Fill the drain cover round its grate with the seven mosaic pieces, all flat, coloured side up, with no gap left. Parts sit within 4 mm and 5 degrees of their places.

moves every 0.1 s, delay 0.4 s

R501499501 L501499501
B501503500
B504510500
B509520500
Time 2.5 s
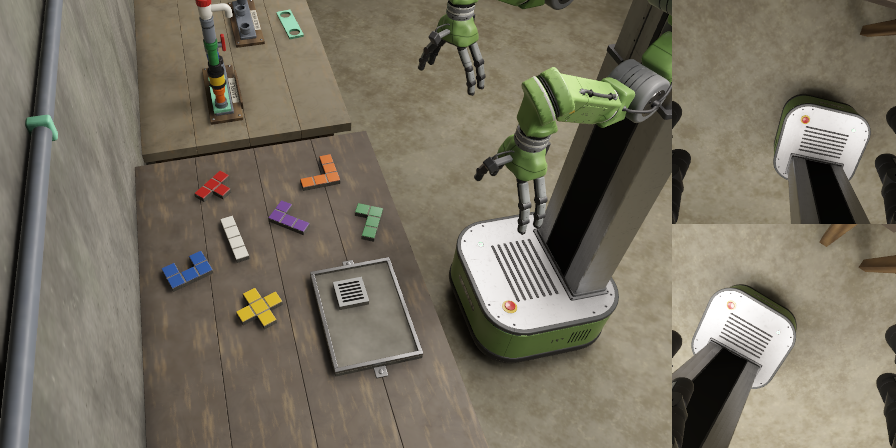C551 R567732558500600491431506572126t518426647i518574647m482574647r482426647e629698600 L584732459494600500458498591126t518574647i518426647m482426647r482574647e646698500

B513529500
B517538500
B520546500
B523553500
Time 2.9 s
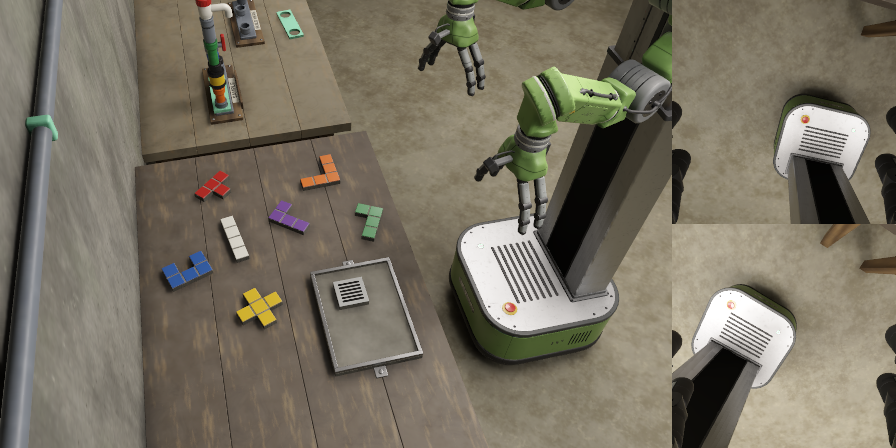C551 R567731557500600490431507572126t518426647i518574647m482574647r482426647e629697598 L584731459494600499458498591126t518574647i518426647m482426647r482574647e646698498

B525557500
R501500500 B526559501
L501500500 B527560501
B526560500
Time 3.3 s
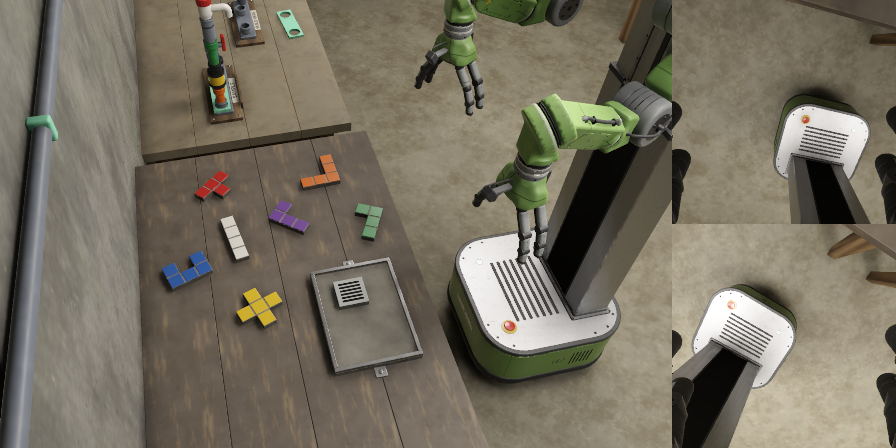C551 R563731537500600491431507572126t518426647i518574647m482574647r482426647e626697581 L580732438494600500458498591126t518574647i518426647m482426647r482574647e642698481

B525558500
B524554500
B522549500
B519542500
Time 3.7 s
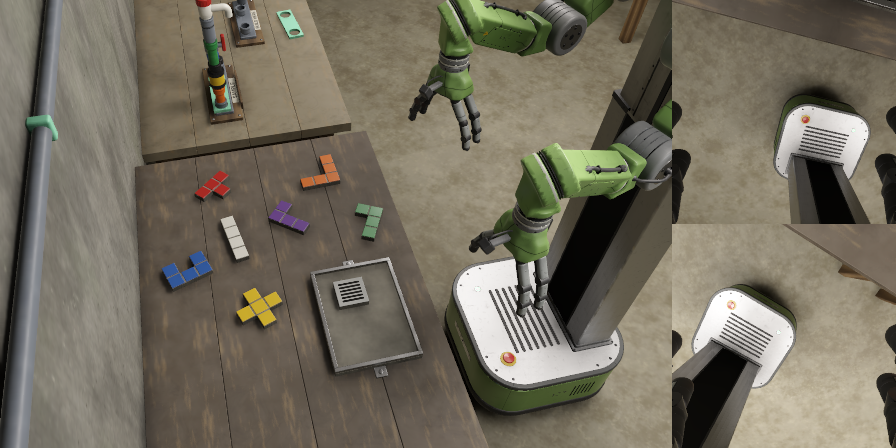C551 R558732512500600491430506572126t518426647i518574647m482574647r482426647e620698554 L575732414494600500458498591126t518574647i518426647m482426647r482574647e637698454

B515534500
B511525500
B506515500
hold
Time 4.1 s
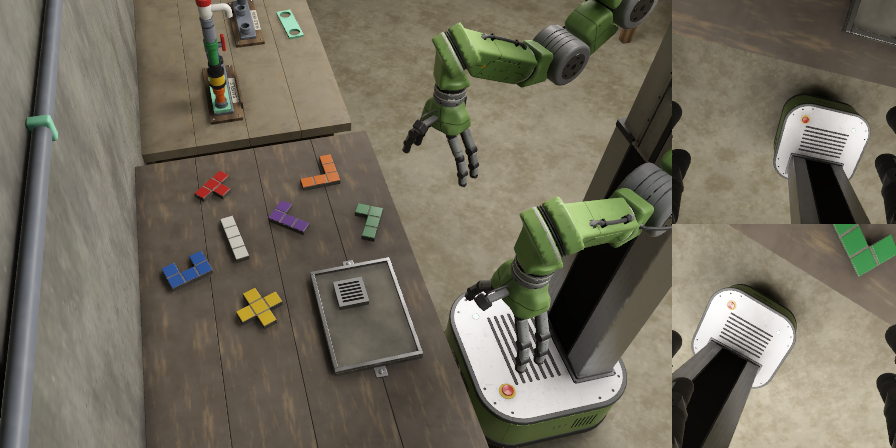C551 R553732486500600491431506572126t518426647i518574647m482574647r482426647e615698529 L570732388494600500458497591126t518574647i518426647m482426647r482574647e632698429

hold
hold
hold
hold
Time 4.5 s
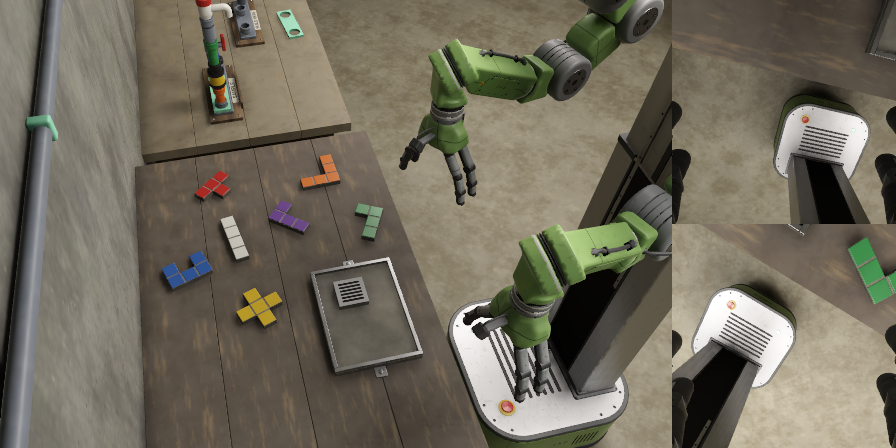C551 R550732474500600491430506572126t518426647i518574647m482574647r482426647e613698517 L567732375494600500458497591126t518574647i518426647m482426647r482574647e630698417

hold
hold
hold
hold
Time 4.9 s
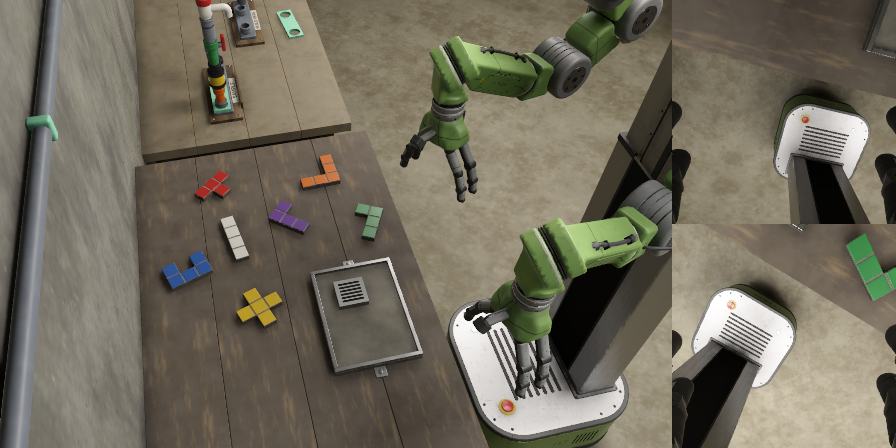C551 R551732475500600491431507572126t518426647i518574647m482574647r482426647e613698517 L567731377494600500458498591126t518574647i518426647m482426647r482574647e630698417

hold
R497501505500501502500t500503500i500497500m500497500r500503500
R491503509500503504500t500509500i500491500m500491500r500509500
R482507515499507508500t500512500i500489500m500489500r500512500
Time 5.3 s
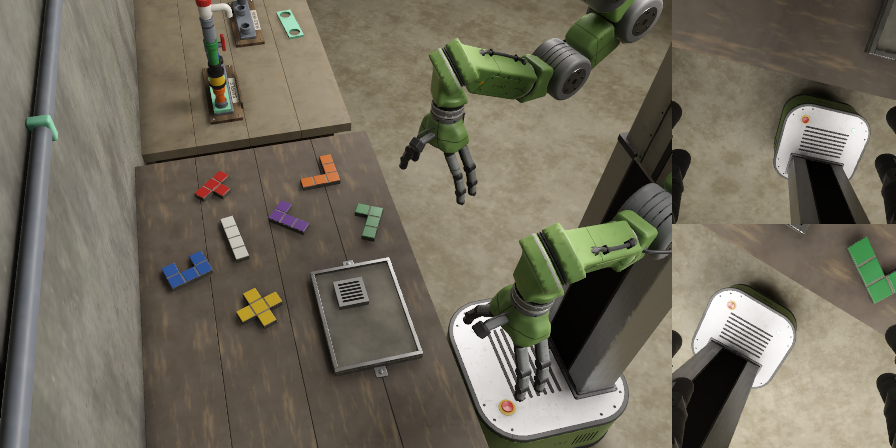C551 R551732474500600491430506572126t518426647i518574647m482574647r482426647e613698517 L567732376494600500458498591126t518574647i518426647m482426647r482574647e630698417

R474511522499510511500t500508501i500496501m500496501r500504501e504519504
R467515529499512513500t500514502i500477503m500477503r500523503
R462518534498514513500t500498499i500497499m500497499r500503499
R459519536497515513500t500497499i500501498m500501498r500499498
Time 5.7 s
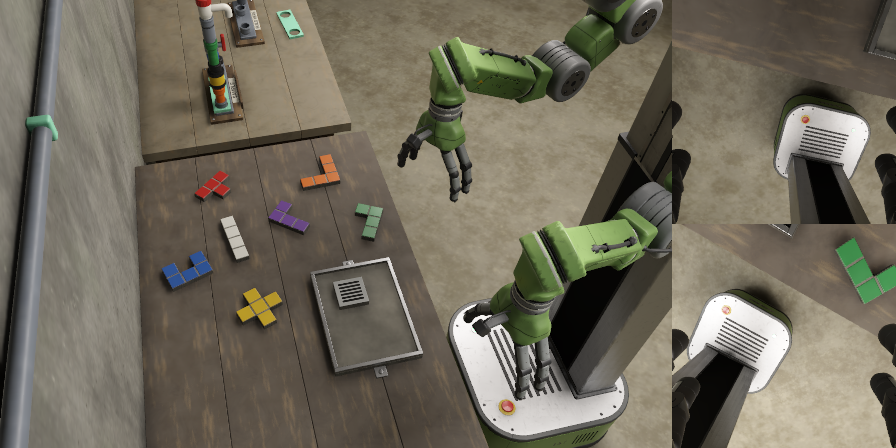C551 R548733477496599491433504574118t518433647i518567647m482567647r482433647e613699517 L567732376494600500458498591126t518574647i518426647m482426647r482574647e630698417

R458520537497515512500t500498500i500502499m500502499r500498499
R457521537497514510500t500518501i500475500m500475500r500525500
R457522537497514508500t500501499i500502499m500502499r500497499
R457523536497515506500
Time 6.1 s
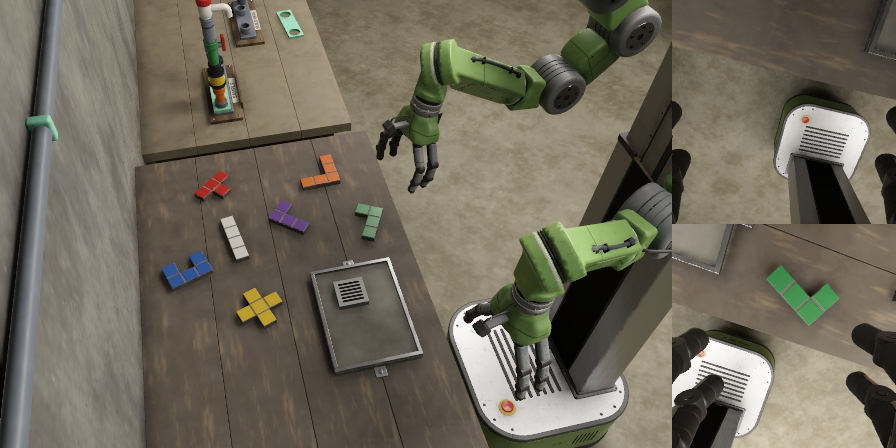C551 R532740490477597491448496585098t518441648i518555648m482555648r482446648e614709518 L567732376494600500458498591126t518574647i518426647m482426647r482574647e630698417

R457523536497515504500
R457524536497514503500r500494499
R459524535497513501500
R463523531498512500500
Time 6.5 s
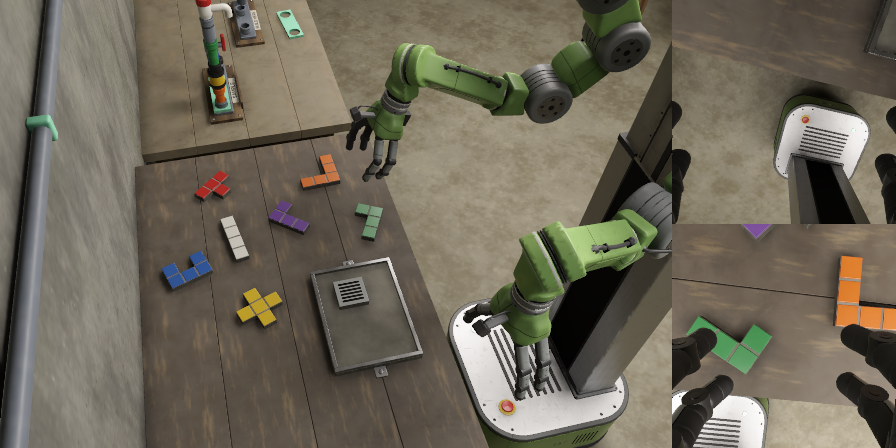C551 R514749506464593493468495594088t518446648i518550648m482550648r482450648e610715519 L567732376494600500458498591126t518574647i518426647m482426647r482574647e630698417

R469520525499510499500
R480515517499507499500
R489509510499505499500
R496504504
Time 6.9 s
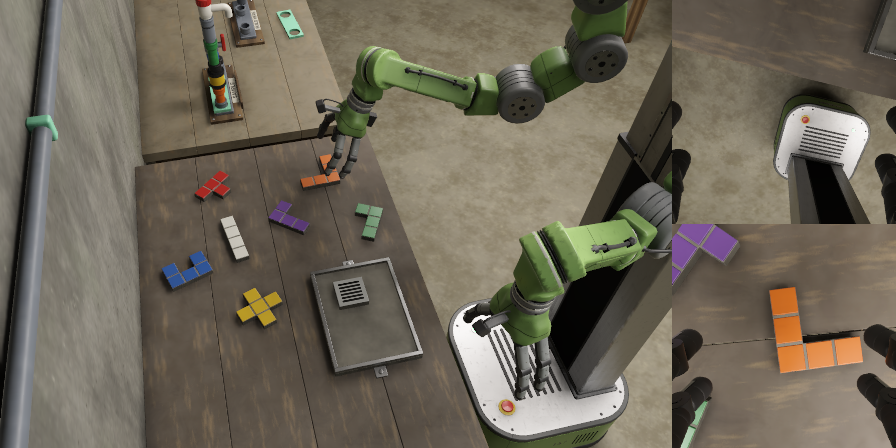C551 R495760521461592496487499599104t518440646i518560646m482560646r482440647e597716520 L567732376494600500458498591126t518574647i518426647m482426647r482574647e630698417

hold
hold
hold
hold
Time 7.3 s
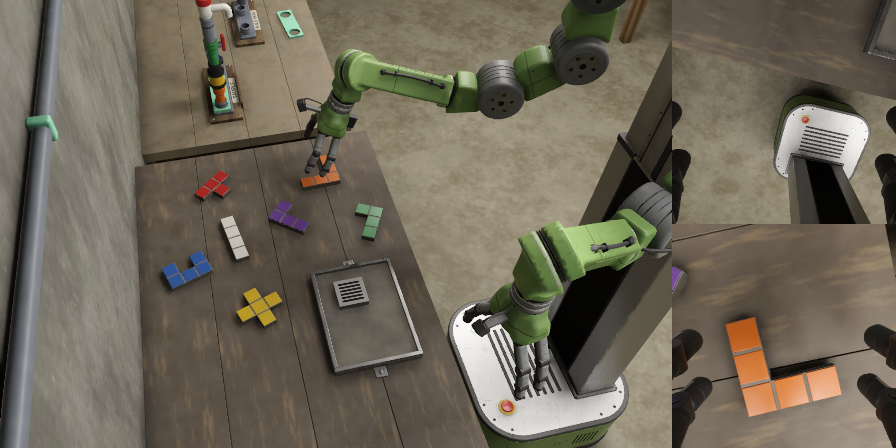C551 R487766528463593498497501600104t518440646i518560646m482560646r482440647e588715522 L567732377494600500458498591126t518574647i518426647m482426647r482574647e630698417

hold
hold
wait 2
R503507500
R504516500
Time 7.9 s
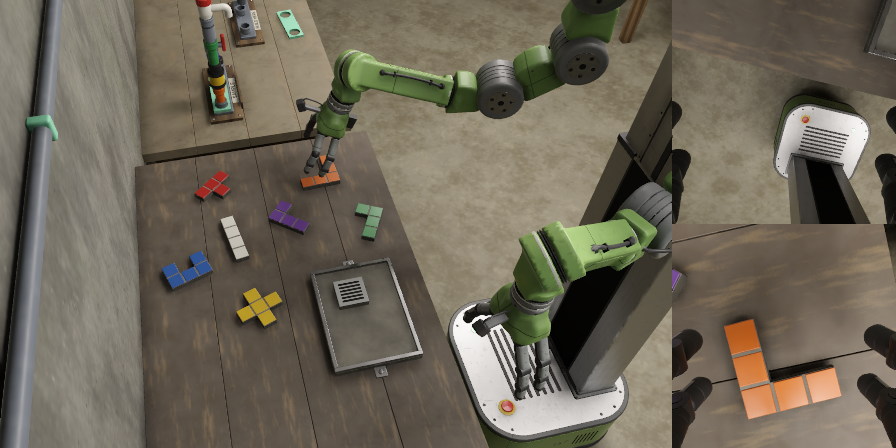C551 R487766528463593498497500600104t518440646i518560646m482560646r482440647e587715522 L567732376494600500458498591126t518574647i518426647m482426647r482574647e630698417

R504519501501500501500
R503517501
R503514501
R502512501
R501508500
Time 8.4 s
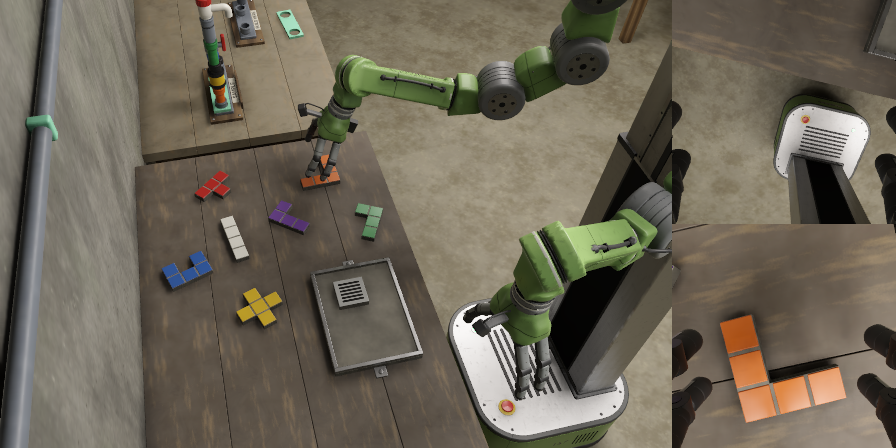C551 R488770528463593499497500600104t518440646i518560646m482560646r482440647e588716522 L567732376494600500458498591126t518574647i518426647m482426647r482574647e630698417

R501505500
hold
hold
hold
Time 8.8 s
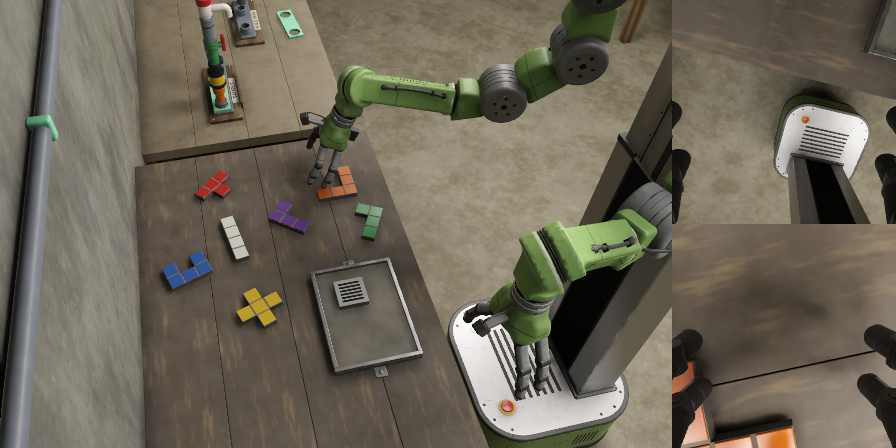C551 R489776528462593499497500600104t518440646i518560646m482560646r482440647e589717522 L567732376494600500458498591126t518574647i518426647m482426647r482574647e630698417

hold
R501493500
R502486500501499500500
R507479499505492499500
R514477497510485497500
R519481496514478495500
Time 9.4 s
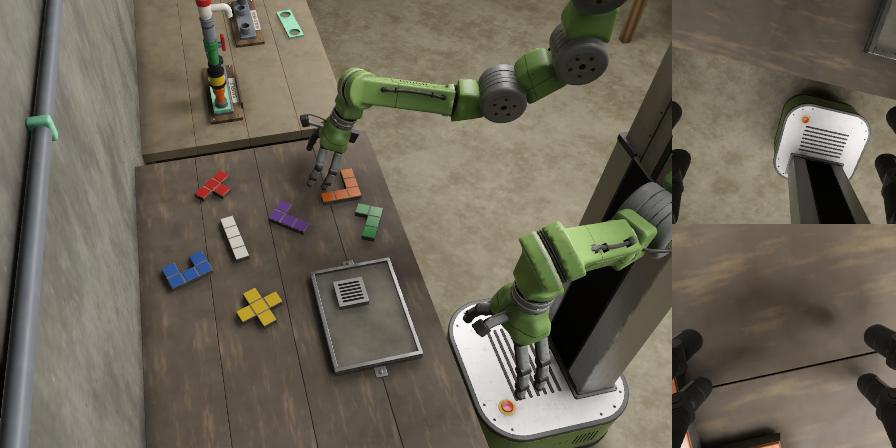C551 R489777528462593499497500600104t518440646i518560646m482560646r482440647e589718522 L567732376494600500458498591126t518574647i518426647m482426647r482574647e630698417

R522488495517473493500
R522493494518471491500
R522496494518471489500
R521498494517471488500
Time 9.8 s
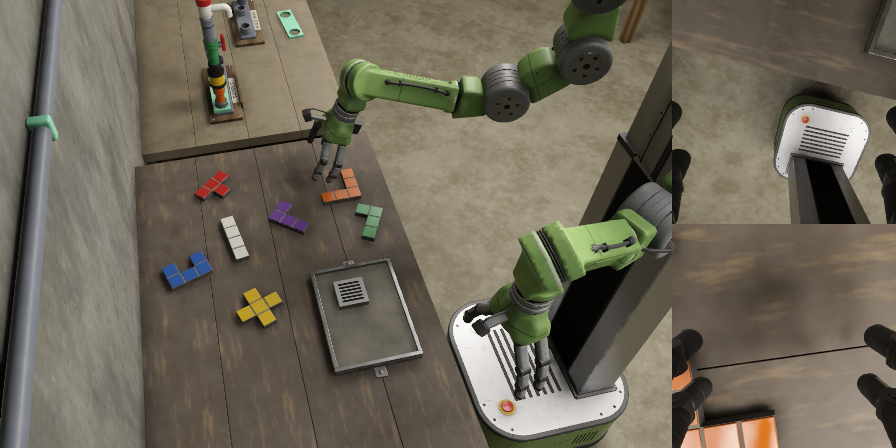C551 R491769527464593502485492599104t518440646i518560646m482560646r482440647e591717521 L567732377494600500458498591126t518574647i518426647m482426647r482574647e630698417

R520499494516471487500
R520501493516472486500
R520503492515472484500
R519505492515473483500
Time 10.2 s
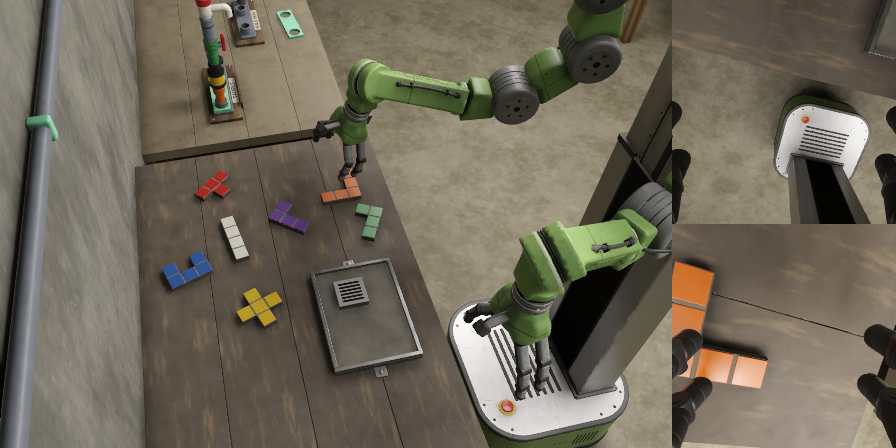C551 R501766525473595513445473579104t518440646i518560646m482560646r482440647e594716519 L567732376494600500458498591126t518574647i518426647m482426647r482574647e630698417

R517506492514474482500
R516508492511477483500
R513508493509481485500
R509507495506487489500
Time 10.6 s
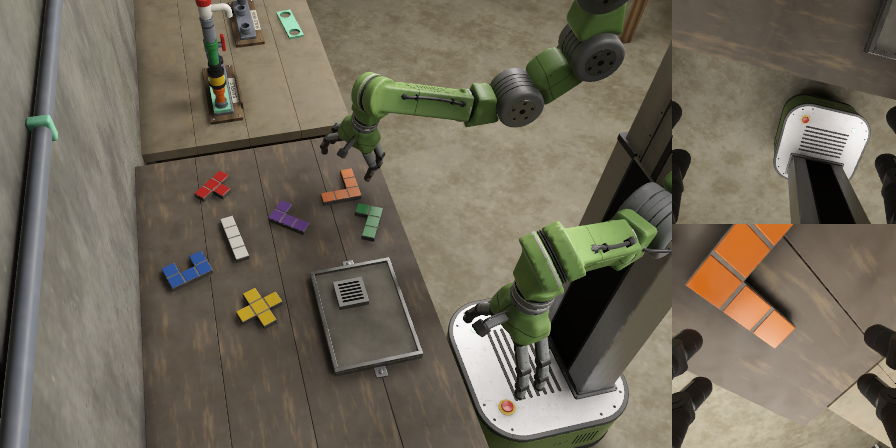C551 R509766522484595526413474542104t518440646i518560646m482560646r482440647e595716517 L567732376494600500458498591126t518574647i518426647m482426647r482574647e630698417

R506506497504492493500
hold
hold
hold
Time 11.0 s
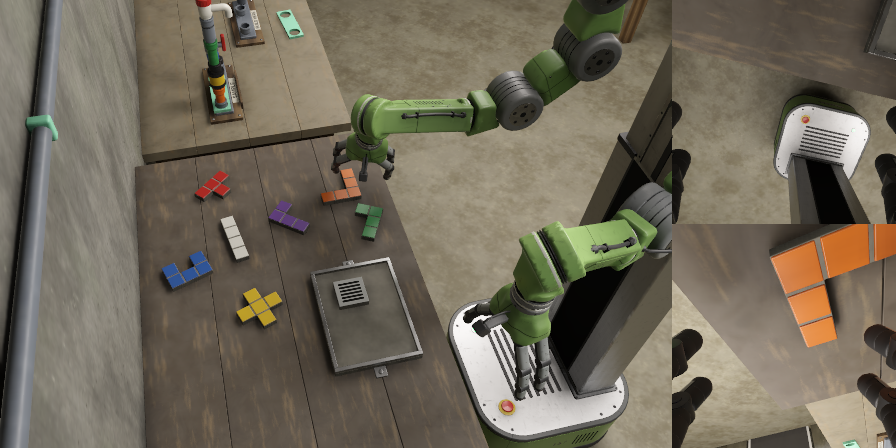C551 R516770519496592539400493506104t518440646i518560646m482560646r482440647e593716514 L567732376494600500458498591126t518574647i518426647m482426647r482574647e630698417

R500497500499503501500
R498494499498506504500
R495494498496511508500
R493495498493517512500
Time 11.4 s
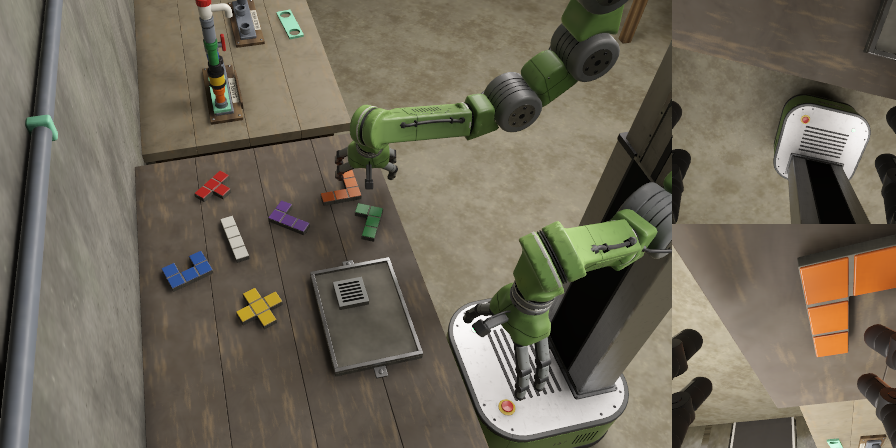C551 R517771518499591542400500498104t518440646i518560646m482560646r482440647e592716513 L567732376494600500458498591126t518574647i518426647m482426647r482574647e630698417

R491496498491522515500
R490498498489526517500
R490499497488527517500
R489499498487528516500
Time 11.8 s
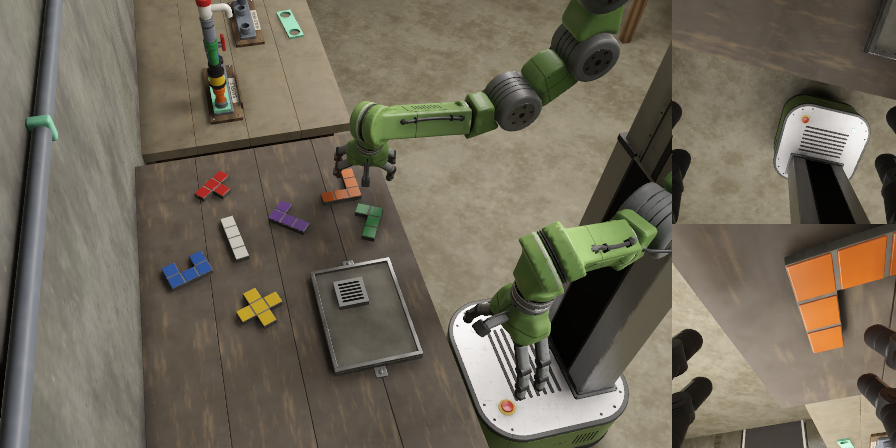C551 R516770518497592540400494507104t518440646i518560646m482560646r482440647e592715513 L567732376494600500458498591126t518574647i518426647m482426647r482574647e630698417

R490500499487528515500
R490501499486528514500
R491502499485527513500
R492502500484527512500
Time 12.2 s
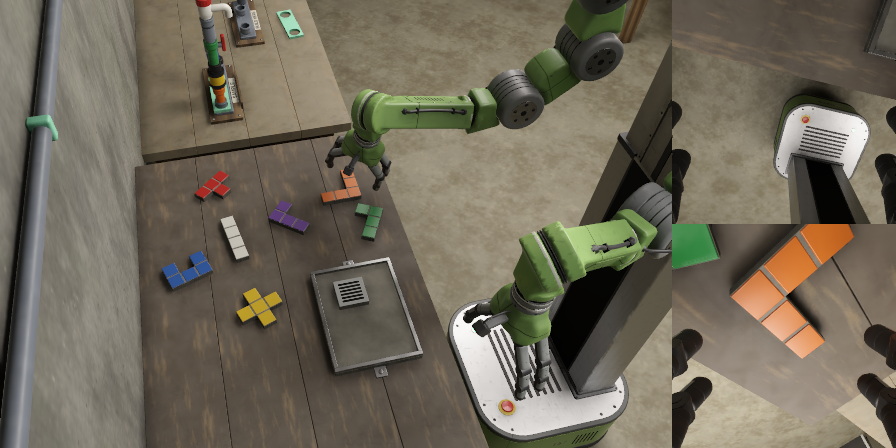C551 R511769516487595529414475544104t518440646i518560646m482560646r482440647e594715515 L567732376494600500458498591126t518574647i518426647m482426647r482574647e630698417

R492502501483528511500
R492503501483527510500
R494504501484524508500
R495503501486520507500
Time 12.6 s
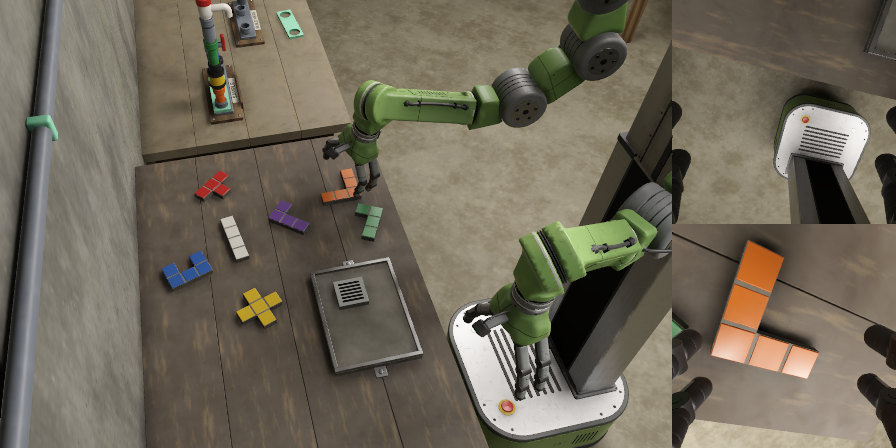C551 R506769515477596516446473580104t518440646i518560646m482560646r482440647e597716517 L567732376494600500458498591126t518574647i518426647m482426647r482574647e630698417

R497503501490514505500
R499502501494508502500
R500500500498503501500
hold
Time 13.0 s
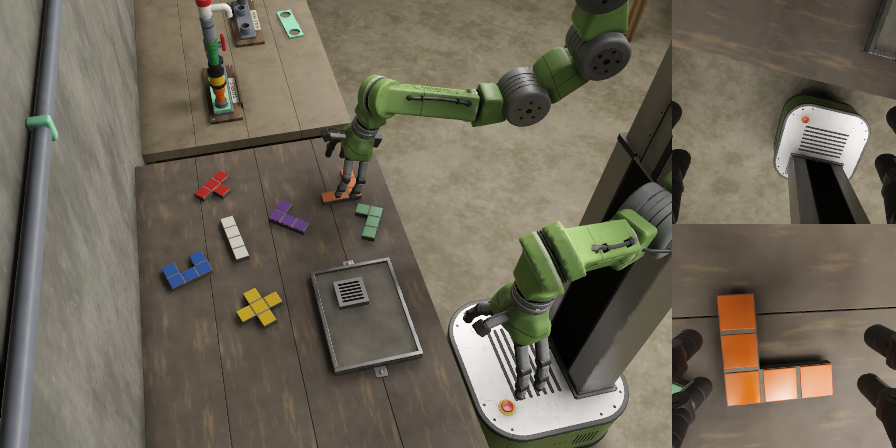C551 R503771515468595505481488597104t518440646i518560646m482560646r482440647e600717518 L567732376494600500458498591126t518574647i518426647m482426647r482574647e630698417

R501499500500500500500
hold
R501501501
R501507501
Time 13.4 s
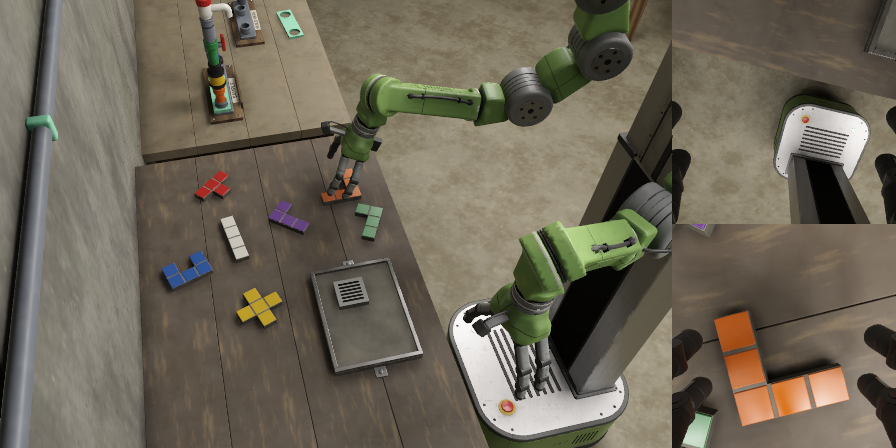C551 R501772515463593500500500600104t518440646i518560646m482560646r482440647e601717519 L567732376494600500458498591126t518574647i518426647m482426647r482574647e630698417

R501513501500500501500
R501512501
R502509501
hold
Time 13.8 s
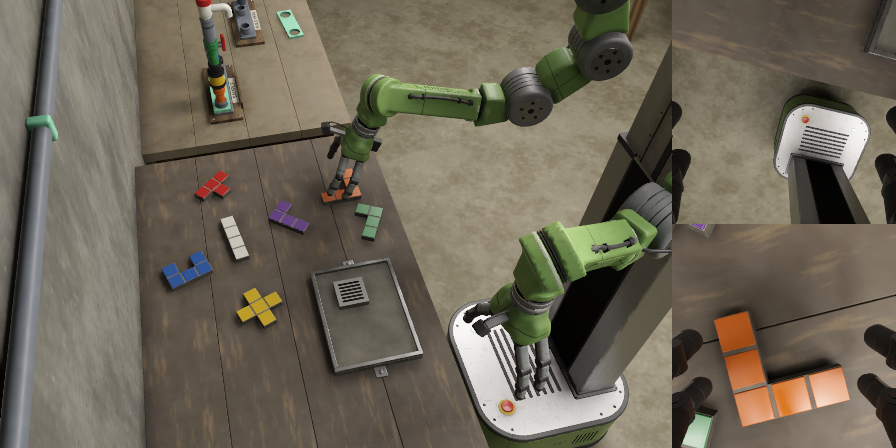C551 R501772515463593500500500600104t518440646i518560646m482560646r482440647e601718519 L567732376494600500458498591126t518574647i518426647m482426647r482574647e630698417

hold
hold
Rm500483501r500516501
Rm500478501r500522501
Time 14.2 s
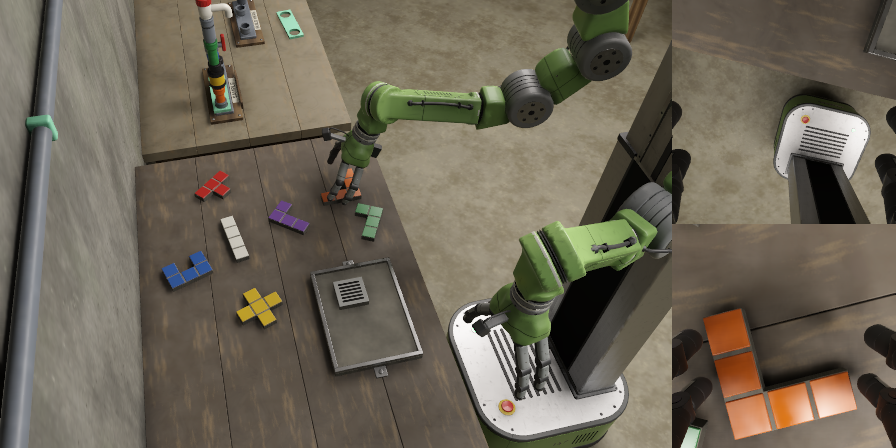C551 R501777516462593500500500600104t518440646i518560646m482560646r482440647e602719519 L567732376494600500458498591126t518574647i518426647m482426647r482574647e630698417

Rm500485501r500522501
Rm500483500r500521500
Rm500478500
hold
hold
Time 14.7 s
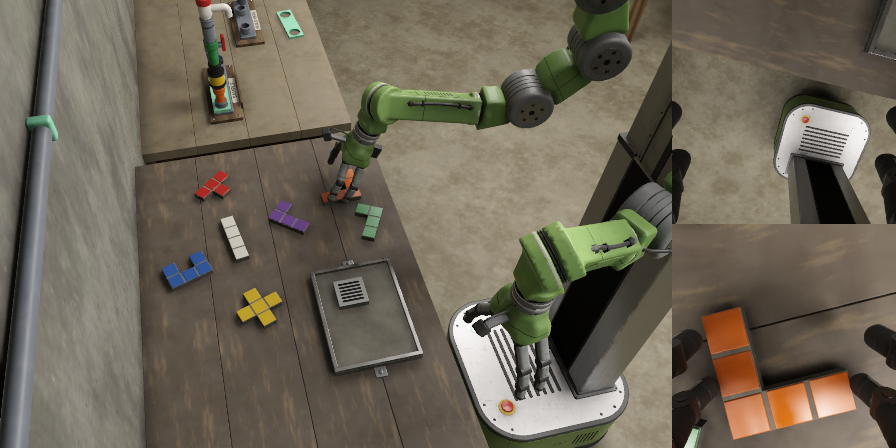C551 R501777516462593500500500600104t518440646i518560646m482554647r482446647e602719519 L567732376494600500458498591126t518574647i518426647m482426647r482574647e630698417

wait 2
R501494499500499500500
R502487496500497500500
R504479486500490500500
R507476474500483500500
R509478462501476500500
R510483457500472500500
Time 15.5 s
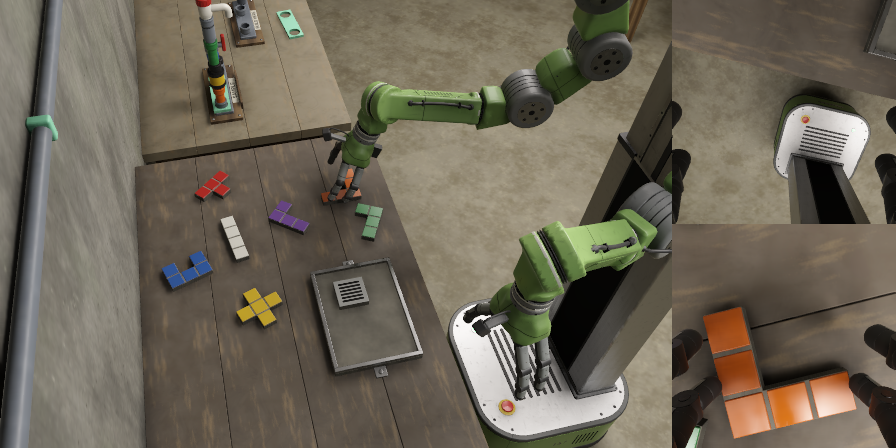C551 R501777516463593500500500600104t518440646i518560646m482554647r482447647e602719519 L567732376494600500458498591126t518574647i518426647m482426647r482574647e630698417

R507491471500481500500
R503496490
R501499499
R500500501499500500500
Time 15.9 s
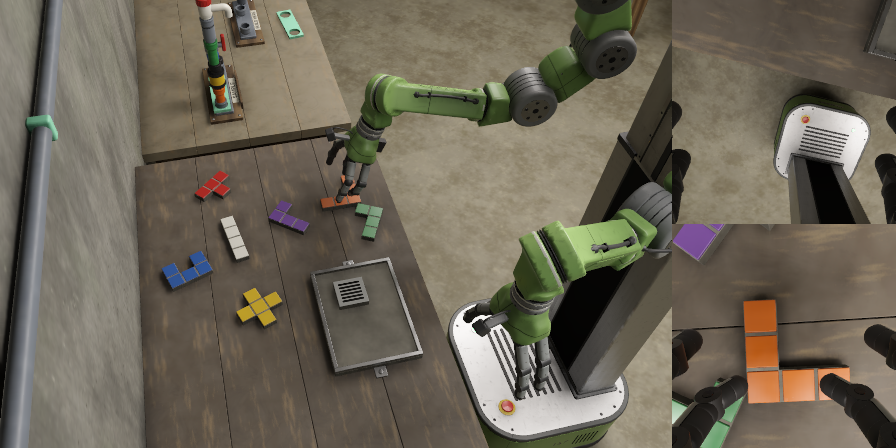C551 R504767505463593492476500597104t518440646i518560646m482533647r482466647e603717518 L567732377494600500458498591126t518574647i518426647m482426647r482574647e630698417

hold
hold
R500498503500503500500t500505500i500491500m500509500r500490500
R499498507500507500500t500504500i500496500m500524499r500478499
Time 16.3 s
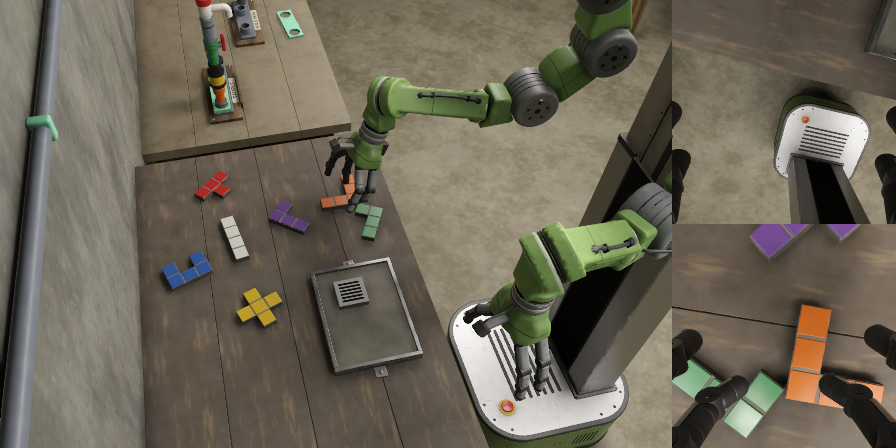C551 R505765497465593486461499592104t518440646i518560646m482532647r482466647e603716518 L567732376494600500458498591126t518574647i518426647m482426647r482574647e630698417

R496502514500513499500t500499500i500502500m500526499r500475499
R494508521500518499500i500506500m500519499
R494513524500521500500t500497500
R494514523500521501500
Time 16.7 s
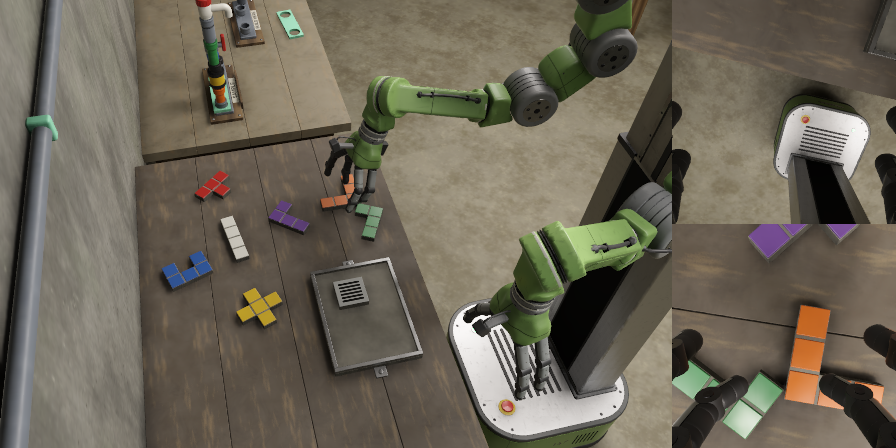C551 R505765498465593486462500592101t518441646i518558646m482534647r482465647e603716518 L567732376494600500458498591126t518574647i518426647m482426647r482574647e630698417

R496510517500516501500
R499506510501510501500
R500503505
R501501502500501500500
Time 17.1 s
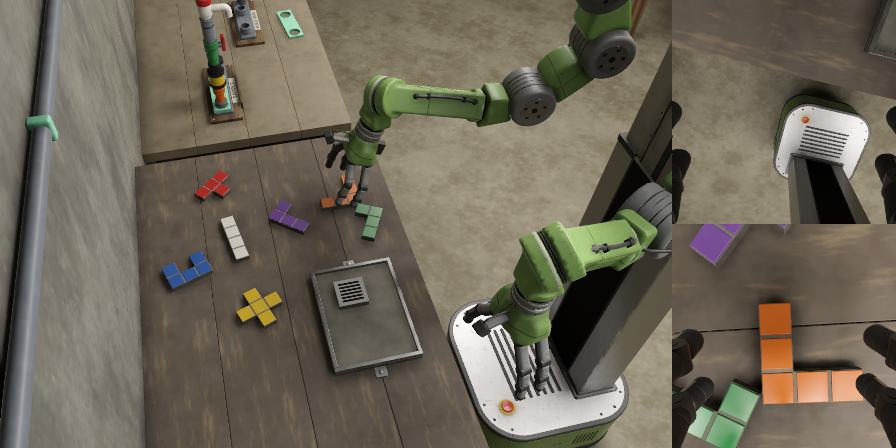C551 R503768506464593494485500599103t518440646i518560646m482559646r482441647e602716518 L567732376494600500458498591126t518574647i518426647m482426647r482574647e630698417

hold
hold
R500507500
R500513500
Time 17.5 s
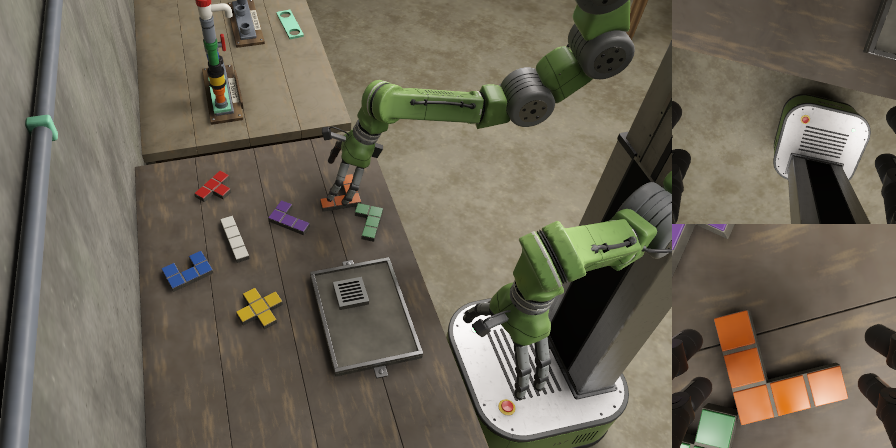C551 R501772511463593501502500600104t518440646i518560646m482560646r482440646e602717518 L567732376494600500458498591126t518574647i518426647m482426647r482574647e630698417

R501513500
R501508500
R501504500
hold
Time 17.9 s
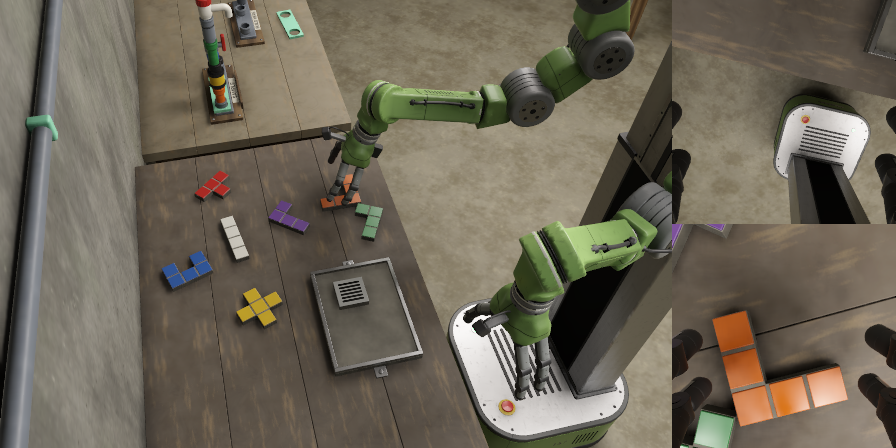C551 R501773511463593501502500600104t518440646i518560646m482560646r482440646e601717518 L567732376494600500458498591126t518574647i518426647m482426647r482574647e630698417

hold
hold
Rm500483501r500517501
Rm500478501r500522501
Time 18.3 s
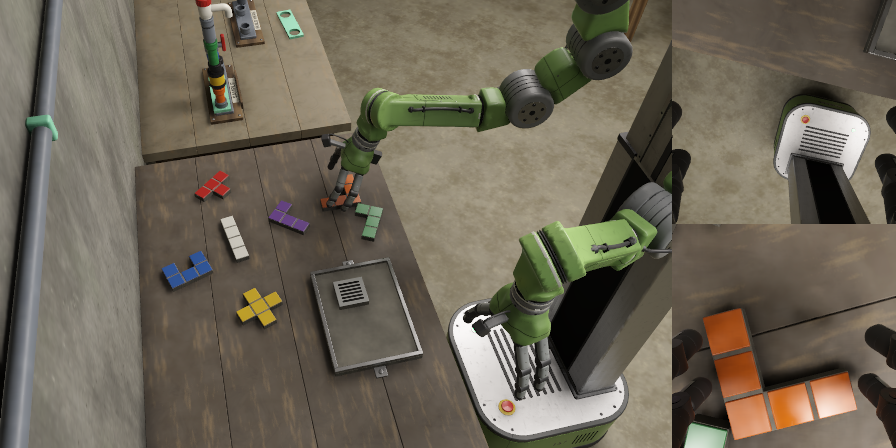C551 R501777511463593501502500600104t518440646i518560646m482560646r482440646e601718518 L567732376494600500458498591126t518574647i518426647m482426647r482574647e630698417

Rm500485501r500521501
Rm500484500r500521500
Rm500478500
hold
hold
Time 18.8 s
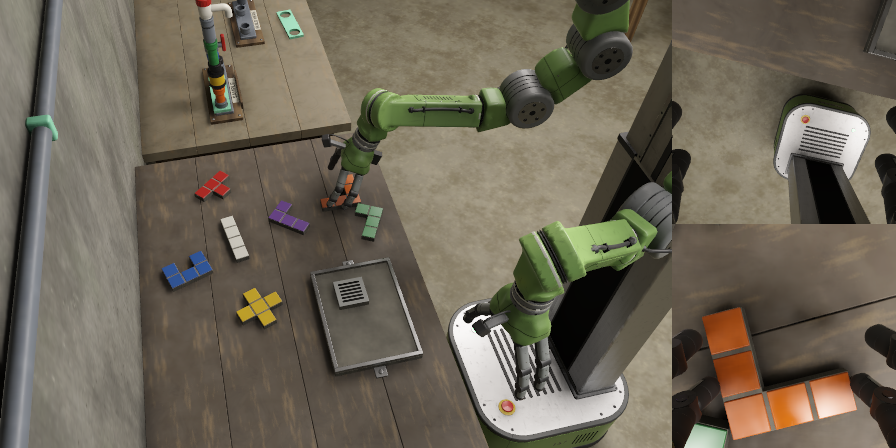C551 R501777511463593501502500600104t518440646i518560646m482554647r482446647e601718518 L567732376494600500458498591126t518574647i518426647m482426647r482574647e630698417

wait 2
R501493499500499500500
R502486496500497501500
R504478487501491501500
R507474476501483500500
R510478464500475500500
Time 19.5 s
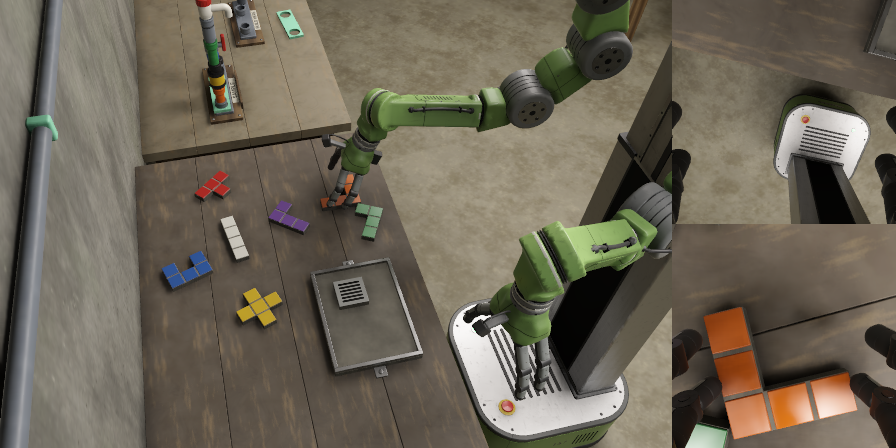C551 R501777511463593501502500600104t518440646i518560646m482554647r482447647e601718518 L567732376494600500458498591126t518574647i518426647m482426647r482574647e630698417

R511483457500470500500
R509490463500474500500m500498500
R505496482
hold
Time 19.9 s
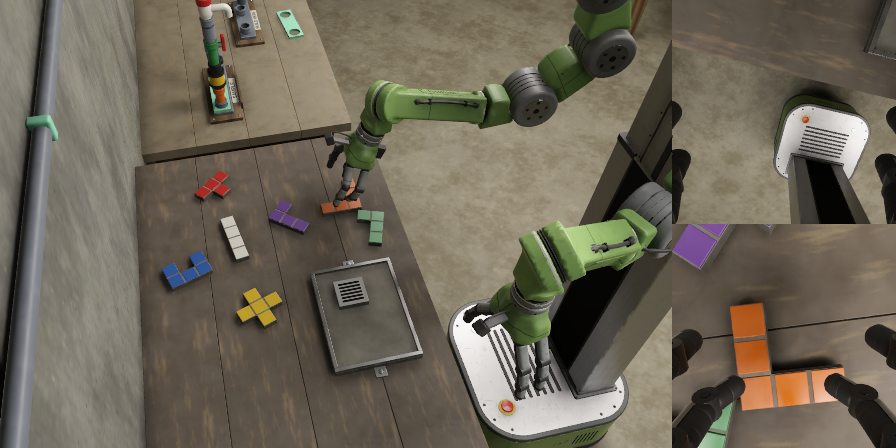C551 R503768503462593495484499599104t518440646i518560646m482535647r482465647e603717518 L567732377494600500458498591126t518574647i518426647m482426647r482574647e630698417

hold
R500498504500503500500t500506500i500489500m500509500r500491500
R499498509500507500500t500507500i500493500m500521499r500480499
R496502517500514499500t500500501i500501500m500525499r500476499
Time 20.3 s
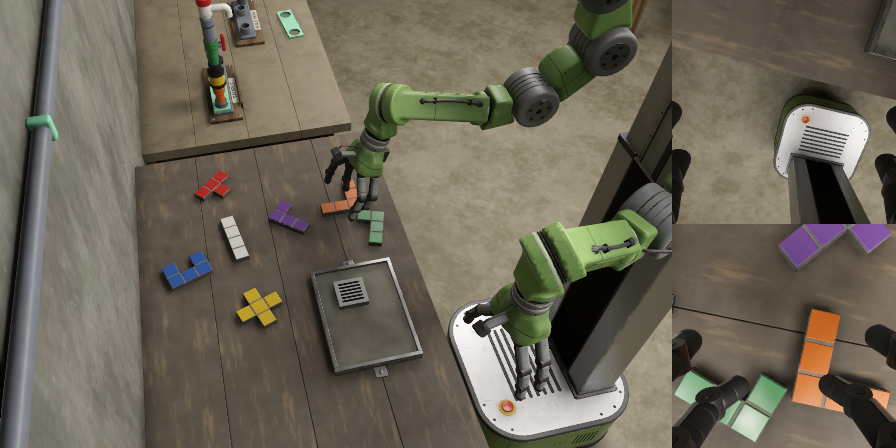C551 R506765491465593485457499590105t518440646i518560646m482532647r482467647e603716517 L567732376494600500458498591126t518574647i518426647m482426647r482574647e630698417

R493508524500521499500t500495500i500507500m500520499r500481499
R492513527499524500500m500511500r500490500
R493515527499522500500
R495512520500517500500
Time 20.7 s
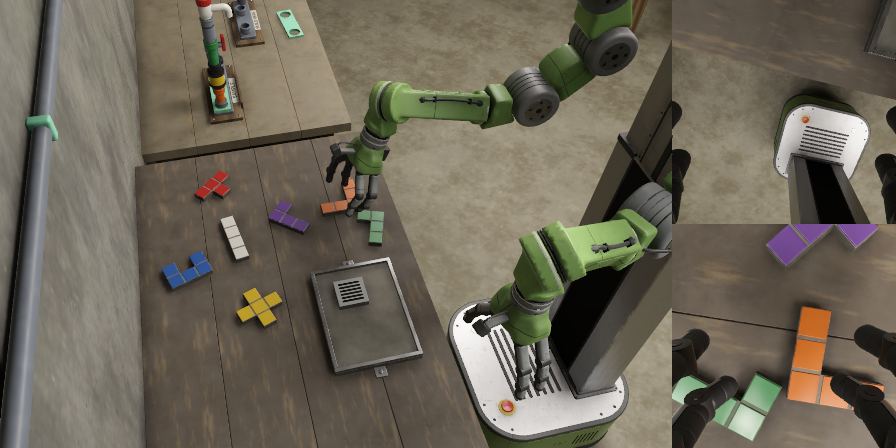C551 R505764493465593487463499593092t518445646i518553646m482545647r482454647e603715517 L567732376494600500458498591126t518574647i518426647m482426647r482574647e630698417

R498508513500511501500
R500503506
hold
R501499500501500500500
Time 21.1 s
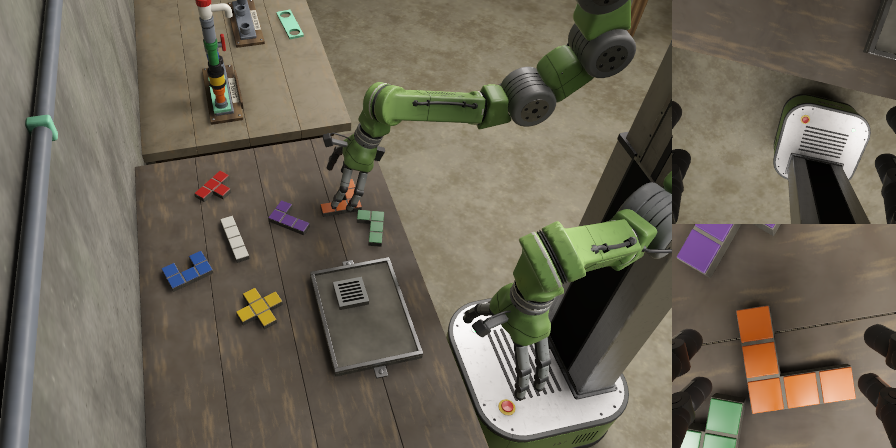C551 R502770505463593498495500600104t518440647i518560647m482561647r482440647e601716517 L567732376494600500458498591126t518574647i518426647m482426647r482574647e630698417

hold
hold
R501508500499500500500
R501515500498500500500
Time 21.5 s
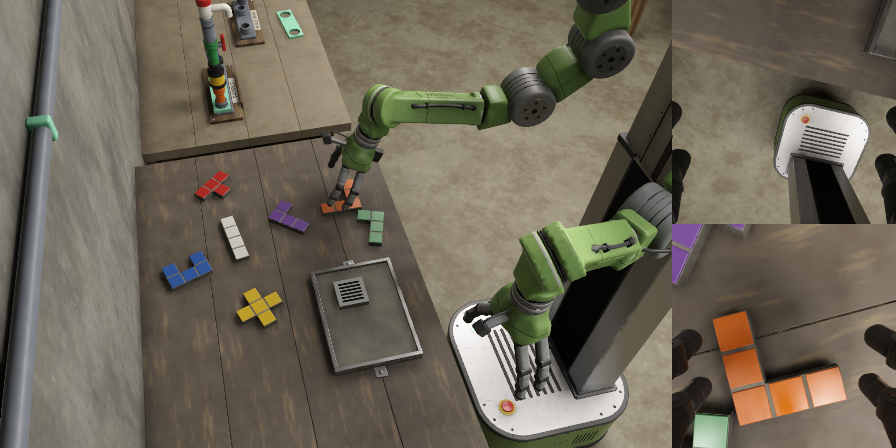C551 R501772507462593500501500600104t518440646i518560647m482561647r482440647e601716518 L567732376494600500458498591126t518574647i518426647m482426647r482574647e630698417

R501514501
R500508501499500500500
R500504500
hold
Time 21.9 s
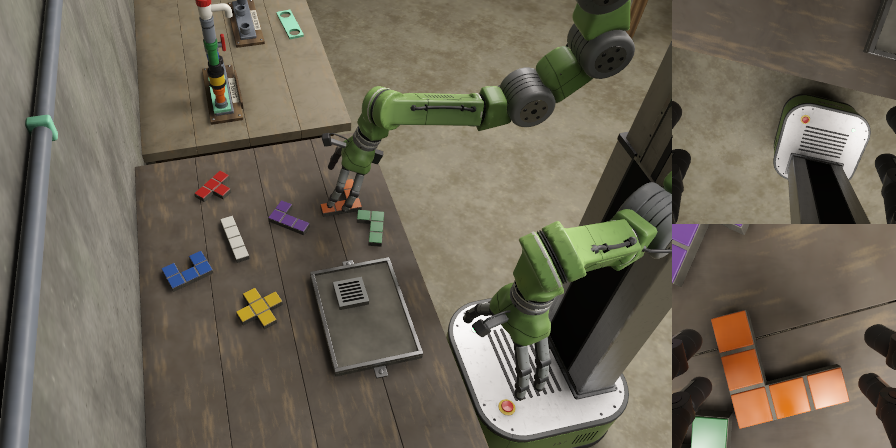C551 R501774507463593500502501600104t518440646i518560647m482561647r482440647e601716517 L567732376494600500458498591126t518574647i518426647m482426647r482574647e630698417

hold
hold
Rm500484501r500516501
Rm500478502r500522502
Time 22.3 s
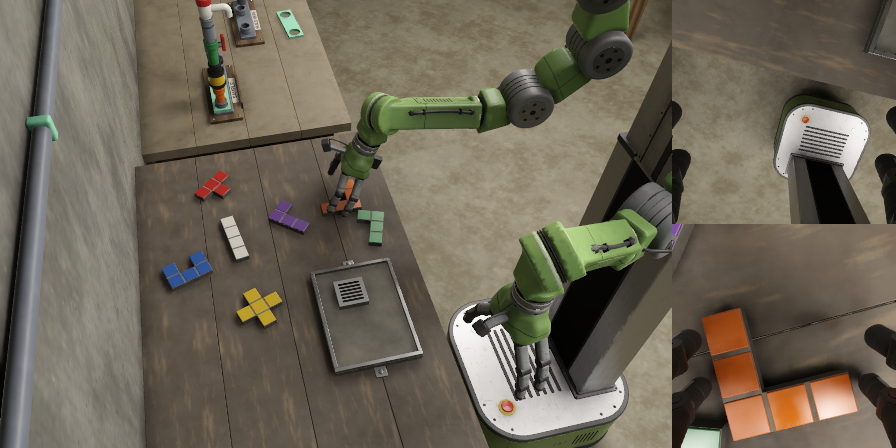C551 R501777507463593499502502600104t518440646i518560647m482561647r482440647e601717518 L567732376494600500458498591126t518574647i518426647m482426647r482574647e630698417

Rm500478501r500522501
Rm500486500r500522500
Rm500480500
Rm500479500r500521500
Rr500520500
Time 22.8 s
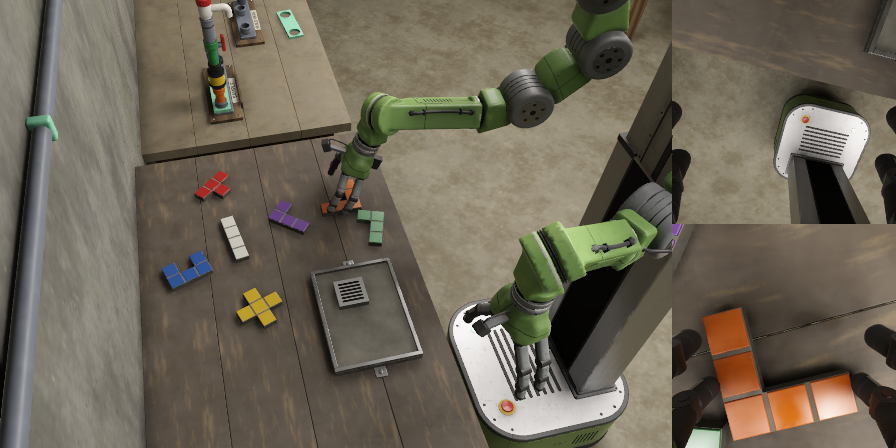C551 R501777507463593499502502600104t518439646i518560647m482554648r482446648e601717518 L567732376494600500458498591126t518574647i518426647m482426647r482574647e630698417

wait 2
R501493500
R502484498500499500500
R503470491500494500500
R505461483500487500500
R508460472500478500500
R510464461500471500500
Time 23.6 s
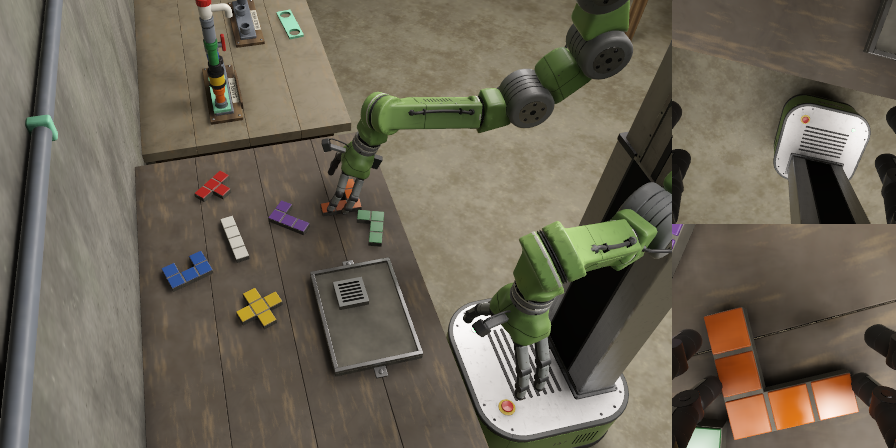C551 R501777507463593499502502600104t518440646i518560647m482555648r482447648e601717518 L567732376494600500458498591126t518574647i518426647m482426647r482574647e630698417

R512474455500467500500
R512482453500466500500
R512489453500465500500
R512494452499464500500
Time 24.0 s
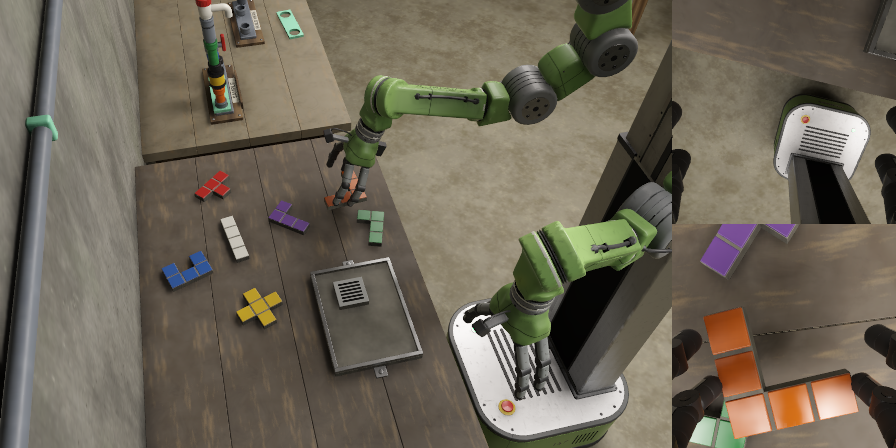C551 R503763500464593492483502599104t518440646i518560647m482555648r482447648e601714517 L567732376494600500458498591126t518574647i518426647m482426647r482574647e630698417

R512499452499464500500
R512504452499465500500e482501487 Le500499500
R513510452499466500500
R513515454499466500500
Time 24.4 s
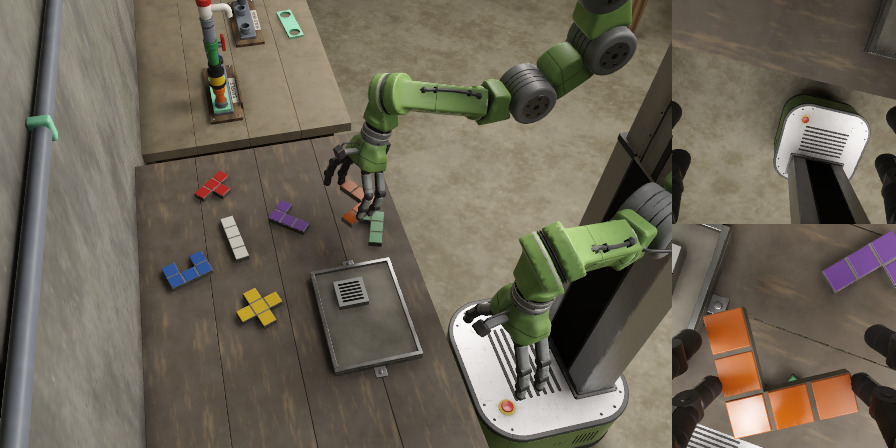C551 R508754480471593477439500579104t518440646i518560647m482554648r482447648e599712514 L567732376494600500458498591126t518574647i518426647m482426647r482574647e630698417

R511519460500470500500
R509522468499476500500
R506519479499484501500
R504514489499492501500
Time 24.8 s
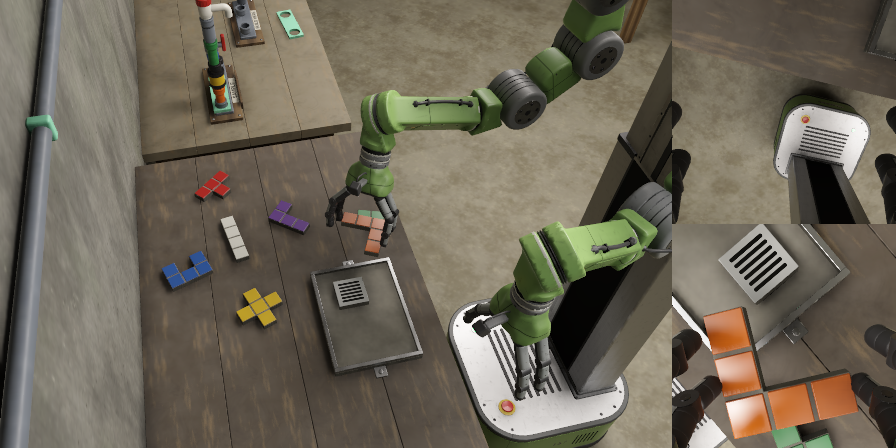C551 R513757458486593465408500538104t518440646i518560647m482554648r482447648e592712509 L567732376494600500458498591126t518574647i518426647m482426647r482574647e630698417

R502507496499497500500
hold
R501499501500500500500
hold
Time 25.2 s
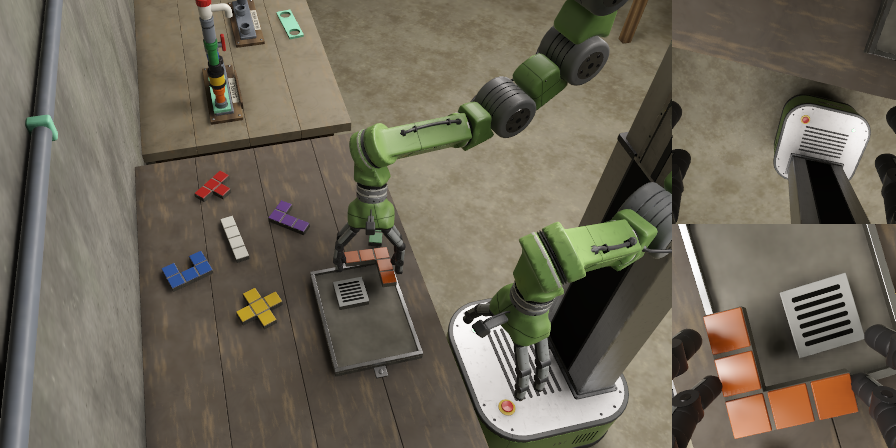C551 R516765444499593462400500503104t518440646i518560647m482554648r482447648e586711503 L567732376494600500458498591126t518574647i518426647m482426647r482574647e630698417

hold
hold
hold
R501499502
hold
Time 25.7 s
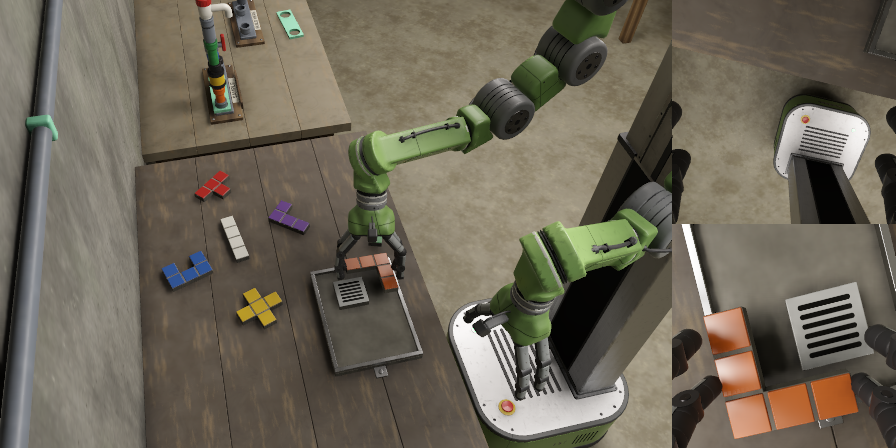C551 R517768443500593462400500500104t518440646i518560647m482554648r482447648e585712503 L567732376494600500458498591126t518574647i518426647m482426647r482574647e630698417

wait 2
R501500500
R501502500501500499500
R501504500501500498500
R501504499501500498500
R501504499501500498500
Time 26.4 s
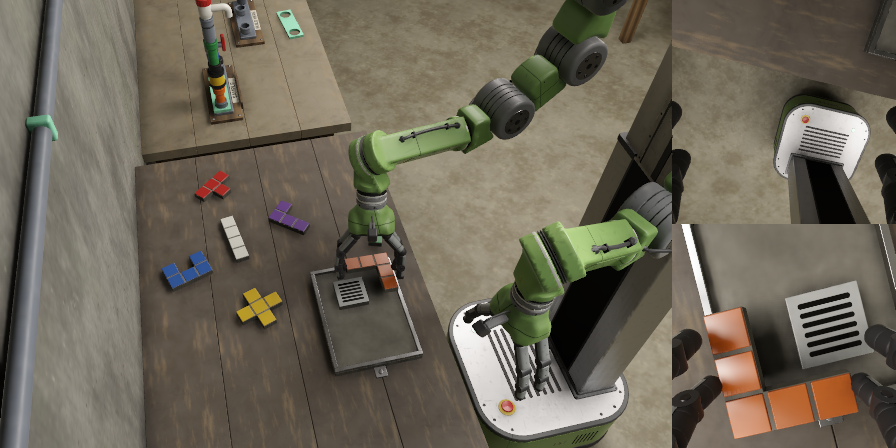C551 R517768443500592462400500500104t518440646i518560647m482554648r482447648e585712503 L567732376494600500458498591126t518574647i518426647m482426647r482574647e630698417

R501504500
R501504501
R501504501
R501503501
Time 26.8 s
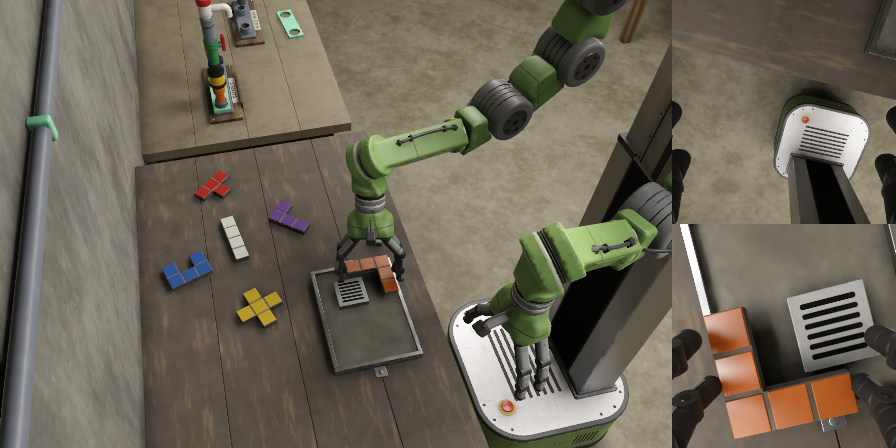C551 R517769443502593463400502500104t518440646i518560647m482554648r482447648e584711502 L567732376494600500458498591126t518574647i518426647m482426647r482574647e630698417

hold
hold
hold
Rm500509500r500490500
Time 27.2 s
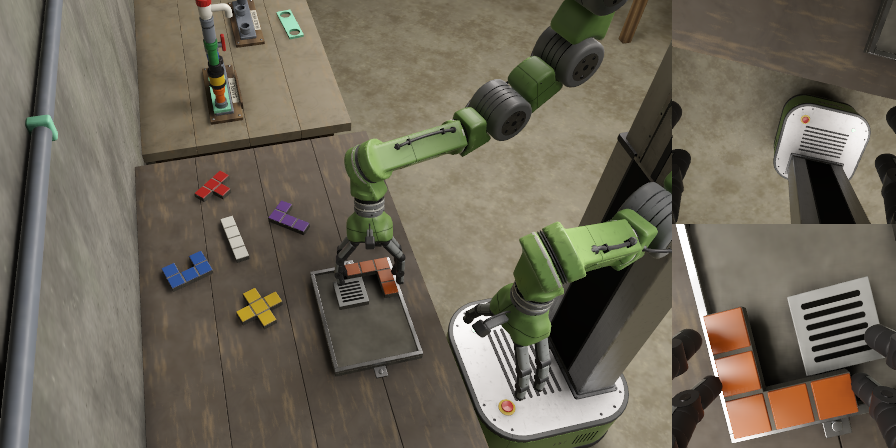C551 R517772442503593464400504500104t518440646i518560647m482554648r482447648e583711501 L567732376494600500458498591126t518574647i518426647m482426647r482574647e630698417

Rm500510499r500489499
Rm500512499r500486498
Rm500506499r500493499
Rm500500499r500500499
Rm500497500r500503500
hold
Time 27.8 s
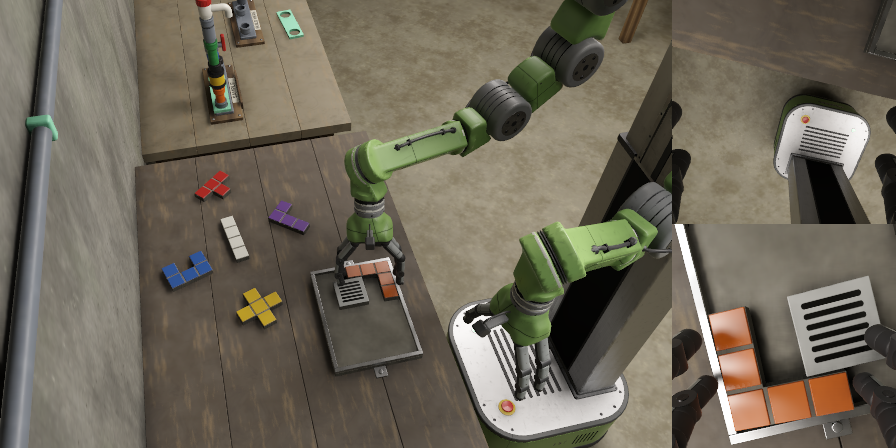C551 R517772442503593464400503500105t518439646i518560647m482560648r482441648e583712501 L567732376494600500458498591126t518574647i518426647m482426647r482574647e630698417

Rm500499500
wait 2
R500493502500500501500i500499500r500501500
R497487504501501502500t500506501i500489501m500490501r500510501
R488482513503505505500t500501500i500499500m500498500r500502500
R478482523504509509500t500503501i500495501m500495501r500505501
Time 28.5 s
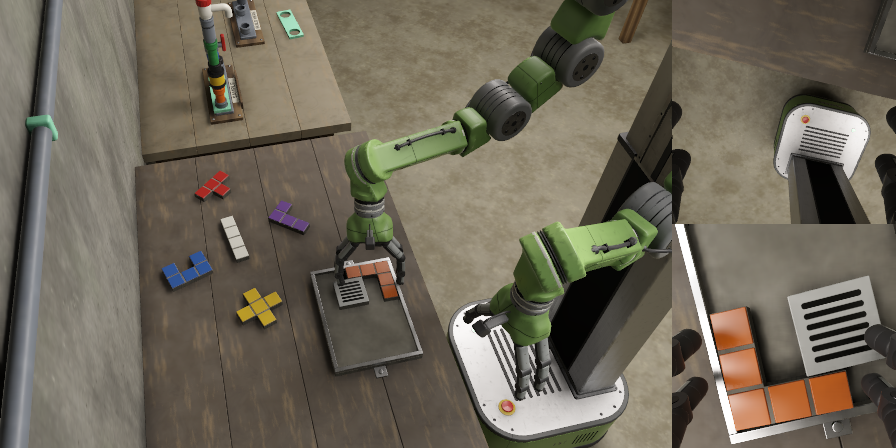C551 R517772442503593464400503500105t518439646i518560647m482562647r482437647e583711501 L567732376494600500458498591126t518574647i518426647m482426647r482574647e630698417

R467484533504513511500t500498499i500505499m500502499r500499499
R460490540502515511500
R456495544499515509500r500498499
R454499546497514506500i500502500
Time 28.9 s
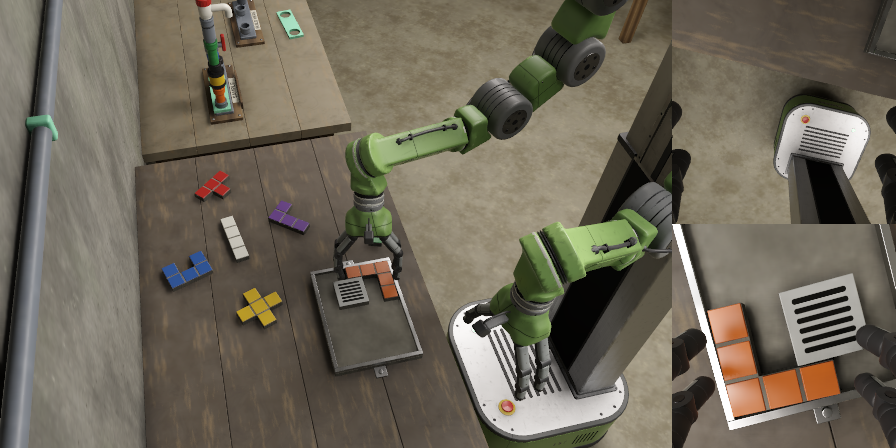C551 R516769444501594465400501501096t518442647i518555647m482558647r482442647e584711502 L567732376494600500458498591126t518574647i518426647m482426647r482574647e630698417

R453502546494513501500
R454506545491512498500
R460509540490510495500
R468511533490507494500t500500501
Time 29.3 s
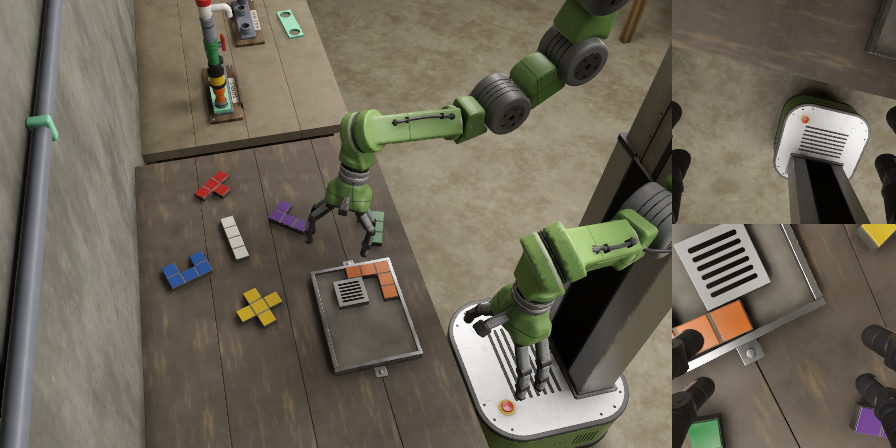C551 R498763461479593470404485523102t518441646i518558646m482559647r482442647e583711507 L567732376494600500458498591126t518574647i518426647m482426647r482574647e630698417

R478509523493505495500
R488507513496503497500
R496504505498501499500
hold
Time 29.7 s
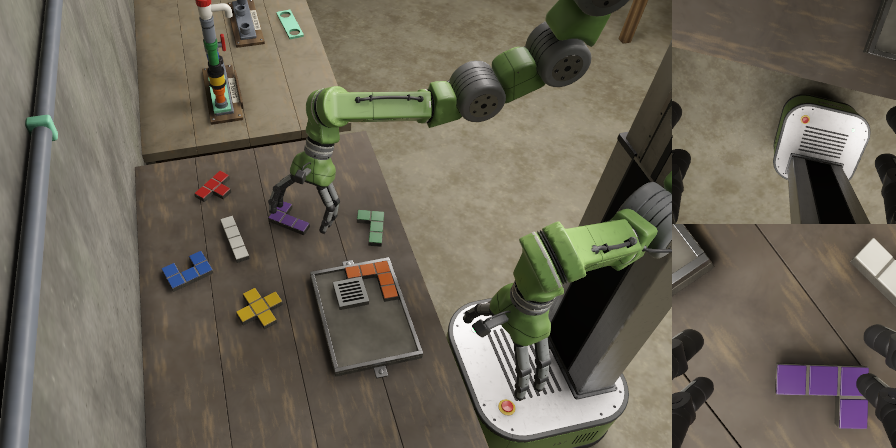C551 R479766479476590464409492540103t518441646i518559647m482559646r482441646e571707513 L567732376494600500458498591126t518574647i518426647m482426647r482574647e630698417

hold
hold
hold
hold
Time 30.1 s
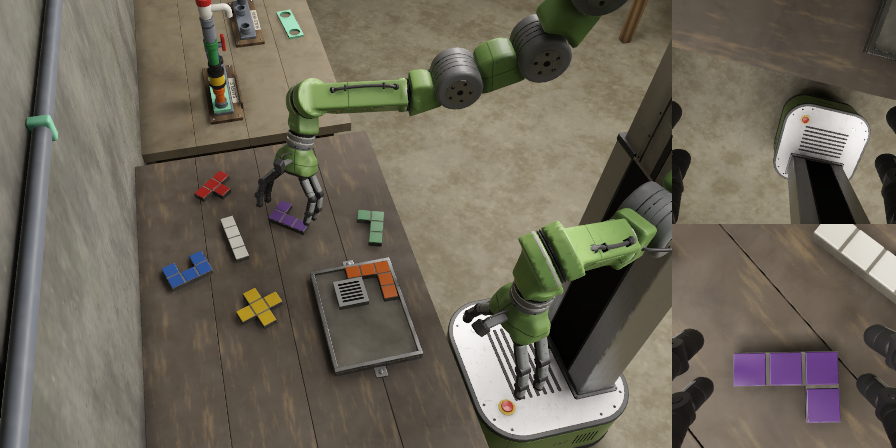C551 R472769486479588458411500545103t518441647i518559647m482559646r482441646e562703517 L567732377494600500458498591126t518574647i518426647m482426647r482574647e630698417

R500507500e497494500
R500514500
R501514500
R501509501500501500500
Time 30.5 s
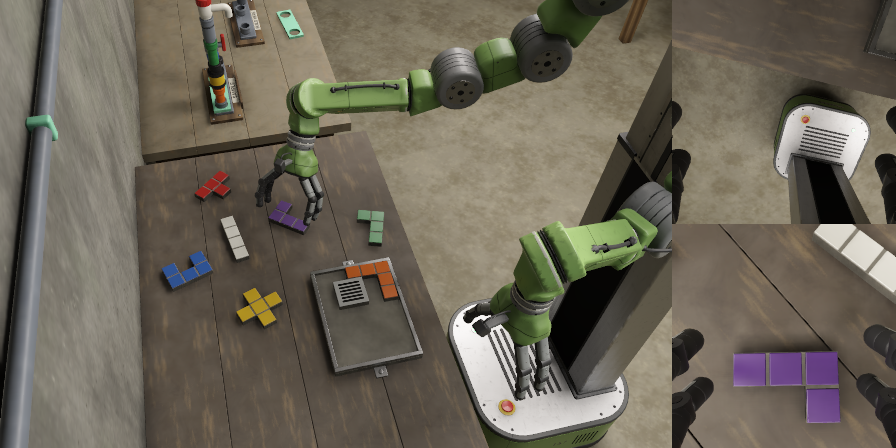C551 R472769486479588458411500545103t518441647i518559647m482559646r482441646e562703517 L567732376494600500458498591126t518574647i518426647m482426647r482574647e630698417

hold
hold
hold
hold
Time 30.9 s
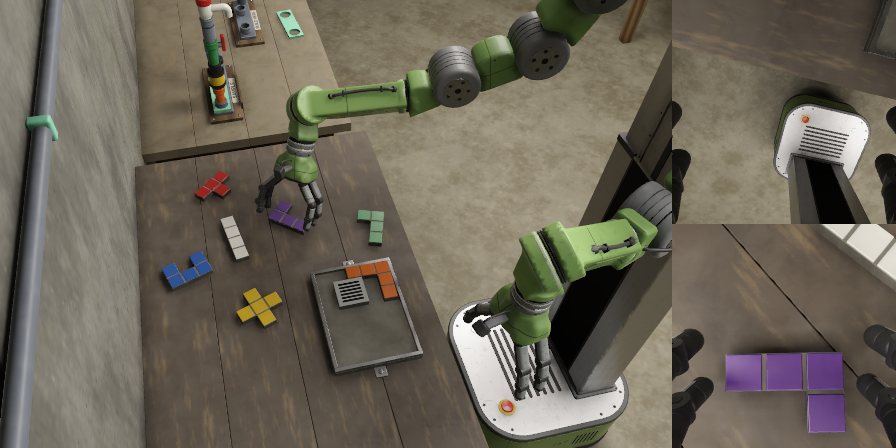C551 R472774486479588458411500545103t518441647i518559647m482559646r482441646e561702517 L567732376494600500458498591126t518574647i518426647m482426647r482574647e630698417

Rm500490500r500510500
Rm500478501r500522501
Rm500482502r500518502
Rm500479499r500521499
Rm500479498r500521498
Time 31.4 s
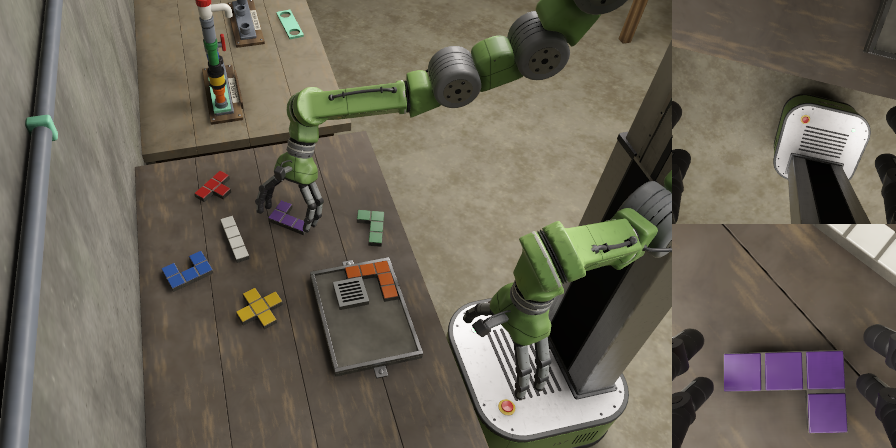C551 R472775486479588458411500546103t518441647i518559647m482559646r482441646e561702517 L567732376494600500458498591126t518574647i518426647m482426647r482574647e630698417

R501500500
hold
hold
hold
R502494499
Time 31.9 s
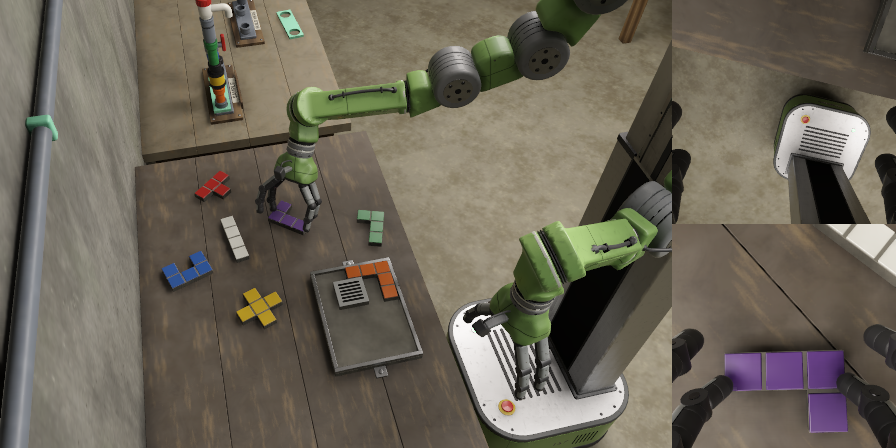C551 R472775486479588458411500546103t518441647i518559647m482545648r482455648e561702517 L567732376494600500458498591126t518574647i518426647m482426647r482574647e630698417

R503487496500502500500
R506477487500507501500
R512472476500512501500
R519474462500518500500
R523480453499523500500
R524488449499525500500
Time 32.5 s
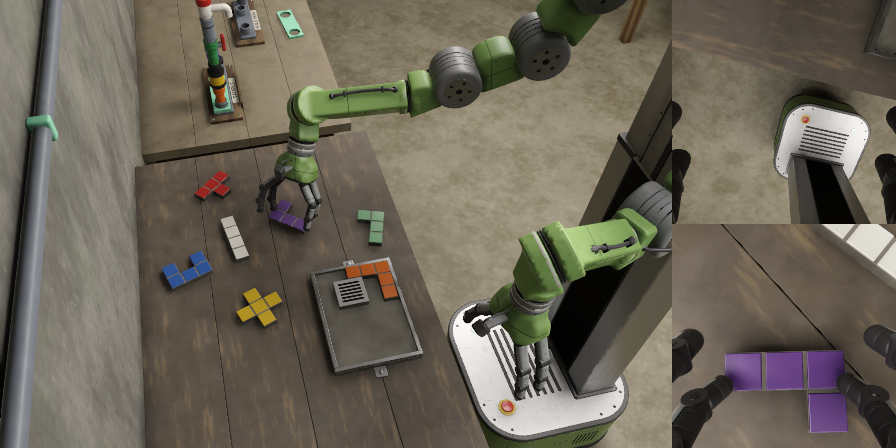C551 R472773485478588459412500547103t518441647i518559647m482545648r482455648e562702516 L567732376494600500458498591126t518574647i518426647m482426647r482574647e630698417

R524494448499526500500
R524499448500526500500
R525503450500526501500
R523506456499523501500
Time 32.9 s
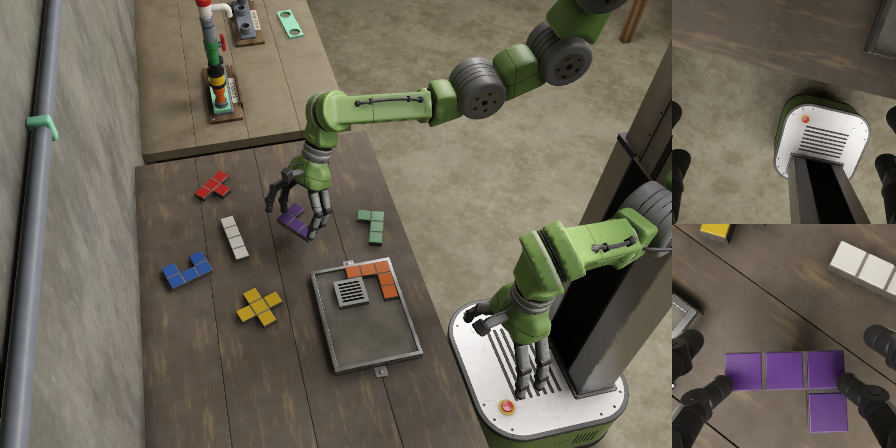C551 R479763471468588465426500567103t518441647i518559647m482545648r482455648e574706510 L567732377494600500458498591126t518574647i518426647m482426647r482574647e630698417

R520508463499519500500
R514507475499513500500
R508506486499508500500
R504504495499504500500
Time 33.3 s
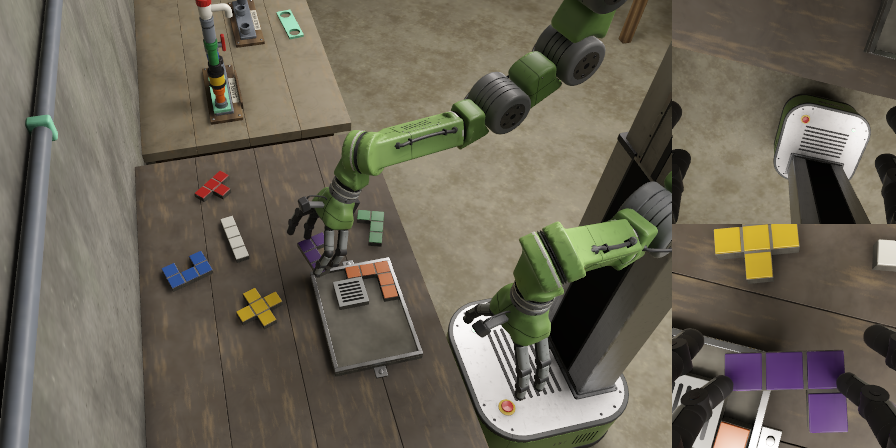C551 R487762451458588478453499588103t518441647i518559647m482545648r482455648e582706499 L567732376494600500458498591126t518574647i518426647m482426647r482574647e630698417

hold
hold
hold
R501499501
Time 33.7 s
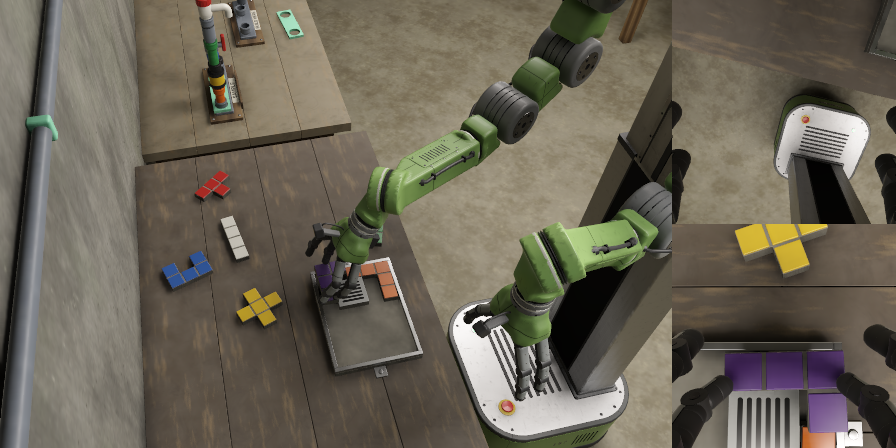C551 R494766437453588489477500597103t518441647i518559647m482545648r482455648e583705492 L567732376494600500458498591126t518574647i518426647m482426647r482574647e630698417

R501501501
R501504502501500500500
R501505502
R501504502
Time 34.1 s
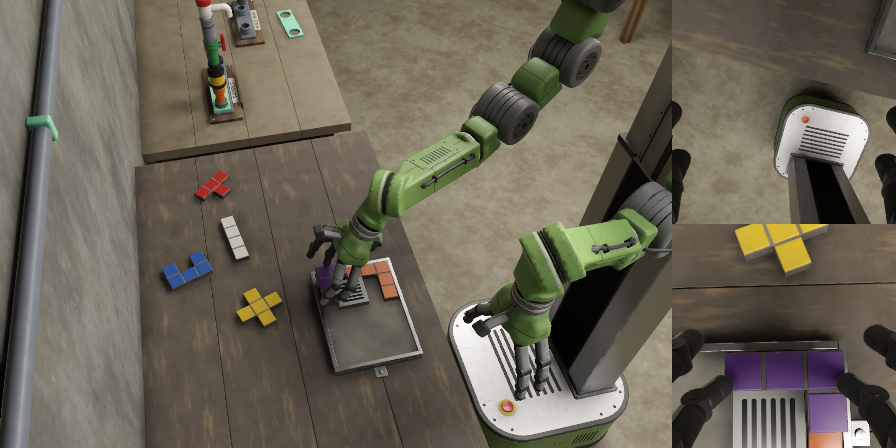C551 R494766436453588489478500598103t518441647i518559647m482545648r482455648e583705492 L567732376494600500458498591126t518574647i518426647m482426647r482574647e630698417

R501504502
R501504501
R501504501
R501504501
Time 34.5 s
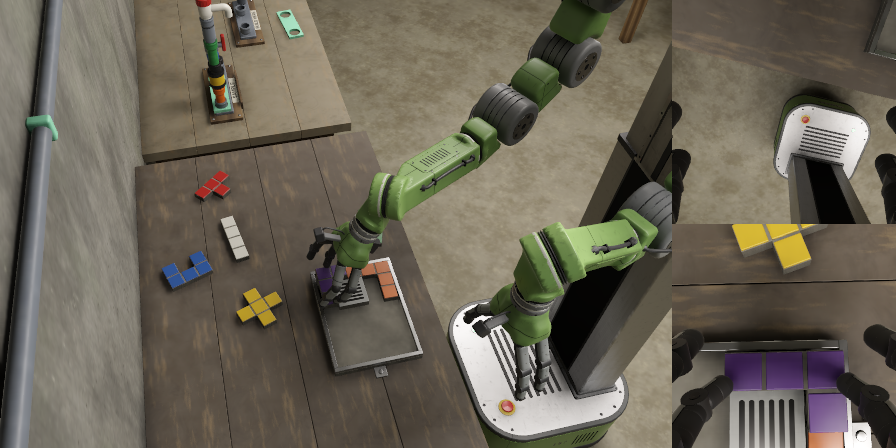C551 R494768437453588490478500598103t518441647i518559647m482545648r482455648e583706492 L567732376494600500458498591126t518574647i518426647m482426647r482574647e630698417

R501504501
R501504501
hold
hold
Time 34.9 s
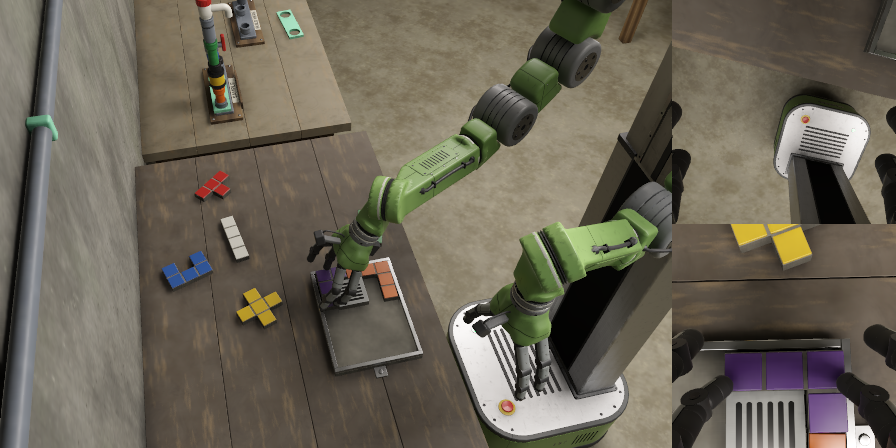C551 R494770437453588490478500598103t518441647i518559647m482545648r482455648e583706492 L567732376494600500458498591126t518574647i518426647m482426647r482574647e630698417

Rm500511500r500489500
Rm500517499r500483499
Rm500521497r500479497
R500500501m500509498r500491498
Rm500498500r500502500
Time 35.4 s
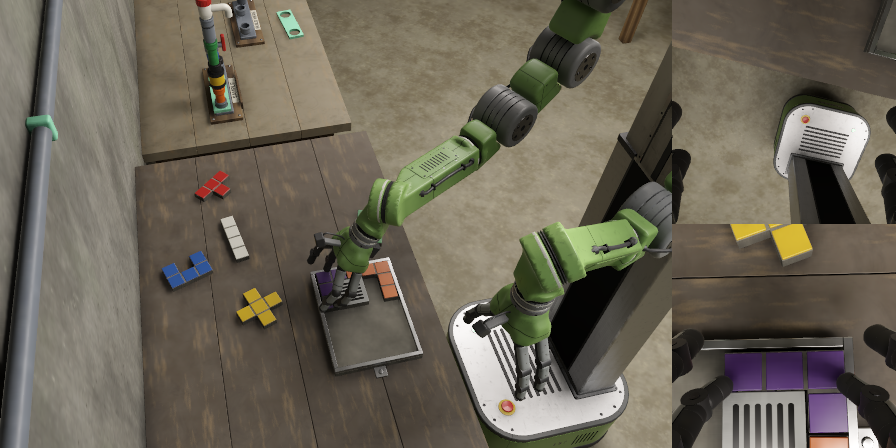C551 R494772437453588490478500598103t518441647i518559647m482545648r482455648e583707492 L567732376494600500458498591126t518574647i518426647m482426647r482574647e630698417

Rm500494501r500506501
R501499501m500495500r500505500
Rm500497500r500503500
hold
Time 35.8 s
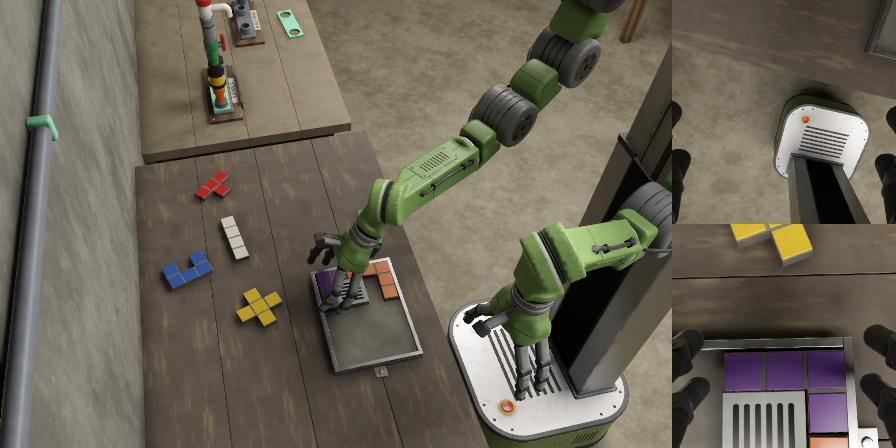C551 R494772437453588490478500598103t518441647i518559647m482563646r482437646e583707492 L567732376494600500458498591126t518574647i518426647m482426647r482574647e630698417

hold
R502493502t500502500i500497500m500498500r500502500
R503487504500498500500t500508500i500491500m500492500r500508500
R507484512503491499500t500512500i500488500m500488500r500512500
R513485522506484498500t500510500i500488500m500488500r500512500
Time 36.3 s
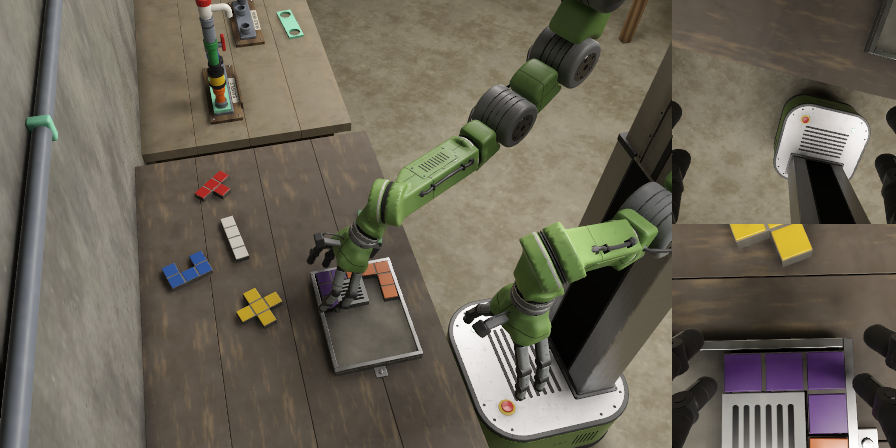C551 R494772437453588490478499598103t518441647i518559647m482556647r482444647e583707491 L567732376494600500458498591126t518574647i518426647m482426647r482574647e630698417

R518487530507478497500t500507500i500488500m500488500r500512500
R521492535507474496500t500505500i500488500m500488500r500512500
R523496537507471495500t500505500i500488500m500488500r500512500
R523500537507471495500t500507500i500488500m500489500r500511500
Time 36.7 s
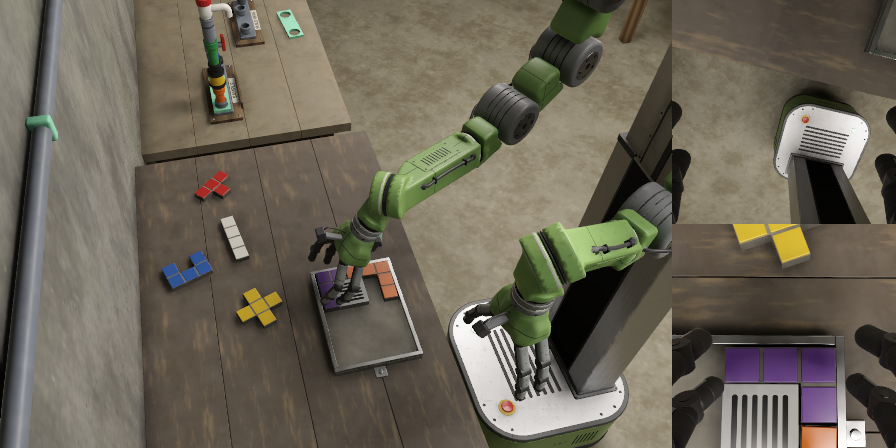C551 R495768439454588489472498596087t518448647i518552647m482549647r482451647e585707494 L567732376494600500458498591126t518574647i518426647m482426647r482574647e630698417

R523503537506471495500t500509500i500490500m500495500r500505500
R523505537505471494500t500512500i500495500m500496500r500504500
R523506537504471494500t500505500i500499500
R522508537503471494500t500509498i500484496m500483496r500517496
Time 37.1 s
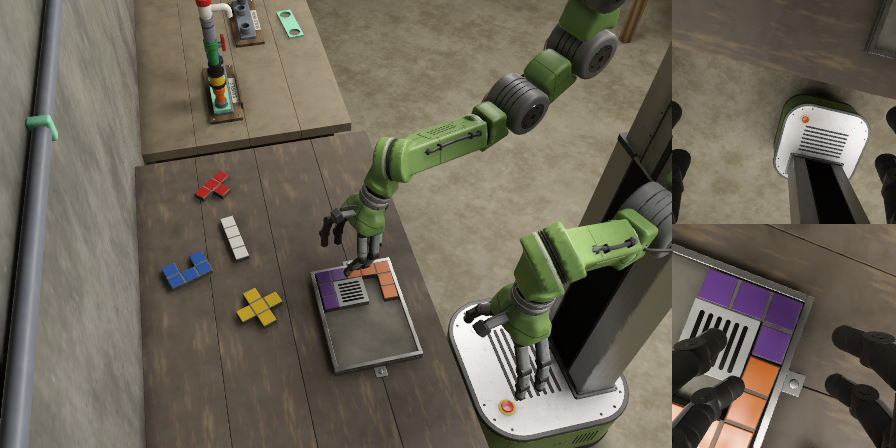C551 R503764450462591483444492582067t518456647i518539647m482536647r482464647e592709504 L567732376494600500458498591126t518574647i518426647m482426647r482574647e630698417

R520510533502474494500t500503500i500498500m500499500r500501500
R517511527501478494500t500507498i500493498m500493498r500507498
R512510519500485495500t500501500i500506501m500507501r500493501
R508508512500491497500i500505501m500505501r500495501
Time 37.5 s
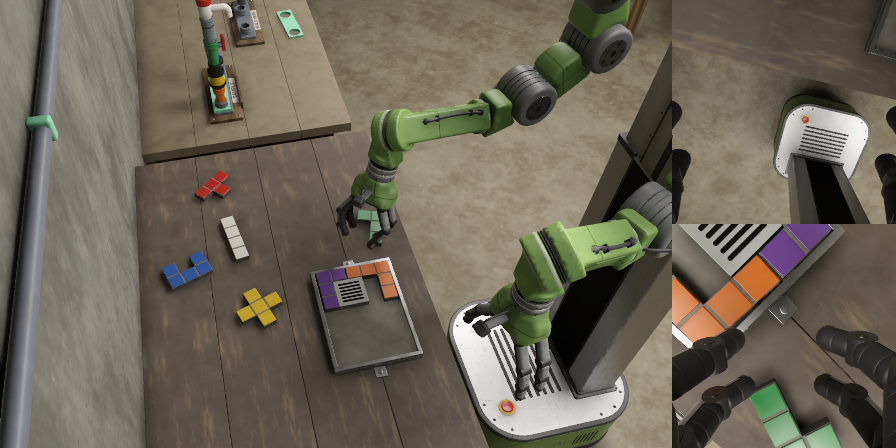C551 R513765465477595478414492551045t518468647i518529647m482529647r482471647e598710512 L567732376494600500458498591126t518574647i518426647m482426647r482574647e630698417

Rt500499501
R502501502
hold
hold
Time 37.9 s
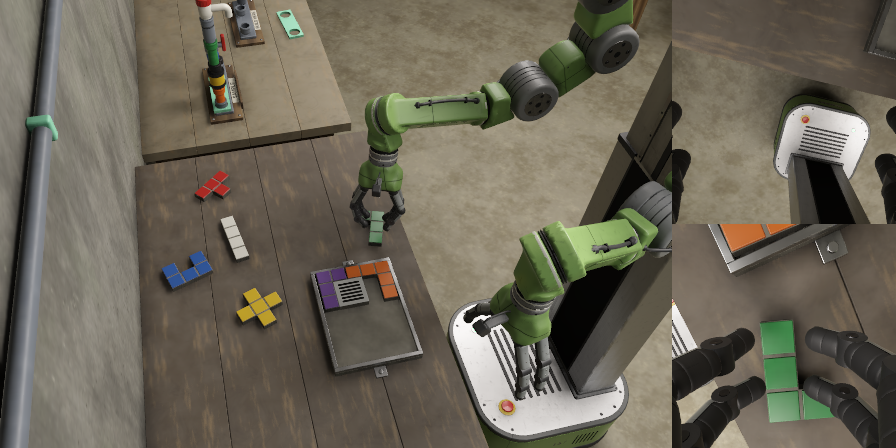C551 R522770478495596474401499515032t518474646i518522645m482521645r482479645e600710515 L567732376494600500458498591126t518574647i518426647m482426647r482574647e630698417

R500507501
R500514502501499500500
R500513501
R500508501
R501504500
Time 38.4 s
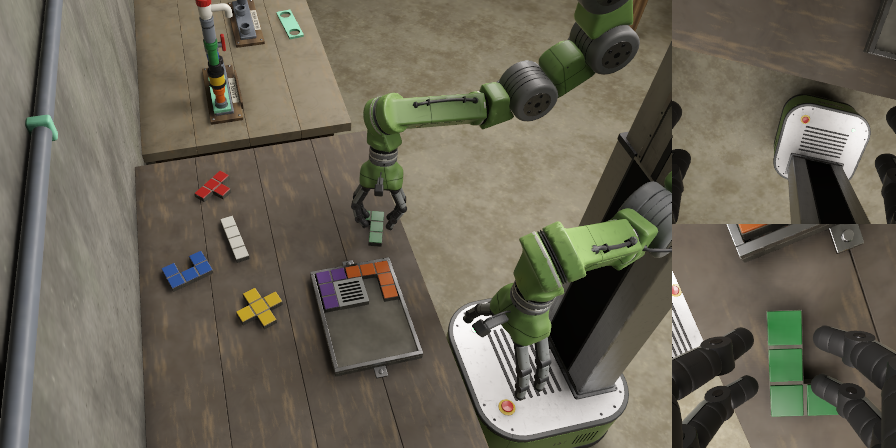C551 R523771480497596474401500512038t518473646i518527646m482527647r482473647e600710515 L567732376494600500458498591126t518574647i518426647m482426647r482574647e630698417

hold
hold
hold
R500499501m500490501r500510501
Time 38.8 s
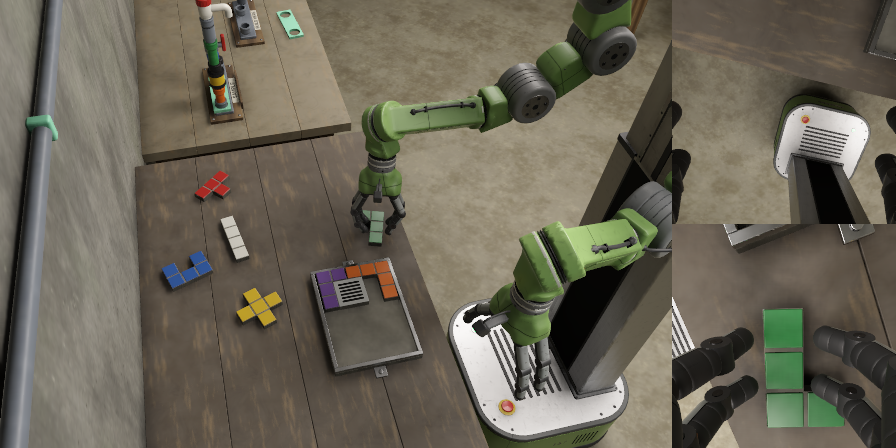C551 R523776480497597475401500511038t518473646i518527646m482527647r482473647e599712515 L567732376494600500458498591126t518574647i518426647m482426647r482574647e630698417

Rm500480494r500520494
Rm500480493r500520493
Rm500481492r500519492
Rm500481491r500519491
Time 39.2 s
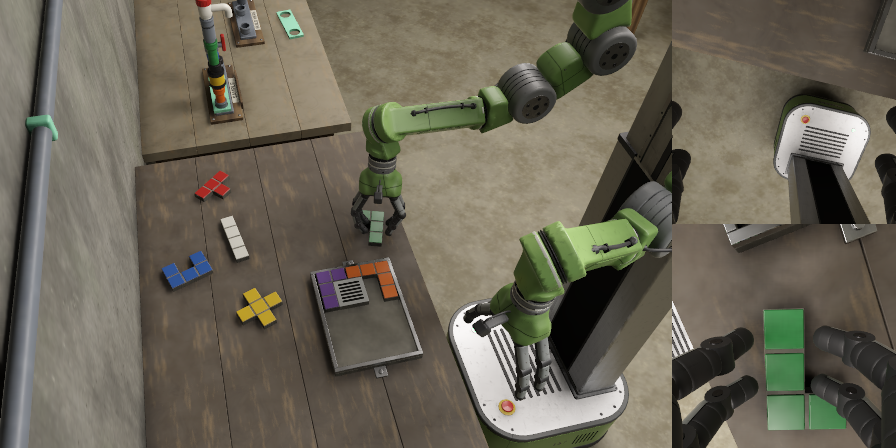C551 R523776480497597475401500511038t518473646i518527646m482526647r482474647e599712515 L567732376494600500458498591126t518574647i518426647m482426647r482574647e630698417

Rm500481492r500519492
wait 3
R501493500500498500500
R502487499500495500500
R502482496500487500500
R503481493500478500500
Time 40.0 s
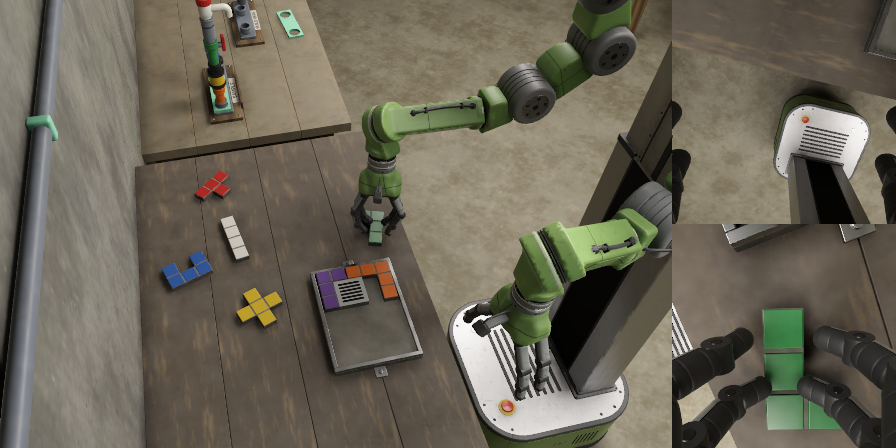C551 R523776480497597475401500511038t518473646i518527646m482516645r482483645e599712515 L567732376494600500458498591126t518574647i518426647m482426647r482574647e630698417

R502483490500470500500
R502486489500466499500
R502489488500464499500
R502491488500464500500
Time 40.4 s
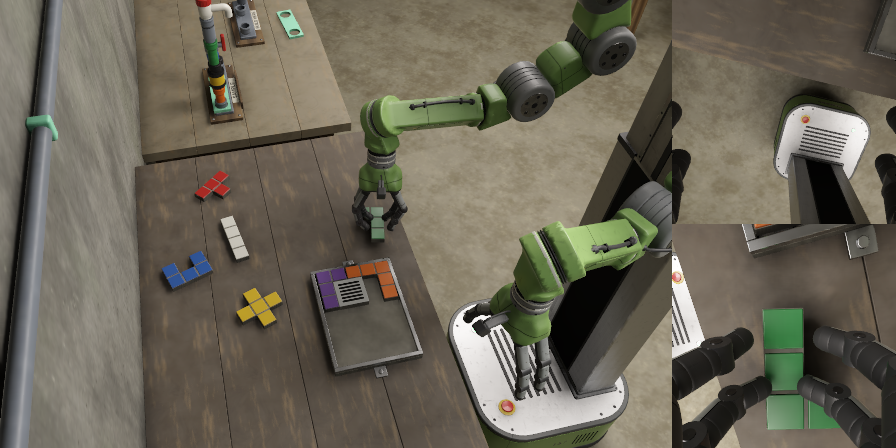C551 R523771479500597475400500497038t518473646i518527646m482517645r482483645e598710515 L567732376494600500458498591126t518574647i518426647m482426647r482574647e630698417

R501493488500464500500
R501493488500463500500
R500494488500463500500
R499496487500464500500
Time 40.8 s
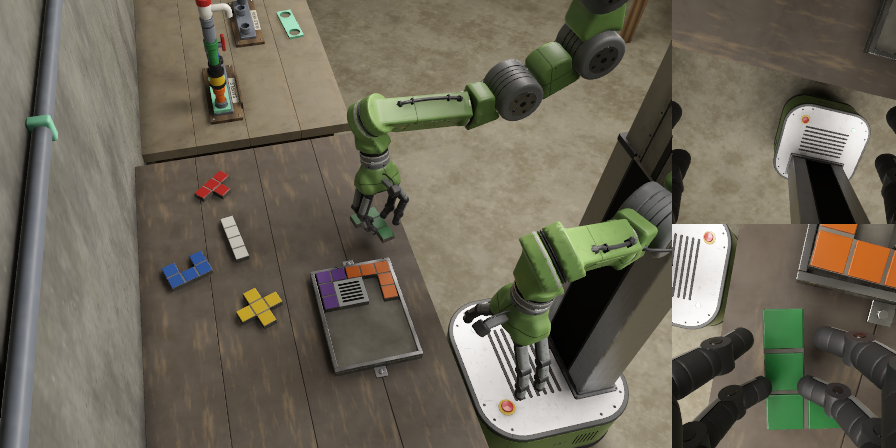C551 R524766474513597478414500449038t518473646i518527646m482517645r482483645e591707511 L567732376494600500458498591126t518574647i518426647m482426647r482574647e630698417

R499497486500464500500
R499497486500464500500
R498497486500464500500
R498498485499464500500
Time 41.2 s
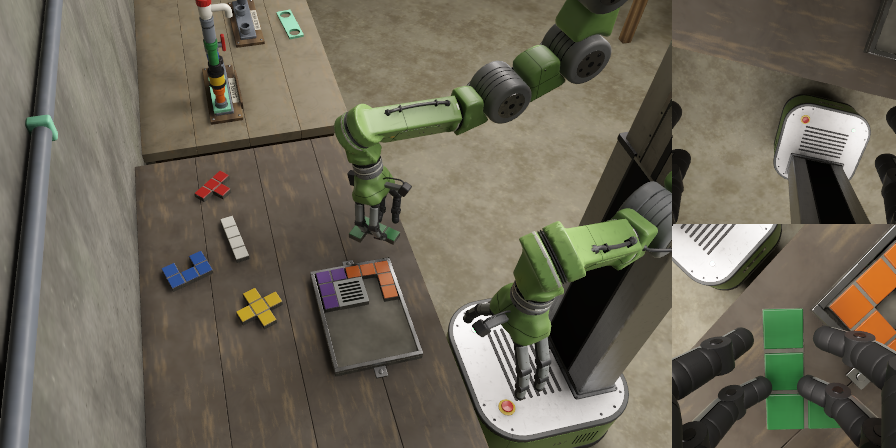C551 R524764469522597487447500415038t518473646i518527646m482517645r482483645e582704506 L567732376494600500458498591126t518574647i518426647m482426647r482574647e630698417

R498499484499464500500
R498499484500464500500
R497499483500464501500
R498499482499464501500
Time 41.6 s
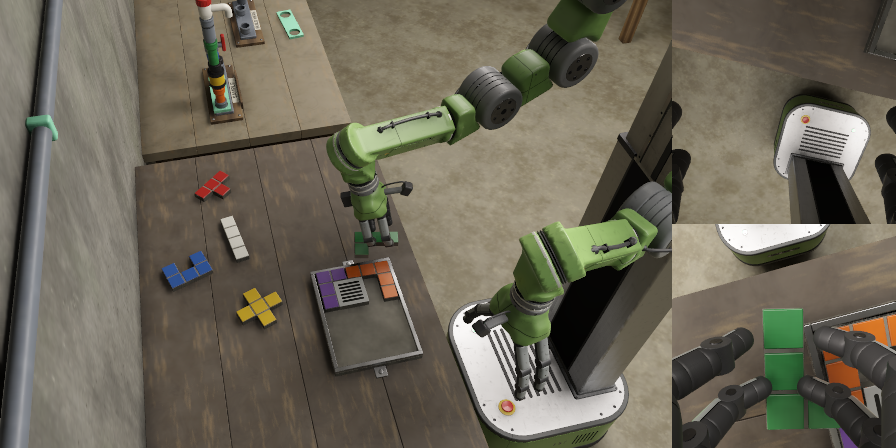C551 R523763463526597502505500400038t518473646i518527646m482517645r482483645e576701498 L567732376494600500458498591126t518574647i518426647m482426647r482574647e630698417

R498500482499464501500
R499501481500463500500
R499502480500463500500
R499502480499464501500
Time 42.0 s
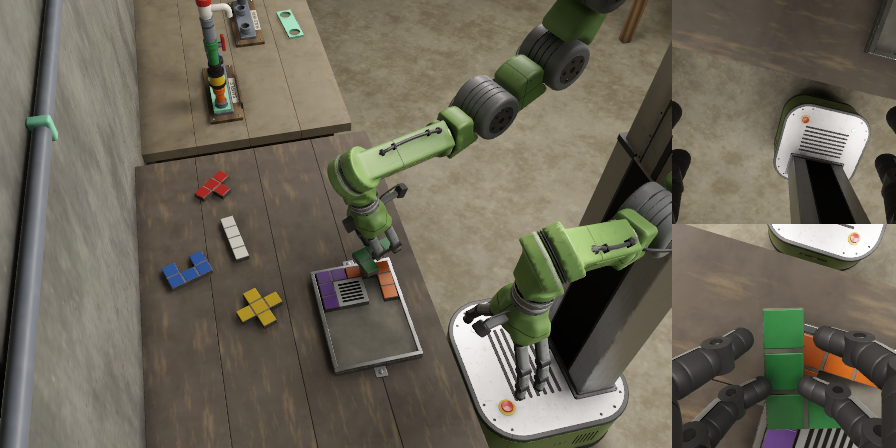C551 R521763456522596515556500417038t518473646i518527646m482517645r482483645e572700490 L567732376494600500458498591126t518574647i518426647m482426647r482574647e630698417

R500503480499464501500
R501503481499464500500
R502504482499468500500
R501505485500473501500
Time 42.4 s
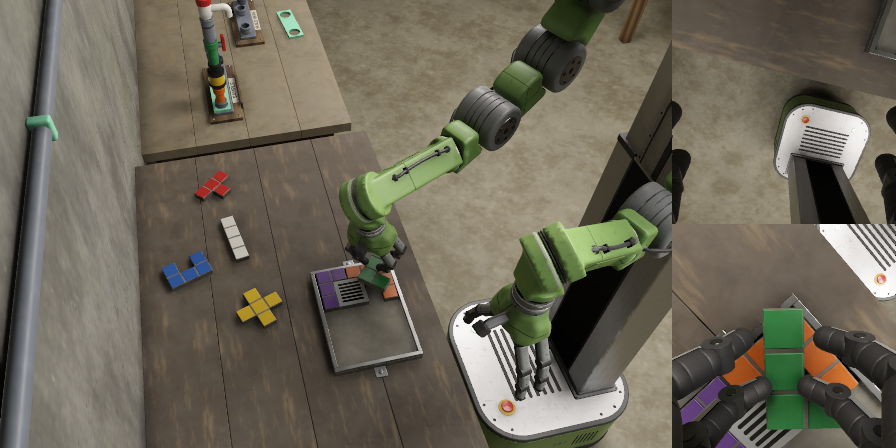C551 R520764447511596524591500458038t518473646i518527646m482517645r482483645e572700482 L567732376494600500458498591126t518574647i518426647m482426647r482574647e630698417

R501504490500481501500
R501502494499488500500
R501501498
hold
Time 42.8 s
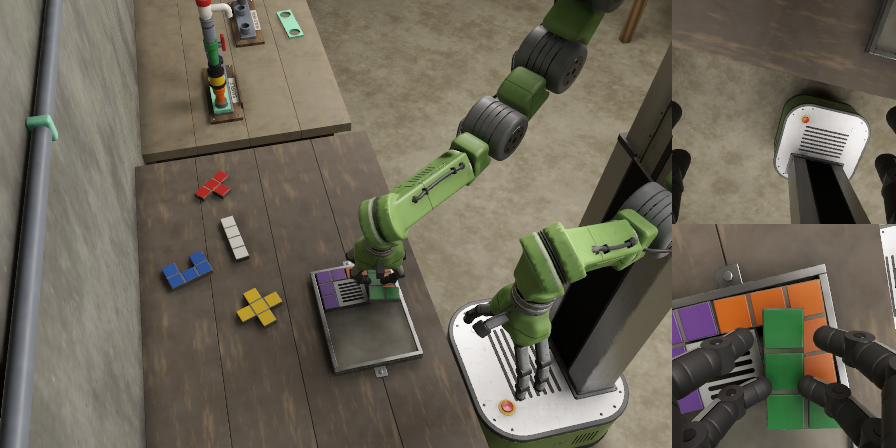C551 R520766439499597526600500507038t518473646i518527646m482517645r482483645e575702478 L567732376494600500458498591126t518574647i518426647m482426647r482574647e630698417

R501499501
hold
hold
R501501501
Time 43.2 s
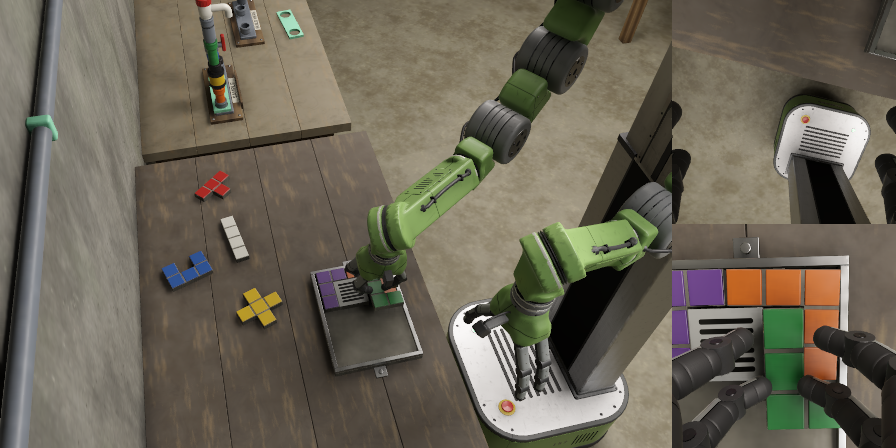C551 R519768436495597525598500522038t518473646i518527646m482517645r482483645e576703476 L567732376494600500458498591126t518574647i518426647m482426647r482574647e630698417

R501503501
R501504501
R501504501
R501504501
R501504501
R501504501
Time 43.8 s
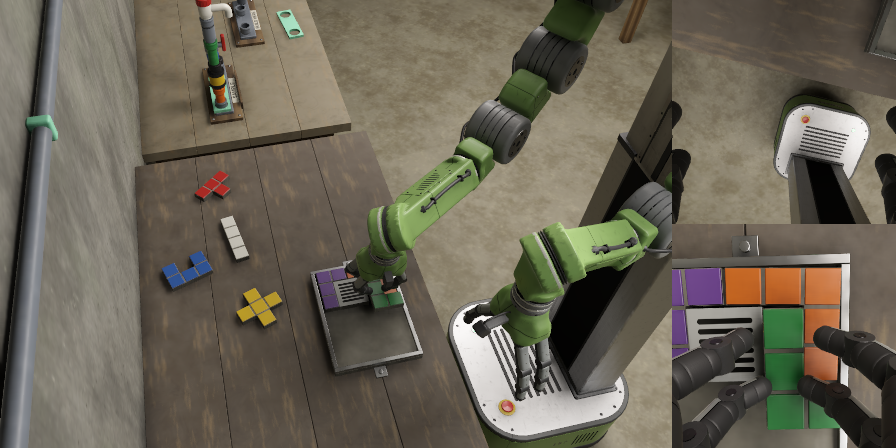C551 R519768436494597525598500522038t518473646i518527646m482517645r482483645e576703476 L567732376494600500458498591126t518574647i518426647m482426647r482574647e630698417

R501504501
hold
hold
hold
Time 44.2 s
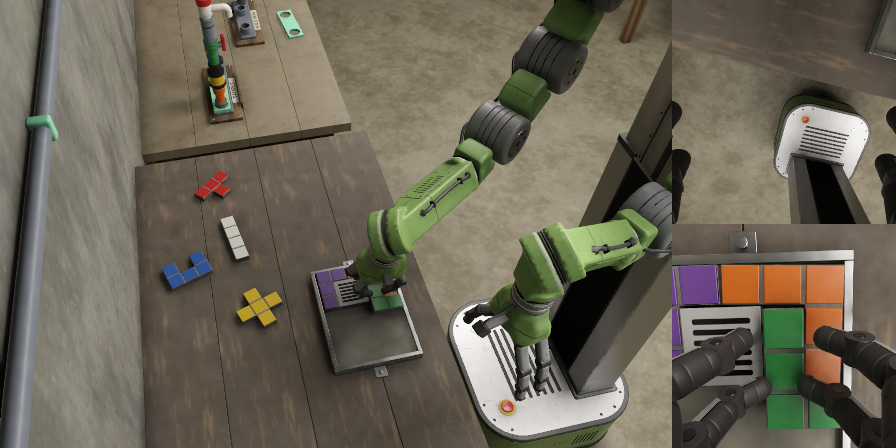C551 R519771436495597525598500522038t518473646i518527646m482517645r482483645e576703476 L567732376494600500458498591126t518574647i518426647m482426647r482574647e630698417

Rm500512499r500488499
Rm500511499r500489499
Rm500511499r500489499
R501500502m500506501r500494501
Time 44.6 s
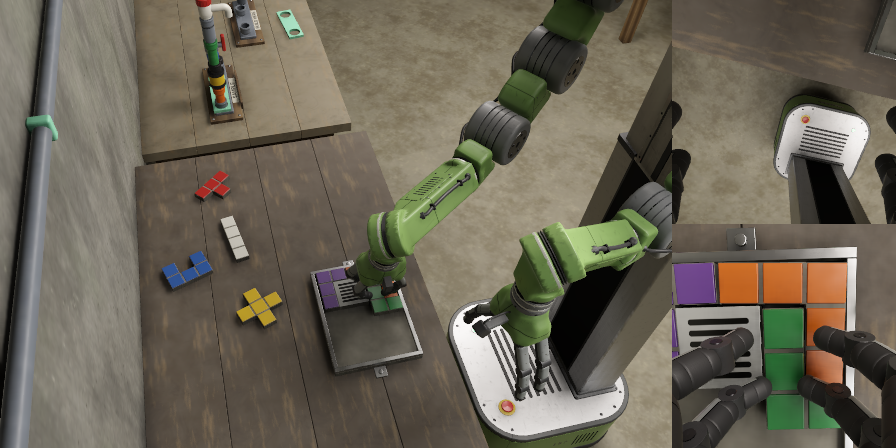C551 R519772436495597525598500522038t518473646i518527646m482517645r482483645e576704476 L567732376494600500458498591126t518574647i518426647m482426647r482574647e630698417

Rm500500502r500500502
Rm500498502r500502502
Rm500497501r500503501
hold
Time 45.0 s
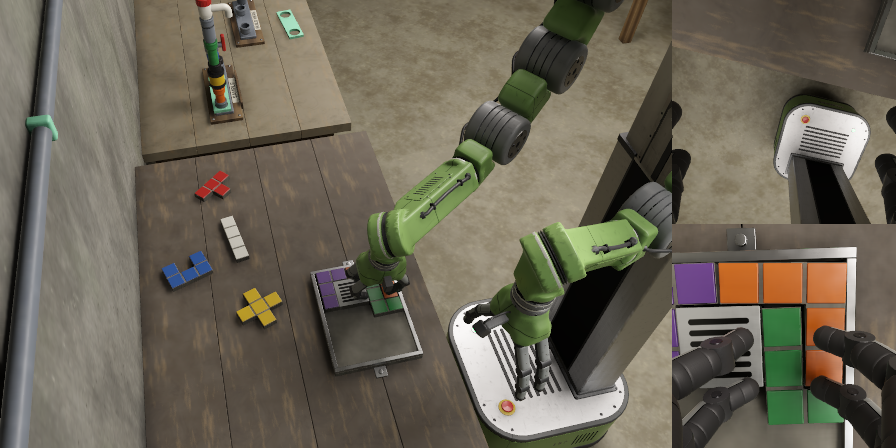C551 R519772436494597525598500522038t518473646i518527646m482527644r482473644e576704476 L567732376494600500458498591126t518574647i518426647m482426647r482574647e630698417

hold
R500492502
R499485506498501501500
R496478517491503504500
R494473531485506506500
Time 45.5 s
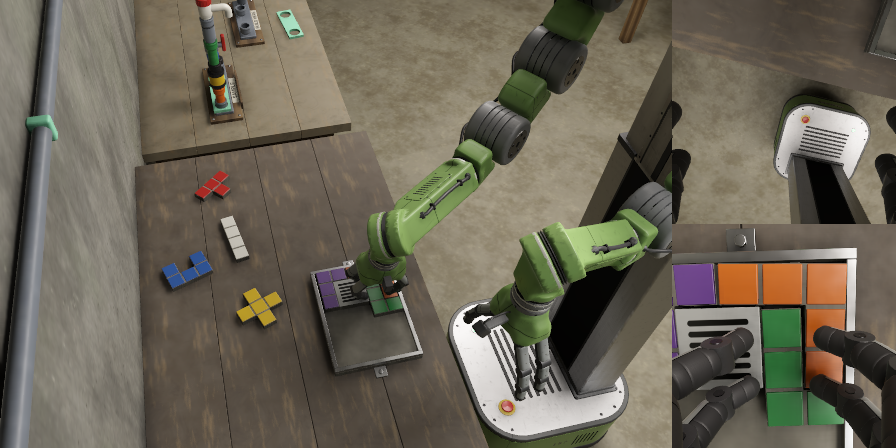C551 R519772436495597525598500522038t518473646i518527646m482525646r482475646e576704476 L567732376494600500458498591126t518574647i518426647m482426647r482574647e630698417

R491474546479508506500
R488478556474510505500
R486483562473511501500
R484488562474511497500
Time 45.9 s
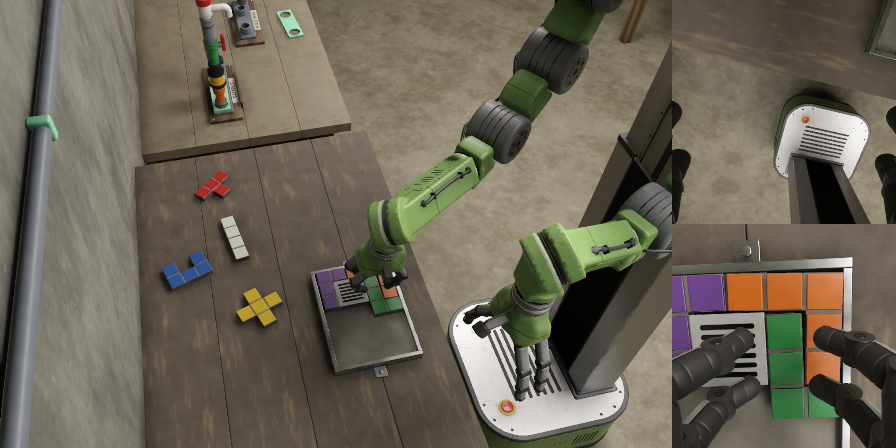C551 R518767439492598520598504520038t518473646i518527646m482525646r482475646e578707481 L567732376494600500458498591126t518574647i518426647m482426647r482574647e630698417

R485493555477510493500
R487495546482508491500
R491497533488505492500
R495498520493503495500
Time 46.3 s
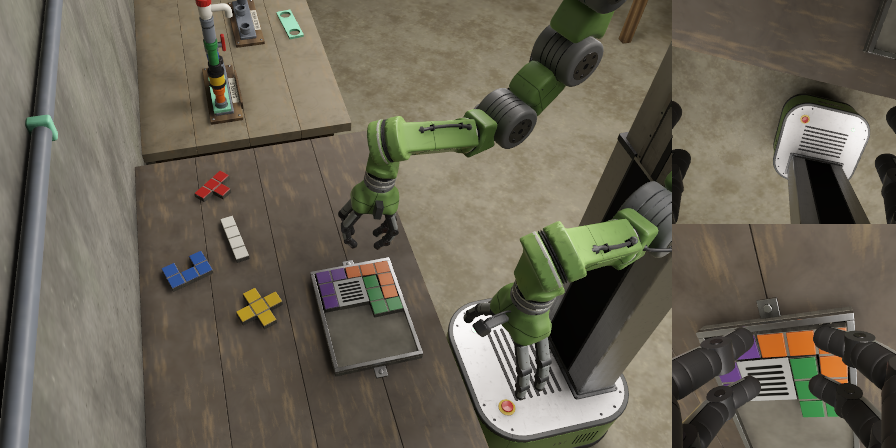C551 R514757460486598486599515502038t518473646i518527646m482525646r482475646e588717503 L567732377494600500458498591126t518574647i518426647m482426647r482574647e630698417

R499499509497502497500
hold
hold
hold
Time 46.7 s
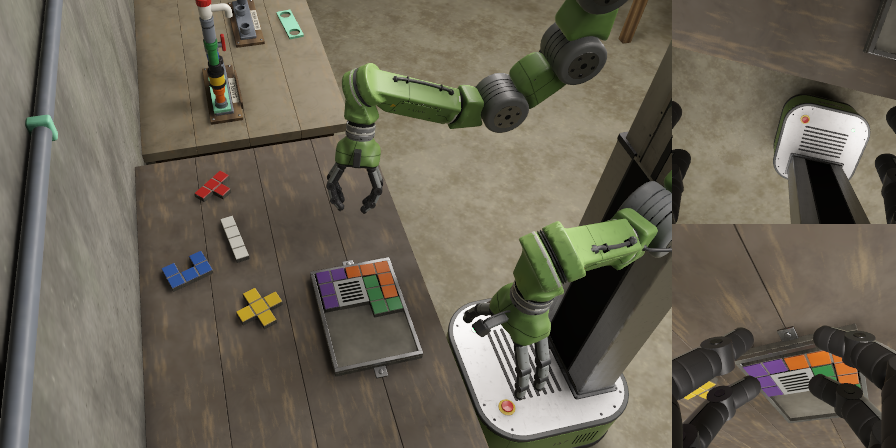C551 R508755479493592461599502488038t518473646i518527646m482525646r482475646e587717515 L567732376494600500458498591126t518574647i518426647m482426647r482574647e630698417

hold
hold
hold
Re499499500 Le498505498
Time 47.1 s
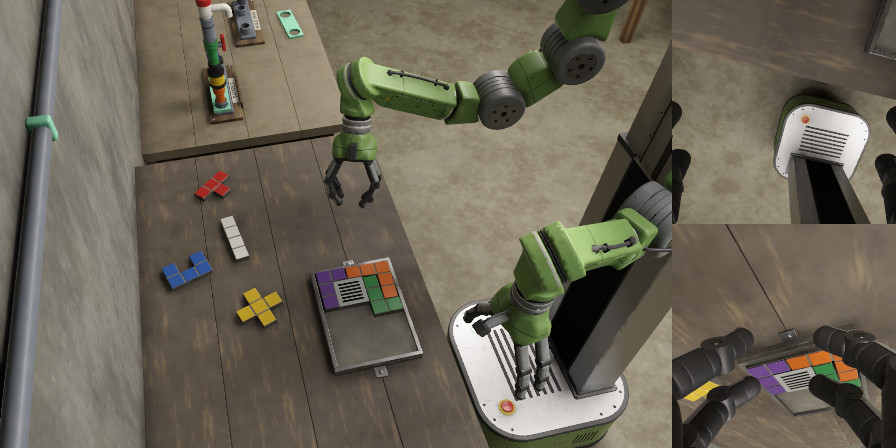C551 R508755481495591458599499486038t518473646i518527646m482525646r482475646e586717516 L567732376494600500458498591126t518574647i518426647m482426647r482574647e630698417

hold
hold
hold
B502499502
B509495508
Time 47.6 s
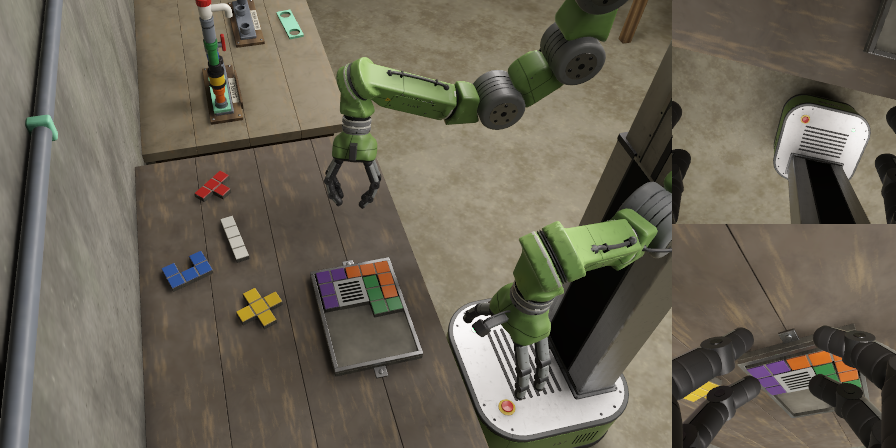C551 R508755481495591458599499486038t518473646i518527646m482525646r482475646e586717516 L567732376494600500458498591126t518574647i518426647m482426647r482574647e630699417

B519488519
B531481530
B541475538
B548472544
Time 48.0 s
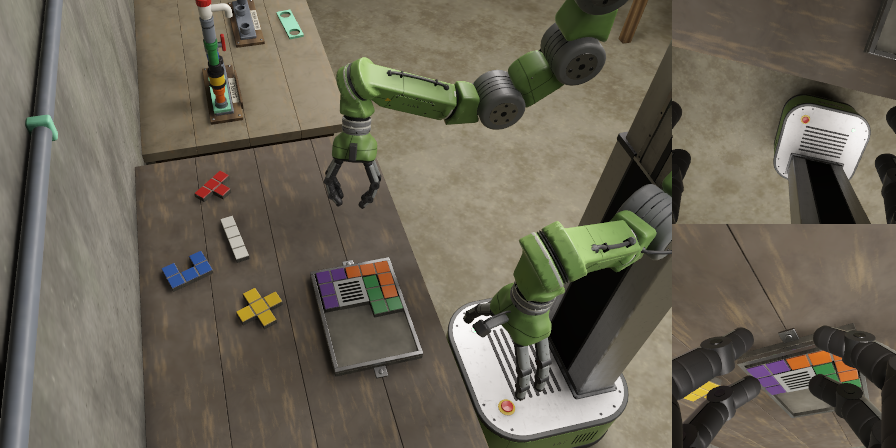C551 R508754480495591458599500487038t518473646i518527646m482525646r482475646e585717516 L567732376494600500457498590126t518574647i518426647m482426647r482574647e629699417

B552470549
B553470550
R502499499 B550471548
B545474543
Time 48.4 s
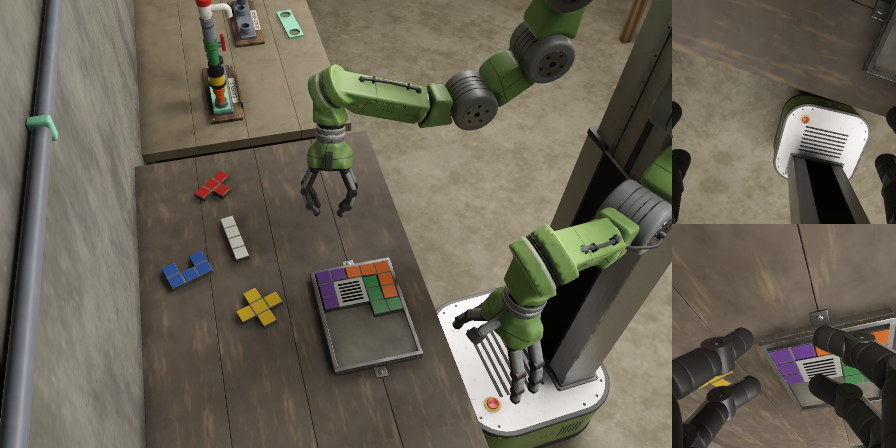C551 R493754472498591458600500496038t518473646i518527646m482525646r482475646e569717515 L562731374494600499449497586126t518574647i518426647m482426647r482574647e621699420

R504497500500500501500 B537478536
B527484526
B516491515
hold
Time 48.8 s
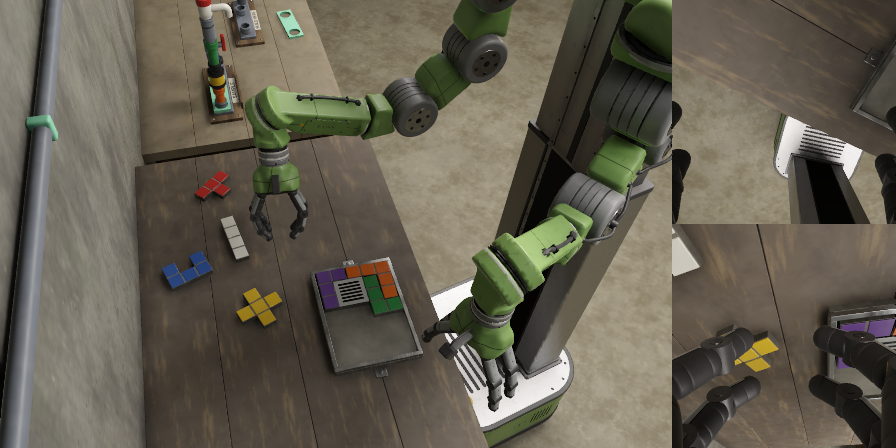C551 R471755459505591458600499509038t518473646i518527646m482525646r482475646e539717510 L552732371495600498439498579126t518574647i518426647m482426647r482574647e604699423

hold
hold
hold
hold
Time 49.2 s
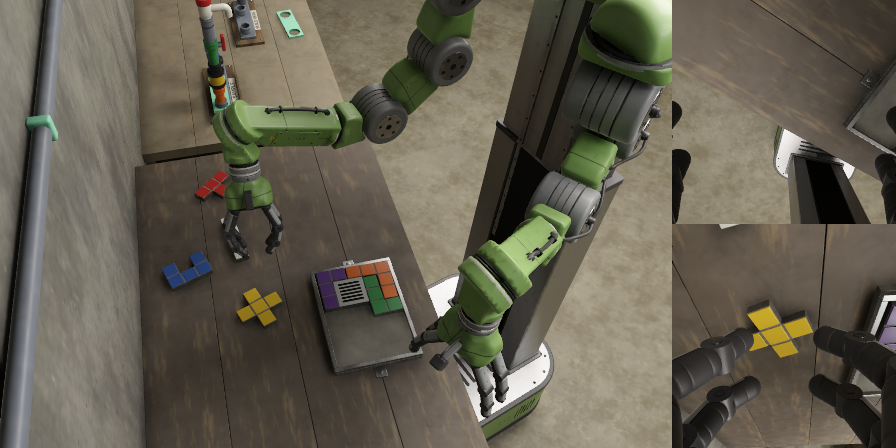C551 R459755448508591459598499518038t518473646i518527646m482525646r482475646e524717506 L547732367495600498432498573126t518574647i518426647m482426647r482574647e596699425

hold
hold
hold
hold
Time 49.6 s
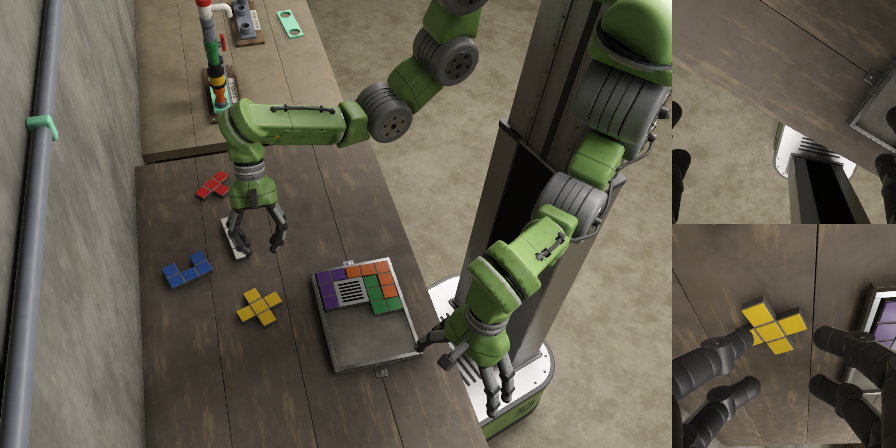C551 R461754448507591459598500517038t518473646i518527646m482525646r482475646e524717506 L549732367494600498432497573126t518574647i518426647m482426647r482574647e595699425

R500499504502500502500m500502500r500498500
R496502509506499504500
R491506516511497507500
R486509523517496510500
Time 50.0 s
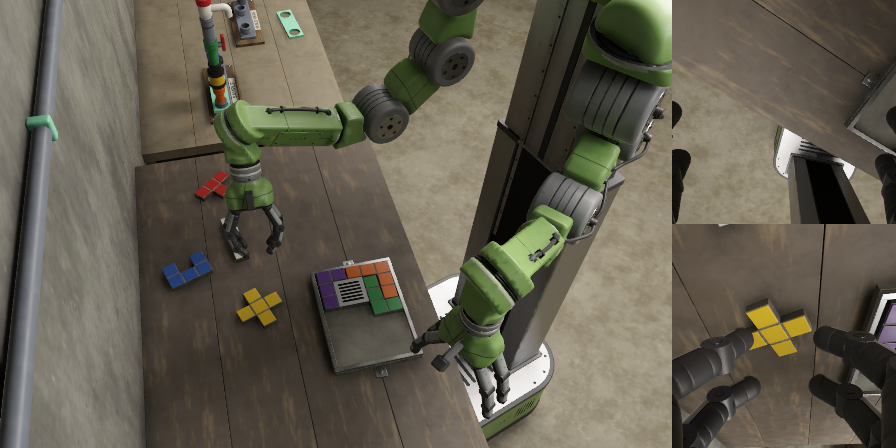C551 R460755448508591459598500517038t518473646i518527646m482525646r482475646e523717505 L548732367495600498432498573126t518574647i518426647m482426647r482574647e595699424

R483512529522496512500
R481514532526495512500
R480516533529494510500
R481517532531494508500
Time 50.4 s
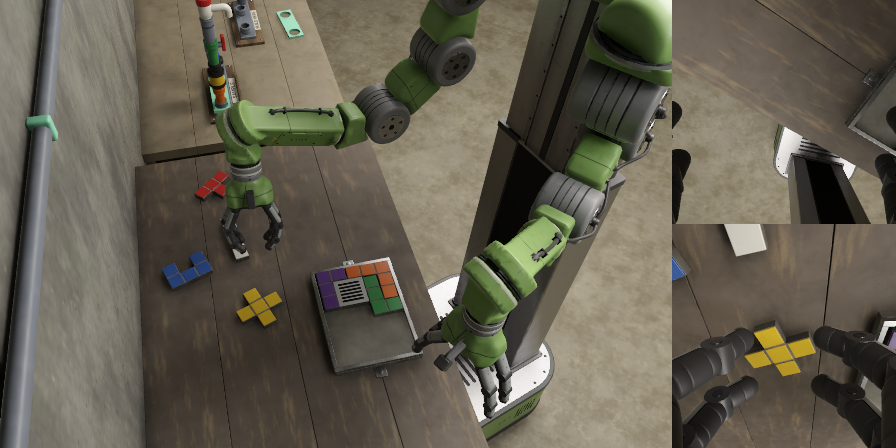C551 R457757454502595470598505520038t518473646i518527646m482527646r482473646e523717505 L548732367495600498432498573126t518574647i518426647m482426647r482574647e595699424

R483516528528495505500
R485515523524496503500
R490512516517497502500
R495508510511498501500
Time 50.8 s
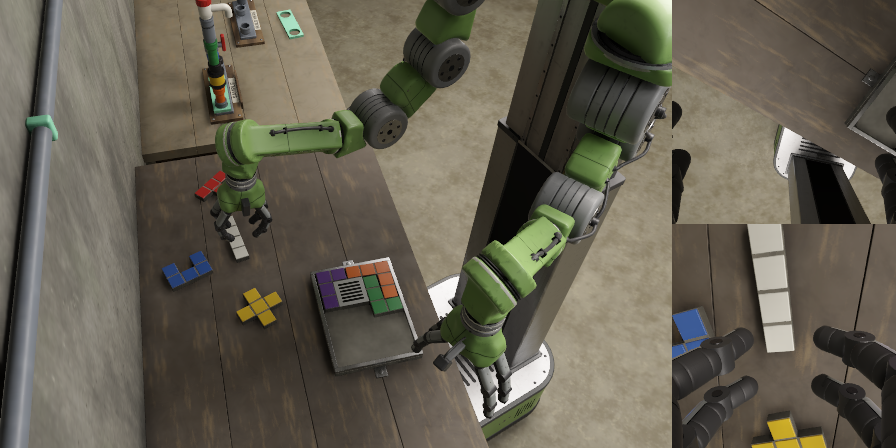C551 R448763468488599508595509531038t518473646i518527646m482527646r482473646e522717502 L548732367495600498432498573126t518574647i518426647m482426647r482574647e595699424

L501499501
R500500502
hold
hold
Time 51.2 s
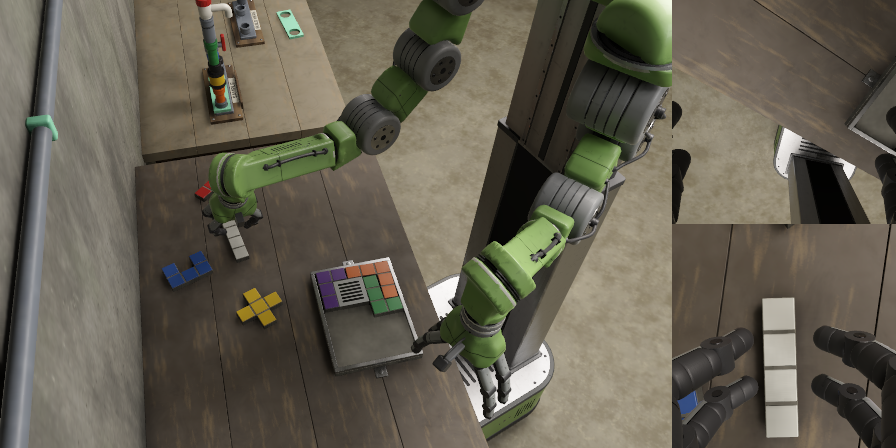C551 R443769477484592535593501538038t518473646i518527646m482527646r482473646e518716497 L548732367495600498432498573126t518574647i518426647m482426647r482574647e595699424

hold
hold
R499508500
R498515499
R498514499
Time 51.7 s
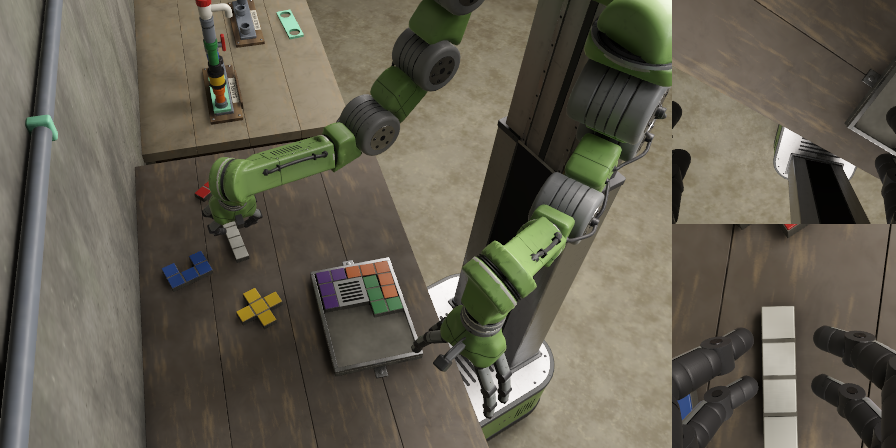C551 R442770478484591539592500538038t518473646i518527646m482527646r482473646e517716496 L548732367495600498432498573126t518574647i518426647m482426647r482574647e595699424

R499509499
hold
R501501501500500500500
hold
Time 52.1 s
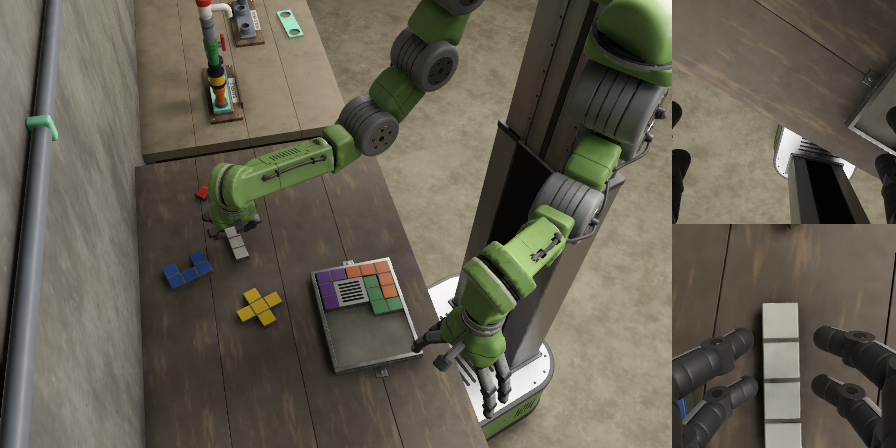C551 R442773478484591539592500538038t518473646i518527646m482527646r482473646e516716495 L548732367495600498432498573126t518574647i518426647m482426647r482574647e595699424

R501499501
Rm500491500r500509500
Rm500483496r500517496
Rm500481493r500519493
Rm500481492r500519492
Rm500481491r500519491
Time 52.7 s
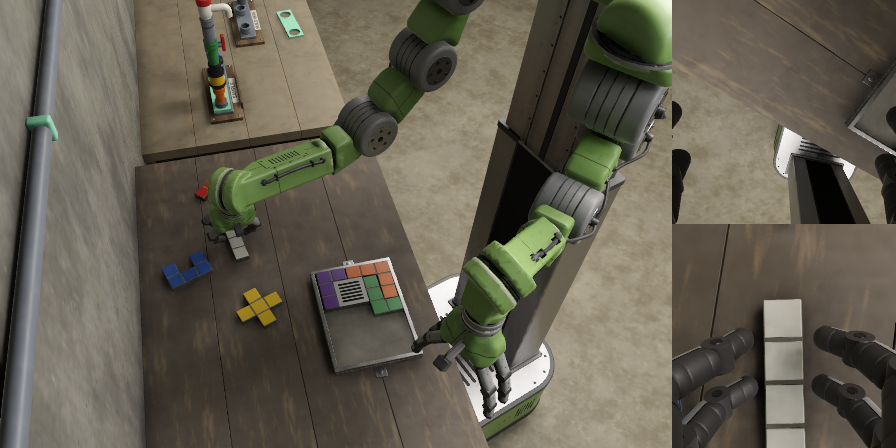C551 R441776478484591539592500538038t518473646i518527646m482527646r482473646e516716495 L548732367495600498432498573126t518574647i518426647m482426647r482574647e595699424

Rm500481492
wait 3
Rr500518492
hold
hold
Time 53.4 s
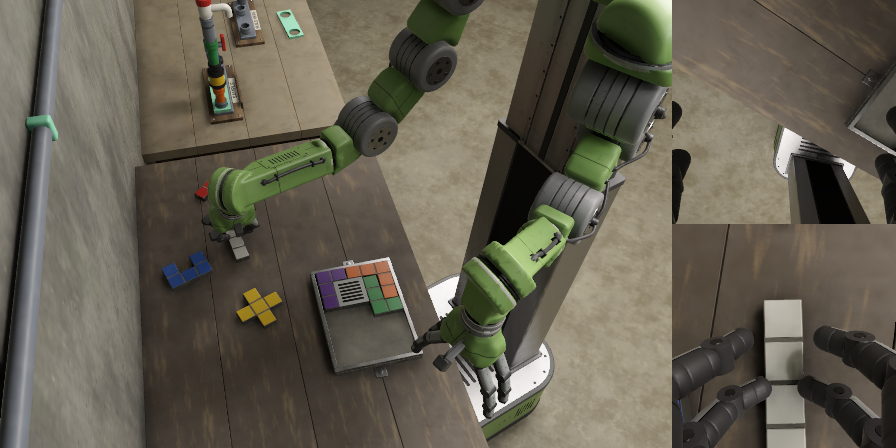C551 R441776478484591539592500538038t518473646i518527646m482517645r482483645e516716495 L548732367495600498432498573126t518574647i518426647m482426647r482574647e595699424

R503493499500499500500
R506486495500497500500
R514480486500492500500
R524478476500487500500
R535480465500481500500
R542483458500478500500
R545488455500476500500
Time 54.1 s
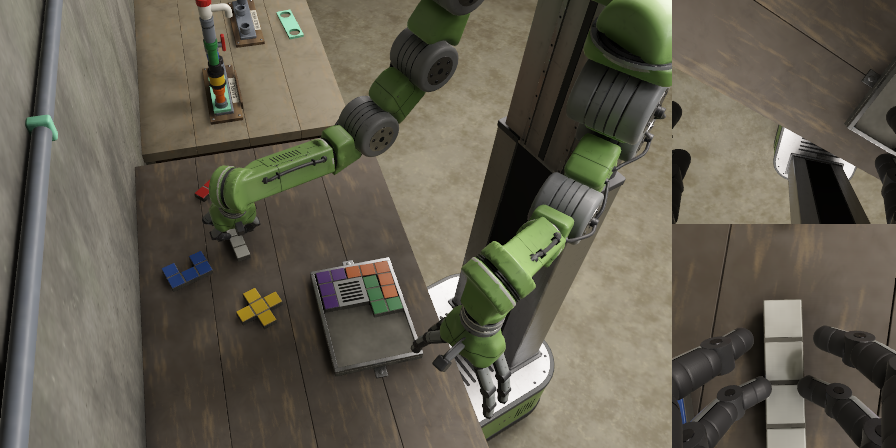C551 R442773477483591539592500540038t518473646i518527646m482517645r482483645e517717495 L548732367495600498432498573126t518574647i518426647m482426647r482574647e595699424

R545492454500475500500
R544495454501475499500
R544497454500475499500
R545498454500476499500
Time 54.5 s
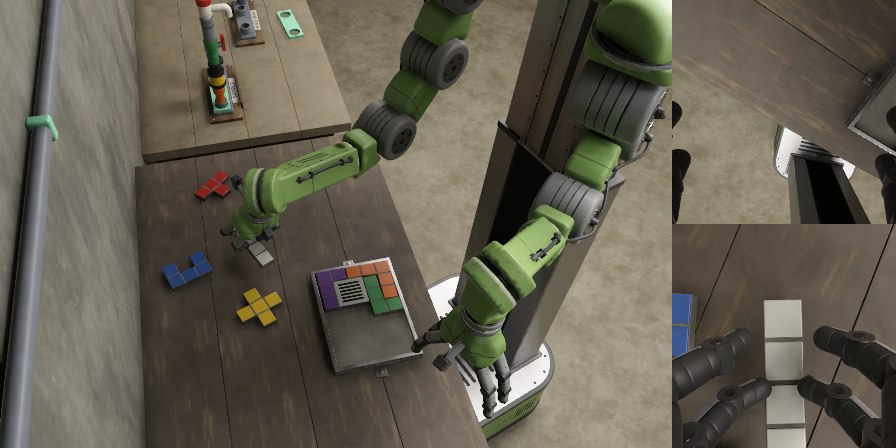C551 R455765462473591533578500562038t518473646i518527646m482517645r482483645e527719494 L548732367495600498432498573126t518574647i518426647m482426647r482574647e595699424

R545500454500476499500
R545501454500475500500
R546503454499475500500
R545504455499476499500
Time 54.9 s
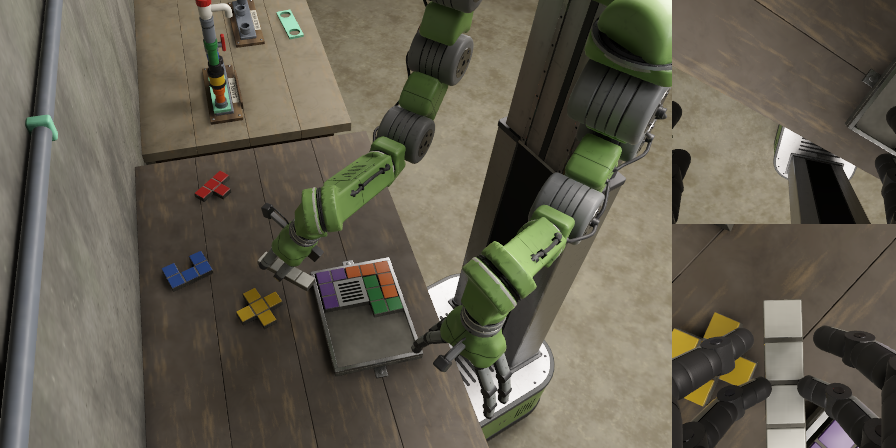C551 R473762442463590522551500586038t518473646i518527646m482517645r482483645e536720492 L548732367495600498432498573126t518574647i518426647m482426647r482574647e595699424

R544505456499476499500
R539506461500478499500
R533507467500482500500
R523506477499487500500
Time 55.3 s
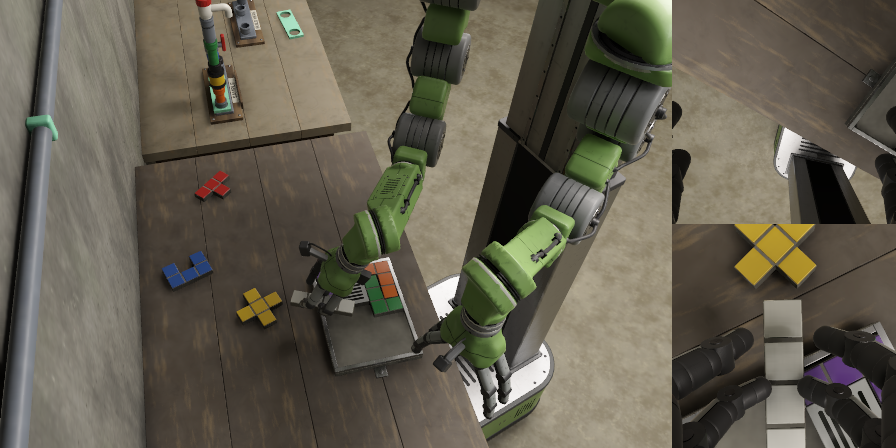C551 R492763421457590508517499599038t518473646i518527646m482517645r482483645e543720488 L548732367495600498432498573126t518574647i518426647m482426647r482574647e595699424

R514504486499492499500
R507502495
hold
R500499501499500500500
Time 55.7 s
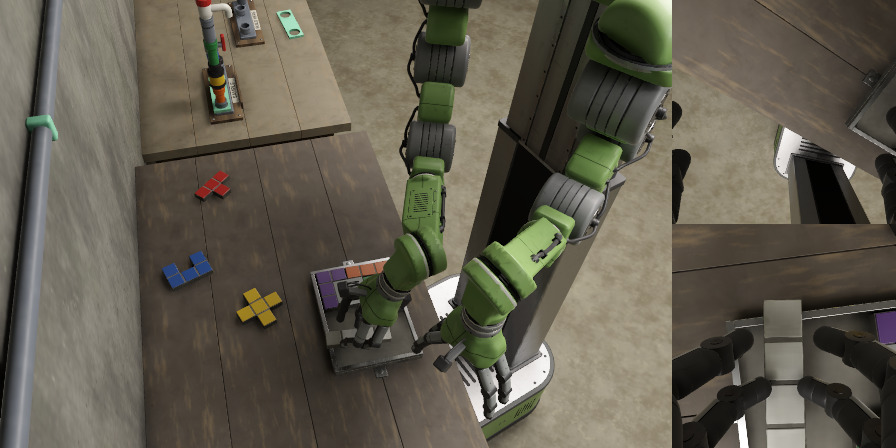C551 R508766403457590495486498599038t518473646i518527646m482517645r482483645e547719482 L548732367495600498432498573126t518574647i518426647m482426647r482574647e595699424

R500499501
hold
hold
R500501502
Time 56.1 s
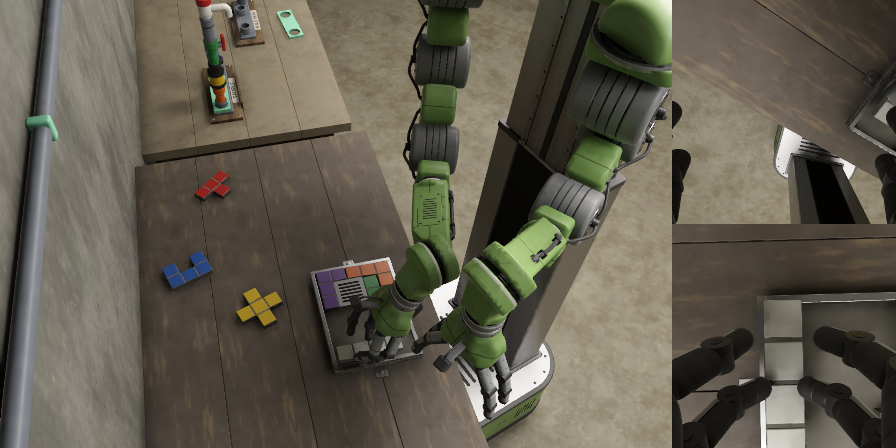C551 R512767399458590492479499598038t518473646i518527646m482517645r482483645e548718481 L548732367495600498432498573126t518574647i518426647m482426647r482574647e595699424

R499503503500500499500
R499504503
R500504503
R501504502
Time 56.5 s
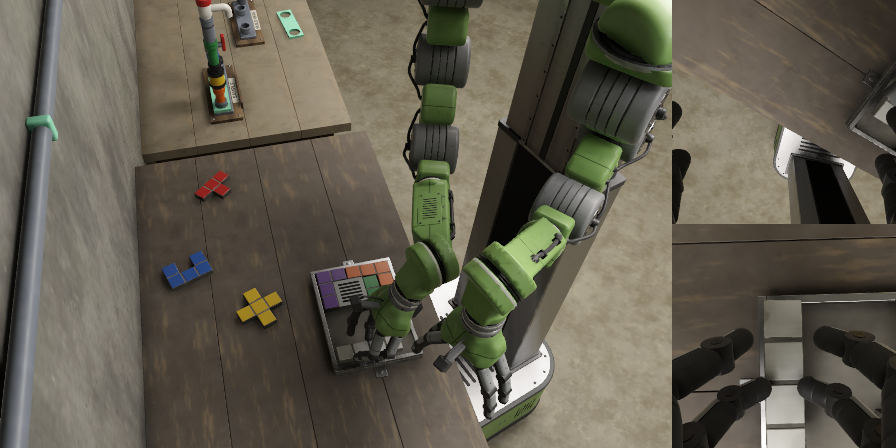C551 R512767399458590491479499598038t518473646i518527646m482517645r482483645e548719481 L548732367495600498432498573126t518574647i518426647m482426647r482574647e595699424

R501504501
R500504501
R500504502
R500504502
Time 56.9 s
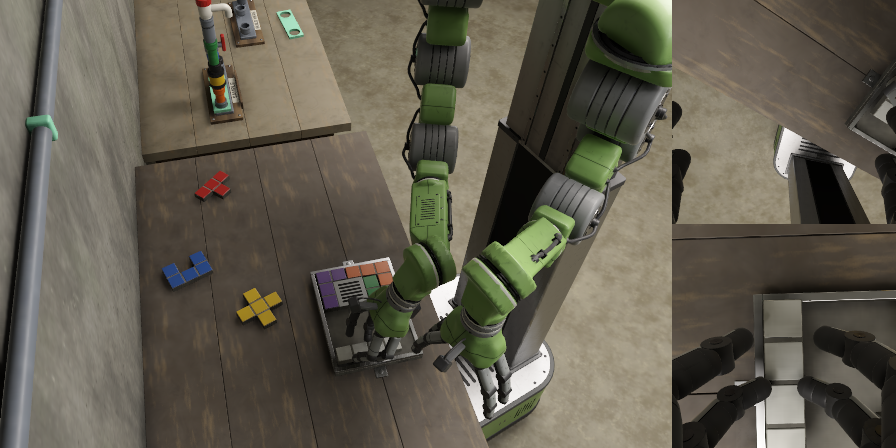C551 R512770400459591492479499598038t518473646i518527646m482517645r482483645e548719482 L548732367495600498432498573126t518574647i518426647m482426647r482574647e595699424

R501504501
R501502501
hold
hold
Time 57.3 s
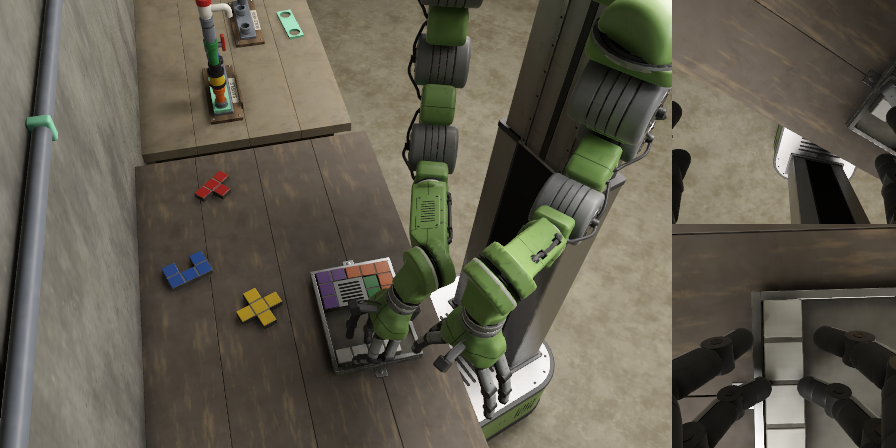C551 R512771400459591492479499598038t518473646i518527646m482517645r482483645e548719482 L548732367495600498432498573126t518574647i518426647m482426647r482574647e595699424

Rm500512499r500488499
Rm500510499r500490499
Rm500511499r500489499
Rm500506501r500494501
R500500501m500500502r500500502
Rm500498503r500502503
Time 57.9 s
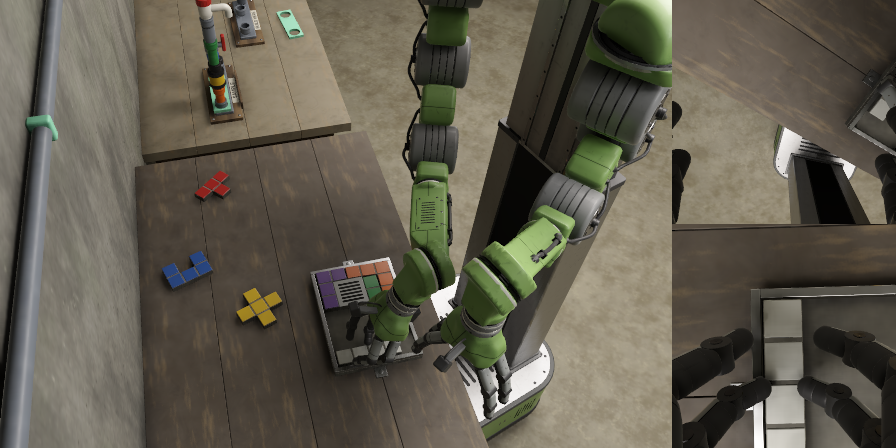C551 R512773400459591492479499598038t518473646i518527646m482517644r482483644e548719482 L548732367495600498432498573126t518574647i518426647m482426647r482574647e595699424

Rr500503502
Rm500498501
hold
hold
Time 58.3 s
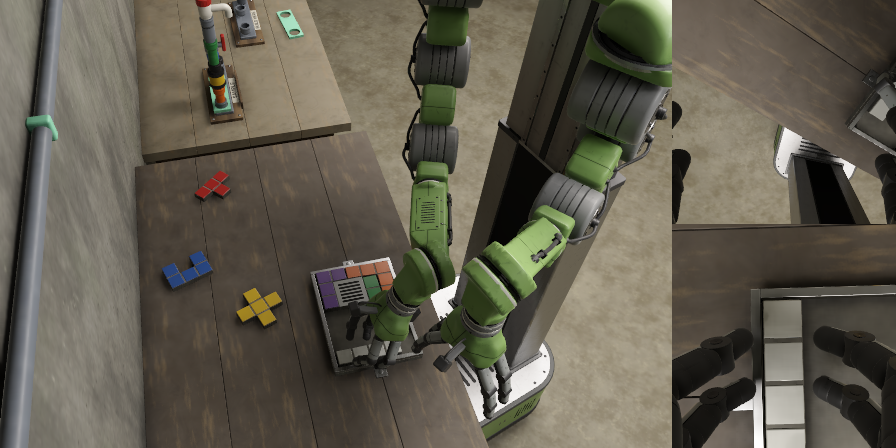C551 R512773400459591491479499598038t518473646i518527646m482527644r482472644e548719482 L548732367495600498432498573126t518574647i518426647m482426647r482574647e595699424

R500493502m500502500r500498500e499502500
R498487503498502499500e499502501
R489485506494509497500e496502506
R480485510489516496500e493502511
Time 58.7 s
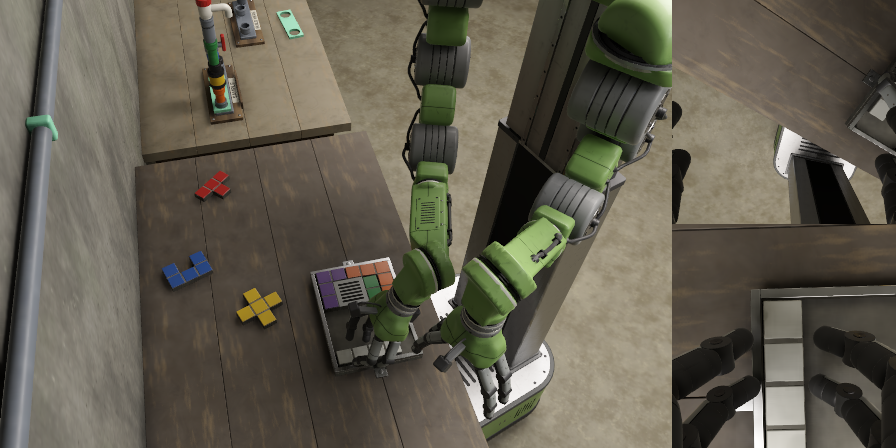C551 R512773400459591492479499598038t518473646i518527646m482525647r482475646e548719482 L548732367495600498432498573126t518574647i518426647m482426647r482574647e595699424

R473488514486522494500e491504515
R468490515484526493500e490504516
R465493516484528492500e490504515
R465495517484528492500e490503514
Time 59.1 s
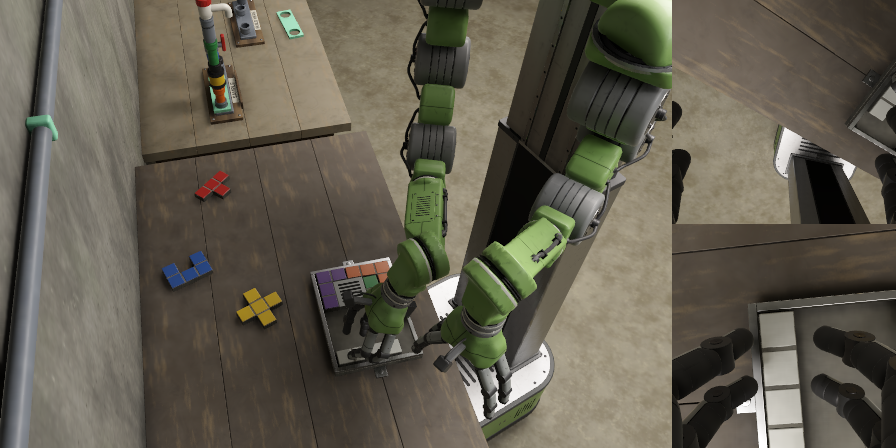C551 R510769401460591490484504599038t518473646i518527646m482526647r482473646e547720483 L548732367495600498432498573126t518574647i518426647m482426647r482574647e595699424

R465495516485528492500e490503513
R464496517485528492500e490502510
R464497517486528491500e489501509
R463497518487529491500e488499507
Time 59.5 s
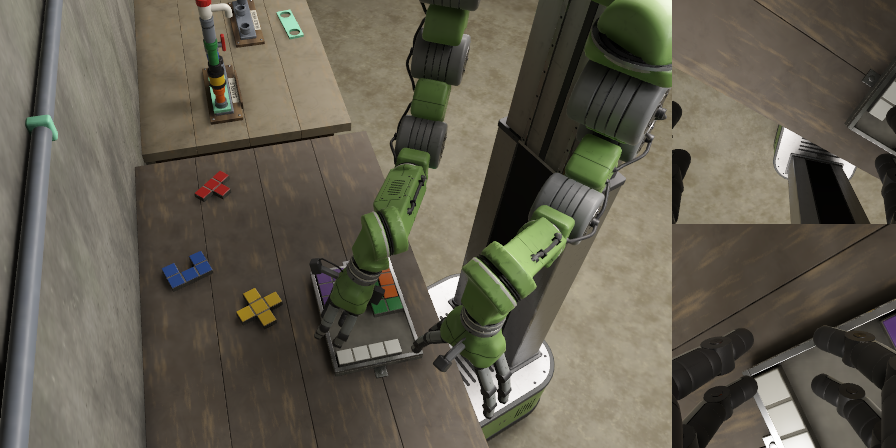C551 R495764407465592482527528592038t518473646i518527646m482527647r482473646e543722489 L548732367495600498432498573126t518574647i518426647m482426647r482574647e595699424

R462498518487529491500e488499505
R462499518488529491500e487498503
R462499519489529492500e486498502
R462499519489529492500
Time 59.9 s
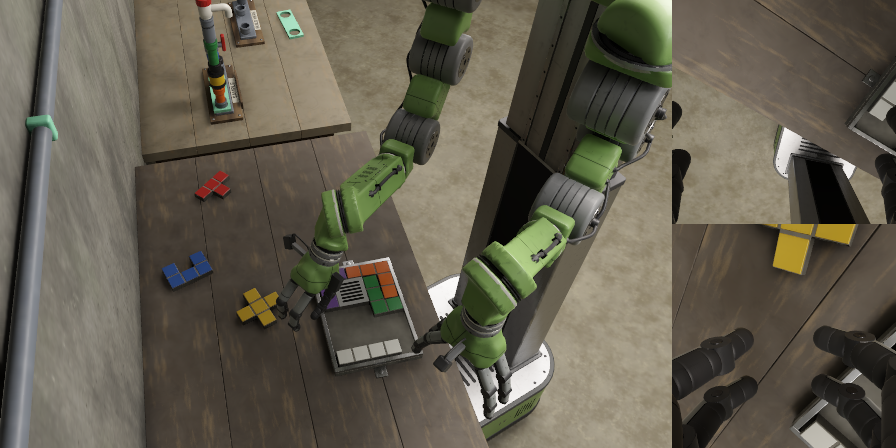C551 R480763414468592476565540565038t518473646i518527646m482527647r482473646e539723494 L548732367495600498432498573126t518574647i518426647m482426647r482574647e595699424

R462500520489529492500
R461501521489529491500
R461502521490529492500
R461503521491530492500
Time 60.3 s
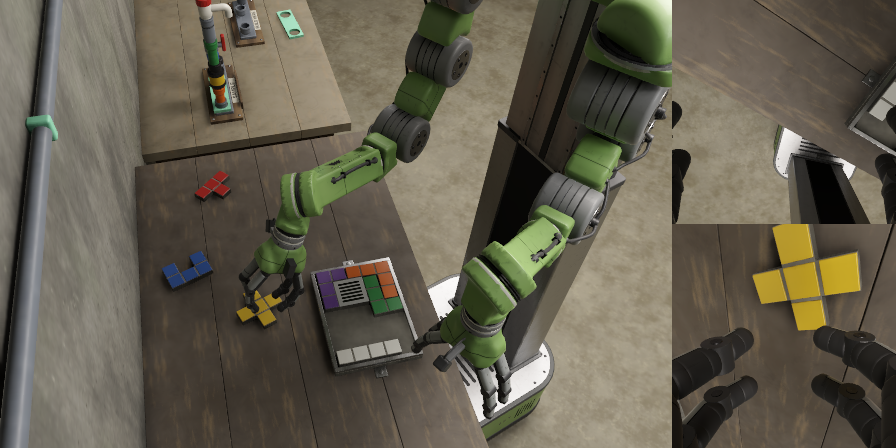C551 R463763422469591473590537523038t518473646i518527646m482527647r482473646e533722496 L548732367495600498432498573126t518574647i518426647m482426647r482574647e595699424

R462503522491530493500
R462504522491530493500
R463506523491530493500
R463507523492529494500
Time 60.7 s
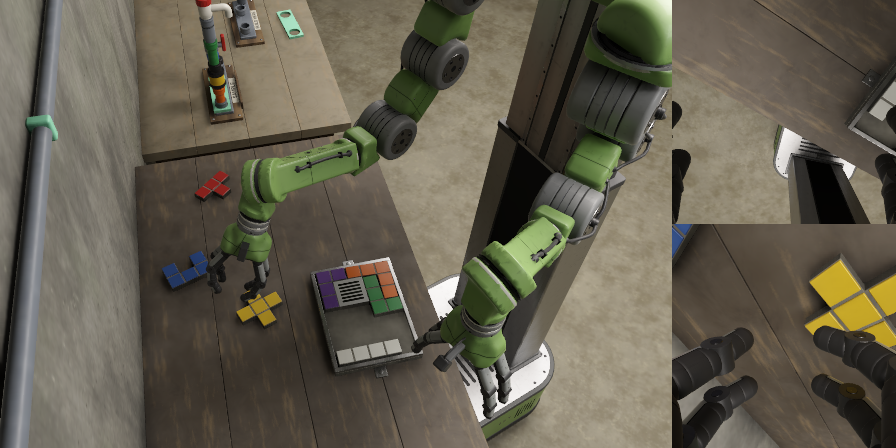C551 R446764431469591472594525477038t518473646i518527646m482527647r482473646e526720496 L548732367495600498432498573126t518574647i518426647m482426647r482574647e595699424

R468508521493526495500
R473508518494522497500
R482507513496516498500
R490505508498510499500
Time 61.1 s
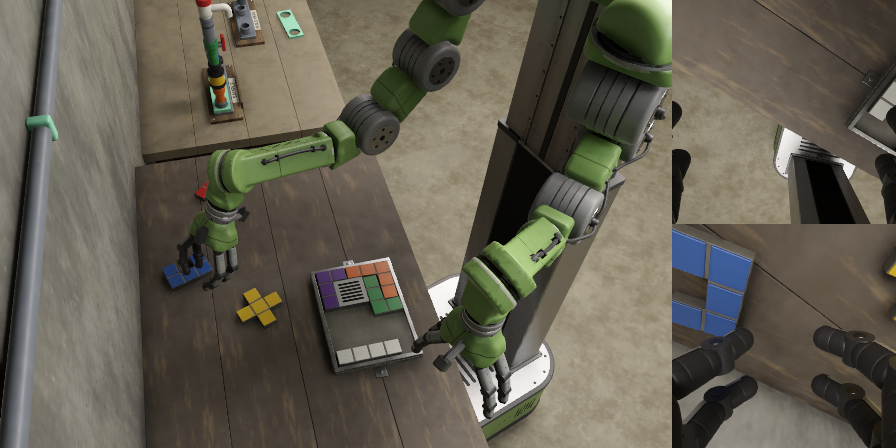C551 R432766439468591474579511440038t518473646i518527646m482527647r482473646e517717497 L548732367495600498432498573126t518574647i518426647m482426647r482574647e595699424

R496501503
R500500501
R501499501500500500500
hold
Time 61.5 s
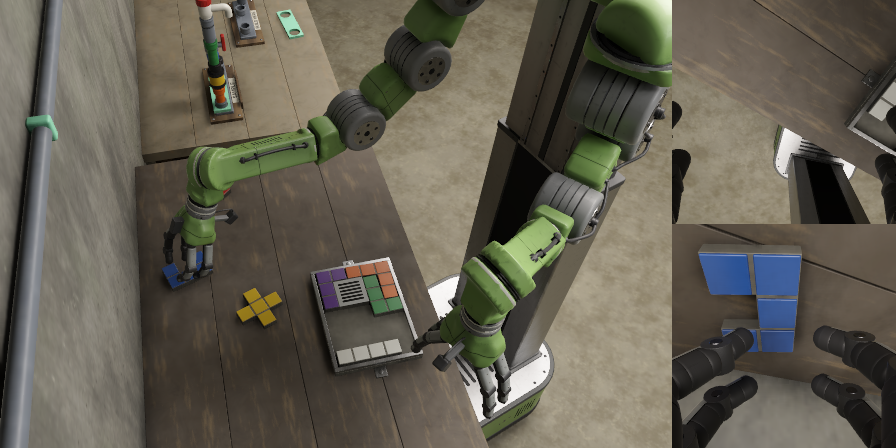C551 R419770447465591477554500416038t518473646i518527646m482527647r482473646e510714497 L548732367495600498432498573126t518574647i518426647m482426647r482574647e595699424

R501501500
R501507499
R501512499
R500511500500501501500
R501508501
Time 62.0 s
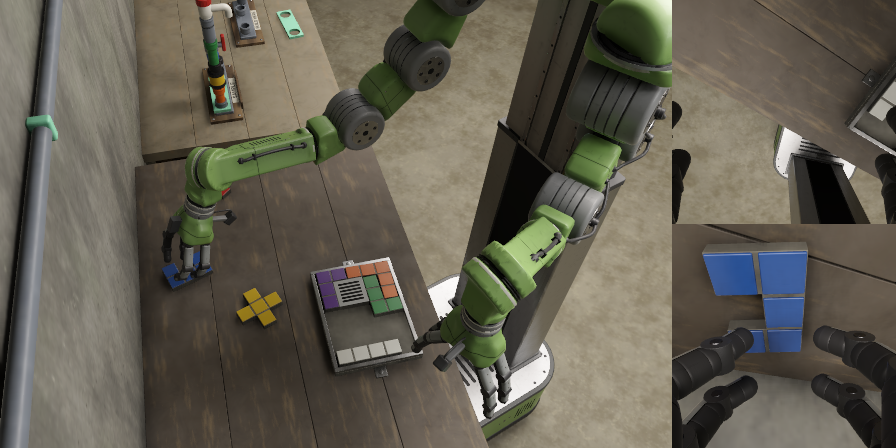C551 R418770448465591478552500415038t518473646i518527646m482527647r482473646e509713497 L548732367495600498432498573126t518574647i518426647m482426647r482574647e595699424

R502504501
R501501500
hold
hold
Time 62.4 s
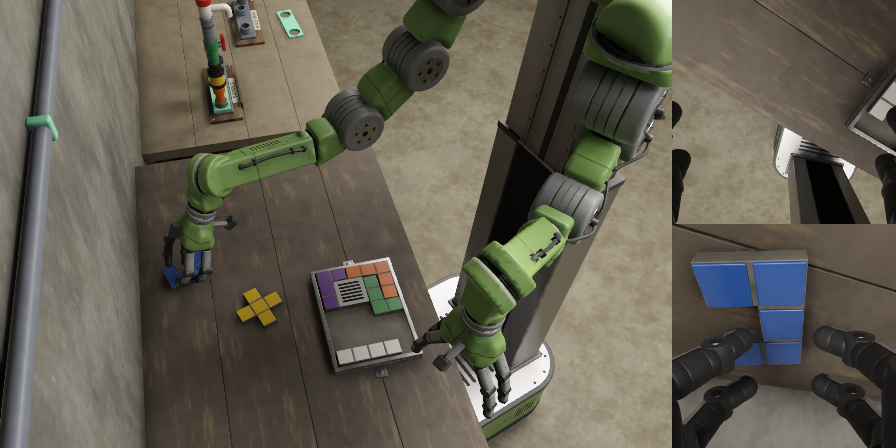C551 R418774447465591478552500415038t518473646i518527646m482527647r482473646e509714497 L548732367495600498432498573126t518574647i518426647m482426647r482574647e595699424

Rt500508500i500491500
Rt500510500i500483496
Ri500481493
R501499501t500505500i500481492
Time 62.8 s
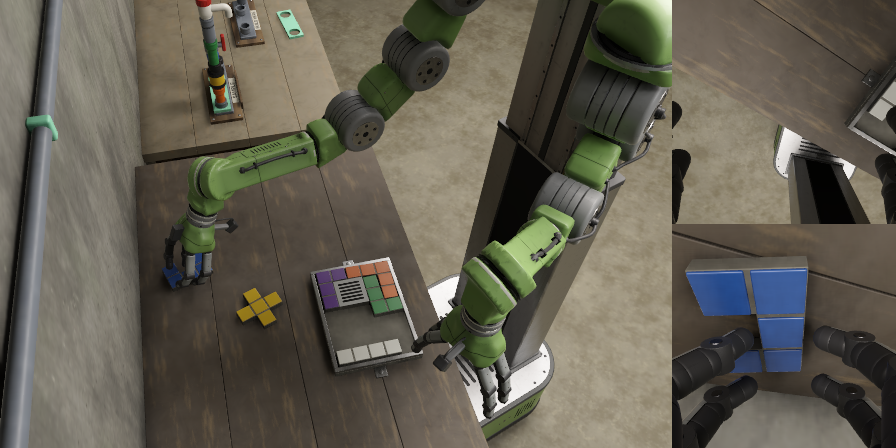C551 R418776447464591478552500414038t518473646i518527646m482527647r482473646e509714497 L548732367495600498432498573126t518574647i518426647m482426647r482574647e595699424

Rt500507499i500482491
Rt500511498i500482491
Rt500511498i500483490
Rt501508498i500488493
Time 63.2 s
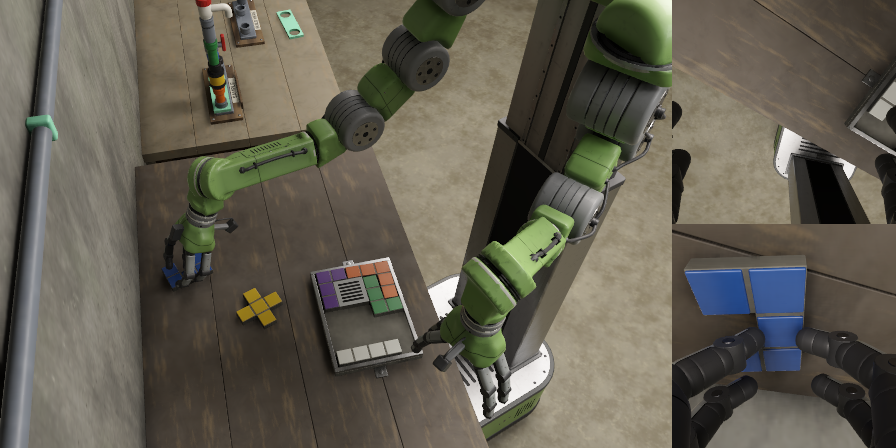C551 R418776447464591478552500414019t518481647i518515644m482527647r482473646e509714497 L548732367495600498432498573126t518574647i518426647m482426647r482574647e595699424

Rt501503498i500492496
Rt501499498i500494497
Rt500496498
Rt500494499
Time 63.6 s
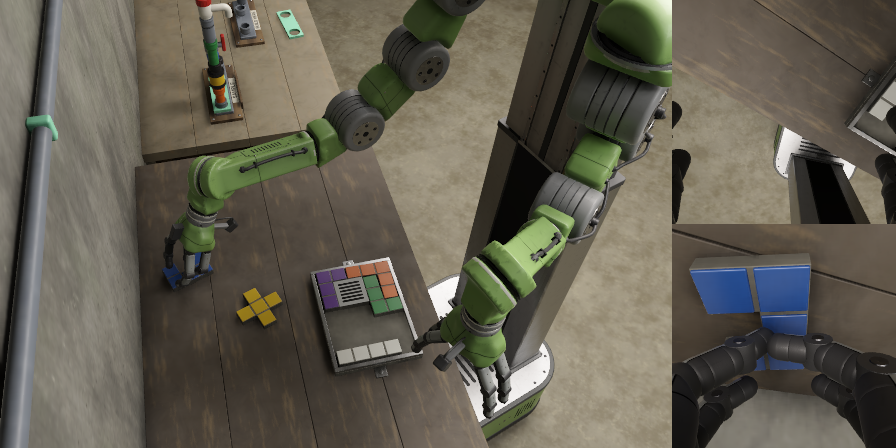C551 R418776448464591478552500414000t518488646i518498636m482527647r482473646e509714497 L548732367495600498432498573126t518574647i518426647m482426647r482574647e595699424

Rt500489500i500505506
Rt500481499i500518509
Rt500487500i500518509
Rt500498501i500518507
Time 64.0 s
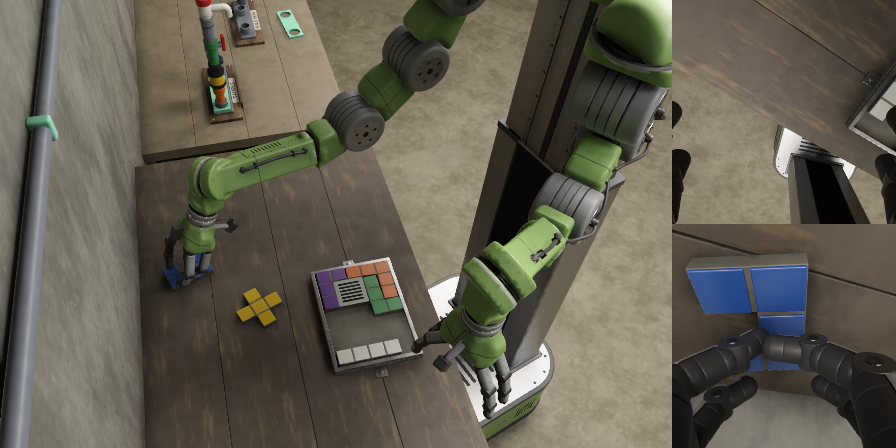C551 R418776447464591478552500414000t519483645i518494634m482527647r482473646e509714496 L548732367495600498432498573126t518574647i518426647m482426647r482574647e595699424

Rt500505502i500519506
Rt500505501i500520505
Ri500521505
Ri500521504
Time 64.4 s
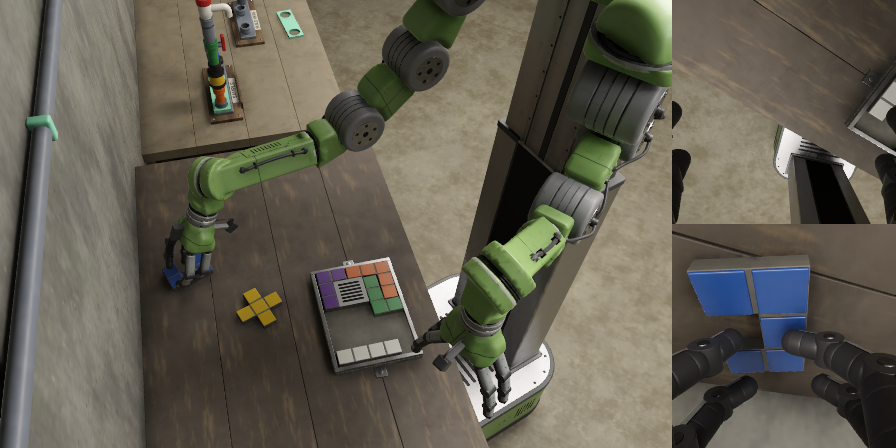C551 R418776447464591478552500414026t519467645i518508642m482527647r482473646e510714497 L548732367495600498432498573126t518574647i518426647m482426647r482574647e595699424

Ri500508500
Ri500498498
Ri500494498
Ri500494499
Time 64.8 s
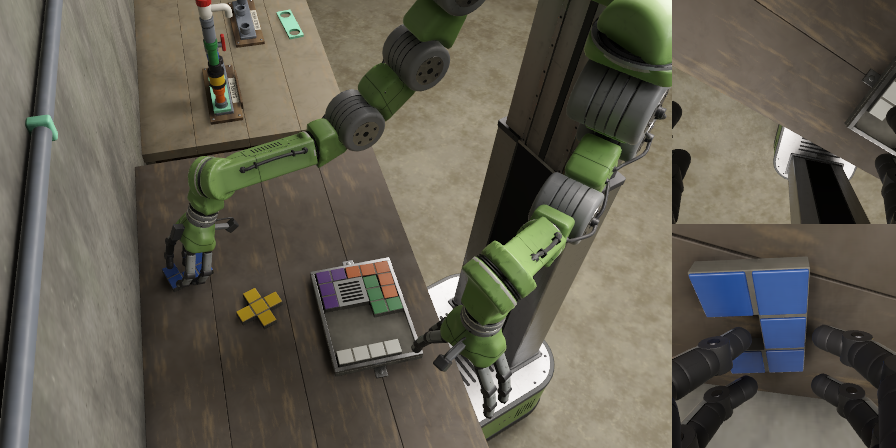C551 R419776448464591478552500414039t519472646i518527648m482527647r482473646e509714497 L548732367495600498432498573126t518574647i518426647m482426647r482574647e595699424

hold
Rt500501500i500497500
R501496501
R501492501
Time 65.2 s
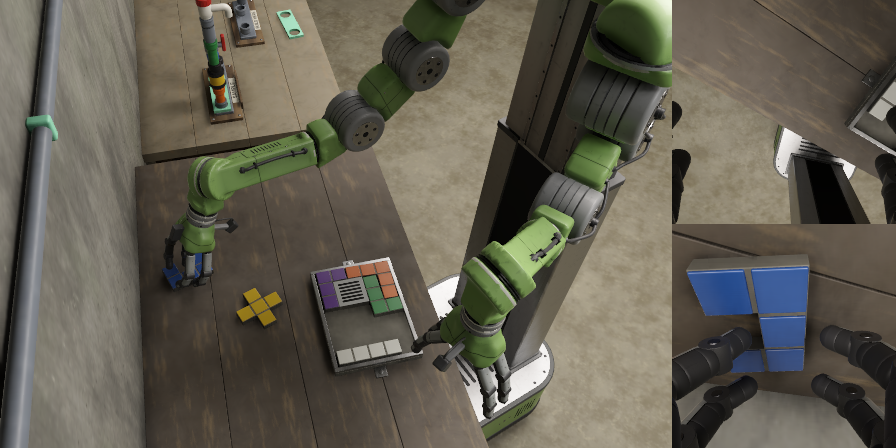C551 R418776447464591478552500414042t519472646i518531647m482527647r482473646e510714497 L548732367495600498432498573126t518574647i518426647m482426647r482574647e595699424

R501488500
R501485500
R500488500
R500494501
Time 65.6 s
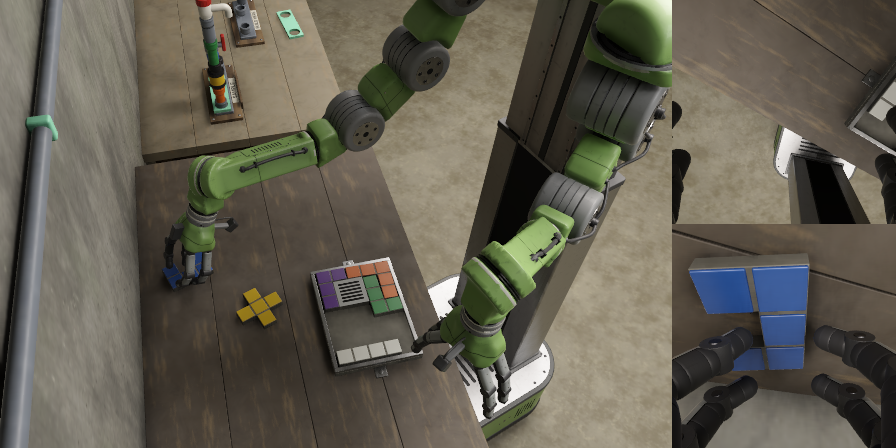C551 R418775447464591478552500414039t519473646i518527647m482527647r482473646e510714497 L548732367495600498432498573126t518574647i518426647m482426647r482574647e595699424

hold
R501499501499500500500
hold
hold
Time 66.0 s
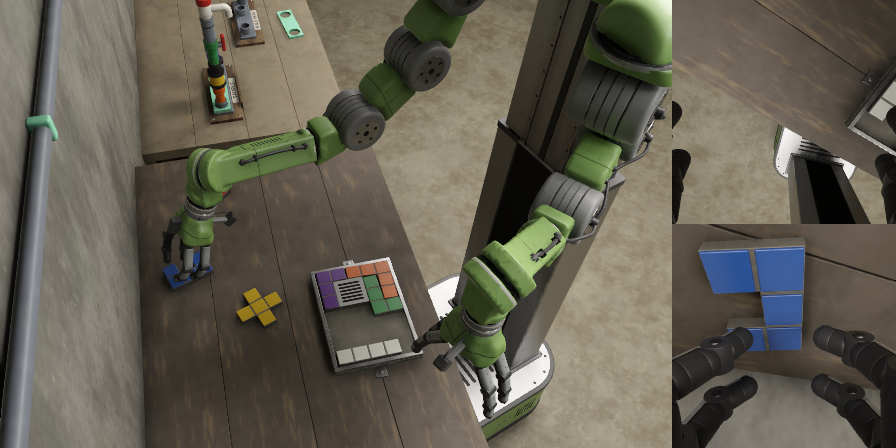C551 R418770447464591478552500414038t519473646i518527647m482527647r482473646e510713497 L548732367495600498432498573126t518574647i518426647m482426647r482574647e595699424

R502507500500499500500
R502515500501498500500
R502515500
R501509500
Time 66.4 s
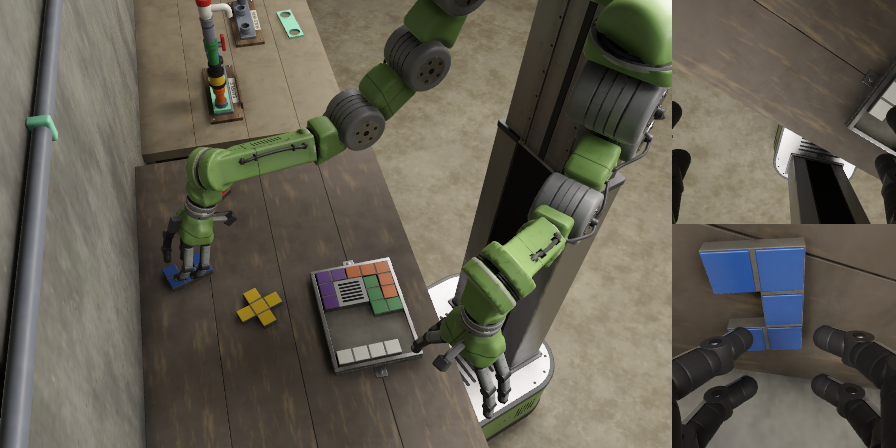C551 R418770447464590478552499414038t519473646i518527647m482527647r482473646e510714497 L548732367495600498432498573126t518574647i518426647m482426647r482574647e595699424

hold
hold
R501499501
hold
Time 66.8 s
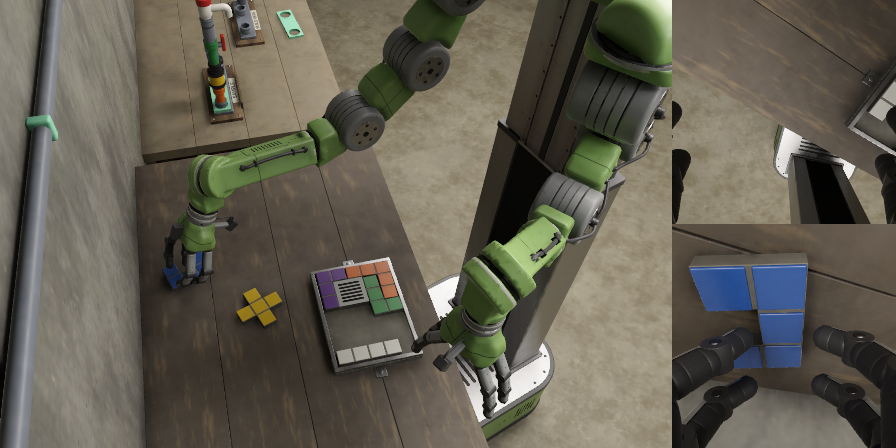C551 R419775447464591478553500415038t519473646i518527647m482527647r482473646e510714497 L548732367495600498432498573126t518574647i518426647m482426647r482574647e595699424

Rt500509500i500491500
Rt500511500i500482495
Ri500480493
Rt500507500i500481492
Rt499510499i500482491
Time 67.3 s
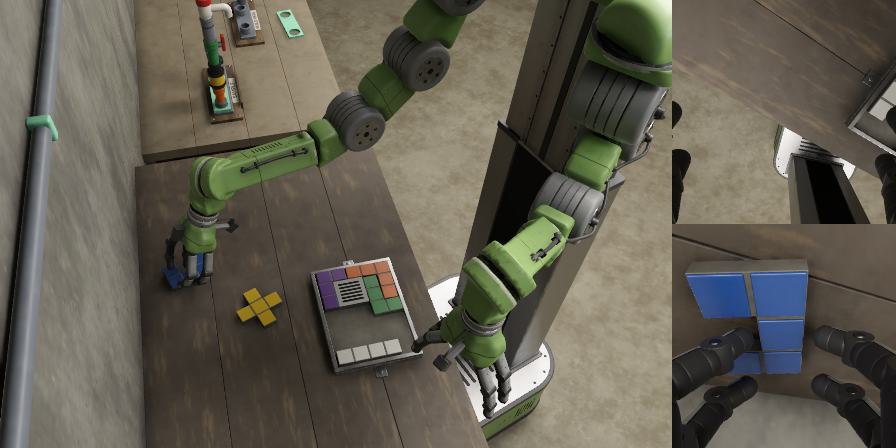C551 R419776447464591478553500415038t519473646i518527647m482527647r482473646e510714497 L548732367495600498432498573126t518574647i518426647m482426647r482574647e595699424

Rt499513497i500482491
Rt499516495
Rt500518493
Rt502515493
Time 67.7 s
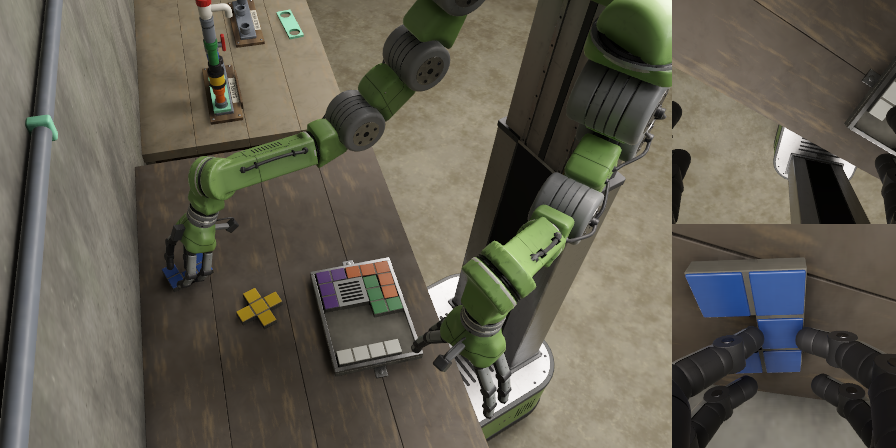C551 R419776447464591478553500415019t519480647i518515644m482527647r482473646e510714497 L548732367495600498432498573126t518574647i518426647m482426647r482574647e595699424

Rt503514493
hold
hold
hold
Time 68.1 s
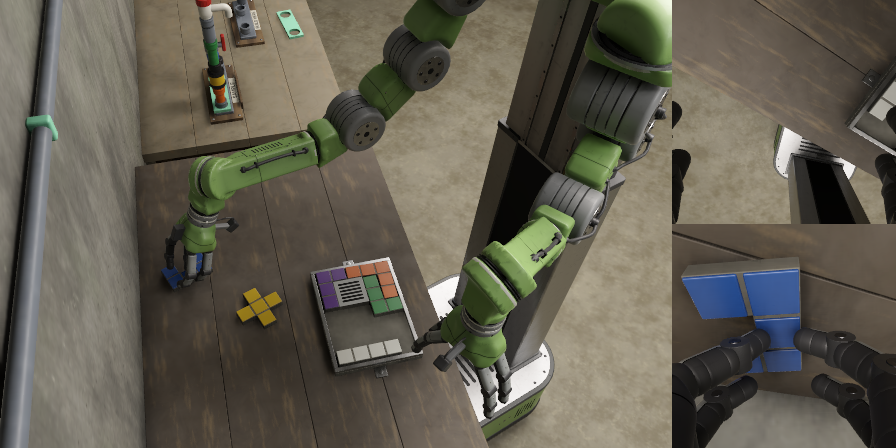C551 R419776447464591478553501415014t517484647i518514644m482527647r482473646e510714497 L548732367495600498432498573126t518574647i518426647m482426647r482574647e595699424

R503495500500501500500
R506488499500504499500
R515479493499511500500
R526475487499519500500
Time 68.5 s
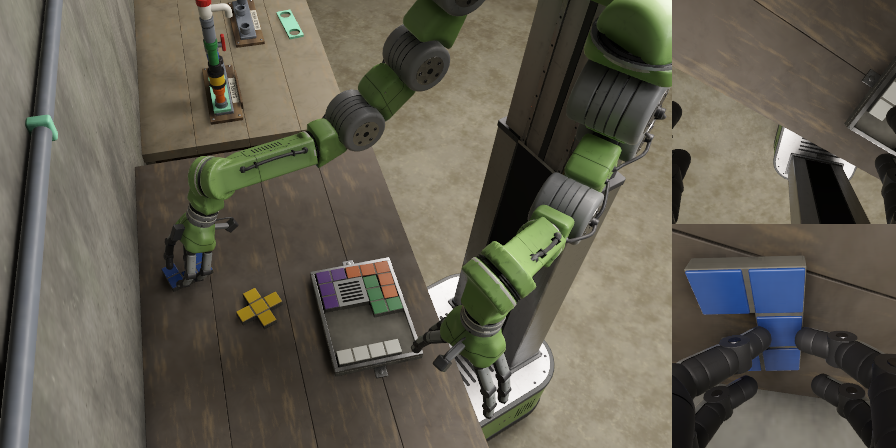C551 R419776447464591478553500415014t519485646i518515644m482527647r482473646e510714497 L548732367495600498432498573126t518574647i518426647m482426647r482574647e595699424

R538479483500526500500
R544482480501531500500
R548487479501534500500
R548490479500534500500e515498480
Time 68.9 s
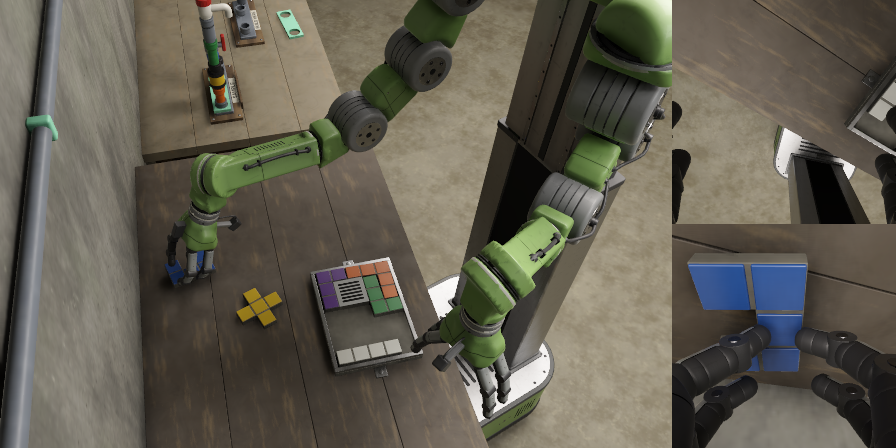C551 R420773447464591479550500413014t520485646i518515644m482527647r482473646e512715496 L548732367495600498432498573126t518574647i518426647m482426647r482574647e595699424

R548494480500534499500e512495478
R548495481500535499500e509491476
R549497481500535499500
R550498482500534500500
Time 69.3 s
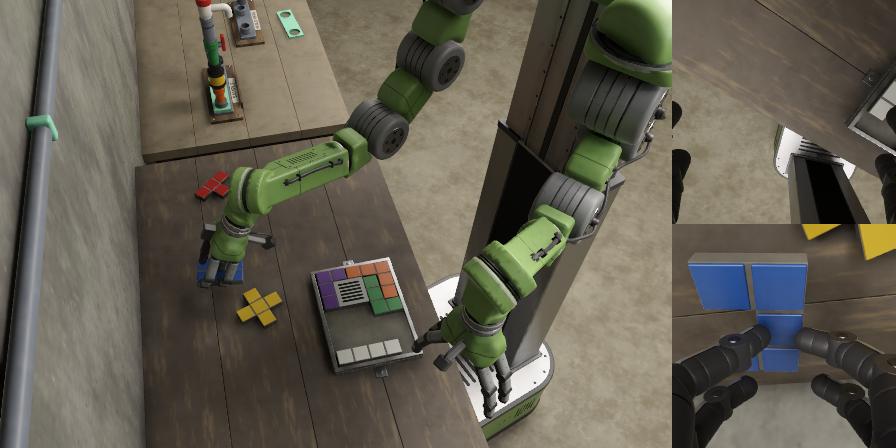C551 R436765439458591495512500401014t520485646i518515644m482527647r482473646e522715491 L548732367495600498432498573126t518574647i518426647m482426647r482574647e595699424

R550499482500534500500
R551501483500534499500
R551502484499534499500
R550504485500533499500
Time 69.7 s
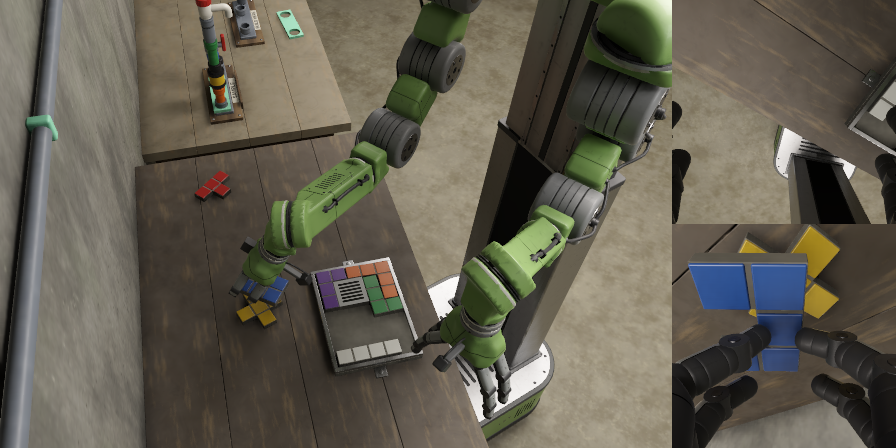C551 R457762431462591516462500407014t520485646i518515644m482527647r482473646e527713482 L548732367495600498432498573126t518574647i518426647m482426647r482574647e595699424

R545505486500529499500
R538506488500525499500
R528506492499518499500
R517504496499511499500
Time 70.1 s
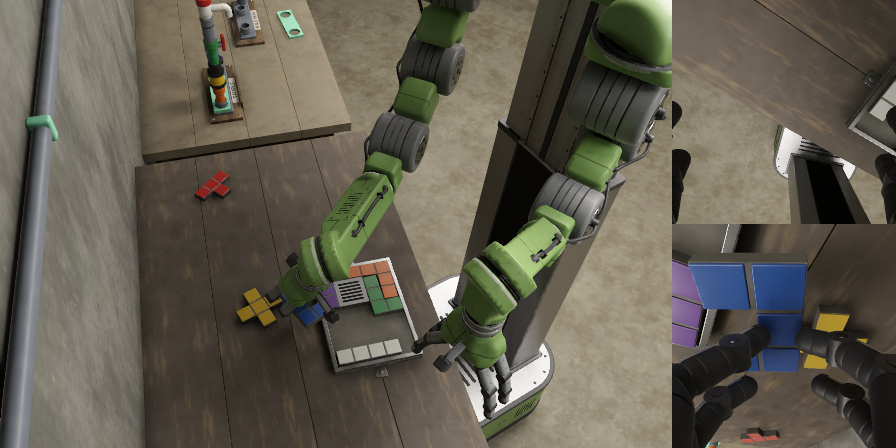C551 R481763423475591533419500442014t520485646i518515644m482527647r482473646e530705471 L548732367495600498432498573126t518574647i518426647m482426647r482574647e595699424

R508501500
R502499501500501500500
hold
hold
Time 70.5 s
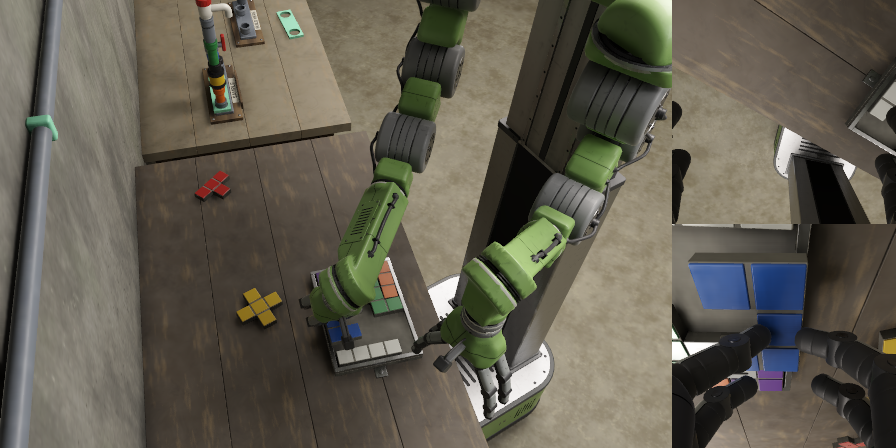C551 R496766417488591540404500472014t520485646i518515644m482527647r482473646e532698464 L548732367495600498432498573126t518574647i518426647m482426647r482574647e595699424

R500499501499500499500
R499499502497499498500
R498499503495498497500
R498501503
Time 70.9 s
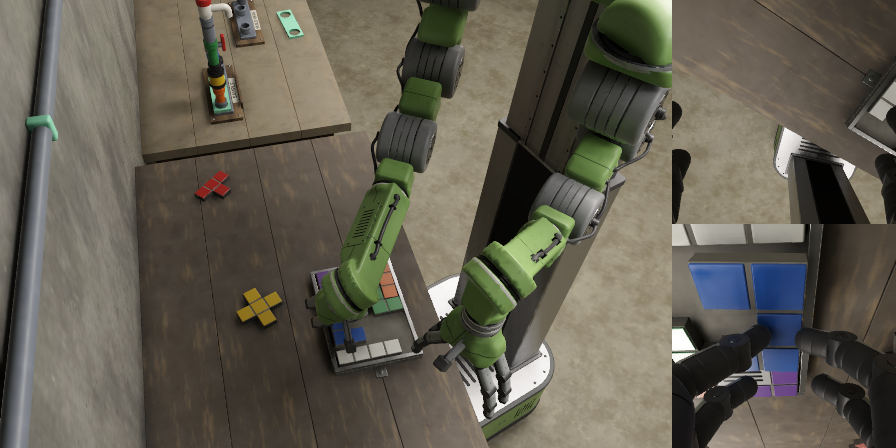C551 R499767417491591540402500478014t520485646i518515644m482527647r482473646e532697463 L548732367495600498432498573126t518574647i518426647m482426647r482574647e595699424

R499503502499499499500
R500505501
R501505501
R501504501
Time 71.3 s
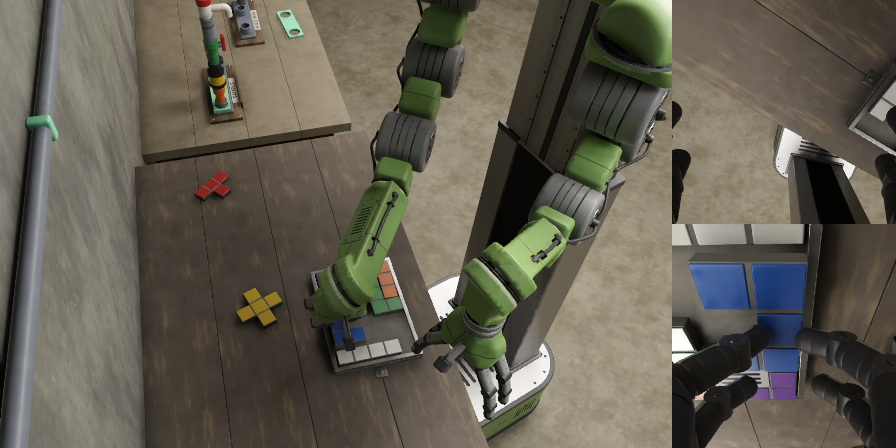C551 R499767417493593537403502477014t520485646i518515644m482527647r482473646e532699465 L548732367495600498432498573126t518574647i518426647m482426647r482574647e595699424

R501504501
R500504501
R500504502
R500505502
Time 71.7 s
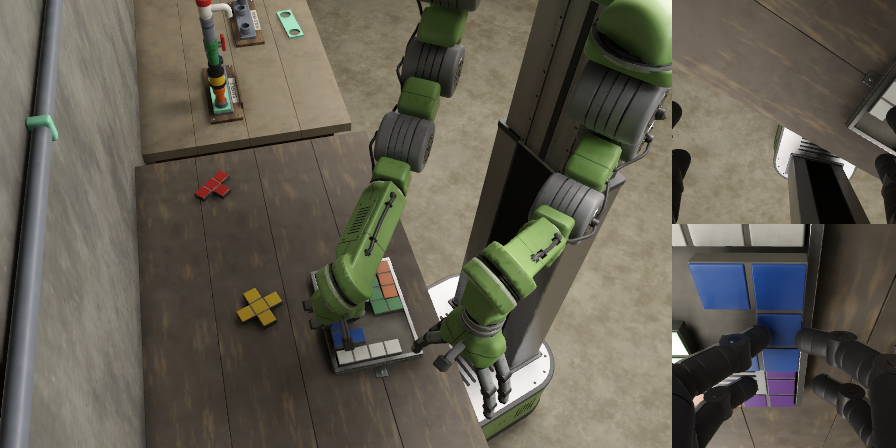C551 R498769417493593536403502476014t520485646i518515644m482527647r482473646e531699465 L548732367495600498432498573126t518574647i518426647m482426647r482574647e595699424

R500504501
R500502501
R501500501
hold
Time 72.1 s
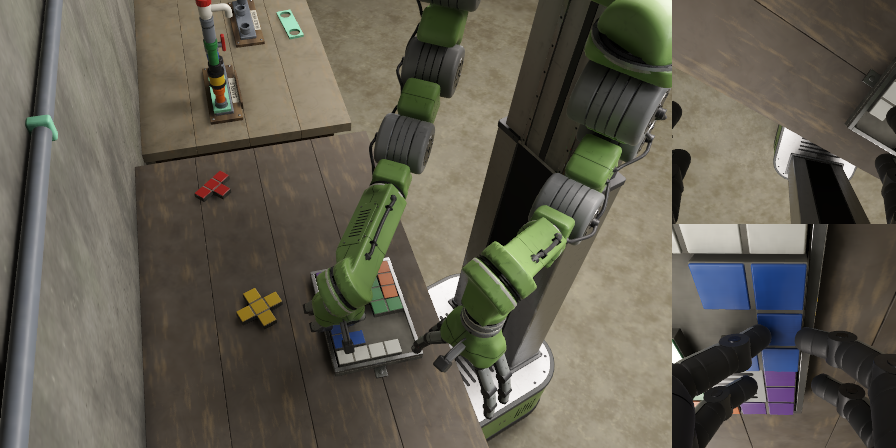C551 R498771417493593536403502476014t520485646i518515644m482527647r482473646e531700465 L548732367495600498432498573126t518574647i518426647m482426647r482574647e595699424

hold
Rt500490500i500503499
Rt500483499i500510499
Rt500480499i500509498
Rt500489500i500512501
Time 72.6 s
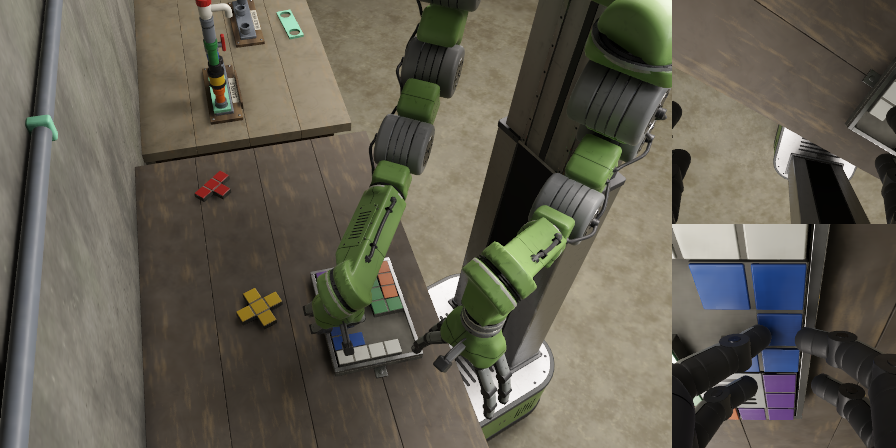C551 R498773417493593536403502476014t520485646i518515644m482527647r482473646e531700465 L548732367495600498432498573126t518574647i518426647m482426647r482574647e595699424

Rt499503501i500505503
Rt499509501i500501503
Rt499508501i500498503
hold
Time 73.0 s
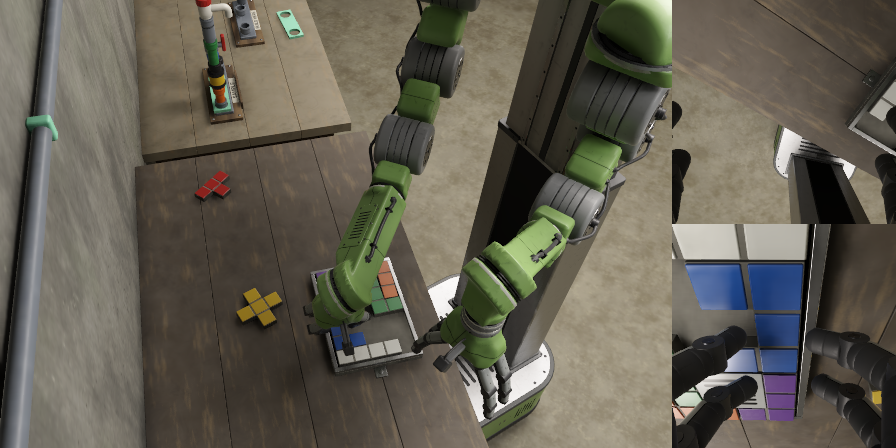C551 R498773417493593536403502476039t520467645i518522642m482527647r482473646e531700465 L548732367495600498432498573126t518574647i518426647m482426647r482574647e595699424

hold
hold
hold
R500494502499499500500t499494500i500506500m500504500r500496500
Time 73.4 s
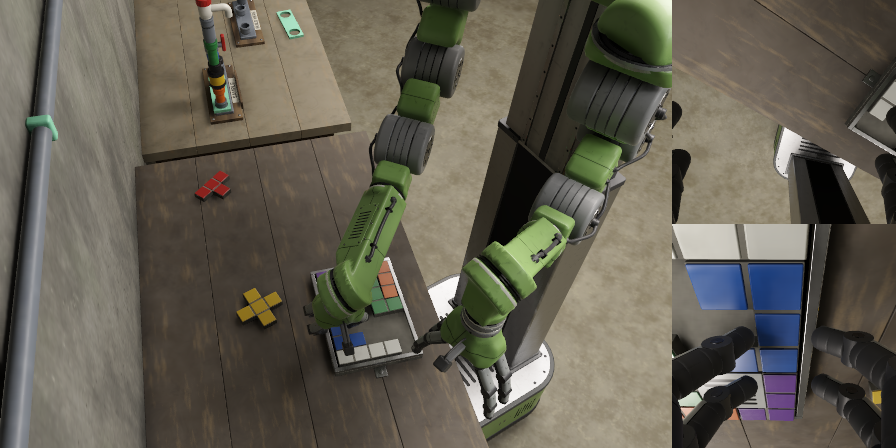C551 R498773417493593536403502476035t519474647i518525646m482527647r482473646e531700465 L548732367495600498432498573126t518574647i518426647m482426647r482574647e595699424

R498487505498498500500t499488500i500512500m500510500r500491500e502504508
R492484515495491500500t500484500i500516500m500515500r500486500e505516525
R486485526492483501500t500488500i500513500r500488500
R481487537490477502500r500492500
R476490544489472502500m500503500
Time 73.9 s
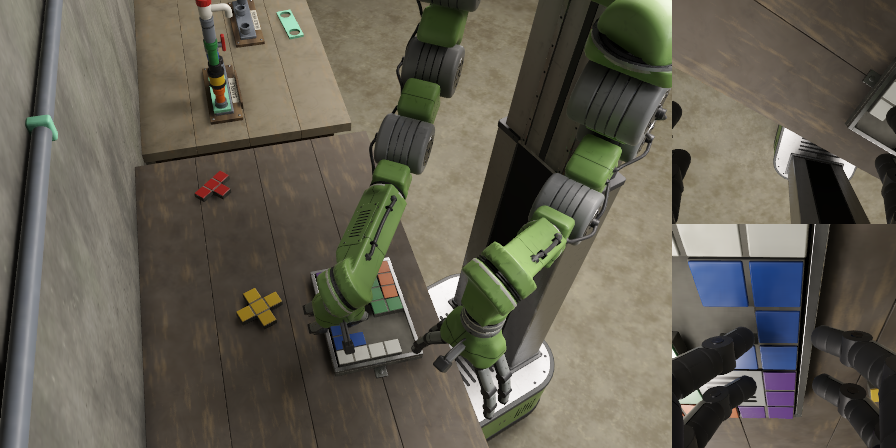C551 R498772417493593536403502475036t519474647i518526647m482528647r482472646e531700465 L548732367495600498432498573126t518574647i518426647m482426647r482574647e595699424

R474493547491470502500
R473495548494469503500
R472498547496469503500
R471500547498470503500
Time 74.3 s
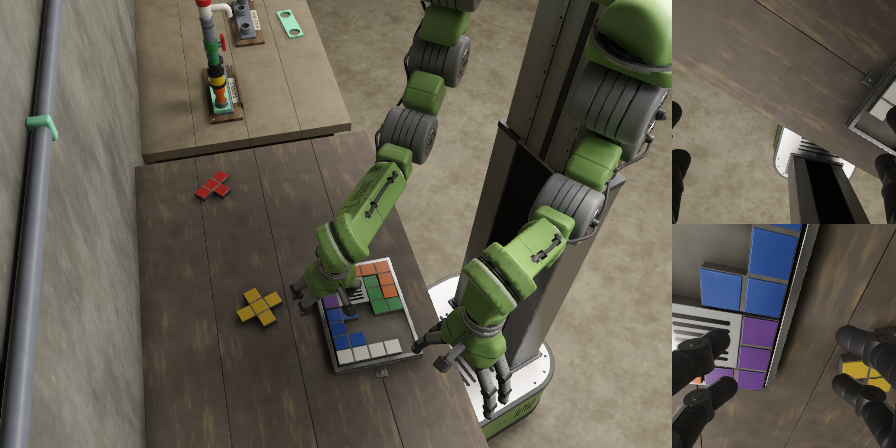C551 R493766426485596522411497455068t518458647i518541647m482541647r482459647e535710482 L548732367495600498432498573126t518574647i518426647m482426647r482574647e595699424

R470500548500470503500
R470501548502470502500
R469502547504470501500
R469502547506470500500
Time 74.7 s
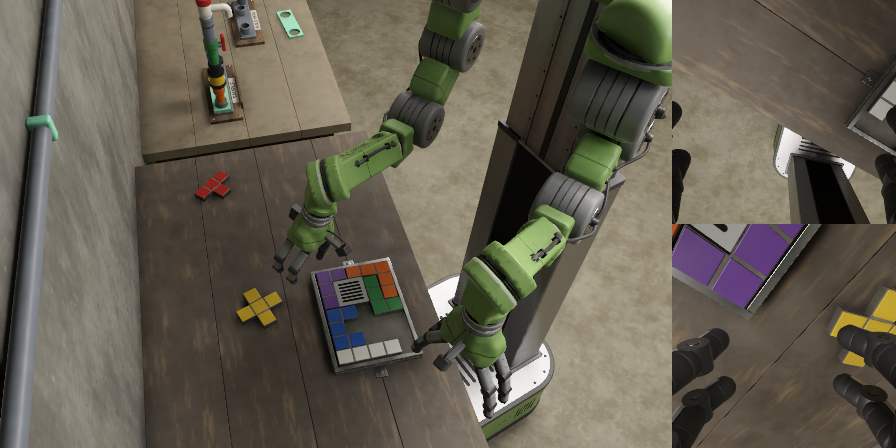C551 R480764448476597500444487418069t518457647i518543647m482542647r482457647e541719504 L548732367495600498432498573126t518574647i518426647m482426647r482574647e595699424

R468502546507470499500e486504501 Le500499500
R468503545508471497500
R468503545510471496500
R468502544511471494500
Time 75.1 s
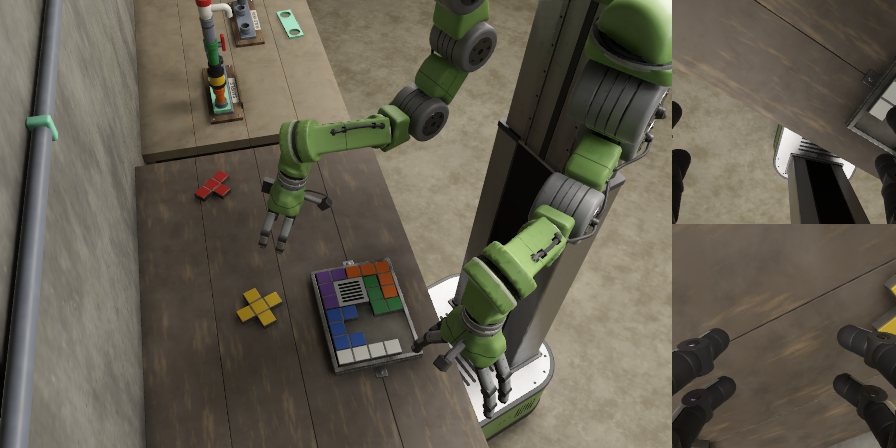C551 R468764465476597493479488403069t518457647i518543647m482542647r482457647e544723513 L548732367495600498432498573126t518574647i518426647m482426647r482574647e595699424

R468503542511472492500
R468503541511473490500
R468504540512473488500
R468504538512474487500
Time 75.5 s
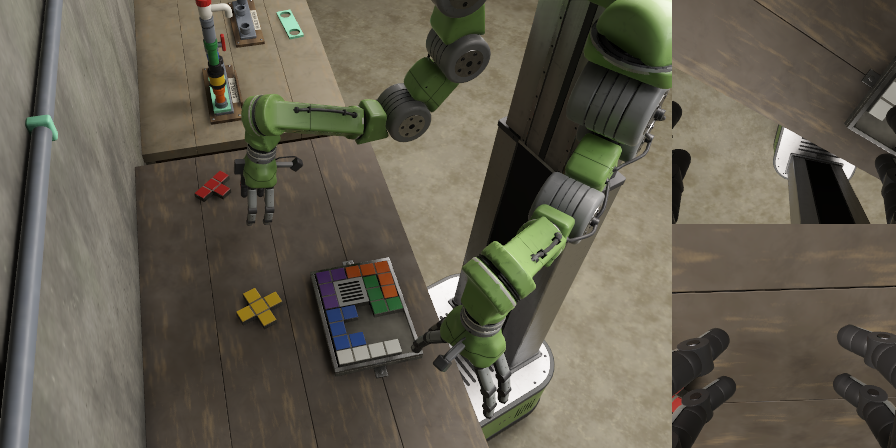C551 R453766487485599495528500404069t518457647i518543647m482542647r482457647e536723513 L548732367495600498432498573126t518574647i518426647m482426647r482574647e595699424

R471505532510477487500
R476506526509481488500
R484505518507487491500
R492503510504492495500
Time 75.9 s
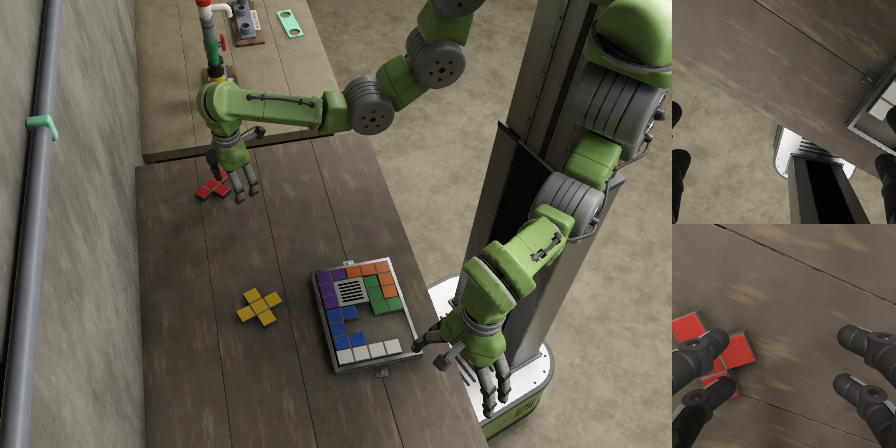C551 R440768506501600507564505423069t518457647i518543647m482542647r482457647e517718513 L548732367495600498432498573126t518574647i518426647m482426647r482574647e595699424

R498501504502496498500
hold
hold
R501499499
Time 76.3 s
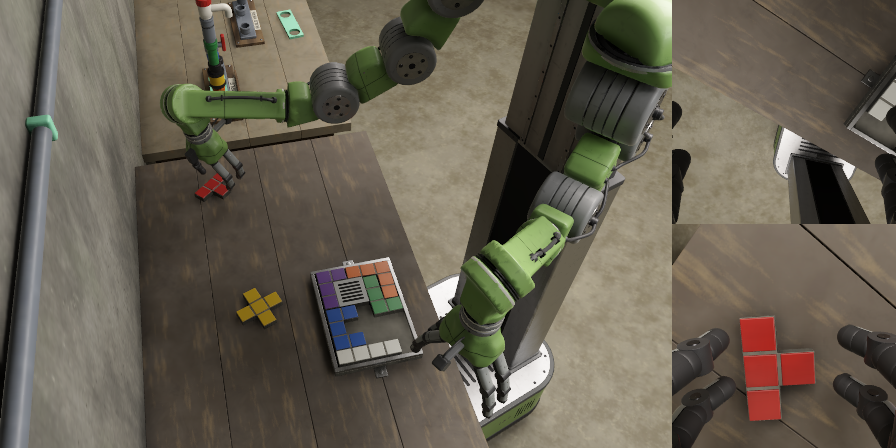C551 R431771516515597519581500441069t518457647i518543647m482542647r482457647e500709513 L548732367495600498432498573126t518574647i518426647m482426647r482574647e595699424

hold
hold
hold
R501499499
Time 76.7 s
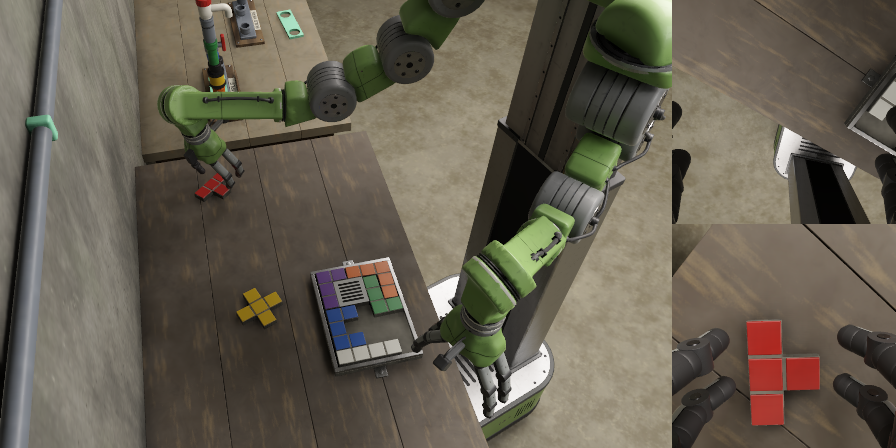C551 R431771517515597521582499443069t518457647i518543647m482542647r482457647e498708513 L548732367495600498432498573126t518574647i518426647m482426647r482574647e595699424

hold
hold
hold
R502507500e499494499
R502514500501500500500
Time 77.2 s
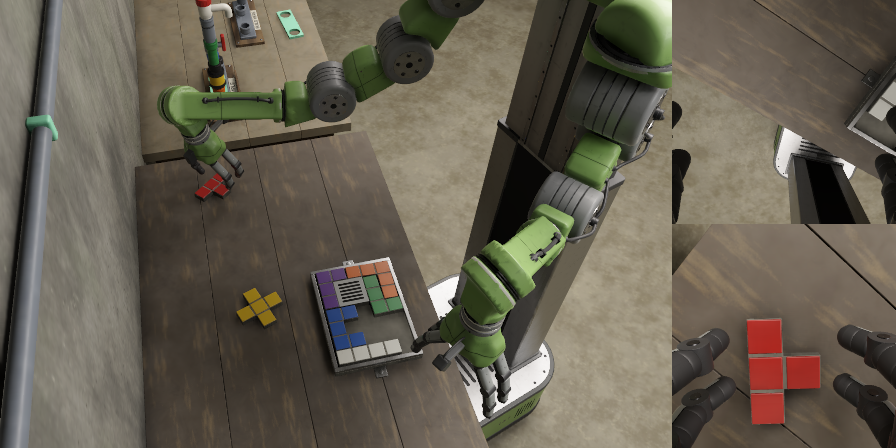C551 R430771517515597521582499443069t518457647i518543647m482542647r482457647e498708513 L548732367495600498432498573126t518574647i518426647m482426647r482574647e595699424

R501513500
R501508500
R501503500500500501500
hold
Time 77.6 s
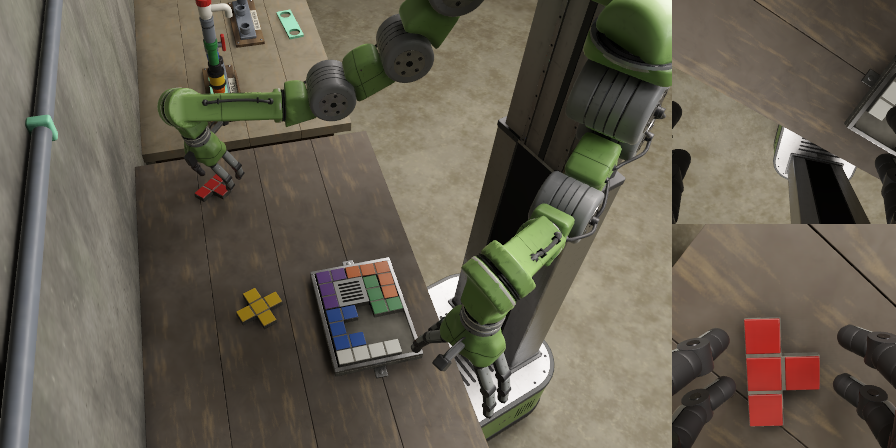C551 R430773516515597521582499443069t518457647i518543647m482542647r482457647e498708513 L548731367495600498432498573126t518574647i518426647m482426647r482574647e595699424

hold
hold
hold
hold
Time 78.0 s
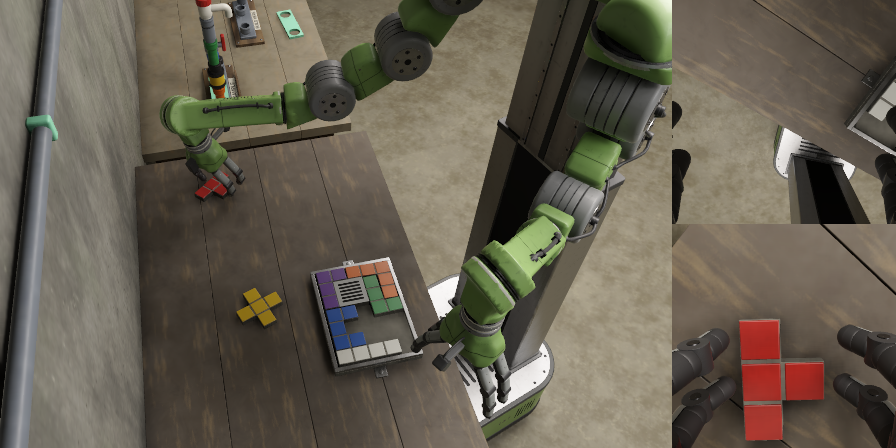C551 R431777516515596522582500443069t518457647i518543647m482542647r482457647e497707512 L548732367495600498432498573126t518574647i518426647m482426647r482574647e595699425

Rm500484500r500516500
Rr500514501
Rm500480497r500520497
Rm500480496r500520496
Rm500480495r500520495
hold
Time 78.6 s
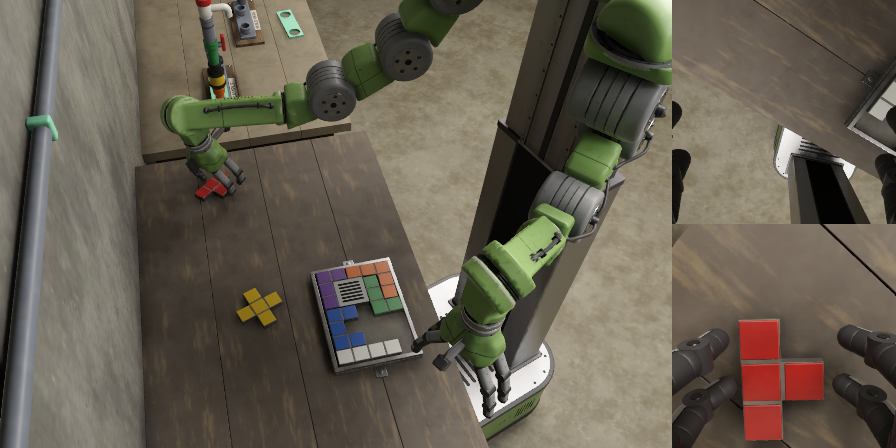C551 R431777516515597522582500443069t518457647i518543647m482539647r482460647e498708512 L548732367495600498432498573126t518574647i518426647m482426647r482574647e595699425

hold
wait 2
R503495499500501500500
R506489496500503500500
R514483487500508500500
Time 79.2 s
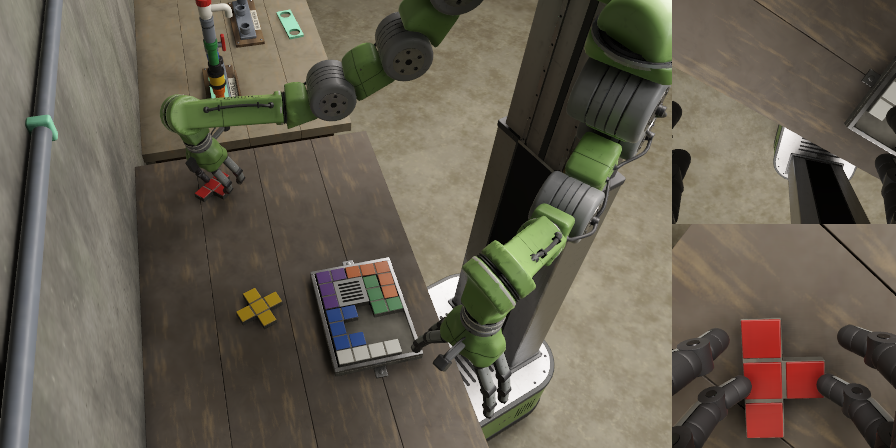C551 R430776516515597521582500443069t518457647i518543647m482531647r482469647e498707512 L548732367495600498432498573126t518574647i518426647m482426647r482574647e595699425

R525480477500514500500
R534481468500520500500
R540484462500524500500
R543489459500526499500
R543491459500527499500
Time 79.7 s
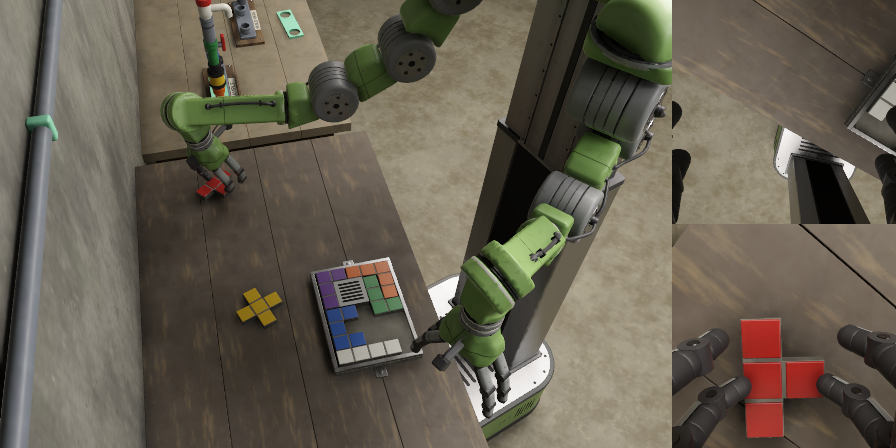C551 R433772514516597520579500438069t518457647i518543647m482530647r482468647e500708512 L548732367495600498432498573126t518574647i518426647m482426647r482574647e595699425

R542493459500527499500
R542494458500527499500
R542496457499527498500
R542497458499527498500
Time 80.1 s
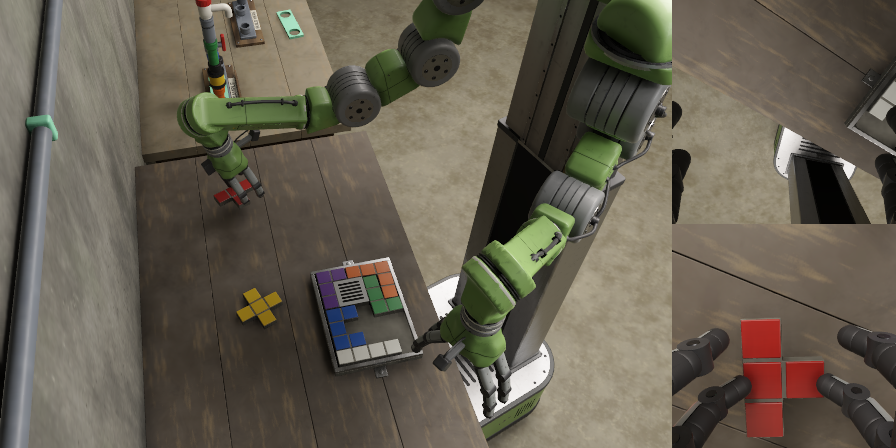C551 R446766500520597516559501419069t518457647i518543647m482530647r482468647e511708508 L548732367495600498432498573126t518574647i518426647m482426647r482574647e595699425

R542497458499527499500
R542497457500527499500
R542498457500527499500
R541499457499527499500
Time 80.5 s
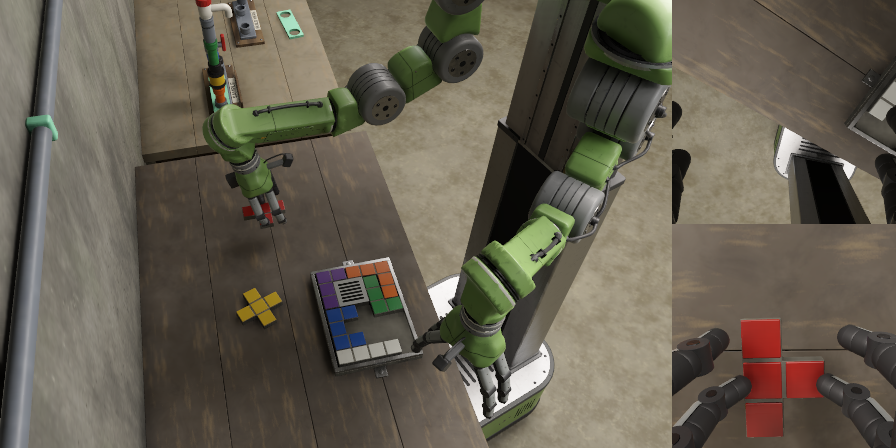C551 R466764480525597506518501402069t518457647i518543647m482530647r482469647e522705506 L548732367495600498432498573126t518574647i518426647m482426647r482574647e595699424

R541500457499527499500e520504502 Le500499500
R541500457499527500500
R541501458499527500500
R541501458499528499500
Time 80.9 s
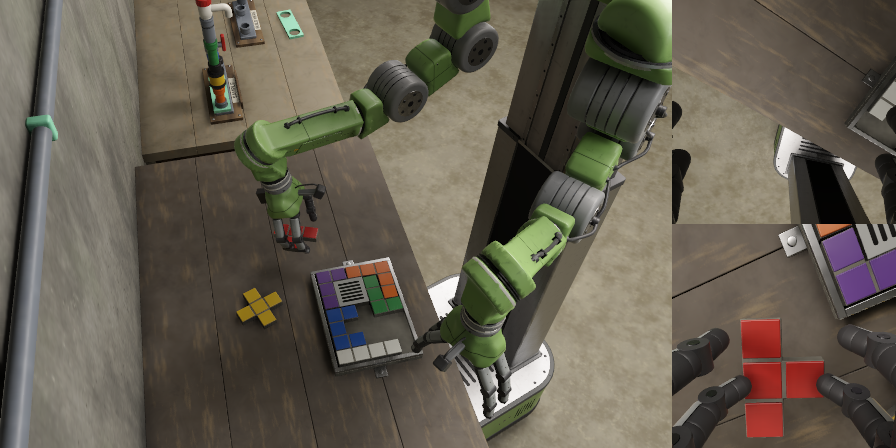C551 R483763461526597496479502402069t518457647i518543647m482530647r482469647e532702505 L548732367495600498432498573126t518574647i518426647m482426647r482574647e595699424

R541502457499528499500
R540503457499528500500
R540504458499527500500
R540504459499527500500
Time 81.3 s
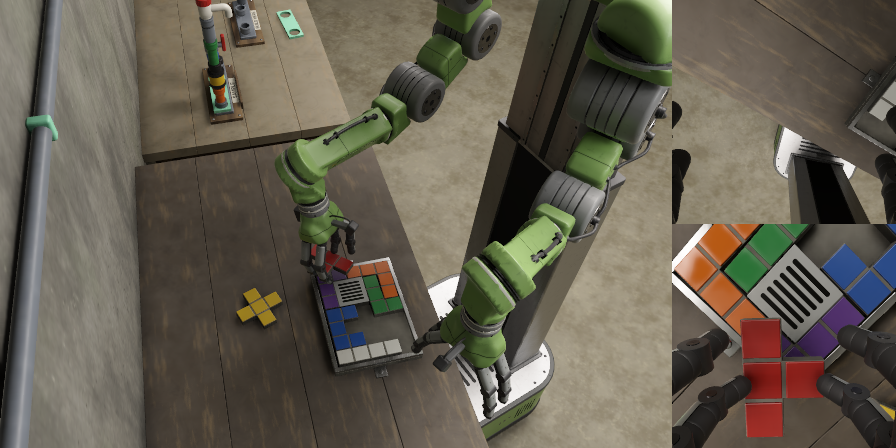C551 R500763442522597486443501418069t518457647i518543647m482530647r482469647e540703506 L548732367495600498432498573126t518574647i518426647m482426647r482574647e595698425

R536505462499525500500
R531505468498521500500
R522505478498515499500
R513504488499509499500
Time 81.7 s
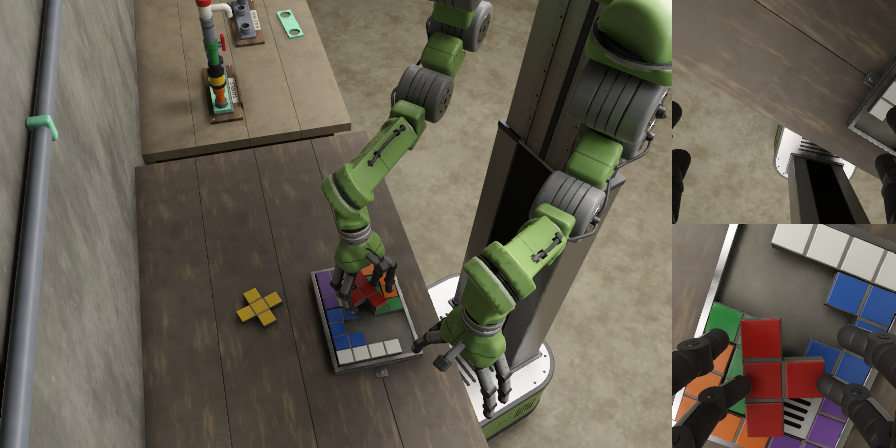C551 R516764423515597479415501447069t518457647i518543647m482530647r482469647e545703504 L548732367495600498432498573126t518574647i518426647m482426647r482574647e595698425

R506501495499504500500
hold
hold
hold
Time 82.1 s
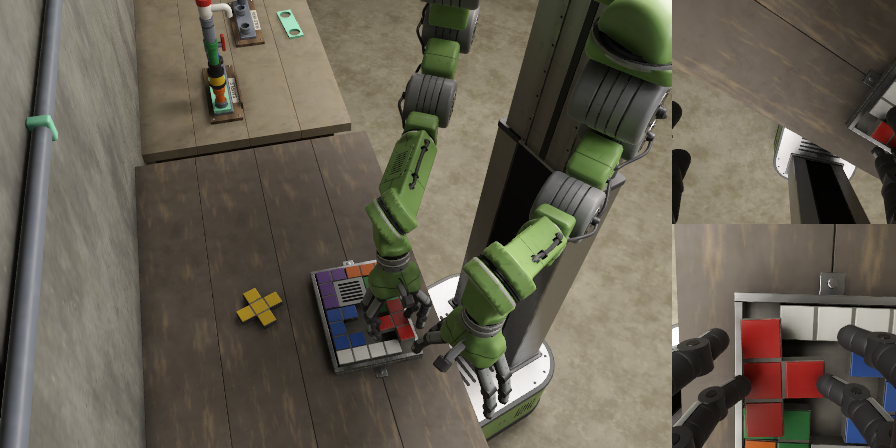C551 R529767410508596475403501475069t518457647i518543647m482530647r482469647e547704499 L548732367495600498432498573126t518574647i518426647m482426647r482574647e595698425

hold
hold
R500500502
hold
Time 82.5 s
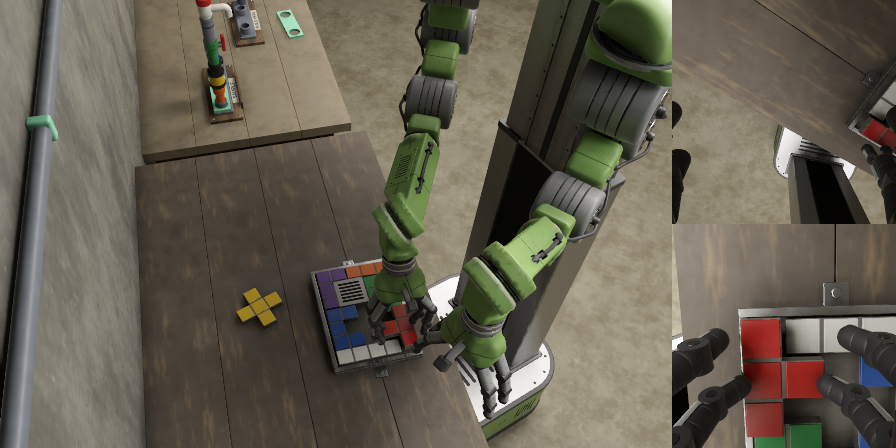C551 R530767408507596474402501478069t518457647i518543647m482530647r482469647e547704499 L548732367495600498432498573126t518574647i518426647m482426647r482574647e595698425

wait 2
R500500501501500500500
R499502501
R499503501501500501500
R500504501
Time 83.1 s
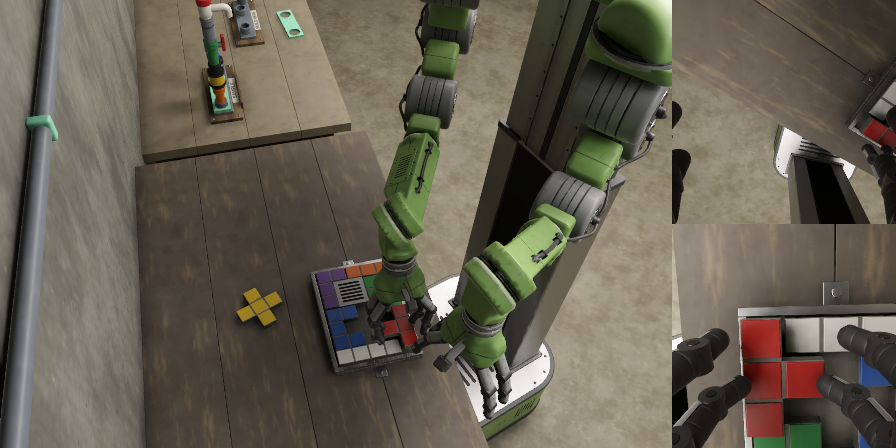C551 R530768408507596474402501478069t518457647i518543647m482530647r482469647e547704499 L548732367495600498432498573126t518574647i518426647m482426647r482574647e595698424

R501504501
R501504501
R500504501
R500504501
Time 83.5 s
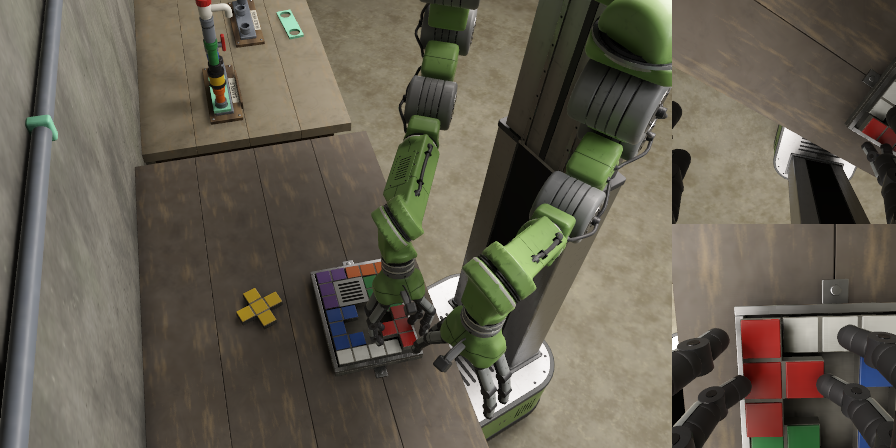C551 R529769408506597475402501478069t518457647i518543647m482530647r482469647e547704498 L548732367495600498432498573126t518574647i518426647m482426647r482574647e595698425

R501504501
R501504501
R500503502
hold
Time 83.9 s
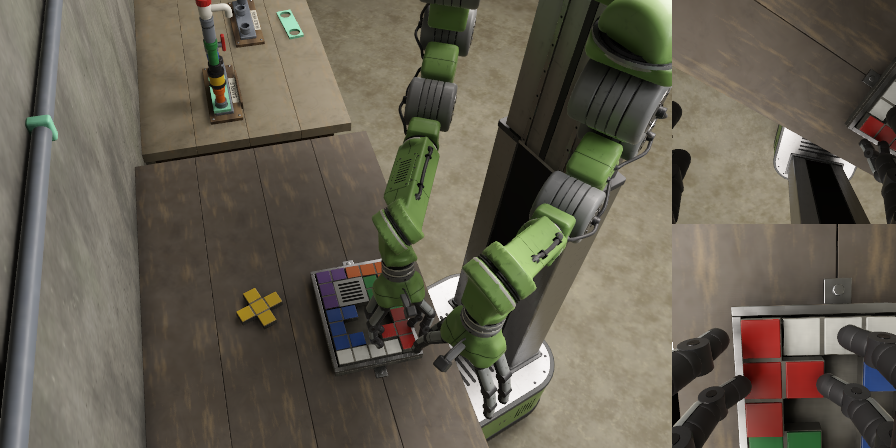C551 R529771408506597475402500478069t518457647i518543647m482530647r482469647e547704498 L548732367495600498432498573126t518574647i518426647m482426647r482574647e595698425

hold
hold
Rm500513500r500489500
Rm500517499r500483499
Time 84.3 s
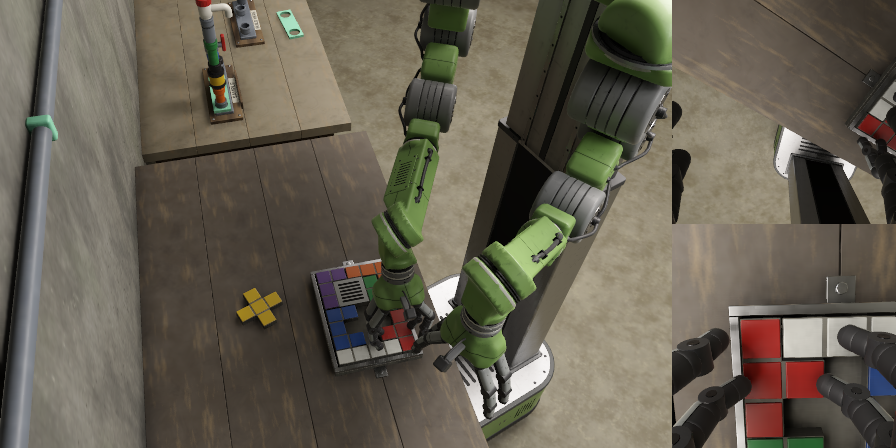C551 R530773408506597475402500478069t518457647i518543647m482530647r482469647e547705498 L548732367495600498432498573126t518574647i518426647m482426647r482574647e595698425

Rm500518500r500482500
R501500501m500507500r500494500
Rm500497500r500504500
Rm500494500r500507500
Rm500495500
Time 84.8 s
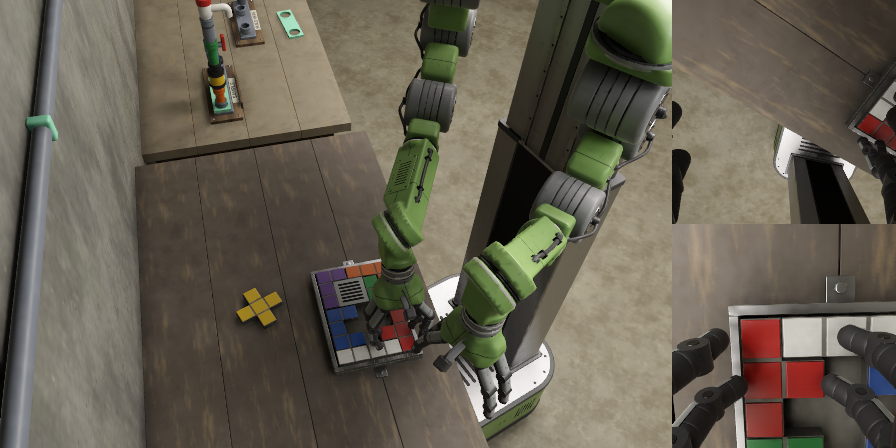C551 R529773408506597475402500478069t518457647i518543647m482538647r482462647e547705498 L548732367495600498432498573126t518574647i518426647m482426647r482574647e595698425

Rm500497500
hold
hold
R499493501t500495500i500505500m500508500r500493500
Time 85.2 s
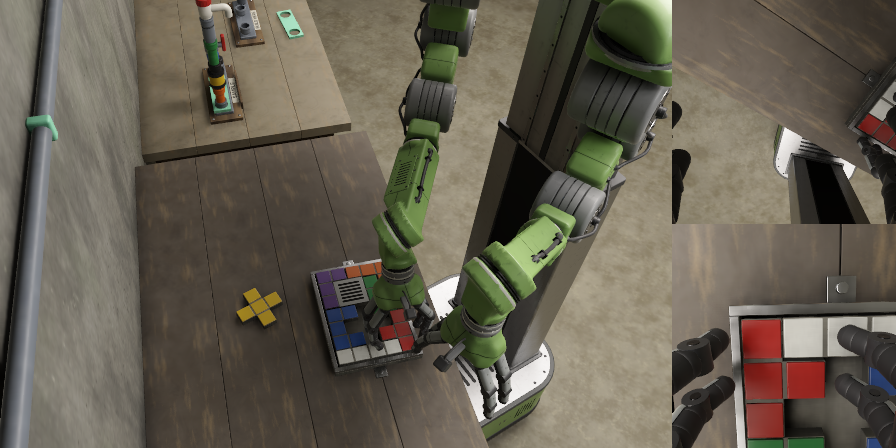C551 R530773408506597475402500478069t518457647i518543647m482544647r482457647e547705498 L548732367495600498432498573126t518574647i518426647m482426647r482574647e595698424

R495486502499502500500t500489500i500511500m500513500r500487500
R482481505498509502500t500485500i500515500m500517500r500483500
R468481509497517503500r500487499
R455484512495523504500m500507499
R446489514494527504500
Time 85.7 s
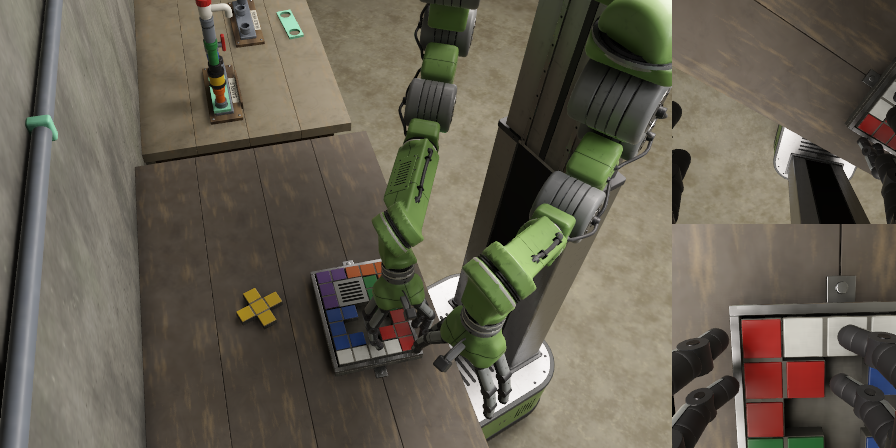C551 R529772408506597475402500478072t518456647i518544647m482542647r482459647e547705498 L548732367495600498432498573126t518574647i518426647m482426647r482574647e595698424

R442493515494529503500
R441496515495529502500
R440499516495529502500
R440501515495529502500
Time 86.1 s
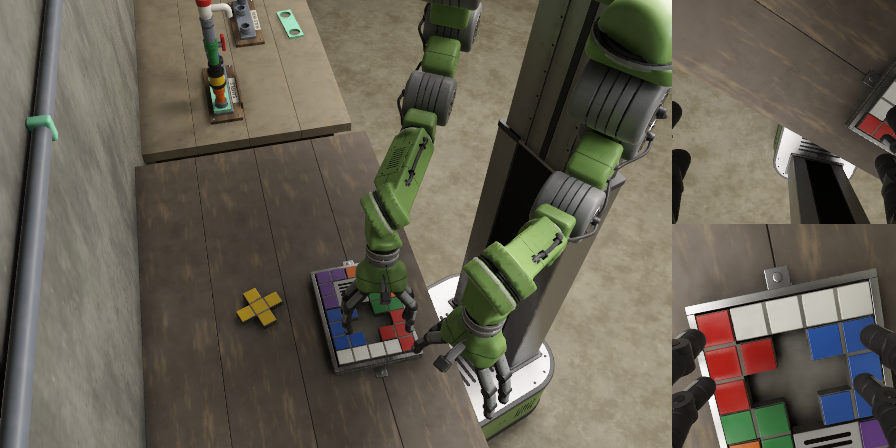C551 R517765411497595470400496500100t518442647i518558647m482558647r482442647e546703502 L548732367495600498432498573126t518574647i518426647m482426647r482574647e595698424

R440504516495529501500
R442507516496529500500
R448510514497526500500
R457511512498522501500
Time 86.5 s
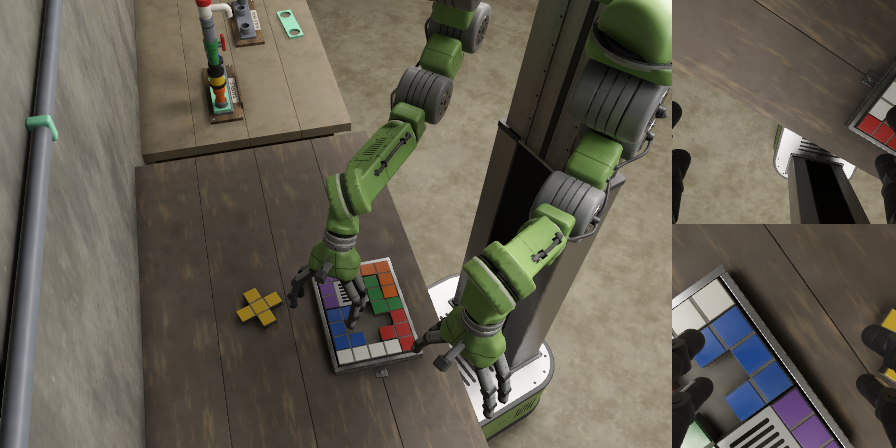C551 R494763417483593468407495537101t518441647i518558647m482559646r482441646e543704503 L548732367495600498432498573126t518574647i518426647m482426647r482574647e595698424

R471510509499515501500
R483508505499509501500
R493504502
R499502502
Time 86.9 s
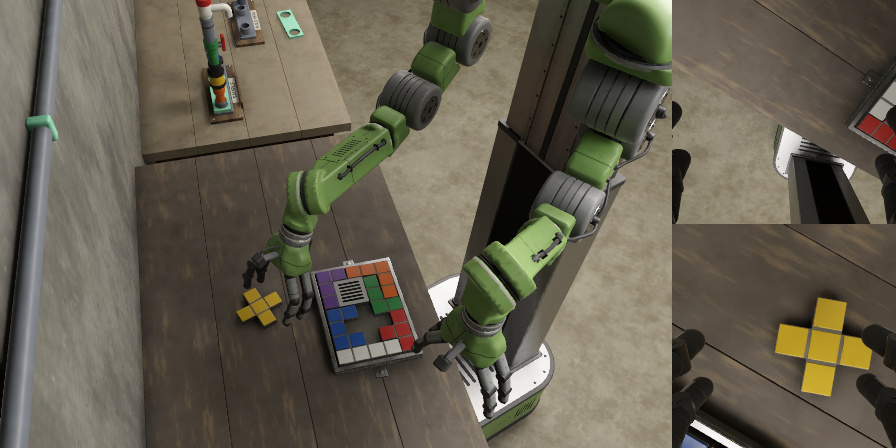C551 R466766424469591473434500575101t518441647i518558647m482559646r482441646e536704499 L548732367495600498432498573126t518574647i518426647m482426647r482574647e595698425

R501499501500500500500
hold
R500499500
R500501500
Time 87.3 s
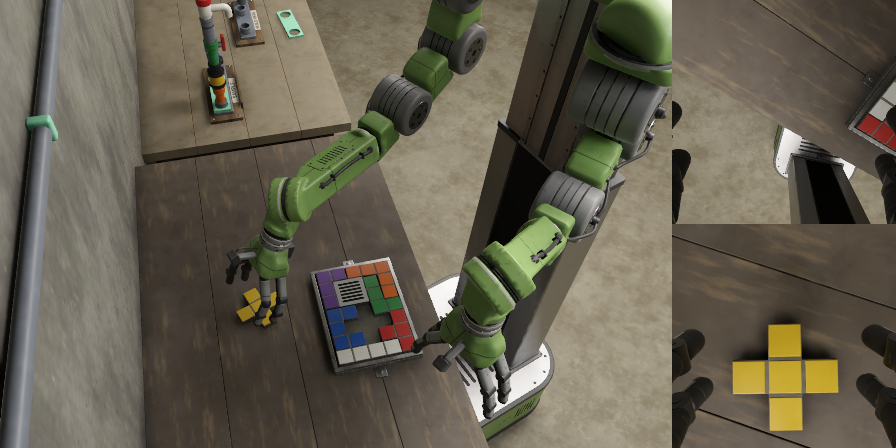C551 R457769427465591477446500584101t518441647i518558647m482559646r482441646e532704497 L548732367495600498432498573126t518574647i518426647m482426647r482574647e595698425

R500508501
R501514501
R501514501
R501509500
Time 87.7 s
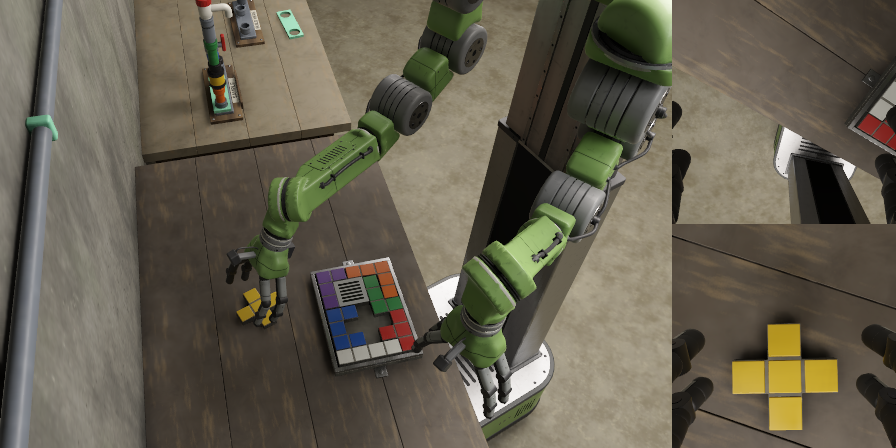C551 R457769427465591477446500584101t518441647i518558647m482559646r482441646e532704497 L548732367495600498432498573126t518574647i518426647m482426647r482574647e595698425

hold
R501501501
hold
hold
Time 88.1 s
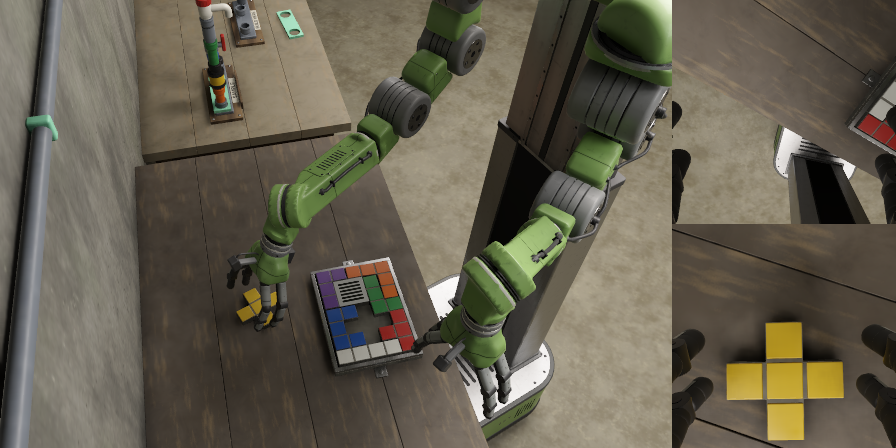C551 R457774427465591477446500584101t518441647i518558647m482559646r482441646e532706497 L548732367495600498432498573126t518574647i518426647m482426647r482574647e595698425

R500499501m500490500r500510500
Rm500478501r500522501
Rm500482502r500518502
Rm500479499r500521499
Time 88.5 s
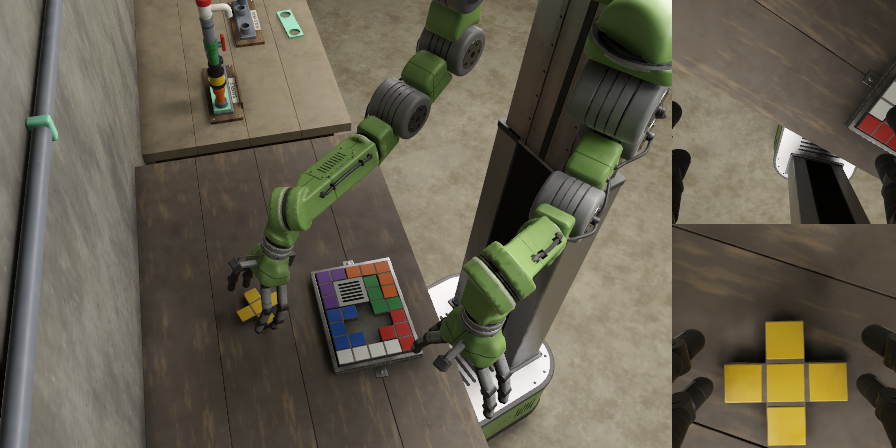C551 R457776427465591477446500584101t518441647i518558647m482559646r482441646e532706497 L548732367495600498432498573126t518574647i518426647m482426647r482574647e595698425

Rm500479498r500521498
hold
hold
hold
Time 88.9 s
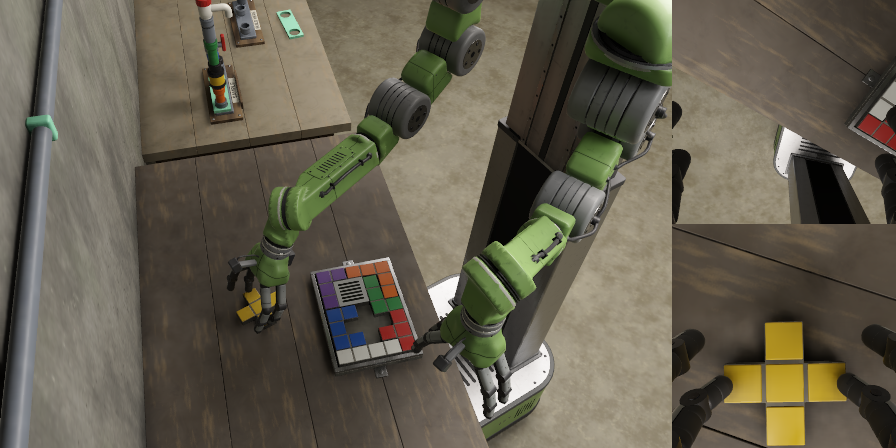C551 R457775427464591477446500584101t518441647i518558647m482545648r482455648e531706497 L548732367495600498432498573126t518574647i518426647m482426647r482574647e595698425

hold
R502494501
R504487500500498500500
R513478497500492501500
R525474495500485501500e513500510 Le500499500
R537476493500478500500
R545481491500473500500
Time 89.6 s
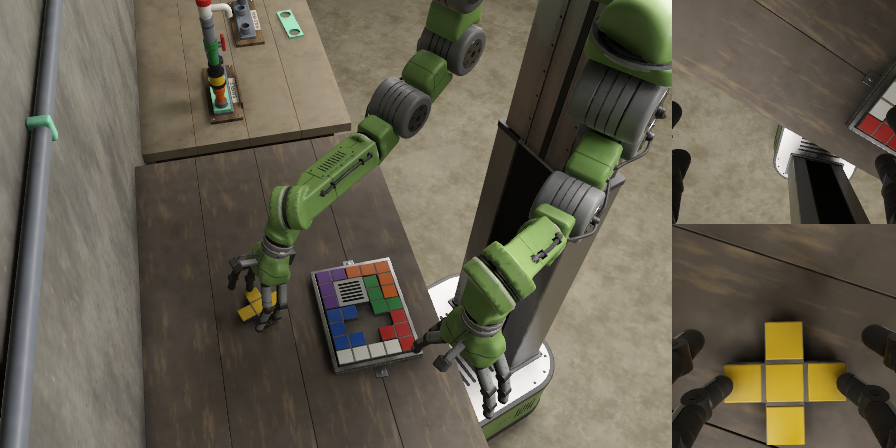C551 R457775427465591477446500584101t518441647i518558647m482545648r482455648e532706497 L548732367495600498432498573126t518574647i518426647m482426647r482574647e595698425

R548488490500471500500
R549493489500470500500
R550497490500470499500
R550499490500470499500
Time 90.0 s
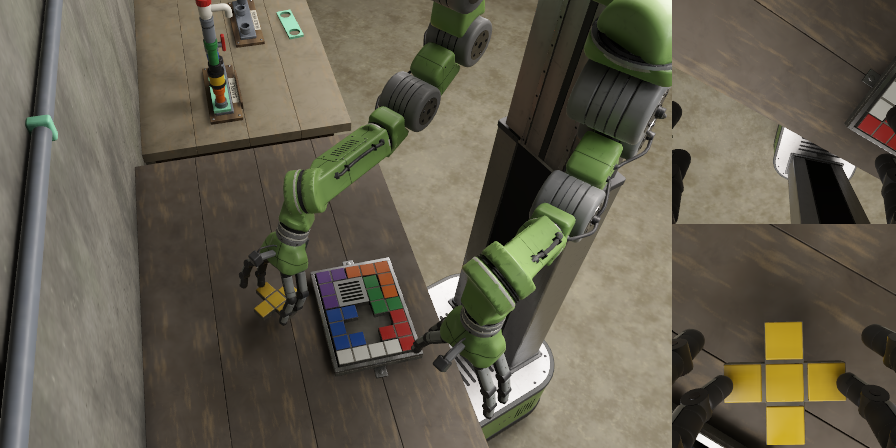C551 R469765424471590469427499568101t518441647i518558647m482545648r482455648e537705501 L548732367495600498432498573126t518574647i518426647m482426647r482574647e595698425

R550501491500470500500
R549504491500470500500
R544507493500473499500
R537508494499477499500
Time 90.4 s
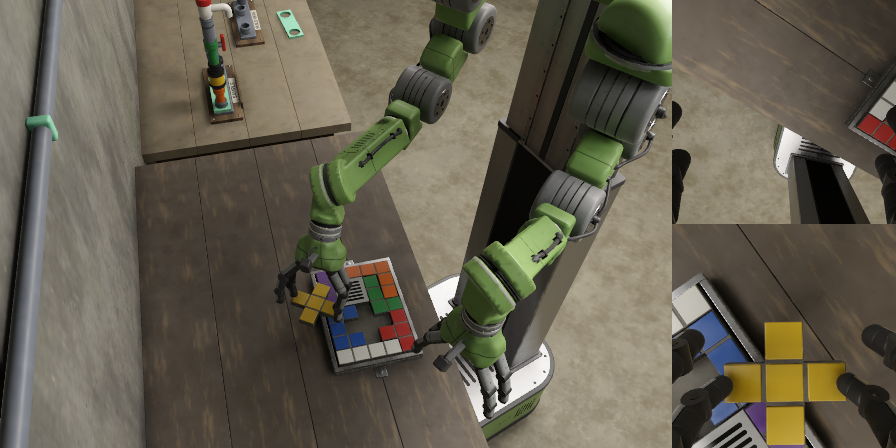C551 R490762419486591460405499531101t518441647i518558647m482545648r482455648e543705506 L548732367495600498432498573126t518574647i518426647m482426647r482574647e595698425

R526507496499484499500
R516506498500491499500
R507503500500496500500
R503500500500498500500
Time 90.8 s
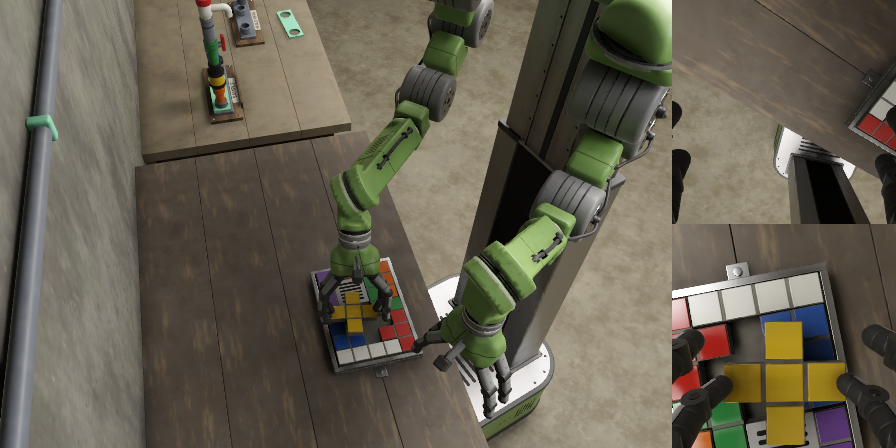C551 R508764415501591458400498495101t518441647i518558647m482545648r482455648e546706508 L548732367495600498432498573126t518574647i518426647m482426647r482574647e595698425

R501499501
hold
hold
R501501502
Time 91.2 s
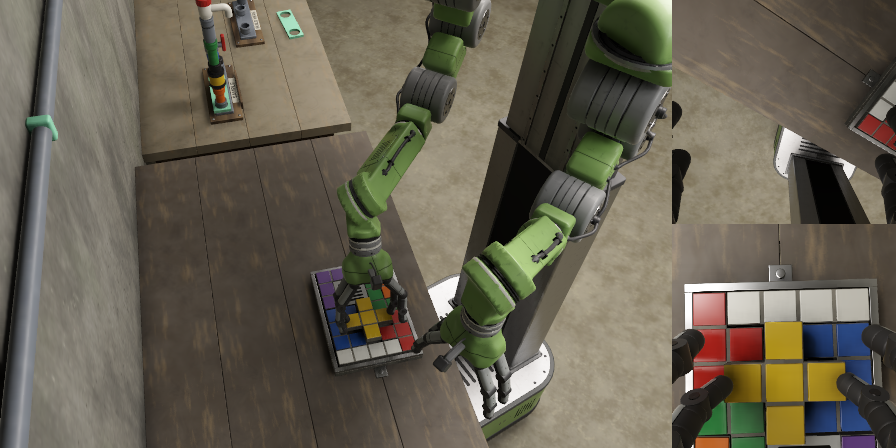C551 R516767413508590458402499478101t518441647i518558647m482545648r482455648e547707508 L548732367495600498432498573126t518574647i518426647m482426647r482574647e595698425

R501503502500500499500
R501504502
R500504501
R500505501
R500504501
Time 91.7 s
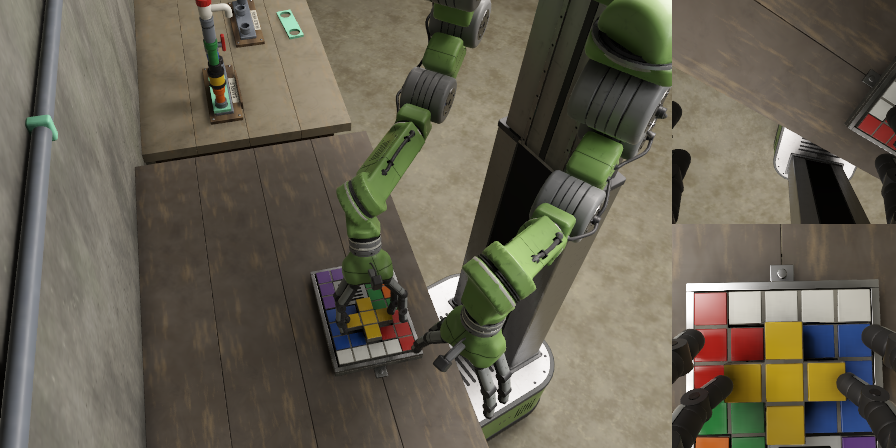C551 R516767413509590458402499478101t518441647i518558647m482545648r482455648e547707508 L548732367495600498432498573126t518574647i518426647m482426647r482574647e595698425

R501504502
R501503501
R501502501
R500500501
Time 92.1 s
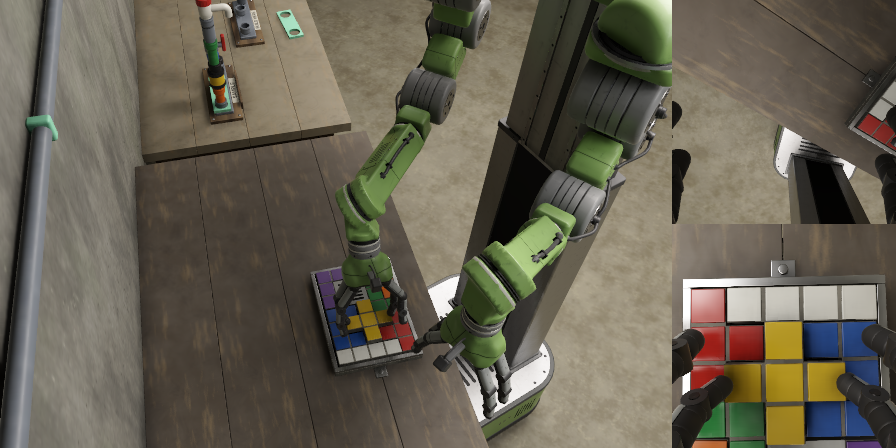C551 R516769414510590458403500478101t518441647i518558647m482545648r482455648e547708508 L548732367495600498432498573126t518574647i518426647m482426647r482574647e595698425

hold
hold
Rm500511500r500489500
Rm500517499r500483499
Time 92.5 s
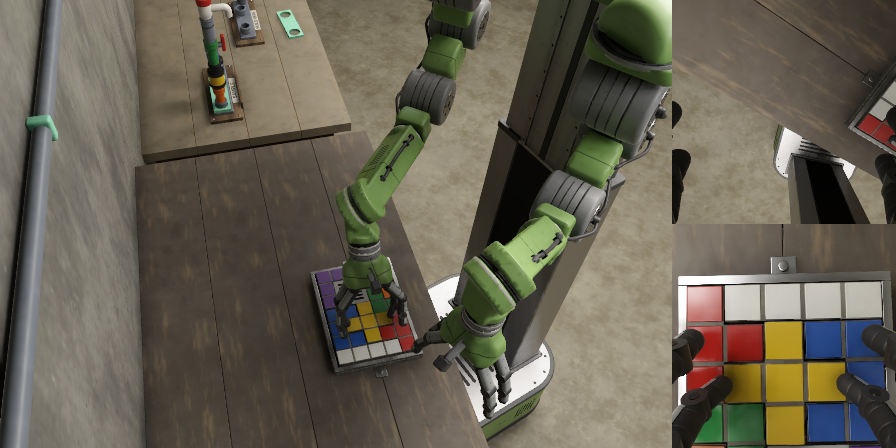C551 R516771414510590458403500478101t518441647i518558647m482545648r482455648e547708508 L548732367495600498432498573126t518574647i518426647m482426647r482574647e595698425

Rm500521497r500479497
Rm500509498r500491498
Rm500498500r500502500
Rm500494501r500506501
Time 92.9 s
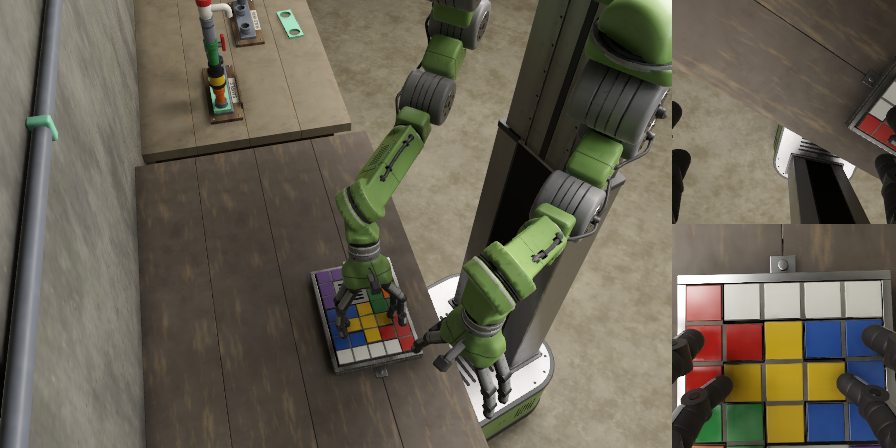C551 R516771414510590458403500478101t518441647i518558647m482548648r482452648e547708508 L548732367495600498432498573126t518574647i518426647m482426647r482574647e595698425

Rm500495500r500505500
Rm500497500r500503500
hold
hold
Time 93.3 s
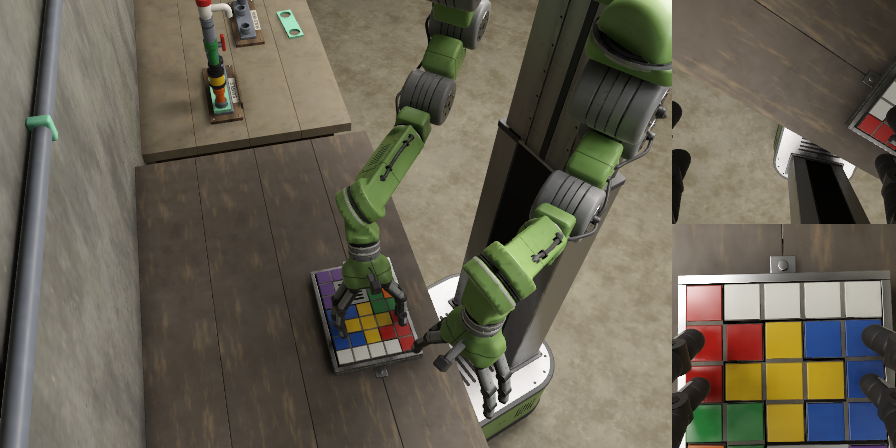C551 R516771414510590458403500478101t518441647i518558647m482560647r482440647e547708508 L548732367495600498432498573126t518574647i518426647m482426647r482574647e595698425

R501494502m500503500r500497500
R501486504
R501474511500500502500
R502464521501501503500
R503459533501501503500
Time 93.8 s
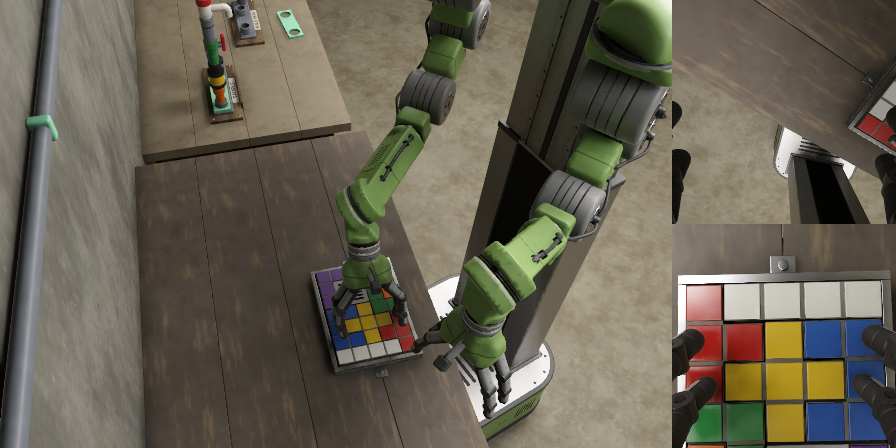C551 R516771414510590458403500478101t518441647i518558647m482556647r482444647e547708508 L548732367495600498432498573126t518574647i518426647m482426647r482574647e595698425

R504458544500501503500
R504461551500500501500
R504466554
R503473550501499498500
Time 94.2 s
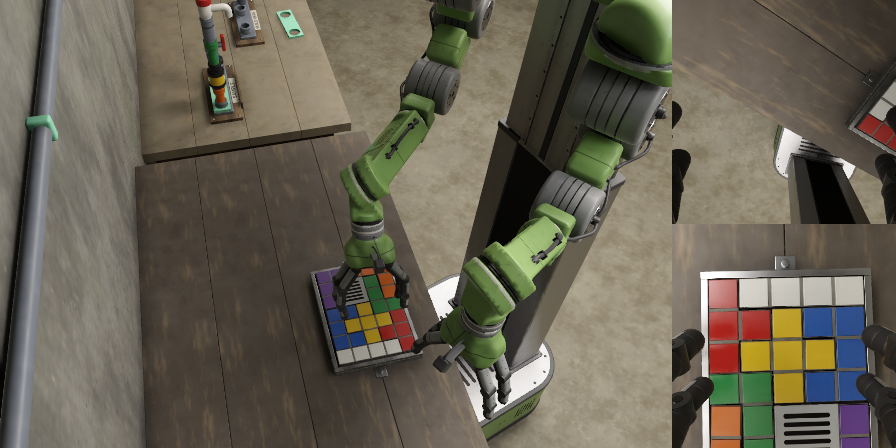C551 R517759420506591459402497479101t518441647i518558647m482559647r482441647e549705512 L548732367495600498432498573126t518574647i518426647m482426647r482574647e595698425

R503480543501499496500
R502488532
R501494520501500497500
R501498510
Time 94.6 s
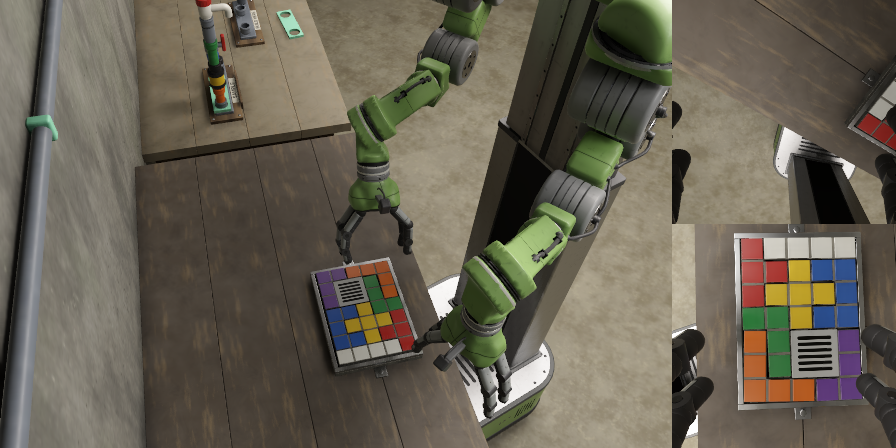C551 R519743441505591458402495479101t518441647i518558647m482559647r482441647e559698528 L548732367495600498432498573126t518574647i518426647m482426647r482574647e595698425

hold
R501500501500499500500
hold
hold
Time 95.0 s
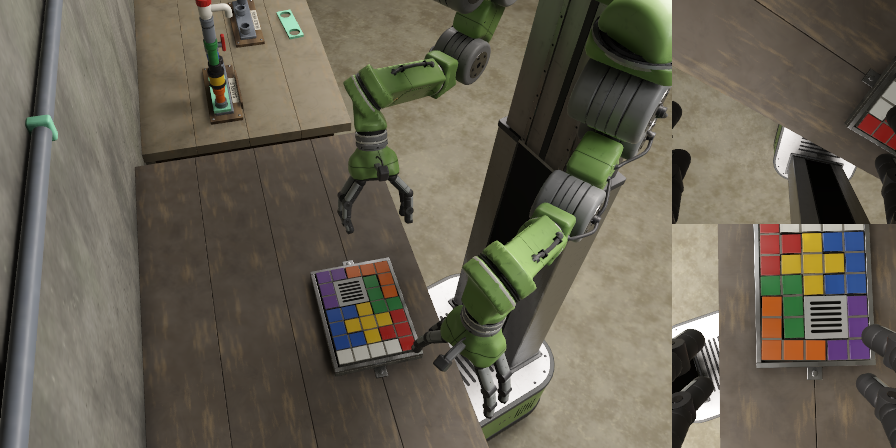C551 R519738453509590458402500478101t518441647i518558647m482559647r482441647e566701532 L548732367495600498432498573126t518574647i518426647m482426647r482574647e595698425

hold
hold
hold
hold
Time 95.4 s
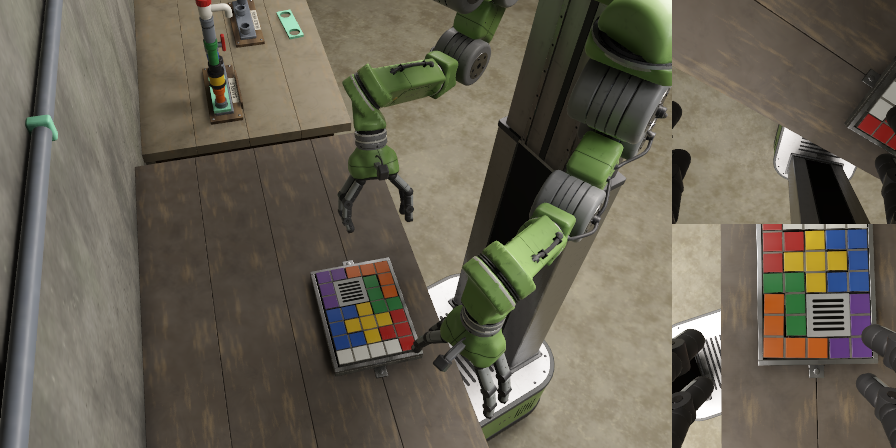C551 R520739453510590458403500477101t518441647i518558647m482559647r482441647e566701532 L548732367495600498432498573126t518574647i518426647m482426647r482574647e595698425

hold
hold
hold
hold
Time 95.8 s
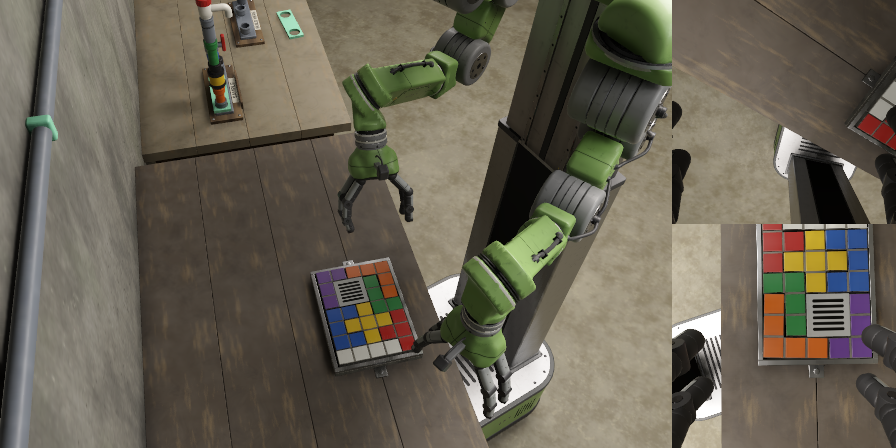C551 R520739453510590459403500477101t518441647i518558647m482559647r482441647e566701532 L548732367495600498432498573126t518574647i518426647m482426647r482574647e595698425

hold
hold
hold
hold
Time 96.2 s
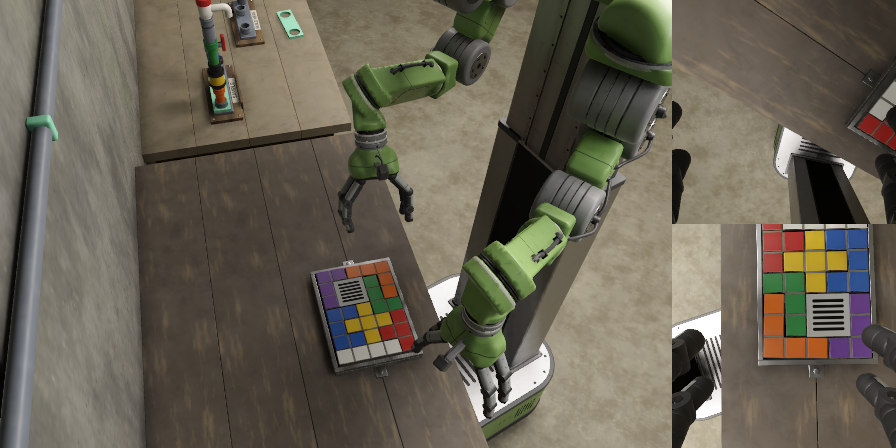C551 R520739453510590459403500477101t518441647i518558647m482559647r482441647e566701532 L548732367495600498432498573126t518574647i518426647m482426647r482574647e595698425

done
